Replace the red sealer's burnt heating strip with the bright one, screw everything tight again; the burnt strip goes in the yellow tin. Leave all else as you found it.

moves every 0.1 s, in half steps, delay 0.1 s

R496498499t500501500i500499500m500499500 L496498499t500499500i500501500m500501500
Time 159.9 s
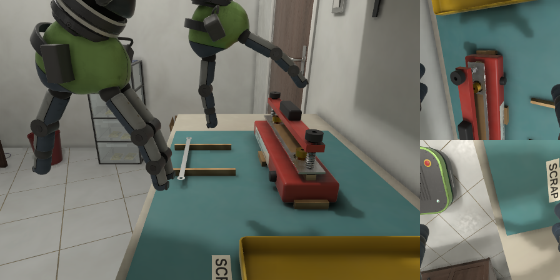C522 R469536322500600500599500484126t500425646i512574647m488574647e406456296 L516526358547588492413548515126t500575645i512426647m488426647e419463374

R499508489502510492500t500509500i500491500m500491500 L486484510497500497500t500491500i500509500m500509500
R502522473503524482500t500512500i500488500m500488500 L470466529492502491500t500488500i500512500m500512500
R486532442506546479500t500511499i500489499m500489499 L447442544486506483500t500489500i500511500m500511500
R460528411508566481500t500510499i500490499m500490499 L425424553485512473500t500489500i500511500m500511500
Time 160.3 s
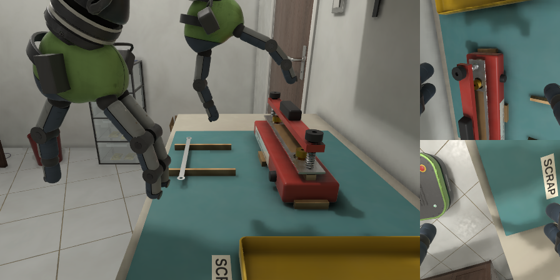C522 R470539318507600501596493472108t500437646i512562647m488562647e400463292 L512521362551585488416552514109t500564646i512438647m488438647e412469378

R439510385511580485500t500511500i500489500m500489500 L402412547490520465500t500489500i500511500m500511500
R433486371513584485500t500512500i500488500m500488500 L381408535498528458500t500489500i500511500m500511500
R432472366507574483500t500512500i500488500m500488500 L363414517508534459500t500489500i500511500m500511500
R430474366495556482500t500512500i500488500m500488500 L353430503517538463500t500489500i500511500m500511500
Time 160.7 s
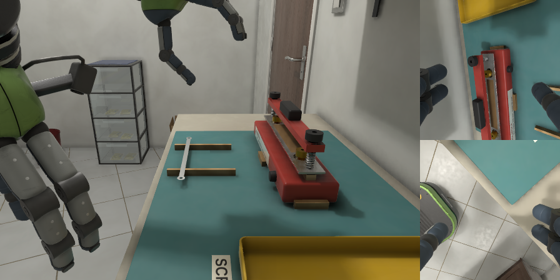C522 R460539297517598502571489431080t500451645i512548647m488548647e376480278 L494506369566572477432570523082t500550646i512451647m488451647e388482383

R421482374482536482500t500512500i500488500m500488500 L349448489528542471500t500489500i500511500m500511500
R411490381474522484500t500505500i500496500m500496500 L345466482536546479500t500499500i500500499m500500499
R408494397471512487500t500519497i500486498m500486498 L342480475546550485500t500489498i500508499m500508499
R416494418471506491500t500503500i500497500m500498500 L338492469558556486500t500497500i500504500m500504500
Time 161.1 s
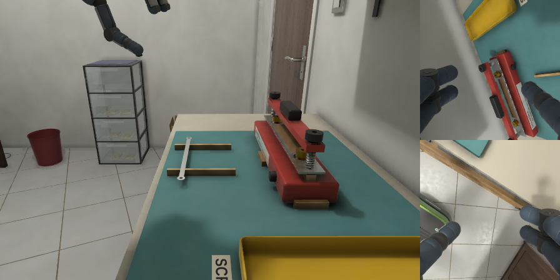C522 R446537276526596487556473421056t500464645i512537646m488537646e355486275 L468499366569567472452571552065t500541646i512459646m488459646e361487384

R437494445478502495500t500518496i500485498m500485498 L344502463572562484500t500496500i500505500m500505500
R465496471t500494501i500503501m500503501 L356510458583568481500t500488498i500510499m500510499
L377518450588568479500t500474493i500519496m500519496
L395526439585564474500t500502500i500499500m500499500
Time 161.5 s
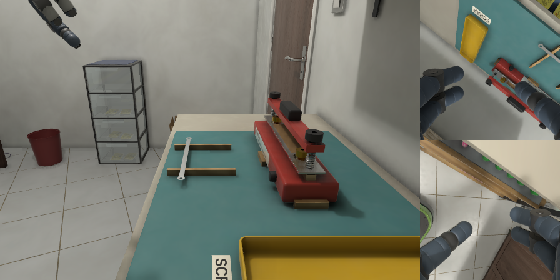C522 R438536268528593478555465424049t500467645i512533646m488533646e346487275 L442500358566572479486539591037t500526643i512471645m488471645e339486395

Rm500503500 L412530431574554470500
L425528431553538470500i500490502m500490502
L441522440533524474500
L462512461515512484500
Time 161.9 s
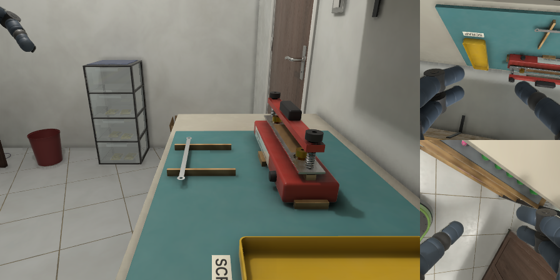C522 R438536268528593477555465424055t500463645i512535647m488536647e347487275 L429505347574567487514503599054t500536645i512465646m488465646e342483409

hold
hold
hold
hold
hold
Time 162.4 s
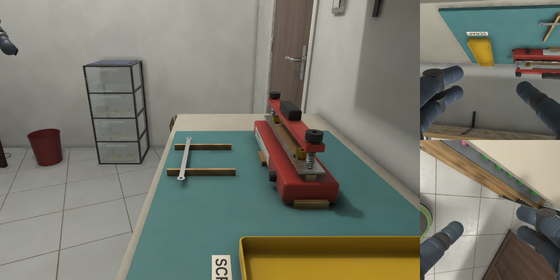C522 R438536268528593477555465424055t500463645i512535647m488536647e347487275 L427505345575565487517500599055t500537645i512464646m488464646e343483410

hold
hold
R496498501 L496500499
hold
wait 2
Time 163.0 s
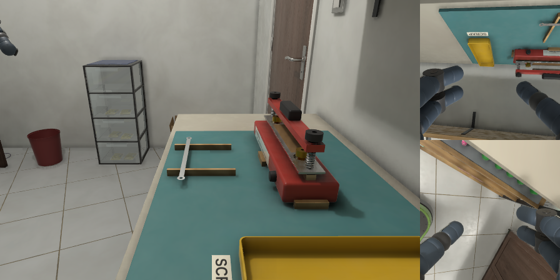C522 R438536268528593477555465424055t500463645i512535647m488536647e346487275 L427506345575565487517500599055t500537645i512464646m488464646e343483410

L498498501
B502503501
B506510503
B512519506
B517529509
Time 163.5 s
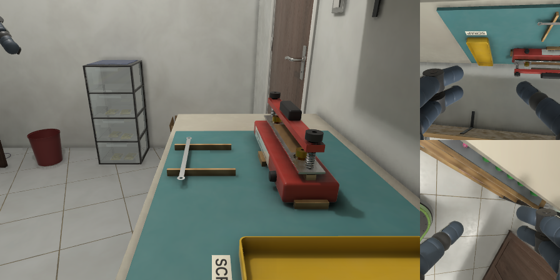C522 R440536272529593478555465424055t500463645i512535647m488536646e350487279 L429505348576564488516500599055t500537645i512464646m488464646e346483414

B523538511
B527545513
B530550515
B532554517
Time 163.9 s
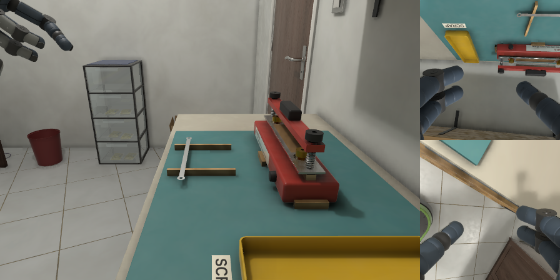C522 R457536293529593479558465427055t500463645i512535647m488536647e366487296 L443506369576565491512500599055t500537645i512464646m488464646e356483431

B534557518
B535559518
B535559518
B534557518
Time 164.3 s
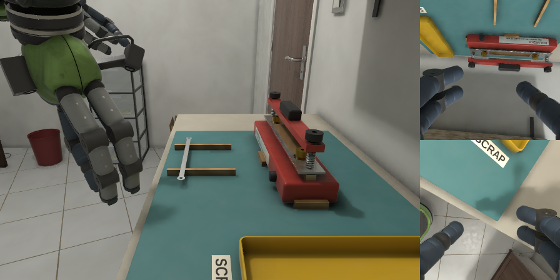C522 R478536322530593480562465430055t500463645i512535647m488536647e386487320 L459505397576565495507500600055t500537645i512464646m488464646e369483454

B532554517
B529549515
B525543513
R495498494 B521535511
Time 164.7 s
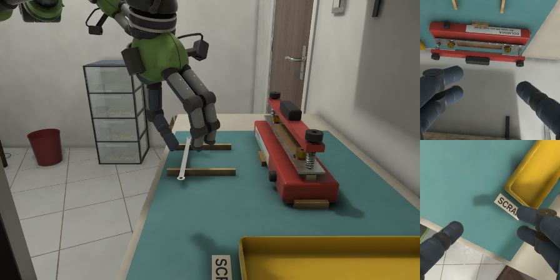C522 R494536349531593481565465433055t500463645i512535647m488536646e402487342 L472506423576565498502501600055t500537645i512464646m488464646e380483475

B517527508
B512518506
B505509503
hold
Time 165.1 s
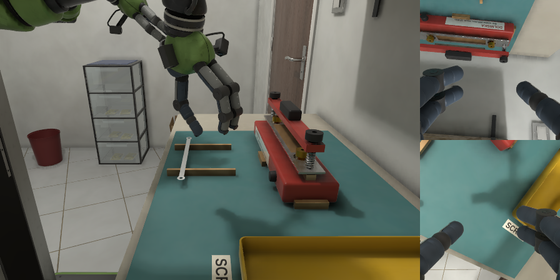C522 R501536360531593482566465434055t500463645i512535647m488536646e408487351 L477506433576565499500500600055t500537645i512464646m488464646e384483484

hold
hold
hold
hold
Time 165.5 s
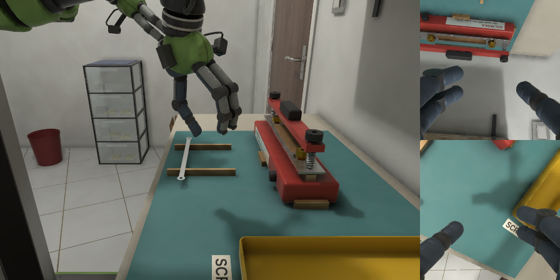C522 R499536358531593482566465434055t500463645i512535647m488536646e408487351 L476505432576565500500500600055t500537645i512464646m488464646e383483484

hold
R499504502 L499506502
R496514499e500516500 L496514499e500516500
R494522498e500524500 L494522498e500524500
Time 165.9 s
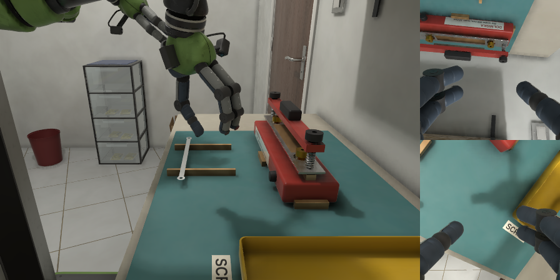C522 R500537359531593482566465434055t500463645i512535647m488536646e409488351 L477507433576565500500500600055t500537645i512464646m488464646e383484484

R494520498e500526500 L496518499e500526500
L498508499
hold
hold
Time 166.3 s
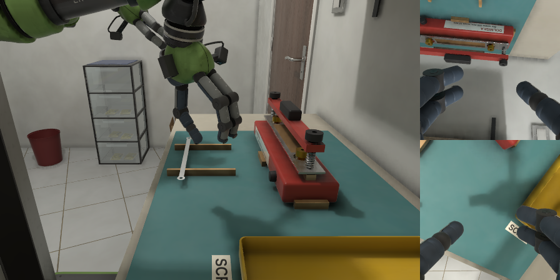C522 R500540359531593482566465434055t500463645i512535647m488536647e408491351 L477509433576565500500500600055t500537645i512464646m488464646e383487484

hold
hold
R534498492501500502500 L523516501496488513500
R574498483502498507500 L554534502490476526500
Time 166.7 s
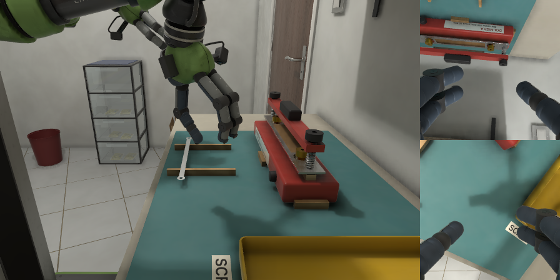C522 R501540359531593482567465434055t500463645i512535647m488536646e410491351 L477510433575566500499501600055t500537645i512464646m488464646e384487482

R616496475503498509500 L589554502483464541500
R635498476504496514500 L610566502477458547500
R634502486507496519500 L620570505469460547500
R621504501507494525500 L621572508462464541500
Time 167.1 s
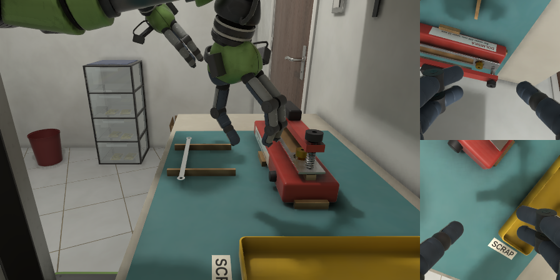C522 R522540355524596485570472434055t500463645i512535647m488536646e435485351 L494521433555583506475510596055t500537645i512464646m488464646e398491462

R597504511509494526500 L618572511457466537500
R574502516508494521500 L613572514456466535500
R542502513507496512500 L612564515460468536500
L610556517468470536500
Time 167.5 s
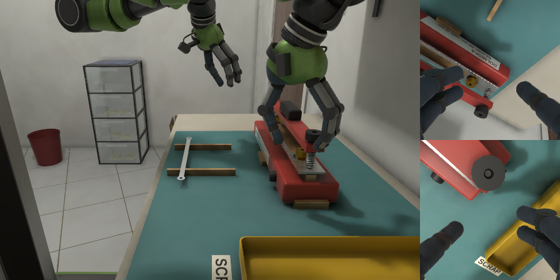C522 R537541357511599490575485436055t500463645i512535647m488536646e458471351 L514534435535593492452525584055t500537645i512464646m488464646e422488453

L605538518481478536500
R498498499 L595526517493486536500
L581514516501492532500
L562508515504494526500
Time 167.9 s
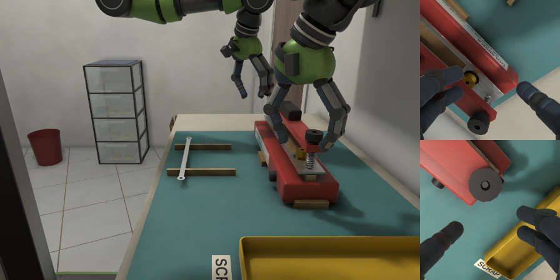C522 R538541357511599491575486436055t500463645i512535647m488536646e459471351 L532540438516598488439520577055t500537645i512464646m488464646e449477450

L536502511
hold
hold
L496498501500500500500
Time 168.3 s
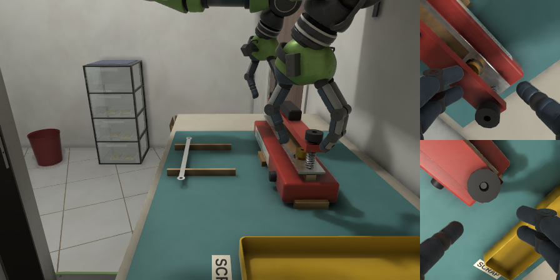C522 R538541357511599491575486436055t500463645i512535647m488536646e459471351 L537541439509599489436514576055t500537645i512464646m488464646e458471449

hold
hold
R507500511t500504500i500496500m500496500 L516500515t500496500i500504500m500504500
R516498524t500505500i500495500m500495500 L531498528t500495500i500505500m500505500
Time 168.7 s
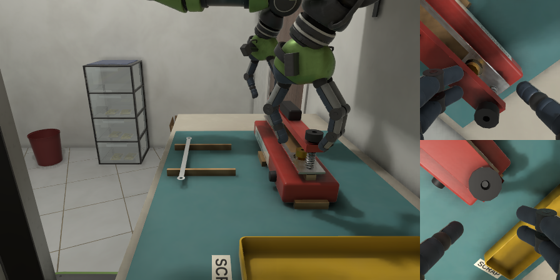C522 R538541358511599491575486436054t500464645i512535647m488535647e459470351 L537541440509599489436514576054t500536645i512465646m488465646e459470449

R523498534500498500500t500505500i500495500m500495500 L543496538i500505500m500505500
R524496537t500505500i500495500m500495500 L539498537t500495500i500505500m500505500
R523498534t500505499i500496499 L527498527t500496499
R520496529t500517495i500487497m500487497 Lt500483495i500513497m500513497
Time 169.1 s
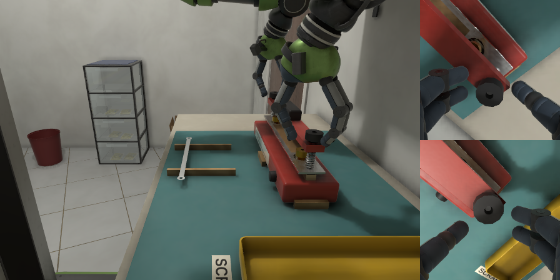C522 R542541364510599491576486437042t500470645i512529647m488529647e464466353 L544541446509599489436514576042t500530645i512471647m488471647e466464451

R513496519t500506499i500495499m500495499 Lt500495499i500504499m500504499
Rt500496502i500502501m500501501 Lt500503502i500498501m500498501
Rt500491503 Lt500508503
Rm500504501
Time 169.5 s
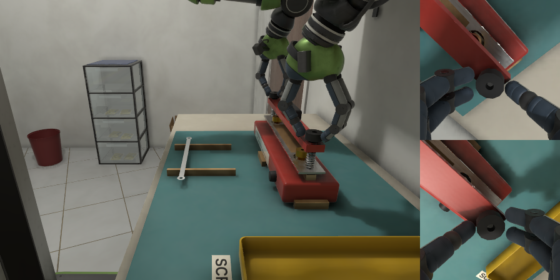C522 R544541366511599491576486437036t500473645i512526646m488526647e467463354 L545541446509599489436514576037t500527645i512473647m488473647e467463451

Rt500498500 Lt500502500i500499500m500499500
hold
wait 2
R494496500 L496496501
hold
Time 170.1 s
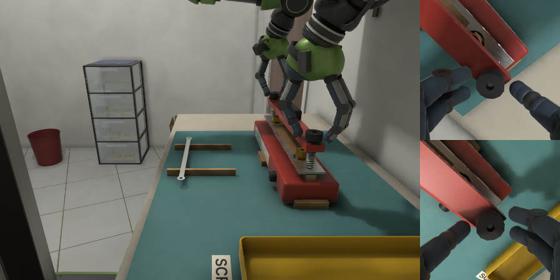C522 R544541366511599491576486437040t500471645i512528647m488528647e467463354 L545541446509599489436514576040t500529645i512472647m488472647e467463451

hold
hold
R496502499500504500500t500504500i500496500m500495500 L496500501500504500500t500496500i500504500m500504500
R496504499500506500500t500508500i500493500m500493500 L496504501500506500500t500489500i500510500m500510500
Rt500507499i500495499m500495499 Lt500494499i500505499m500505499
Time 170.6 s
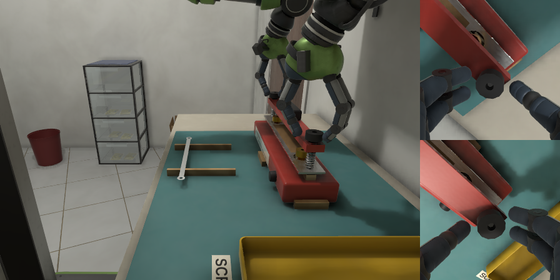C522 R544541366510599491575486436036t500473645i512526647m488526647e467463354 L544541446509599489437514576036t500527645i512474647m488474647e467463451

Rt500502500i500497500m500497500 Lt500498500i500502500m500502500
Ri500495500m500495500 Lt500498500i500502500m500502500
Lt500488496i500510497m500510497
Rt500504499i500498499m500497499 Lt500478491i500517494m500517494
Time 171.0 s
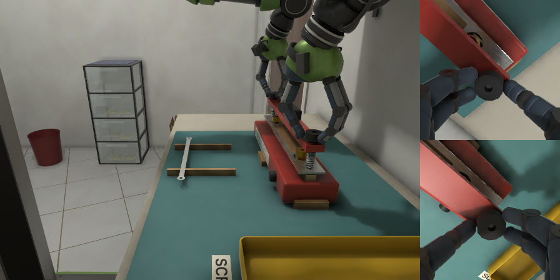C522 R544542366510599491574486435026t500476645i512520647m488519647e467464354 L544542446509599489438514578023t500521645i512481646m488481646e466463451

R498498501500492500500t500515495i500491497m500492497 L496496499500494500500t500476489i500519493m500518493
R494496500500454500500t500524490i500484494m500485494 L494496498502456501500
R492494500501412502500t500526489i500481493m500483493 L492494500503412503500t500477490i500519493
R492494500501380502500i500479492m500482493 L490494497501378502500
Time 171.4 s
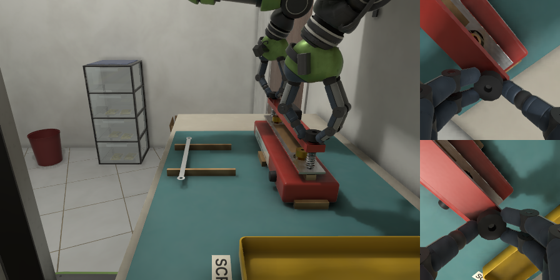C522 R544542366512599493587486453019t500482644i512520646m488517645e468462355 L544542446510599492423513563019t500519644i512482646m488483645e468461451

R492494498501366502500 L491494495499366502500
R493494496499362502500 L491494495499362502500
R493494496499360502500 L494494494499362502500
R495494496499360502500 L494494492499362502500
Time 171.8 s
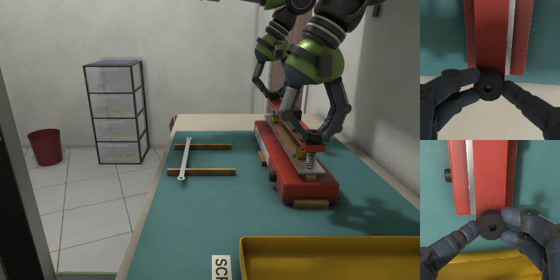C522 R544542365513599504595487529018t500482644i512519646m488517646e470460358 L544542446512599502402512487019t500519644i512482646m488483645e471459454

R495494496499360502500 L496494493500362500500
R495494496498362501500 L498494493498362499500
R495494496498362501500 L498494493498364499500
R497494497498362499500 L500494494498364499500
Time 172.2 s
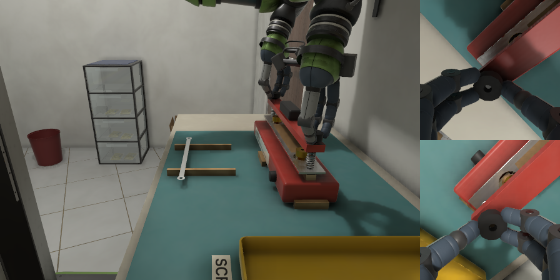C522 R545542365505599512544487589018t500482644i512519646m488517646e465465360 L544542445507599511442513419019t500518644i512481646m488483645e465466457

R499494498498360499500 L502494494498364499500
R499494498498362499500 L504494495499362498500
R499494498498362499500 L505494497499362498500
R501494498499362498500 L507494498499364498500
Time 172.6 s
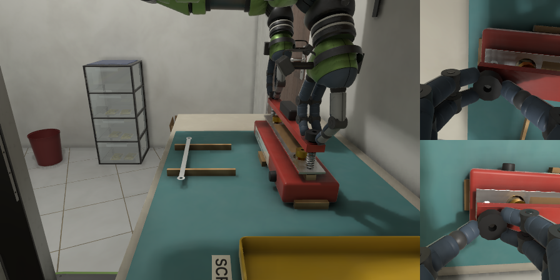C522 R545542365495599512465487593018t500482644i512519646m488516646e456472360 L545542445497599512519512403019t500518644i512481646m488483646e456473458

R501494498499362498500 L506494500501364498500
R498496499500362500500 L503494503502362499500
R494496500502368501500 L501496504504370499500
R494496498502406501500 L499496504504408499500
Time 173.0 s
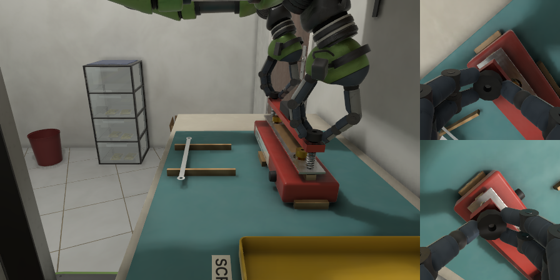C522 R545542366487599505409486538018t500482644i512519646m488516646e450476357 L545542445488599507584514447019t500518644i512481646m488483646e450477457

R495496496501450498500 L499496504502452499500
L498496501t500478490i500520492m500518493
hold
hold
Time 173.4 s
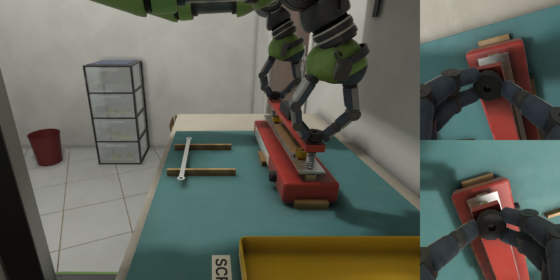C522 R545542366487599502402487517018t500482644i512519646m488516646e449477356 L545542445487599505593514466019t500518644i512481646m488483646e449477456

R495494494500502500500t500517493i500484494m500487495 L498494501500504500500t500483493i500515494m500513495
R495494494500506500500t500506498i500494498m500495498 L498492501500506500500t500494498i500505498m500505498
Rt500499500i500501500m500501500 Lt500501500i500499500m500499500
R495494496t500498500i500502500m500502500 Lt500502500i500498500m500498500
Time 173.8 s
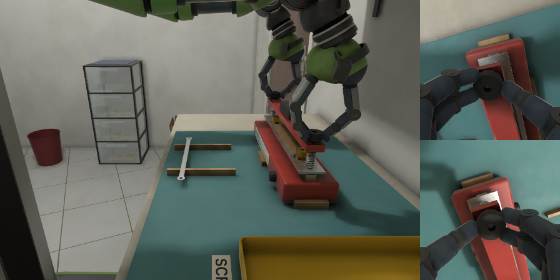C522 R545541366487599503403487519021t500480644i512519646m488517646e449477357 L545541445487599505592514464022t500520644i512480646m488482646e449477456

Rt500498500i500503500m500503500 Lt500503500i500497500m500497500
R497496497500508500500t500497500i500504500m500504500 L496496499500510500500t500503500i500497500m500497500
R500496494498546499500t500493500i500507500m500509500 L497498497501548498500t500507500i500494500m500493500
R502496492499590498500t500492500 L498498493499590498500t500506500
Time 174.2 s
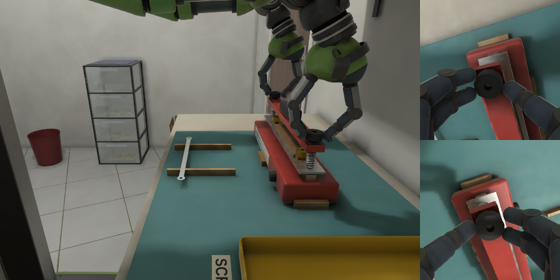C522 R545541365487599504407487533034t500474645i512525646m488524646e449477357 L545541445488599507586514451033t500525644i512475646m488476646e450477457

R500496494499622496500t500496501 L498498493499622498500t500504501
R497498495499634498500m500503501 L497498495496634499500t500502501
R492498498498636499500 L492498498498636499500
R492496498498636499500 L492496498498636499500
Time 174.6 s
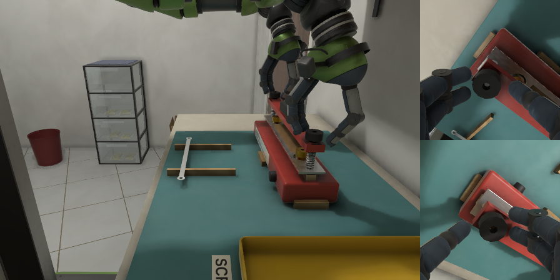C522 R545541365494599511449487585040t500471645i512528646m488528647e454474359 L545541445495599512535513407039t500528645i512472646m488473646e455474458

R490496497498636499500 L490498499498636499500
R492496498498636499500 L492496500500636500500
R492498500500636500500 L491498501499636502500
R491498501500636500500 L491496501499636502500
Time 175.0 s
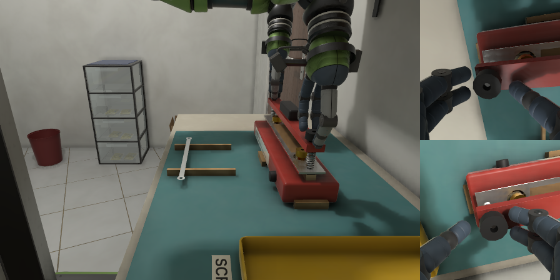C522 R544541365504599512527488596040t500471646i512528646m488528647e462467361 L544541445506599512457513411039t500529645i512472646m488473646e463468458

R491498501499636502500 L493496504499636502500
R493496502499636502500 L493496504499638502500
R494496505500638500500 L494496505500638500500
R494496505500638500500 L494498505499638502500
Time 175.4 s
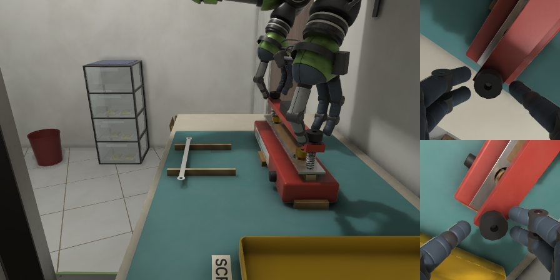C522 R544541365511599505588488546040t500471646i512528646m488528647e469460359 L544541446512599504405513471039t500529645i512472646m488473646e469461455

R494496505500638500500 L494498505500636500500
R494496505502636501500 L495496503500636500500
R494496505502636501500 L497496503500636500500
R497496503502638501500 L498496506502638501500
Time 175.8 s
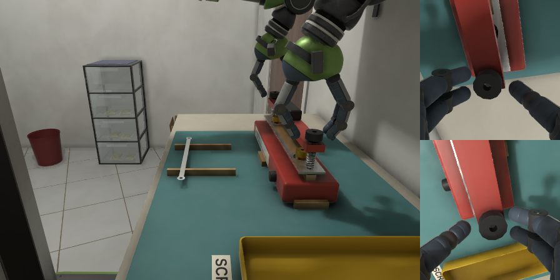C522 R543541366512599495594487467040t500471646i512528646m488528647e469461356 L544541446511599493414513549039t500529645i512472646m488473646e469461452

R499496504500638500500 L499498504502638501500
R499498504500638500500 L501498504502638501500
R501498504502636501500 L501498502502636501500
R503498505502636499500 L503498503502636499500
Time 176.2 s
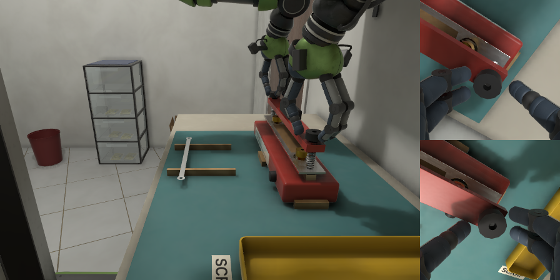C522 R544541366505599488539487409040t500471646i512528646m488528647e462467353 L544541447502599487477513597039t500529645i512472646m488473646e462467450

R504498501502636499500 L504496501501636498500
R504498501501636498500 L504498501501636498500
R504498499501636498500 L502498499501636498500
R502498499501636498500 L502498499501636498500
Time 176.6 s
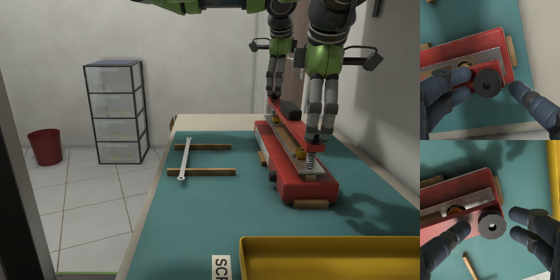C522 R545541366495599488461487409040t500471646i512528646m488528647e454474353 L545541446493599489555513583039t500529645i512472646m488473646e454474452

R499500496500636500500 L499498496500636500500
R495500494498630501500 L495500494499630502500
R497500497498592501500 L495500496499592502500
L498500499500548500500
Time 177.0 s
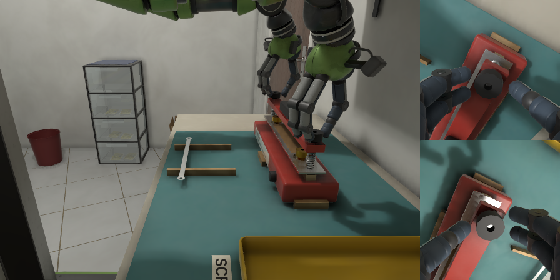C522 R545541366487599494409486460040t500471646i512528646m488528647e449477354 L545541446486599497596514523039t500529645i512472646m488473646e450477454

hold
hold
L496498501
hold
hold
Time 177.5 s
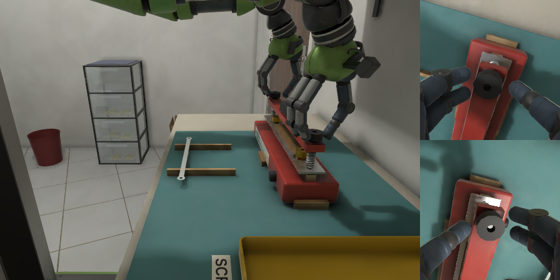C522 R545541366487599495407486466040t500471646i512528646m488528647e449477355 L545541446486599498598514517039t500529645i512472646m488473646e449477454

R498498501500504500500t500504500i500496500m500495500 L496500499498502499500t500496500i500504500m500503500
R498500501500506500500t500508500i500493500m500492500 L496502499498504499500t500490500i500510500m500510500
Rt500507498i500495499m500494498 L496502499500504500500t500494498i500505499m500504499
R498500499t500503500i500498500m500497500 Lt500498500i500502500m500501500
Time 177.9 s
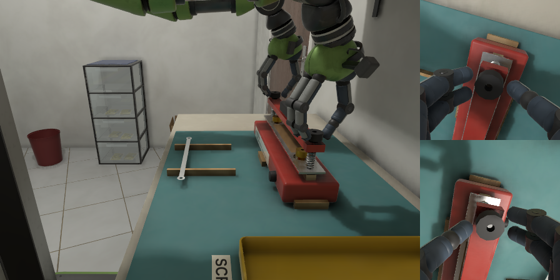C522 R545541366487599495406486468030t500476646i512523646m488523647e449477355 L545541446486599497598514515028t500523645i512478646m488478646e449477455

Rt500502500i500496500m500495500 L498498499500502500500t500499500i500504500m500503500
Rt500499501m500496501 Lt500502501m500503501
Ri500496500
R498498499501494498500t500508498i500496499m500495498 L498498501500492500500t500497500m500501500
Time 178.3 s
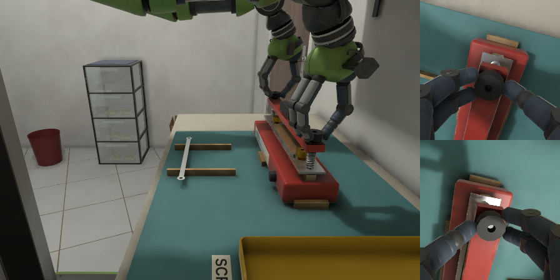C522 R545541366487599495406486468025t500477646i512519646m488519647e449477355 L545541446486599498598514514025t500523645i512481647m488480646e449477455

R499498502502458499500t500518493i500490496m500488495 L499498504501456498500t500489497i500507498m500506498
R500498506503416497500t500519492i500489495m500487494 L501496504501416496500t500481493i500513495m500512495
R498496506503386497500t500518492i500488495m500486494 L500496506501386496500t500483493i500513495
R496494507503374497500t500515494i500489496m500486495 L496496505502374499500t500483493i500515494m500513495
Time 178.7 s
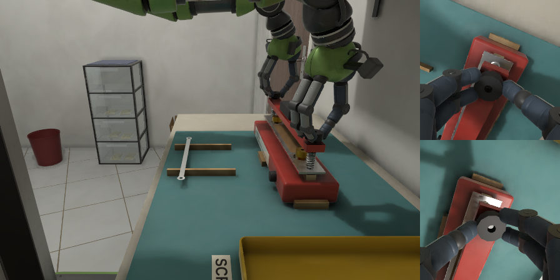C522 R545541366489599492419487442020t500481644i512518645m488519646e451476354 L545541446488599494589513543019t500519644i512482646m488482646e450477453

R494494505501372498500t500517493i500487495m500484494 L494496505502372499500t500482492i500517494m500515495
R493494504500370500500t500516494i500488496m500485495 L494496505502372501500t500479491i500519493m500517494
R491494503500370500500t500518493i500486495m500483494 L493496504500372500500t500478490i500519492m500518493
R491494503502370501500t500521491i500484494m500481493 L493494504500370500500t500477489i500520492m500518493
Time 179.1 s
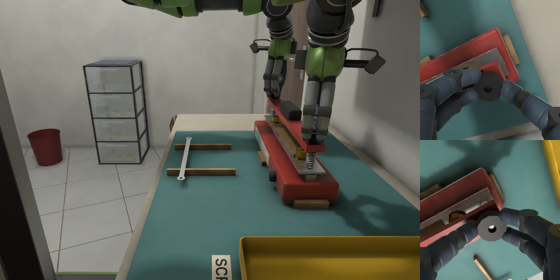C522 R545541366498599487482487403020t500481644i512518645m488519646e457472353 L545541446495599488535513593018t500518644i512483646m488482646e457472451

R489494501502372501500t500522490i500483493m500480492 L491494503500370500500
R489494501502372501500 L491496501502370501500
R490494499500372500500 L489496501502372501500
R490494499499372502500 L490494499499372502500
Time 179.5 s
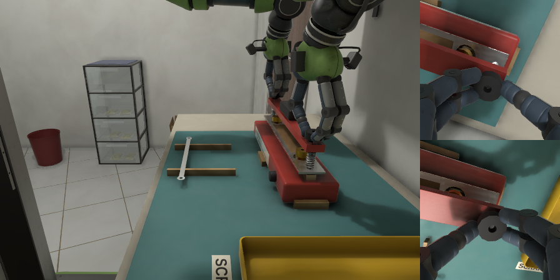C522 R544541366509599490563487423019t500481644i512518645m488518646e465465354 L544541446506599489452513587018t500518644i512483646m488482646e464465450

R490494497499372502500 L490494499499372502500
R491494495499370502500 L490496497499370502500
R491494495500370500500 L493496496500370500500
R494494494500370500500 L493496496500370500500
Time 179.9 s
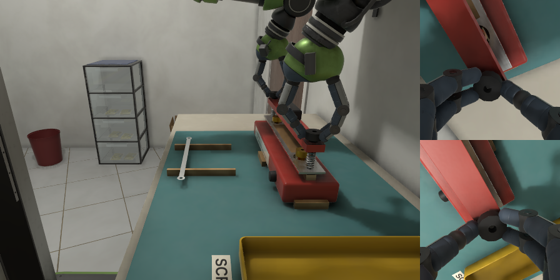C522 R544541366513599498597487479019t500482644i512517645m488518646e470460357 L544541446512599495408513538018t500518644i512483646m488482646e470460452

R494494494499372502500 L493494496498370499500
R495494494498372501500 L494494494498370501500
R495494494498370499500 L495496494498370501500
R498494493498370499500 L495496494498370499500
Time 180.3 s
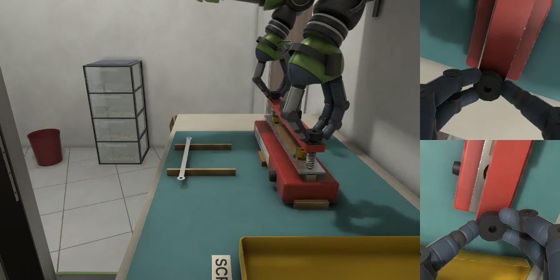C522 R544541365510599507584488552019t500482644i512517645m488518646e468461360 L544541445512599505408513463018t500518644i512483646m488482646e468462456

R498494493498370499500 L497494495498370499500
R500494494498370499500 L497496495498370499500
R501494496499370498500 L499496496498370499500
R501494496501370498500 L501496496499370498500
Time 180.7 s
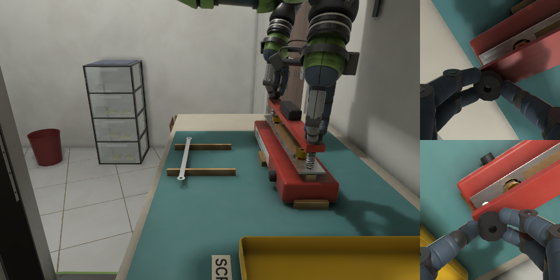C522 R544541365502599512524487596019t500482644i512517645m488519646e461468361 L544541445504599512459513409018t500518644i512483646m488482646e462468458

R503494497499372498500 L501494496499370498500
R502494499499372498500 L503494497499370498500
R504494499499370496500 L502496499499370496500
R504494501501370496500 L502496499499370496500
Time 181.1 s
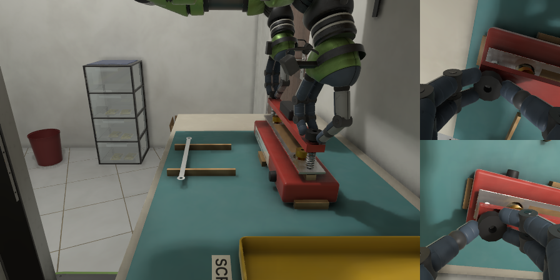C522 R545541365492599510451487586019t500482644i512517645m488518646e454474359 L545541445494599512534513407018t500518644i512483646m488483646e454474458

R501496502502370499500 L499496502501370496500
R497496503504378499500 L499496504502378499500
R497496503502412499500 L498496501502414499500
L498496501501454498500
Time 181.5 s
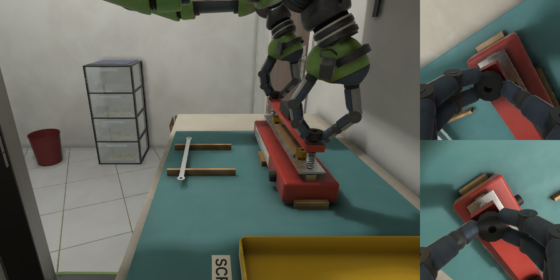C522 R545541365486599503405486529019t500481644i512517645m488518646e449477357 L545541445487599506588514455018t500518644i512483646m488483646e450477457

hold
hold
L496496499
Rt500516493i500488495m500485494 Lt500483493i500516494m500514495
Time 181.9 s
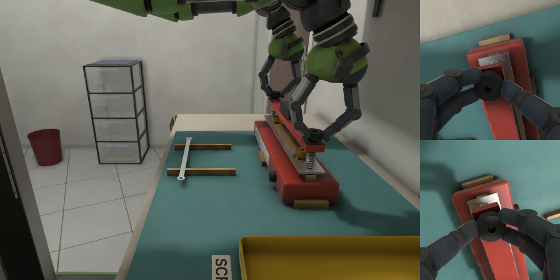C522 R545541365486599501402486517019t500481644i512517645m488518646e449477357 L545541446487599504593514466018t500518644i512483646m488483646e449478456

R496496499502504499500t500506498i500496498m500495498 L496496499502504499500t500494498i500506498m500505498
R496496499502506501500t500499500i500501500m500501500 L496496499500506500500t500501500i500499500m500499500
Rt500499500i500502500m500502500 Lt500502500i500498500m500498500
R498496499t500498500i500504500m500503500 L498496499500502500500t500502500i500497500m500497500
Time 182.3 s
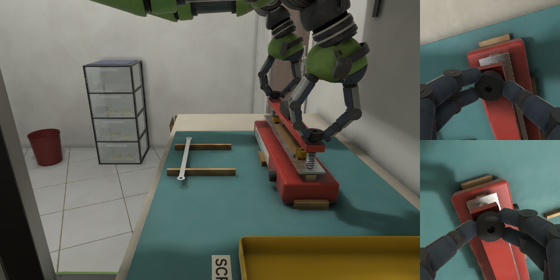C522 R545541365486599502403486519023t500478644i512518645m488520646e449477357 L545541446487599505592514464022t500521645i512482646m488481646e449477456

Rt500497500i500505500m500504500 Lt500503500i500496500m500496500
R500496500501508498500t500494500i500507501m500507500 L498498499501508498500t500507500i500491500m500492500
R501496498501546496500t500494500i500506501 L499496496499546498500t500506501
R501496496499590496500t500496501i500505501 L500496494497590495500i500495500m500495501
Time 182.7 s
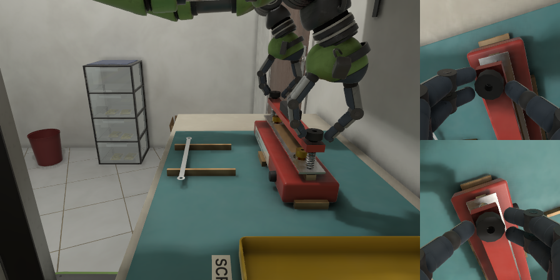C522 R545541365487599503405486527035t500473644i512525646m488526646e449477357 L545541445488599506589514457035t500527645i512474646m488475646e449477457

R499496496499622496500 L500496494497622497500
R497498495499634498500 L497498497499634498500t500501500
R495498496498636499500 L494498498498636499500
R495498496498636499500 L490498497498636499500
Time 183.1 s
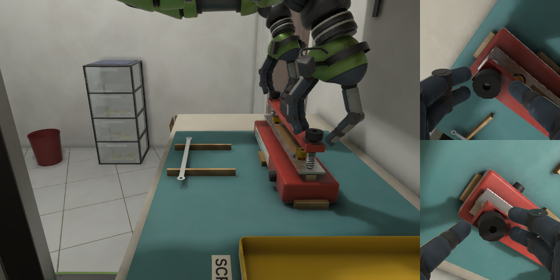C522 R545541365493599511448487585039t500471645i512527646m488527646e454474359 L545541445495599512536513407039t500529645i512472646m488472647e454474458

R492496498498636499500 L490496499498636499500
R490498499498636499500 L492496500500636500500
R489496501500636500500 L491496501500636500500
R491498501499636502500 L491498501500636500500
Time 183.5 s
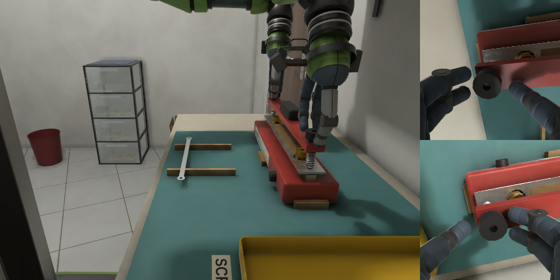C522 R544541365504599512526487596039t500471645i512527646m488527646e462467361 L544541445506599511457513410039t500529645i512472646m488472647e462468458

R493496502499638502500 L491498501499636502500
R493496502499638502500 L493498502499638502500
R493496502500638500500 L494496505499638502500
R493496502500636500500 L494496505500638500500
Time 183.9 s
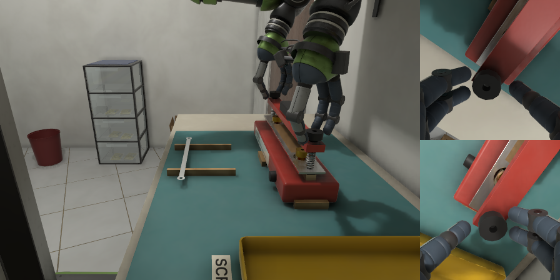C522 R544541366511599506588487546039t500471645i512527646m488527646e469460359 L543541445512599503405512470039t500529645i512472646m488472647e469461455

R495496503500636500500 L496496505500636500500
R494496505500636500500 L494496505500636500500
R496498505502638501500 L496496505502638501500
R496498505502638501500 L498496506502638501500
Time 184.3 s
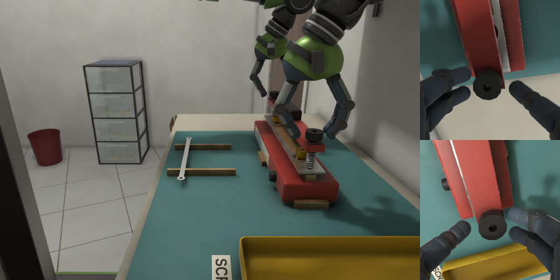C522 R544541366512599495594487467039t500471645i512527646m488527646e469461356 L544541446511599493414513549039t500529645i512472646m488472647e469461452

R498496506502638501500 L499498504502638501500
R499498504502636501500 L501498504502636501500
R501498504502636501500 L501498502502636501500
R501498502500636500500 L502498501501636498500
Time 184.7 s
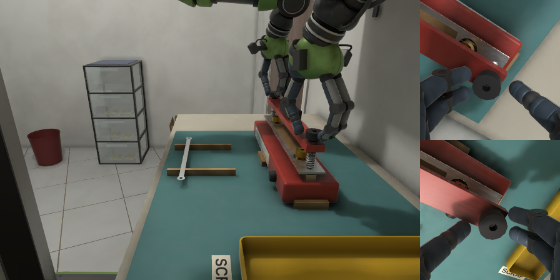C522 R544541367505599488540487409039t500471645i512527646m488527646e463467353 L544541447502599488477513596039t500529645i512472646m488472647e462467450

R503498503501636498500 L504498501501636498500
R504498501501636498500 L504498501501636498500
R504498501502636499500 L504498499501636498500
R502498499502636499500 L502498499501636498500
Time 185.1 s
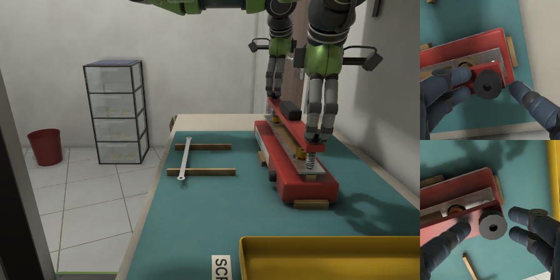C522 R545541367495599488461487409039t500471645i512527646m488527646e454474353 L545541446493599489554513583039t500529645i512472646m488472647e454474452

R499498496500636500500 L499500496500636500500
R497500495498630501500 L495500494499630502500
R497498497498592501500 L495498496500592500500
R498500499498548499500 L498498501498548499500
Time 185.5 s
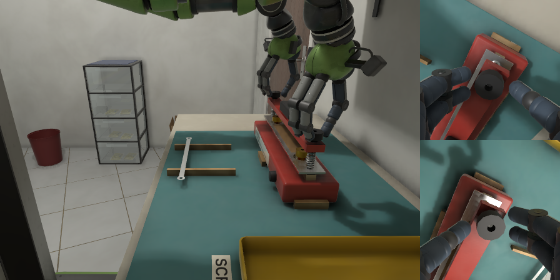C522 R545541366487599495409486460039t500471645i512527646m488527646e449477354 L545541446486599497596514524039t500529645i512472646m488472647e450477454

L498498501
hold
R498498499500500500500 L496498499500500500500
Rt500504500i500497500m500497500 Lt500496500i500504500m500505500
R496498499500504500500t500508500i500493500m500493500 L498500499500502500500t500492500i500507500m500507500
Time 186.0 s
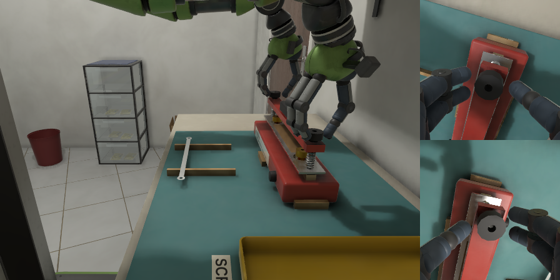C522 R545541366487599495407486466039t500471645i512527646m488527646e449477355 L545541446486599497598514517039t500529645i512473646m488472647e449477455

R496498501500506500500t500507498i500495499m500495499 L498500499500506500500t500493499i500505499m500506499
Rt500502500i500498500m500498500 Lt500498500i500502500m500503500
Rt500504501i500496501m500496501 Lt500496500i500504500m500505500
Rt500503501i500497501m500497501 Lt500501500
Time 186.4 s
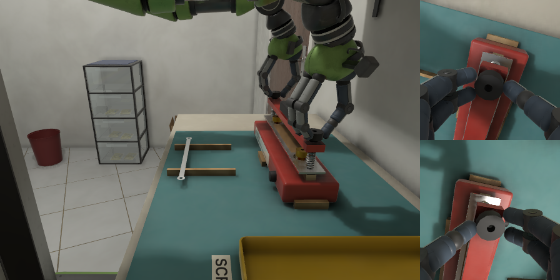C522 R545541366487599496406486469027t500478645i512522646m488522646e449477355 L545541446486599498598514514027t500522645i512478646m488479647e449477455

Rt500504500i500496500m500496500 Lt500501500i500504500
Rt500508497i500495498m500495498 Lt500492498i500504499m500506498
R498500499500494500500t500517493i500488496m500489496 L498498501500492500500t500482494i500511496m500513495
R499498502501458498500t500523489i500483493m500484494 L499498504501456498500t500481492i500512495m500514494
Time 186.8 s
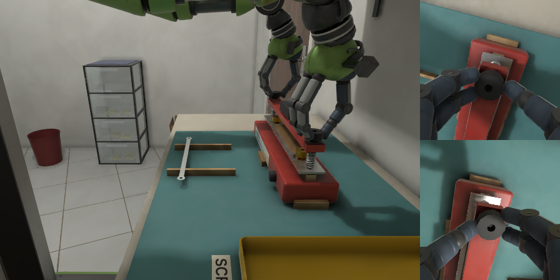C522 R545541366487599495406486468021t500480645i512519646m488518646e449477355 L545541446486599498598514515022t500521645i512482646m488481647e449477455

R499496504501416496500t500523489i500483493m500484494 L501496504501416496500t500482493i500513495m500516494
R496496505503384497500i500482493m500484493 L498496506503386497500
R496494505502374499500t500523489i500481493m500482493 L496496505502374499500
R494494505502372501500t500521491i500483494m500484494 L494496505502372499500t500481492i500515495m500518493
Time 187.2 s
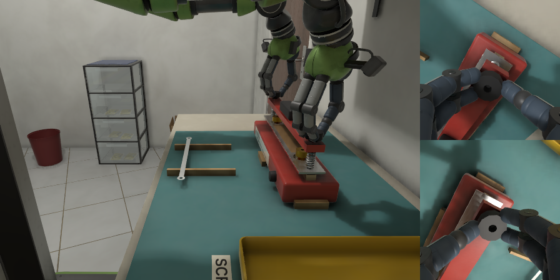C522 R545541366491599491432487428018t500482644i512518646m488517645e452476353 L545541446490599492580513559020t500519644i512482646m488481646e452476453

R493494504500372500500t500523489i500481492m500482493 L494496505501372498500t500480491i500516494m500519492
R491496503502370501500 L493496504500372500500m500519493
R491494501502370501500 L491496503500370500500t500479491i500516494m500520493
R491494501502370501500 L491496503502370501500t500478490i500517493m500521492
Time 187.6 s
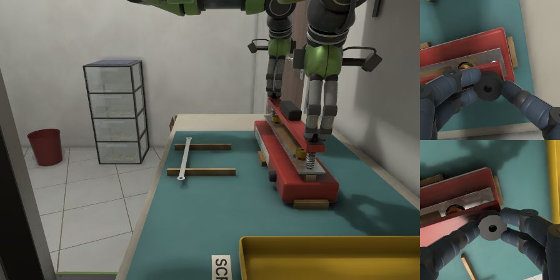C522 R544541366500599487501487401018t500482644i512518646m488517646e459470353 L545541446498599487517513598019t500519644i512483646m488482646e458471451

R490494499502372501500 L489496501502372501500
R490494499502372501500 L489496501501372502500t500477489i500518493m500521491
R490496497500372500500 L490496499499372502500
R492496498500372500500 L490496497499370502500
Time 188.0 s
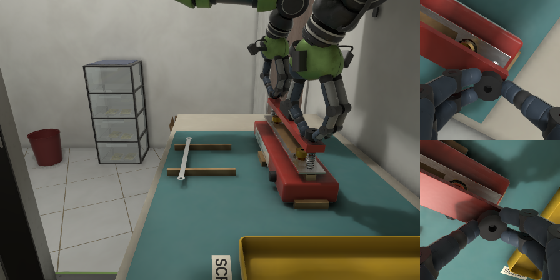C522 R544541366509599491570487429018t500482644i512518646m488517646e466464354 L544541446507599490444513582019t500518644i512483645m488482646e466463451

R493494496500370500500 L490496497500370500500
R493494496499370502500t500521491i500483493m500484494 L491496495500370500500
R493496496499370502500t500522490i500482493m500483493 L493496496500372500500
R495494494499372502500t500520491m500484494 L494496494499372502500
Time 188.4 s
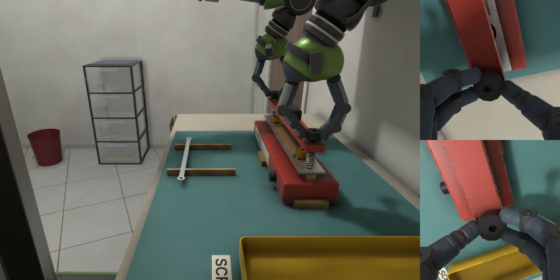C522 R544541366513599500599487498018t500482644i512518646m488517646e470459358 L544541446513599498403513519019t500518644i512483646m488482646e470460453

R495494494500372500500t500522491m500483494 L494494494498372501500
R495494494500370500500t500523490i500481493m500482493 L496494493498370499500
R497496495498370499500t500521491i500482493m500484494 L496496493498370499500
R497496495498370499500m500483493 L498494493500370500500
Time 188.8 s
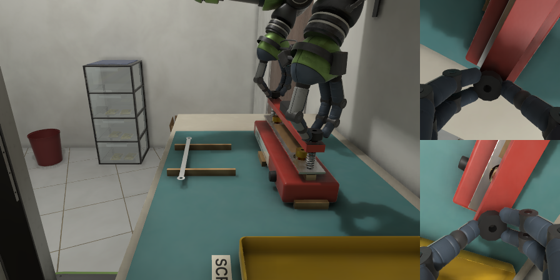C522 R544541365509599509573487568018t500483644i512518646m488517646e467463360 L544541445510599507417513446019t500518644i512483646m488482646e467464456

R499496496498370499500t500522490i500481492m500482493 L500496494498370499500
R501496496500370500500t500521490 L500496494498370499500
R501496498500372500500m500483493 L502494494499370498500
R502496499501372498500 L503494497499372498500
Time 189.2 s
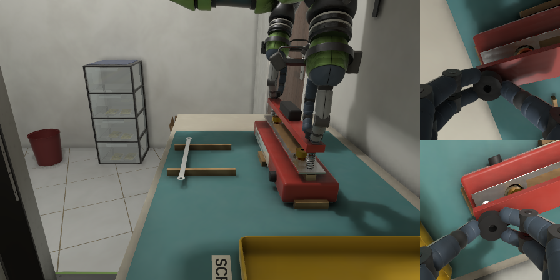C522 R545541365500599513505487599018t500483644i512518646m488517646e459469360 L544541445502599512478512403019t500518644i512483646m488482646e460470458

R502496499499372498500 L503494497499372498500
R502496501499370496500 L505496497499372496500
R502496501501370498500 L504496499501370496500
R499496502502370499500 L502496501502370499500
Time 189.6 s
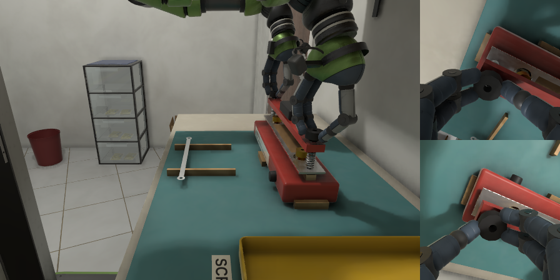C522 R545541365491599509435488575018t500483644i512518646m488517646e452475359 L545541445492599510551513415019t500518644i512483646m488482646e452476458

R497496503504378501500 L499496504504376499500
R495498503504414501500 L498496501502412499500
R496498501502454499500 L498496501
Rt500523490m500482493
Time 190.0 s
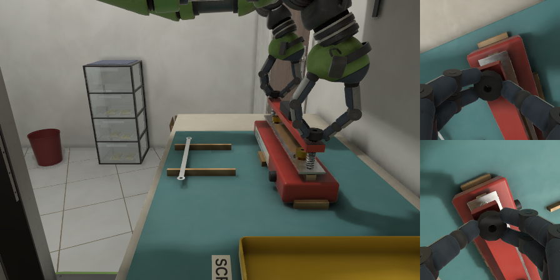C522 R545541366486599502403486521018t500482644i512518646m488517646e449477357 L545541445486599504592514463019t500518644i512483646m488482646e449477456

hold
L496496499502500499500
hold
R496496499502502501500
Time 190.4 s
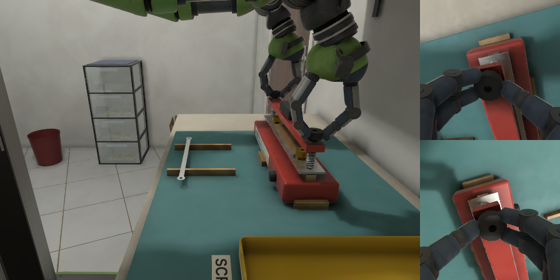C522 R545541366487599501402487517018t500482644i512518646m488517646e449477356 L545541445486599504593514466019t500518644i512483646m488482646e449477456

hold
Rt500522490
Rt500516493i500486495m500487495 Lt500483493i500514495m500516494
R494496498502504501500t500506498i500495498m500495498 L496496499502504499500t500494498i500505498m500506498
R494496498502506501500t500499500i500501500m500501500 L496496499502506499500t500501500i500499500m500499500
Rt500498500i500502500m500502500 Lt500501500i500498500m500498500
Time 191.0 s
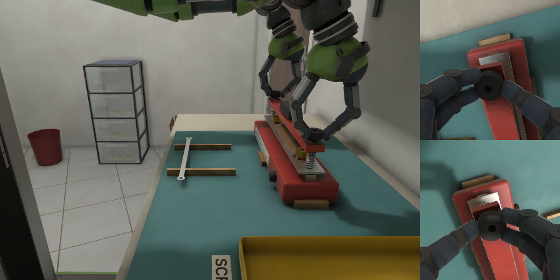C522 R545541366486599501403486518020t500481645i512518646m488518646e449477357 L545541445486599504593514465021t500520644i512483646m488482646e449477456

Rt500498500i500503500m500503500 Lt500502500i500497500m500497500
Rt500497500i500504500m500504500 L498498499501502498500t500503500i500496500m500496500
R498498499502510499500t500493500i500507500m500508500 L498498499501508498500t500507500i500492500m500493500
R501498498501544498500t500492500 L501496498499544498500t500507501m500494500
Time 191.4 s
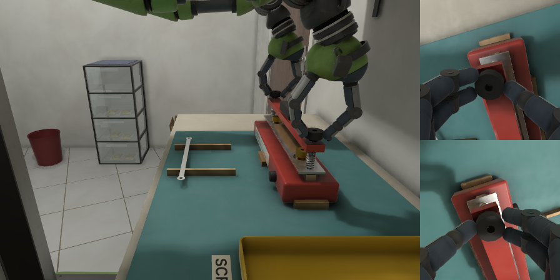C522 R545540365486599502403486519028t500477645i512522646m488521646e449477356 L545541445487599505592514464028t500523644i512479646m488478646e449477456

R501496496499586496500t500495500 L501496496499586496500t500504501i500495501
R501496496499616496500m500502501 L501496496497616497500m500498500
R497498497499626498500 L497498497499626498500
R494498498498628499500i500501501 L494498498498628499500
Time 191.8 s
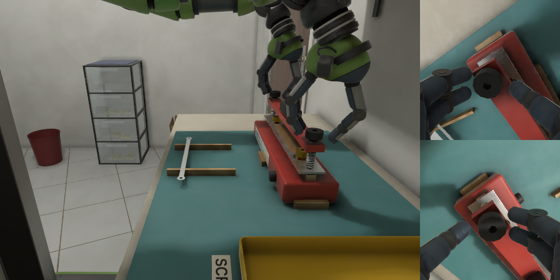C522 R545540365490599508424487563039t500471645i512527646m488528646e452475358 L545541445492599510564513424039t500529645i512472647m488473647e452475458

R494498498498628499500 L492498498500628500500
R492498498498630499500 L492496498498628499500
R492498498500630500500 L492496500498628499500
R492496500500628500500 L492496500500630500500
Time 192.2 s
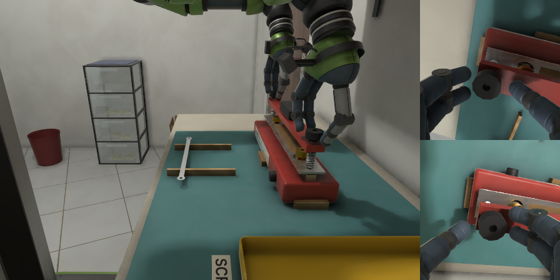C522 R544540365499599512490488599040t500471645i512528647m488528647e459470360 L544541445501599513494513401039t500529645i512472647m488473647e459470458

R492496500500628500500 L493496502500630500500
R492496500499628502500 L493498502499630502500
R492498500499630502500 L493498504499628502500
R493498502499630502500 L493496502499628502500
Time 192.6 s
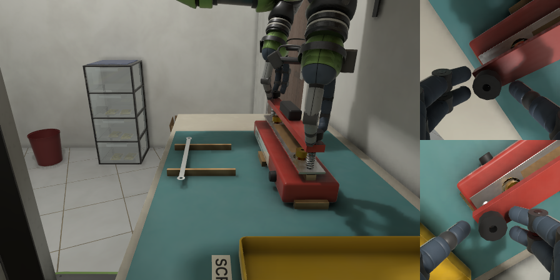C522 R544540365508599510561487578040t500471645i512528647m488528647e467463360 L544541445510599508426513434039t500529645i512472647m488473647e467463456

R493498504500630500500 L495496503500628500500
R494496505500628500500 L494496505500630500500
R494496505500628500500 L494498505500630500500
R496496505500628500500 L496496505502630501500
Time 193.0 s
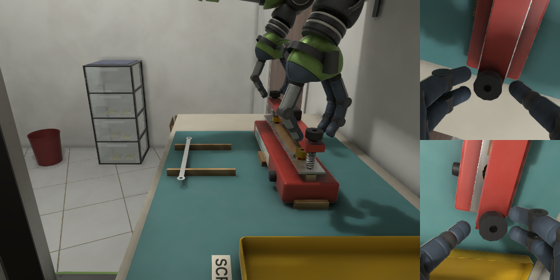C522 R544541366513599501598487513040t500471645i512528647m488528647e470459358 L544541446513599499401513504039t500529645i512472647m488473647e470460453

R496496505500630500500 L498496506502630501500
R497498503502630501500 L499496504502630501500
R499498504502630501500 L499498504502630501500
R499498502502630501500 L499498504500628500500
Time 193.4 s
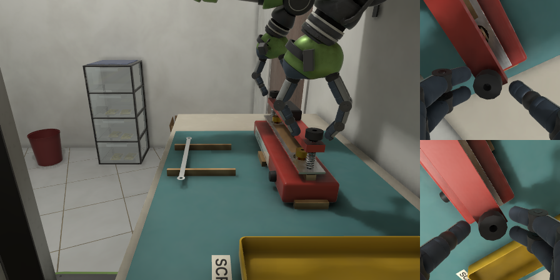C522 R544540366510599492579487441040t500471645i512528647m488528647e467463354 L544540446509599491432513573039t500529645i512472647m488473647e466464451

R499496502500630500500 L499498502500628500500
R500498500498628499500 L501498498498628499500
R501500498499622498500 L501500496498622499500
R501500498499586498500 L501500498499586498500
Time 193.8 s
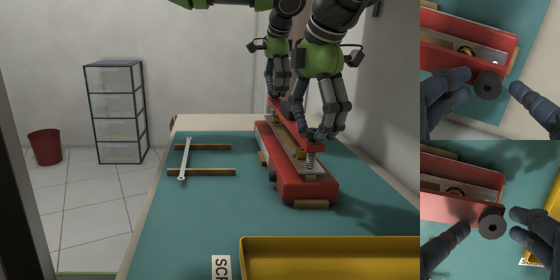C522 R544540366501599487515487402040t500471645i512528647m488528647e459470353 L544540446499599486502514599039t500529645i512472647m488473647e459470451

L498500499501546498500
R498498499500514500500 L498498501
hold
hold
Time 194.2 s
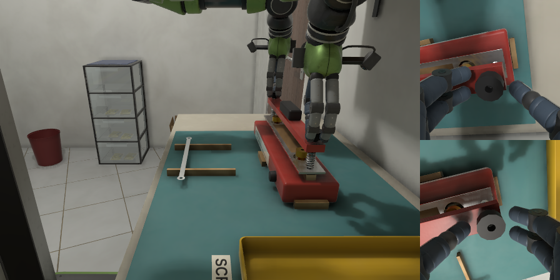C522 R544541366498599487487486402040t500471645i512528647m488528647e457472353 L545541446496599487530514594039t500529645i512472647m488473647e456472451

R498498501498502499500t500503501i500495500m500495500 L498498499500502500500t500496500i500505500m500504500
R498498501498504499500t500511501i500494500 L496498499498504499500t500492500i500507500m500507500
Ri500494500m500494500 Lt500493498i500506498m500505499
Rt500506500i500494500m500494500 Lt500498500i500503500m500502500
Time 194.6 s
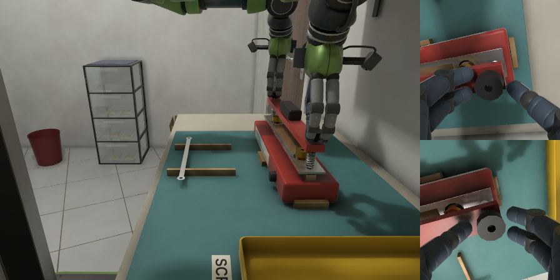C522 R545541366498599486485486402029t500477646i512524647m488524647e457472353 L545541446496599487532514594029t500524645i512477647m488477647e456472451

R496498499500502500500i500494500m500494500 L498500501i500505500m500504500
Rt500507497i500496498m500496498 Lt500502501i500503501
Rt500514495i500492497m500493497 Lt500499500i500501500m500502500
R498498501500492500500t500517493i500490496m500491496 L498498501502494501500t500488497i500507498m500507498
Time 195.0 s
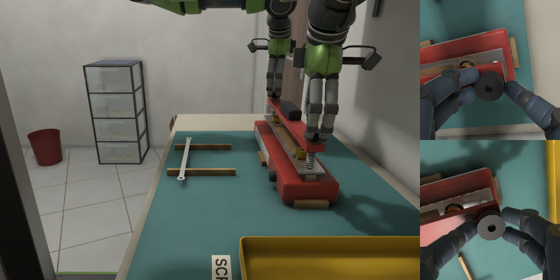C522 R545541366498599486484486402022t500480646i512519647m488519646e457472353 L545541446496599486532514594026t500524645i512481647m488480646e456472451

R495496503502456499500t500519492i500488496m500490496 L495496503502458501500t500479492i500514495m500514495
R493496502504414499500t500520491i500486495m500488496 L494496505504416501500t500475488i500519492m500519492
R491494501504384501500t500521491i500484494m500486495 L493494504502384501500t500478489m500519492
R490494499502374501500 L491494501502372501500t500477490i500520492m500521492
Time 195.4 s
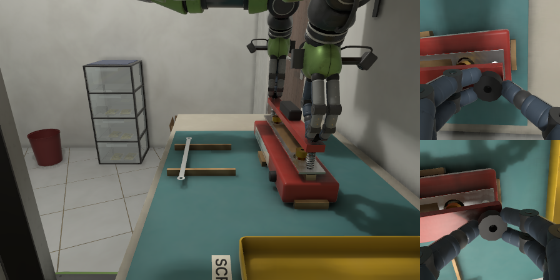C522 R544541367502599487515487402019t500483645i512519646m488518646e460469353 L544541446499599487503513599019t500518644i512483646m488481646e460469450

R490494499502370501500m500485495 L489492501502370501500t500478490
R490494497500370500500 L490492499502370501500
R492494498499370502500m500486495 L490492497502370501500
R493494496499370502500 L490494497499368502500
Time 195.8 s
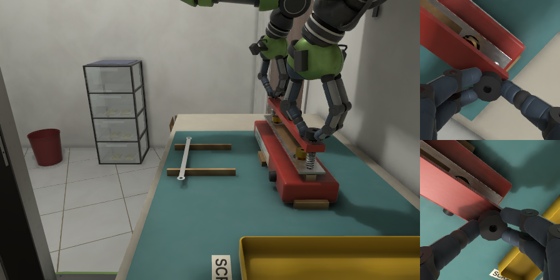C522 R544541366511599493584487448019t500483645i512519646m488518646e467463355 L544541446510599492426513566018t500518644i512483646m488482646e467463451

R493494496499368502500 L493492496499368502500
R495494494500368500500 L493492496499368502500
R495492494500368500500 L494492494499370502500
R495492494499370502500 L494492494500370500500
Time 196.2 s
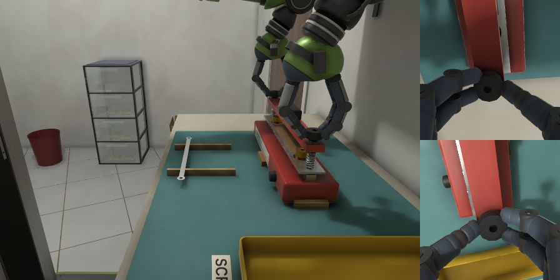C522 R544541365513599502598487513019t500483645i512519646m488518646e469460358 L544541446513599500401513504018t500518644i512483646m488482646e470460454

R497492495499370502500 L496492493500368500500
R497492495499368502500t500519492 L496492493500368500500
R499492496500368500500 L498492493498368499500
R499492496498368499500 L498492493498370499500
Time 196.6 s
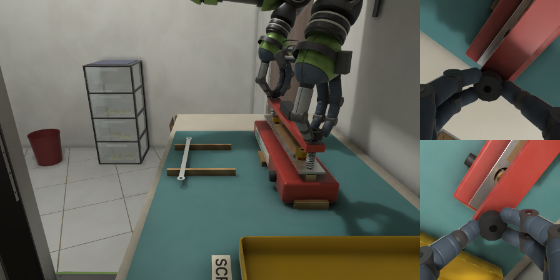C522 R544541365507599510561487579019t500483645i512519646m488518646e465464360 L544541445509599509427513433018t500518644i512483646m488482646e466465457

R501492496499370498500 L500492494498370499500
R501492498499370498500 L502492494499370498500
R502492499498370499500 L503492497499368498500
R502492499498370499500 L503492497499368498500
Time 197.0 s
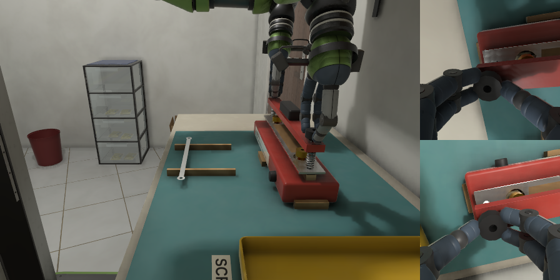C522 R545541365498599513488487598019t500483645i512519646m488518646e457471360 L544541445500599513495513401018t500518644i512483646m488482646e458472458

R502492501499370498500 L505492497499368498500
R502492501501370498500i500485494m500487495 L504492499501370496500
R497496503502370501500 L501492502503368497500
R495502503501376502500 L499498504504376499500
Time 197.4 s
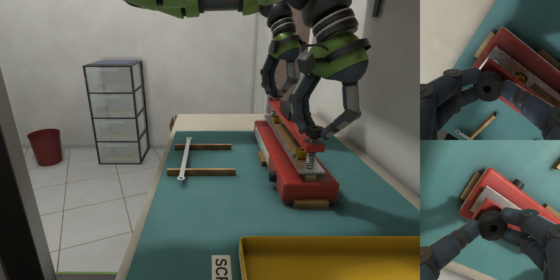C522 R545539365490599508422488561019t500483645i512519646m488518646e451476358 L545540445490599509566513426018t500518644i512483646m488482646e451476457

R498502501501412502500 L499500502502412499500
R496502501 L499500502502454499500
R496498501500486500500
hold
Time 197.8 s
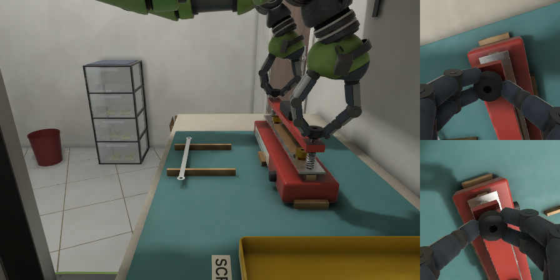C522 R545540366486599502403486518019t500483645i512519646m488518646e449477356 L545540445487599504593514466018t500518644i512483646m488482646e449477456

hold
R496492499 L498492499
R496488499 L498486501500500500500
R496484499 L498484501
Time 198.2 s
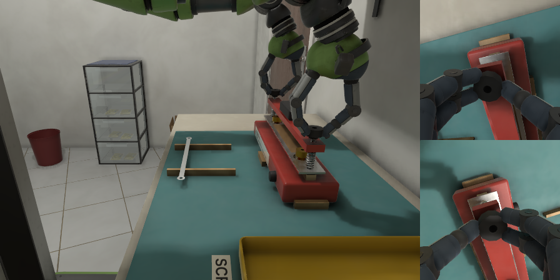C522 R545539366487599502403486518019t500483645i512519646m488518646e449477356 L545540445487599505593514466018t500518644i512483646m488482646e449477456

R490486499 L491484501499498498500
R470486495 L462482507497492491500
R443492487 L428484516496486486500
R418506473500506500500 L403510525500494494500
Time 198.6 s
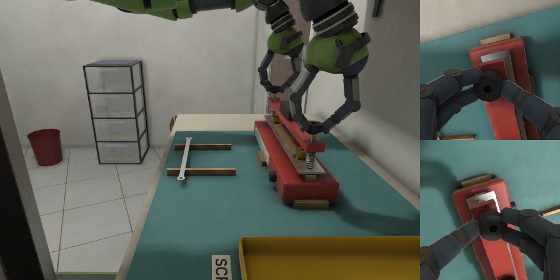C522 R543537365486599502403486518019t500483645i512519646m488518646e445480356 L542537446490599503594511468018t500518644i512483646m488482646e442482457

R407522457500514500500 L395546529503506505500
R409546441500526500500 L396580533503512509500
R420564427500534500500 L402596533
R428574422501538498500 L418588527
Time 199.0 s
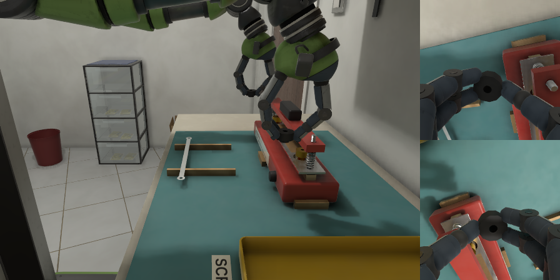C522 R528542357487599504405487527019t500483645i512519646m488518646e430486352 L524545451489599504594512467018t500518644i512483646m488482646e426488459

R433574425499536498500 L439568523
R441560438498530499500 L462538514
R455544455498522499500
R475524473498514499500 Lt500479491i500520491m500520491
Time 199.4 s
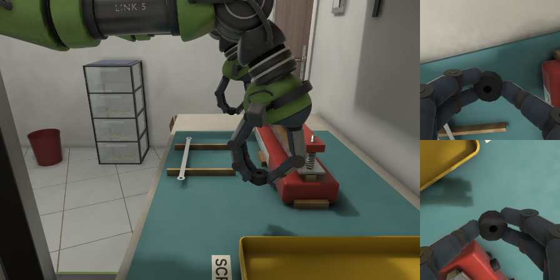C522 R517554345489599506412487546019t500483645i512519646m488518646e421489350 L515556454488599504593513466018t500518644i512483646m488482646e418489460

R487512488
hold
hold
hold
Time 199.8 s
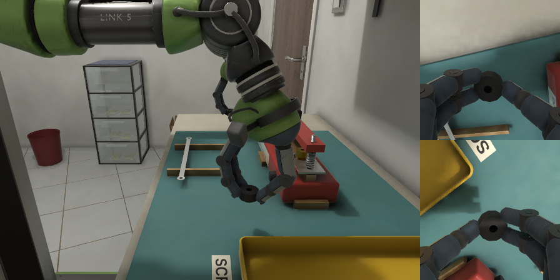C522 R515556343489599506414488550019t500483645i512519646m488518646e420489350 L514557454488599504593513466018t500518644i512484646m488483646e418489460

R498498501
R498508501e502510501 L496508501e500510500
R498526501e502526501 L498526501e500526500
R498544499e502542499 L498546499e502542501
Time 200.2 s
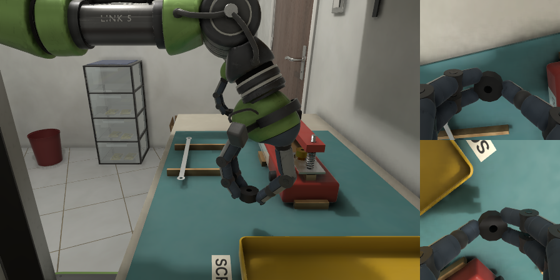C522 R515558343489599506414488550019t500483645i512519646m488518646e420491350 L514558455488599504593513466018t500518644i512484646m488483646e418491460

R500556500e504550499 L500556500e502550501
R500558500e504552499 L500558500e502552501
R498552499e502552501 L498552499e500552500
R498536499e500548500 L498538499e500548500
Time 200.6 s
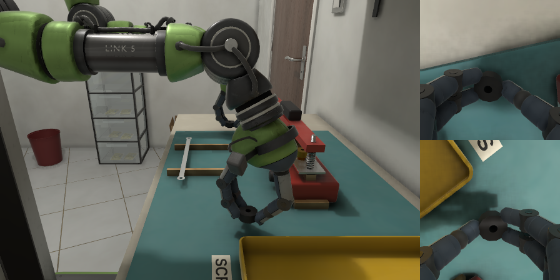C522 R515568343489599506414488550019t500483645i512519646m488518646e420500350 L515568455488599504593513466018t500518644i512484646m488483646e419500460

hold
hold
hold
R498500501
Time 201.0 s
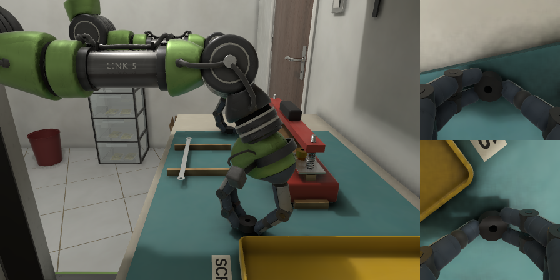C522 R515570343489599506414488550019t500483645i512519646m488518646e420503350 L514571454488599504593513466018t500518644i512484646m488483646e418504460

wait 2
R498500499498500501500t500512496i500490497m500491498 L498500501496500499500t500486495i500512496m500512496
R498498499495498503500t500502500i500498500m500498500 L498498501494500500500t500498499i500502499m500502499
Rt500499500i500501500m500501500 Lt500501500i500499500m500499500
Rt500498500i500502500m500502500 Lt500502500i500498500m500498500
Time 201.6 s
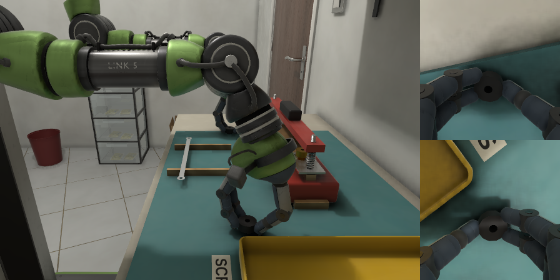C522 R515570343488599504414488550021t500481645i512520647m488519646e420503350 L514571454488599502593512466021t500520645i512483646m488482646e418504460

R498498501t500497499i500503499m500503499 Lt500503500i500497500m500497500
R498492501t500493500i500506500m500506500 L498492499t500506500i500492500m500494500
R498472501502500499500t500490500i500511500m500511500 L498472499502500499500t500507500i500490500m500492500
R500446506505500497500i500507500m500508500 L501450502504500499500i500493500m500494500
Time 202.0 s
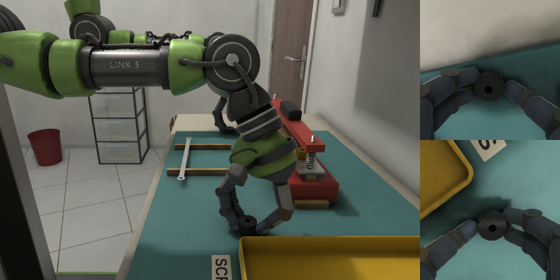C522 R515570343488599504414488549031t500476645i512524646m488524646e420503350 L514570454488599502593512466031t500525645i512477646m488477646e418504460

R505424537504492495500m500504500 L521430519504500495500t500503501
R511412572502484494500 L548422535500500492500t500501501
R517408603498476493500t500499500 L584430538
R521410617497472495500 L611448526
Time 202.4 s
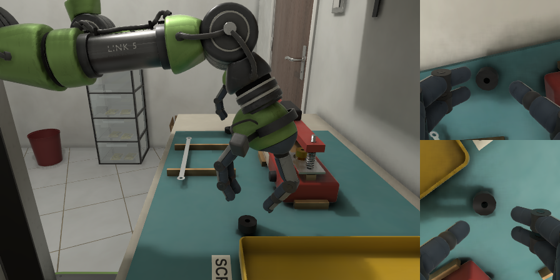C522 R516557350491599505411490544043t500470645i512530646m488529646e420503352 L519559458491600503594509466040t500529645i512472646m488472646e423503461

R526416627497468495500 L629470508i500500501
R533424631498466493500 L632486492501500502500
R538436635500464494500 L611494486501500502500
R544444637500462492500 L584494486501500502500
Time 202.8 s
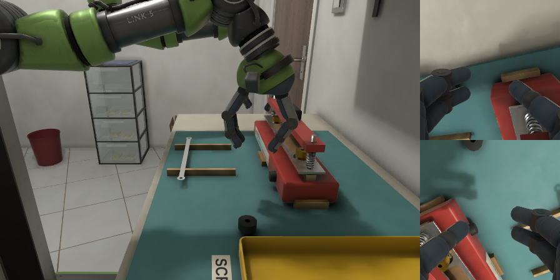C522 R522542375495600501403495524043t500469645i512530646m488529646e426502357 L544554459490599503593510466040t500529646i512472647m488472646e446494461

R548452636500462492500 L544496493
R553458629500464492500 L518496497
R563472607502474494500
R574486581501484496500
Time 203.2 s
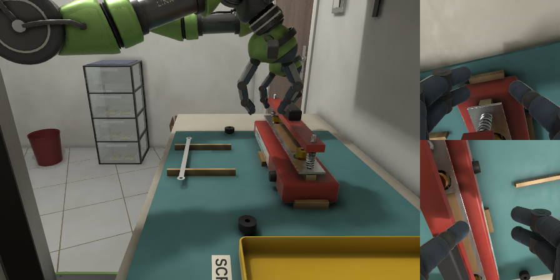C522 R530535395498600499400498505043t500469645i512530646m488529646e437497365 L550554458489599503593511466040t500529646i512472647m488472646e452490461

R575498554
R569504536
R542504519
R519500508
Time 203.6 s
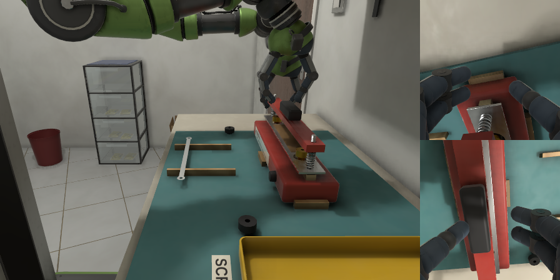C522 R543535405499600500400499500043t500469645i512530646m488529646e448490371 L550554459490599503593511466040t500529646i512472647m488472646e452490461

hold
hold
R497498497500498500500
hold
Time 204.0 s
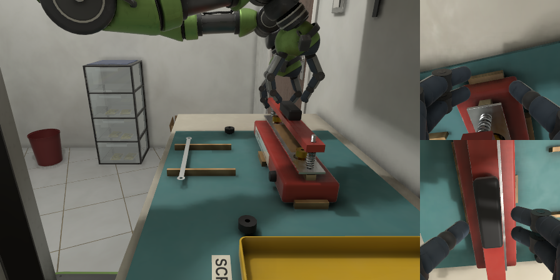C522 R544535406499600500400499500043t500469645i512530646m488529646e448489371 L550554459490599503593511466040t500529646i512472647m488472646e452490461

hold
hold
hold
hold
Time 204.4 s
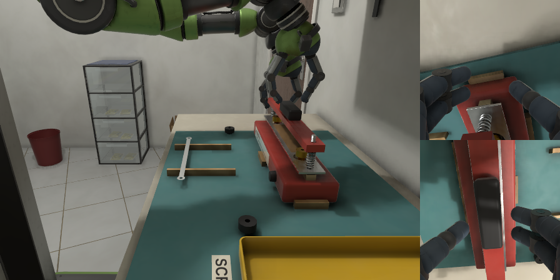C522 R545535406499600500400499499043t500469645i512530646m488529646e448489371 L550554459490599503593511466040t500529646i512472647m488472646e452490461

L497498497
hold
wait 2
R498516499
R499534498500502500500t500504499i500497500m500497500
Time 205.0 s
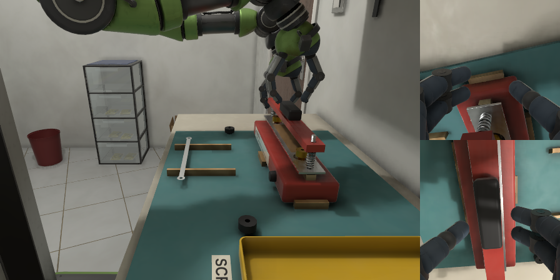C522 R545535406499600500400499499043t500469645i512530646m488529646e448489371 L550554458490599503593511466040t500529646i512472647m488472646e452490461

R499544498t500500501i500500501m500501500
R499544498t500506499i500496500m500496500
R499540498t500499500i500501500m500501500
R498534499t500498500m500501501
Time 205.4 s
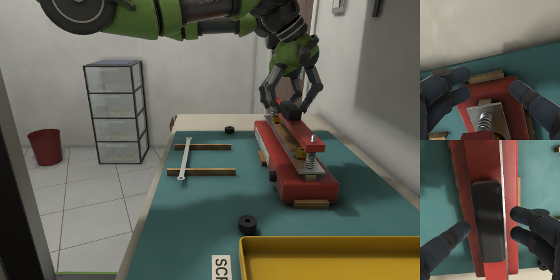C522 R545542406499600500400499500038t500473645i512528647m488528646e448490371 L550554458490599503593511466040t500529646i512472647m488472646e452490461

R496522499i500501500
hold
hold
hold
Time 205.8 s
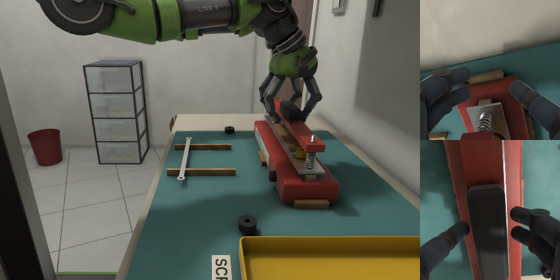C522 R545546406499600500400499500042t500470645i512529646m488529647e448490371 L550554458490599503593511466040t500529646i512472647m488472646e452490461

hold
hold
R499498498
R501498498
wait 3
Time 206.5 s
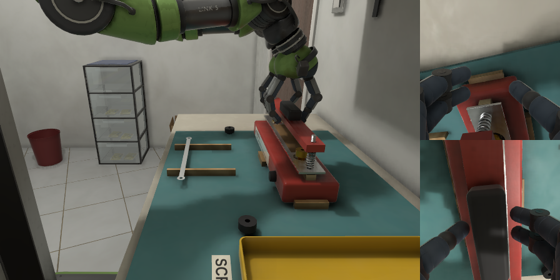C522 R545546406499600500400499500042t500470645i512529646m488529647e448490371 L550554458490599503593511466040t500529646i512472647m488472646e452490461

Rt500504500i500496500m500495500
Rt500508500i500493500m500492500
Rt500509498i500493499m500492498
Rt500502500i500498500m500497500
Rt500500501m500499500
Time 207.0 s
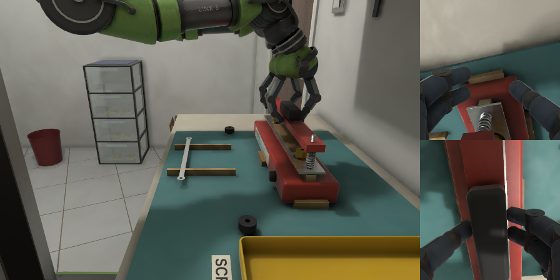C522 R545546406499600500400499500030t500477645i512523646m488523646e448490371 L550554458490599503593511466040t500529646i512472647m488472646e452490461

Rt500514496i500489497m500488497
Rt500528487i500478492m500477491
Rt500534481i500472488m500471487
hold
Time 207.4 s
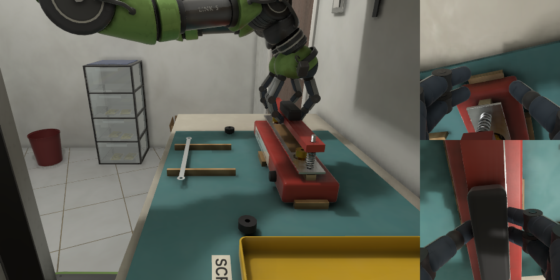C522 R545547406499600500400499500025t500480644i512522646m488522646e448490371 L550554458490599503593511466040t500529646i512472647m488472646e452490461

R499492498t500532483i500471488m500470487
R498486499
R498474499
R498464499
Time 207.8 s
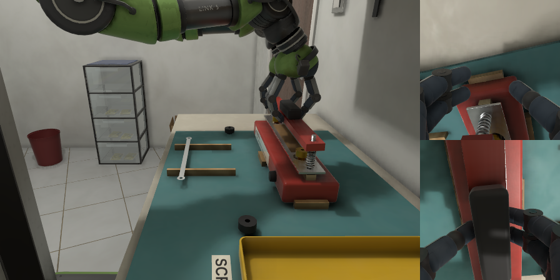C522 R545545406499600500400499500025t500480644i512522646m488522646e448490371 L550554458490599503593511466040t500529646i512472647m488472646e452490461

R498458499
R496458499
R496468499
hold
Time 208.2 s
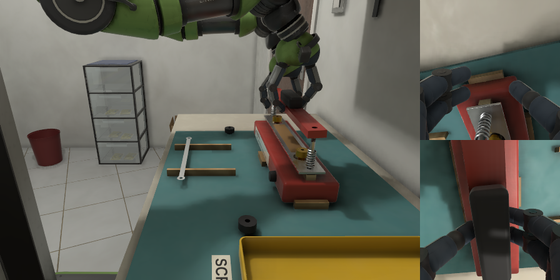C522 R545539406499600500400499500025t500480644i512522646m488522646e448489371 L550554458490599503593511466040t500529646i512472647m488472646e452490461

hold
hold
R467498498
R437500495
R405518482499500502500
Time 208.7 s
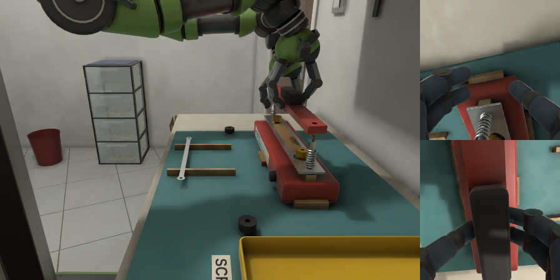C522 R543538406499600500400499500025t500480644i512522646m488522646e445492370 L550554458490599503593511466040t500529646i512472647m488472646e452490461

R395538466501500504500
R395564453500500506500
R407584449500500506500
R435604459500500506500t500531484i500471487
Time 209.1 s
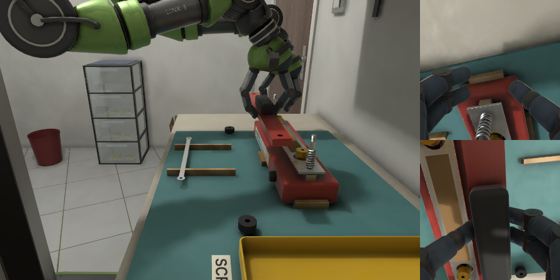C522 R525546400497600500400497500025t500480644i512522646m488522646e429500363 L550554458490599503593511466040t500529646i512472647m488472646e452490461

R462612474
R485598489
R495576496
R498548499
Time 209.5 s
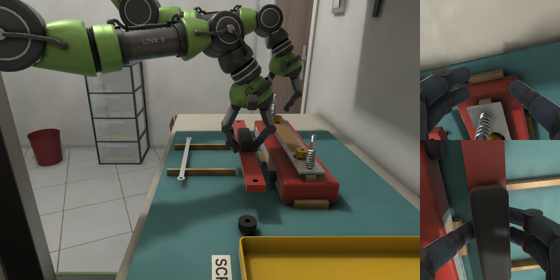C522 R519564396494600500400494500025t500480644i512522646m488522646e425501361 L550554458490599503593511466040t500529646i512472647m488472646e452490461

R498526499
R496510499
hold
hold
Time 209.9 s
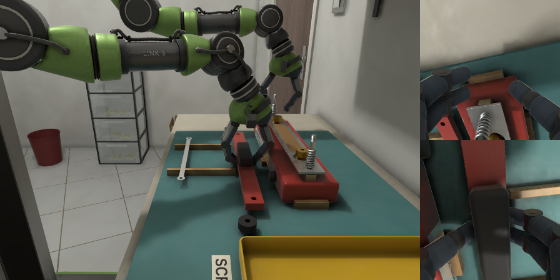C522 R519569396495600500400495500025t500480644i512522646m488522646e425501361 L550554458490599503593511466040t500529646i512472647m488472646e452490461

hold
R498500499498500501500t500524490i500477492m500476491
R498500499494500500500t500508497i500492498m500492498
Rt500499500i500501500m500501500
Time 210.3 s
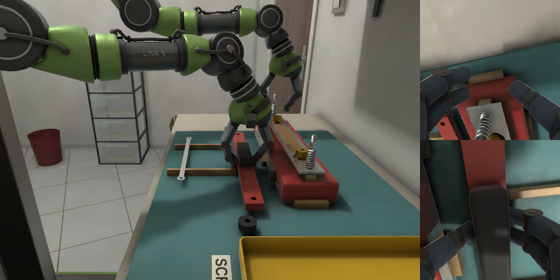C522 R519569396494600498400494500026t500479644i512523646m488523647e426501362 L550554458490599503593511466040t500529646i512472647m488472646e452490461

Rt500498500i500502500m500502500
R496500499t500497500i500503500m500503500
R496494501t500496500i500503500m500503500
R496472499502500501500t500494501i500504500m500504500
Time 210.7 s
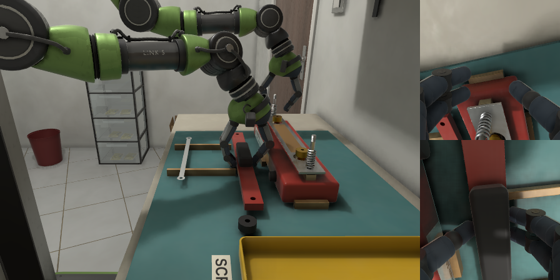C522 R518569396495600497400495500033t500476644i512526646m488526647e425501362 L550554458490599503593511466040t500529646i512472647m488472646e452490461

R497448497504500501500t500493501i500503500
R500430481504504501500
R503428461504510501500t500498501
R511436424504520501500
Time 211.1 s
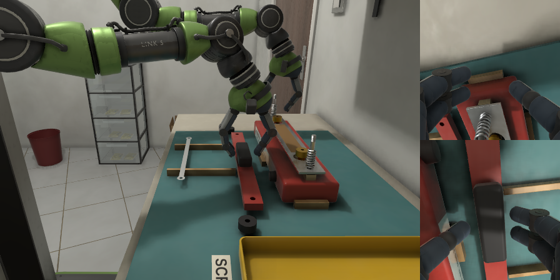C522 R519559393494600499400494503042t500470645i512529646m488529647e424502360 L550554458490599503593511466040t500529646i512472647m488472646e452490461

R516446392502528501500
R521458370502534501500
R523466363499534502500
R524484361499530502500
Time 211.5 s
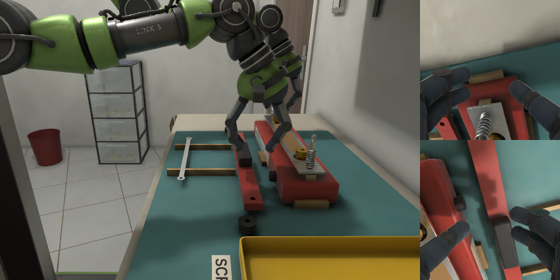C522 R522551373494600502402494520042t500470646i512529646m488529647e424502356 L550554458490599503593511466040t500529646i512472647m488472646e452490461

R529500365499526502500
R551512388499520502500
R574516422501514504500 L498498499
R583514462
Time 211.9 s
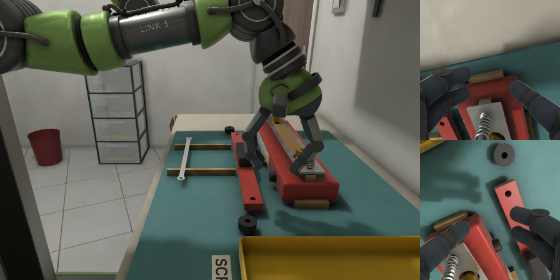C522 R531552353492600504406492533042t500470646i512529646m488529647e432500352 L550554458490599503593511466040t500529646i512472647m488472646e452490461

R572508491501502504500
R545502503
hold
hold
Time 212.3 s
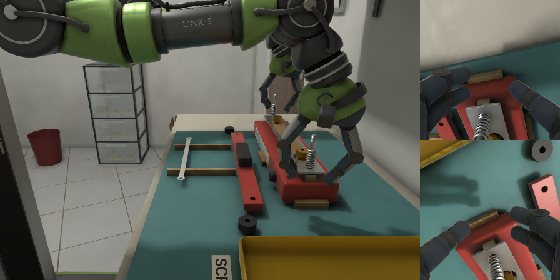C522 R541554352490599504407489534042t500470646i512529646m488529647e443495352 L550554458490599503593511466040t500529646i512472647m488472646e452490461

R496498501
hold
hold
hold
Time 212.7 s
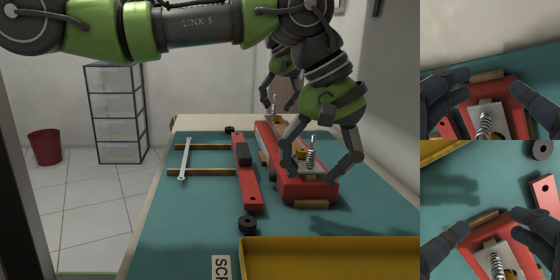C522 R541554352490599504406490534042t500470646i512529646m488529647e443495352 L550554458490599503593511466040t500529646i512472647m488472646e452490461

hold
R498500501
R498500501
hold
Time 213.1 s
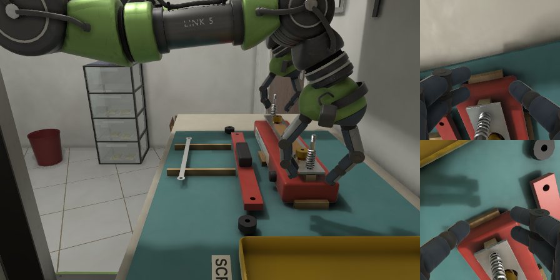C522 R541554352490599504406490534042t500470646i512529646m488529647e443495352 L550554458490599503593511466040t500529646i512472647m488472646e452490461

hold
hold
R505500516t500505500i500495500m500495500 L493500483t500495500i500505500m500504501
R510500535 L486500464
R515502548t500505500i500495500m500495500 L480502450t500499500i500501500m500501501
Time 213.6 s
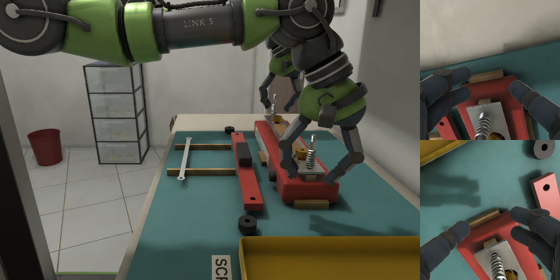C522 R541554354490599504407489534037t500472646i512527646m488527647e444495353 L549554457490599503593511466035t500527646i512474647m488474647e452490460

R516502551t500509498i500494499m500493499 L478502447t500493498i500506498m500505498
R516500549t500501500i500499500m500499500 L480502450t500499500i500501500m500502500
R514500544 L482500455m500501500
R510500530 L487500469
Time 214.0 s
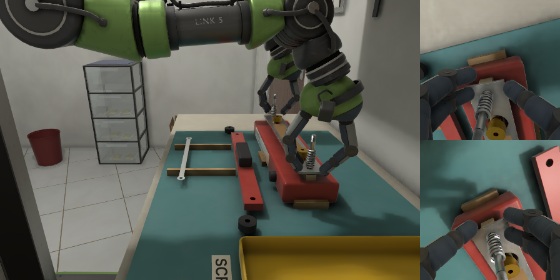C522 R544555362490599504406489534027t500478645i512522646m488522646e447492356 L546554448490599503593511466028t500523645i512478646m488477646e449492457

hold
Rt500499500
Rt500499500
L498498499
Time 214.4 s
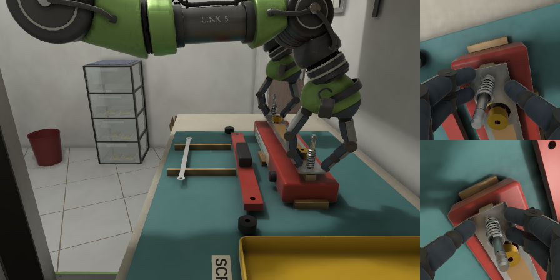C522 R545555365490599504406490534030t500476645i512523646m488523647e448492357 L545555445490599503593511466030t500524646i512477647m488477647e448492456

hold
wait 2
R496498499t500499501
hold
hold
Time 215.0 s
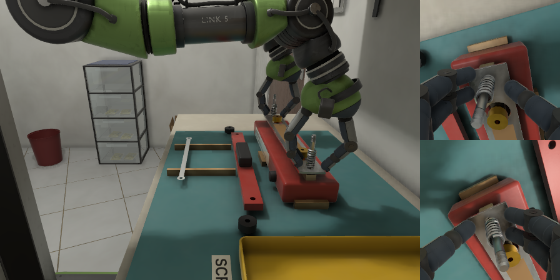C522 R545555365490599504406490534031t500475646i512523646m488523647e448492357 L545555445490599503593511466030t500524646i512477647m488477647e448492456

hold
Rt500506499i500496500m500496500 Lt500496500i500505500m500504500
Rt500507499m500495500 Lt500495500i500506500m500505500
Ri500495500m500495500 Lt500495500i500506500m500505500
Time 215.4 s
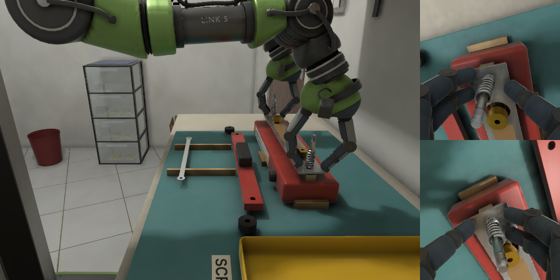C522 R545555365490599504406490534026t500477646i512521646m488521647e448492357 L545555445490599503593511466024t500521646i512480647m488480647e448492456

Rt500501499i500496500m500495500 Lt500495500i500506500m500505500
Ri500496500m500495500 Lt500495500i500506500m500505500
Ri500495500m500495500 Lt500495500i500506500m500505500
Rm500495500 Lt500495500i500506500m500505500
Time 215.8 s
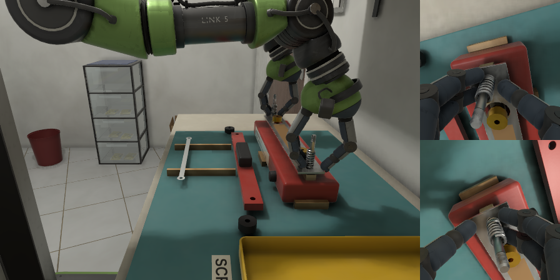C522 R545555365490599504406490534021t500477646i512516646m488515647e448492357 L545555445490599503593511466012t500515646i512487647m488485647e448492456

Rt500501500i500495500m500495500 Lt500495500i500506500m500505500
Rt500501500i500495500m500495500 Lt500495500i500501499m500505500
Ri500495500m500494500 Lt500500499m500505500
Ri500495500m500500499 Lt500497498i500505498m500502499
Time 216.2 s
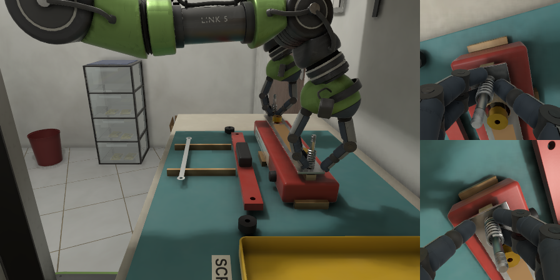C522 R545555365490599504406489534017t500476646i512511647m488511647e448492357 L545555445490599503593511466006t500512646i512488647m488489647e448492456

Ri500499500m500498499 Lt500493497i500509497m500504498
Rt500505499i500498499m500496498 Lt500491497i500510497m500505497
Rt500509497i500496498m500492497
Rt500512496i500493497m500490497
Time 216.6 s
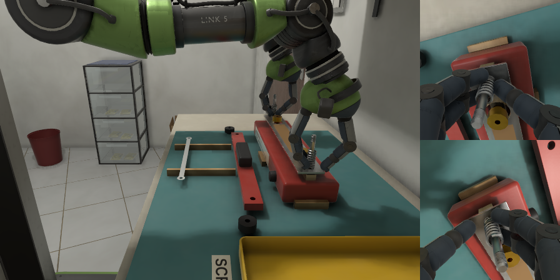C522 R545555365490599504406490534016t500477646i512510647m488510647e448492357 L545555445490599503593511466004t500511645i512490647m488490646e448492456

Rt500512496i500493497 Li500508497
Rm500491496
Ri500493497m500491496
hold
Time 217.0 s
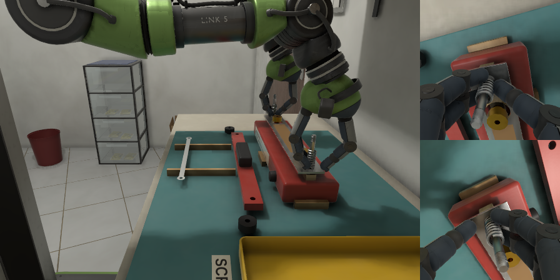C522 R545555365491599504406490534015t500477645i512509646m488509647e448492357 L545555445490599503593511466004t500511645i512490647m488490646e448492456

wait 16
Ri500493497
hold
hold
hold
hold
hold
hold
hold
hold
hold
hold
hold
Rm500492497
hold
hold
R498494499 L498496499
R496482499 L498482499
R498464499 L498466499
R496442499m500491496 L498444499
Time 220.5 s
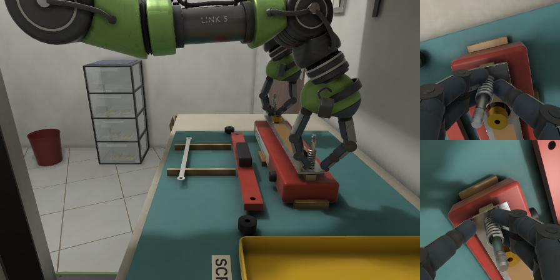C522 R545554365490599504406490534015t500477645i512509646m488509647e448492357 L546553445490599503593511466004t500511645i512490647m488490646e448492456

R498426499t500509497i500493497m500490496 L496428499
R501422498 L496424499
R501430498t500504499i500493498m500491497 L499432498
R501452498 L499456498
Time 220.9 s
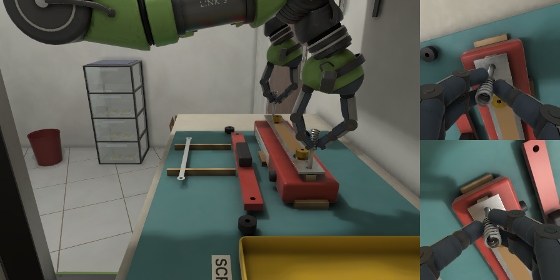C522 R545542365490599504406490534004t500486643i512507645m488507646e448492357 L545542445490599503593510466004t500511645i512490647m488490646e448492456

L498478499
Rt500506499
Rt500507498
Rt500506498i500496498m500494497
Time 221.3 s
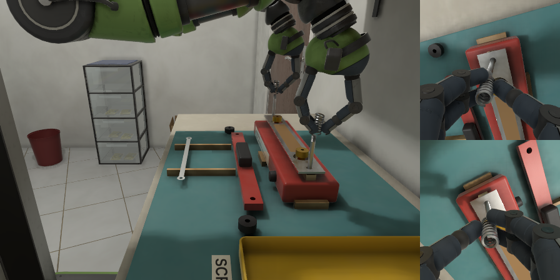C522 R545538365490599504406489534004t500485644i512505646m488506646e449492357 L545538445490599503593511466004t500511645i512490647m488490646e449492456

Rt500504499i500497499m500495498
hold
hold
hold
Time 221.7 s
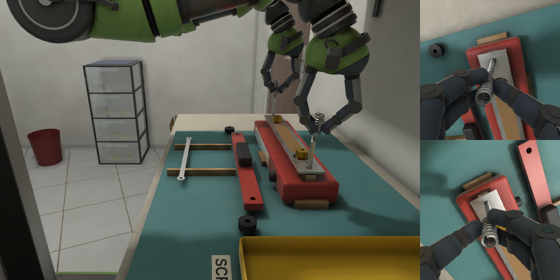C522 R545538365490599504406490534005t500484644i512506646m488506647e449492357 L545538445490599503593511466004t500511645i512490647m488490646e449492456

hold
R467498492 L469498507
R434500484500502500500 L437500514
R400508472500504500500 L404508521500502500500
R382516462500506500500 L384516523500506500500
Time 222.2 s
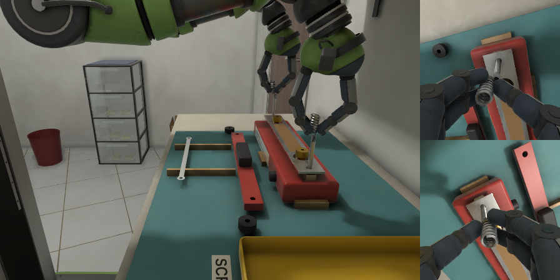C522 R539538363490599504407489534005t500484644i512506646m488506647e440496355 L540538446490599503593511466004t500511645i512490647m488490646e441496457

R374528453499510502500t500506498i500496498 L372530522502510501500
R372540446499514502500t500507497i500495498m500494498 L369542519502514501500t500491496i500509496m500506497
R375546443499516502500t500508496m500493497 L369548517502516501500t500490495i500510496m500507497
R376550441499516502500t500506498i500496498 L372552515500516500500t500489495i500511496
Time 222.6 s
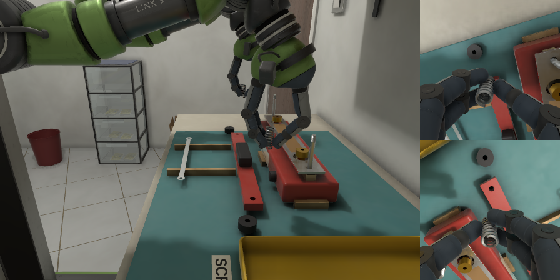C522 R518543355491599505409489540004t500485644i512506646m488507647e420503352 L518544450490599505591511460004t500511645i512490647m488490646e419503459

R377552444499516502500t500503499m500494498 L374556516500516500500t500493497i500508497m500504498
R382558447500514500500 L383566514500514500500
R411578462500510500500i500497499 L417582512500510500500i500509497
R446596477500506500500m500495498 L454596507499506502500
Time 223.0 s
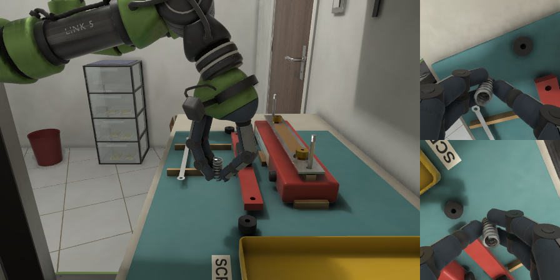C522 R497553345491599506413489548004t500485644i512506646m488506647e399505350 L497554452491599506587510452004t500511645i512490647m488490646e399505461

R478594491 L484590504
R495576496 L498572499
R500548500t500506498i500496498m500494497 L500544500
R498528499 L498526499
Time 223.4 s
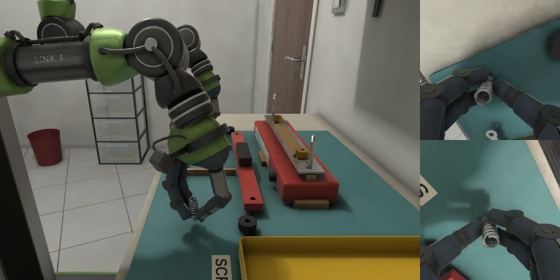C522 R493569343490599506414489550004t500485644i512506646m488506647e397505350 L494570453490599506586511450004t500511645i512490648m488490646e398505461

R496512501
hold
hold
hold
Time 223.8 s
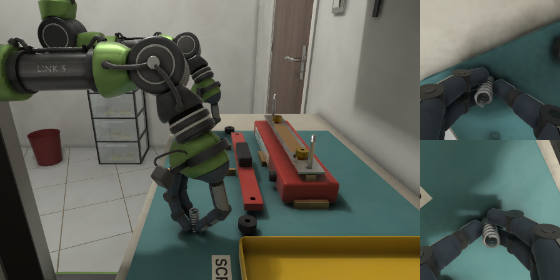C522 R493571343491599506414489550004t500485644i512506646m488506647e397505350 L493571453491599506586511450004t500511645i512490647m488490646e397505461

Li500509496
Lt500492497i500510496m500506498
Lt500491496i500511495
R500500500498500501500t500503499i500498499m500497499 Lt500495498i500505498m500503499
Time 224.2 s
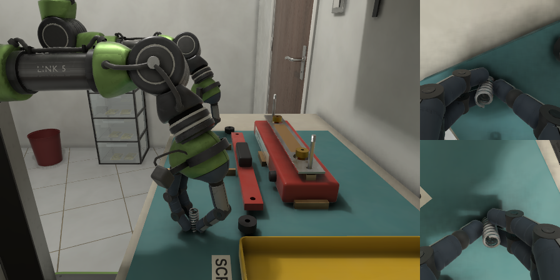C522 R493571343491599506414489550004t500485644i512506646m488506647e397505350 L493571453491599506586511450003t500511645i512490647m488490646e398505461

R500500500495500503500t500500501i500499500m500499500 L499500502498500501500t500501500i500500501m500499500
Rt500498500i500501500m500501500 L499500502495500503500t500502500i500498500m500498500
Rt500497500i500503500m500503500 Lt500503500i500497500m500497500
R498498499t500496500i500504500m500504500 Lt500503500i500496500m500496500
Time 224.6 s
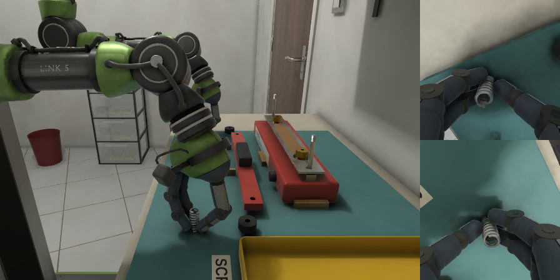C522 R493571343490599504414489550007t500483644i512507646m488508647e398505350 L494571453490599504586511450007t500513645i512488648m488489646e398505460

R498496501t500491501i500513500m500513500 L498496499t500508500i500490499m500492500
R498482501t500483501i500521500m500521499 L498486499t500517500i500486499m500486500
R498462499502500499500t500478501i500525500m500525499 L498468499502500499500t500517500m500489500
R502442507502498499500t500485500 L498450501503504497500t500508501i500493500m500493501
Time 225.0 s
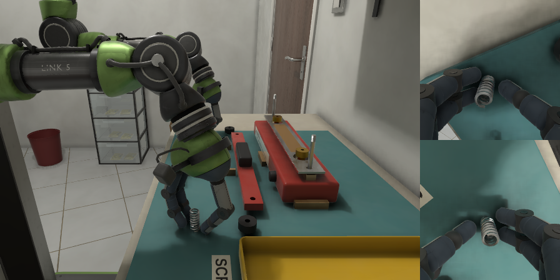C522 R493569344489599504414489550035t500470645i512522646m488523647e397505350 L494570453489599503586511450029t500524645i512477647m488478646e398505460

R511434520503494497500t500494500m500510500 L499438504503510497500t500501501i500498500
R529436549501486496500t500501500 L502440513501530496500
R549442580501476496500i500502500 L507452525499560496500t500498500
R567450604499468498500 L511468533497576495500
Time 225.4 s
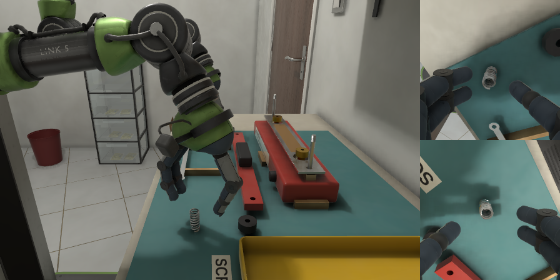C522 R496559348491600504412490546058t500461645i512536646m488537647e400505350 L494560454492599506581510442038t500528646i512474647m488474647e398505460

R573454616499464498500 L511480533497574497500
R578458620499466496500 L509486524497552497500
R578462620499468496500 L502490513498528499500
R581470617500470494500 L499494504
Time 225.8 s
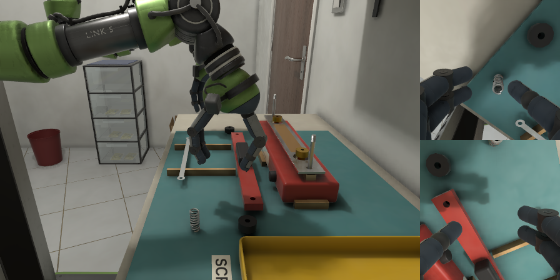C522 R509551368492600502404492527058t500462645i512537646m488537647e414504354 L496557459497600507552507415037t500528646i512474647m488474647e403505461

R584480616500472494500
R586486614502474494500
R588490615502474494500
R591494607502478494500
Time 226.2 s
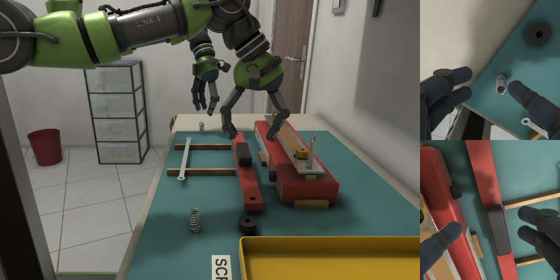C522 R524548388495600500401495510058t500462645i512537646m488537647e431500362 L496556459497600507550507414037t500528646i512474647m488474647e403505461

R590502590502484494500 L498500499
R583510565501490496500
R571514542
R552512522501498496500
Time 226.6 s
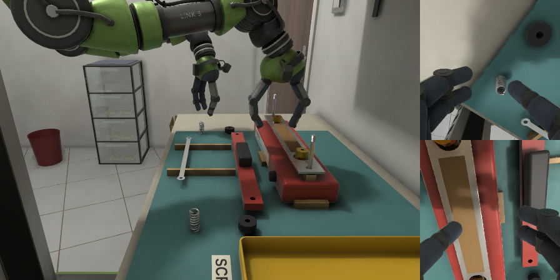C522 R539549404497600500400497501058t500462645i512537646m488537647e445491370 L496556460496600507550507414037t500528646i512474647m488474647e403505461

R529506509
hold
hold
hold
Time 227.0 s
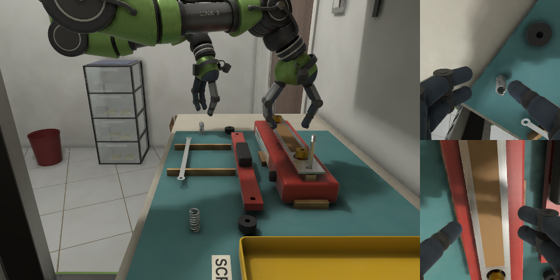C522 R545550406498600500400498500058t500462645i512537646m488537647e449489371 L496556459496600507550507414037t500528646i512474647m488474647e403505461

R498518499
R498534499
R498544499
R498540499
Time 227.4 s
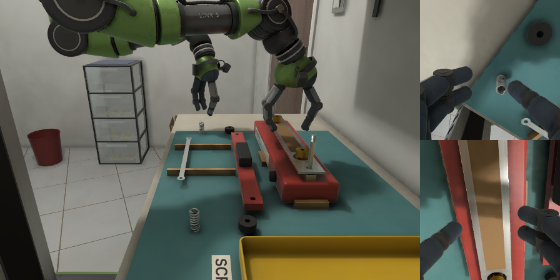C522 R545554406498600500400498500058t500462645i512537646m488537647e449489372 L496556460496600506550507414037t500528646i512474647m488474647e403505461

R496526499
R496512499
hold
hold
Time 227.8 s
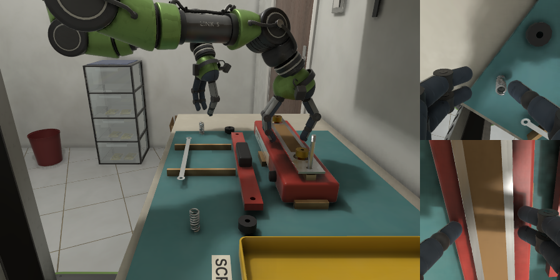C522 R545558406498600500400498500058t500462645i512537646m488537647e449488372 L496556459496600506550507414037t500528646i512474647m488474647e403505461

hold
Rt500508500i500492500m500492500
Rt500502500i500499500m500498500
Rt500507499i500495499m500495499
Rt500505500i500495500m500495500
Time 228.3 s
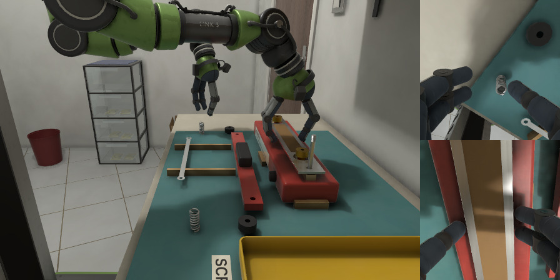C522 R545558406498600500400498500050t500466645i512534646m488533647e449488372 L496556459496600506550507414037t500528646i512474647m488474647e403505461

Ri500496500
Rt500500501i500501500m500500501
Rt500505499i500497500m500496499
Rt500511497i500492499m500492498
Rt500515496i500489498m500489497
hold
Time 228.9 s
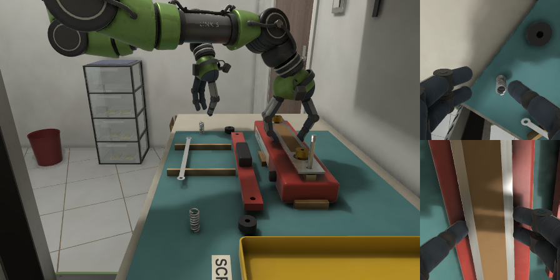C522 R545558406498600500400498500043t500470645i512530646m488530646e449488372 L496556460496600506550507414037t500528646i512474647m488474647e403505461

R499496498i500489498m500488498
R499490498
R497478497
R496460499
R496442499
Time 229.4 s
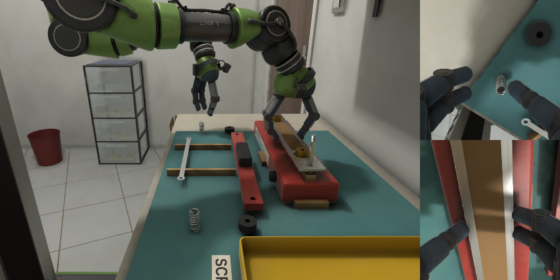C522 R545555406498600500400498500043t500470645i512530646m488530647e449489371 L496556460496600506550507414037t500528646i512474647m488474647e403505461

R498430499
R498428499
R498432499
R499448498
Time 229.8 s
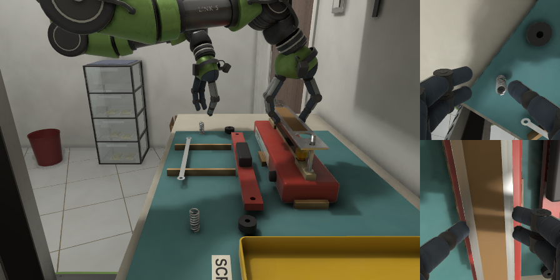C522 R545544406499600500400499500043t500470645i512530646m488530647e448489371 L496556459496600506550507414037t500528646i512474647m488474647e403505461

R499468498
hold
hold
R498498499
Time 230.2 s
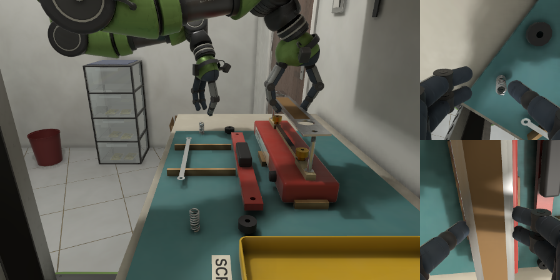C522 R545540406498600500400498500043t500470645i512530646m488530647e448489371 L496556459496600506550507414037t500528646i512474647m488474647e403505461

hold
R479498500
R448498499
R411502496
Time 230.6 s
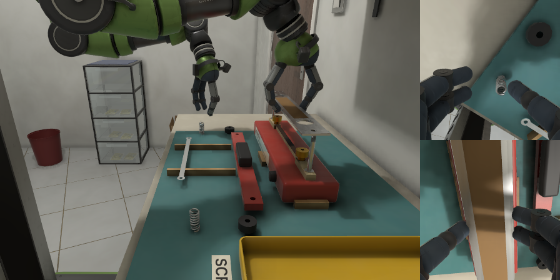C522 R542540406498600500400498500043t500470645i512530646m488530647e446491371 L496556460496600506550507414037t500528646i512474647m488474647e403505461

R384510490
R368522481
R361532470499500502500
R360542466
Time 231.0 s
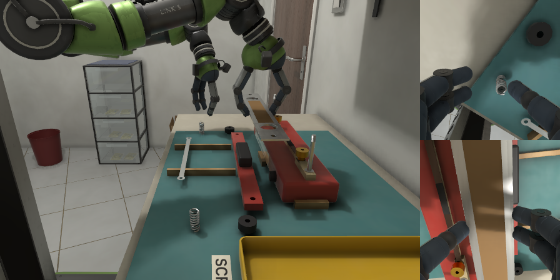C522 R521543403499600500400499500043t500470645i512530646m488530647e428500364 L496556460496600506550507414037t500528646i512474647m488474647e403505461

R362548464
R384568469
R421592478499500502500
R458602487
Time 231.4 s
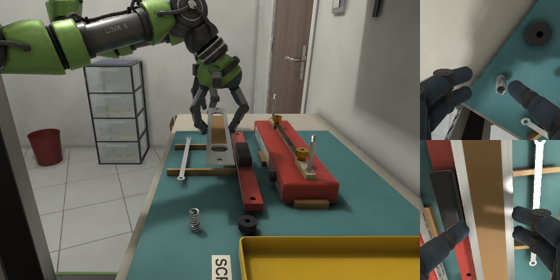C522 R501555398498600500400498500043t500470645i512530646m488530647e409505355 L496556459497600507550507414037t500528646i512474647m488474647e403505461

R483592495
R494566498
R498540499
R498520499
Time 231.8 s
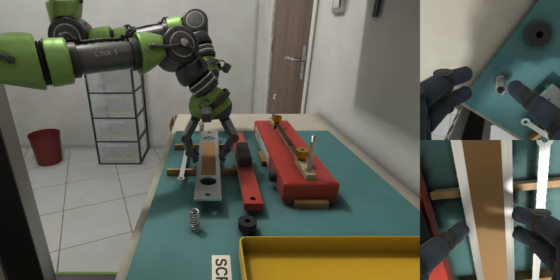C522 R499568397497600500400497500043t500470645i512530646m488530647e408505354 L496556459496600507550507414037t500528646i512474647m488474647e403505461

hold
hold
hold
hold
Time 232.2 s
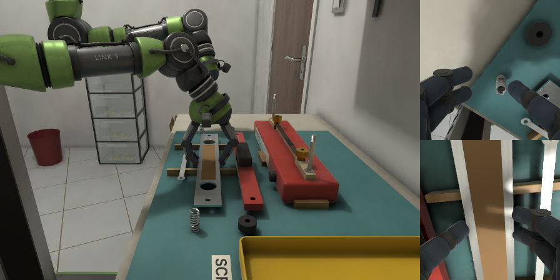C522 R499569397497600500400497500043t500470645i512530646m488530647e408505354 L496556459497600507550507414037t500528646i512474647m488474647e403505461

R498500499498500501500t500510498i500492499m500491498 L518492474500518500500
R498500501496500501500t500504499i500497499m500497499 L539484447500538500500
Rt500499500i500501500m500501500 L565476417500560500500
Rt500498500i500502500m500502500 L578472401500572500500
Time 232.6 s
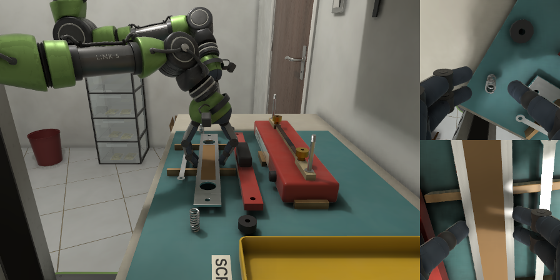C522 R499569397497600498400497500045t500469645i512531647m488531647e408505355 L501555452498600507534508406037t500528646i512474647m488474647e411505461

R496498499t500497500i500503500m500503500 L587470393500580500500
R496492499t500496500i500504500m500504500 L590470396500584500500
R494470498t500495500i500504500m500505500 L602474414504594499500
R499450496504508499500t500496500 L614478436509606497500
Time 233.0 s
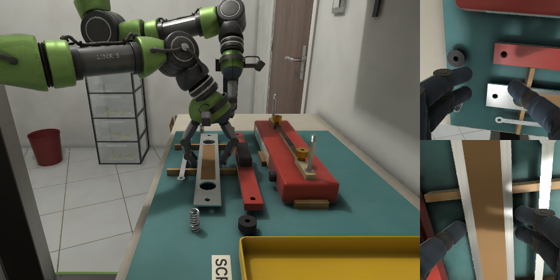C522 R498568397497600498400497500053t500465645i512535647m488535647e408505355 L518550435502600509484509402037t500528646i512474647m488474647e434499457

R513442483504542499500i500502500m500502500 L620486461512612493500
R532446470504582501500 L619492480511608493500
R545454462503612503500t500499501 L599500503506588495500
R549460456501624502500 L572506518502562499500
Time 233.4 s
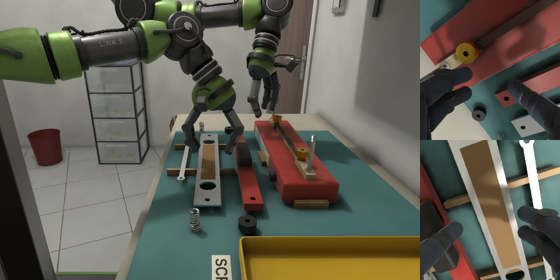C522 R503559393496600502407496538057t500463645i512537646m488537647e412504357 L539549431512599511430516431037t500528646i512474647m488474647e459484451

R549464454501628502500 L538506520500534500500
R549464454499630502500
R549464454501630502500
R553466456502628501500
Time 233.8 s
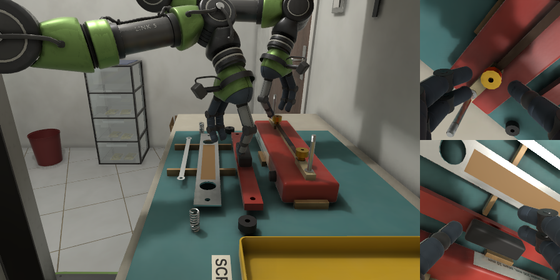C522 R512553386498600506460494591058t500462646i512537646m488537647e427501362 L544550433513599509420516442037t500528646i512474647m488474647e466478451

R574470462509622499500 L498498499500500500500
R599474472514614496500
R622482485516602496500
R628490491513592498500
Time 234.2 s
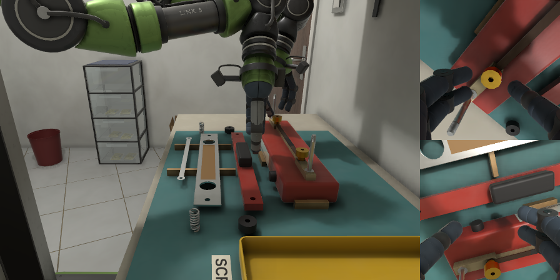C522 R527549381505599512528487595058t500462646i512537646m488537647e446492365 L544550433513599509420516442037t500528646i512474647m488474647e466478451

R609500485508574500500
R579504474502556501500
R541504477500534500500
R515500486
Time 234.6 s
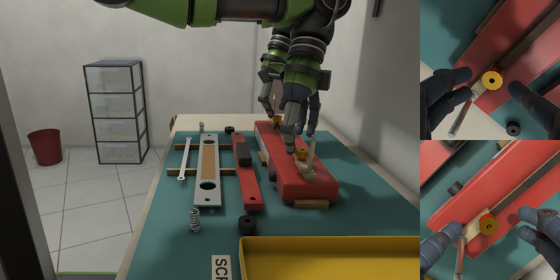C522 R544549378510599512561484578058t500462646i512537646m488537647e465478365 L544550433513599509420516442037t500528646i512474647m488474647e466478451

hold
R496498499500500500500
hold
hold
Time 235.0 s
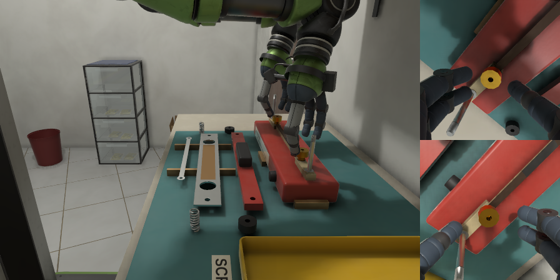C522 R544549377510599512563484576058t500462646i512537646m488537647e466477365 L544550433513599509420516442037t500528646i512474647m488474647e466478451

R496514501500534500500t500504500i500496500m500496500 L498514501500536500500t500499500i500501500m500501500
R495528503500570500500t500512500i500488500m500488500 L495528503500572500500t500495499i500503499m500504499
R495530503500606500500t500502499i500499500m500499500 L495530503500606500500t500499500i500501500m500501500
R495522503500620500500t500507498i500495499m500495499 L495522503500620500500i500501500m500501500
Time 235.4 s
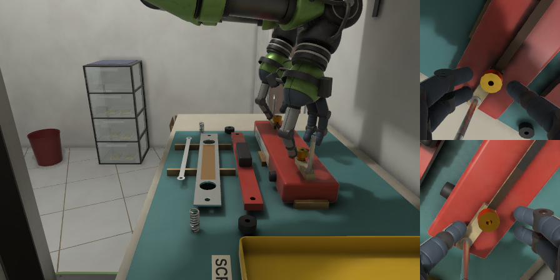C522 R544553378514599508584484552044t500469646i512530647m488530647e469474365 L544554434515599505406516471032t500525645i512475646m488476646e469475449

R495510503500628500500t500505500i500495500m500494500 L497510503500628500500t500501500
R493504502500632500500t500504500i500495500m500495500 L494502505502632501500
R495498503500634500500t500503500i500496500m500496500 L497498503502632501500
R495498503500630500500t500505499i500497499m500496499 L495498503502630501500
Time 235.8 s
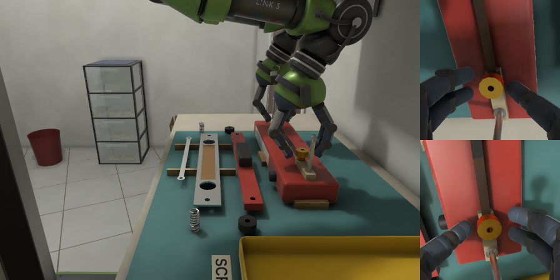C522 R545555378516599496596484478036t500473645i512526646m488526647e470473362 L544555434514599493413516546033t500526645i512475646m488476647e469474446

R495500503502614501500t500501500i500498500m500498500 L497498503502614501500
R496500501502590501500t500504499i500497499m500496499 L495500503502592501500
R496500501502556501500t500499501i500500501m500500501 L496500501502556501500
L498498501500528500500
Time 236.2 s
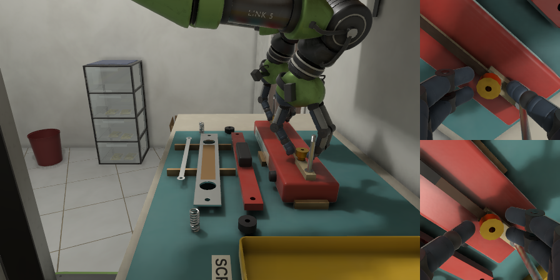C522 R544555378511599489569484429030t500477645i512524646m488523646e466477360 L544555434508599487452515586033t500526645i512475646m488476647e466477445

Rt500498501 L498498501500508500500
Rm500501500
hold
R496498499500500500500t500504500i500495500m500495500 Lt500496500i500504500m500504500
R496498499500504500500t500505500i500494500m500494500 L496498501500502500500t500490500i500510500m500505500
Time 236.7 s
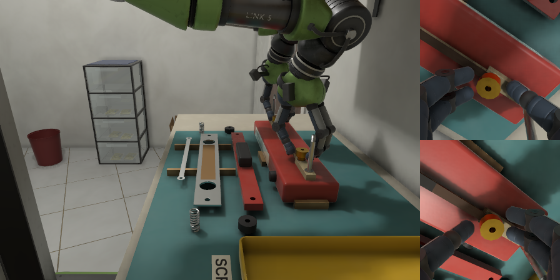C522 R544555378510599489566485427032t500475646i512525647m488524647e466478360 L544555434507599486455515588033t500526645i512475646m488476647e466477445

R496500499500506500500t500505500i500494500m500494500 L496500501500504500500t500496500i500505500m500505500
Rt500505500i500494500m500494500 Lt500495500i500505500m500505500
Rt500501500i500499500m500499500 Lt500497500i500504500m500505500
Rt500507497i500495498m500494498 L498498499500502500500t500495499i500504499m500504499
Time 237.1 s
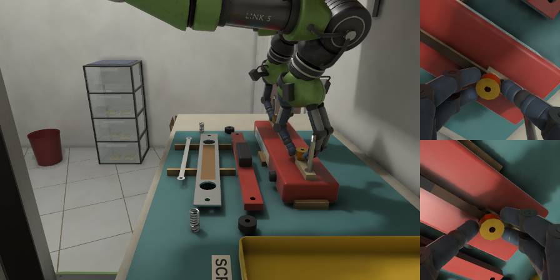C522 R544556378510599488564485425020t500481646i512517647m488517647e466478359 L544556434507599486457515589019t500519645i512482647m488482647e466478445

Rt500516493i500488495m500487495 Lt500486494i500511496m500510496
Rt500524488i500481492m500481492 L498498499t500479490i500516493m500515494
R498496501500494500500t500524488m500481491 L496498499501492498500t500481491m500513495
R494494500500456500500t500523489i500482493m500481492 L494496500500456500500t500479490i500517493m500515494
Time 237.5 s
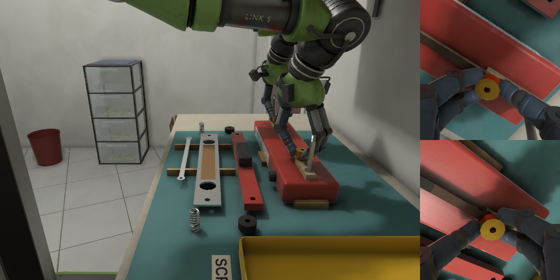C522 R544556378510599488564485425014t500484644i512515646m488515646e466478360 L544556434506599486457515589013t500516644i512485646m488485646e466477445

R492494500502414501500 L492494500502414501500t500478489i500518492m500516493
R492494498501384502500i500482492 L490494499501384502500
R493494496501372502500 L490494497501372502500t500483492i500514494m500512495
R494494494499370502500 L491494495500370500500t500486494i500512495m500510496
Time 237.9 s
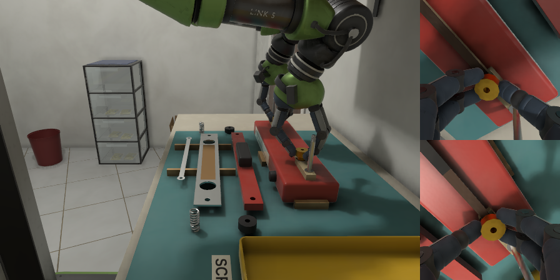C522 R544556378514599495592485464013t500484644i512515646m488515646e470473362 L544556434512599492420515558013t500515644i512485646m488485646e470473446

R494494494500368500500 L494494494500368500500t500484493i500513495m500511495
R496494493498368499500 L494494494500368500500t500482492i500515494m500513495
R496494493500368500500 L495494494498368499500t500479490i500517493m500516493
R499494496500368500500 L497496495499370498500t500480491i500516493m500514494
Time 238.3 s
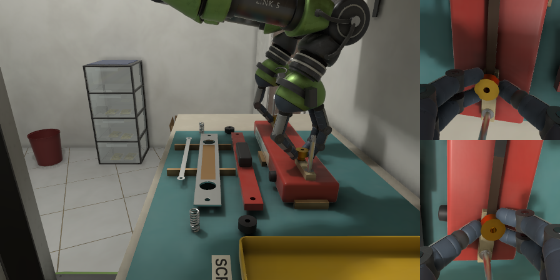C522 R544556377514599506590485540013t500484644i512515646m488515646e470473365 L544556434515599503402515485013t500515644i512485646m488485646e470474449

R501494498501376498500 L501496496499376498500t500486494i500512495m500511496
R501494498501412498500 L501496498501412498500m500510496
hold
hold
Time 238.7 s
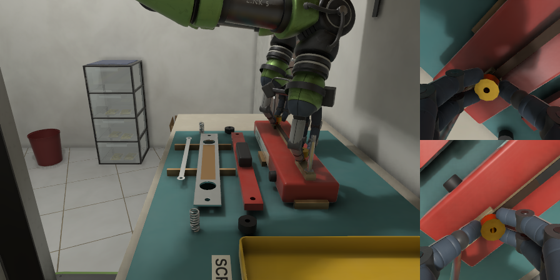C522 R544556377507599514548484587013t500484644i512515646m488515646e466477366 L544556433511599512432516429013t500515644i512485646m488485646e466478451

hold
Lt500483492i500515494m500513495
Rt500516493i500486494m500486494 Lt500486494i500512495m500510496
R498496501500502500500t500506498i500495498m500495498 L498496499500502500500t500495499i500504499m500503499
R498494501500504500500t500499500i500501500m500501500 L498496501500504500500t500501500i500499500m500499500
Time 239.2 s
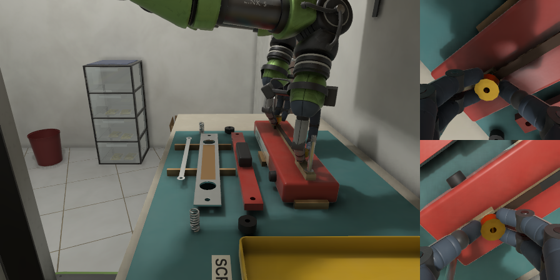C522 R544556377507599514545484588014t500484644i512515646m488515646e466477366 L544556433510599512434516427014t500516644i512485646m488485646e466479451

R498496501500504500500t500498500i500502500m500502500 L498496501500506500500t500502500i500498500m500498500
R496494499i500502500m500502500 L498494499501504498500i500498500m500498500
R495482496500502500500 L494482498
R494470494 L491472495503500497500
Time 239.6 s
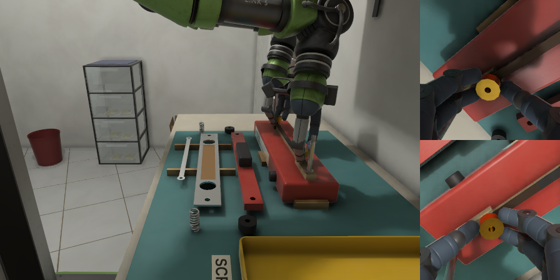C522 R544555377507599514547484587019t500481644i512517646m488518646e466477366 L544555433511599512432516428019t500519644i512482646m488482646e465479451

R493472496 L491472495
Ri500501500m500501500 Li500499500m500499500
Rt500499500i500502500m500502500 Lt500502500i500498500
R498498499498500499500t500498501m500502500 Lt500503501m500498500
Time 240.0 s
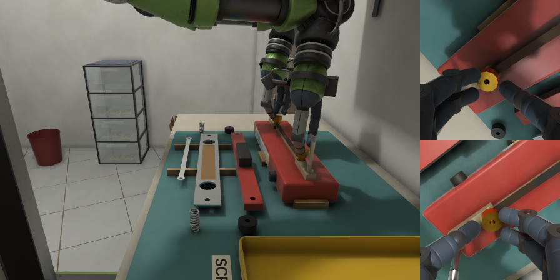C522 R544551377507599514547485587020t500481644i512518646m488519646e465478365 L543552433512598513432518428020t500518644i512481646m488482646e463481451

Rm500502500
Rt500498501i500501500 Lm500499501
R496498499500508500500t500502501i500497501m500496500 L496498501500504500500t500497501i500503501m500503501
R490496499499548502500t500504500 L496498501500524500500t500496500i500504500m500504500
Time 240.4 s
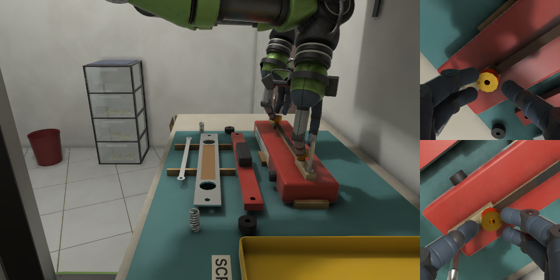C522 R544552377508599513548485586023t500480645i512519646m488520646e465478365 L543552433512598513432518429023t500520645i512481646m488481647e463481451

R487496500497594503500t500504500i500496500m500496500 L493498502498548501500t500496500i500505500m500505500
R487496502495626509500t500503499i500497499 L495496503497564503500t500493497i500505498m500506498
R490498505495640511500t500511496i500491497m500492497 L494498505499570504500t500498500i500502500m500502500
R493496508498644506500t500503499i500497499m500497499 L496498505499572504500t500493497i500506498m500505498
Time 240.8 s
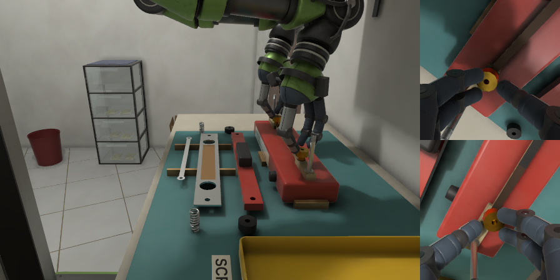C522 R543552377510599505591489541011t500486644i512514646m488514646e471472365 L543552433514599507413516454011t500514644i512486646m488486646e466478450

R493496510499646498500t500510496i500492497m500492497 L496498505501572504500t500502501i500499501m500499501
R493496510499644491500t500495503i500503502m500503502 L496496505500572508500
R493496510499644491500i500504502 L495496503501572511500t500504502
R499498510498644493500t500493503 L495496503500572508500
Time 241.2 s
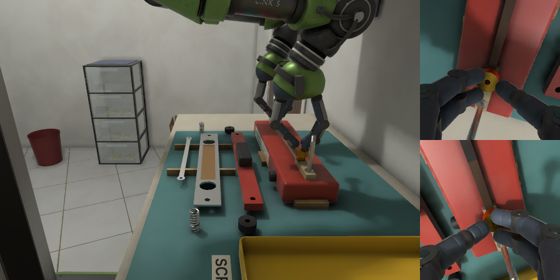C522 R543551379513599492584485449011t500486645i512513646m488513646e467477361 L543552434511599500401511500013t500516645i512486647m488486647e471473448

R503500509497646495500 L496496505499572504500
R508500509499644498500 L496498505499572498500
R508498507500644500500 L496498505499572491500
R510496503502644499500 L496498505499572491500
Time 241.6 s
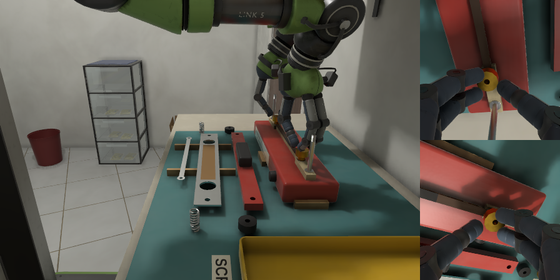C522 R544552380504599483526483405013t500484646i512514647m488514647e461483359 L543552434511599495408512537013t500516645i512485647m488486647e470473447

R508498500502644499500 L496496505499572496500
R507498496502644499500 L499496504501572498500
R508498494502642499500 L501498502500572500500
R505498491503644497500 L501498502500572500500
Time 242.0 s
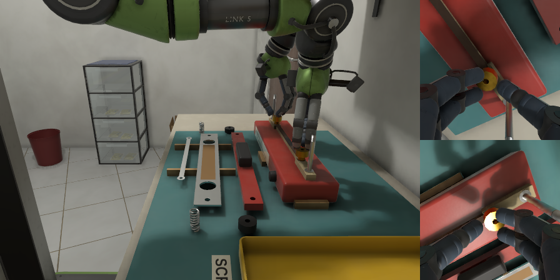C522 R546551379490599487445484418013t500484646i512514647m488514647e456487359 L543552435510599490432514572013t500516645i512485647m488486647e466477446

R499500489501636496500 L501500502500568500500
R496508493501596496500 L499508502501546498500
R496514499501542498500 L498514499501516498500
R498512506500468500500 L492512500500458500500
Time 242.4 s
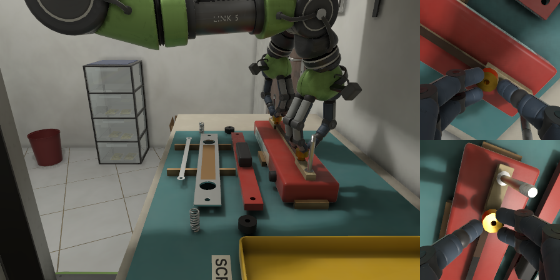C522 R546552378487599495407486466014t500484646i512514647m488515646e452489359 L544552435507599487457515589013t500516645i512485647m488486646e464479446

R498510512499408502500 L487508500501406502500
R498508514498370501500 L486508498501370504500m500498501
R494508513498354501500 L489508496501356504500
R489508507500350500500 L490508493500350506500m500500501
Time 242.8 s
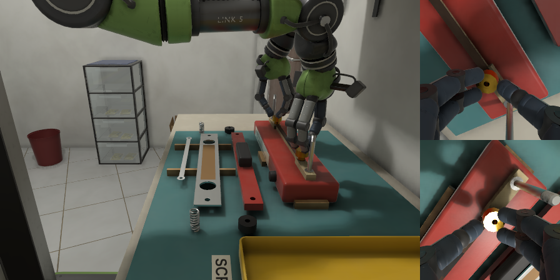C522 R545552379491599486445483418015t500484646i512517647m488514646e456486359 L543552434514599493413515547014t500516645i512485647m488485646e468475446

R486508504502350501500i500497499m500501502 L492506493500350506500
R485508502502350501500 L492508491499350504500m500500502
R485508502502350501500i500497499 L493508489498350499500
R484508499503350503500i500497499 L495508490499350498500
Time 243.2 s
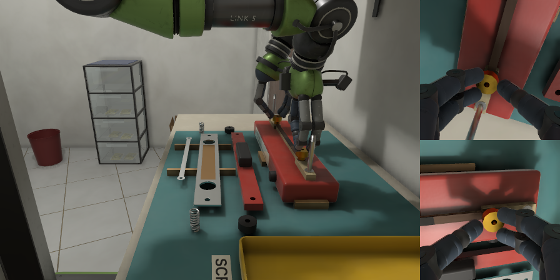C522 R544552379506598482527482406013t500484646i512516647m488513645e461483359 L543552432515599506409516463014t500516645i512485647m488484646e468476449

R485506495506350506500i500497499m500503503 L498510493501350498500m500501501
R487506494508350509500 L502510494499350502500m500502501
R490506493507350511500m500504504 L504510495497350503500m500503501
R492506491503350509500i500497499m500505504 L506510495495350503500
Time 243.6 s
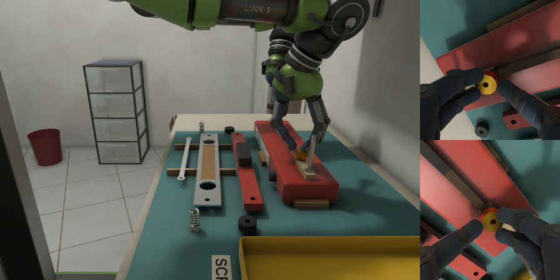C522 R543552378515599493591484461012t500484646i512515647m488511645e468476361 L545552432506598518471519406015t500516645i512485647m488483647e462482451

R492508491502350507500m500507504 L507510498494350500500m500503500
R492508491500350506500m500508504 L506510500492352500500m500504500
R494508492501350504500m500510504 L505510504492352498500m500504499
R498510493499352502500m500510504 L500510506494352498500m500505499
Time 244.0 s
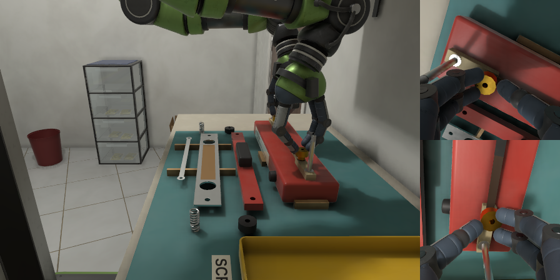C522 R544552377514599506588485545012t500484646i512515647m488511646e469473364 L546552433492599515553517417015t500516645i512485647m488483647e456486452

R501508496501360502500m500511504 L496510507495358496500
R499500498501400502500m500512504 L495502503497398497500m500505499
R496492499499454504500m500513504 L496492499497454497500m500505500
R492492500499528504500 L499492491498530499500
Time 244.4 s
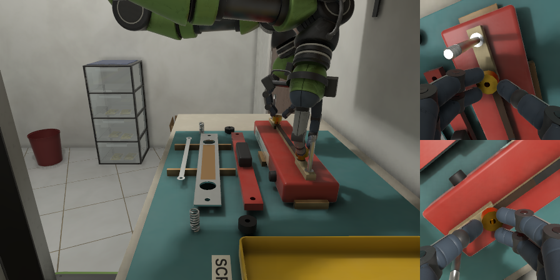C522 R544552376507599513545485588015t500484646i512514646m488518648e465478365 L546552434486599506592515465013t500516645i512485647m488486647e452489451

R487494502496590505500i500499500m500501500 L500494487500590500500
R486496504496628507500i500501500m500494498 L496496486500628500500m500498500
R485496508495642511500 L489498488502642501500m500497500
R489496509498646506500m500495498 L485498493500646500500m500497500
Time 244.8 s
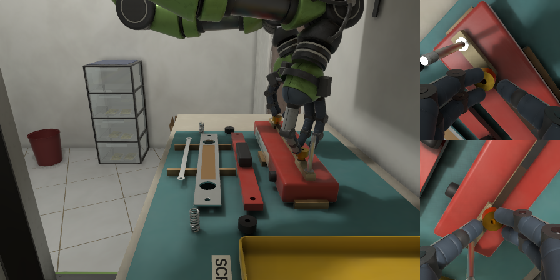C522 R543551377510599505588489545014t500484646i512514646m488517648e470472365 L546551432491599514554516417013t500516645i512485647m488487647e455488452

R491496510501648498500 L485498495500646500500
R493498508500648494500 L484500497500646500500
R495498511499648491500 L484498499500646500500
R499498510496646493500 L484498504499646502500
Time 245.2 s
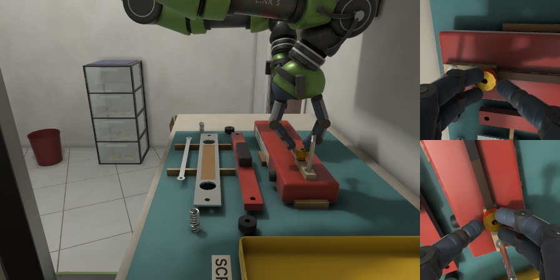C522 R543551379513599494591486461013t500484646i512514646m488515647e467476361 L544552431506598516471517406014t500516645i512485647m488486647e460484452

R501500511495646494500 L487496509497646503500
R506498508499646498500 L490496512496646507500
R508500507501646498500 L494496513495646509500
R511498504502646499500 L496498511498646514500
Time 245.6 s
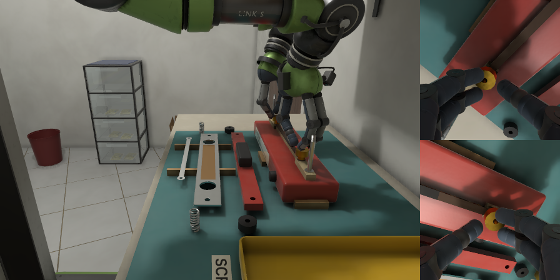C522 R544551380505598483528483406013t500484646i512514646m488515647e461483359 L543551433514599505409515462014t500516645i512485647m488486647e466477450

R511498499502646499500 L497498510500648515500
R509498497502646499500 L497496510500648506500
R508498494505646497500 L497496510497648495500
R502498492503646497500 L500498506495646490500
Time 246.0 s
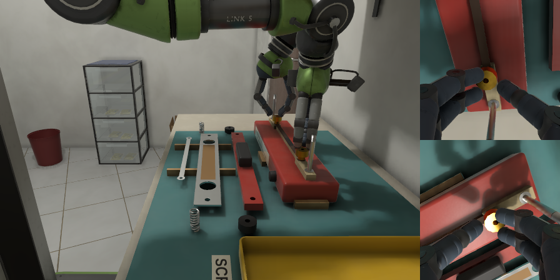C522 R546551379491599486445484418013t500484646i512514646m488515647e456487359 L543551435509599494412511546014t500516645i512485647m488486647e470473446

R497500491501638496500 L503500505496638493500
R496508493501598498500 L503508503499598496500
R497516497501544498500 L500516500501544498500
R501512504500468500500 L496512499502468501500
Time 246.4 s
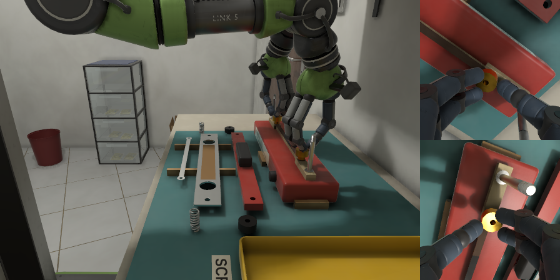C522 R546552378486599495407485466014t500484646i512514646m488515647e452489359 L544552435507599487456515589013t500516645i512485646m488487646e464479446

R501506511500408500500 L490510499503408503500
R498502514499370502500i500500501 L488508498503370505500m500498501
R494502513498356501500 L489508496501354504500m500498501
R491502510500352500500 L489508495501350504500
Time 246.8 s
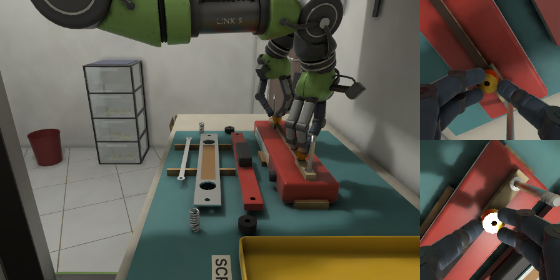C522 R545553379491599486445483418015t500484646i512517647m488515646e456487359 L543552434513599494413515547012t500516645i512487645m488486646e469474446

R488502507500350500500 L490508493499350504500i500497502m500498502
R486502504502350501500i500497499 L490508491499350502500m500497502
R485502502501350502500i500496499 L493508489498350499500i500496502
R486502498503350503500 L497510491501350498500
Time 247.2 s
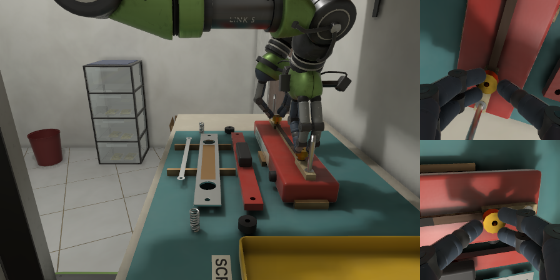C522 R544553379506598483527482406015t500484646i512516647m488515646e461483359 L543552432515599506409516463014t500516645i512485647m488485646e467476449

R487500496506350506500m500500501 L499510491501350498500i500499500
R487500494508350509500i500496499 L500508494498350499500
R490500493505352510500m500501501 L502508494496350501500i500501499m500500501
R490500491501352509500i500496499 L505508497493350502500
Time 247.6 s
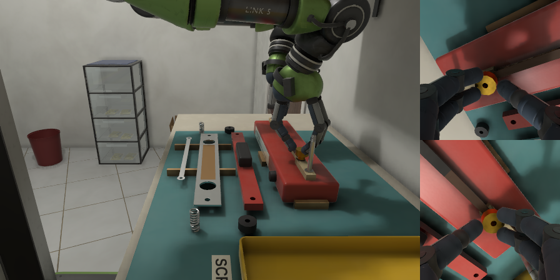C522 R543553378514599494591484461014t500484646i512515647m488514647e467476361 L545552432507598518471519406015t500516645i512485647m488483647e461483451

R492502491500350506500 L506508500493350502500m500501501
R492502491499350504500 L506508502494352500500m500502501
R495502490499350504500t500501500m500502501 L503508503492352498500
R498502493499352502500 L498510506494352498500m500503501
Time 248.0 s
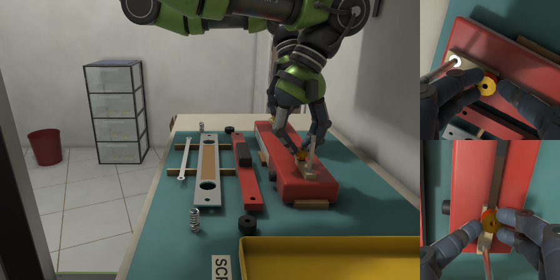C522 R543553377513599506588485545014t500484646i512515647m488514647e469474364 L547552433492598515553517417015t500516645i512485646m488483647e456486452

R502502494500360500500i500496499m500502500 L494508506495358496500
R501496498500400500500 L493502504497398497500
R498488499499446502500m500501500 L494496498m500503501
R496488499 L495496496
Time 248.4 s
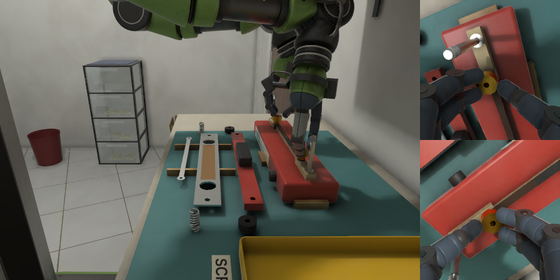C522 R544552377507599513544485589014t500484646i512514646m488516647e465478365 L546551434486599506593515466014t500516645i512485646m488486647e452489451

Rm500499500 L495498494498494499500m500501500
L495498496
Ri500501501
Ri500503501 Lm500500499
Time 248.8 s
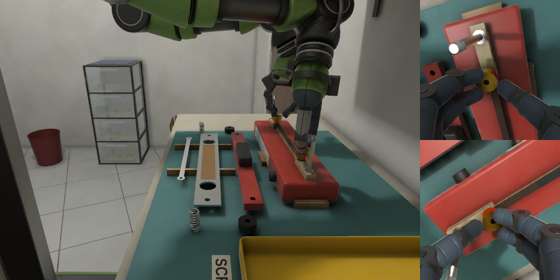C522 R544551376506599513542485589012t500484646i512512646m488515647e464478365 L546551433486599505593515468013t500516645i512485646m488487647e451490451

Lm500499499
hold
R496498501500526500500 L499498498500526500500
R490496499498572501500 L500498492500574500500m500499500
R487496500494614505500 L500498487499616502500
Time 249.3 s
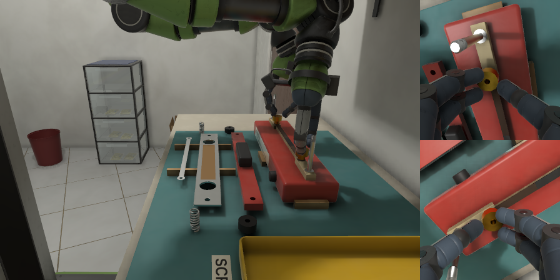C522 R544551376507599513549485586013t500484646i512515647m488515647e465477365 L546551433486599506591515461014t500516645i512485646m488486646e452489451

R488498505493636510500 L495498488499638502500
R491498508495644509500 L490498491500644500500
R493496510499648502500 L487498494500646500500
R491496510500648494500 L484498497500646500500
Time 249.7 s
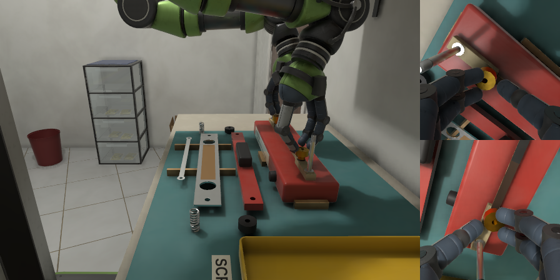C522 R543551378510599502596490525013t500484646i512515647m488515647e472470364 L545551432494599515535516408014t500516645i512485646m488485647e457486452

R493496510499648491500 L484496499500646500500
R495498511499646491500 L482496503500646500500
R501498511498646493500 L486498506498646501500
R505500510497646495500 L489498509496646507500
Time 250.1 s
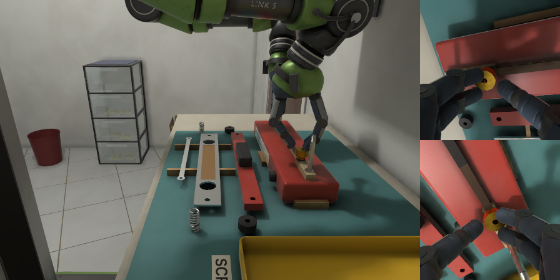C522 R543551379512599491580485442013t500484646i512515647m488515647e464479360 L543551432509598515451517414014t500516645i512485646m488485647e462482451

R510498507499646498500 L495498511493646515500
R511500505500646500500 L496496511495646517500
R510498501502646499500 L496496511496646513500
R509498499502646499500 L495496511496648505500
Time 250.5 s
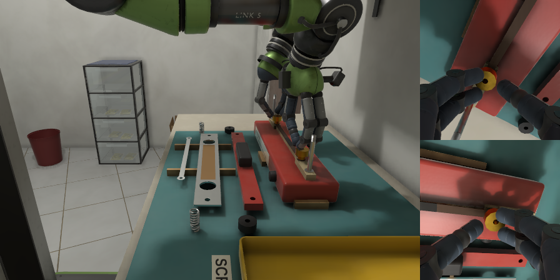C522 R545551380501598483507483402013t500484646i512515647m488515647e459484359 L543551434510599503402510482014t500516645i512485646m488485647e472471448

R507498496505646497500 L495496511497648495500
R504496493503646497500 L498496508495648490500
R499498489503646497500 L503498505495646490500
R497504491501620496500 L505504504497620495500
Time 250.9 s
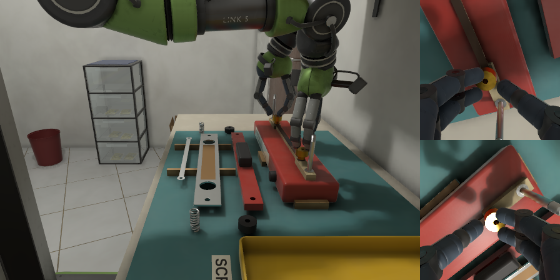C522 R546551379489599489429484431013t500484646i512515647m488515647e453488359 L543551435510599491424513564014t500516645i512485646m488485647e467477446

R497512495501574498500 L502514501501574498500
R499514502500506500500 L496516501502506501500
R501508509500436500500 L490510499502436501500
R498506512499386502500 L485508500503384503500
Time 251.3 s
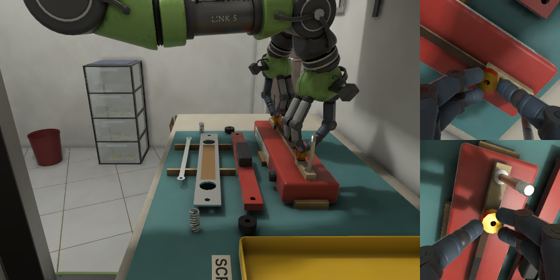C522 R546552378486599494409485461014t500484646i512516647m488515647e453489359 L544552435507599487452515586013t500516645i512485646m488486645e466477446

R496506513498360501500 L486508498501360504500m500499502
R493504510499352502500 L489508495501352504500
R489504507500350500500i500497500m500499500 L490508493498350506500
R486504504502350501500 L490508493498350506500
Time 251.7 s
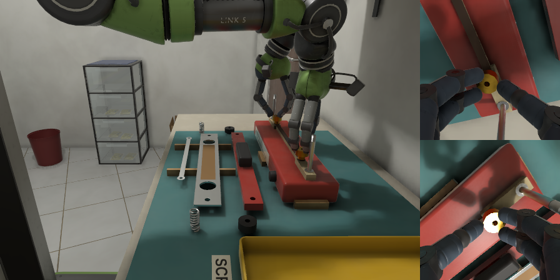C522 R545552379494598483464482408015t500484646i512517647m488516647e458485359 L543552434515599496405515527014t500516645i512485646m488485646e469474447

R484504504502350501500i500497500 L490508491498350501500
R483504501503350503500i500497499m500498500 L493508489501350498500m500500502
R484504497505350504500 L495510490501350498500
R485502495506350508500 L499510491500350500500
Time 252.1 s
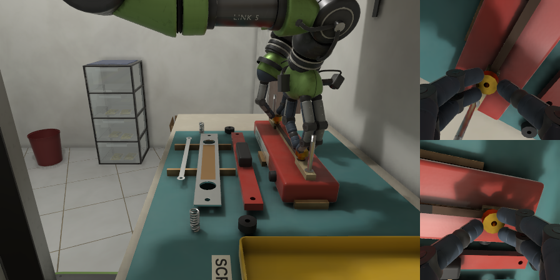C522 R544552379509598484547481414014t500484646i512516647m488515647e463481360 L544552432515598510419518444014t500516645i512485646m488484647e465479450

R487502494507352511500 L502510494498350501500
R490502493505352512500m500499500 L506510495495350503500m500502501
R492504491501350509500i500496500 L505510497493350502500
R492504491500350506500i500496499 L506510500492352500500m500503500
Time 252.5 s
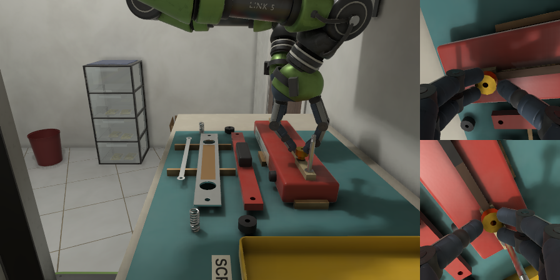C522 R543552378515599497597485481013t500484646i512516646m488514646e470474362 L545552432502598519492519402015t500516645i512485646m488483647e460484452

R493504489499350504500t500500499m500501500 L504510501492352500500
R496504493499350502500 L501510504492352498500m500504500
R500504494500350500500 L496510507494350498500m500505500
R501500496499378502500t500501500i500496500 L494506505495376496500
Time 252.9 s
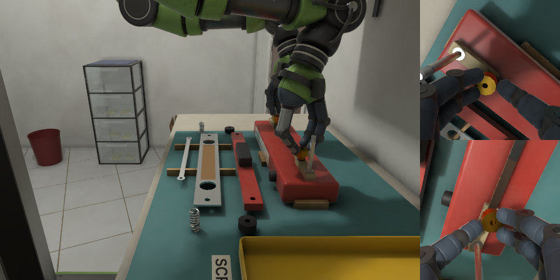C522 R544552377512599509576485563014t500484645i512515646m488513646e467476365 L547552433489599512570517431015t500516645i512485646m488483647e454488452

R499490498499424502500i500498500 L494496500497422497500
R494486498499492504500t500505498i500496498m500497499 L495494494497492497500m500504499
R488488498497562503500t500506498i500496498m500496499 L497496489498562499500m500504499
R487494502496612505500t500499501i500501500m500501501 L498496487500614500500m500501499
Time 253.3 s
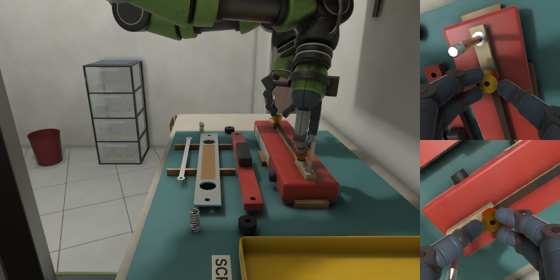C522 R544551376507599513549485586009t500486644i512513646m488513646e466477365 L546551433486599506590515460013t500516645i512485646m488487647e452489452

R486498506493638510500i500503501 L493498488502638501500m500498500
R489496509495646509500 L488498490502644501500
R491496510499648502500 L485498493500646500500
R491496510500648494500 L484498497500646500500m500499500
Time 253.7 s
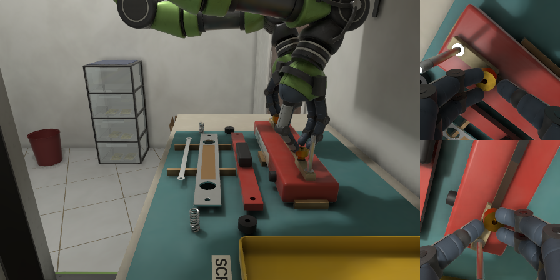C522 R543551378510599502596490525012t500485646i512515646m488514647e472471364 L545551432495599516535517408013t500516645i512485646m488486647e457486452

R493498508499646491500 L484498499500646500500
R497498510499646491500 L485496502499646502500
R501498511498646493500 L486496506497646503500
R505500510497648495500 L489496509495646509500
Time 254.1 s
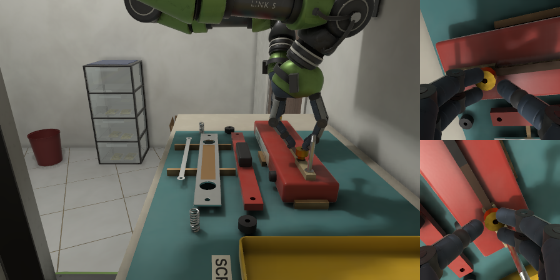C522 R543551379513599491580484443013t500484646i512515646m488514647e464479360 L543551432509598515451517414014t500516645i512485646m488486647e462482451

R508498509499648498500 L493498510493646515500
R511500505502646501500 L495498511495646517500
R510498501502646499500 L497496510496646513500
R511498497502646499500 L495496509496648505500
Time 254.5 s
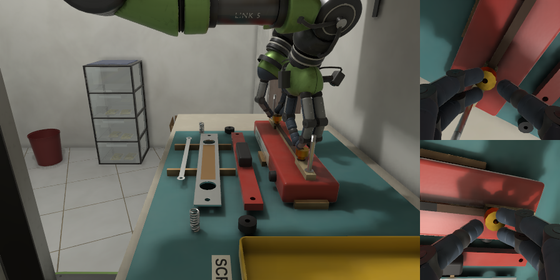C522 R545551380501599483507483402013t500484646i512515646m488514647e459484359 L543551434510600503402510482014t500516645i512485646m488486647e472471448

R507498496502646499500 L496496511497648495500
R504498493503646497500 L497498510495648490500
R499498489503646497500 L502498507495646490500
R497504491501620496500 L505504504495620494500
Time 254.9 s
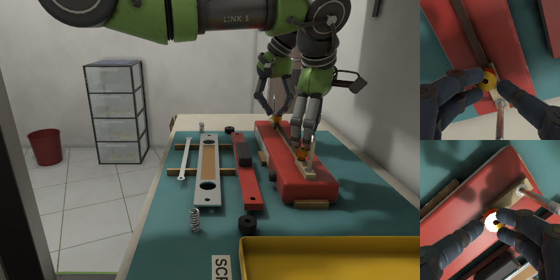C522 R546551379488599489429484432013t500484646i512515646m488514647e453488359 L543551435509599491424513564014t500516645i512485646m488486646e467477446

R497512495501574496500 L502512501499574498500
R499516502501504498500 L496514499502506501500
R500512508500434500500 L490510499504436501500
R498510512499384502500 L486508498503386503500i500500501m500498501
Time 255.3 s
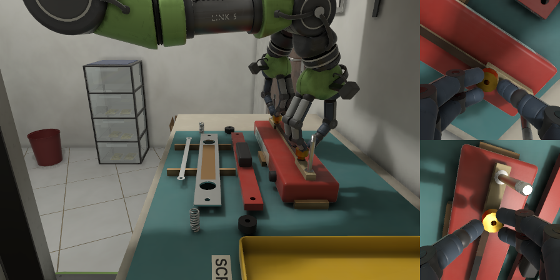C522 R546552378487599494409486461014t500484646i512515646m488515646e453489359 L544552435508599487452515586013t500516645i512486646m488486646e466477446

R494510513498360501500 L487508496501360502500
R493508510498352501500i500498500 L489508495501352504500
R489508507500352500500 L492508493500350506500i500498501m500500501
R486508504502350501500 L494508492498348506500i500498502
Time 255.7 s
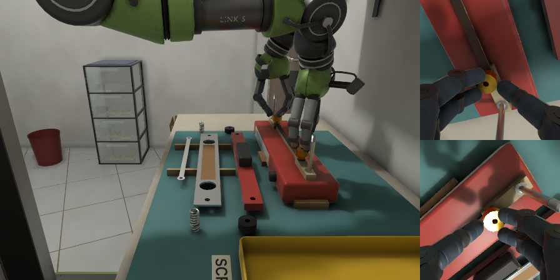C522 R545552380494598483464482408014t500484646i512517647m488515646e458485359 L543552434515599496405515527013t500516645i512487646m488485646e469474447

R485508502502350501500i500497500 L495508490498348501500i500497502
R485508500503350503500 L495510490499350498500
R484508497505350504500i500497499m500500502 L497510491501350498500m500500501
R487506496508350507500 L500510492500350500500i500495502
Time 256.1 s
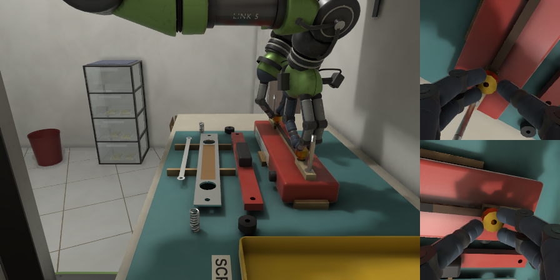C522 R543552379509598484547481414013t500484646i512515647m488514645e463481360 L543552432514598509419517444013t500516645i512487646m488484647e465479450

R489506495507350511500 L504510493498350501500m500501501
R492506493505350512500m500502503 L506510495495352503500
R492508493501350509500m500503503 L507510498495352503500m500502500
R492508491500350506500m500505503 L508510500494352500500i500495501m500503500
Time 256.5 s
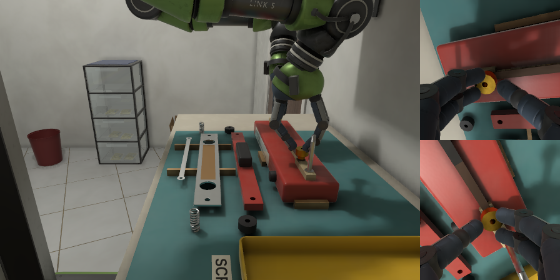C522 R543552377515599498599485492011t500484646i512514647m488511645e470473362 L545552432501598518502518402015t500516645i512484648m488483647e460484452

R492508491501350504500 L506510502492352500500i500499500
R496508493501350504500m500507503 L503510505492350498500i500502499m500504500
R499510496501350502500m500508504 L496510507494350498500
R501506498501376502500i500498499m500509504 L494506505495376496500m500505500
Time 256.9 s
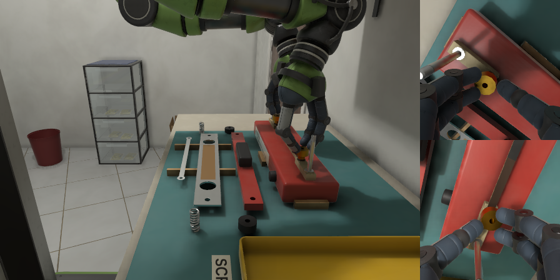C522 R544552376512599509576485563012t500484646i512515647m488511645e467475365 L546551433489599512570516431015t500516645i512484647m488484647e454488452

R498498499501424502500 L496500501497424497500
R494494500m500510504 L496496499
R493494502499490502500m500510504 L497496497
R495496503i500501500m500503500 L495498496498496499500
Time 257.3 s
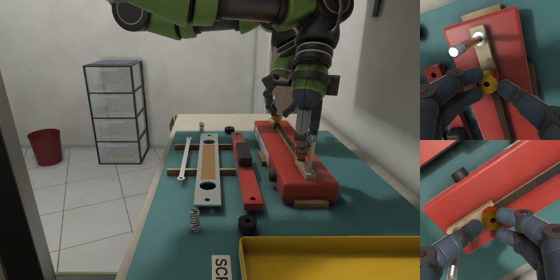C522 R544551376507599513543485589015t500484646i512514646m488518649e464479365 L546551434486599506593515467014t500516645i512485647m488485647e452490451

Rm500497498 L495498496m500502499
Rm500495498
Rm500496498 Lm500500499
Lm500498500
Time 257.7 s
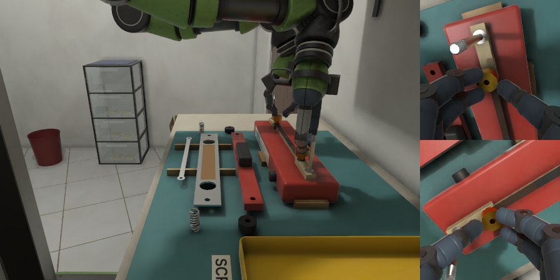C522 R544551376507599513542485590014t500484646i512515646m488516648e464479365 L546551433486599505593515468013t500516645i512485647m488488647e451490451

R496498499500508500500 L498498499500508500500
R492498500499546502500 L500498494500548500500m500498500
R488496498497590503500 L499498489500596500500
R489496503495622509500 L497498489502630501500m500499500
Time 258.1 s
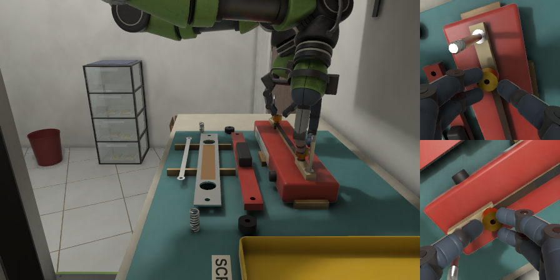C522 R544551377508599512554486583013t500484646i512515646m488515646e466477365 L546551433487599507588515454014t500516645i512485647m488486646e453489452

R490498505494634513500 L493498489502642501500
R493496508495638511500 L488498492502646501500
R491498508494638505500 L487498496500646500500
R491496508497638495500 L484498499500646500500
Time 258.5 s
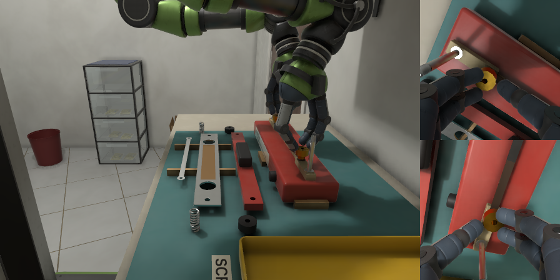C522 R543551378508600502598491520013t500484646i512515646m488515646e474468364 L545551432496599517524517405014t500516645i512485647m488486646e457486452

R491498510498638487500 L483498501500646500500
R495498511496638484500 L482498503498646501500
R499498510495638488500 L486496506496646505500
R504498507497638495500 L491496510494646513500
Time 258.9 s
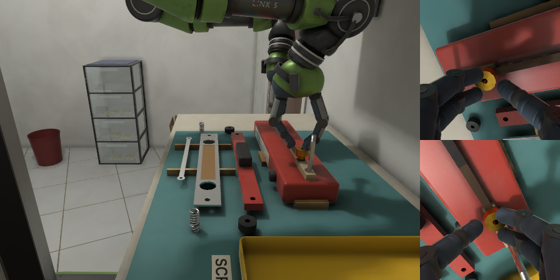C522 R543551379512599490580484442013t500484646i512515646m488515646e464479360 L543551432510599513442517420014t500516645i512485647m488486646e463481451

R508498507501638498500 L496498511495646517500
R511500504502638501500 L498498512495646517500
R510500503502638501500 L496498511496646511500
R509498499500638500500 L495496511496648499500
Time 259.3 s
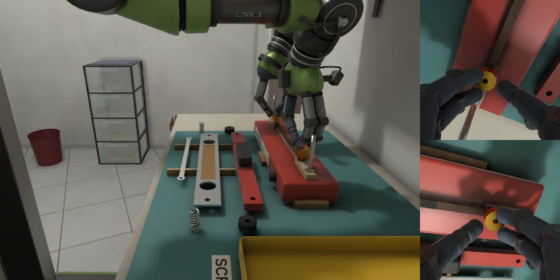C522 R545551380502599483512483402013t500484646i512515646m488515646e460484359 L543551434509600501401509493014t500516645i512485647m488486646e474469448

R507498498501636498500 L495498509495648490500i500501500
R504496495501636498500 L498498508495648488500
R499500491501630496500 L503500505497638491500
R498508493501592496500 L503508503499598496500
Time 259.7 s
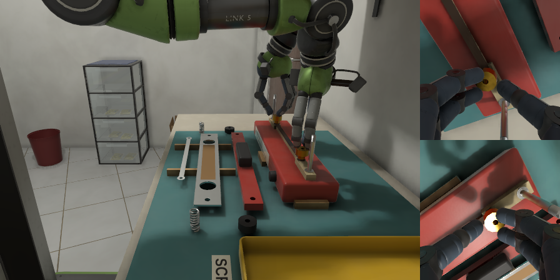C522 R546551379489599487437483425013t500484646i512515646m488515646e455488359 L543551435509599490431514571014t500516645i512485647m488486646e466477446

R497516497501542498500 L500514500501544498500
R499512504500470500500 L496512499502470501500
R499506510498412501500 L488510498501412502500i500499500
R496502511499376502500 L486508498501374502500i500498501
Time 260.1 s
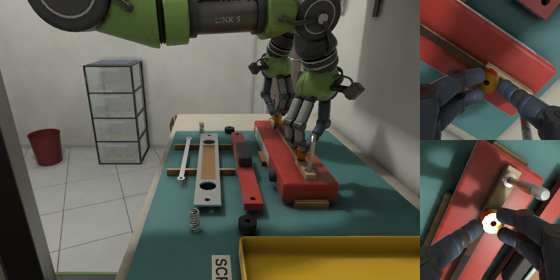C522 R545552379487599489424484437014t500484646i512516646m488514646e455487359 L544552435508599488446515583012t500516645i512487646m488486646e466477446

R493502510500364500500 L489508496501360504500m500499501
R490502505502360501500i500497500 L489508495501356504500i500497502
R486502504502360501500 L492508493498354506500
R485500502502360501500i500496500m500500501 L492508491499354504500i500496502
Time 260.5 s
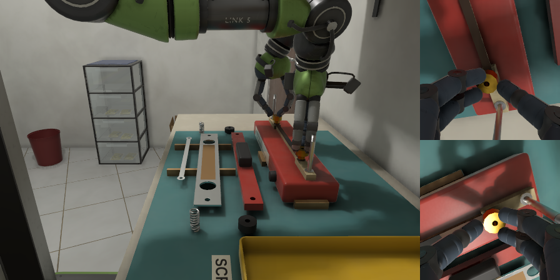C522 R544552379499598482491482402015t500484646i512517647m488515646e459484359 L543552434515599497403515519013t500516645i512487646m488485646e469474448

R485500500504360501500i500496500 L493510489498354499500m500500501
R486500498505360504500 L495510490501354498500i500495502
R487500496506358506500i500495499 L497510491501354498500i500498501m500500502
R489500495505358510500 L498510493500354500500i500501500
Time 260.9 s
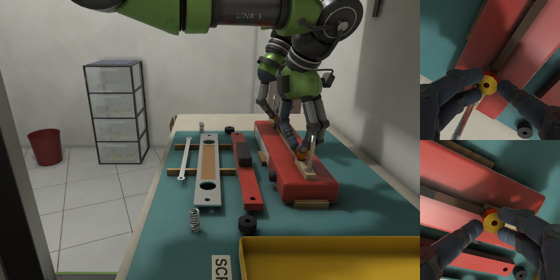C522 R543552379512598487566482427014t500484646i512516647m488515647e464480360 L544552432514598511422518440015t500516645i512484647m488484646e464480450

R492502493503358509500i500495499 L502508494498356501500
R492502491500360508500 L503510497495356503500i500501499
R492502491498360506500 L505510497493356502500m500502501
R492502491499360504500i500496499 L504510499494356500500
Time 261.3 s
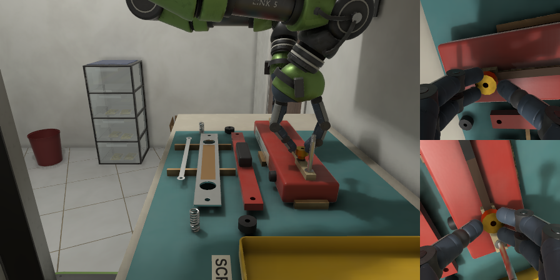C522 R543552377515599500599485499014t500484646i512515647m488514647e470474363 L545551432502598519494519402015t500516645i512485647m488484647e460484452

R497502491499358504500 L504510501494356500500
R500502494499360502500m500501500 L499510504494356498500m500503500
R501502496500368500500 L494510506495364496500
R501494498500406500500i500496499 L493502504495402496500m500504500
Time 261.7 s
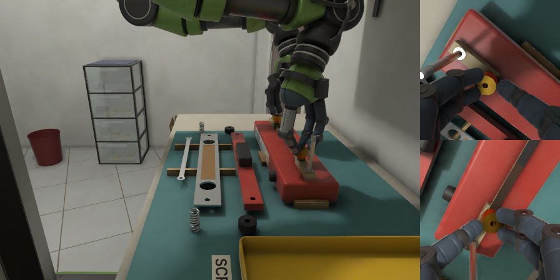C522 R544552377510599511568485572014t500484646i512514647m488515647e467476365 L546552433488598513569517430015t500516645i512485646m488483648e454488452

R496486499499456502500t500501499 L496492499497454497500
R492486498498524501500i500497499 L498492493498524499500
R490492499497578503500 L497494489499578502500m500503499
R489496501496612507500i500500499m500499499 L495498488499612502500m500500499
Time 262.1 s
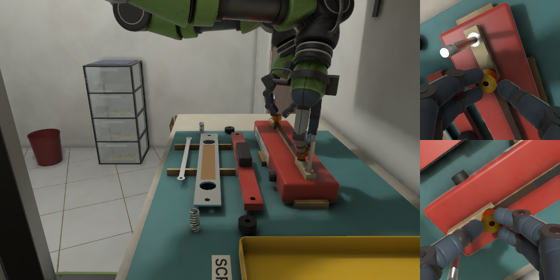C522 R544551376508599512553485583012t500485645i512512646m488515647e466477365 L546551433487599510582516445013t500516645i512485646m488487647e454489452

R490498505494626513500i500501500m500499500 L490498491500624500500m500498499
R489496507495630511500 L488498492500628500500m500498500
R491496508494630506500 L487498496500628500500
R489496507497630497500i500501500 L486498498500628500500
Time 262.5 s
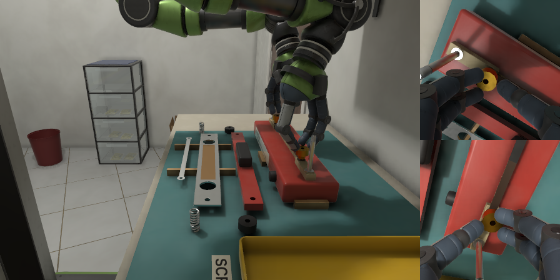C522 R543551378509600502596491526012t500485645i512513646m488515647e473469364 L545551432496598517524517404014t500516645i512485646m488486646e457486452

R491496508500628487500 L487498500500628500500
R494498506498628485500 L488498505500628500500
R500498506498620487500 L491498508500622500500
R501500502498586493500 L494498506499586502500
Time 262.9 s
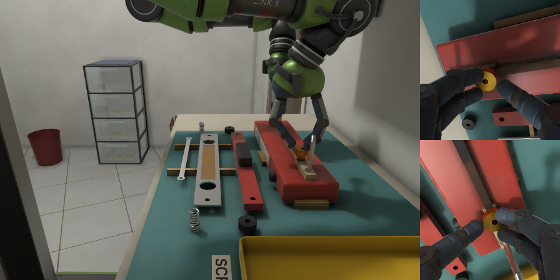C522 R543551379513599492587484453013t500485645i512514646m488515647e465478361 L543551432509598515451518415014t500516645i512485646m488486647e462482451

hold
hold
L498498499500502500500
R496498499500500500500
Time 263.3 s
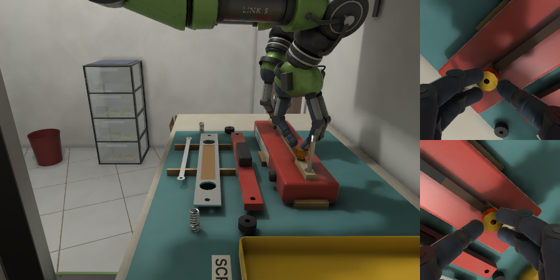C522 R543551379512598488570483431013t500485645i512514646m488514647e464480360 L543551433512599512429517432014t500516645i512485646m488486647e464480451

hold
Rt500495501i500505501m500505500 L496498501500506500500t500504500i500496500m500495500
R498498501500502500500t500490501i500510501m500510500 L493500502499542502500t500510500i500490500m500490500
R499500502i500509500 L493500504496580505500t500509500i500491500
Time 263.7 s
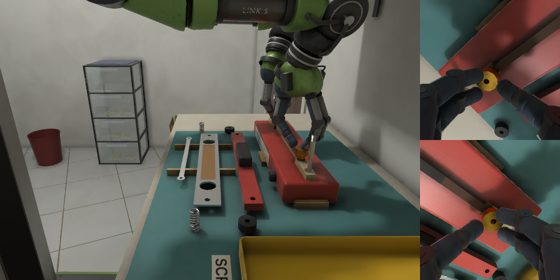C522 R543551379512598488570483430017t500482645i512517647m488517647e464480360 L543551433513599511427517434018t500518646i512483646m488483647e464480451

R499500502500504500500t500494500 L494500506496610511500
R498502499 L495500509497620516500
R496502499500504500500 L495498509498624514500
R496502499 L495498509498626508500
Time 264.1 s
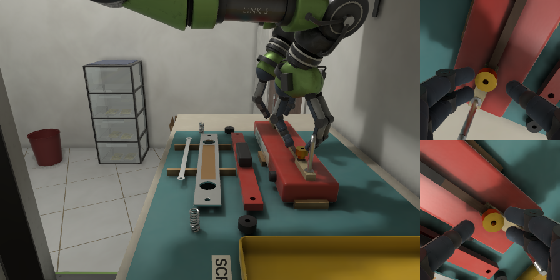C522 R544551379512599487568483429032t500475646i512524647m488524647e464480360 L543552434511599502401511489033t500526646i512476646m488476647e472471448

R496500499501504498500 L495500509496626499500
L498500508497624491500
R496500501500504500500 L498500506497624491500
R498502501500504500500 L503502503496616493500
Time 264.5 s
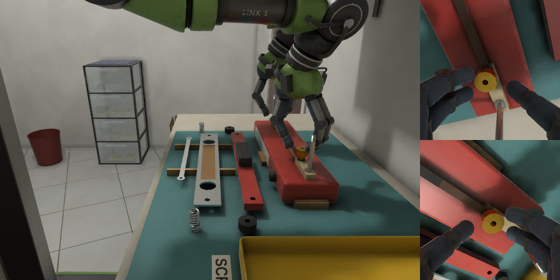C522 R543552379512598487567483428033t500474646i512524647m488524647e463480360 L543552435510599492420513559033t500526646i512475646m488476647e468476446

R501510498 L502510499497584495500
R504518495501500502500 L504518495
R504516495503500503500 L499516496
L499508498
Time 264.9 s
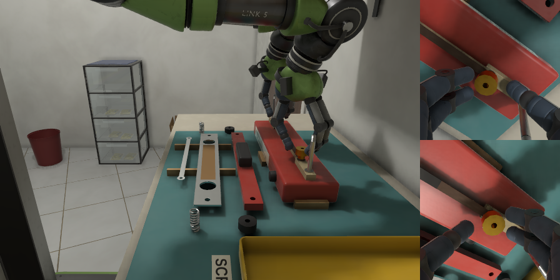C522 R544554378511599488566483427033t500474646i512524647m488524647e466478360 L544554435507599486455515588033t500526646i512475646m488476647e465478445

hold
hold
hold
hold
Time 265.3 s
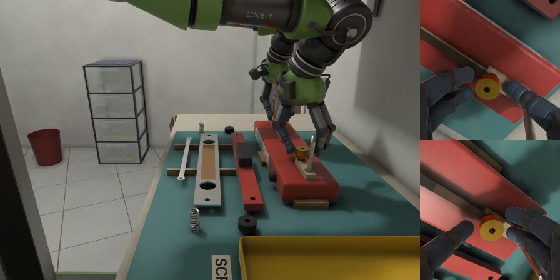C522 R544555378510599489566485426033t500474646i512524647m488524647e466478360 L544555434507599486455516588033t500526646i512475646m488476647e465478445

hold
R498498499500502500500t500506500i500495500m500494500 L498498499500504500500t500495500i500508500m500505500
R496498499500506500500 L498498499500506500500i500510500
Rt500506500i500495500m500494500 Lt500495500i500505500m500505500
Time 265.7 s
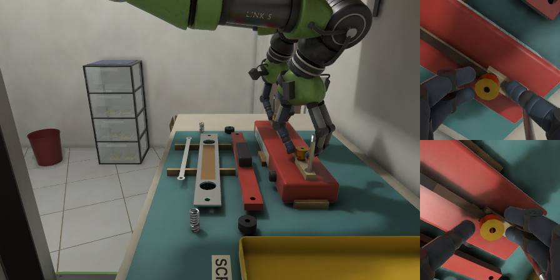C522 R544555378510599488565485425024t500479646i512520647m488520647e466478360 L544555434507599486457516589024t500522646i512482647m488480647e465478445

Rt500506500i500495500m500494500 Lt500495500i500505500m500505500
Ri500495500 Lt500495500i500503500m500505500
Rt500503499i500498500m500497499 Lt500497499i500503499m500502499
Rt500508496i500495498m500494497 Lt500494497i500505498m500504498
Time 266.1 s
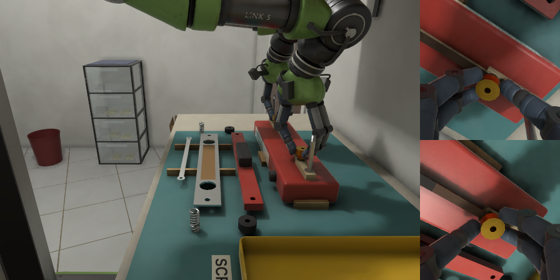C522 R544555378510599488564485425018t500482646i512518647m488517647e465478359 L544555434507599486457516589018t500518646i512484647m488483647e465478445

R498498499500492500500t500512495i500492497m500490496 L498498501500494500500t500492496i500507497m500506497
R494498500500456500500t500512495i500492496 L496496501500458500500
R492496500502416501500t500512495i500491496m500489496 L491496501501414502500t500492497i500507498m500506498
R490496497501384502500i500491497 L490496499501384502500
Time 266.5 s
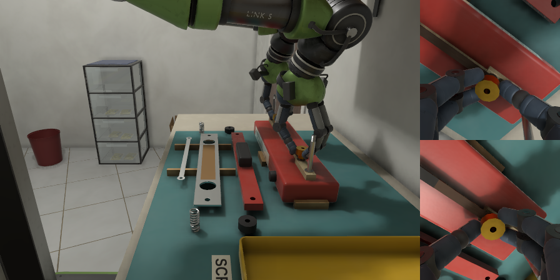C522 R544555378512599491579485440016t500483645i512517646m488516646e467477360 L544555434510599488440516578015t500517644i512485646m488484646e467477446

R493496496501372502500 L490496497501372502500t500491497i500508498m500507498
R493494496499370502500 L493496496499370502500t500490497i500509497m500508498
R494494494499370502500 L493494496499368502500
R494492494500368500500 L493494496500368500500m500509497
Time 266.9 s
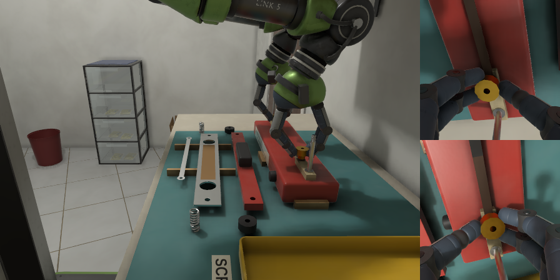C522 R544555377514599502598486511014t500485644i512518646m488514646e470473363 L544555434515599498402515514014t500516644i512486646m488484646e470473447

R495492494500368500500i500489496m500493497 L493494496500368500500t500490496
R498494499501368498500 L497496497501368498500
R501494504501374498500t500509497i500485494m500496498 L501496498499376498500
R498494508501410498500 L498496499499412498500
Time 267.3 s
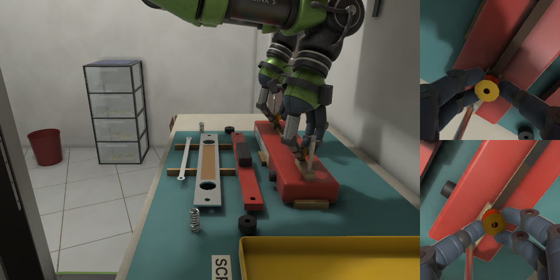C522 R544554376509599512562485577011t500486644i512519647m488510644e467476365 L544555433512599510421516441014t500516644i512486646m488484646e467478451

R496498505501452498500i500484494m500499500
R494498505 L498496501500486500500
L498498501
hold
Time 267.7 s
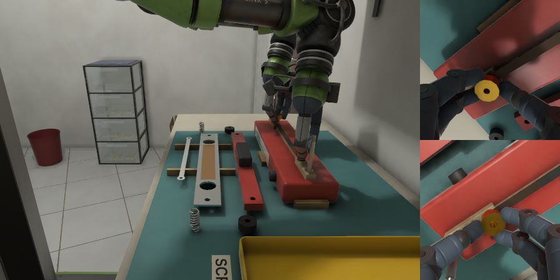C522 R545554376507599514545485588012t500486644i512519647m488510645e466477365 L544554433510599512434516426014t500516644i512486646m488484646e465479451

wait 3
L495496503
hold
hold
L495496503
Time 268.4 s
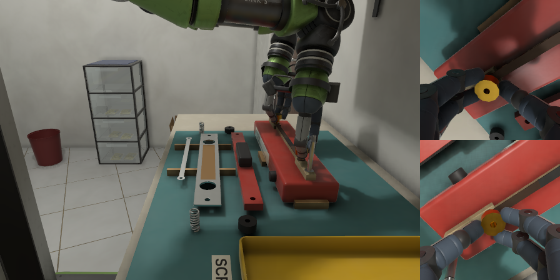C522 R545554376507599513545485588012t500486644i512519647m488510645e465477365 L544554433510599512434516427014t500516644i512486646m488484646e465479451

Rm500500501
hold
hold
R492500506500504500500t500504499i500492497 L496500501500502500500t500495498i500505498m500504498
R492502506500506500500t500501500i500499500 L496500501500506500500t500499500i500501500m500501500
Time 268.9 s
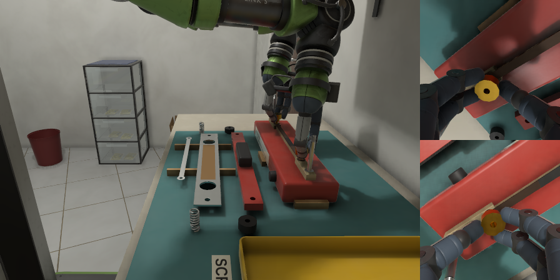C522 R545554376507599513545485588012t500486644i512519647m488510645e465477365 L544554433511599512434516427014t500516644i512486646m488484646e465479451

Rt500499500i500502500m500502500 Lt500501500i500498500m500498500
Rt500498500i500503500m500504500 Lt500502500i500497500m500497500
Rt500496500i500504500m500505500 Lt500504500i500496500m500496500
R493500504502508501500t500493500i500506500m500511501 L498498501500506500500t500507500i500492500m500494500
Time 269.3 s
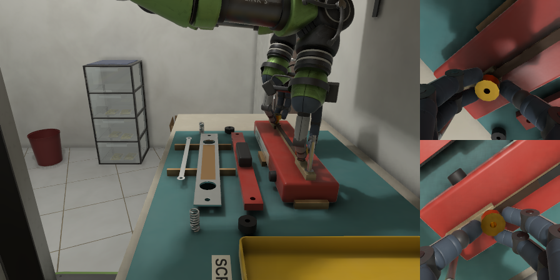C522 R545554377507599513547485587017t500483645i512521647m488513645e466477366 L544555433511599512432516428019t500519645i512483646m488482646e465479451

R493500502500544500500t500491501i500503500m500512501 L493498502498542499500t500505500
R492498500500586500500t500494501m500511501 L491498501498584501500t500504500
R494496500500616500500m500505500 L491496503499614502500
R493498502500626500500m500501500 L495496503501626502500m500499500
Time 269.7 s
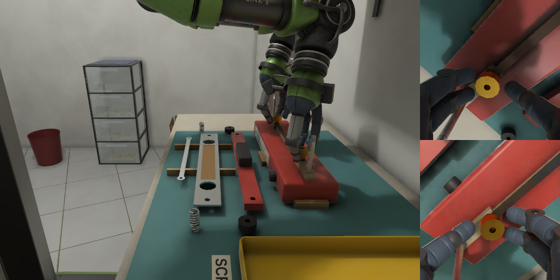C522 R544554377511599510571485569033t500475645i512525647m488525646e468474365 L543555434514599507414515451031t500525645i512476646m488476646e468476450

R495498503500628500500m500499500 L497498503502628501500
R497498503501622498500i500499499 L499498504501622498500
R498498501501586498500m500499500 L497498503501586498500
R496496501502546501500 L496496501500546500500
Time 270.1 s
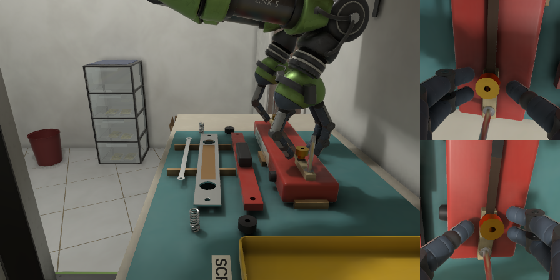C522 R544555378516599500599484503033t500475646i512525647m488525646e470473363 L544555434515599496404516522033t500525645i512476646m488476646e469474447

R496496501
hold
hold
hold
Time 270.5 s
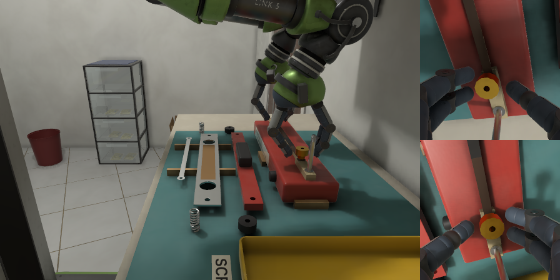C522 R544555378515599499598485491033t500475646i512524646m488525646e470473362 L544555434514599495407515534033t500525645i512476646m488476646e469474447

hold
L496498499
hold
L498498499
R496496501
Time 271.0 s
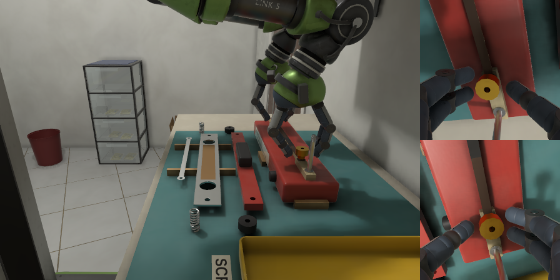C522 R544555378515599499598485491033t500475646i512524646m488525646e470473362 L544555434514599495407515534033t500525645i512476646m488476646e470474447

hold
hold
hold
R496498499499502498500t500505500i500492500m500492500 L496498501501504498500t500493500i500508500m500508500
R496498499499504498500i500490500m500490500 L496498501501506498500t500500501i500501500m500501500
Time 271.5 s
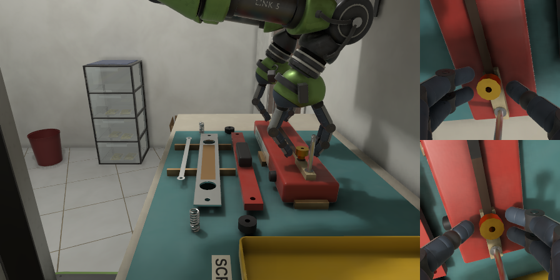C522 R544554378515599499598485491032t500475646i512524646m488525646e470473362 L544555434515599495407515534032t500525645i512476646m488476646e470474447

Rt500505500i500496500m500496500 Lt500496499i500504499m500504499
R496498501500504500500t500505500i500496500m500495500 Lt500496500i500505500m500504500
Rt500503500i500500501m500500501 Li500504500
Rt500503499i500497499m500497499 Lt500497501i500504501
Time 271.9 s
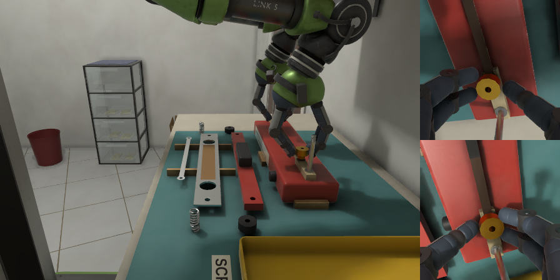C522 R544555378516599498598484489019t500481646i512517647m488517647e469474362 L544555434515599495408516536021t500520645i512482646m488481646e469474447

Rt500507497i500493498m500494498 Lt500501500i500501500m500501500
R496498499500492500500t500511495i500490496m500490496 L496498501500494500500t500496499i500503499m500503499
R495496496499454502500 L494496498499456502500t500491496i500507497m500506497
R493494496499412502500t500510496i500490497m500491497 L490496497499412504500t500488495i500509496m500509497
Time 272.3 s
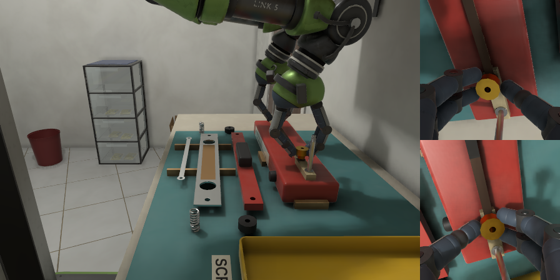C522 R544555378516599498598484491014t500484644i512515646m488515646e470473363 L544555434515599495407516534018t500519645i512483646m488483646e469474447

R494492494499380504500 L491494495499380504500
R494494494499368502500 L493494496499368502500i500509497
R497494495500366500500m500491497 L497494495500366500500
R499496498501372498500 L501496498501372498500t500490497m500509497
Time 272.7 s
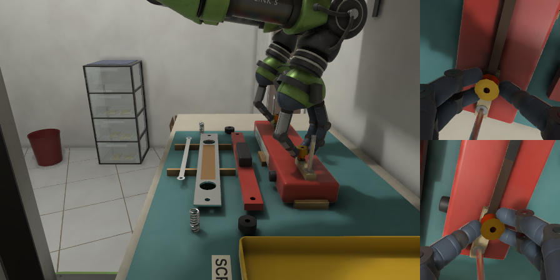C522 R544554377512599508582485556014t500484644i512515646m488515646e468475365 L544554433514599505407515467016t500517644i512484646m488484646e468476450

R498496499501410498500 L499496498501410498500
R498498499500452500500 L498496499501452498500
hold
hold
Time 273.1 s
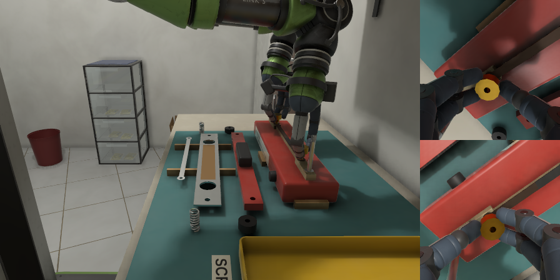C522 R544554377507599514545484588014t500484644i512515646m488515646e465477365 L544554433511599512434516427016t500517644i512484646m488484646e465479451

hold
R496490499 L496492501
R496482499 L496486501
R496480499 L496482501
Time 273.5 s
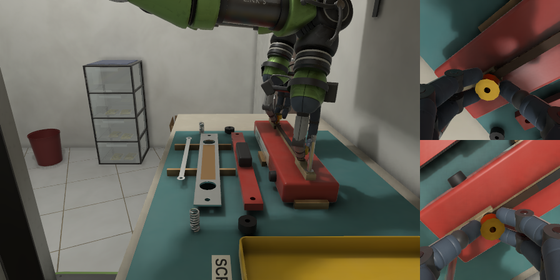C522 R544554377507599514545485588014t500484644i512515646m488515646e465478365 L544554433511599512434516427016t500517644i512484646m488484646e465479451

R494482500 L494482500500502500500
R472486502500492500500 L482470499500512500500
R444488498498480499500 L465456500498514501500
R416496474494450500500 L439452507493486504500
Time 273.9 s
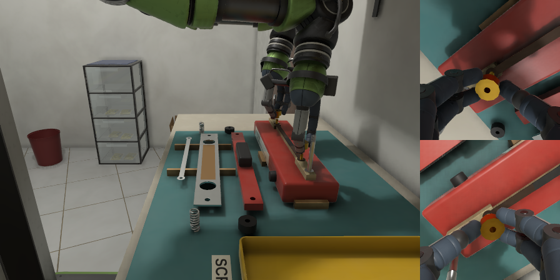C522 R542551377507599514543485589014t500484644i512515646m488515646e460482365 L543550433511599511432516429016t500517644i512484646m488484646e462482452

R402504445487420502500 L424458516488446507500
R419514410485396502500 L442468518487412500500
R448522388487386500500 L477476514490400491500
R490530374494386500500t500509497i500490496 L507482504496410486500
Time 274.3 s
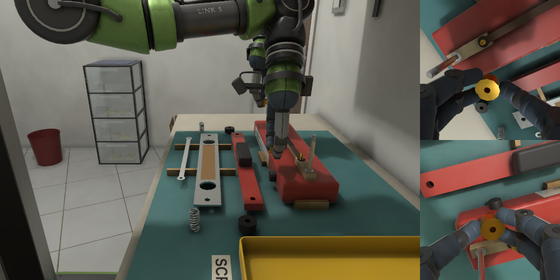C522 R528552367501600509497491600014t500484644i512515646m488515646e440496359 L532543435507599508457511410016t500517644i512484646m488484646e448492456

R523540371498392501500 L519488500500430485500
R554552393503410503500 L515492498501458490500
R571562424509430505500
R561560458509456505500
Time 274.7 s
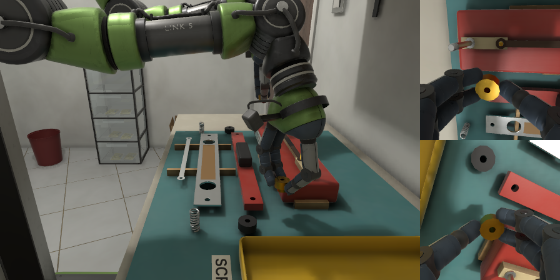C522 R532560347493599508441490580014t500483645i512514646m488514646e440496352 L535541436511599511496512401016t500517644i512484646m488484646e444495456

R535554481506478502500
R512540495
R502526501501498498500 L496498501
hold
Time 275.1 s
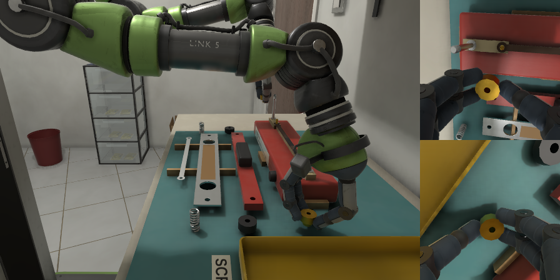C522 R538569343490599510430486570014t500483645i512514646m488514646e446493350 L535541436511599511497512401016t500517644i512484646m488484646e444495456

R498504501
hold
hold
hold
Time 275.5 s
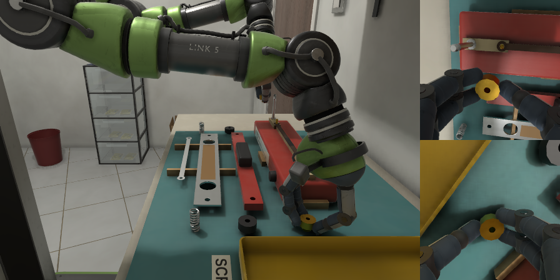C522 R538570343491599510430486570014t500483645i512514646m488514646e447493350 L535541436511599511496512401016t500517644i512484646m488484646e444495456

hold
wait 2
R499498502
hold
hold
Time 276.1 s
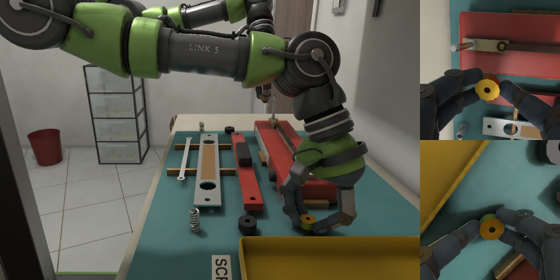C522 R539570343491599510430486570014t500483645i512514646m488514646e447493350 L535541436511599511496512401016t500517644i512484646m488484646e444495456

hold
hold
R498498501498500501500t500505498i500495498m500496498
R498498501497500503500t500499500i500499500m500499500
R498496501497500503500t500499500i500502500m500502500
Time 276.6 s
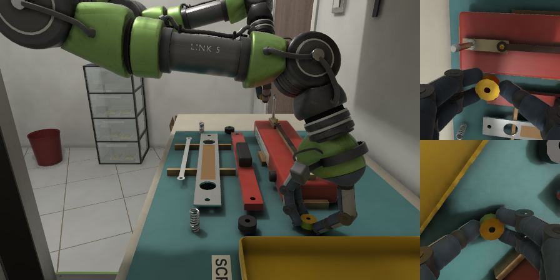C522 R539570343490599509430487570015t500482645i512515646m488515646e447493350 L535541436511599511496512401016t500517644i512484646m488484646e444495456

Rt500498500i500503500m500503500
Rt500497500i500504500m500504500
R498490499t500492500i500510500m500509500
R496470499501500498500t500492500i500510500m500510500
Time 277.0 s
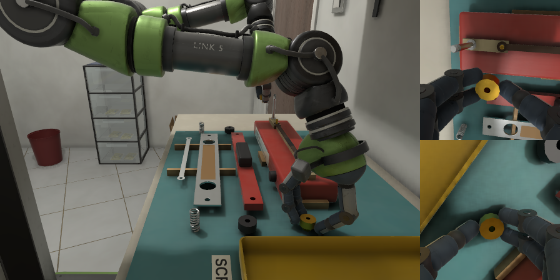C522 R539570343489599508430486570025t500478645i512520646m488520646e448492351 L535541436511599511496512401016t500517644i512484646m488484646e444495456

R491446501501498496500
R468422509500494494500t500497500
R442408520496488493500
R430414523494486492500
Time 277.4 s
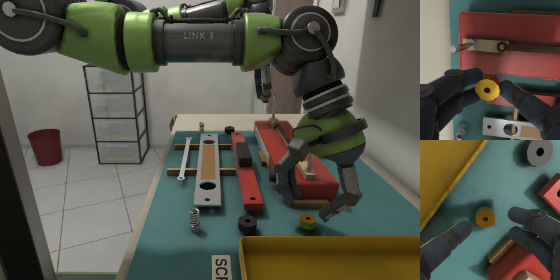C522 R535559344492599507428489568038t500472645i512527646m488527646e439497351 L535541436511599511496512401016t500517644i512484646m488484646e444495456

R437430521494488492500
R460458513
R481482507498496499500
hold
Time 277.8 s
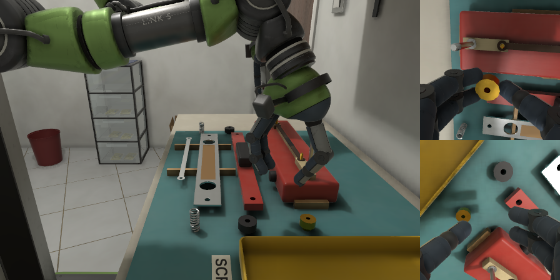C522 R527549347496600504424494564038t500472645i512527646m488527646e430501352 L535541436511599511496512401016t500517644i512484646m488484646e444495456

hold
hold
Rt500499501m500501501 Lm500507498
Rt500493502i500507502m500507502
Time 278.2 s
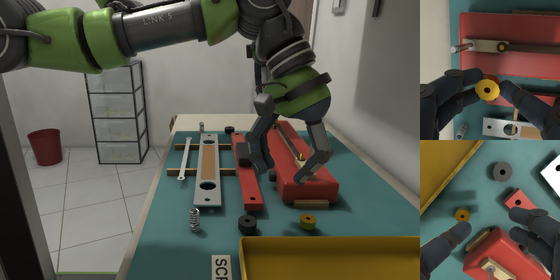C522 R527550347495600504424493564039t500471645i512527646m488528646e430501352 L535541436511599511496512401016t500517644i512484646m488484646e444495456

Rt500478504i500522504m500522504
Rt500466502i500532502m500531502
Rt500466499i500538498m500537498
Rt500474496m500527496
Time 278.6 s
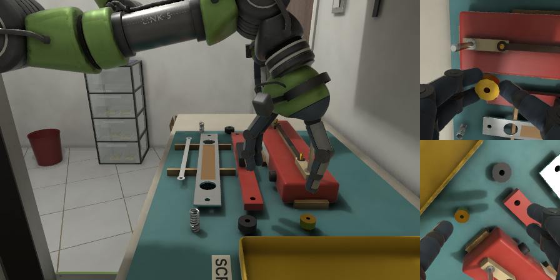C522 R527550347495600504424493564103t500439649i512559650m488559650e430501352 L535541436511599511496512401016t500517644i512484646m488484646e444495456

hold
hold
Ri500502499
R495496503t500504500i500497499m500496500
R485492514499492498500t500513500i500489499m500488500
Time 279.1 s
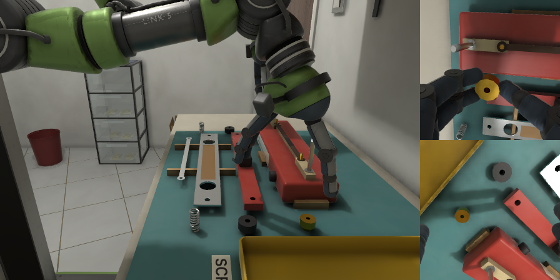C522 R527550347495600504424493564126t500426645i512573647m488573646e430501352 L535541436511599511496512401016t500517644i512484646m488484646e444495456

R472488529497482497500i500489500m500488500
R461484540497474495500t500511500i500489500m500489500
R457482545497472495500t500511500i500488500m500489500
R457482545497472495500t500512500i500488500m500488500
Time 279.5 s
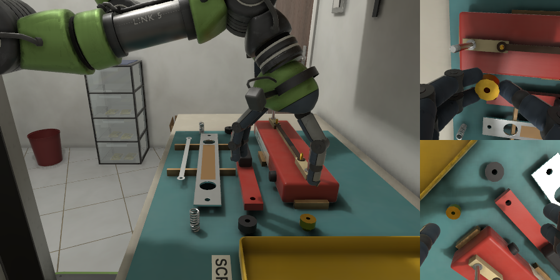C522 R522548352496600502417496556102t500440646i512559647m488559647e423503352 L535541436511599511496512401016t500517644i512484646m488484646e444495456

R459482546497474495500t500511500i500488500m500489500
R464484550499474496500t500511496i500488496m500489496
R470486551499472496500t500512492i500488492m500488492
R481490557499474498500t500513485i500487485m500487486
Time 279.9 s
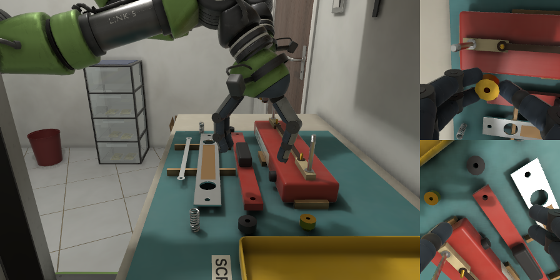C522 R516545360499600500409499542071t500455644i512543645m488544645e415504353 L535541436511599511496512401016t500517644i512484646m488484646e444495456

R492492560499476498500t500512488i500488488m500488488
R505496560499478498500t500511492i500489492m500489492
R513500560501480498500t500511497i500490497m500490497
R520502558501482498500t500506499i500493499m500494499
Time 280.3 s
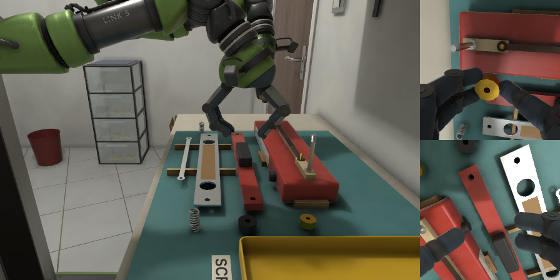C522 R515544370501600499404501528040t500471630i512528631m488528631e416504354 L535541436511599511496512401016t500517644i512484646m488484646e444495456

R522502557501484498500t500506500i500495500m500495500
R522502557501484498500t500505500i500495500m500495500
R522502557501484498500t500501499i500499500m500499499
R522502557501484498500t500504498i500497499m500496499
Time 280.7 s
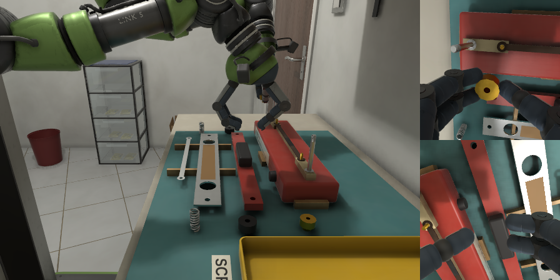C522 R519545380502600499402502518026t500478630i512521631m488521631e420503357 L535541436511599511496512401016t500517644i512484646m488484646e444495456

R522502557501484498500t500502499i500499499m500499499
R523502555501484498500t500505498i500497499m500496499
R524504553501484498500t500507497i500495498m500495498
R527506550501486498500t500500501i500500501m500500501
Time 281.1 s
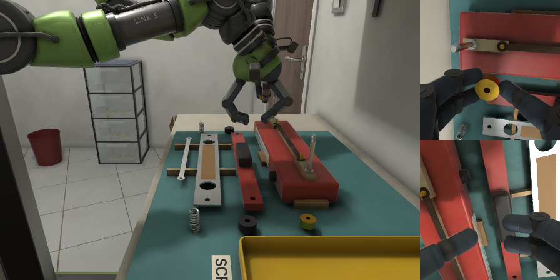C522 R523545390502600499400502509020t500482628i512519630m488519630e425501360 L535541436511599511496512401016t500517644i512484646m488484646e444495456

R530508547501488498500t500497502i500501501m500501501
R532510539501490498500
R534514533t500498501
R536516528501496498500
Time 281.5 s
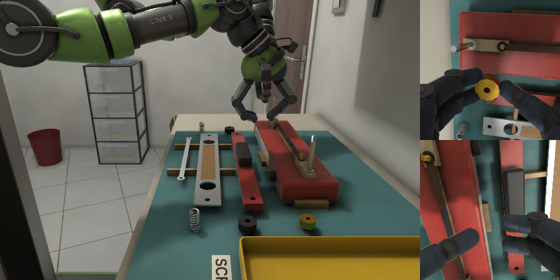C522 R529547398503600500400503501021t500481629i512518630m488518630e431499364 L535541436511599511496512401016t500517644i512484646m488484646e444495456

R537516524
R536516519
R535516515
R535516515
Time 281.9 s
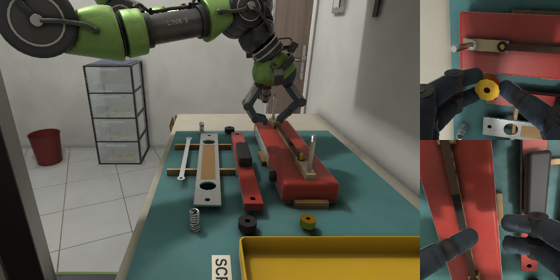C522 R535550402503600500400503500021t500480629i512519630m488518630e437496367 L535541436511599511496512401016t500517644i512484646m488484646e444495456

R535516515
R535516515
R531516514
R520510508
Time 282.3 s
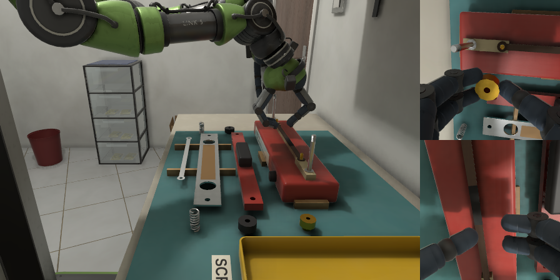C522 R542554405504600500400504500021t500480629i512519630m488518630e444492370 L535541436511599511496512401016t500517644i512484646m488484646e444495456

hold
R500500500
hold
hold
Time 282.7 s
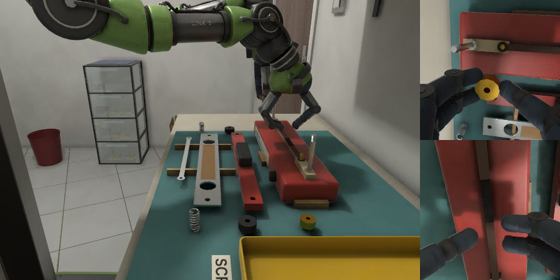C522 R544555406504600500400504500021t500480629i512519630m488518630e445491371 L535541436511599511496512401016t500517644i512484646m488484646e444495456

hold
R498498499
hold
R499498498
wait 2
R498514499
R499530498
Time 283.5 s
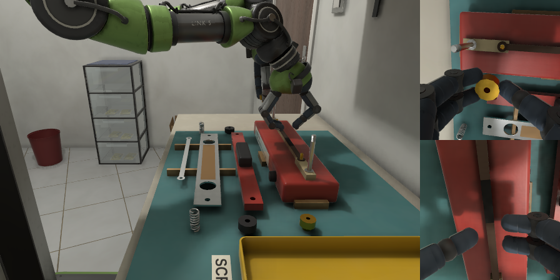C522 R544555406504600500400504500021t500480629i512519630m488518630e445491371 L535541436511599511496512401016t500517644i512484646m488484646e444495456

R499538498
R499534498
R498522499
hold
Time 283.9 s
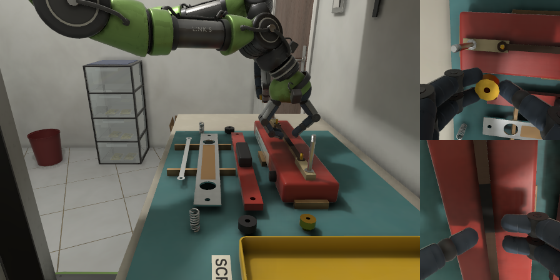C522 R544561406504600500400504500021t500480629i512519630m488518630e447490371 L535541436511599511496512401016t500517644i512484646m488484646e444495456

hold
hold
Rt500504500i500496500m500496500
Rt500505500
Ri500496500m500495500
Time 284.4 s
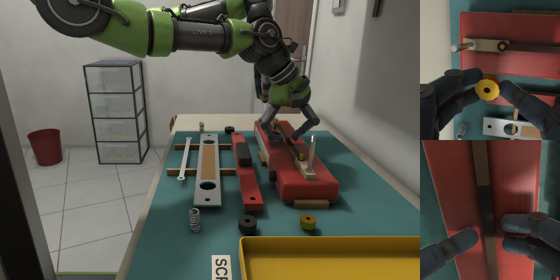C522 R544562406504600500400504500017t500482629i512517630m488517630e447490371 L535541436511599511496512401016t500517644i512484646m488484646e444495456

Rt500505500i500496500m500495500
Rt500505500i500496500m500496500
Rt500505500i500496500m500495500
Rt500505500i500496500m500495500
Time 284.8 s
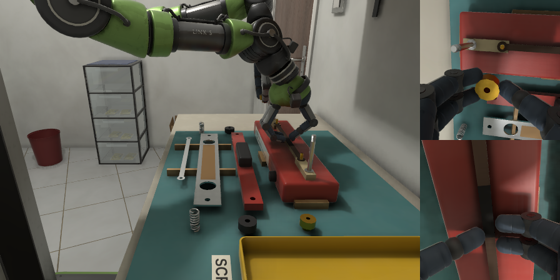C522 R544562406504600500400504500007t500488629i512512630m488512630e447490371 L535541436511599511496512401016t500517644i512484646m488484646e444495456

Rt500499500i500496500m500501500
Rt500501499i500500499m500499499
Rt500503498i500499499m500498499
Rt500504498m500497499
R498496499
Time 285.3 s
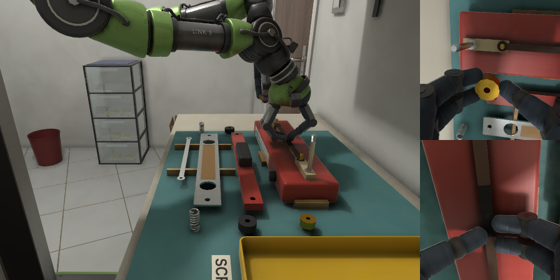C522 R544562406504600500400504500004t500490629i512511630m488510630e447490371 L535541436511599511496512401016t500517644i512484646m488484646e444495456

R498492499
R498486499i500498499
R498478499t500501500
R498472499
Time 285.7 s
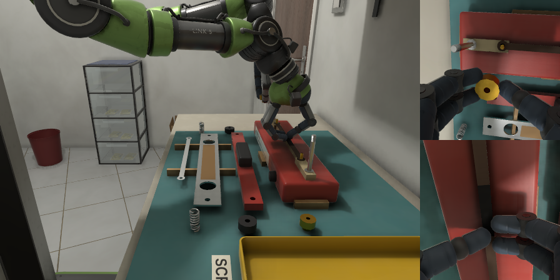C522 R544560406504600500400504500000t500492628i512509630m488509630e446491371 L535541436511599511496512401016t500517644i512484646m488484646e444495456

R496472499i500499500
R498478499t500502499m500498499
hold
hold
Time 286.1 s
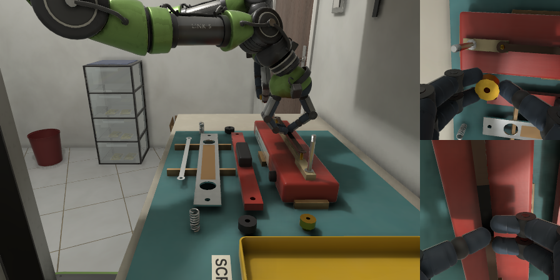C522 R544556406504600500400504500000t500492628i512509630m488508630e446491371 L535541436511599511496512401016t500517644i512484646m488484646e444495456

hold
hold
R498470493
R496440484
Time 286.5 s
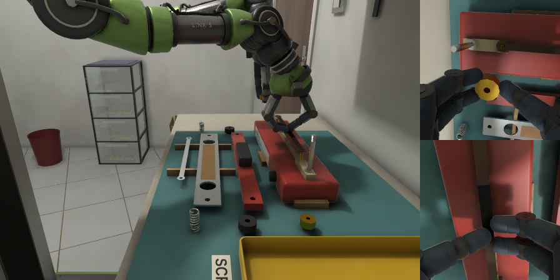C522 R544555406504600500400504500000t500492628i512509630m488508630e446491371 L535541436511599511496512401016t500517644i512484646m488484646e444495456

R497414470500502500500
R496412451500506500500
R498434418500516500500
R497464386500528500500
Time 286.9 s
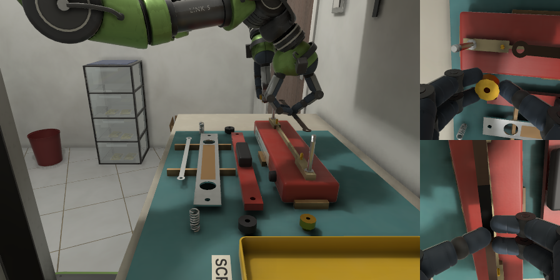C522 R544541398504600500400504504000t500492628i512509630m488508630e444493367 L535541436511599511496512401016t500517644i512484646m488484646e444495456

R498484363499538502500
R496492355499546502500
R498494355499558502500
R498498355499572502500
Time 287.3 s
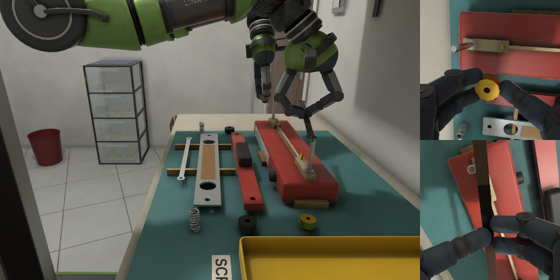C522 R544539374503600499405503530000t500492628i512509630m488508630e442495360 L535541436511599511496512401016t500517644i512484646m488484646e444495456

R498502355499586502500
R498502355499594502500
R498504355501598502500
R498504355501598502500
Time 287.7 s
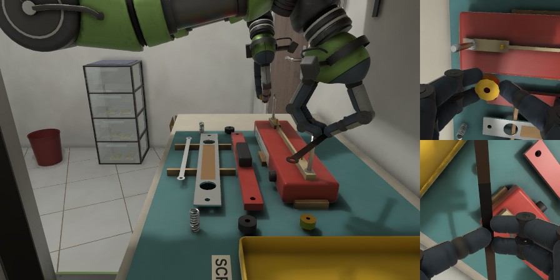C522 R545540349501600499433501574000t500492628i512509630m488508630e446493354 L535541436511599511496512401016t500517644i512484646m488484646e444495456

R498512357502596501500
R498524363500592500500
R498556389500576500500
R498584418499556502500
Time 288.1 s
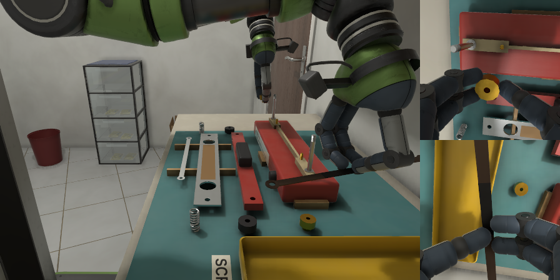C522 R545545325501600500482500598000t500492628i512509630m488508630e455488347 L535541436511599511496512401016t500517644i512484646m488484646e444495456

R497590449499536502500
R497574470498522499500
R496544484
hold
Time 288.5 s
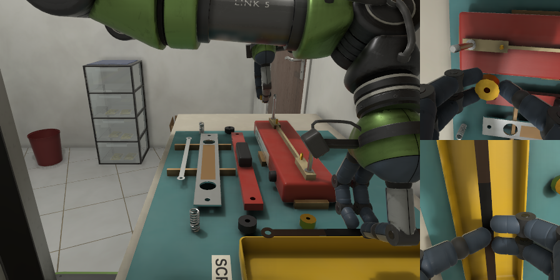C522 R545559318500600500499500600000t500492628i512509630m488508630e460483344 L535541436511599511496512401016t500517644i512484646m488484646e444495456

hold
hold
hold
hold
hold
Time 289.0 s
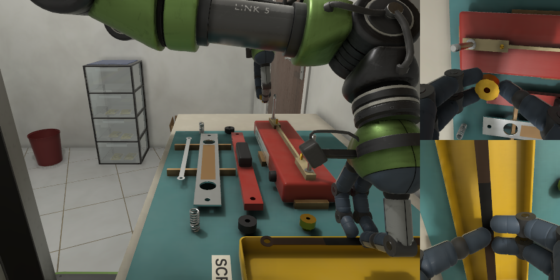C522 R545559318500600500499500600000t500492628i512509630m488508630e460483344 L535541436511599511496512401016t500517644i512484646m488484646e444495456

hold
R497498503
hold
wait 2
R496514501500502494500
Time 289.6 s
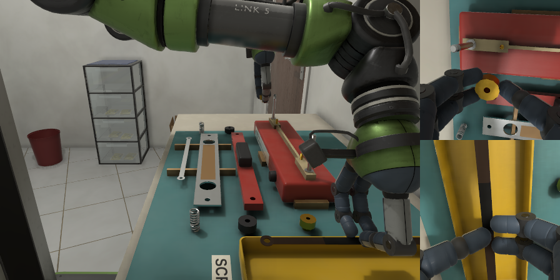C522 R545559318500600500499500600000t500492628i512509630m488508630e460483344 L535541436511599511496512401016t500517644i512484646m488484646e444495456

R494532500500502485500
R494544500501502482500
R494542498500500481500
R496536501499500483500
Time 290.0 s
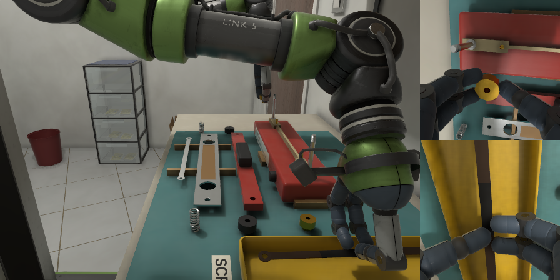C522 R545566318509600500500500600000t500492628i512509630m488508630e456487344 L535541436511599511496512401016t500517644i512484646m488484646e444495456

R496530501500500485500
R497520503501500490500
hold
hold
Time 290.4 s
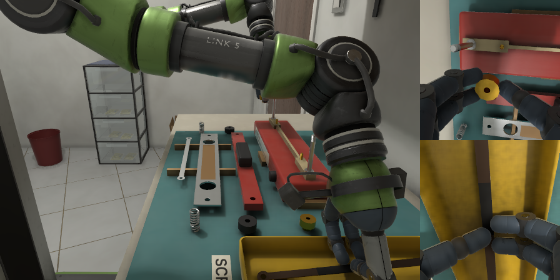C522 R545570318515599500500500600000t500492628i512509630m488508630e453489344 L535541436511599511496512401016t500517644i512484646m488484646e444495456

hold
R496498499499500496500
R496498499500500494500t500498500i500501500m500501500
R496498499499500489500t500493501i500506501m500506501
R498498501500500487500t500489501i500509501m500510501
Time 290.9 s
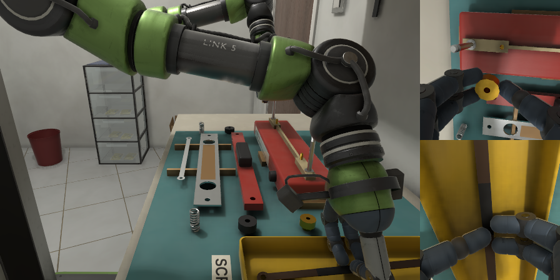C522 R544570318518598500500500600000t500491628i512509630m488509630e451490344 L535541436511599511496512401016t500517644i512484646m488484646e444495456

R496498501500500485500t500489502i500508501
R496498501500500485500t500492501i500505500
R498492499t500497500
R498484499500500500500
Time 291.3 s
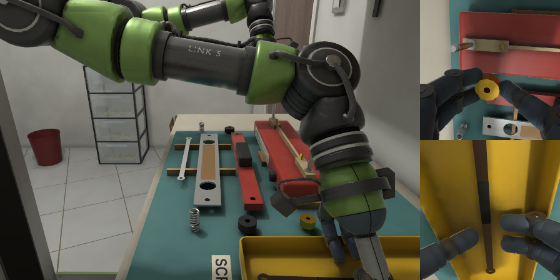C522 R544570318526597500500500600021t500480630i512518631m488518631e446493345 L535541436511599511496512401016t500517644i512484646m488484646e444495456

R500466500500500513500t500501500
R502452501499500525500
R501444502499500529500
R499450502499500529500
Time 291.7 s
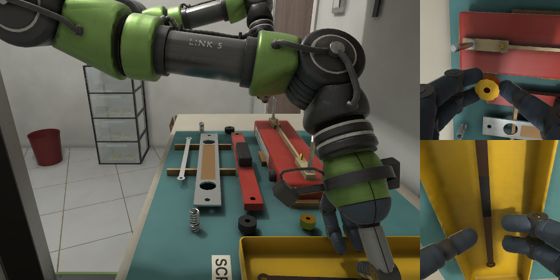C522 R545565318518598500500500600021t500480630i512519631m488518631e451490345 L535541436511599511496512401016t500517644i512484646m488484646e444495456

R498466501500500519500
hold
R498492501
hold
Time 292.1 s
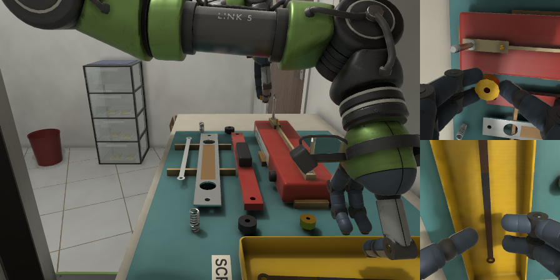C522 R545559318507600500500500600021t500480630i512519631m488518631e455487344 L535541436511599511496512401016t500517644i512484646m488484646e444495456

hold
R469492513499488502500
R439484529499476504500
R402476546496464505500 Lm500508497
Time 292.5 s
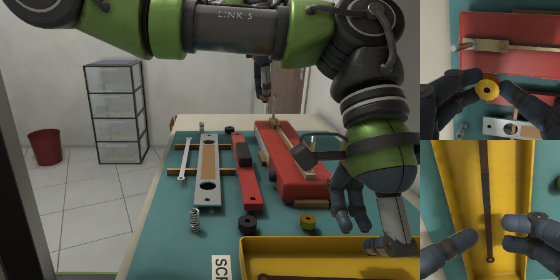C522 R542559319507600500497500600021t500480630i512519631m488518631e450491345 L535541436511599511496512401016t500517644i512484646m488484646e444495456

R385468555496458507500
R374468562494452506500
R375470568494450506500
R382478579494446505500
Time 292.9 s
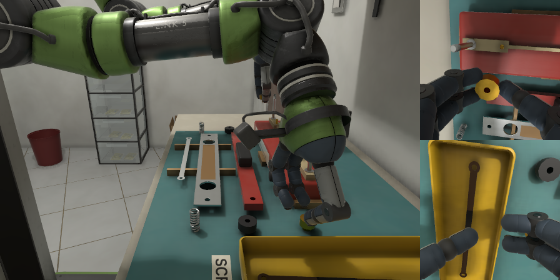C522 R523554328503600498472503596021t500480630i512519631m488518631e426502350 L535541436511599511496512401016t500517644i512484646m488484646e444495456

R394486593497444503500
R407496607499440504500
R416502619499438502500
R421504622500438500500
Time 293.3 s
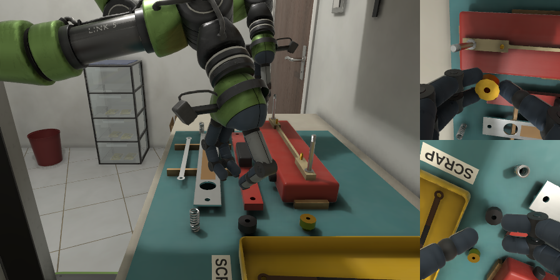C522 R505552345502600497441504581021t500480630i512519631m488518631e406505351 L535541436511599511496512401016t500517644i512484646m488484646e444495456

R423506623502438501500
R423506623502440501500
R427508622502440501500
R438514621502442501500
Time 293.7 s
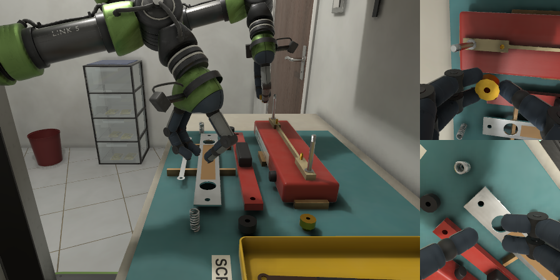C522 R492553366503600497416504554021t500480630i512519631m488518631e393505347 L535541436511599511496512401016t500517644i512484646m488484646e444495456

R454522618502446501500
R472530613502454501500
R486536607502458501500
R496540603502462501500
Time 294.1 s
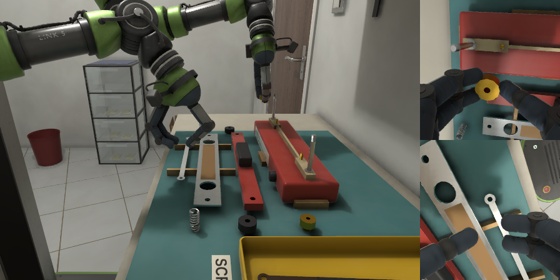C522 R484557385504600498403504526021t500480630i512519631m488518631e393505345 L535541436511599511496512401016t500517644i512484646m488484646e444495456

R497538599502464501500
R497534587502470501500
R497526570502476501500
R497516543502484501500
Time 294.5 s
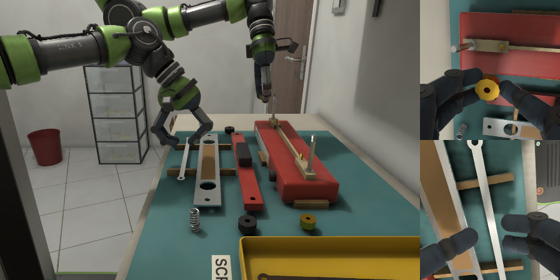C522 R484563402504600499400504505021t500480630i512519631m488518631e398505349 L535541436511599511496512401016t500517644i512484646m488484646e444495456

hold
hold
hold
hold
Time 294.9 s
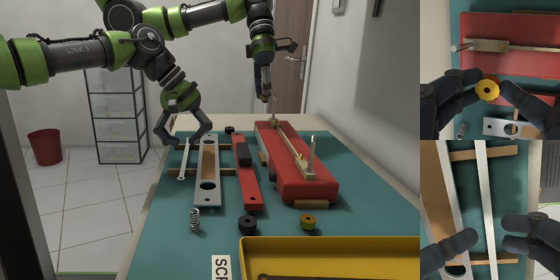C522 R484565406503600500400503500021t500480630i512519631m488518631e399505349 L535541436511599511496512401016t500517644i512484646m488484646e444495456

hold
hold
R499500498
hold
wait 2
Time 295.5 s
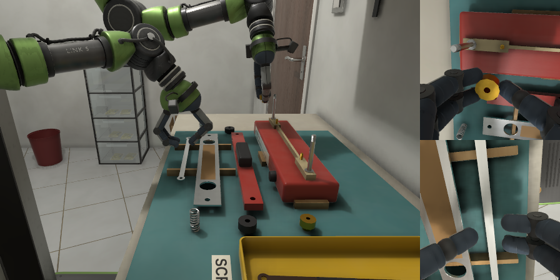C522 R484565406503600500400503500021t500480630i512519631m488518631e399505349 L535541436511599511496512401016t500517644i512484646m488484646e444495456

R500516500
R500532500
R500542500
R500536500
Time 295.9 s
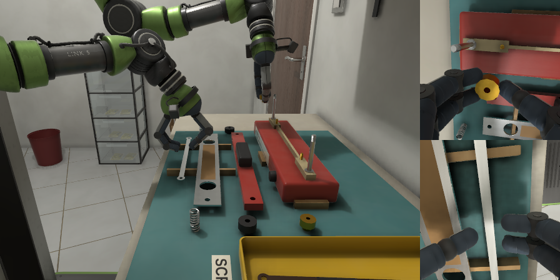C522 R484569406503600500400503500021t500480630i512519631m488518631e399505350 L535541436511599511496512401016t500517644i512484646m488484646e444495456

R498524499
hold
hold
hold
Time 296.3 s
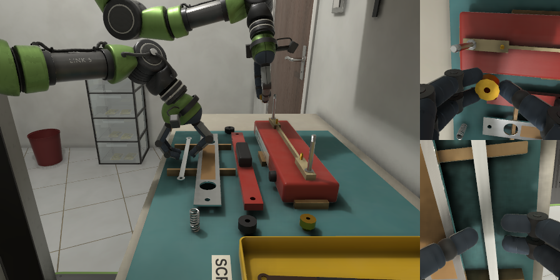C522 R484572406503600500400503500021t500480630i512519631m488518631e400505350 L535541436511599511496512401016t500517644i512484646m488484646e444495456

hold
Rt500505500i500495500m500495500
hold
Rt500505500i500495500m500495500
Rt500505500i500495500m500495500
Rt500505500i500495500m500495500
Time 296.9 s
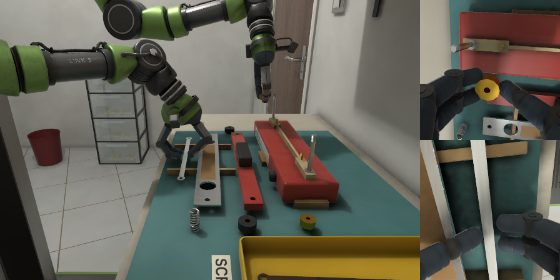C522 R484572406503600500400503500011t500486630i512514631m488513631e400505350 L535541436511599511496512401016t500517644i512484646m488484646e444495456

Rt500505500i500495500m500495500
Rt500500499i500498500m500499500
Rt500502498i500499499m500498498
Rt500503497i500498498m500497497
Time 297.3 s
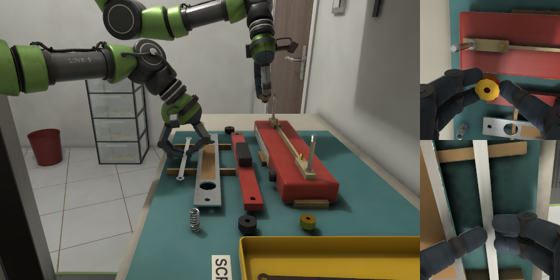C522 R484572406504600500400504500004t500489629i512510631m488510631e400505350 L535541436511599511496512401016t500517644i512484646m488484646e444495456

Rm500498498 Li500510497
R498498499t500503499
R498494499m500499500
R498486499
R498474499i500499500m500499500
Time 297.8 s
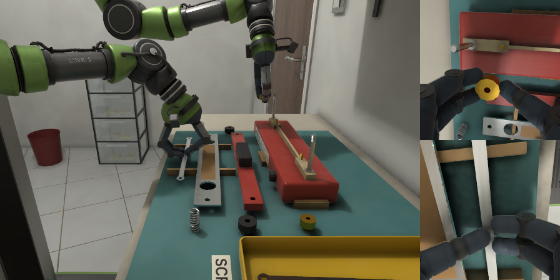C522 R484572406503600500400503500000t500492628i512509629m488508629e400505350 L535541436511599511496512401016t500517644i512484646m488484646e444495456

R498466499
R498462501t500501500m500498500
R498468499i500499500
hold
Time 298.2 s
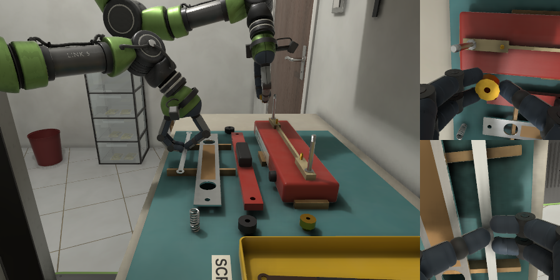C522 R484566406504600500400504500000t500492628i512509630m488508630e399505349 L535541436511599511496512401016t500517644i512484646m488484646e444495456

Rt500502499
Ri500498499
hold
hold
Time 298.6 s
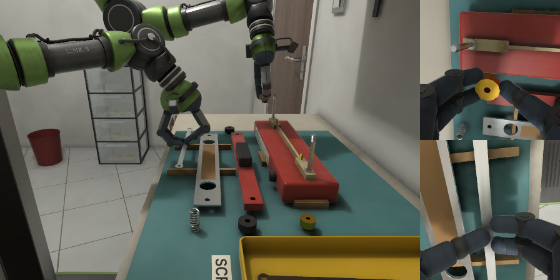C522 R484565405503600500400503500000t500492628i512508630m488508630e399505349 L535541436511599511496512401016t500517644i512484646m488484646e444495456

R516474501
R539450502 L498498499502500501500
R566436501
R584442498 L500500500
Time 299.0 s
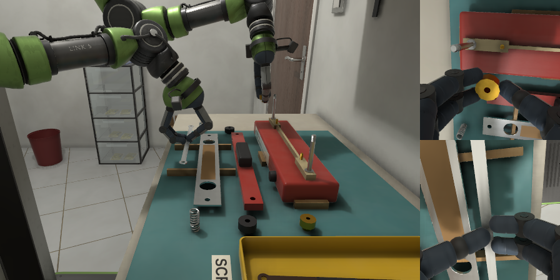C522 R488560406504600500400504500000t500492628i512508630m488508630e402505352 L535541436511599512496512401016t500517644i512484646m488484646e444494456

R603462498501498498500
R613480499
R618494498
R620498499499498498500
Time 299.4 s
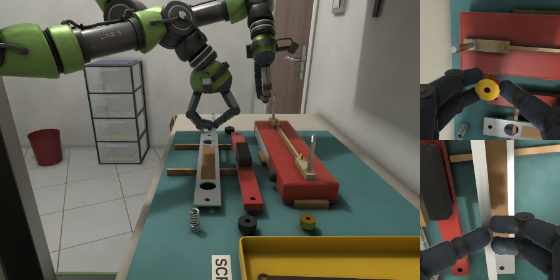C522 R506554406504600500400504499000t500492628i512508630m488508630e416504360 L536541436511599512496512401016t500517644i512484646m488484646e444494456

R618500498
R616502498499498498500
R607502497501498498500
R595504498
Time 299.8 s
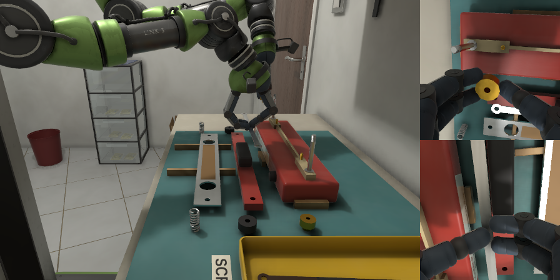C522 R527555406504600499400504498000t500492628i512508630m488508630e432498366 L535541436511599512496512401016t500517644i512484646m488484646e444494456

R583504496
R570504498
R551506499
R527510500
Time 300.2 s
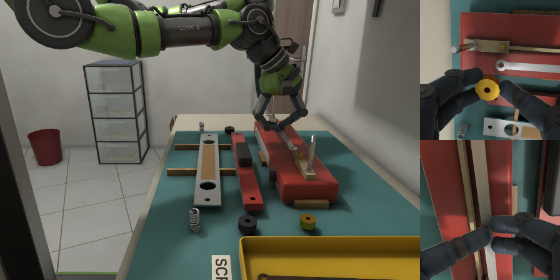C522 R542556406504600500400504498000t500492628i512508630m488508630e444492370 L536542436511599512496512401016t500517644i512484646m488484646e444494456

R511508499
hold
R498500499501500498500
hold
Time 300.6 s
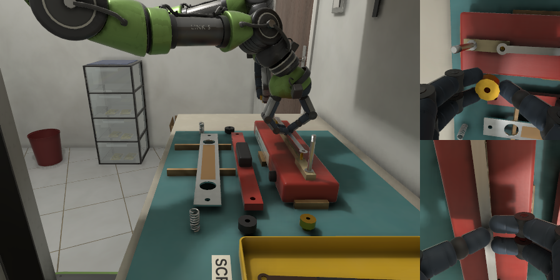C522 R544557406504600500400504498000t500492628i512508630m488508630e445491370 L535541436511599512496512401016t500517644i512484646m488484646e444494456

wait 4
L498498499
hold
hold
R498498499501502498500
R496496499
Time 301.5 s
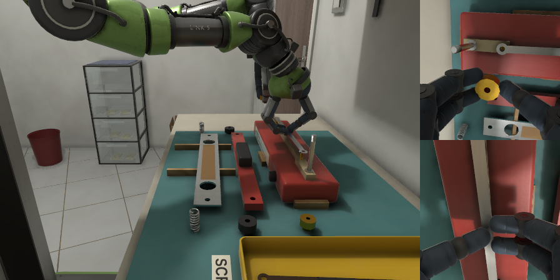C522 R544557406505600500400505498000t500492628i512508630m488508630e445492370 L536542436511599512496512401016t500517644i512484646m488484646e444494456

R496496499501502498500
Li500510495m500507498
hold
hold
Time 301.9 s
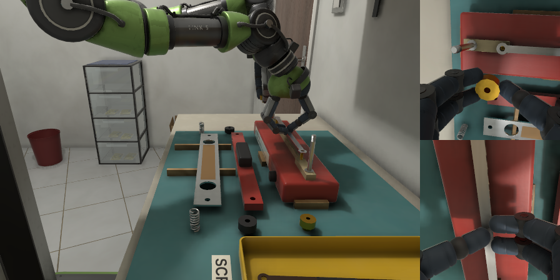C522 R544557406506600500400506499000t500492628i512508630m488508630e444492370 L536542436511599512496512401016t500517645i512485645m488484646e444494456

R499502498501502498500
hold
R497506497
R496508499
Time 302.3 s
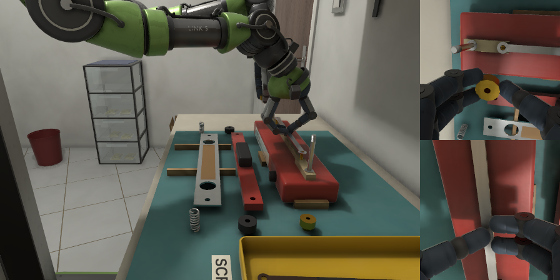C522 R544558405507600500400507500000t500492628i512508630m488508630e444492370 L536542436511599512496512401016t500517645i512485645m488484646e444494456

R496510499
R498510499
hold
hold
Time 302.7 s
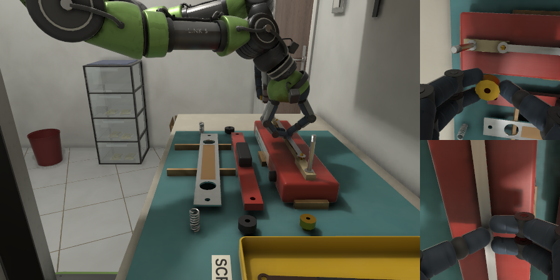C522 R544560405507600500400507500000t500492628i512508630m488508630e444492370 L536542436511599512496512401016t500517645i512485645m488484646e444494456

hold
R496500499499500498500
R496502499499500496500
R496508501
R498510499 Li500509497
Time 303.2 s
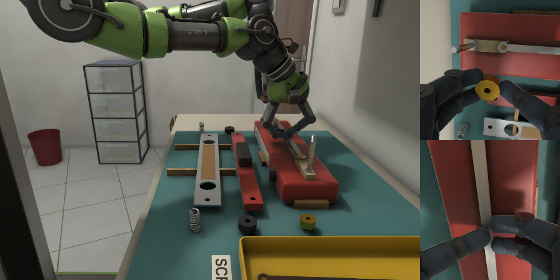C522 R544560405508600500400508500000t500492628i512508630m488508630e444492370 L536542436511599512496512401016t500517645i512485645m488484646e444494456

R498508499
hold
R498500499
hold
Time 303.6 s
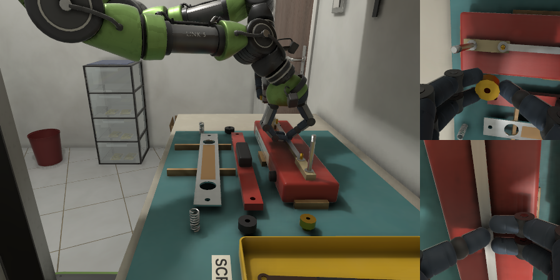C522 R544561405509600500400509500000t500492628i512508630m488508630e444492370 L535541436511599512496512401016t500517645i512484645m488484646e444494456

hold
R498500499498500499500t500501500i500499500m500499500
R498500499494500500500t500496500i500504500m500504500
Rt500491501i500509501m500509501
Rt500489502i500510501m500510501
R498498499t500490502
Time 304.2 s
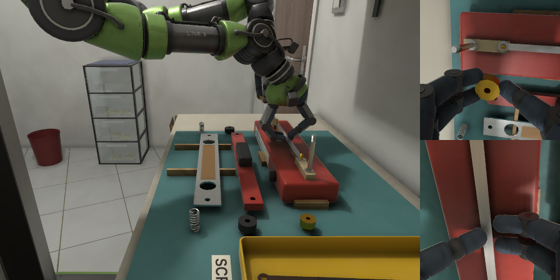C522 R544562405508600497400508500013t500484629i512515631m488515631e444492371 L536542436511599512496512401016t500517645i512484645m488484646e444494456

R498490499t500495501m500504500
R496472499502500499500t500499500
R491454495504500499500
R468444482505504504500
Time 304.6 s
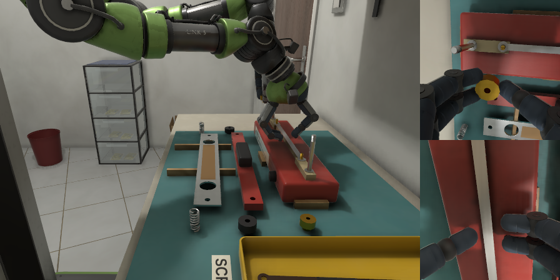C522 R544558405509600498400509500021t500480630i512518631m488518631e443493370 L536542436511599512496512401016t500517645i512484645m488484646e444494456

R440446465504508507500
R410454445503512511500
R398460429500516513500
R407468409500524513500
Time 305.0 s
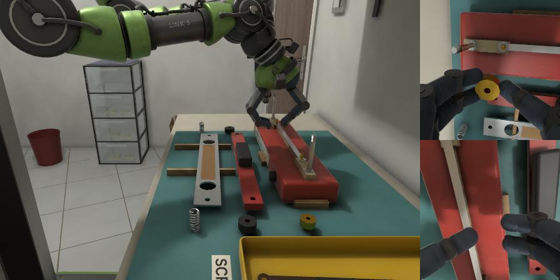C522 R531550398504600500400504506021t500480630i512518631m488518631e432499364 L536542436511599512496512401016t500517645i512484645m488484646e444494456

R424476391501532511500
R448484377501538511500
R463488367501542509500
R474490367501544509500
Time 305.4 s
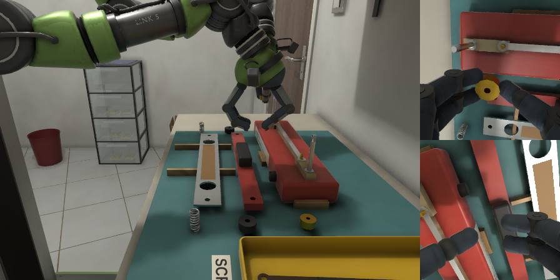C522 R521546378498600501404498526021t500480630i512518631m488519631e423502357 L535541436511599512496512401016t500517645i512484645m488484646e444494456

R476492372501544509500
R480492394502536507500
R483494419501526504500
R489496453499516502500
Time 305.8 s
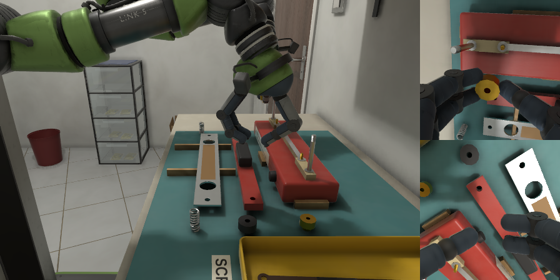C522 R517545358494600504412493547021t500480630i512518631m488519631e420503353 L536541436511599512496512401016t500517645i512484645m488484646e444494456

hold
hold
hold
hold
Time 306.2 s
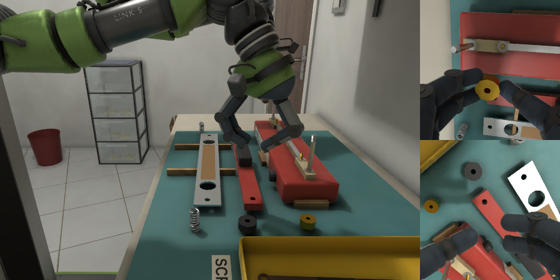C522 R517545356494600504414493550021t500480630i512518631m488519631e420503352 L535542436511599512496512401016t500517645i512484645m488484646e444494456

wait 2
Rt500493506i500506506m500506506
Rt500476516i500523515m500523515
Rt500457516i500543516m500543516
Rt500457509i500547508m500547508
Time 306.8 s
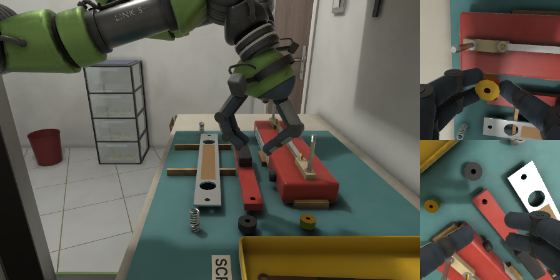C522 R517545356494600504414493550051t500465642i512533643m488533642e420503352 L535541436511599512496512401016t500517645i512484645m488484646e444494456

Rm500532501 Li500508498m500508497
Rt500484498i500515498m500515498
Ri500505499m500505499
Rt500497499
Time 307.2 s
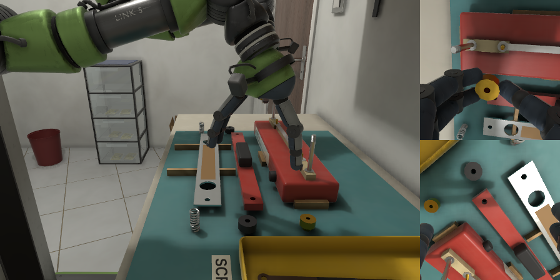C522 R517545356494600504414493550126t500427646i512573647m488573647e420503352 L536542436511599512496512401016t500517644i512484646m488484646e444494456

R498498499t500504500i500496500m500496500
R506502494500504500500t500512500i500488500m500488500
R513504485501508502500t500511500i500489500m500488500
R518508481503510503500t500510499i500490499m500489499
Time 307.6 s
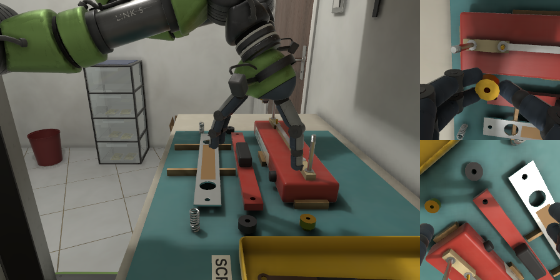C522 R518545355494600504415493552111t500435646i512563647m488563647e422503352 L535541436511599512496512401016t500517644i512484646m488484646e444494456

R521508479503512503500t500510500i500489500m500489500
R521510479501512502500t500511500i500489500m500489500
R521510479501512502500t500512500i500488500m500488500
R521508479501512502500t500511500i500489500m500488500
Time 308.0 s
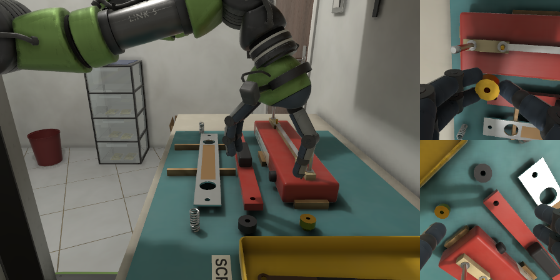C522 R522547351492599506419490557085t500448646i512550647m488550647e426502352 L536542436511599512496512401016t500517644i512484646m488484646e444494456

R521508479503512503500t500511500i500489500m500488500
R520508481503512503500t500511500i500488500m500488500
R520510481503512503500t500511500i500488500m500488500
R520510481501512502500t500512500i500488500m500488500
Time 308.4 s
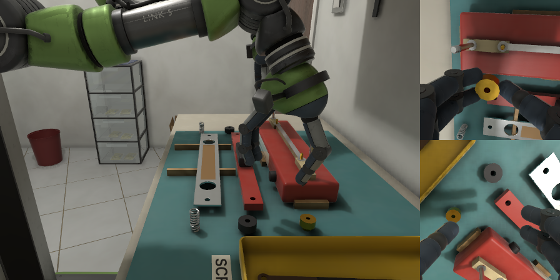C522 R526549348490599508423487563057t500462646i512537647m488535647e432500351 L536541436511599512496512401016t500517644i512484646m488484646e444494456

R520510481501512502500t500512500i500488500m500489500
R520512483501510502500t500506500i500495500m500495500
R519514487502508501500t500505500i500495500m500496500
R518516489502506501500t500504499i500497499m500497499
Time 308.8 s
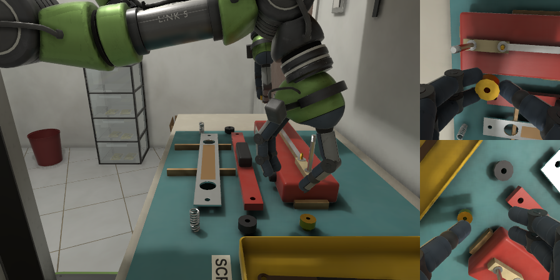C522 R530552345489599510428485567038t500472646i512527647m488526647e436498350 L536542436511599512496512401016t500517644i512484646m488484646e444494456

R517516491500506500500t500503500i500498500m500498500
R517516493500504500500t500501500i500499500
R514516496500504500500
R513516498
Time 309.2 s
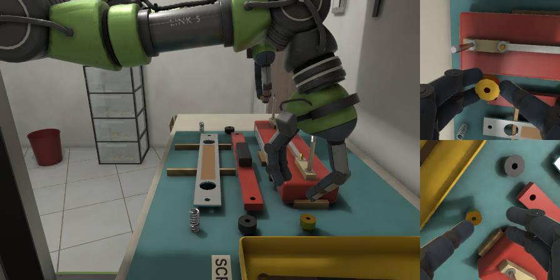C522 R533555343489599511430484569033t500474646i512525647m488524647e440497350 L536542436511599512496512401016t500517644i512484646m488484646e444494456

R513516498
R511518499
R511518499
R513518500
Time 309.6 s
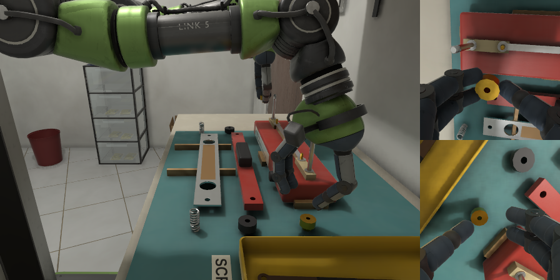C522 R536558343489599511430484570033t500474646i512525647m488524647e443495350 L536541436511599512496512401016t500517644i512484646m488484646e444494456

R513518500
R512518502
R510516501
R506510500
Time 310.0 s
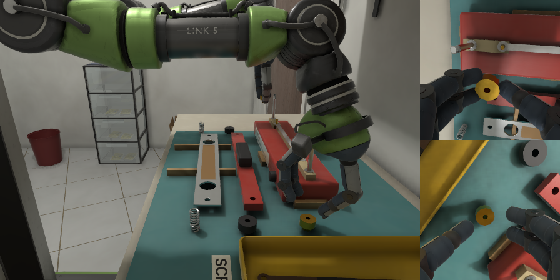C522 R538561343489599511430484570033t500474646i512525647m488524647e446494350 L536542436511599512496512401016t500517644i512484646m488484646e444494456

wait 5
R498498501
hold
hold
R498516501
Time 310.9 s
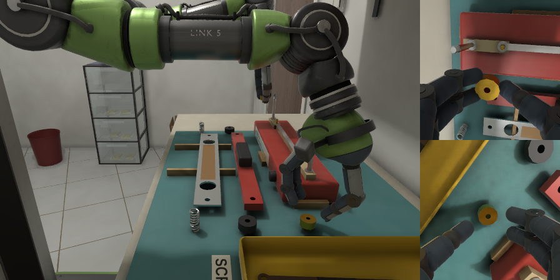C522 R539562343489599511430485570033t500474646i512525647m488524647e446493350 L536542436511599512496512401016t500517644i512484646m488484646e444494456

R498534501
R498544501
R498540501
R498524501
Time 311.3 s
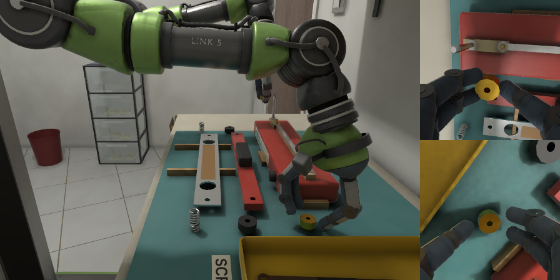C522 R539569343489599511430484570033t500474646i512525647m488524647e447493350 L536542436511599512496512401016t500517644i512484646m488484646e444494456

hold
R498500499
R498500499
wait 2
Rt500504500i500496500m500495500
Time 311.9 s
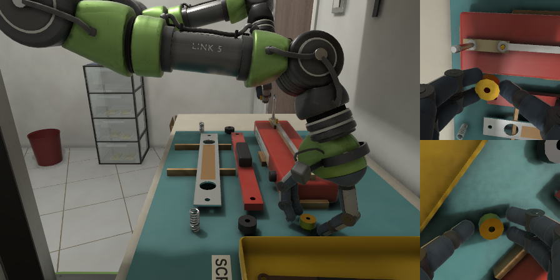C522 R539570343489599511430485570032t500475646i512525647m488524647e448493350 L535541436511599512496512401016t500517644i512484646m488484646e444494456

Rt500505500i500490500
Rt500505500i500495500m500495500
Rt500505500i500495500m500495500
Rt500505500i500496500m500495500
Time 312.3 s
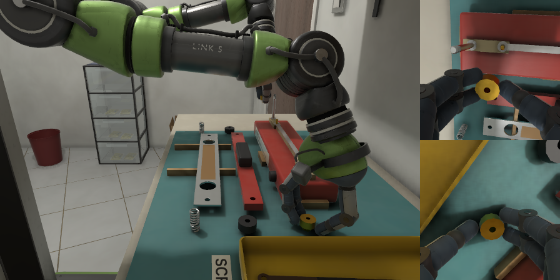C522 R539570343489599511430485570021t500480646i512518647m488519647e448493350 L536542436511599512496512401016t500517644i512484646m488484646e444494456

Rt500503499i500496499m500497499
Rt500507497i500493498m500495498
Rt500512495i500491497m500491497
R498496501i500491497m500491497
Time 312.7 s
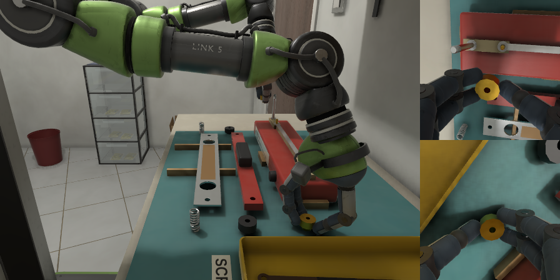C522 R539570343489599511430485570015t500483645i512515646m488516646e448493350 L536541436511599512496512401016t500517644i512484646m488484646e444494456

R498488501t500511496i500490497
R498476501
R498466499
R498462499
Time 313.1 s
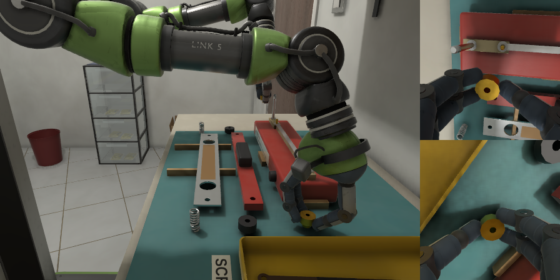C522 R539567343489599511430485570014t500484644i512515647m488515646e447493350 L536542436511599512496512401016t500517644i512484646m488484646e444494456

R498470499
hold
R498494501
Li500510497m500507498
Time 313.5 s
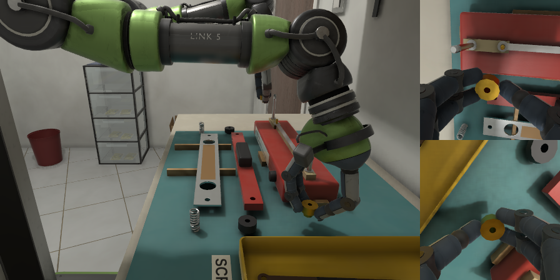C522 R539564343489599511430485570014t500484644i512515647m488515646e446493350 L535542436511599512496512401016t500517644i512484646m488484646e444494456

hold
R493496502500502500500 L498498499500504500500
R474480509497510497500 L503504497501532504500
R450462520494522494500 L507510492504562507500
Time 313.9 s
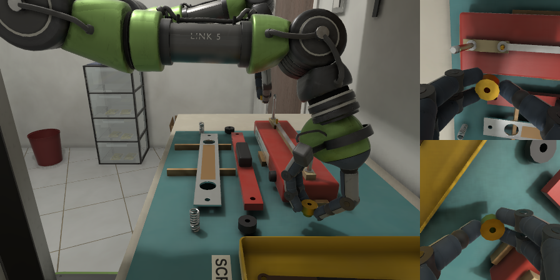C522 R538563344490599511431485571014t500484644i512515647m488515646e445494350 L536542436511599512491513401016t500517644i512484646m488484646e445494456

R432448544490544493500 L512514489507590511500
R428444572490564493500 L512516487509602513500
R442452600491582495500 L518518489507588511500
R464462619496594499500 L524522491504562507500
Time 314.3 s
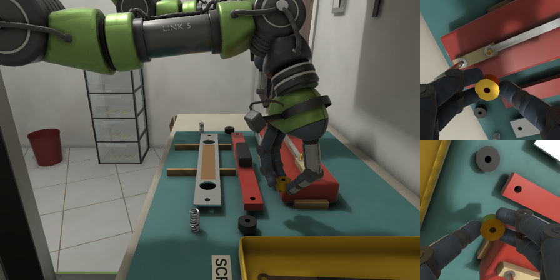C522 R526555354497600507458492590014t500484644i512515647m488515646e434499355 L538545434510599510441514421016t500517644i512484646m488484646e457486453

R501470620501602502500 L528526496503534503500
R534472609508608502500 L530526499
R566476585510602501500 L523526501500498500500
R582480559510588501500 L513522500500488500500
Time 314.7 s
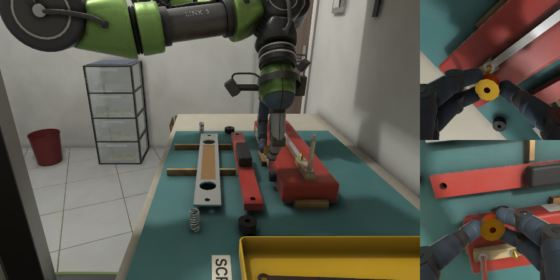C522 R530550373503599510517489598014t500484644i512515647m488515646e448492363 L544550433510599510430514430016t500517644i512484646m488484646e465479451

R581490531508562500500 L502514501500488500500
R567498512504536499500
R541508502502516499500i500490496
R519512500
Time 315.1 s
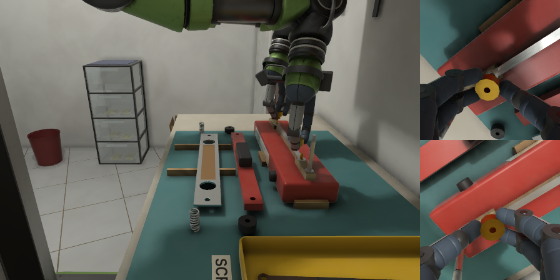C522 R543550377506599512544486589014t500484644i512515647m488515646e464479366 L544552433509599511433514427016t500517644i512484646m488484646e466478452

R504510499
hold
hold
hold
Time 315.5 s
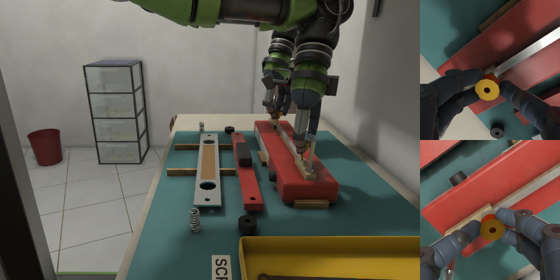C522 R544552377506599513545486588014t500484644i512514646m488515646e465477366 L544552433509599511434514427016t500517644i512484646m488484646e466479452

R496500499 L496500499
R497502497 L496502499
R497504497 L496504499
R496506499 L496506499
R498508499 L498506499
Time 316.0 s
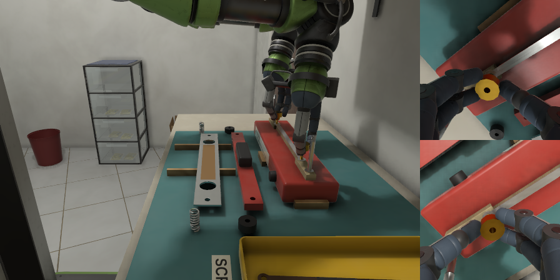C522 R544553377506599513545486588014t500484644i512514646m488515646e465477366 L544553433509599511434514427016t500517644i512484646m488484646e466478451

R498508501 L498508501
R498508499 L498508501
R496506499 L496506501
R496504499 L496504499
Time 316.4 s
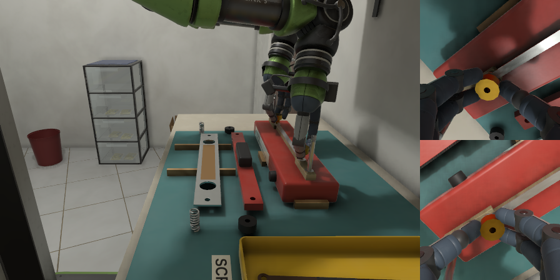C522 R544555377506599513545486588014t500484644i512514646m488515646e466477366 L544555433509599511434514427016t500517644i512484646m488484646e466478451

hold
hold
hold
R494496500500544500500 L494498500500542500500
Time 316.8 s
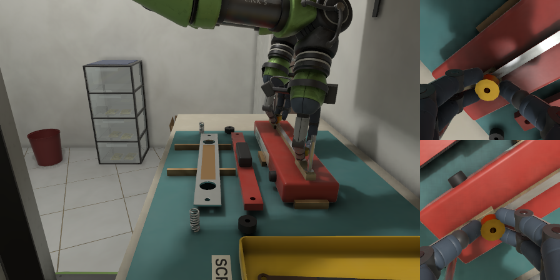C522 R544555377506599513545486588014t500484644i512514646m488515646e466476366 L544555433509599511434514427016t500517645i512485646m488484646e466478451

R491496501500588500500 L491498501500586500500
R489496503500620500500 L491498501500618500500
R491496503500626500500 L491498503500626500500
R492496506500628500500t500509497i500489495 L492498506500628500500
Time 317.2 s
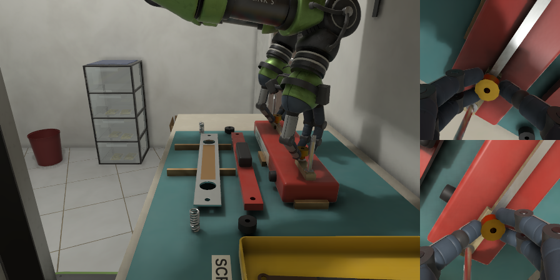C522 R544555377513599507586486549014t500484644i512514646m488516646e470473365 L544555433514599504404515475015t500517644i512485646m488484646e469474449

R492496506500630500500 L494498506500630500500
R494496506502630501500 L494498506502630501500
R496496507502630501500 L496498507502630501500
R498498506501630498500 L498498506501630498500
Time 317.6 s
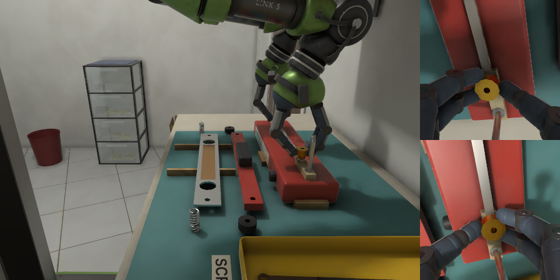C522 R544555378514599496596486475014t500485644i512515646m488516646e470473362 L544555434513599493414515549015t500517644i512485646m488484646e469474446

R501498504499622498500 L501498502499622498500
R501498504499586498500 L499500502499586498500
R499498502501546498500 L499500502500546500500
Rm500490496
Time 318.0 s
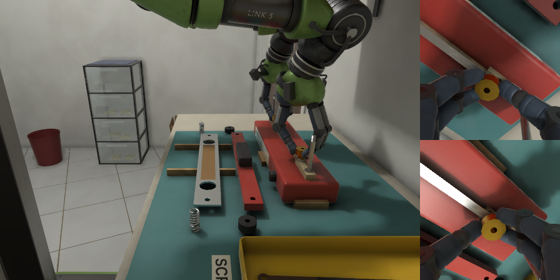C522 R544555378510599488567485428014t500485644i512515646m488516646e466477360 L544555434508599486454516587015t500517644i512485646m488484646e465478446

L498498499
hold
Rt500506498i500491496m500493497 Lt500493497i500507497m500505498
R498496501498496499500t500502499i500497499m500497499 L498498499500496500500t500497499i500502499m500502499
R498496499498494499500t500499500i500501500m500501500 L498498499500494500500t500501500i500499500m500499500
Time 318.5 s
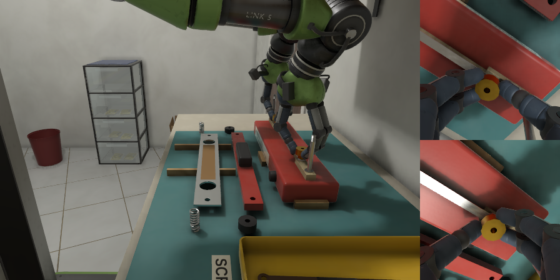C522 R544555378510599489566485426014t500484644i512515646m488516646e466478360 L544555434507599486455516588015t500517644i512485646m488485646e465478445

Rt500498500i500502500m500502500 Lt500502500i500498500m500498500
R498494499t500497500i500503500m500503500 L498494501t500502500i500497500m500497500
R495482503499498498500 L497482503i500498500m500498500
R493472504 L494470506
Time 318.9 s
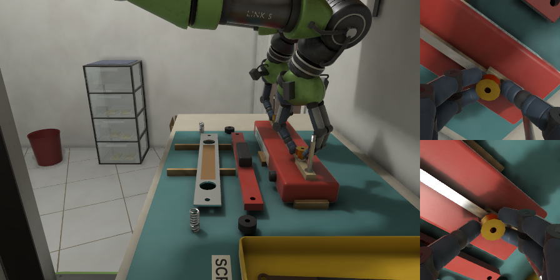C522 R544555378510599488568484428020t500481644i512518647m488519647e466478360 L544555434507599486453515587021t500520645i512482646m488482646e465478445

R490474505497500497500 L494472506t500499500
R493482502499500498500i500501500 Li500499500
Rt500499501m500501500 L496494501502500501500t500501500m500499500
Rt500498501i500501500 Li500498500
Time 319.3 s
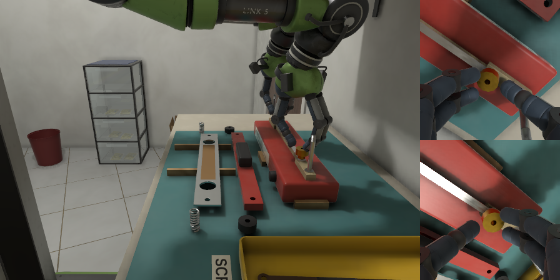C522 R543551379512598487568483429022t500481644i512519647m488520647e463480360 L544551435507599486453516587021t500519645i512481646m488481646e464479446

Ri500501500 Lm500498500
Lt500501501m500499501
hold
R496498501500488500500t500505500i500495500m500495500 L494496500500474500500t500496500i500504500m500504500
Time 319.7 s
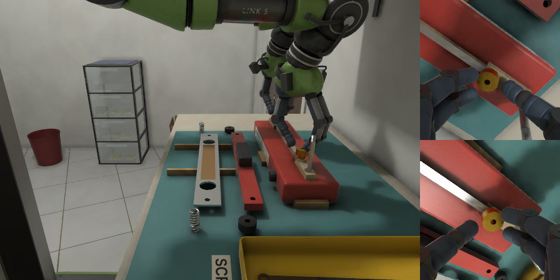C522 R543551379512598487568483429024t500479645i512520647m488520647e463480360 L544551435507599487453515587024t500521645i512480646m488480647e464479446

R494498500501464502500 L489496501502428501500t500495500m500505500
R494498498501444502500t500502500i500498500m500498500 L490496499505386506500i500504500m500505500
R495496496501432502500t500504499i500497499m500497499 L491498495507364512500t500499500i500501500m500501500
R495498494501428502500t500501500i500499500m500499500 L492498491506358514500t500494498i500504499m500505498
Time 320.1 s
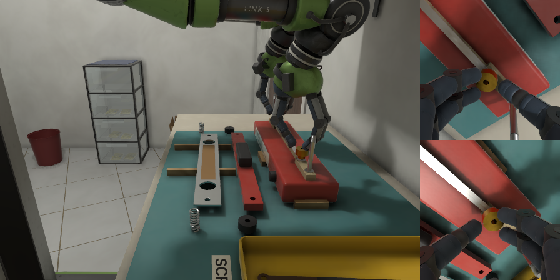C522 R543551379514599492585484449016t500483645i512516646m488516646e466478361 L543551434510599494414512550016t500517645i512483646m488484647e470473446

R497498495501428504500t500505499i500496499m500496499 L492496491504354507500t500498499i500501499m500502499
R495498494502428507500t500508497i500493498m500493498 L492496491503354497500t500494498i500504499m500505499
R495496496501428511500t500499500i500500501m500500501 L493496489502354488500t500492497i500507498m500507498
R495496496499428510500i500502501m500502501 L495496490502356486500t500491496i500508497m500508497
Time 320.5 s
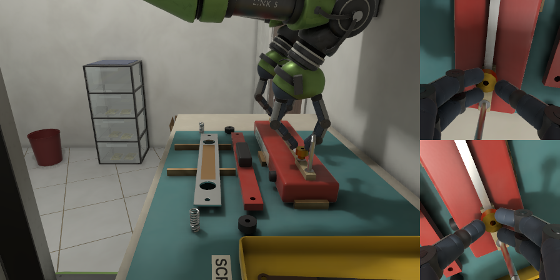C522 R543551378513599498598487484005t500489643i512511645m488512645e470473362 L543551433510599504403510477007t500512644i512486645m488488645e469474449

R497494497500428508500t500495502 L499498489504356489500t500506503i500498502m500496502
R497496495501428504500 L505498491504356495500t500509504
R497496495504428501500i500501500 L509500492501356498500
R496498493504428495500 L510498495498356499500
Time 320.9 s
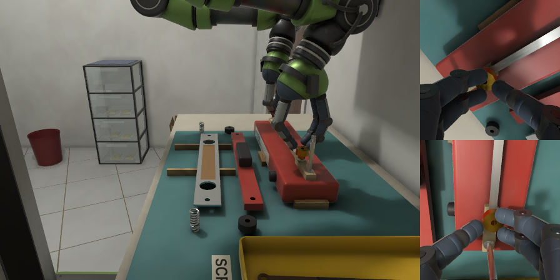C522 R543551378509600503596491527013t500484645i512514647m488515647e473469365 L544551432508599515455517413010t500514645i512487646m488487646e461482451

R495498494505428491500 L509498499498358499500i500499500
R495498494503428490500 L508498502498358499500m500499500
R497498497502428494500 L509496505496358499500
R501498498501428496500 L505498506497356497500
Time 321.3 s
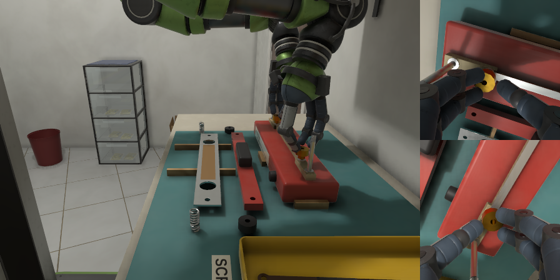C522 R543551377510599510575486564013t500484645i512515647m488515647e467476365 L545551432494599515536517408013t500516646i512486647m488486647e456487452

R502498499501430498500 L501498509497356497500
R502502499501442498500 L497504510499380498500
R498512499500464500500 L496512505499426498500
R494514500498512501500 L498514499501496498500
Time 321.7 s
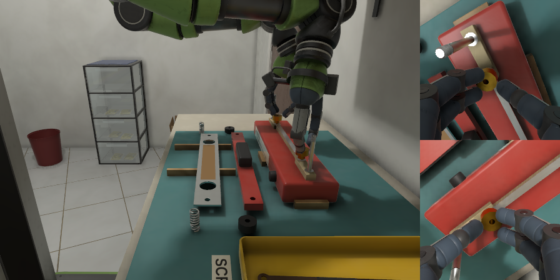C522 R544551377507599514545485588013t500484645i512515647m488515647e465478365 L546551433486599506591515461013t500516646i512486647m488485647e452490452

R490508499498570501500 L499512491500566500500
R487504500497616503500 L498510487501616502500m500501500
R489504503497640503500 L496510486502640501500
R492504506499646504500 L491510489502648501500m500500501
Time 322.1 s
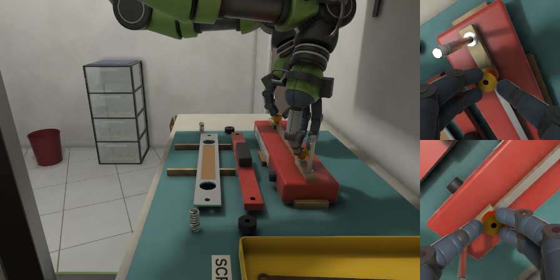C522 R543552377511599509576485564015t500484645i512514646m488517647e469474365 L546552432489599511571516432014t500516646i512484647m488485646e455487452

R493502508501648504500m500497499 L487508494500648500500i500502499
R493502508501650504500m500496499 L484508497500650500500i500503499
R493502510500650500500 L484508499498650501500m500502502
R495502511499650498500m500495499 L483508501496650501500i500502499m500501502
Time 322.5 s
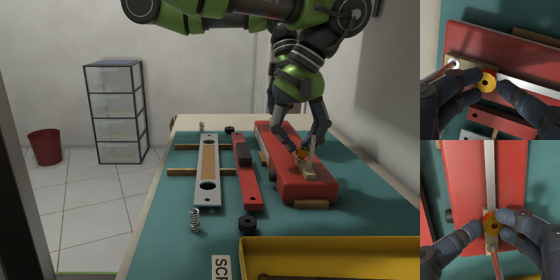C522 R543552378514599497598486483015t500484645i512514646m488517647e469474362 L544552432502598518494519402014t500516646i512485647m488485645e460484452

R496502511499650496500 L484506504494650505500i500502499
R501502511499650498500i500501501m500494499 L486508504494650506500m500500502
R504502507502650501500m500493499 L488506507493650510500
R506502506504648501500 L489508507495650511500m500498503
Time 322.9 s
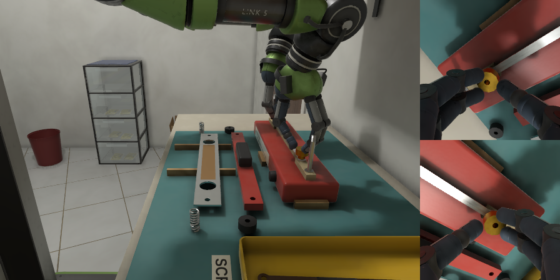C522 R544552380509598484549482415016t500484645i512516647m488518647e462481360 L543552433514598511420518442012t500516646i512486646m488488646e466478450

R509504505504648501500i500499500m500492498 L489508507497650510500i500500501m500497503
R510502503504648499500 L491508508500650506500m500495503
R508502500504648499500 L493508510501650504500i500499500
R507502498505648497500m500492497 L496510507499650504500m500494504
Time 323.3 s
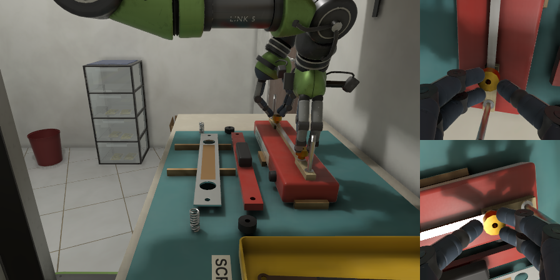C522 R546552379494598484466482408015t500484645i512515647m488517647e457486359 L543552434515599497404515524012t500516646i512486647m488489646e469474447

R502504494503650497500i500499499 L501510504499650502500m500493504
R499498496504624495500m500492497 L499506502499622502500m500492504
R499488498501576496500m500493498 L498496501499576502500m500490504
R501484504501508498500 L492492500501508504500m500493502
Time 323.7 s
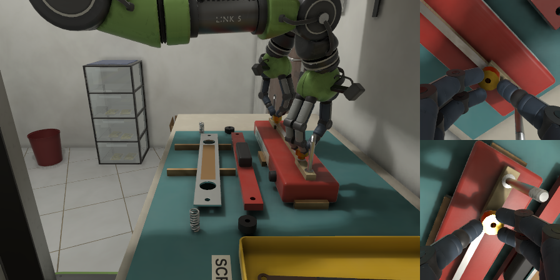C522 R546552378486599494410484460013t500484646i512514646m488514646e452489360 L544552435509599487451515586014t500516646i512485646m488485648e465479446

R501488511500438500500 L488490498501438504500m500499499
R500492515502388501500 L486494498504388507500m500503498
R494496513500362500500m500498499 L487496494507362512500
R489498509500354500500m500504501 L490496493507354512500m500502499
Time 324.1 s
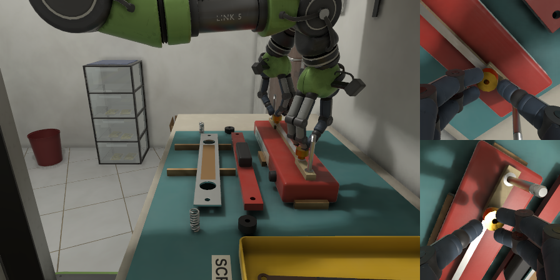C522 R546551379488599489429484431011t500484646i512514646m488509645e455487359 L543551435510599491424513563015t500516646i512485646m488483648e469474446

R486498506500352500500m500505501 L493496489506352508500
R484498504500354500500m500504501 L492496491504352499500
R483498501500354500500 L493498489501352490500m500502499
R484498499501354502500 L493498489502354486500
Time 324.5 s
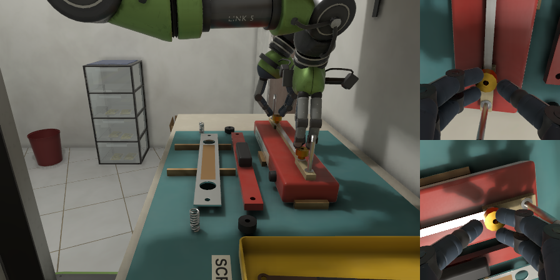C522 R544551380502599483508483402013t500484645i512514646m488514646e459484359 L543551433509599503402510482015t500516646i512485646m488484647e470473449

R485496495503354503500 L499498491504354487500
R488496492506354508500 L505498491504354493500
R491498489506356514500 L509498492501354498500
R497496489505354516500 L510498495498354499500
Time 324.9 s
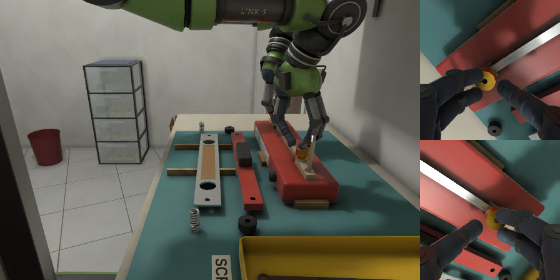C522 R542551379512599491581485443013t500484645i512514646m488514646e467477361 L543551432508599515452517414014t500516646i512485646m488485646e462482451

R497496489504354514500 L511500497498354499500
R497496489505352506500 L510500501498354499500
R495496488503352497500 L509498505497354497500
R497498491505352491500 L504496507497354497500
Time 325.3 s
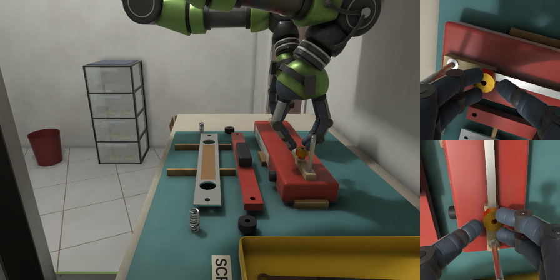C522 R543551377509600503596491525013t500484645i512514646m488514646e472470365 L546551432493599516535517408014t500516646i512485646m488485646e456487452

R502498494505354489500 L499496510497354497500
R503504497504380493500 L495502509499380498500
R502512499501426498500 L496514505499426498500
R498514499498494499500 L501516498501494498500
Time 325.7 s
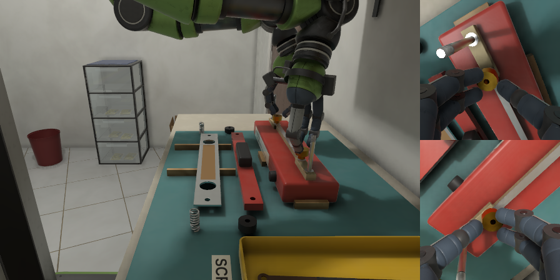C522 R544551376507599513549485586013t500484645i512514646m488514646e465478365 L546551433486599506591515461014t500516646i512485646m488485646e452490452

R492510500498564501500i500500501m500501501 L501510490500564500500
R487508500497614503500i500501501 L500504487502616501500
R487508502499640504500 L497504489502640501500i500502500m500499501
R488508505498648506500i500502501m500502501 L493504489502648501500
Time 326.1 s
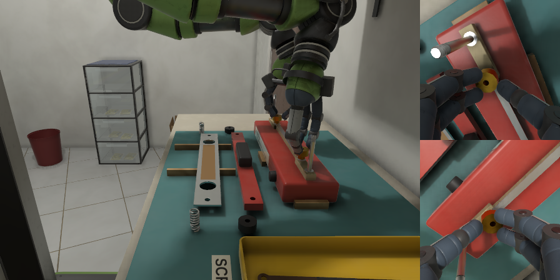C522 R543552377511599509575485564013t500484645i512513646m488514646e469474365 L545552432489599511571516432015t500516646i512483647m488486646e455487452

R489508507500650506500i500503502 L490502493500648500500i500503500
R491508510501650504500 L487502494500650500500i500503500
R493508510500652500500m500501502 L484502497498650501500i500504500
R495510511499650498500i500504502 L484502499498650501500
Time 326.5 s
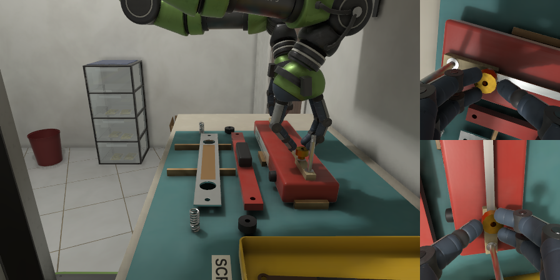C522 R543552379514599497598485483013t500484645i512513646m488515646e469475362 L544553432502598518494518402015t500516646i512484647m488485646e460484452

R497510510499650498500 L484502504494650505500i500504499
R500510508500650500500i500501500 L486502504494650506500
R502510507502650501500i500499499 L489502507495650511500
R503510505504650501500m500499501 L491500508497650510500i500504499
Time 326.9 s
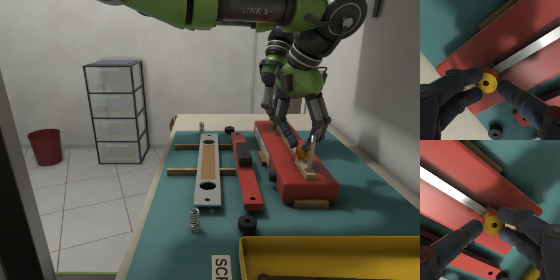C522 R544552380509598484549481415015t500484645i512516647m488517647e462481360 L543553433514599509420517442014t500516646i512484647m488485647e466478450

R506510502506648500500 L491500508500650508500i500504499
R504510499506648500500m500497500 L491500508501650504500i500504499
R505510497508648500500 L493502508501650504500
R501510496507650498500m500496500 L498502508501648502500
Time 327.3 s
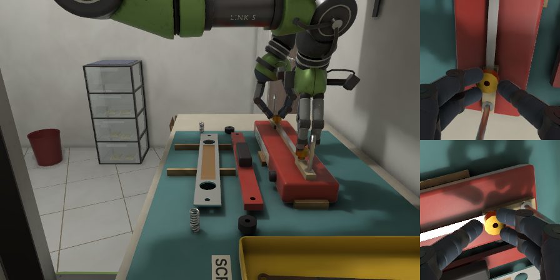C522 R546552379495598483466482408015t500484645i512515647m488517647e457485359 L543553434515599497404515525015t500516646i512485647m488485647e469474447

R496510493505650497500 L501502504500648500500
R494506494504624495500m500495500 L501498504500622500500i500505499m500501500
R494500498503576497500 L499492502500576500500
R495496503503534497500 L496488501501534502500
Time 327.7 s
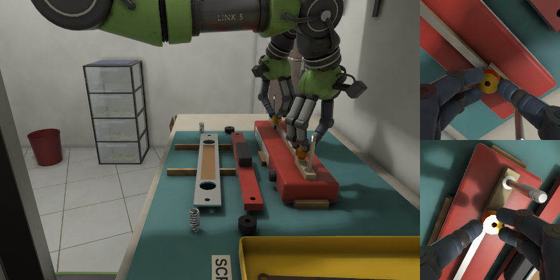C522 R546551378486599493410484460014t500484645i512515647m488515647e453489360 L544552435508599487451516586014t500517646i512485647m488485647e465478446

R496496505
Rm500497499 Li500503499
Rm500499499
Rm500501499 Li500498500
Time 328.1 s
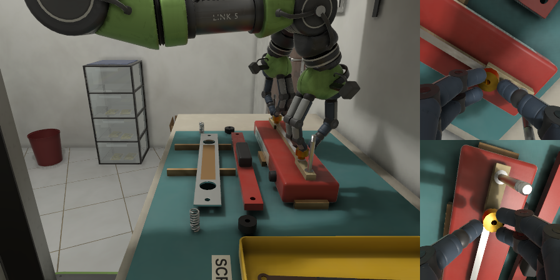C522 R546551378486599495407485468013t500484645i512515647m488512647e452489360 L544551435506599487458515590012t500516646i512489646m488486647e464479446

Rm500502500
Rm500502500 Li500497501
R498498501500492500500 L498498501500492500500
R498498506499452502500m500501500 L494498500502452501500
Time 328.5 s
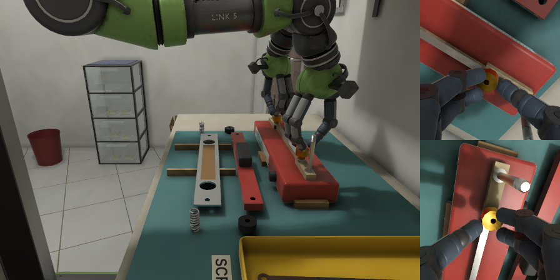C522 R546551378486599495407485468013t500484645i512515647m488514646e452489360 L544551435506599487458515590013t500516646i512486647m488486647e464479446

R499498510499404502500 L489496501503406503500i500499500
R496498511499370502500 L489496496506372508500
R493498510500358500500 L492496493507358512500
R489498507500354500500 L493496489505354510500
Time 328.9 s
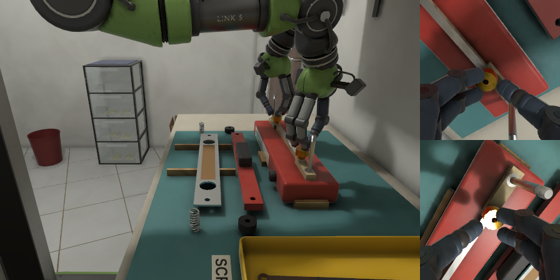C522 R546551380489599487437483424014t500484645i512515647m488514646e455487359 L543551435510599493417512555014t500516646i512485647m488486647e471472446

R486498504500354500500 L492496491503352503500
R485498502500354500500 L492498491502352492500
R484496499502354501500 L493498489502352486500
R485496495504354501500 L495498490504352487500
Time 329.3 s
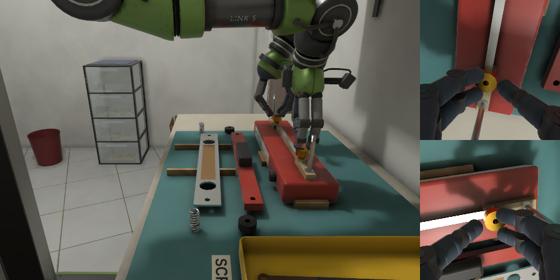C522 R544551380503598483518483403014t500484645i512515647m488514646e460483359 L543551433511599505405512471014t500516646i512485647m488486647e468476449

R486496492505354504500 L501498490503354490500
R488498490506354506500 L507498492501354496500
R493498489505354510500 L511498493498354499500
R495498488502354513500 L511498497498354499500
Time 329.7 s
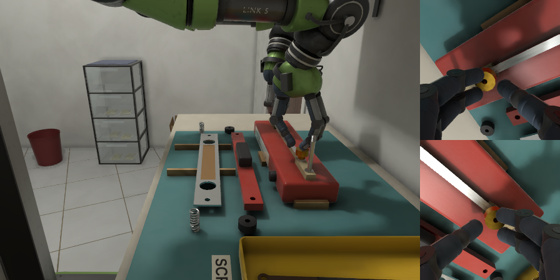C522 R542551379513599493586486452014t500484645i512515647m488514646e467477361 L544551432507598516462517409014t500516646i512485647m488486647e461483451

R497496489500352513500 L511498499498354499500
R497496489501352504500 L510498503496354499500
R499496491504352495500 L507498504494354498500
R500498494505354491500 L501498509497354497500
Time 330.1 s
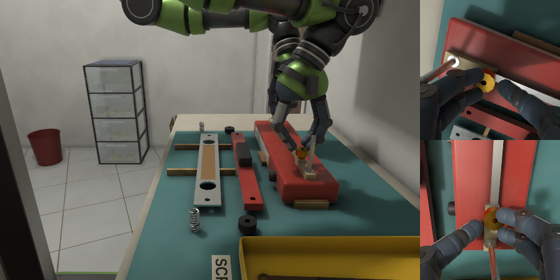C522 R543551377509599504593490536014t500484645i512515647m488514646e470472365 L546551432492599514545516412014t500516646i512485647m488486647e456487452

R504500495504362493500 L497500510499362498500
R503506497501402496500 L496506507499402496500
R501514498501456498500 L498514501499456498500
R494512500498532501500 L499512496500532500500
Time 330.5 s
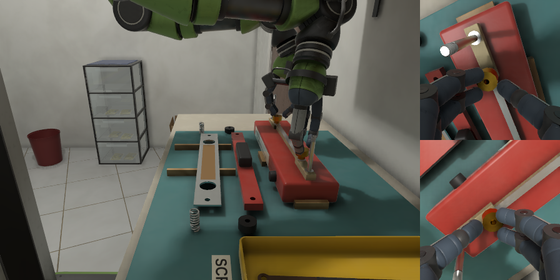C522 R544552376506599513545485588014t500484645i512515647m488514646e465478365 L546552433487599505592514464014t500516646i512485647m488485647e452490451

R487508500497592503500 L499510489501594502500
R487508502497630503500 L498510487502632501500
R488508505499646504500m500500501 L495510490502646501500
R489508507501650504500 L490510493502648501500i500502499m500500501
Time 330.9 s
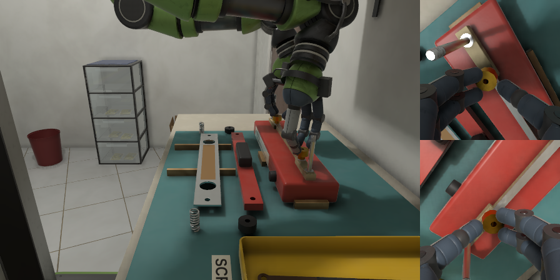C522 R543552377512599508582485556014t500484645i512515647m488515646e469474365 L546552432490599512563516424015t500516646i512483647m488485646e456487452

R491506508500650506500m500500502 L487510494500650500500i500503499
R493508508501650502500 L486508498498650499500i500503499
R493508510500650500500 L485508500498650501500
R495510511501650498500 L485508502495650503500i500503499
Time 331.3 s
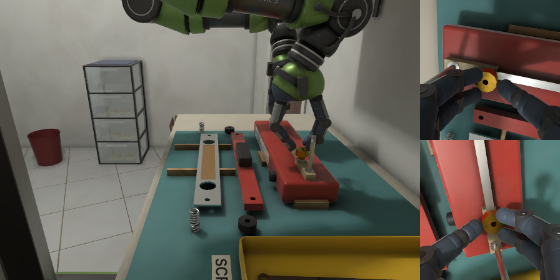C522 R543552379515599495595485473014t500484645i512515647m488515646e468476362 L544552432504598518483518403014t500516646i512485647m488485646e461483451

R497510510501650498500 L484508504494650505500
R502510507502650501500m500498501 L488506505493650508500
R505510506504650501500 L489506507495650511500
R507510504506648502500 L491506508497650510500m500498503
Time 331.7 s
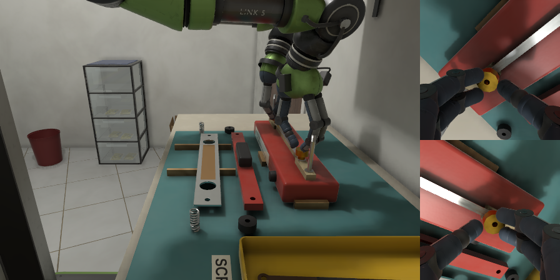C522 R544552380508598483539482410015t500484645i512515647m488516647e462482360 L543552433515599509414517451013t500516646i512485646m488487645e467477450

R506510502506648502500 L491508508498650508500i500501500
R506510500506648500500m500497500 L493508508500650506500m500496503
R505510497506648500500m500496500 L493508508501650504500m500495503
R500510494505650497500 L498508506499650502500m500494504
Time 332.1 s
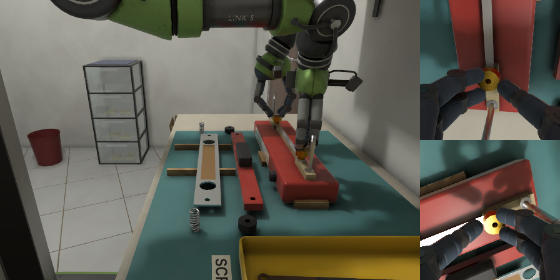C522 R546552379493598484456483412015t500484645i512515647m488517647e457486359 L544552435514599496408515535012t500516646i512485647m488489645e469474447

R496510493505642497500 L501508502499640502500m500493504
R493502496503602497500m500495500 L500500500499600502500m500492504
R495494503503546497500 L496492501501546504500i500501500
R499494510502470499500m500498500 L490492499501472504500i500501499m500491503
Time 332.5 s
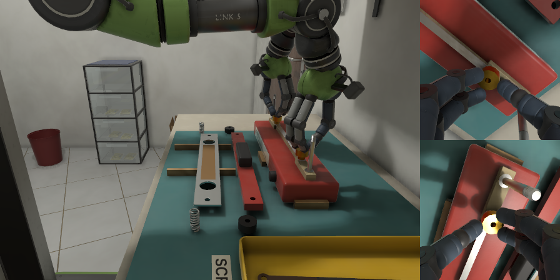C522 R546552378485599494408484464013t500484645i512515647m488514647e453489360 L544552435508599487454515588013t500516646i512485647m488488647e465479446

R500496515502410501500 L486494498503410505500m500495501
R496496513500372500500m500501499 L485496495505372510500m500502498
R488498511500358500500m500502499 L486498492507358512500
R486496506500354500500 L488496490502354507500i500499501m500503498
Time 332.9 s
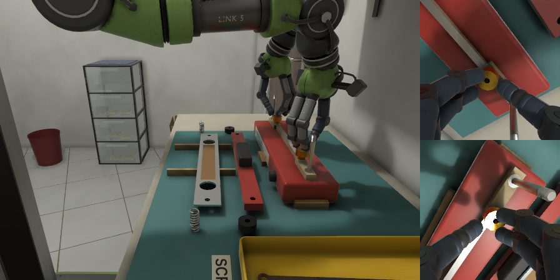C522 R546551380490599487437484424013t500484645i512515647m488512647e455487359 L543551435510599493417512555015t500516646i512486646m488483648e471472446

R484498504500354500500m500502500 L490496491501352498500
R485498502500354500500 L492498491500352492500
R483498501502354501500 L495498490501352490500
R485498495503354503500 L499498489502352492500
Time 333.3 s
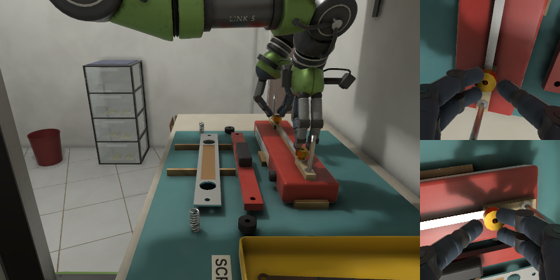C522 R544551380503598483518483403014t500484645i512515647m488514646e460483359 L543551433513599504405513471014t500516646i512485647m488485647e467477450

R488496492505354504500 L503498490502354494500
R491496489506354506500 L507498492501354498500
R493496489506354508500 L508500494500354500500
R495498490503354511500 L509500497498354499500
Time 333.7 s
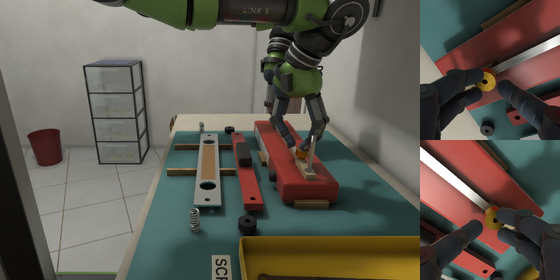C522 R542551378513599493586486452014t500484645i512515647m488514646e467477361 L544551432507599516462517409014t500516646i512485647m488485647e461483452

R497498491500352513500 L511498499498354499500
R497498489501352504500 L510498503496354499500
R499496489501352496500 L509496505496354499500
R500498492505354491500 L503498509497354497500
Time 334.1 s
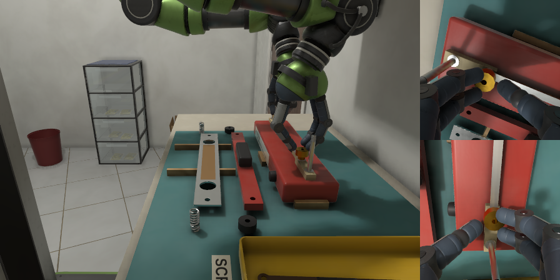C522 R543551377509599505593490536014t500484645i512515647m488515646e470472365 L546551432492599514545516412014t500516646i512485647m488485647e456487452

R504498495504362493500 L497500510499362496500
R502508499501402496500 L496508507499402496500
R500514500500456500500 L498514501499456498500
R494514500498532501500 L500512494500532500500
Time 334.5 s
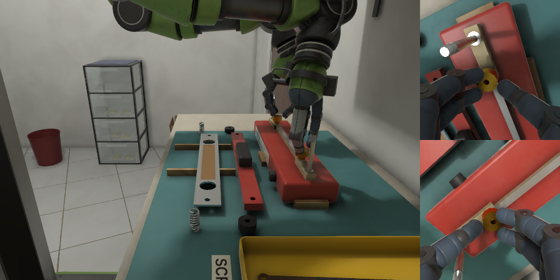C522 R544552376507599513545485588014t500484645i512515646m488514646e465478365 L546552433487599505592514464014t500516646i512485647m488485647e452490451

R487508500497592503500 L501506490501594502500
R485508502497630503500 L498504487502632501500i500501499
R489506503497644503500i500502502 L495504488502644501500
R490506505499650504500m500499500 L490502491500648500500i500503499
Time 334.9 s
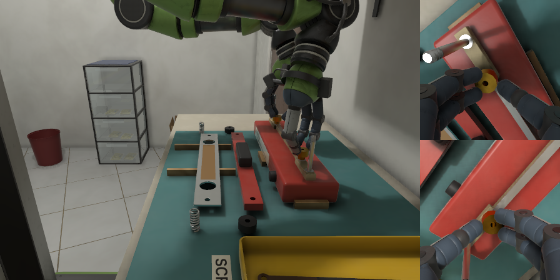C522 R543552377512599508582486556013t500484645i512513645m488516647e469473365 L546553432490599513563516424015t500516646i512483647m488485646e455487452

R491506508499652504500i500503503 L488502492500648500500
R491506508501652502500 L485502495500650500500m500501500
R493508508501650498500i500504503 L484502497499650502500i500504500
R495508509499650498500i500505504m500498500 L485500502497650503500i500504500m500501501
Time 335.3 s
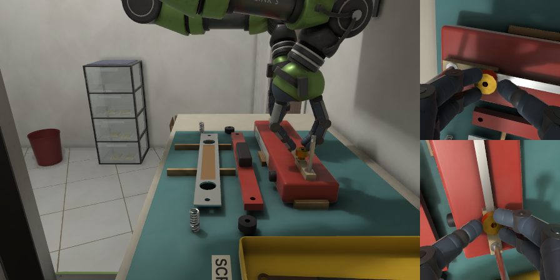C522 R543552379514599496595485472013t500484645i512512645m488516647e468476361 L544553432504598518483518403015t500516646i512484647m488485646e460483451

R498508508499650498500i500506503m500497499 L484500504494650506500i500504499m500501501
R500508506500650500500i500506503 L488500507493650508500
R503510505501650502500i500507503 L489500507495650511500
R505510504503648503500m500495498 L491502508497650510500i500504499
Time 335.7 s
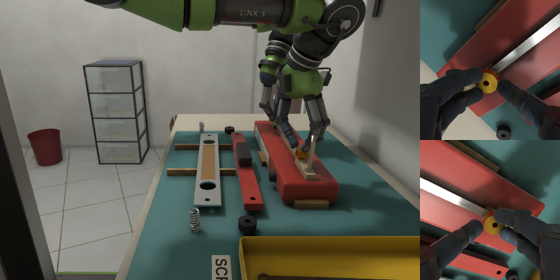C522 R544552380508598484539482410014t500484645i512513646m488517648e461482360 L543553433514599508414516451014t500516646i512484647m488487646e467477450

R506508502506648502500i500507503 L491502508500648506500i500504499m500499501
R505508497506648500500i500507503m500494498 L493502508501648504500m500498501
R506508495506648500500m500493498 L495502509501650502500
R500510494506650500500i500508503m500493497 L500502506500650500500
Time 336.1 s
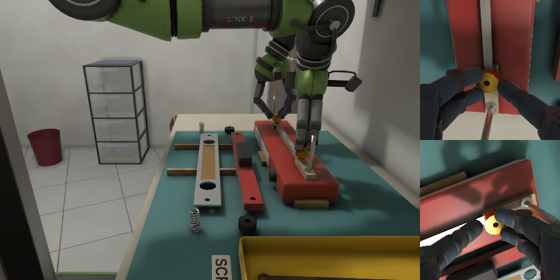C522 R546552379493599484456483412015t500484645i512513646m488518648e456486359 L543553434514599495407515535014t500516646i512485647m488487647e469474447

R494508492505642497500m500492497 L503502505500642500500m500498501
R493502496503602497500 L499496502500600500500t500499499m500498500
R494496498502554499500m500492497 L498488501m500498500
R496494501i500509504 Li500504499
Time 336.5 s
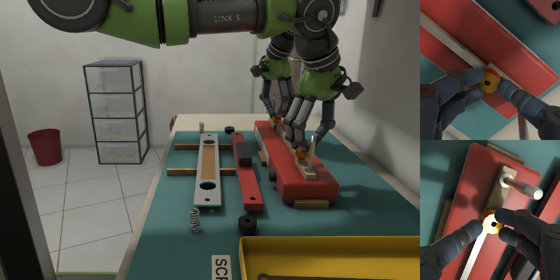C522 R546552378486599494408485464014t500484645i512514646m488515647e452489360 L544553435508599487455515588014t500516645i512485647m488485647e464479446

Ri500505502m500497499 Lm500500499
Ri500497498m500503501 L496496499500502500500t500500501m500501500
Ri500494497m500505502 Li500499500m500501500
Li500497500
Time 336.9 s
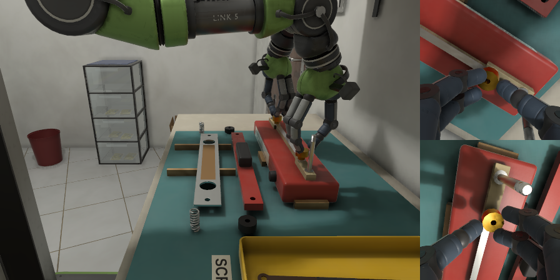C522 R546551378486599495407485468014t500484645i512519648m488512645e452489360 L544552435507599486458515590012t500516645i512488646m488485647e464479446

R497498503500492500500 L496496501500492500500i500497501
R500498506500452500500 L491496501501452502500
R501498511500404500500 L489496501503406505500
R498498512500370500500 L489498496506372508500
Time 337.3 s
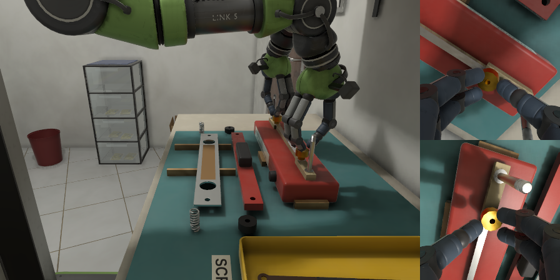C522 R546551379486599493412484454014t500484645i512515647m488514646e453489359 L543551435508599488445515582013t500516646i512485647m488485647e466477446

R492498512500358500500 L490498493507358512500
R488498507500354500500 L490496491505352510500
R484498504500354500500 L492494491505350504500
R483498501500354500500 L492496491502352494500
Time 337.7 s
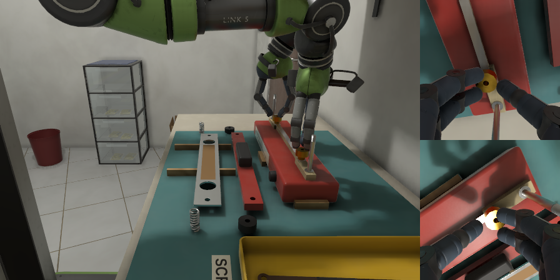C522 R545552380496599484476483405014t500484645i512515647m488514646e457485359 L543551434509600499401509514013t500516646i512485647m488485647e473470447

R484496499500354500500 L495498490502354488500
R485496495502354501500 L497498491502354486500
R487496494505354504500 L501498490505354491500
R490498491506354508500 L505498491503354497500
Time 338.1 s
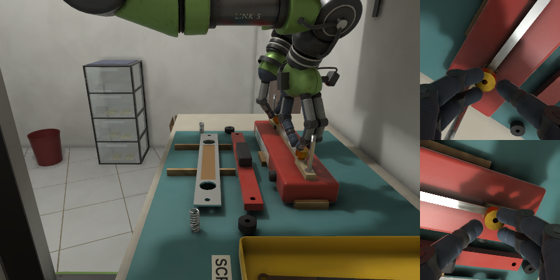C522 R543551379510599486558483420014t500484645i512515647m488514646e463481360 L543551432512599511427516434013t500516646i512485647m488485647e463481451

R493498489505354510500 L509500492500354500500
R495498488503354511500 L511500497498354499500
R497496489500354513500 L513498500496354499500
R497496489501352504500 L510498503497354497500
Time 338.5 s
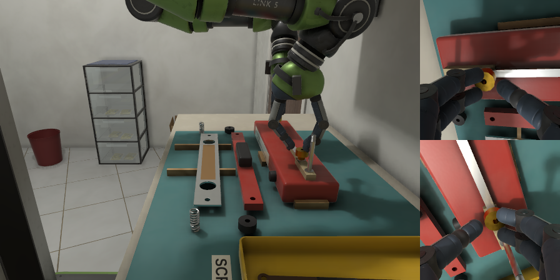C522 R543552378511599499599488493014t500484645i512515647m488515646e471472363 L545552431499599517503517402013t500516646i512485647m488485647e458485452

R497496491501352496500 L507496504497354497500
R498498493505352491500 L501498509497354497500
R504500495504362493500 L497500510499362498500
R505506497503402497500 L496508507499402498500
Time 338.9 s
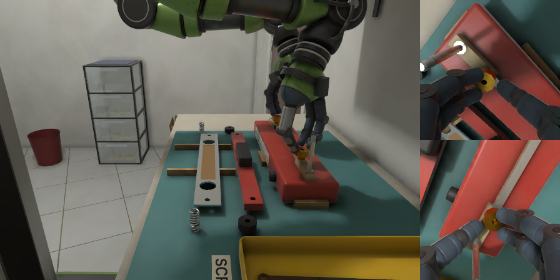C522 R543551377509599510569486571014t500484645i512515647m488515646e466477365 L546551433488599509578516439013t500516646i512485647m488485647e453489452

R501514498501456498500 L498514501499456498500
R494512500498532501500 L501512496500532500500
R487508500495592503500 L501506490502592501500
R487508502497632503500 L498504487502632501500
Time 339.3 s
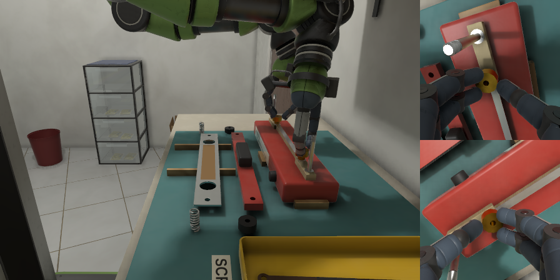C522 R544552377508599512554485583014t500484645i512515647m488514646e467476365 L546553433487599507588515455014t500516646i512484647m488485647e453489452

R488508505499646504500 L493504488502646501500
R489506507501650504500m500500502 L490504491500648500500
R489506507500650506500 L487504494499648502500i500503499
R491508508501650502500 L485504495499650502500
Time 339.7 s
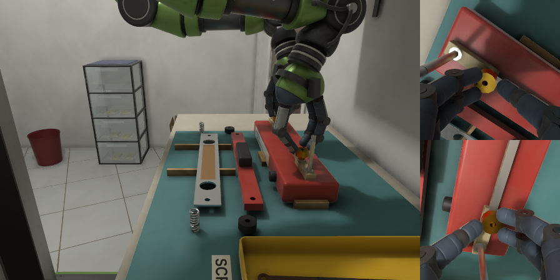C522 R543552378515599502598485515014t500484645i512515647m488515646e470473363 L545553432496598517526517405015t500516646i512484647m488484647e458485452

R491508510500650500500 L484504499498650501500m500502499
R493510510501650498500 L485502502495650503500i500503500
R497510510501650498500 L484502504494650506500
R501510509502650501500 L488500505493650508500m500502500
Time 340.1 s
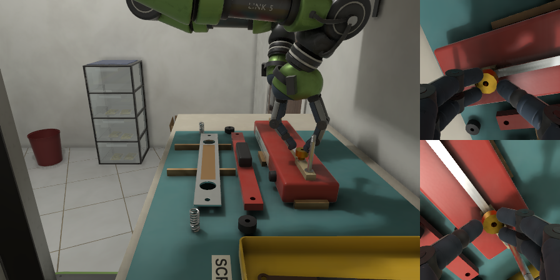C522 R544552379513598488574482435015t500484645i512515647m488516647e464479360 L543553433511598514443518420014t500516646i512485646m488485646e464480451

R505510506504648501500m500498501 L489502507495650511500t500500499
R505510504506648502500 L491502508497650510500
R506510502506648502500m500497500 L491502508500650506500
R506510500506650500500 L493502508501650504500
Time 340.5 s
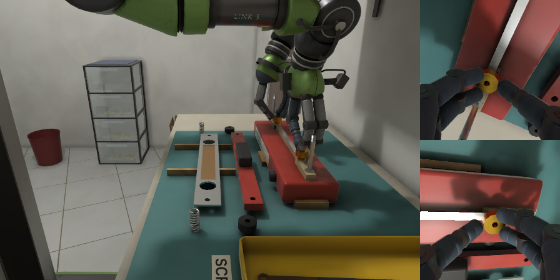C522 R545552380500598482497482402015t500484645i512515647m488517647e459484359 L543553434515599501401515493014t500517645i512485646m488486646e470474448

R505510497507648498500m500496500 L495502509501648502500t500499500
R500510494505650497500m500495500 L500504506502648501500
R494508492505642497500 L501502504500640500500t500499500m500500501
R493500496503602497500m500494499 L499494502500600500500
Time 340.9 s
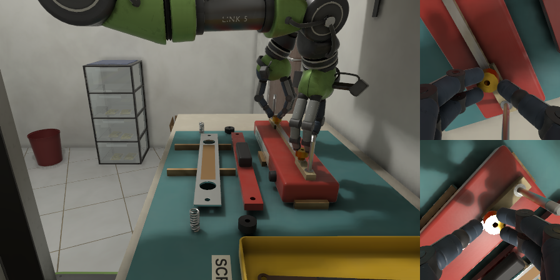C522 R546552378487599489423483439015t500484645i512515647m488516647e454488359 L544553435511599490431515571013t500517645i512485647m488487646e466477446

R493494502503546497500 L496486501499550502500m500498501
R496492511502470499500 L494488500501496502500
R498494514502410501500m500499500 L494492500501458502500
R496496513500372500500m500502500 L492498500502438501500i500500499m500500499
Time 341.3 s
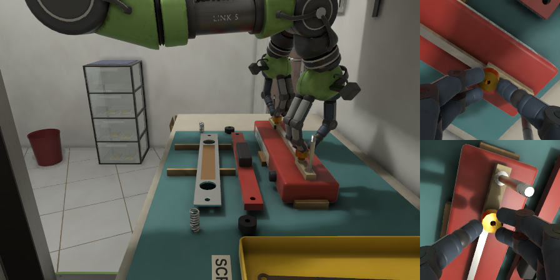C522 R546551379486599493413484454013t500484645i512515647m488512646e453489359 L544551435507599487452515586013t500516645i512487647m488485647e465478446

R492498512500358500500m500503500 L492498498500430500500i500499500
R488498507500354500500 L491498495500428500500
R486498504500352500500 L493498496499428502500
R485498502500354500500 L495498496501428504500i500499500
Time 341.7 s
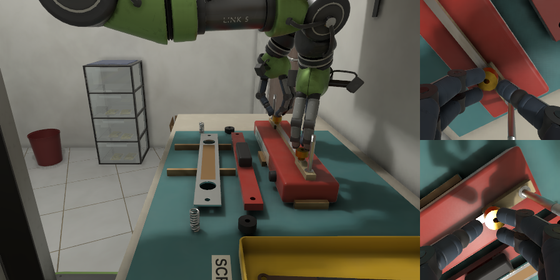C522 R545552380496599483475483405014t500484645i512515647m488514646e458485359 L543552434512599492421515560013t500516645i512486646m488486646e467476446

R485498500502354501500 L497498497503428509500
R485498495504354501500 L495498496503428509500
R486498492505354504500 L495496496503428505500
R488496490505354506500 L495498496501428496500
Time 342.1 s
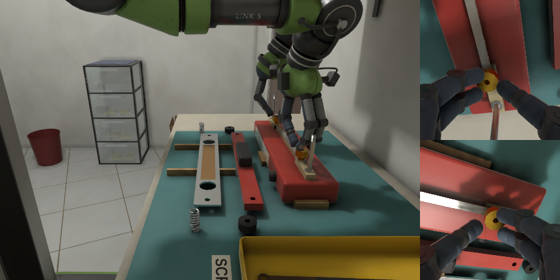C522 R543552379510599487558483420014t500484645i512515647m488515646e463481360 L543552434510599498403510521013t500516645i512485646m488486646e473470447

R492496491503354509500 L495498496499428491500
R495496490503354511500 L493498496499428489500
R497496491502352513500 L495496496500428492500
R497496489501352504500 L497498497499428496500
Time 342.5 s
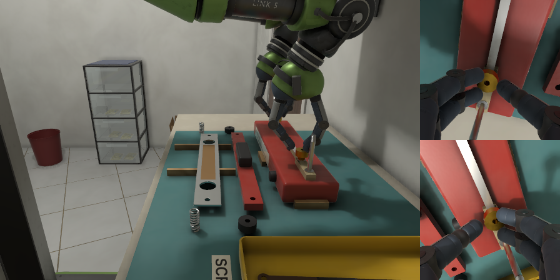C522 R543552378512599499599488493014t500484645i512515647m488515646e471472363 L543552433514599503403514478013t500516645i512485646m488486646e468476449

R499496489501352496500 L499498496501428496500
R500500492504354493500 L499500498501428496500
R504500495504362493500 L499500496503432497500
R502506499503402497500 L499506498501452496500
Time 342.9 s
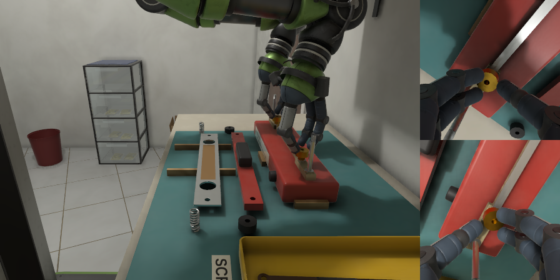C522 R543551376509599510569486571014t500484645i512515647m488515646e466476365 L543552433513599510422517440013t500516645i512485646m488486646e464480451

R498514499501456498500 L496514499501482498500
R494512500498524499500 L493512502498534501500
R489506501498578501500 L490508505496584505500m500499501
R489502501497610503500 L489508507495616509500
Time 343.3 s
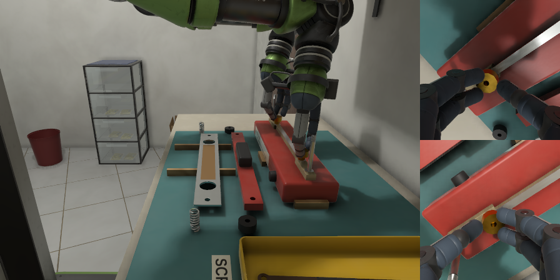C522 R543553377508599512553485584014t500484645i512515647m488515646e466476365 L543552433514598511424518437013t500516645i512485646m488487645e465479450

R491502503499624504500 L491508508497630510500i500500501
R493504504499628502500m500497500 L494508506500632506500m500497502
R492502506499628502500 L494508506501634504500m500495502
R492500506501628502500m500496500 L494508506501634502500
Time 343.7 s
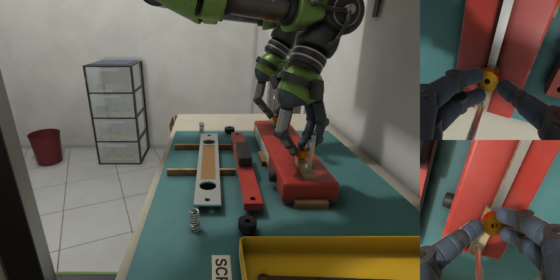C522 R543553378514599504595485529015t500484646i512515647m488517647e470473364 L543552434515599499401515505012t500516645i512485646m488489645e469474448

R492500506502628501500m500495499 L496506507503634503500m500492504
R494502505501628498500m500494498 L499506504502634501500i500501500m500491505
R498502506499620496500i500499500m500493498 L502506501500628500500m500489505
R499494504499586496500 L498500499500592500500m500487505
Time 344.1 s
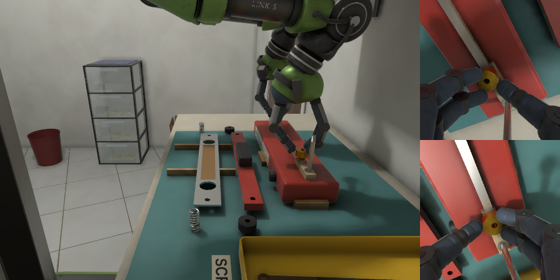C522 R543553379514599493589484457015t500484645i512515646m488517647e467477361 L544553435511599489433515573011t500516645i512484647m488492644e466477446

R498488501501540498500m500493498 L496492499501542502500i500502499m500485506
R494488498501474502500 L493492496501474502500m500484506
R495492494503428503500 L493494496501428502500i500500499
R495494496503430503500 L494496498500430500500i500499500m500502499
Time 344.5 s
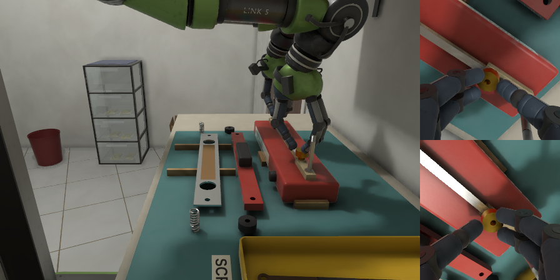C522 R543552378514599490581483444013t500484646i512514646m488513646e466478361 L544552434508599487447515583017t500516645i512486646m488478650e466477446

R494496498501460502500m500501500 L493496502m500507497
Rm500503501 Lm500508497
Rm500504501 L495496503500498500500
L496498501
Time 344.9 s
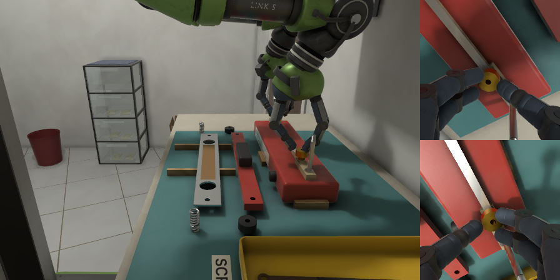C522 R543552378514599495593485465013t500484645i512514646m488513646e467477361 L544552435511599490428515568014t500516645i512485646m488484647e466477446

R498498499500494500500t500496500i500505500m500506500 L496498499501492502500t500505500i500495500m500496499
R497498497500460506500t500491500i500510500m500510500 L494500498502456507500t500510500i500490500m500491500
R493498496501420511500t500491500m500509500 L492500498505414512500
R494500494500392506500 L491500495505382510500
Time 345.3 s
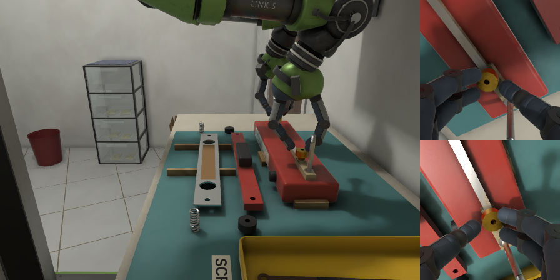C522 R543552378513599496596486477025t500478646i512520646m488520646e470473362 L543552434510599492419513557026t500522645i512479646m488479647e470473446

R494500492502382501500 L492500493505370504500
R496500493501378496500 L490500493502368494500
R496498493501378496500 L490498491501368490500
R497502495501378498500 L494500492502368488500
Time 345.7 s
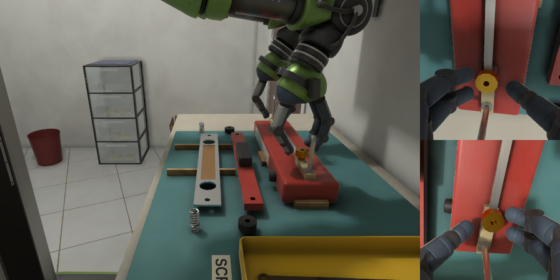C522 R543552377512599506588486545033t500474646i512524647m488524647e468475364 L543552433512599503402512486033t500526645i512475646m488476647e469475449

R503504497501386498500 L504502495503374490500
R504512501501420498500 L506512500501410496500
R503516503502458499500 L507516504
R501514504 L503516505498486501500
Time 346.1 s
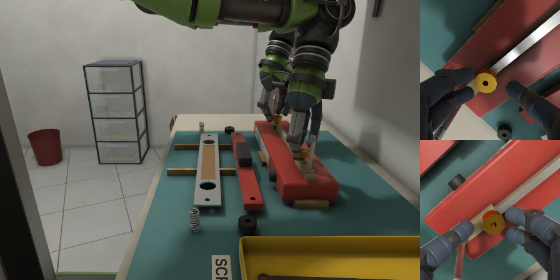C522 R544553377507599513548485587033t500474646i512524647m488524647e466477366 L544554433511599512432517429033t500526645i512475646m488476647e465479451

hold
R498500501
hold
hold
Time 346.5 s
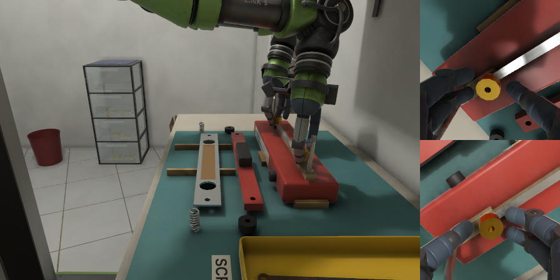C522 R544555377507599514545484588033t500474646i512524647m488524647e466477366 L544555433510599511434515427033t500526645i512475646m488476647e465479451

hold
hold
R498500499500496500500t500505500i500495500m500495500 L498500499500496500500t500492500i500508500m500506500
R498500499501494498500 L498500499500494500500t500490500i500510500
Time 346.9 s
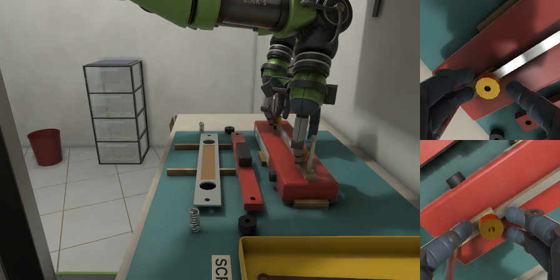C522 R544555377507599514545484588033t500474646i512524647m488524647e466477366 L544555433511599511434516427032t500525645i512475646m488476647e466479451

R496500499t500505500i500495500m500495500 Lt500495500i500504500m500506500
Rt500505500i500495500m500495500 Lt500496500i500505500m500506500
Rt500505500i500495500m500495500 Lt500494497i500504498m500505498
Rt500503499i500498499m500498499 Lt500484493i500512496m500511495
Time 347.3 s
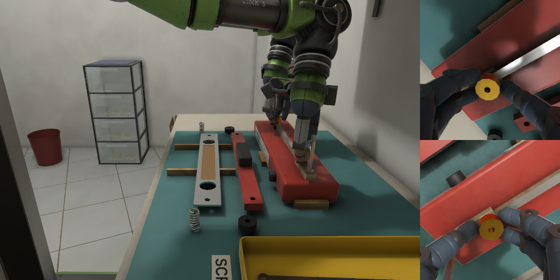C522 R544555377507599515543484589020t500481646i512518647m488518647e465478365 L544556433510599512436515425018t500518646i512483647m488483647e466479451

Rt500511495i500493497m500493497 Lt500476488i500518492m500517492
R496498499499506502500t500519491i500486494m500486494 L498496501500506500500t500477488i500518492m500517492
R494496498498542501500t500524488i500482492m500482492 L493496502500542500500t500477489i500518493m500518493
R492496500498584501500t500522489 L491494501499584502500
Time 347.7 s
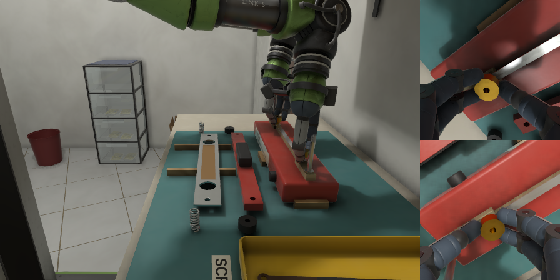C522 R544556377507599514545484588014t500484644i512515645m488516646e466477366 L544556433510599511434515427013t500515644i512485645m488485645e466478451

R493496502498616499500i500482493m500482493 L493496504500614500500
R494496505501620498500 L496496505500620500500i500518492
R497496503502588499500 L497496503501586498500
R498496501502546501500i500483493 L498496501500546500500
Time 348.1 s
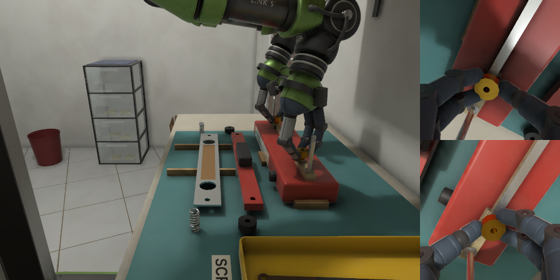C522 R544556377514599506588484545013t500485644i512515645m488516646e469473365 L544556434515599503403515479012t500515644i512485646m488486646e470474449

hold
hold
hold
R498496501500524500500 L498496499502524499500
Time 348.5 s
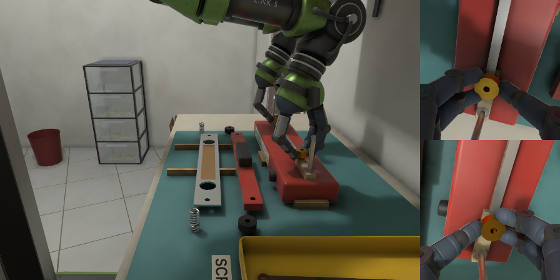C522 R544556378514599505593485534013t500485644i512514645m488516646e470472364 L544556434515599501402515491012t500515644i512484646m488486646e470473449

R498496501500548500500 L498496501502548499500
R498496501500566500500 L498496501501566498500
R498496501501566498500m500480492 L498496501500566500500
R498496499501548498500 L498496499500548500500
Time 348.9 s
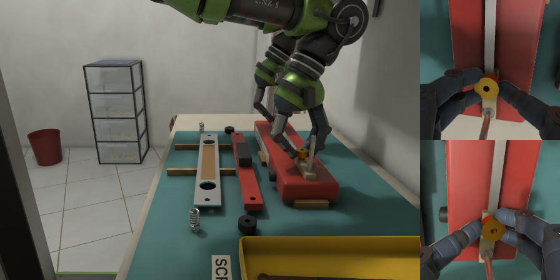C522 R544556378515599501598485509013t500485644i512513645m488517646e471472364 L544556434515599497403516517012t500515644i512484646m488487645e470473448

Rt500521490i500487494m500478490 Li500521491m500515494
L499496498501510498500
R498498493500504500500i500490495m500477489
hold
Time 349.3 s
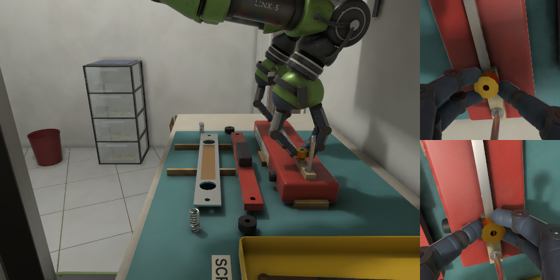C522 R544556379516599499599484494011t500485643i512510645m488518647e470472363 L544556435514599495406515531013t500515644i512483646m488488645e470473447

hold
hold
R496496493t500515494i500492497m500482493 Lt500484493i500517493m500510496
R496494493t500505498i500497499m500494498 L497494495t500494498i500506498m500503499
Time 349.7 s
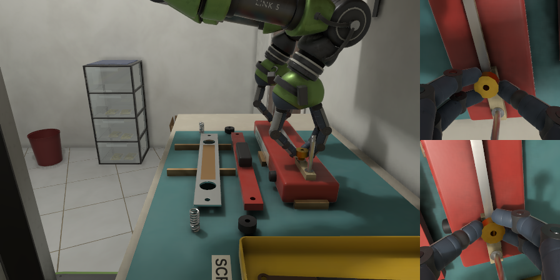C522 R544556379515599499599485493012t500485643i512510645m488518646e471472363 L544556435514599495406515532013t500515644i512483646m488488646e470473447

Rt500499500i500501500m500501500 Lt500501500i500499500m500499500
Rt500498500i500502500m500502500 Lt500502500i500498500m500498500
R496496493501500498500t500497500i500503500m500503500 Lt500502500i500497500m500496500
Rt500497500i500503499m500504500 Lt500503500i500496500m500496500
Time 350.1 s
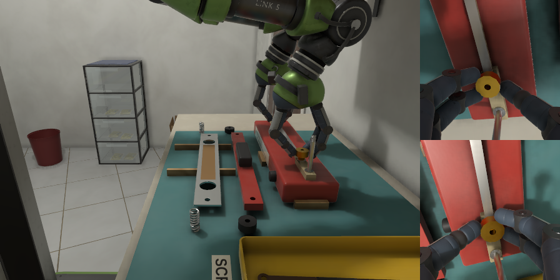C522 R544555378515599499599485493018t500482644i512515646m488520647e470473363 L544555434515599495407516532019t500519645i512481647m488485646e470473447

Rt500493501i500509500m500505500 Lt500507500i500494500m500489500
Rt500492501i500511500 Lt500508500m500489500
Rt500495501i500510501 Lt500505501m500492501
Ri500504501 Lt500501501m500498501
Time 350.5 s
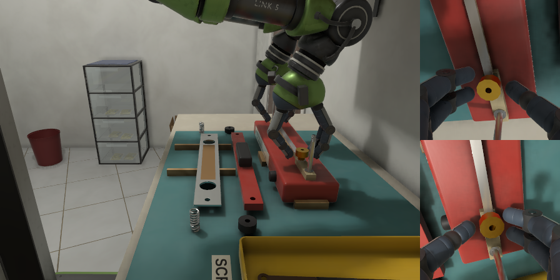C522 R544555377516599499598484493033t500474645i512525646m488525647e470473362 L544555433515599495407516532035t500526645i512475647m488474646e470473447

hold
R495496503 L495498503m500501500
L494496505
Ri500499500 L494496505
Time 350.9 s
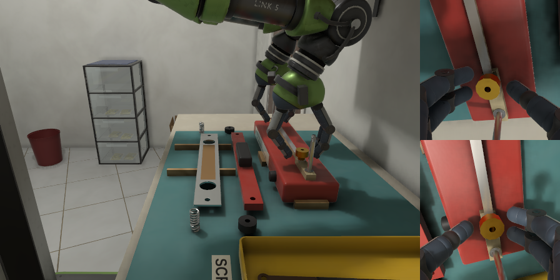C522 R544555378516599499598484493034t500474645i512526646m488525647e470473363 L544555434515599495407516532034t500526646i512475647m488475647e469474447

hold
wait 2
R496494501 L496496501
R496482501e508476500 L496484501e509476499
R496466501e508456500 L496466501e509458499
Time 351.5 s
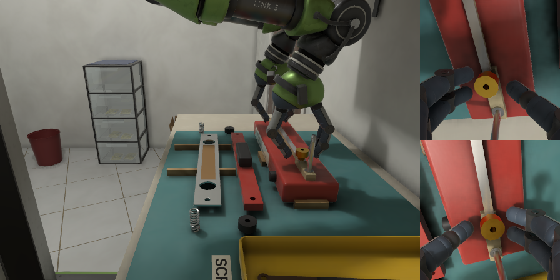C522 R544555378516599499598484493034t500474645i512525646m488525647e469473363 L544555434515599495407516532034t500526646i512475647m488475647e469474447

R496446499e508442500 L496446499e507442498
R496438499e506438500 L496438501e506440500
R496438499e506440500 L496438501e506440500
R496446499e510438501 L496446501e509438499
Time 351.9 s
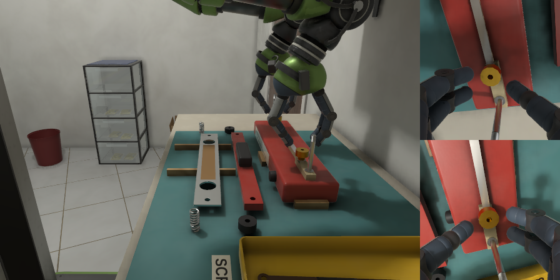C522 R544546378516599499598484493034t500474645i512525646m488525647e469465363 L544546434515599495407516532034t500526646i512475647m488475647e469465447

R496464499e512444502 L496464501e511446497
hold
hold
L498496499
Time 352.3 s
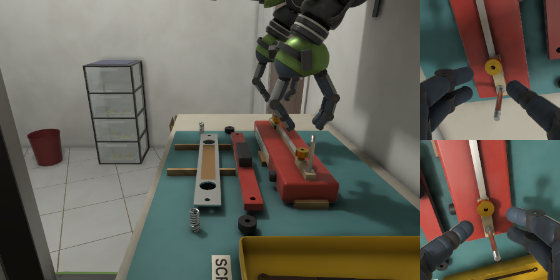C522 R544541378516599499598484493034t500474645i512525646m488525647e470459363 L543541435515599495407516532034t500526646i512475647m488475647e469460447

R496496501
hold
hold
R483502501500466500500t500491500i500509500m500509499 L482500499500470500500
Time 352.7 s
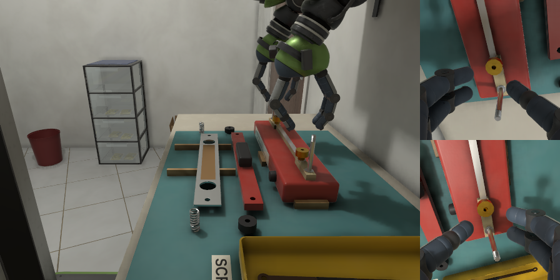C522 R544541378516599499598484493034t500474645i512525646m488525647e470459363 L544541434515599495407516532034t500526646i512475647m488475647e469460447

R468506501501432498500t500488500i500512500m500512499 L470504497501438498500
R454512501501398498500m500510500 L457510495501406498500
R447514503501384498500 L451510496499392498500
R443514503498376499500 L447510496499384498500
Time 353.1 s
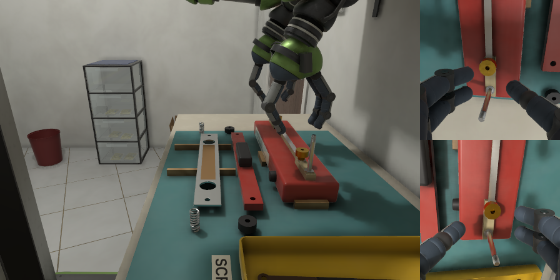C522 R539543378516599506593483533055t500463645i512536646m488535646e462467363 L540542434517599501402517496034t500526646i512475647m488475647e462467449

R439514509498372499500m500501500 L444510498498382499500
R434512518498372501500 L438512506498382501500
R427510528495372503500 L428514516497382503500
R420508536493372502500 L414516528494382505500
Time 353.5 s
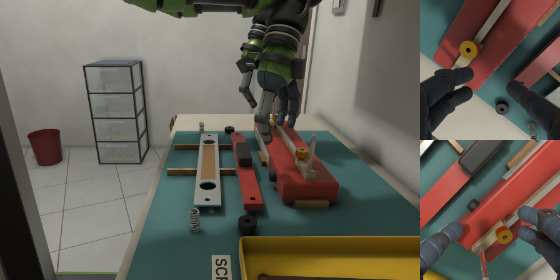C522 R529545380508599515545483588057t500462645i512537646m488537647e447477364 L530544434513599511428517433034t500526646i512475647m488475647e448478453

R414506543489372501500 L405516538493382504500
R411504546490372499500 L399516544489382503500
R411506546490372497500 L399518544489382501500
R418514544491372495500 L403522544492382500500
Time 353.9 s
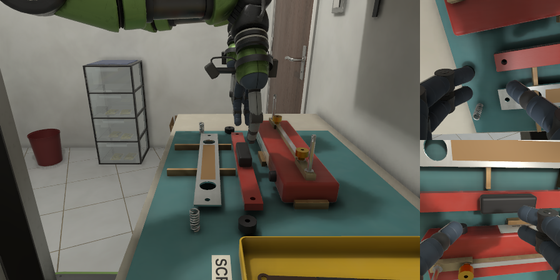C522 R514546388497599511471489595057t500462645i512537646m488537647e429486363 L514547441502599512489512401034t500526646i512475647m488475647e425488459

R425528540492372493500 L411526544494382500500
R439546534494372492500 L424534544498382499500
R451562529496376493500 L436540545502384501500
R466564523498392493500 L451540537504400501500
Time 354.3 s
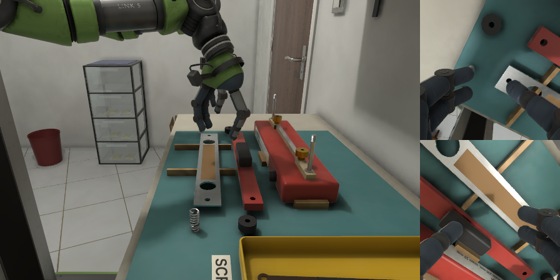C522 R502552394495600502412495548057t500462645i512537646m488537647e413490358 L499552448495600507556509418034t500526646i512475647m488475647e404491460

R476556518500414494500 L466532529504422501500
R487536509502446494500 L480520517502454501500
L491508508500478500500
L495502503
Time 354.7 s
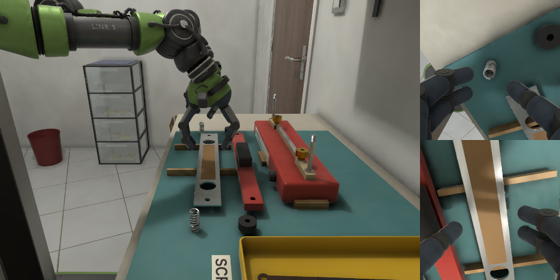C522 R498561397498600500400498501057t500462645i512537646m488537647e408491355 L493558453491599505586511450034t500526646i512475647m488475647e397491461

hold
hold
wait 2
R499500498 L499498496
hold
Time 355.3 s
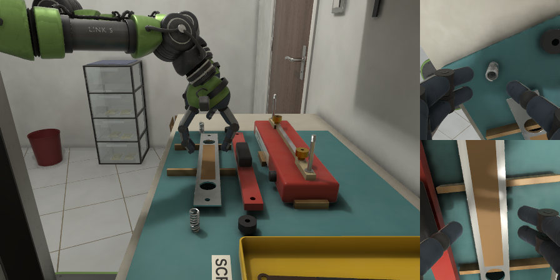C522 R498561397498600500400498501057t500462645i512537646m488537647e407491354 L493558453491599505586510450034t500526646i512475647m488475647e397491461

hold
hold
R498516499 L500518500502500501500t500498500i500502500m500502500
R500534500498500499500 L500538500t500495499i500504499m500504499
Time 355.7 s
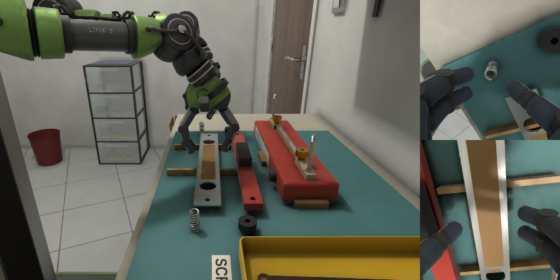C522 R498562397498600500400498501057t500462645i512537646m488537647e408491354 L493558453491599505586511450033t500525646i512475647m488475647e397491461

R500544500 L498550499t500499500i500502500m500502500
R500540500 L498550499
R498526499 L498544499
L498538499
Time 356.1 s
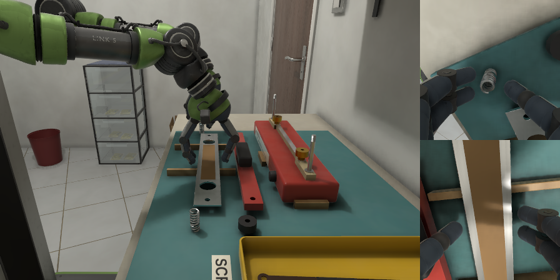C522 R498569397498600499400498501057t500462645i512537646m488537647e409490355 L493567453490599506586511450030t500524645i512477646m488477647e399491461

L498524499
L498512499
hold
hold
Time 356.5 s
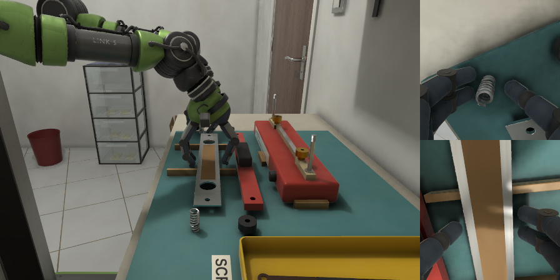C522 R498569397499600500400499501057t500462645i512537646m488537647e409490355 L493570453491599506586511450030t500524645i512477647m488477647e400491460

hold
Rt500508500i500492500m500492500 Lt500495500i500505500m500505500
Rt500502500i500499500m500498500
Rt500505500i500496500m500496500 Lt500495500i500505500m500505500
Rt500504500i500495500m500495500 Lt500495500i500505500m500505500
Ri500495500 Lt500495500i500505500m500505500
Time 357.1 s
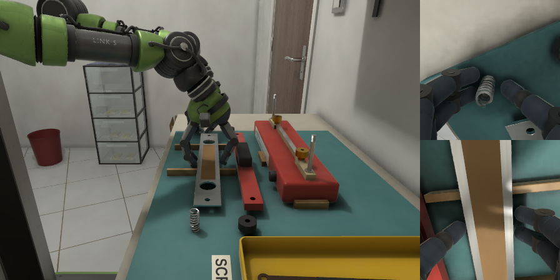C522 R498569397499600500400499501049t500467645i512533646m488533647e409490355 L493571453491599506586511450020t500519645i512482647m488482647e400491460

Rt500499500i500495500m500495500 Lt500495500i500505500m500505500
Rt500503500i500498500m500498500 Lt500495500i500505500m500506500
Rt500508499i500496499m500496499 Lt500495500i500505500m500506500
Rt500513497i500494498m500493498 Lt500495500i500505500m500506500
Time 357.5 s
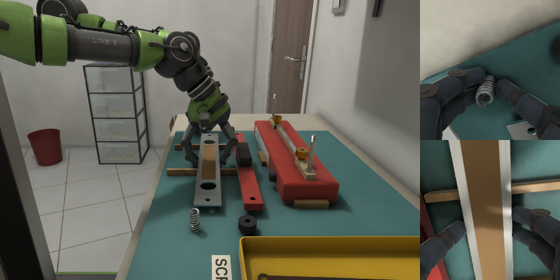C522 R498569397499600500400499501045t500467645i512530647m488530647e409490355 L493571453491599506586511450008t500513646i512488647m488488647e400491460

Ri500493498 Lt500499499i500501499m500501499
Rt500512497i500491498m500491498 Lt500495498i500504498m500504498
Rt500511498m500490498 Lt500491496i500506497m500507497
Lt500489495i500508497m500508496
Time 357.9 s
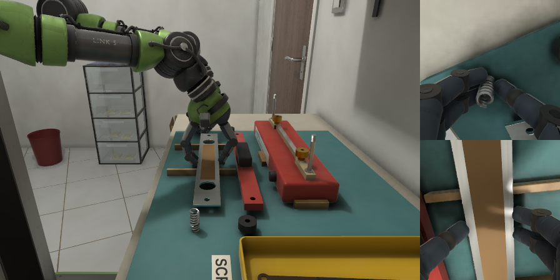C522 R498569397499600500400499501043t500470645i512530646m488530647e409490355 L493571453491599506586511450005t500511645i512489646m488490647e400491460

hold
R498492499 L498494499i500509497m500509497
R498480499 L498484499
R498466499 L498470499m500509497
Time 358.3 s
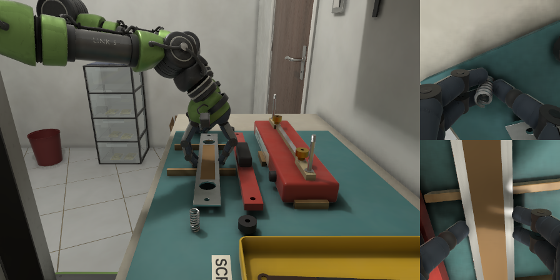C522 R498569397499600500400499501043t500470645i512530646m488530647e409490355 L493570453491599506586511450004t500510645i512489646m488490647e400491460

R498456499 L498460499
R496460499 L498454499
R496474499 L498454499
L498462499
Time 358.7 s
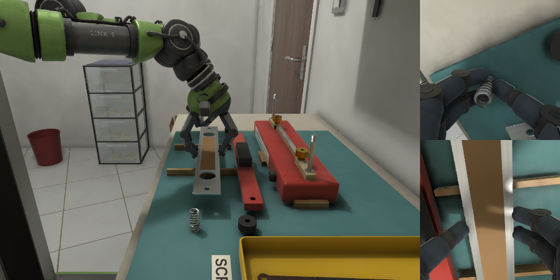C522 R498562397499600500400499501043t500470645i512530646m488530647e408491355 L494564453491599506586511450004t500510645i512489647m488490647e398491461

hold
hold
hold
L498498499
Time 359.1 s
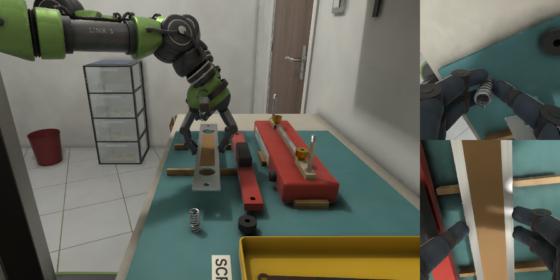C522 R498562397499600500400499501043t500470645i512530646m488530647e408491355 L493560453491599506586511450004t500510645i512489647m488490647e398491461

hold
R500482500 L508484507498496499500
R506454500 L527458521497492497500
R529430507 L557432532497486495500
R564424517 L588420535497484495500
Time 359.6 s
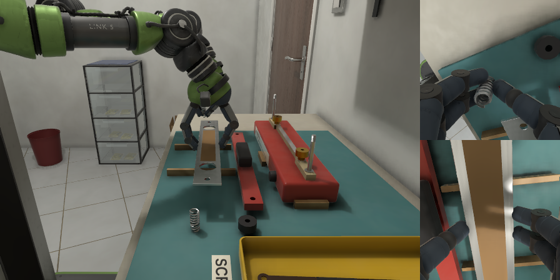C522 R500556397499600500400499501043t500470645i512530646m488530647e408490355 L498555456492600504588509454004t500510645i512489647m488490647e400491460

R596428527 L617424529499484498500
R615432533 L636440519500486500500
R620438532 L646454509501488502500
R615444529500498500500 L648460501501490502500
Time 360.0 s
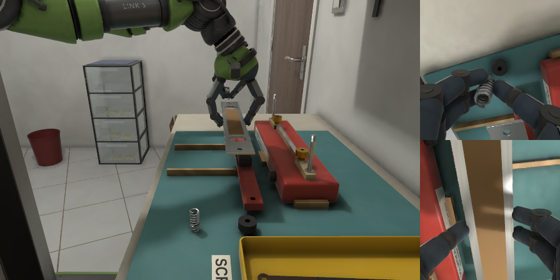C522 R518544403498600500400498501043t500470645i512530646m488530647e424487363 L520544460492600503592509462004t500510645i512489647m488490647e422489461

R603458519 L632462499501492502500
R591474509 L605468499502494501500
R581486502 L568476498
R576494498 L534486500
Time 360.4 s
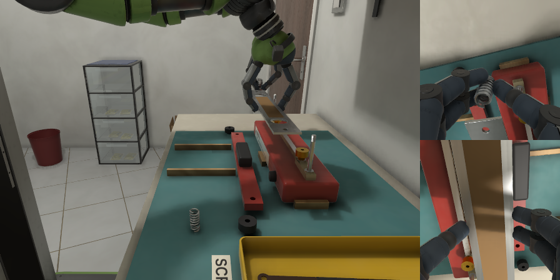C522 R536539406498600499400498500043t500470645i512530646m488530647e440480369 L540539460490599503593511465004t500510645i512490647m488490647e442481462

R563498498
R542504500
R521504498
R507504498
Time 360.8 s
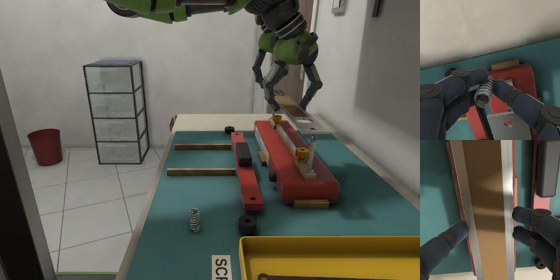C522 R545540406498600500400498500043t500470645i512530646m488530647e448475371 L542538460490599503593510465004t500510645i512489647m488490647e444480462

hold
hold
hold
R496500499
R496502499
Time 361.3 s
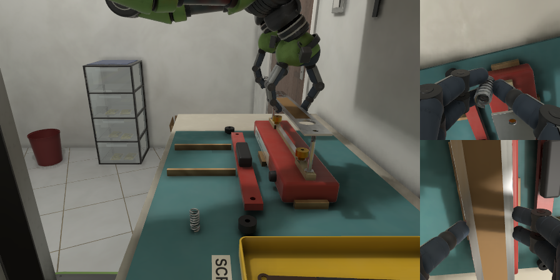C522 R545540405498600500400498500043t500470645i512530646m488530647e449475371 L542538460490599503593510465004t500510645i512489647m488490647e444480462

R496504499
R496506499
R496508499 Lt500492497i500509496m500509496
R496508499
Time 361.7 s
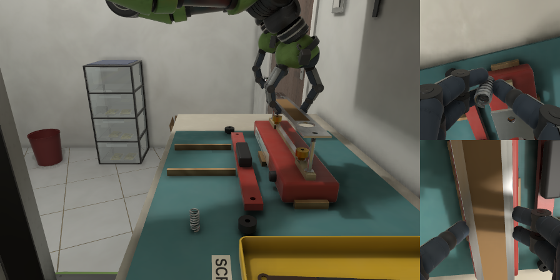C522 R545542406498600500400498500043t500470645i512530646m488530647e449475371 L542538460490599503593510465004t500511645i512490646m488490647e444480462

hold
hold
hold
R496502499
R496504499502502499500
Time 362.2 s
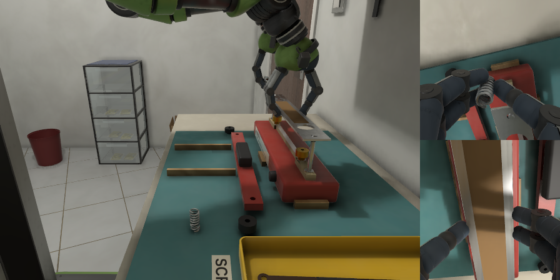C522 R545543406498600500400498500043t500470645i512530646m488530647e449475371 L542538460490599503593510465004t500511645i512490646m488490646e444480462

R496508499
R497508497
R499504498
R501502498
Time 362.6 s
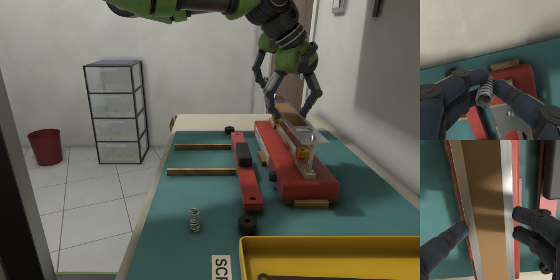C522 R544544406499600501400499501043t500470645i512530646m488530647e448475371 L542538460490599503593510465004t500511645i512490646m488490646e444480462

hold
R501500498
hold
hold
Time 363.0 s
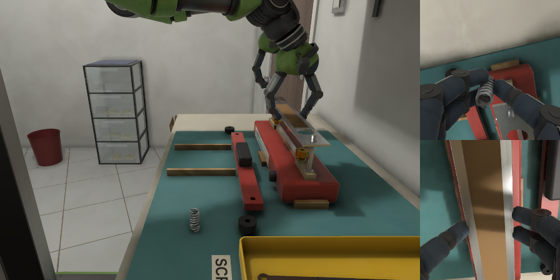C522 R545545405499600501400499501043t500470645i512530646m488530647e449474371 L542538460490599503593510465004t500511645i512490646m488490646e444480462

R496498499
R494500498
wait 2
R498500499
hold
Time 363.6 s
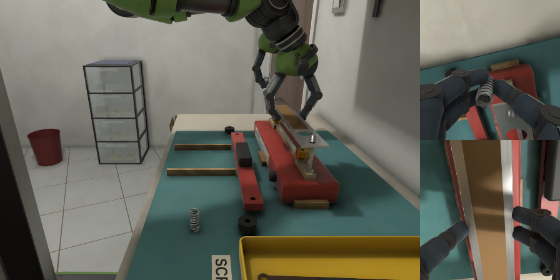C522 R545545405499600501400499501043t500470645i512530646m488530647e449475371 L542538460490599503593510465004t500511645i512490646m488490646e444480462

R498500499
hold
hold
R498500499
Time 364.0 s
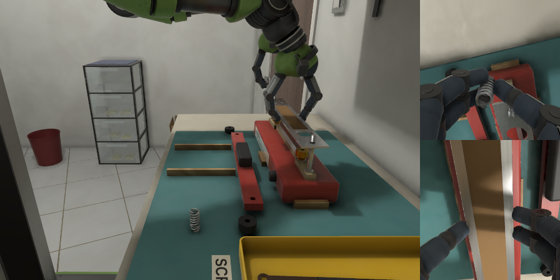C522 R545546406499600501400499501043t500470645i512530646m488530647e449475371 L542538460490599503593510465004t500511645i512490646m488490646e444480462

R498504499
R498522499
R499540498
R497554497
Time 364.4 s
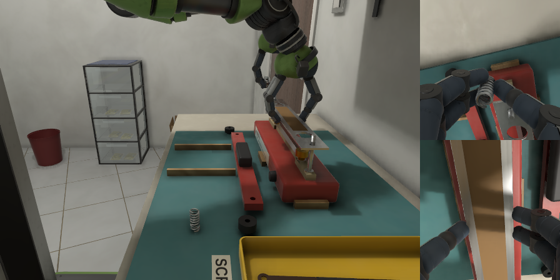C522 R545548406499600501400499500043t500470645i512530646m488530647e450474372 L542538460490599503593510465004t500511645i512490646m488490646e444480462

R498554499500500500500
R498542499
R496528499
R496514499
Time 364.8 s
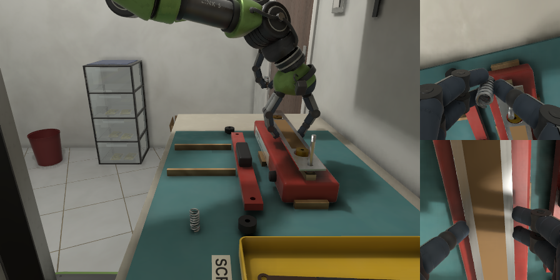C522 R545557406498600500400498500043t500470645i512530646m488530647e453471373 L542538460490599503593510465004t500511645i512490646m488490646e444480462

hold
hold
hold
hold
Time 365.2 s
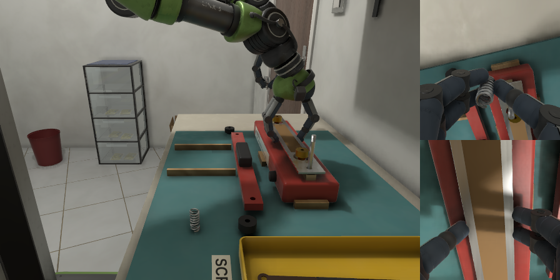C522 R545558406499600501400499500043t500470645i512530646m488530647e453471373 L542538460490599503593510465004t500511645i512490646m488490646e444480462

R499500498496500501500t500508498i500493499m500493498 L504498468
R499500498494500500500t500503500i500498500m500497500 L508496440501498502500
R498498499t500499500i500501500m500501500 L513494424
Rt500498500i500502500m500502500 L515496429
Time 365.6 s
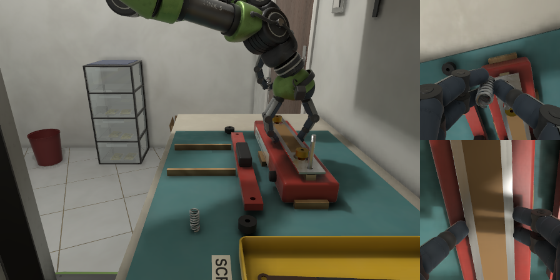C522 R545558406499600498400499500045t500469645i512531647m488531647e454470374 L543538453489599504593511466004t500511645i512490646m488490646e446479459

R497496497t500497500i500503500m500503500 L514498446
R497492497t500496500i500504500m500504500 L509502463
R496472499502500501500t500495500i500504500m500505500 L504500480499500498500
R494454494504500499500
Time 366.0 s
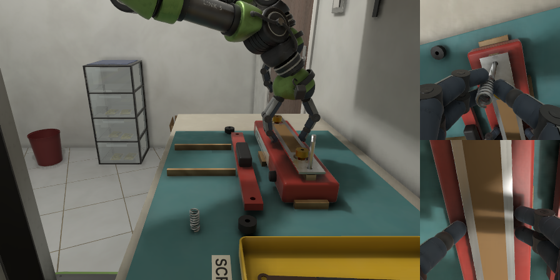C522 R545557405498600498400498500053t500465645i512535647m488535647e453471374 L546538445489599504593511466004t500511645i512490646m488490646e448478456

R469448470504506501500i500502500m500502500
R441456438503514503500
R416470412502522507500t500499500
R406480398502524507500
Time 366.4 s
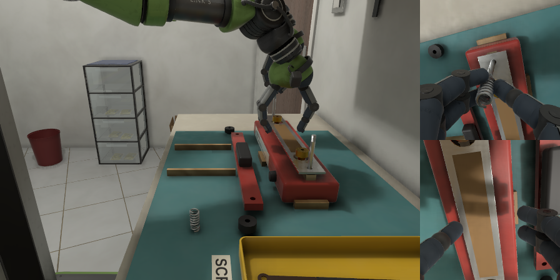C522 R537549397497600500400497507057t500463645i512536647m488537647e441480367 L545538445490599503594511466004t500511645i512490646m488490646e448478456

R403490393502526507500
R404496396500524506500
R412504398500524506500
R419512402500524506500
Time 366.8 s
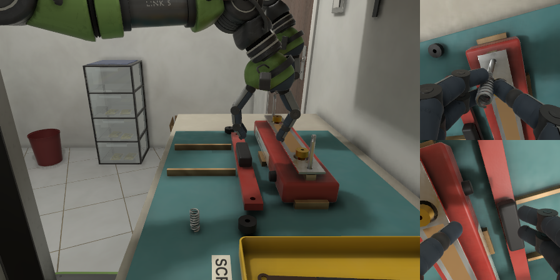C522 R521548379494600502403494522057t500462645i512536647m488537647e424487357 L545538445490599504594511466004t500511645i512490646m488490646e448478456

R424520406501524504500
R427524409499522504500
R427526409499522504500
R428526407499522504500
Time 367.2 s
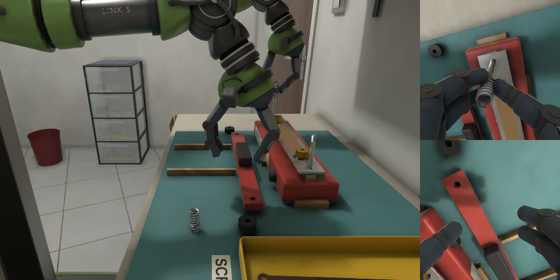C522 R509552363492600504407491535057t500462645i512536647m488537647e412490352 L545538445490599503594511466004t500511645i512490646m488490646e448478456

R428526407501522502500
R431524410501522502500
R440520423499518502500
R452516439499514502500
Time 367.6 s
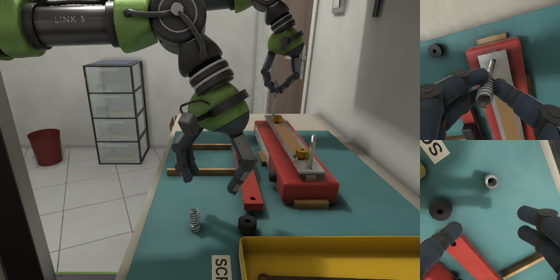C522 R497557347491599506412489547057t500462645i512536647m488537647e401491350 L545538445490599504594511466004t500511645i512490646m488490646e448478456

R469510463
hold
hold
hold
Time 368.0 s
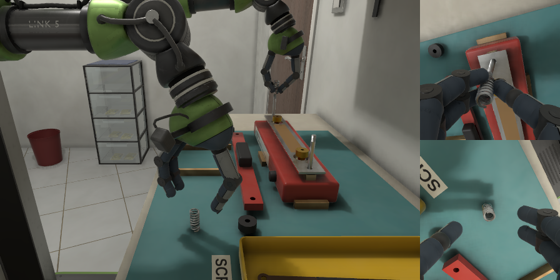C522 R494558343491599506414489549057t500462645i512536647m488537647e398491350 L545538445490599504594511466004t500511645i512490646m488490646e448478456

hold
R498518501t500508500i500492500m500492500
R498536499500502500500t500512500i500488500m500488500
R498548499t500512500i500488500m500488500
R498548499t500503500i500498500m500498500
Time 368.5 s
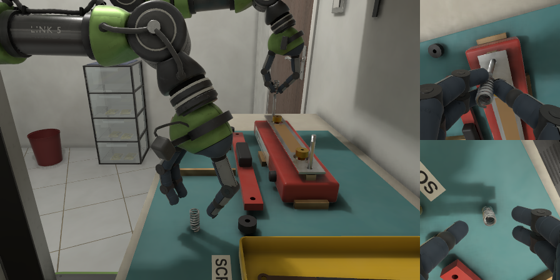C522 R494563343490599506414489550037t500472645i512527647m488527647e398491350 L545538445490599504594511466004t500511645i512490646m488490646e448478456

R498544499t500506499i500495499m500495499
R498538501t500501500i500499500m500498500
R498524499t500505499i500495499m500495499
R498512501t500500501i500499500m500499500
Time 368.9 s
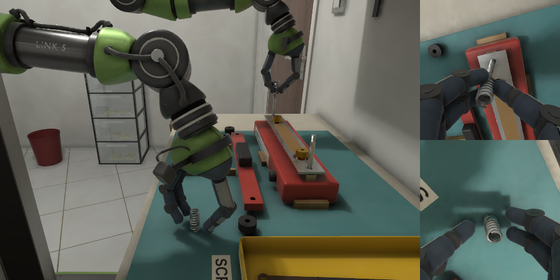C522 R494570343490599506414489550030t500476645i512524646m488523646e400491350 L545538445490599504594511466004t500511645i512490646m488490646e448478456

Rt500503500i500498500m500498500
Rt500499501i500501501m500501501
Rt500499500
Rt500504500i500497500m500496500
Rt500505500i500495500m500494500
Ri500495500
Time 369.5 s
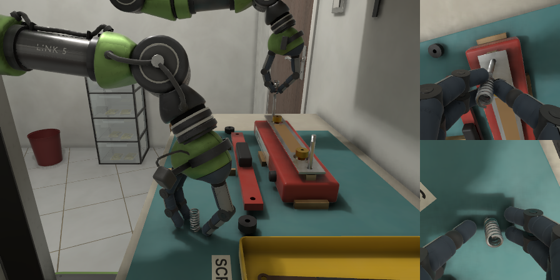C522 R494570343491599506414489550026t500479645i512522647m488521647e400491350 L545538445490599504594511466004t500511645i512490646m488490646e448478456

Rt500505500i500495500m500495500 Lt500490496i500508497
Rt500505500i500495500m500494500
R498498499t500505500i500495500m500494500
Rt500505500i500495500m500494500
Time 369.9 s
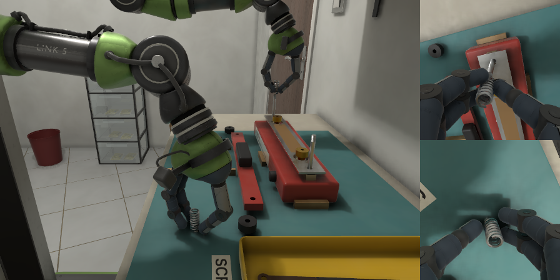C522 R494570343490599506414489550013t500485645i512516647m488515647e400491350 L545538445490599504594511466004t500511645i512490646m488490646e448478456

Rt500505500i500495500m500494500
Rt500501500i500495500m500499500
Rt500499500i500495500
Rt500503499i500498499m500496498
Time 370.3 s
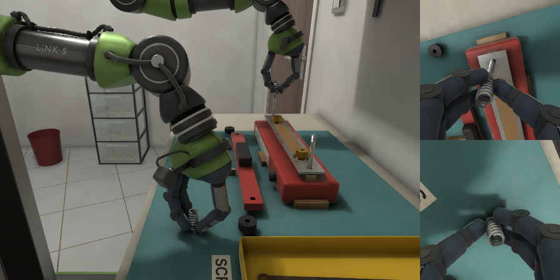C522 R494570343491599506414489550007t500487646i512511647m488512648e400491350 L545538445490599504594511466004t500511645i512490646m488490646e448478456

Rt500508497i500497498m500492497
R498498499t500510496i500496498m500492497
R498490499
R498478499i500495498
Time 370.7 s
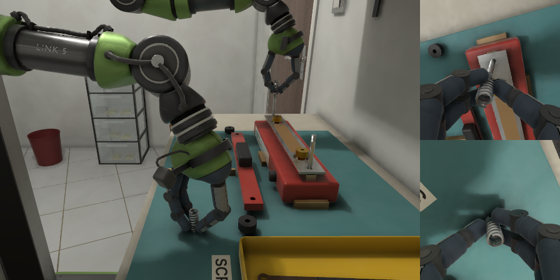C522 R494570343490599506414489550004t500489645i512510647m488511647e400491350 L545538445490599504594511466004t500511645i512490646m488490646e448478456

R498464501
R498456501
R498454501
R498458499
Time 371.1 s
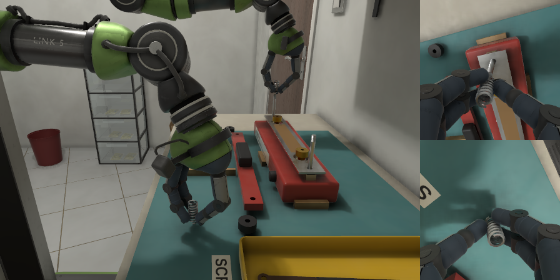C522 R494565343491599506414489550004t500489645i512510647m488511647e398491350 L545538445490599504594511466004t500511645i512490646m488490646e448478456

R498470499
hold
hold
hold
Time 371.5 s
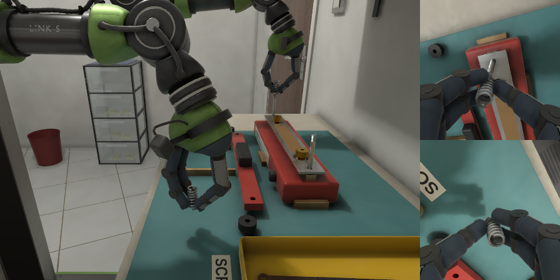C522 R494560343491599506414489550004t500489645i512510647m488511647e398491350 L545538445490599504594511466004t500511645i512490646m488490646e448478456

R527480506498496499500
R555458511499494498500
R589436517497490495500
R606426522497488495500
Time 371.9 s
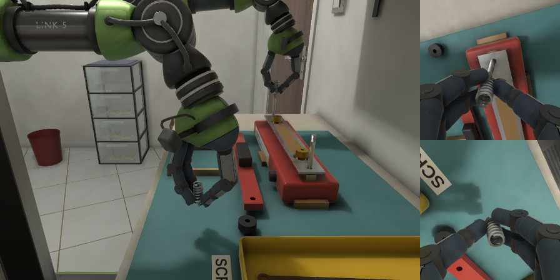C522 R499556344491599505413490548004t500489645i512510647m488511647e404491350 L545538445490599504594511466004t500511645i512490646m488490646e448478456

R619426528499486498500
R624432532499486498500
R629442537500486500500
R629454544501488502500
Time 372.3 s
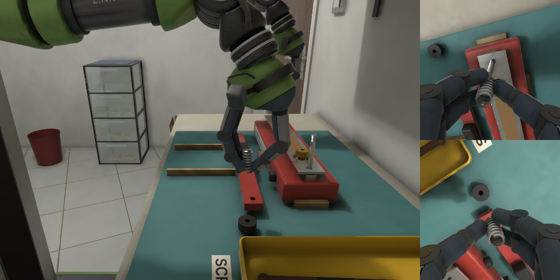C522 R520544348493600503409492541004t500489645i512510646m488511647e424488351 L546538445490599504594511466004t500511645i512490646m488490646e448478456

R623464550503488505500
R608470556503490503500i500494497m500492497
R577480557t500510496i500493497m500491497
R546488556t500511496i500492497m500490497
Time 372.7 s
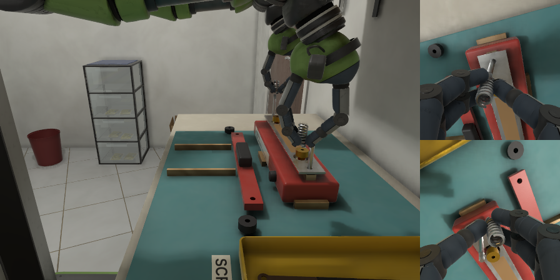C522 R541538357489599504407489535004t500489645i512510646m488511647e445479354 L546538445490599504594511466004t500511645i512490646m488490646e448478456

R521496546t500509497i500494498m500492497
R509500532t500507497i500495498
R503502518
R500502506
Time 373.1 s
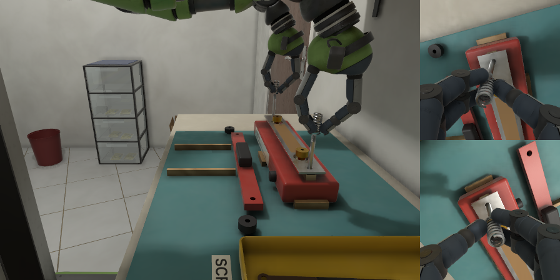C522 R546538365490599504407489534004t500489645i512510646m488510647e449477357 L545538445490599504594511466004t500511645i512490646m488490646e448478456

Rm500493497
hold
hold
R496500501 L498500501
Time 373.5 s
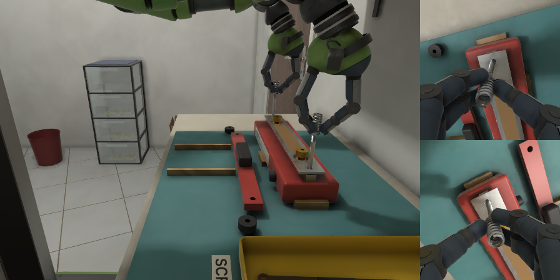C522 R546538365490599504407489534004t500489645i512510646m488511647e449477357 L546538445490599504594511466004t500511645i512490646m488490646e448478456

R494502500 L498502501
R496504501 L498506501
R496506499 L498508499
R498508499 L498508499
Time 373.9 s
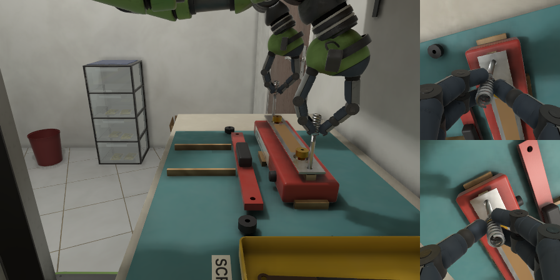C522 R546539365490599504407489534004t500489645i512510646m488511647e449477357 L545539445490599504594511466004t500511645i512490646m488490646e448478456

R498508499 L498508499
hold
hold
hold
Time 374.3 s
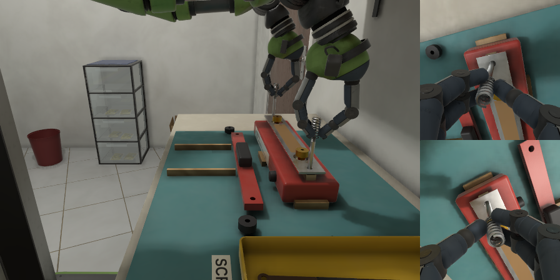C522 R546540365490599504407489534004t500489645i512510646m488511647e449477357 L546540445490599504594511466004t500511645i512490646m488490646e448478456

R498500499 L498500501
R498504499 L498502501
R498508499 L498508499
R498510499 L498510499
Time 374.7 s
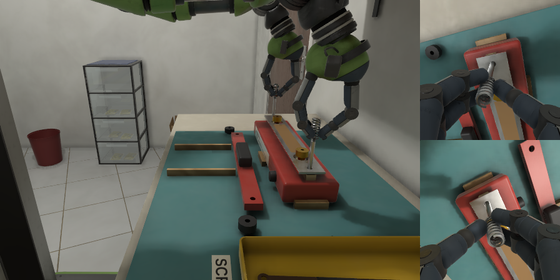C522 R546541365490599504407489534004t500489645i512510646m488511647e449477357 L546541445490599504594511466004t500511645i512490646m488490646e448478456

R498512499 L498512499
R498512499 L498512499
hold
hold
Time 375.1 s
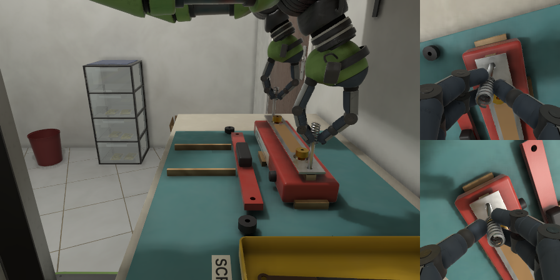C522 R546543365490599504407489534004t500489645i512510646m488511647e449477357 L546543445490599504594511466004t500511645i512490646m488490646e448478456

hold
R498500501 L498502499
R498506501 L498506499
R498522501 L498522499
R498540499 L498540499
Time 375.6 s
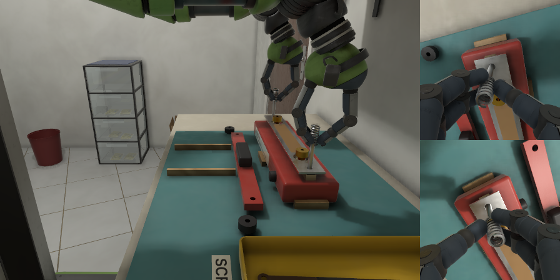C522 R546544365490599504407489534004t500489645i512510646m488511647e449477357 L546544445490599504594511466004t500511645i512490646m488490646e449478456

R498550499 L498550499
R498550499 L498550501
R498540499 L498540501
R498528501 L498526501
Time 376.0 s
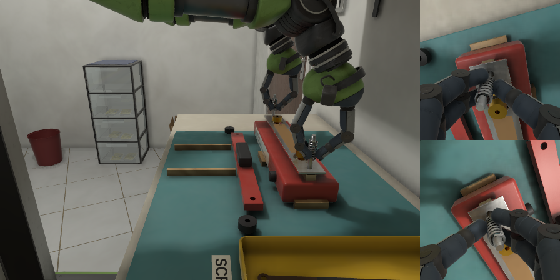C522 R546552365490599504407489534004t500489645i512510646m488511647e451476357 L546552445490599504594511466004t500511645i512490646m488490646e450477456

L498512499
hold
hold
R498500499m500492497
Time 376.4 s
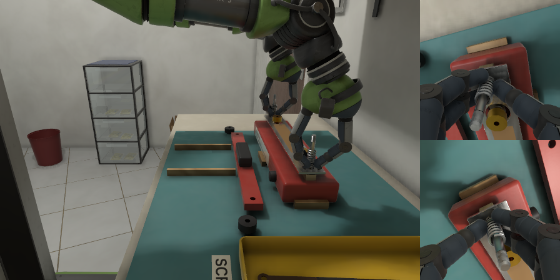C522 R546555365490599504407489534004t500489645i512510646m488511647e451475357 L546555445490599504594511466003t500511645i512490646m488490646e451476456

hold
Rt500506498i500495498m500494498 Lt500493497i500506498m500506498
R498500499498500501500t500502499i500498499m500498499 L498500501498500501500t500498499i500502499m500502499
R498500499495498503500t500499500i500501500m500501500 L498500501495500503500t500501500i500499500m500499500
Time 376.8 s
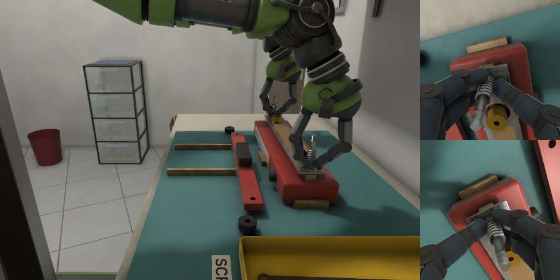C522 R546555365490599504407489534004t500489645i512510646m488511647e452475357 L546555445490599503594511466004t500511645i512489646m488490647e451476456

Rt500498500i500502500m500502500 Lt500502500i500498500m500498500
Rt500497500i500503500m500503500 Lt500503500i500497500m500497500
R498500501498500499500t500495500i500504500m500504500 Lt500504500i500496500m500496500
R496498501t500486500i500513500m500513499 Lt500514501i500487500m500487500
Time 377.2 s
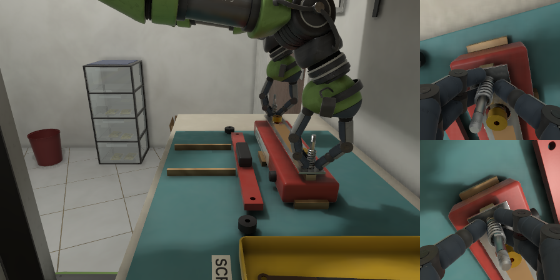C522 R546555365489599502407489534010t500486645i512514646m488514647e452475358 L546555445489599501593511466010t500514645i512486647m488487647e451476457

R496496499t500479500i500516500m500516499 L498496499t500520500i500486500m500485500
R495494494t500479500m500512500 L499494502t500519500
R489492474502500501500t500492500m500506500 L504494520t500514499m500494500
R477490451502500499500t500501500i500502500 L512490541502500499500t500501500
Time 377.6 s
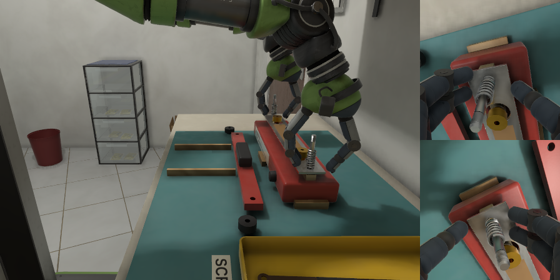C522 R545555364489599501407489534046t500465645i512529646m488528647e451475357 L546555446489599501593511466045t500535645i512473647m488473647e451476457

R455484436503500497500 L509490561505502497500t500495500
R429480439503498497500t500503500 L495490565
R399474467502494494500 L451492558501508496500t500496500
R381472506500488494500 L407498545499512496500
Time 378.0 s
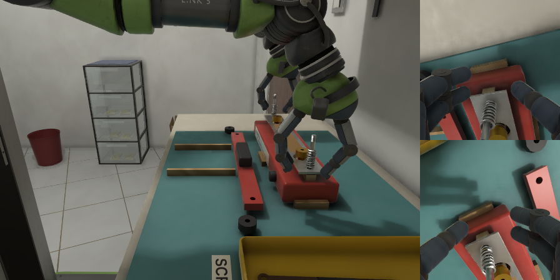C522 R535552355491600503406490533043t500469645i512529646m488529647e437483353 L545553457490599503593511465041t500530645i512472647m488472647e449477461

R394480560497480495500 L381506528499512496500
R426492607499474498500 L377514513501510498500
R459508634499470498500 L390526491501508502500
R477520637499470498500 L409538476504504507500
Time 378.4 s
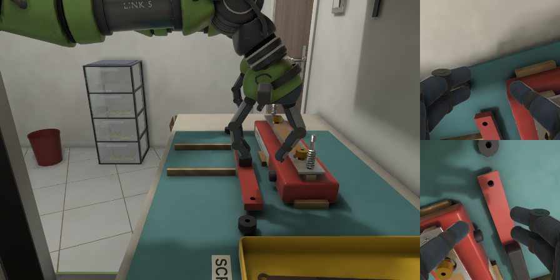C522 R520549369494600501402494519043t500469645i512529646m488529647e422488355 L525555460492600504591509459040t500529645i512472647m488472647e428487461

R486530628499474496500 L430538468503502509500
R490534616500476494500 L447532469504500507500
R489532597502480492500 L467518479
R489526578502484492500 L480508490501500502500
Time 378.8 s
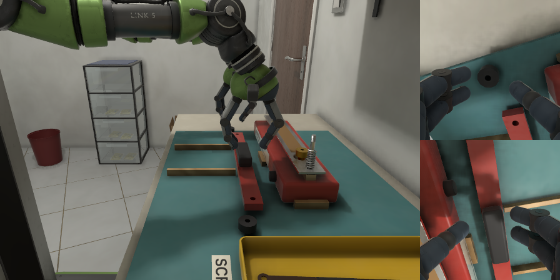C522 R519555389497600499400497504043t500469645i512529646m488529647e423488359 L515561455488599506590514458040t500529645i512472647m488472647e420489460

R492516548 L492500498
hold
hold
hold
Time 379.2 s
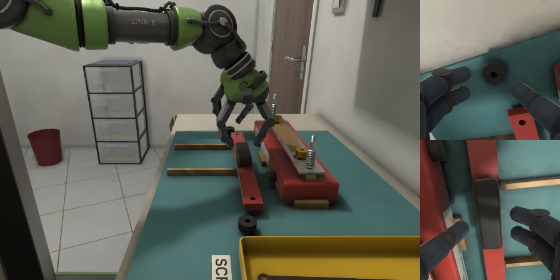C522 R518557396499600500400499501043t500469645i512529646m488529647e423488360 L514562454487599506590514458040t500529645i512472647m488472647e420489460

hold
R498498499
hold
R498508499 L498508499
R498524499 L498526499
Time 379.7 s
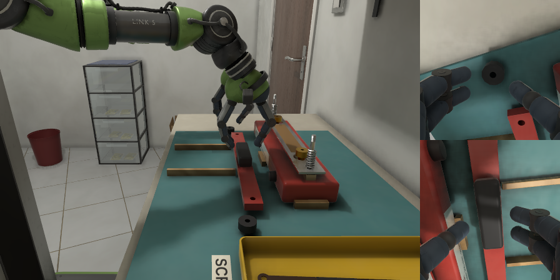C522 R518557396499600500400499501043t500469645i512529646m488529647e423488360 L514562454487599506590514458040t500529645i512472647m488472647e420489460

R498540499 L499542498
R498544499 L499546498
R498542499 L499536498
R498538499 L498520499
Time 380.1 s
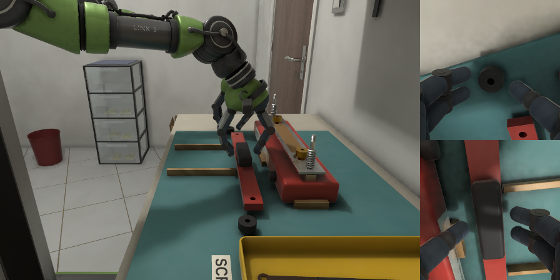C522 R518564396499600500400499501043t500469645i512529646m488529647e425487361 L514568454487599506590514458040t500529645i512472647m488472647e422488460

R496530499
hold
hold
hold
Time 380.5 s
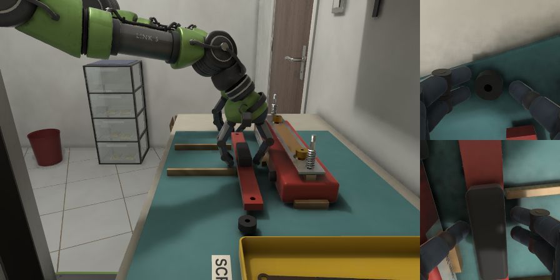C522 R518569396499600500400499501043t500469645i512529646m488529647e425487362 L514570454487599506590514458040t500529645i512472647m488472647e422488460

hold
Rt500508500i500492500m500492500 Lt500492500i500508500m500509500
Rt500502500i500498500m500498500 Lt500498500i500502500m500503500
Rt500510497i500492498m500491498 Lt500490497i500509498m500509498
Rt500504500i500495500m500495500 Lt500481493i500516495m500516495
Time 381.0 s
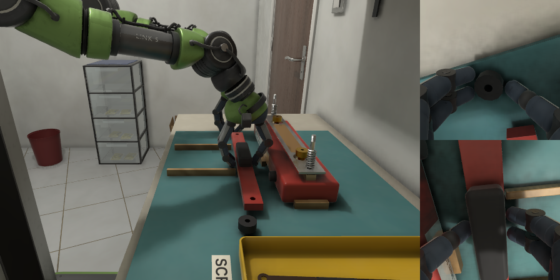C522 R518569396499600500400499501032t500475645i512524646m488524646e425487362 L514570454487599506590514458029t500524645i512477646m488478646e422488460

Rt500503501 Lt500497501i500504500m500505500
Rt500503500i500498500m500497500 Lt500502501i500499501m500501500
Rt500514495i500491497m500490497 Lt500491497i500506498m500508497
Rt500523489i500483493m500483493 Lt500480491i500514495m500516494
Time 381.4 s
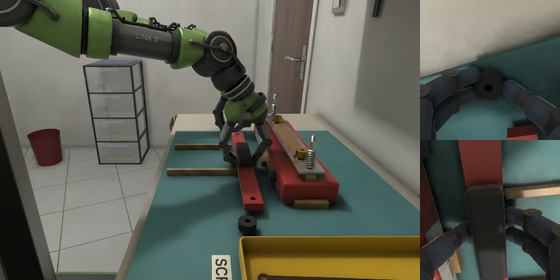C522 R518569396499600500400499501028t500477645i512522646m488522647e425487362 L514570454487599506590514458022t500520644i512481646m488481646e422488460

R498494499t500523489i500482493m500481492 L498494499t500478490i500517494m500518493
R498480499t500524490i500480493m500479492 L498484499t500478491i500518494m500519493
R498466499t500522491 L496470499t500479491
R498454499 L496460499m500519493
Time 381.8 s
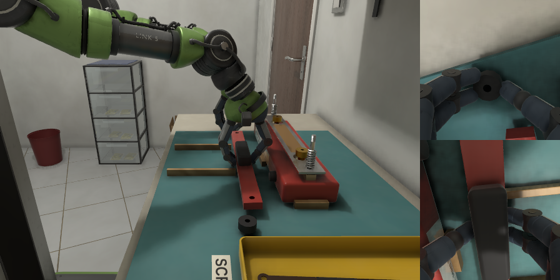C522 R518566396499600500400499501026t500479643i512522646m488522646e425487361 L515568454487599506590514458019t500518643i512482646m488482646e422489460

R498458499 L496454499i500518493
R498472499 L498454499
R498486499 L498462499
hold
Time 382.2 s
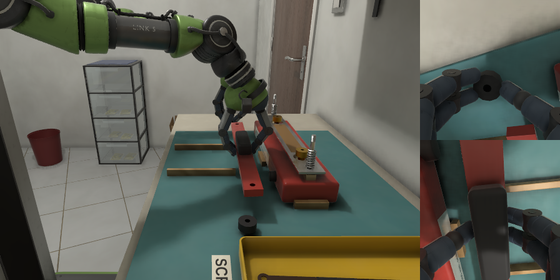C522 R518561396499600500400499501026t500479643i512522646m488522646e423487361 L514561454487599506590514458019t500518643i512482646m488482646e420489460

hold
hold
hold
R503464503 L509470513497498495500
R512430510499498502500 L523440526496494493500
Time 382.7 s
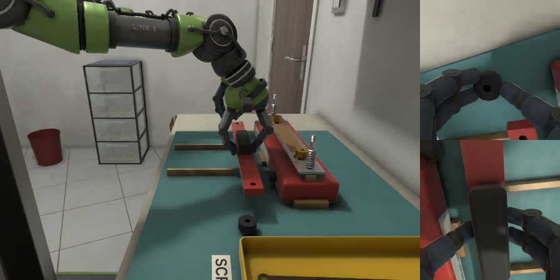C522 R518561396499600500400499501026t500479643i512522646m488522646e423487361 L514560454487599506590514458019t500518643i512482646m488482646e420489460

R537402528 L548416534497490491500
R562398544499500504500 L572410532496490493500
R585406551498500506500 L598418522499492496500
R595422546 L612436509500492500500
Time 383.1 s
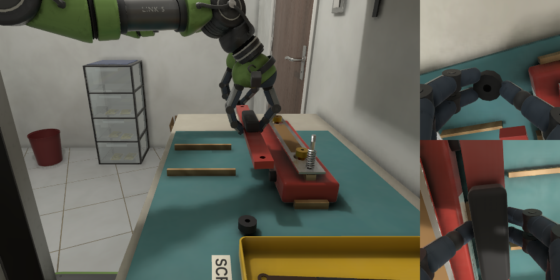C522 R525546401498600500400498500026t500479643i512522646m488522646e433484366 L523546460492600503592508463019t500518643i512482646m488482646e427487462

R595448531499500504500 L602454500501494502500
R586474514 L579466495501496502500
R560492502 L541478496
R534500498
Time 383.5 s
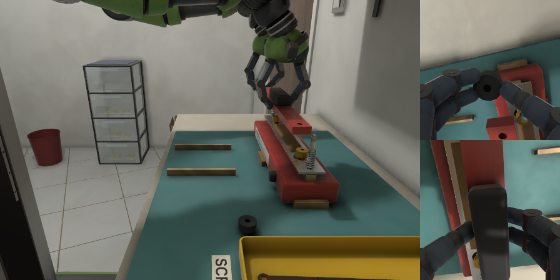C522 R542538406495600499400495500026t500479643i512522646m488522646e448475372 L541539460490599503593510466019t500518643i512482646m488482646e443481462

R513502498
L496496499
hold
hold
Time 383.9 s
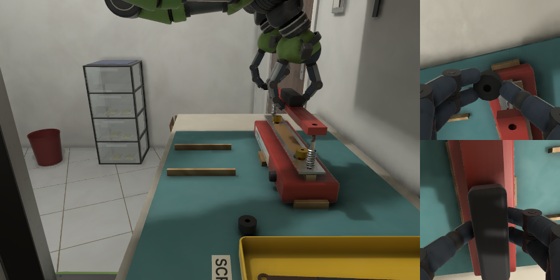C522 R545539406495600499400495500026t500479643i512522646m488522646e450473372 L541538460491600503593510466019t500518643i512482646m488482646e443481462

R499498498
hold
R497498497502500501500
hold
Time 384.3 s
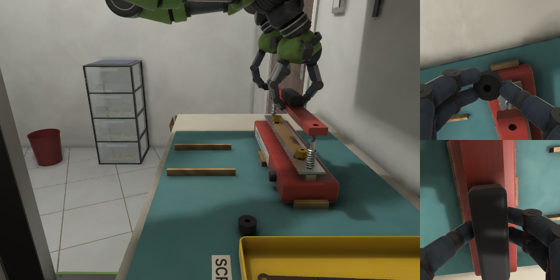C522 R545539406495600499400495500026t500479643i512522646m488522646e450473372 L542538460491600503593510466019t500518643i512482646m488482646e443481462

R497502497
R497504497
R496508499
R498508499
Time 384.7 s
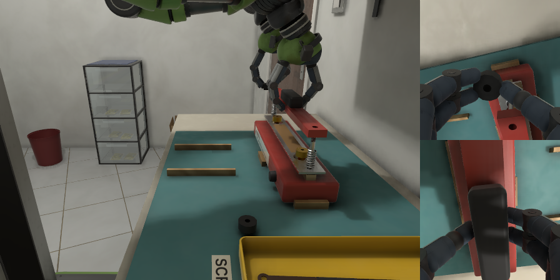C522 R545540406495600500400495500026t500479643i512522646m488522646e450473372 L542538460491600503593510466019t500518643i512482646m488482646e443481462

R498506499
Rt500522492i500479492
hold
hold
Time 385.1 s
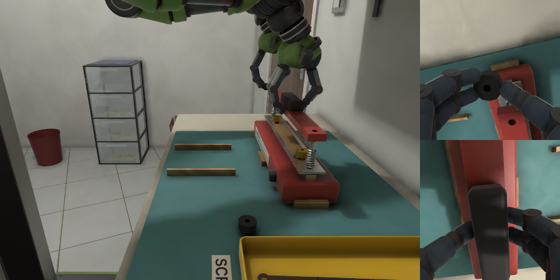C522 R545541406495600500400495500026t500479644i512521646m488522646e451473372 L542538460491600503593510466019t500518643i512482646m488482646e443481462

R494500498
R492504500
R494506500502500499500
R496506499
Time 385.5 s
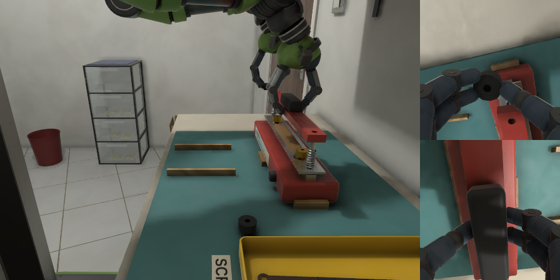C522 R544542406495600500400495500026t500478644i512521646m488521646e450473372 L542538460491600503593510466019t500518643i512482646m488482646e443481462

R498504499
R499502498500500500500
R501502498
hold
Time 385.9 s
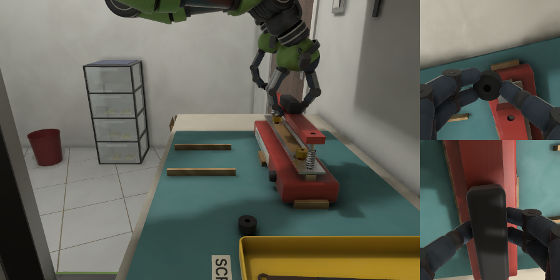C522 R544543406496600500400496500026t500478644i512521646m488521646e450473372 L541538460491600503593510466019t500518643i512482646m488482646e443481462

R501504498
hold
R495504496
R492504498 Lt500480492i500519492
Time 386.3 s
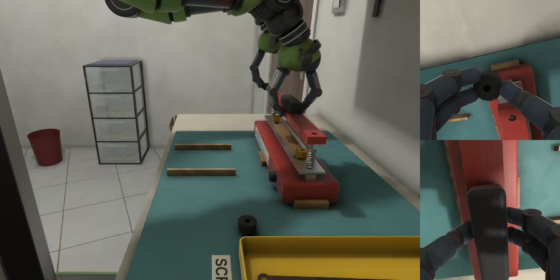C522 R545543406496600500400496500026t500478644i512521646m488521646e451473372 L542538460491600503593510466019t500518643i512482646m488482646e443481462

R492506498
hold
R498500499
R498500499
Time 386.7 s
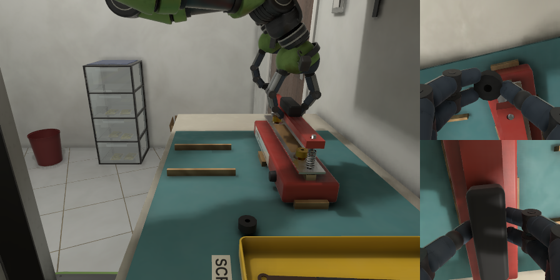C522 R544544406495600500400495500026t500478644i512521646m488521646e450474372 L542538460491600503593510466019t500518644i512483645m488482646e443481462

R498502499
R498504499
R498508499
R499510498
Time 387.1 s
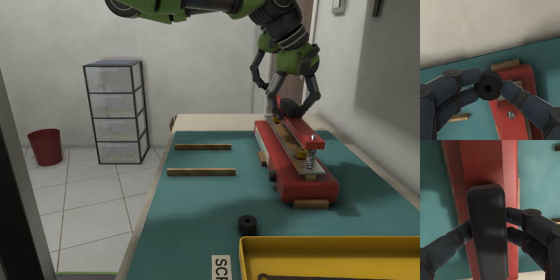C522 R544545406495600500400495500026t500478644i512521646m488521646e451473372 L542538460491600503593510466019t500518644i512483645m488482646e443481462

hold
hold
hold
R496502499496500499500t500518494i500485495m500484495 L501494469501500502500
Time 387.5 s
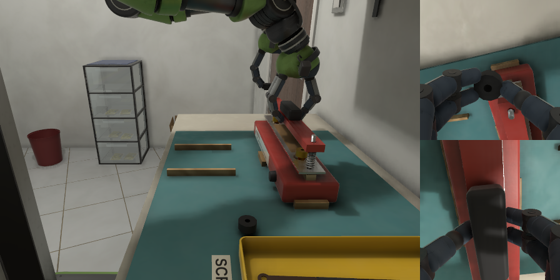C522 R545546406496600500400496500026t500478644i512521646m488521646e451473372 L542538460491600503593510466019t500518644i512483645m488482646e443481462

R496500499494500500500t500506498i500495498m500495498 L505492441501500504500
Rt500499500i500501500m500501500 L512492426
Rt500498500i500502500m500502500 L515496431501500502500
Rt500497500i500503500m500503500 L514498448
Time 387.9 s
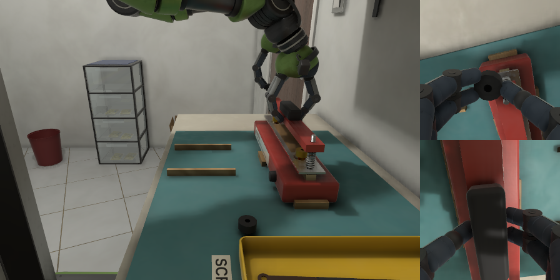C522 R545546406496600498400496500029t500476644i512523646m488523646e451472373 L543537452489599504593512466019t500518644i512483645m488482646e447479458

R497494495t500496500i500504500m500504500 L509500463
R497480476502500499500t500493500i500506500m500506500 L504500480
R496468451504500499500t500495501m500505500
R494460417504500499500
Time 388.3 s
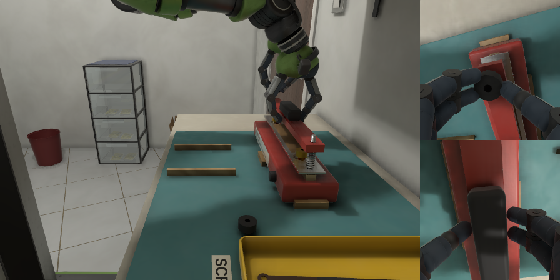C522 R545545404496600498400496500040t500471645i512528646m488528646e450474371 L545538446488599504593513466019t500518644i512483645m488482646e449478456

R488458394504502501500i500502500m500502500
R460466385501512502500
R429476390501522502500
R404490397499530504500
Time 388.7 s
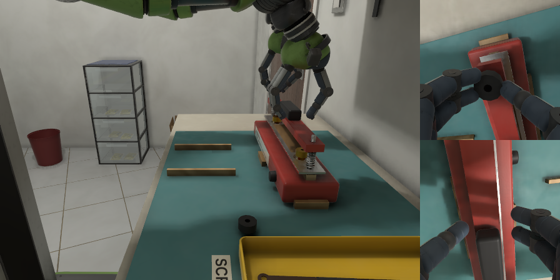C522 R541539387495600500400495504044t500469645i512530646m488530646e441481362 L545538445488599504593512466019t500518644i512483645m488482646e449478456

R396502401499534504500
R406518396499534504500 L496498501
R421534388499530502500
R436548382499528502500t500499500
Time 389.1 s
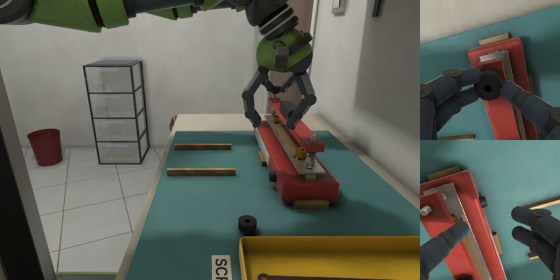C522 R525540369494600502403494523044t500469645i512530646m488530646e424488354 L545537445488599504593512466019t500518644i512483645m488482646e448478456

R448558384501526502500
R459572400502522507500
R471584418501518509500
R480580442501512509500
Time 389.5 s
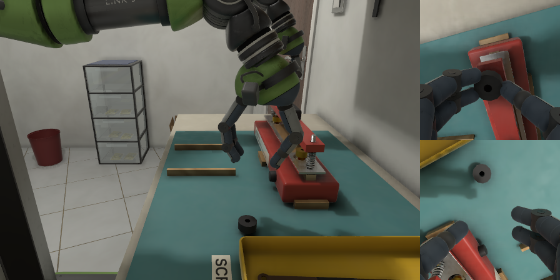C522 R517550350492600504408491537045t500468645i512530646m488530646e418489350 L545538445488599504593512466019t500518644i512483645m488482646e449478456

R489566461502508507500
R494540479
R497518491501502502500
hold
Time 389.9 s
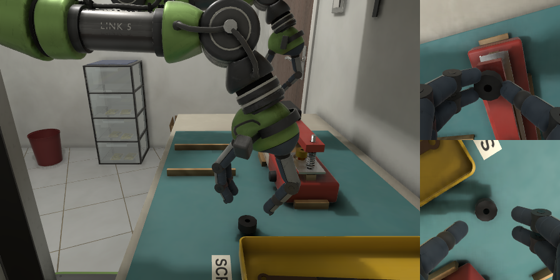C522 R515561343488599506410486541045t500468645i512530646m488530646e420489349 L545538445488599504593512466019t500518644i512483645m488482646e449478456

hold
hold
R499518502t500503500i500498500m500498500
R499536502t500511498i500492499m500492499
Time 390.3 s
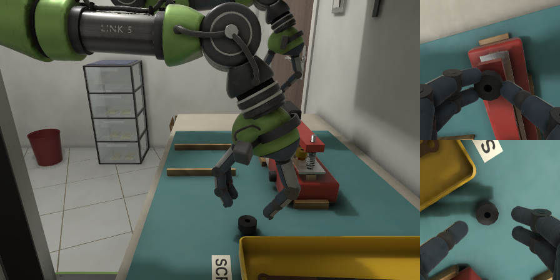C522 R515562343487599506410486542044t500469645i512530646m488530646e420489349 L545538445488599504593512466019t500518644i512483645m488482646e448478456

R498548499t500504499i500497500m500497500
R498544499t500513497i500490498m500490498
R498528499t500496501i500502501m500502501
Rm500503501
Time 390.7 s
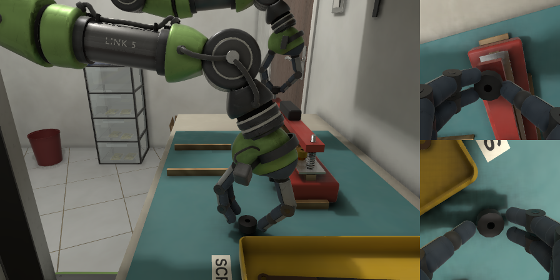C522 R515570343487599506410486542027t500479644i512523645m488523646e423488349 L545538445488599504593512466019t500518644i512483645m488482646e449478456

hold
hold
hold
Rt500503501i500495500m500495500
Rt500509501
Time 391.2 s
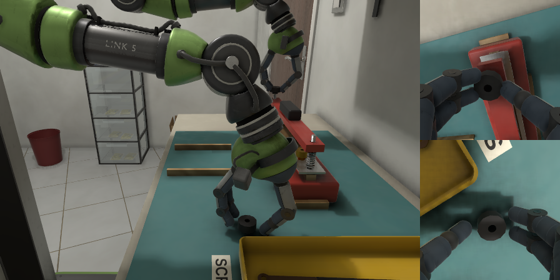C522 R515570343487599506410486542038t500472645i512527647m488527647e423488349 L545538445488599504593512466019t500518644i512483645m488482646e449478456

Rt500505500i500494500m500495500
Rt500506500i500495500m500495500
Rt500504500i500495500m500495500
Rt500508498i500495499m500495499
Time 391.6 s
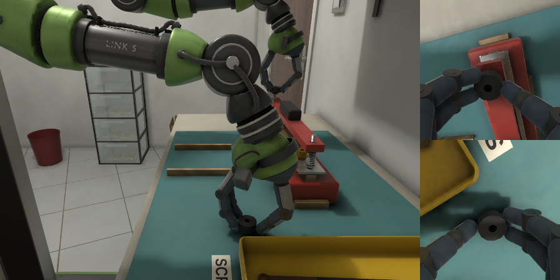C522 R515570343487599506410486542024t500479646i512520647m488521647e423488349 L545538445488599504593512466019t500518644i512483645m488482646e449478456

Rt500517493i500489496m500488496
Rt500523489i500484493m500483493
Rt500518492i500486494m500485494
R498486499i500485495m500484495
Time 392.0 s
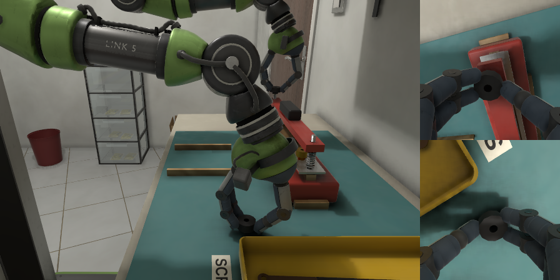C522 R515570343487599506410486542019t500483644i512519646m488519646e423488349 L545538445488599504593512466019t500518644i512483645m488482646e448478456

R498472499t500519492i500483494m500483494
R498460499t500520491m500482493
R498456501
R498468501
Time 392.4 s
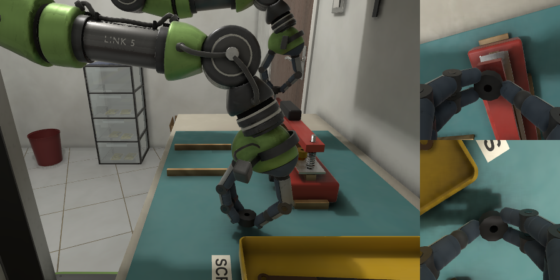C522 R515566342487599506410486542018t500483644i512518646m488519646e421489349 L545538445488599504593512466019t500518644i512483645m488482646e449478456

Rt500519492
hold
hold
R512470508499496498500
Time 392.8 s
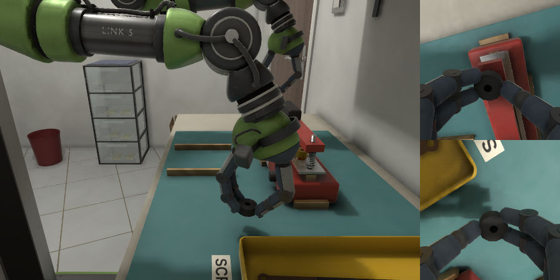C522 R515563343487599506410486542018t500484644i512518646m488519646e421489349 L545538445488599504593512466019t500518644i512483645m488482646e449478456

R526438516495492494500
R548406527496486493500
R565396534496484493500
R587404543499482496500
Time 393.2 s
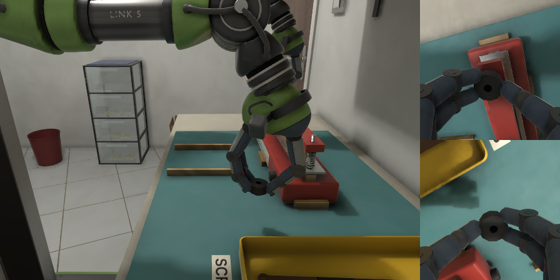C522 R522550346491600503407490536018t500484644i512518646m488519646e424488350 L545538445488599504593512466019t500518644i512483645m488482646e449478456

R601422552500482500500
R603442559501482504500
R594456562503486505500
R567472560
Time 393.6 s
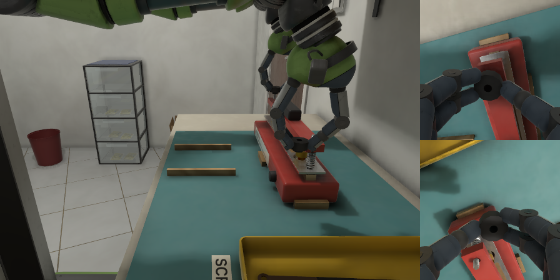C522 R539539356489599502404489526018t500484644i512518646m488519646e442481353 L545538445488599504593512466019t500518644i512483645m488482646e449478456

R541486557502496501500t500518493m500483494 Lt500479490i500517493
R520496546500498500500
R509500532
R503500518
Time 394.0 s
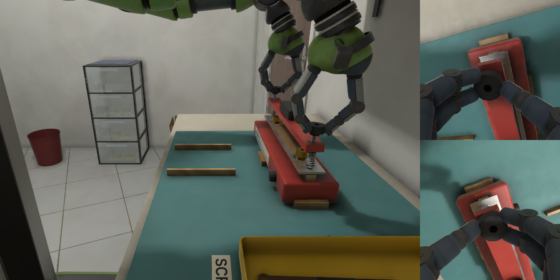C522 R545537364488599503404488524018t500483644i512518646m488518646e449477356 L545538445488599504593512466019t500518643i512483645m488482646e448478456

Rt500517493i500485494m500484494
Rm500485494
Rt500516494i500486495
hold
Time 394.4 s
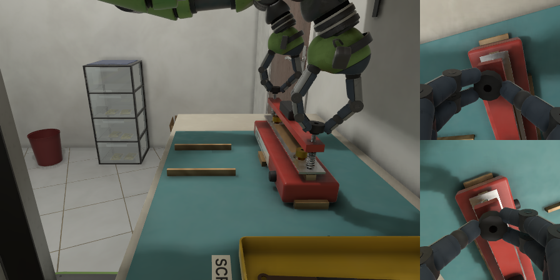C522 R546538365488599503404488524018t500483644i512518646m488518646e449477357 L545538445488599504593512466019t500518643i512483645m488482646e448478456

hold
R496500499 L498500499
R496504499 L498502499
R498506499 L498504499
R498506499t500516494m500486495 L498506499
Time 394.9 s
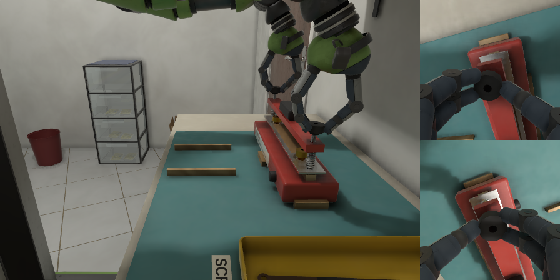C522 R545538365488599503404488524018t500483645i512518646m488518646e449477357 L545538445488599504593512466019t500518643i512483645m488482646e449478456

R498506499 L498508499
R498508501 L498508501
R498508501i500487495 L498508501
R498506501 L496506501
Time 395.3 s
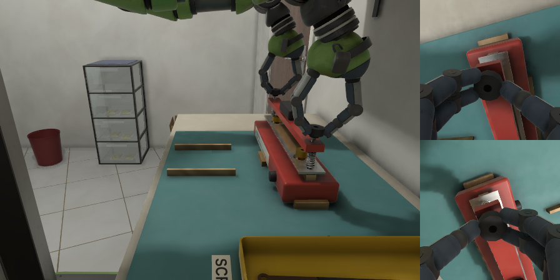C522 R546540365488599503404488524018t500483645i512518646m488518646e449477357 L545540445488599504593512466019t500518643i512483645m488482646e449478456

R498504499 L496504499
hold
R498498499 L498500499
Rt500514495i500486495
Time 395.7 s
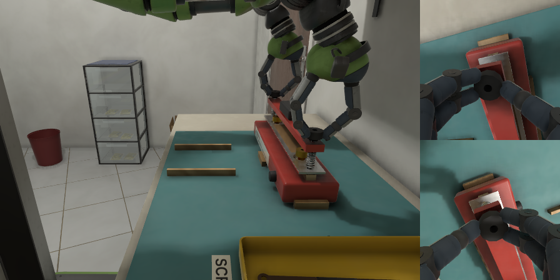C522 R546541365488599503404488524018t500483644i512519646m488519646e449477357 L545541445488599504593512466019t500518643i512483645m488482646e449478456

hold
R498498499500508500500 L498498499500508500500
R499498496500546500500 L499498496501546498500
R500496492500588500500 L500496492499590498500
R499496491500620500500 L499496491499622498500
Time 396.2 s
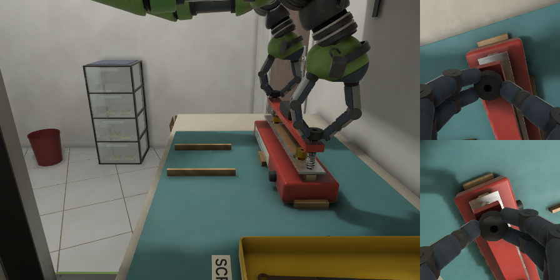C522 R545541365489599504408488537018t500483644i512519646m488519646e450476357 L545541445489599506587513453019t500518643i512483645m488482646e450477457

R497496491500632500500 L496496493498634499500
R494498492500636500500t500512496 L494496492498636499500
R492498493500636500500i500486495m500486495 L494496494500638500500
R489496495499636502500 L491496495500638500500
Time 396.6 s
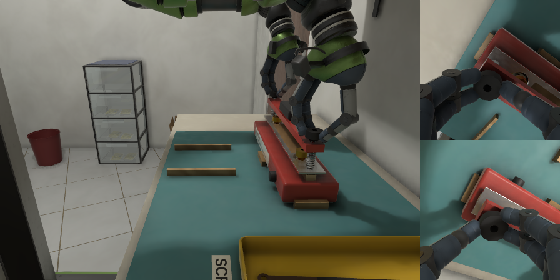C522 R545541365495599512460488591018t500484644i512519646m488519647e456472360 L545541445497599512529513405019t500518643i512482645m488482646e456473458

R489496496499636502500i500487495 L491496495499638502500
R488498498499636502500 L490496497499638502500
R487498500499636502500 L490496499499638502500
R487498502499638502500t500511496m500487495 L490496499499638502500
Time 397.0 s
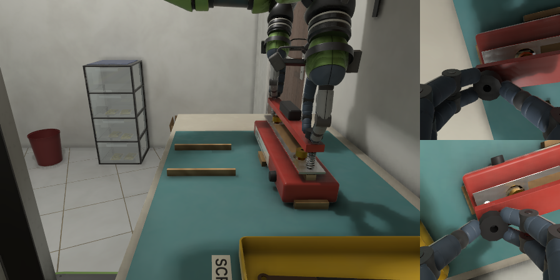C522 R544541365506599511538488592018t500483645i512519646m488519647e464465361 L544541445507599511450513414018t500518643i512482645m488482646e464466457

R488498505501638502500 L489496501499638502500
R490498505502636501500i500488496 L491496501501638502500
R491498508502636501500 L491496503501638502500
R491498508502636501500 L493496504502640501500
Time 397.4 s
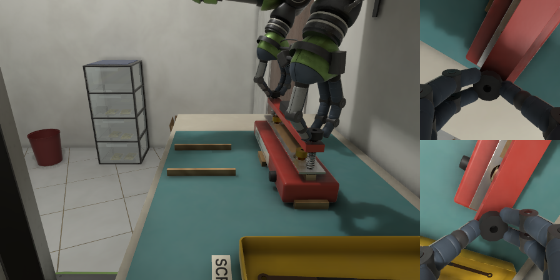C522 R544541365512599504593488534019t500483645i512519646m488519647e470459358 L544541446513599502403513478018t500518643i512482645m488482646e470460454

R493496508502636501500 L494496505502640501500
R495496509500636500500 L494496505502640501500
R497496510500636500500t500512496i500487495m500485494 L496496505504638501500
R500496508501636498500 L496496505504638499500
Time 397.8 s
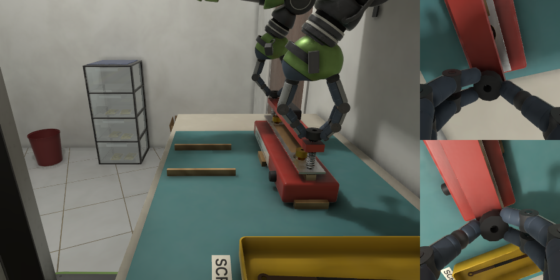C522 R544541366511599494589488456019t500484644i512519646m488520647e468462355 L544541446510599491418513556018t500518643i512482645m488482646e468462451

R501496509501636498500 L499496504502638499500
R504496507501636498500 L501496504502640499500
R505496506501636498500 L501496502502640499500
R507496504501636496500t500510497i500486495 L503496503503638497500
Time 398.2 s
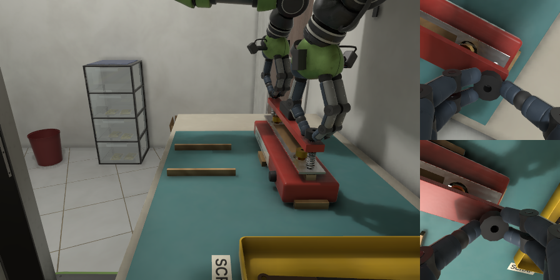C522 R544541367502599487530487405018t500484644i512519646m488520647e461468353 L544541446501599486485514598018t500518643i512483645m488482646e460469451

R508496502499636496500 L504496501503638497500
R508496500499636496500 L504496499503638497500
R508498500499636496500 L504496499501638496500
R505498497497636497500t500509497i500487495m500486495 L503498497499638498500
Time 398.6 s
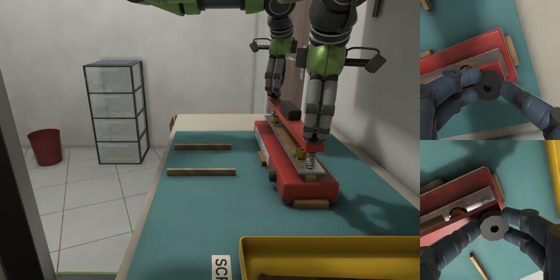C522 R545541367492599489452487413019t500484645i512519646m488520647e453474353 L545541446491599490562513577018t500518643i512483645m488482646e453475452

R502498494496630499500 L499498496498632499500
R501498496496592499500t500508497i500489496m500487495 L499498498498594499500
R501498498496548499500i500488495
Rt500509497
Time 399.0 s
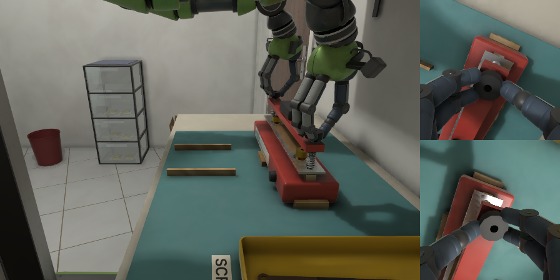C522 R546541366487599496408486463019t500483645i512519646m488519647e450476354 L545541446486599497597515520018t500518643i512483645m488482646e450477454

Rt500511496i500487495m500486494
R500498500498500499500t500513496i500485495m500485494 L498498499
Rt500510497i500489496m500488496 Lt500484494i500514495m500514495
R496496501498496499500t500503499i500496499m500496499 L496498499500498500500t500495499i500505499m500505499
R494496500498494499500t500499500i500501500m500501500 L496498499500496500500t500501500i500499500m500499500
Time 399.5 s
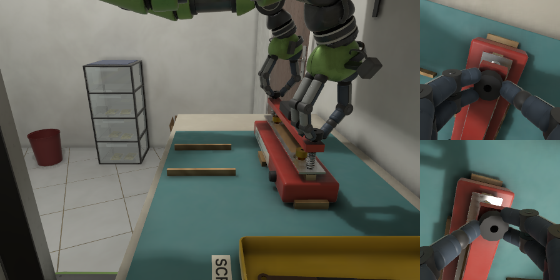C522 R546541366487599496407486466019t500483645i512519646m488519647e450476355 L545541446486599497597514517019t500518643i512482645m488482646e449477455

Rt500498500i500502500m500502500 L496498499t500502500i500498500m500498500
Rt500497500i500503500m500504500 Lt500503500i500497500m500497500
Rt500496500i500504500m500505500 L496498501500498500500t500503500i500496500m500496500
R498496499498490499500t500491500i500508500m500506500 L498498501501492498500t500507501i500493500m500493500
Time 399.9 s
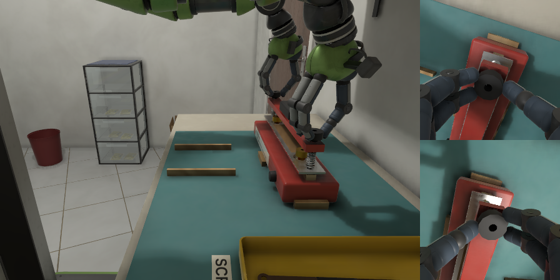C522 R545541366487599496408486464025t500480645i512522647m488522647e450477355 L545541446486599497597514519025t500522644i512479646m488479646e449477454

R499496502499454498500t500491500i500506500 L499496504501454496500t500507501
R501496504501410496500t500495501i500503500 L501496504501410496500t500504501
R498498506503378497500 L500496506501378496500t500502501i500498501
R497498503503366497500 L498498506502366499500
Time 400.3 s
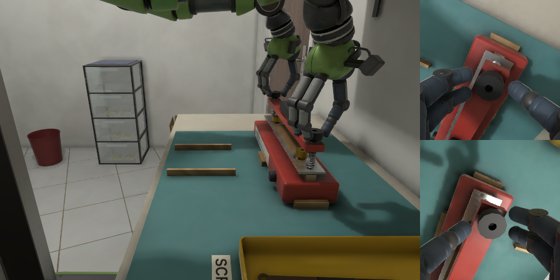C522 R545541367490599491424486437039t500471646i512528647m488527647e451476354 L545541446489599493586513549038t500528645i512473646m488473646e451476453

R495498503502364499500 L494498505502364499500
R493496502502364499500 L493498502502364501500
R491496501500364500500 L491498503500364500500
R490496499500364500500 L491496501500364500500
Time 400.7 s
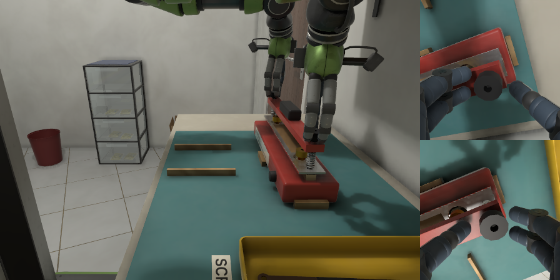C522 R545541367499599487493487401039t500471646i512528647m488527647e458471353 L545541446497599488524513596039t500529645i512473647m488473646e458471451

R492496500499364502500 L491496501500362500500
R492498498501364502500 L492496500502362501500
R492498498501364502500 L492498500499364502500
R493498496501362502500 L492498498499364502500
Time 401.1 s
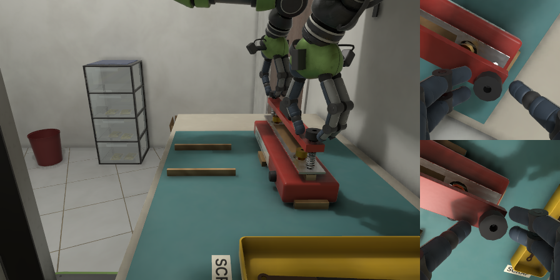C522 R544541366509599491568487427039t500471646i512528647m488527647e467463354 L544541446507599490446513583039t500529645i512473647m488473646e466464451

R493496496500362500500 L493498496499364502500
R495496494500362500500 L493496496499362502500
R495496496500364500500 L495496496500362500500
R495494494499364502500 L495496494500362500500
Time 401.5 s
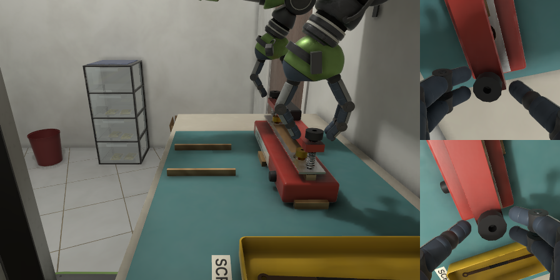C522 R544541366513599500599487500039t500471646i512528647m488527647e471459358 L543541445512599498402513517039t500529645i512473647m488473646e470460453

R495496494499364502500 L497496495500364500500
R497498495498362501500 L497496495499364502500
R499498496498362499500 L497498495498364501500
R499498496498362499500 L499498496498362499500
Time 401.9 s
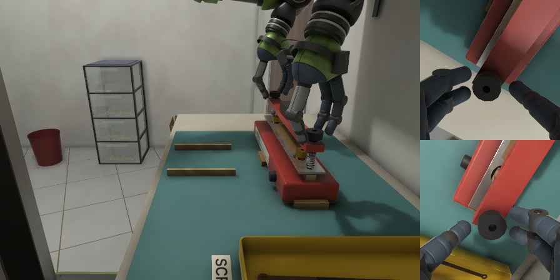C522 R544541365508599509568487572039t500471646i512528647m488527647e467463360 L544541445510599508421513440039t500529645i512473647m488473646e467463457

R501496496498364499500 L499498496498362499500
R502496499498364499500 L501496496498364499500
R502498499498364499500 L502498499498364499500
R504498501498364499500 L504498499498364499500
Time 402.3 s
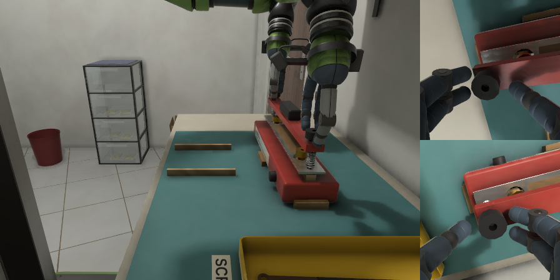C522 R545540365499599512493488599039t500471646i512528647m488527647e458470360 L544540444501599513490513401039t500529645i512473647m488473646e458471458

R504498501498364499500 L504498501498364499500
R504498501500364500500 L504498501499364498500
R499500504502364501500 L501500504502364501500
R496500505501370502500 L496500505501370502500
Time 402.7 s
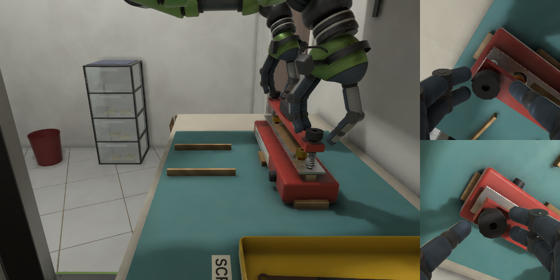C522 R546540365489599507417487555039t500471646i512528647m488527647e451475358 L545541445491599509572513432039t500529645i512473647m488473646e451476457

R495500503502408501500 L497500503502408501500
R496500499500452500500
L498498499
R498498499
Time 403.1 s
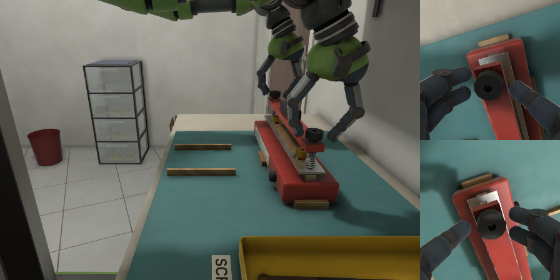C522 R545541366486599502403486518039t500471646i512528647m488527647e449477357 L545541445487599505593513466039t500529645i512473647m488473646e449477456

L496498499500500500500
hold
Rt500505500i500495500m500495500 Lt500496500i500505500m500504500
R496498501500496500500t500506500i500489500 L496498499500496500500t500490500i500506500m500510500
R496500501500494500500t500506500i500495500m500495500 L496500501499494502500t500495500i500506500m500506500
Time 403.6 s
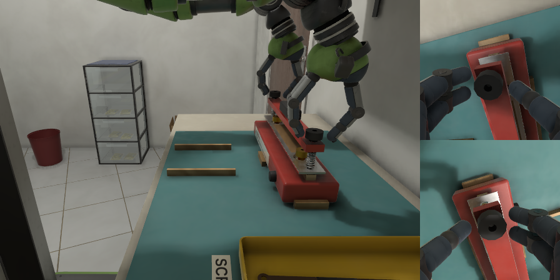C522 R545541366486599502403486517034t500474646i512526647m488525647e449477357 L545541445487599505593513466035t500527645i512475647m488475646e449477456

Rt500506500i500494500m500495500 Lt500495500i500506500m500505500
Rm500495500 Lt500497499i500502499
R498498499t500504498i500497499m500498499 Lt500489497i500507498m500507498
Rt500513495i500491497m500492497 L498498499t500480492i500514495m500514495
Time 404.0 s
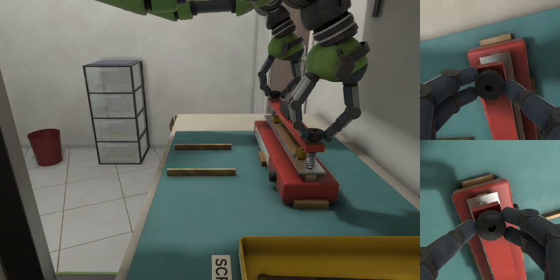C522 R545541366486599502402486515024t500479646i512519647m488520647e449477356 L545541445486599504594514468023t500521645i512480647m488481646e449477456

Rt500521490i500484493m500486494 Lt500475488i500520492m500518493
R498496499501506498500t500523489i500481492m500483493 L498496499501506498500
R499496498501542498500t500523489i500481492m500483493 L499496498499542498500t500476489i500521492m500518493
R499494496499584496500m500482493 L499494496499584496500
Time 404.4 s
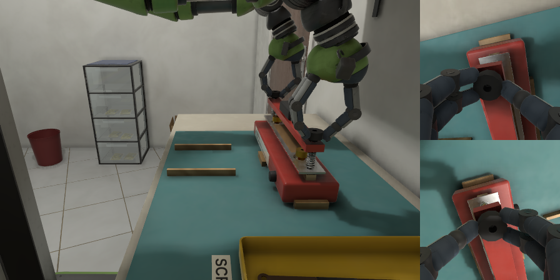C522 R545541366486599502402486517020t500482644i512518646m488519646e449477357 L545541445487599505593514466019t500518644i512481646m488483646e449477456

R499494496499616496500 L497494495497614497500
R497494495499626498500 L495494494499626498500
R495494496499628498500 L495494496498628499500
R495494496498628499500 L493496496498630499500
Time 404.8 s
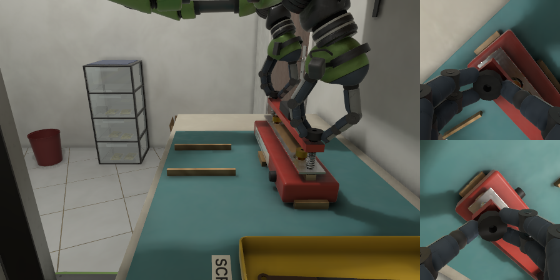C522 R545541365491599510433487573019t500482644i512518646m488519646e453474359 L545541445493599511554513417018t500517644i512481646m488484646e453475458

R492494498500630500500 L493494496498630499500
R492494498500630500500 L492494498498630499500
R492494500500628500500 L492494498498628499500t500478490
R492494500499628502500 L492494500499628502500
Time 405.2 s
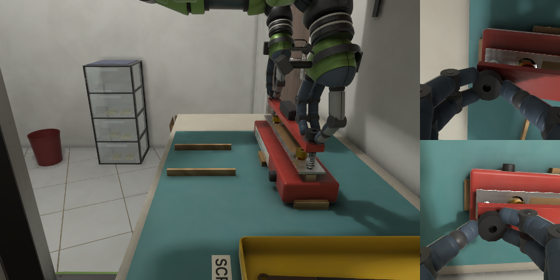C522 R545541365501599513503487599019t500482644i512518646m488519646e461468361 L544541445503599513480513403018t500517644i512480646m488483646e461469458

R491494501499628502500 L492496500499628502500
R491494501499630502500 L492496500499630502500
R491494503500630500500 L493496502500630500500
R493494504502630501500 L493496502500630500500t500479491
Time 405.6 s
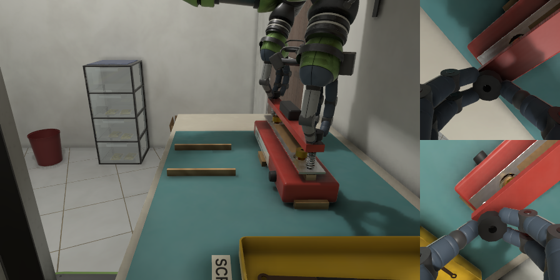C522 R544541365509599508571488569019t500482644i512517646m488519646e468461360 L544541445510599507418513444018t500517644i512480646m488483646e468462456

R492494506502628501500 L493496502502630501500
R494494506502628501500 L495496503502630501500
R494494506500630500500 L495496503502630501500i500519492m500517493
R496494507502630501500 L495496503502632501500t500480491m500516493
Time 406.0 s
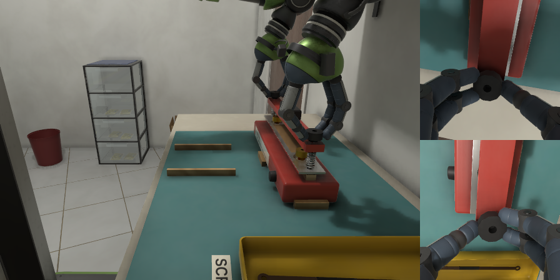C522 R544541366513599500599487500019t500482644i512517646m488519646e470459357 L544541446513599497402513516018t500518644i512481646m488483646e470460453

R496494507502630501500 L497496503502632501500i500519493
R498494506502628501500 L497496503502632499500m500516494
R498494506501628498500 L497496503502630499500t500479491
R500494506501630498500 L498496501502630499500
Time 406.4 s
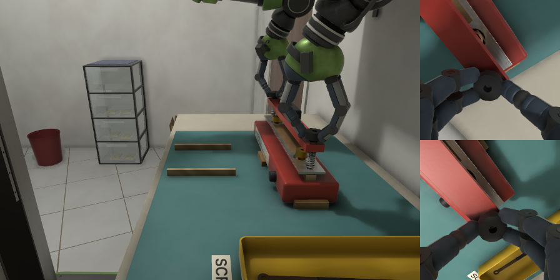C522 R544541366508599491571488431019t500482644i512517646m488519646e466464354 L544541446507599489442513580019t500518644i512481646m488484646e465464451

R501494504501630498500 L499496502502630499500
R503494505502630499500 L499496502502630499500
R503494503501628498500 L500496500503630497500
R503494503501628496500 L502496501501630496500t500480491i500518493m500515494
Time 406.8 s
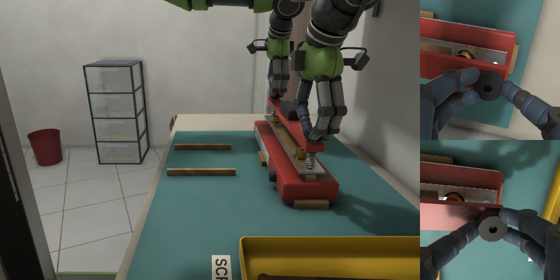C522 R545541366499599487503487401019t500482644i512518646m488519646e458471353 L545541446497599487514514598019t500518645i512481646m488484646e458471451

R504494501501628496500 L502496499501630496500
R504494501501628496500 L502496499501630496500
R502496499498630499500 L499496498499630498500
R499496498496622501500 L497498497498624499500
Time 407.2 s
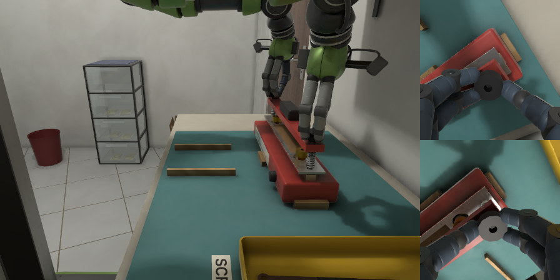C522 R545541366491599491433487427019t500482644i512518646m488519646e451476353 L545541446489599492578514561019t500518645i512481646m488484646e451476453

R499496498496588501500 L496498499498588499500
Rt500521491i500481492m500481492
hold
hold
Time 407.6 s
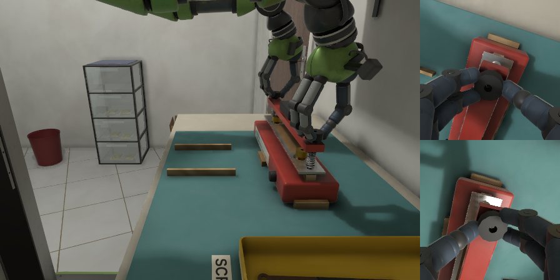C522 R545541366486599496407486466019t500482644i512518646m488519646e450477355 L545541446486599498597514518019t500519645i512481646m488484646e449477454

hold
R496494501498496499500t500516494i500485495m500486495 L496496501500498500500t500484494i500513495m500511496
R496494501498494499500t500506498i500495498m500495498 L496494501500494500500t500495499i500505499m500504499
Rt500499500i500501500m500501500 Lt500501500i500499500m500499500
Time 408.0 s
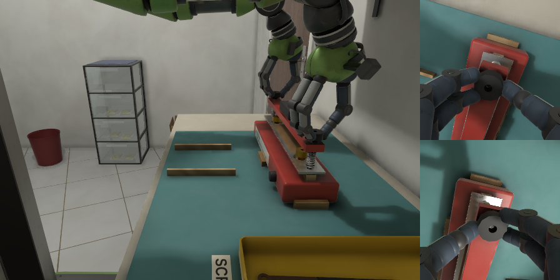C522 R545541366487599496407486465020t500481644i512518646m488519646e449477355 L545541445486599498597514518020t500519645i512481646m488484646e449477454

Rt500498500i500502500m500502500 Lt500502500i500498500m500498500
Rt500497500i500503500m500503500 Lt500502500i500497500m500497500
R498496499498492499500t500497500i500503500m500504500 L498498501500492500500t500503500i500496500m500496500
R499496502501454498500t500493500i500507500m500506500 L501498504501454498500t500507500i500493500m500491500
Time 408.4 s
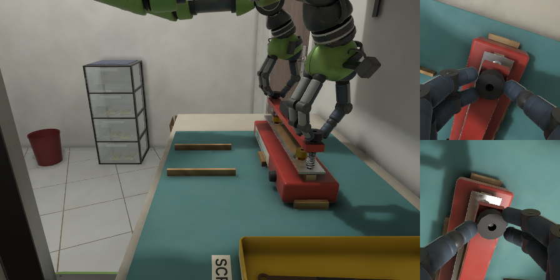C522 R545541366487599495408486463027t500478645i512521646m488523646e449477355 L545541446486599497597514521027t500523645i512478647m488481646e449477454

R501496504501410496500 L502498507501410496500t500508500
R498498506503378497500 L502496507501378496500t500504500
R497498503503366497500 L498496506503368497500
R493498502502364499500t500499500 L495496503502364499500m500498501
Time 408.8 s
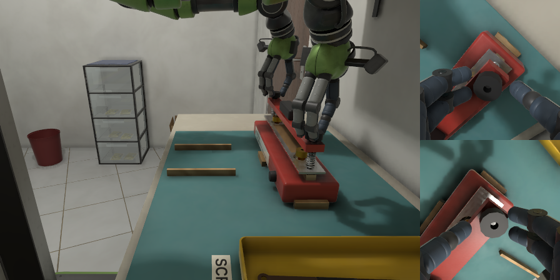C522 R545541367493599489446487417038t500472645i512527646m488527646e453475353 L545541447491599490568513573039t500529645i512472647m488473646e452475452

R491498501500362500500t500500501m500501501 L491498501502364501500
R489498501500364500500t500500501 L491498501500364500500
R492496500500364500500 L491498503502364501500
R492496500502364501500 L491496501502364501500
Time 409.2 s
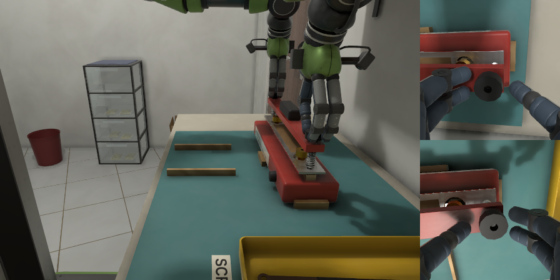C522 R544541367503599487523487404039t500471646i512527646m488528647e460469353 L544541446501599487494513599040t500529645i512472647m488472647e460469450

R492496498501364502500 L492496500502362501500
R492498498501364502500 L492496498500362500500
R493496496499362502500 L492496498500364500500
R493496496500362500500 L493496496499364502500
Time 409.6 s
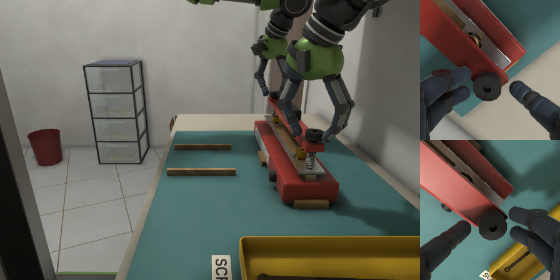C522 R544541366511599494586488451039t500471646i512527646m488528647e469461355 L544541446510599492423513563040t500529645i512472647m488472647e468462451

R495496496500362500500 L493498496499364502500
R495496496500364500500 L495496496499362502500
R497496495499364502500 L495496496500362500500
R496498493499364502500 L497496495500362500500
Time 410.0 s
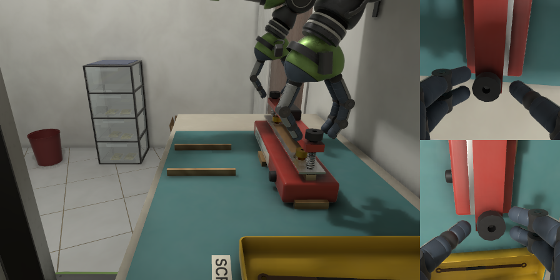C522 R544541365512599504595487530039t500471646i512527646m488528647e470459359 L544541445512599502402513487040t500529645i512472647m488472647e470460454

R497498495498362501500 L497498495500364500500
R497496495498362499500 L497498495498364501500
R499496496498362499500 L499496496498364499500
R501496496498364499500 L499498496498362499500
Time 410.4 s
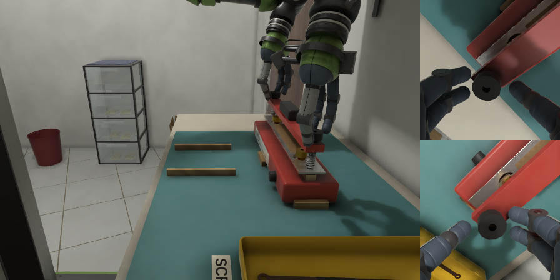C522 R544541365505599512542487590039t500471646i512527646m488528647e464465361 L544541445507599510442513419040t500529645i512472647m488472647e465465457

R502498499498364499500 L501498496498362499500
R504498499498364499500 L502498499498364499500
R504498501498364499500 L504498499498364499500
R504498501498364499500 L504498501498364499500
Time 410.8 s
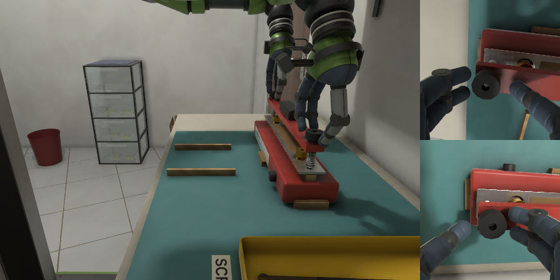C522 R545541365495599511464488592039t500471646i512527646m488528647e456472360 L545541445497599512520512403040t500529645i512472647m488472647e456473458

R501500502501364498500 L504498501500364500500
R499500504502364501500 L501498504502364501500
R495500503501370502500 L496500505504372501500
R497498503502408501500 L495500503502408501500
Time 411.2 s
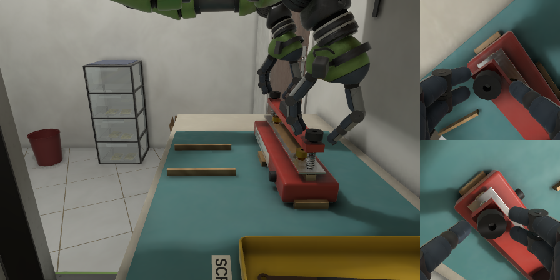C522 R545541366487599505408486537039t500471646i512527646m488528647e450476357 L545541445488599507584514447040t500529645i512472647m488472647e450477457

R498498501500452500500
R498498499 L498498499
hold
hold
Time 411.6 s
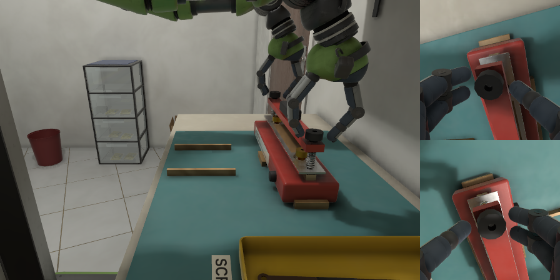C522 R545541366486599502402486517039t500471646i512527646m488528647e450477357 L545541445487599505593514466040t500529645i512472647m488472647e449477456

R496500499500498500500t500505500i500496500m500495500 L496500499500496500500t500496500i500504500m500505500
R496500499500494500500i500490500m500489500 L496500499500494500500t500492500i500507500m500508500
R496500499t500506500m500494500 Lt500493499i500506499m500506499
Rt500506500i500495500m500494500 Lt500498500i500503500m500503500
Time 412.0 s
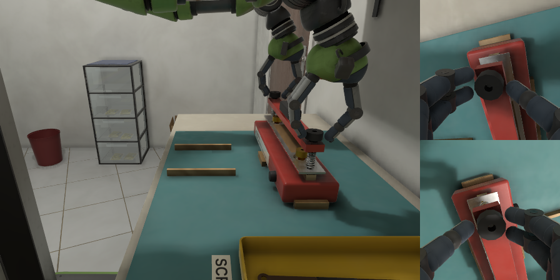C522 R545541366486599502402486515027t500476646i512520647m488521647e449477356 L545541445487599504594514468028t500523645i512478646m488478647e449477456

Rt500503500i500499500m500499500 Lt500496500i500505500m500505500
Rt500507497i500495498m500493498 Lt500501500
Rt500516493i500487495m500487495 Lt500496499i500503499m500504499
R498498499501508498500t500524489i500480492m500481492 L498498499500506500500t500486495i500509497m500509496
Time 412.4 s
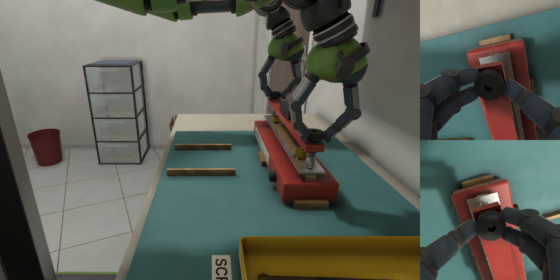C522 R545541366486599502402486515021t500480645i512519646m488517646e449477356 L545541445487599504594514468024t500522645i512481647m488481647e449477456

R499496498501544498500t500523489m500482492 L499498498499542498500t500477490i500516493m500516493
R500496494499584496500t500523489i500479492m500481492 L499496496499584496500t500476489i500518493m500517493
R500494494499614498500 L497496495499616498500t500479491
R498494493499626498500t500522490 L497494495499626498500t500479491i500519493m500517494
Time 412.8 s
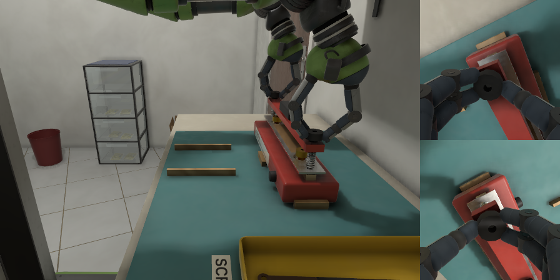C522 R545541365489599507415487551019t500481644i512518646m488517646e450476358 L545541445490599509575513435019t500519644i512481646m488483646e450477457

R495494494498628499500 L495494496498628499500t500481492i500517493m500515494
R494494494498628499500 L495494496498628499500t500484494i500515495m500513496
R493494496498628499500 L493494496498630499500t500481492i500517493m500515494
R491496495500630500500 L492494498498630499500t500479490i500519492m500517493
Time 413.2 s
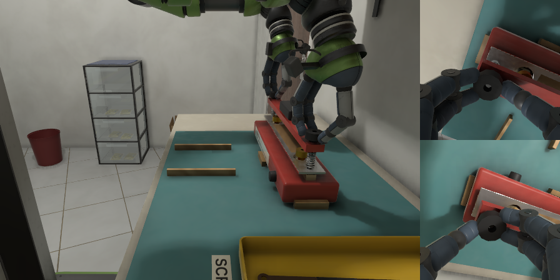C522 R545541365497599512474487596019t500481644i512518646m488517646e457471360 L544541445499599513509513401019t500518644i512481646m488483646e457472458

R490496497500630500500 L492496498499630502500t500478490i500520492m500519493
R490494499500628500500 L492494498499628502500
R489494501499628502500 L492494500499630502500
R489496501499628502500 L492494500499630502500
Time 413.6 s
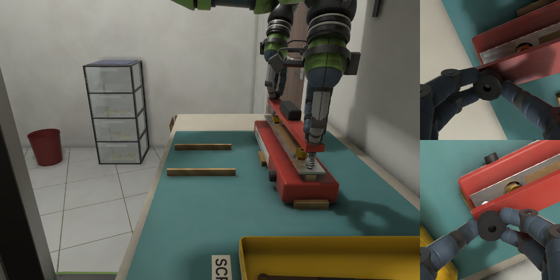C522 R544541365507599511548487587019t500481644i512518646m488517646e465464361 L544542445508599510438513423019t500518644i512481646m488483646e465465457

R491496503499630502500 L494494500500630500500
R491496503499630502500 L494496500500630500500
R492496506500628500500 L494496500500630500500
R492494506502628501500 L494494500501630502500
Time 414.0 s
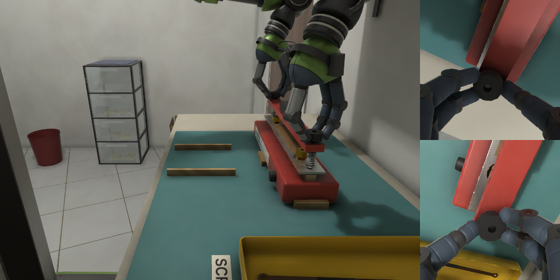C522 R544541365512599503595487528019t500481644i512518646m488517646e471458359 L544542446513599501402513488019t500518644i512481646m488483646e470460455

R494494506502628501500 L495494503502630501500
R494496506502630501500 L495494503502632501500
R496494507502630501500 L495496503502632501500
R496494507501630498500 L496496501502630501500
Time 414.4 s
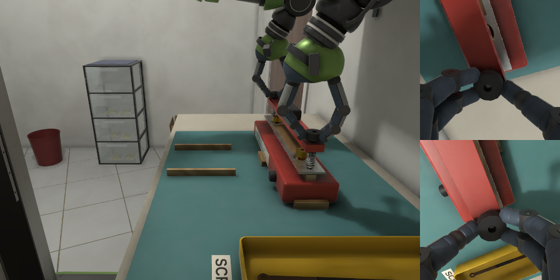C522 R544542366511599494588487454019t500481644i512518646m488517646e469461355 L544542446510599491421513560019t500518644i512481646m488483646e468461452

R498494508502630499500 L498496501502630499500
R500494506502628499500 L498496501502630499500
R502494507502628499500 L498494501502630499500
R503494505501628498500 L500494500502630499500
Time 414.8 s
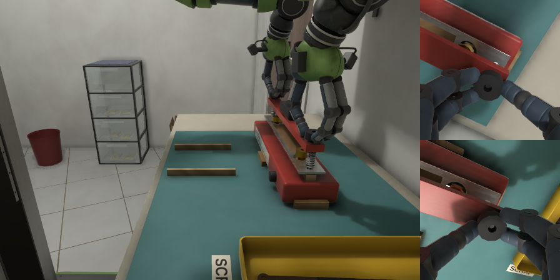C522 R544542366503599488532488406019t500482644i512518646m488517646e462468353 L545542446501599486485514598019t500519644i512481646m488484646e462468450

R505494506501630498500 L500496500503630497500
R505496504501630496500 L500496500503630497500
R506494502501630496500 L500496500501630496500
R506494502499630496500 L500496500501630498500
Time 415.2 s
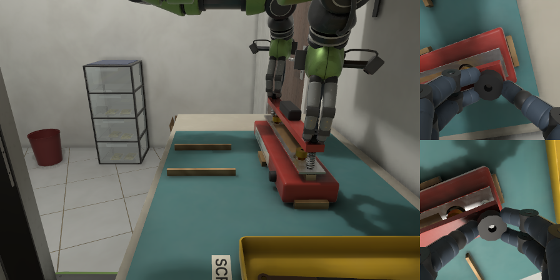C522 R545542366493599489457487411019t500481644i512518646m488517646e454474353 L545542446492599490558513581019t500519644i512482646m488484646e454474452

R502496499499630498500 L499496498498630499500
R501496496496622499500 L497496497498622499500
R499496498498586499500 L496496499498588499500
R499496498499546498500
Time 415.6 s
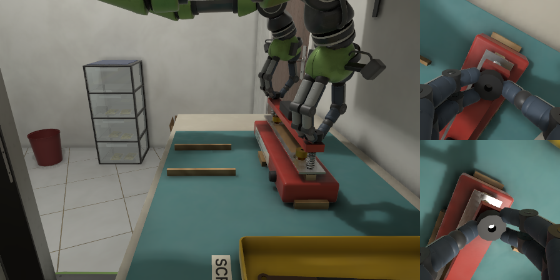C522 R545542366486599495410486460019t500481644i512518646m488516646e450477354 L545542445486599497596515524019t500519644i512482646m488484646e450477454

hold
R498496499
Ri500478491 L496496501501500498500
R498496499498500499500
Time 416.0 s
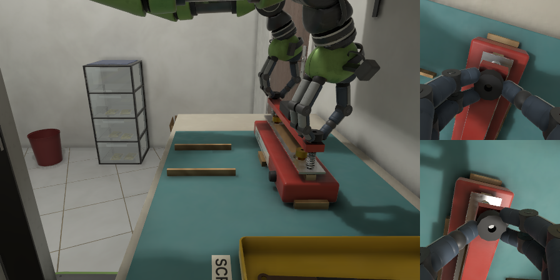C522 R545542366487599496407486466019t500481644i512518646m488516646e449477355 L545542445486599497598514517019t500519644i512482646m488484646e449477454

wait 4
R498494499
hold
hold
R498492499500498500500t500511496i500489496m500490497 L496494501500496500500t500488496i500511496m500509497
R498490499500494500500t500499500i500499500m500499500 L495492503500494500500t500501500i500501500m500501500
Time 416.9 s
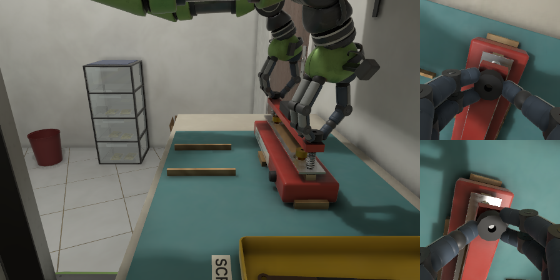C522 R545542366487599496407486466019t500481644i512518646m488517646e449477355 L545542445486599498598514517019t500519644i512482646m488484646e449477454

Rt500499500i500501500m500501500 Lt500501500i500498500m500499500
Rt500498500i500503500m500503500 L498494501t500502500i500497500m500497500
Rt500497500i500503500m500503500 Lt500502500i500496500m500496500
R498496501500492500500t500493500i500507499m500508499 L498498501500492500500t500506500i500493500m500490500
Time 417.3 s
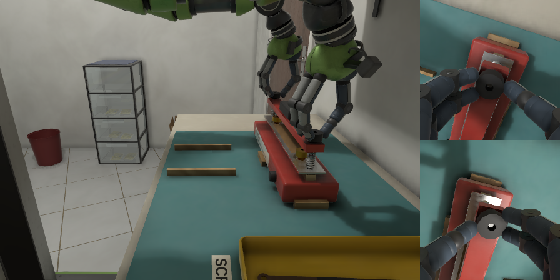C522 R545540366487599495408486464026t500478644i512522646m488520647e450477355 L545541446486599497597514519026t500523645i512479646m488481647e449477454

R497498503501458498500i500506500m500508500 L499498504501454498500t500507500
R498498506501416496500t500496501m500506500 L501496504501410496500t500504500m500494500
R498498506501386496500t500498501 L501496504501378496500
R496498505502374499500 L498496506503366497500t500500501i500498501
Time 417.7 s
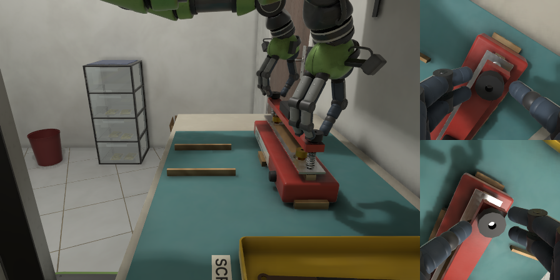C522 R545540367491599491429487431038t500472645i512527646m488527646e451476354 L545541446489599492581513557039t500529645i512473646m488473647e451476453

R493498502502372499500 L494498505502364499500
R493498502502372501500 L493498504502364501500i500499500
R491498501500372500500 L493498502500364500500
R492496500500372500500 L491496501502364501500
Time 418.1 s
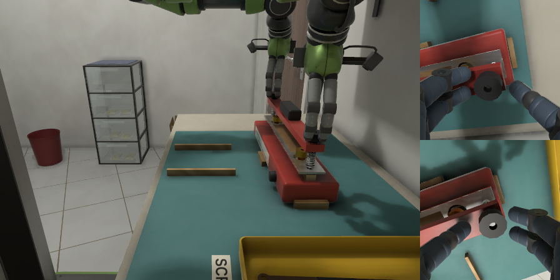C522 R544540367500599487496487401039t500471645i512527646m488527646e458471353 L544541446498599487514513598039t500529646i512472647m488473647e458471451

R492496500502372501500 L491496501502364501500
R492496500502372501500 L492496500502364501500
R492498498500372500500 L492498498500364500500
R492498498500372500500 L492498498500364500500
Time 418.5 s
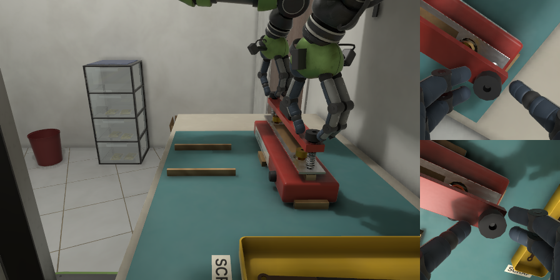C522 R544540366509599491566487426039t500471645i512527646m488527646e465465354 L544541446508599491438512577039t500529646i512472646m488473647e466463450

R493498496499372502500 L493498496499362502500
R495496496499372502500 L493496496499362502500
R495496496500372500500 L495496496499362502500
R495496496500372500500 L495496496500364500500
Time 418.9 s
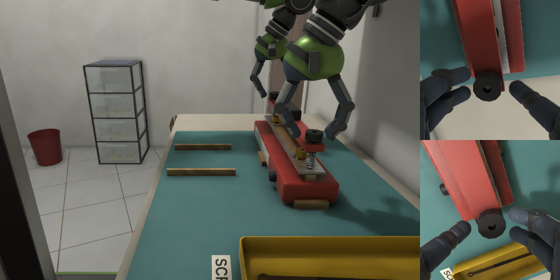C522 R544541366513599499599487493039t500471645i512527646m488527646e470459357 L544541445512599499401512507039t500529646i512472646m488473647e471459453

R495496494500372500500 L495496496500364500500
R495496494499372502500 L495496494500364500500
R497496495498370501500 L497496495498362499500
R499498496498370499500 L501498496498362499500
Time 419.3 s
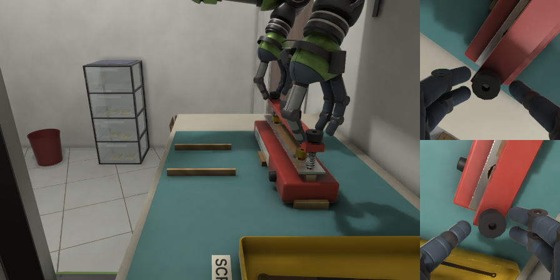C522 R544540365510599509576487563039t500471645i512527646m488527646e468461360 L544541445509599509427513433039t500529646i512472646m488473647e466464456

R501498496498372499500 L502500499500364500500
R501498498500372500500 L502500501502372499500
R502498501500372500500 L499498502502410499500
R499500502502378499500 L498498501501452498500
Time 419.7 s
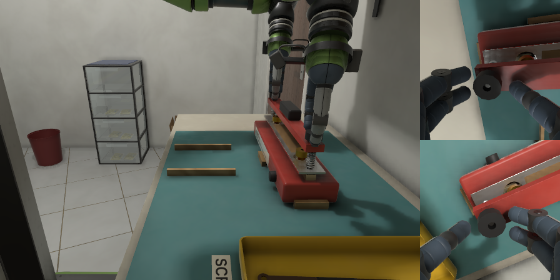C522 R545540365501599513511487599039t500471645i512527646m488527646e461468361 L544541445501599514492514401039t500529646i512472646m488473647e459470458

R499500502502414499500
hold
hold
hold
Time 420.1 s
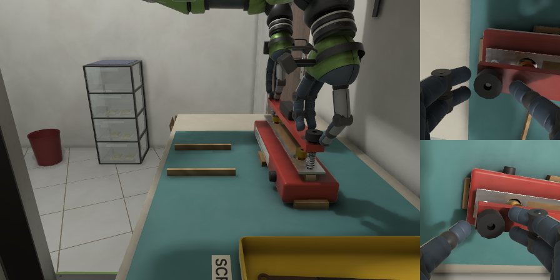C522 R545541365496599514473486595039t500471645i512527646m488527646e457471360 L544541445500599514499514401039t500529646i512472646m488473647e458471458

hold
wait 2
R496498501
R496500501
hold
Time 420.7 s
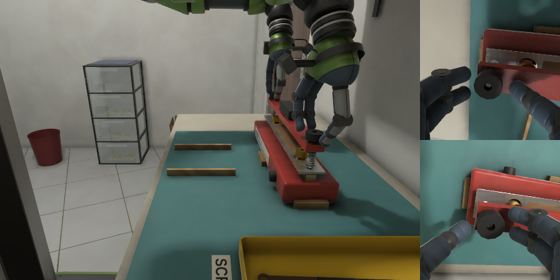C522 R545541365496599514474486595039t500471645i512527646m488527646e457471360 L544541445500599514499514401039t500529646i512472646m488473647e458471458

hold
hold
R498500499500496500500t500504500i500496500m500496500 L498500499500498500500t500495500i500504500m500504500
R498500499500494500500t500508500i500493500m500493500 L498502501500494500500t500494500i500511500m500510500
Rt500507498i500495499m500495499 Lt500494500i500510500m500505500
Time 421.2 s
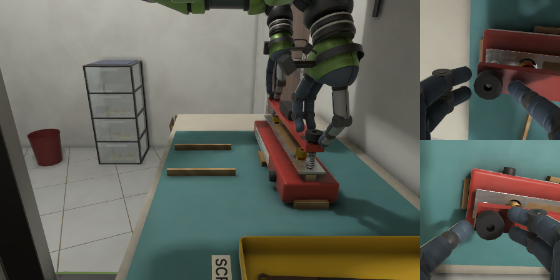C522 R545541365496599514472486595032t500475645i512524646m488524646e457471360 L544541445500599514500514401032t500525646i512476647m488476647e458471458

R496500499t500502500i500498500m500498500 Lt500494500i500505500m500505500
Ri500496500m500496500 Lt500499500i500501500m500501500
Rt500499501 Lt500494497i500505498m500506498
R498498501t500499500i500496500m500496500 Lt500486494i500511496m500511496
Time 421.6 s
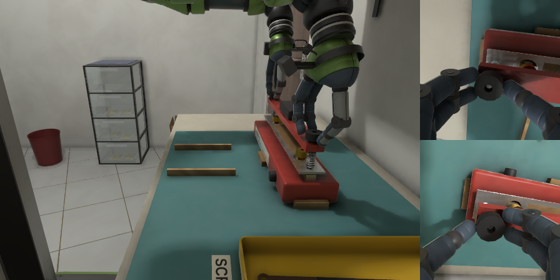C522 R544541365496599514471486595026t500477645i512520646m488520646e457471360 L544541445500599514501514401023t500521645i512480647m488481646e458471458

R498498499498506499500t500508498i500495499m500496499 L496498499500508500500t500479490i500517493m500517493
R497496497498544499500t500519493i500488496m500489496 L495496496498544499500t500483493i500515495m500513496
R493496496496588499500t500526488i500482492m500482492 L493494496498588501500t500485494m500511496
R490494497498622499500t500524489i500482492m500482492 L490494497498620501500
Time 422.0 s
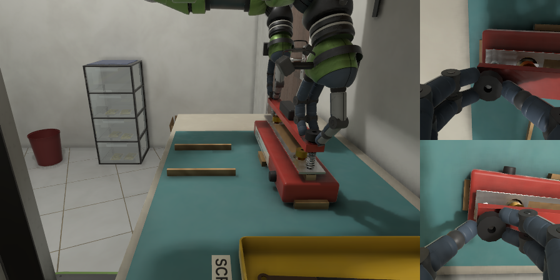C522 R544542365499599513492487599020t500480644i512518646m488518646e459470360 L544542445503599513480514403019t500518644i512481646m488483646e460469458

R490494499498634501500i500481492m500481492 L490496499498632501500m500512496
R490494499499636502500 L490494499498636501500t500483493i500517494m500514495
R489494501499636502500 L489496501499638502500t500480492i500518493m500516494
R491494501499638502500 L491496501499638502500t500478490i500520492m500518493
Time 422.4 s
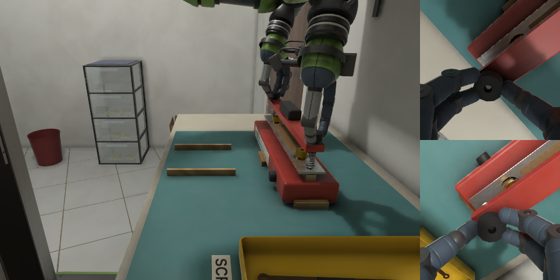C522 R544542365509599510566487574020t500481644i512517646m488518645e467463360 L544542445511599507416513447019t500518644i512482646m488483645e468462456

R491494503499638502500 L491496503499638502500
R491494503500638500500 L493494504499636502500
R492494506500638500500 L493494504502636501500
R492494506500638500500 L494494505502638501500
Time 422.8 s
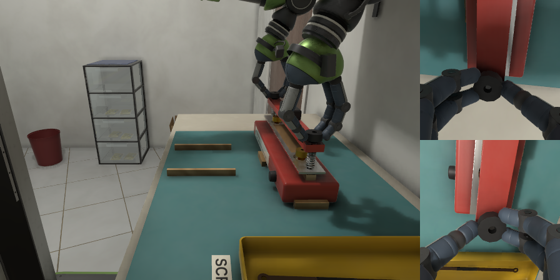C522 R544542366513599500599487502020t500481644i512517646m488518646e470459358 L544542446512599496404513524018t500518644i512482646m488483645e470459453

R494494506502638501500 L494496505502638501500
R497496503501636498500 L497496503501638498500
R499496502499630498500 L500496500499630498500
R498496501499592498500 L498496499499592498500
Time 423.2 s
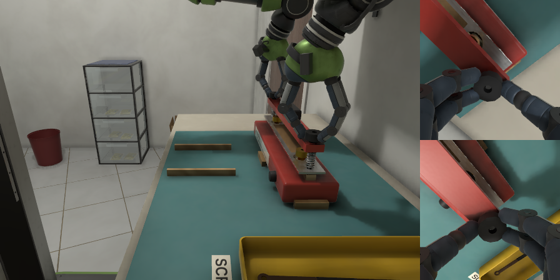C522 R544542366509599490570487430019t500481644i512517646m488518646e466464354 L544542446506599488451514586018t500518644i512482646m488484645e465465451

R496496501501550498500 L498496499501550498500
R496496499m500479492
hold
R494496498
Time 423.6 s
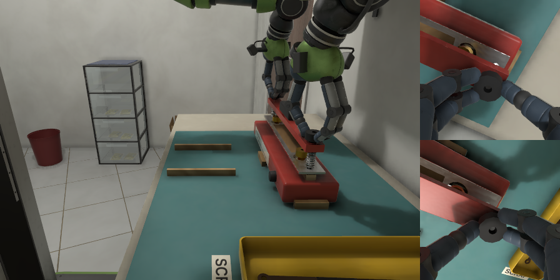C522 R545542367507599489553487417019t500482644i512516645m488519646e465465353 L544542446503599487470514594018t500518644i512482646m488484645e463466450

Rt500521491m500477491
hold
L494494498
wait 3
R494496500499524498500 L494494498501524498500
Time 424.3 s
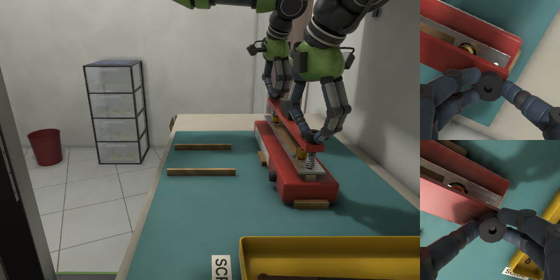C522 R545542367507599489553487416018t500482644i512516646m488519646e464466353 L544542446504599487470514594018t500518644i512482646m488484645e463467450

R494496500499546498500 L496494499501548498500
R496496501498564499500 L496494499500566500500t500479491
R496496499498566499500 L496494499500568500500
R496496499501548498500 L496494499500550500500
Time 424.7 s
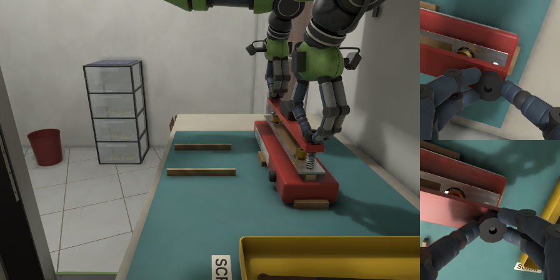C522 R545542367504599487531486406018t500483644i512516645m488520646e461468353 L544542446500599486495514599018t500518644i512482646m488484645e459469451

R494498498501526498500t500520492m500476490
hold
L496496499
hold
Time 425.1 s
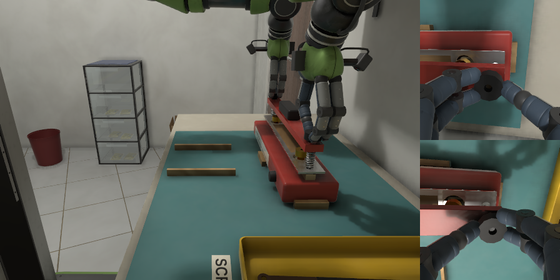C522 R545541366501599487516487402018t500482644i512515645m488520646e460469353 L545542446498599487511514599018t500518644i512482646m488485645e458470451

L496496499499506498500
L496494499501526498500
Ri500484493m500475489 L496494499500548500500
L496496499500564500500
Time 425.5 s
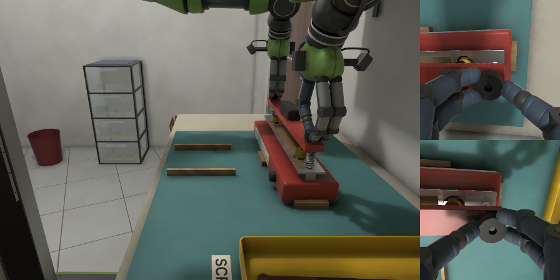C522 R545541366501599487516487402018t500482644i512515645m488520646e460469353 L545542446497599487522513597018t500518644i512482646m488485645e457471451

L496496499498568499500
L496496499498550499500i500521491
hold
hold
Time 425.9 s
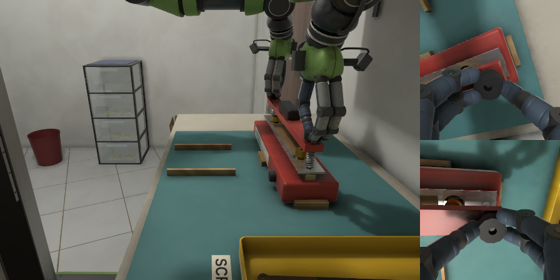C522 R545541366501599487516487402018t500482644i512515645m488520646e460469353 L545542446493599488549514586018t500519644i512482646m488485645e454473451

hold
hold
R494498500497502495500t500510496i500492497m500487495 L494496500499504498500t500489496i500511496m500508497
R494498500498500493500t500499500i500499500m500499500 L494496500497504495500t500499500i500501500m500501500
Rt500499500i500501500m500501500 Lt500501500i500499500m500499500
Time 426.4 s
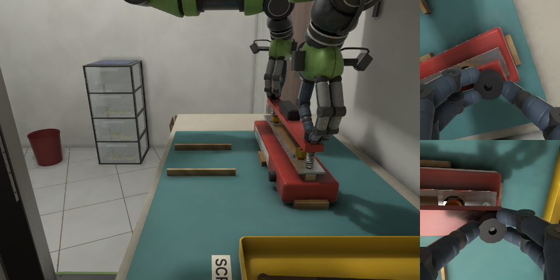C522 R545541366503599487515487402020t500482644i512516646m488521647e459470353 L545542446494599488549513586020t500520644i512481646m488485645e454474452

R494498498499500496500t500498500i500502500m500502500 Lt500502500i500498500m500497500
R494496498t500497500i500503500m500503500 L493494502498502499500t500502500i500496500m500496500
R490494497t500491501i500509500m500507500 L491494503t500507500i500491500m500489500
R474492496t500482501i500520500m500515500 L475492513t500518500i500484500m500478500
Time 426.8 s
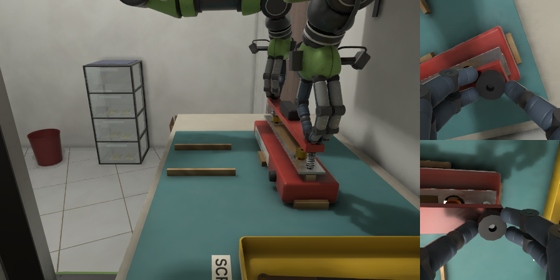C522 R544541366504599487515487402029t500477644i512521646m488525647e458471353 L544541446495599487551514585029t500525645i512476647m488480646e453475452

R452490494499500502500t500476501i500530499m500521500 L455490524501500502500t500525500i500478500m500473500
R428488489t500480501i500522500m500519500 L432486531t500519500i500481500m500479500
R410484485499502504500t500488500i500511500 L413482532503502503500t500510500m500489500
R392476484 L393476522
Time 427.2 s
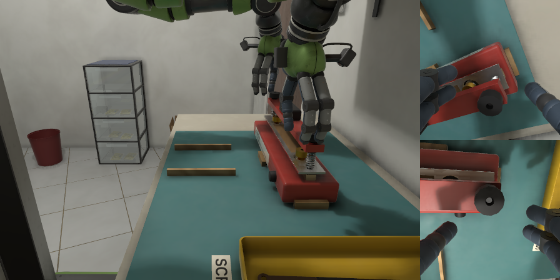C522 R534539365503599487515486402077t500453646i512548647m488546647e448478352 L535539450494599488551514585076t500548645i512455647m488454646e443481454

R378468482 L377468513
R372464480 L369466504499500502500
R376466481 L372466503i500499500
R396472483 L393472501
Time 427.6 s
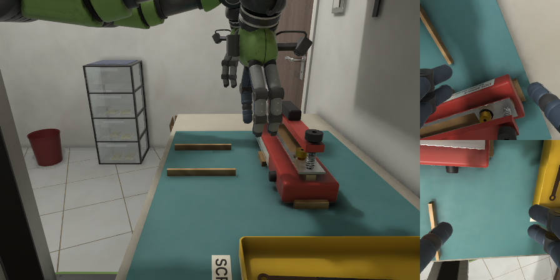C522 R513534361503599487514486402079t500451645i512548647m488548647e428487350 L513534452493599488551514585078t500549645i512453647m488453646e423488457

R424480487 L420480501
R456488493 L454488501
hold
hold
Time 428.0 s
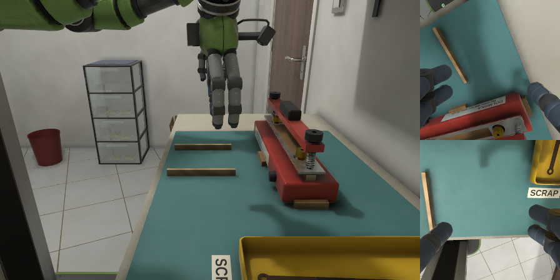C522 R503531360503599486514486402079t500451645i512548647m488548647e419489350 L503531452493599488551514585079t500549645i512453647m488453646e414490458

hold
L498498499
hold
hold
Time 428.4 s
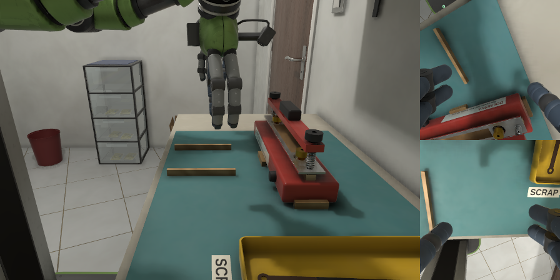C522 R503531360502599486514486402079t500451645i512548647m488548647e419489350 L503531452493599488551514585079t500549645i512453647m488453646e414490458

hold
L498502501
hold
hold
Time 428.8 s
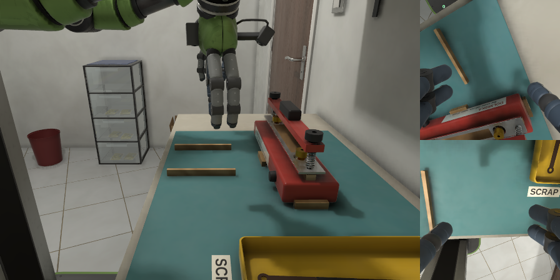C522 R503531360502599486514486402079t500451645i512548647m488548647e419489350 L503531452493599488551514585079t500549645i512453647m488453646e414490458

L498498499
L498498499
hold
hold
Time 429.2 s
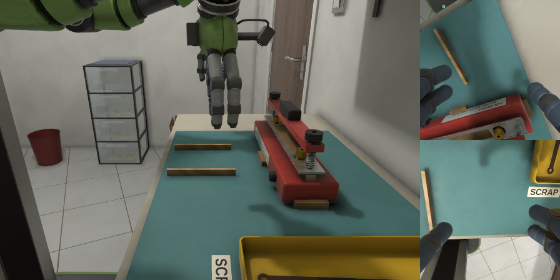C522 R503531360502599486514486402079t500451645i512548647m488548647e419489350 L503531452493599488551514585079t500549645i512453647m488453646e414490458

hold
hold
hold
hold
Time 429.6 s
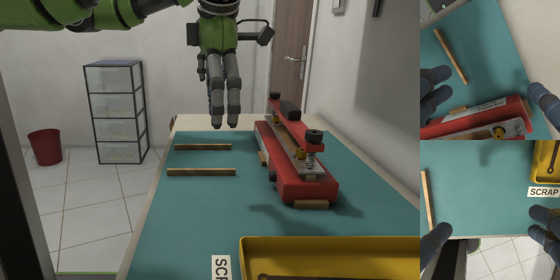C522 R503531360502599486514486402079t500451645i512548647m488548647e419489350 L503531452493599488551514585079t500549645i512453647m488453646e414490458

done
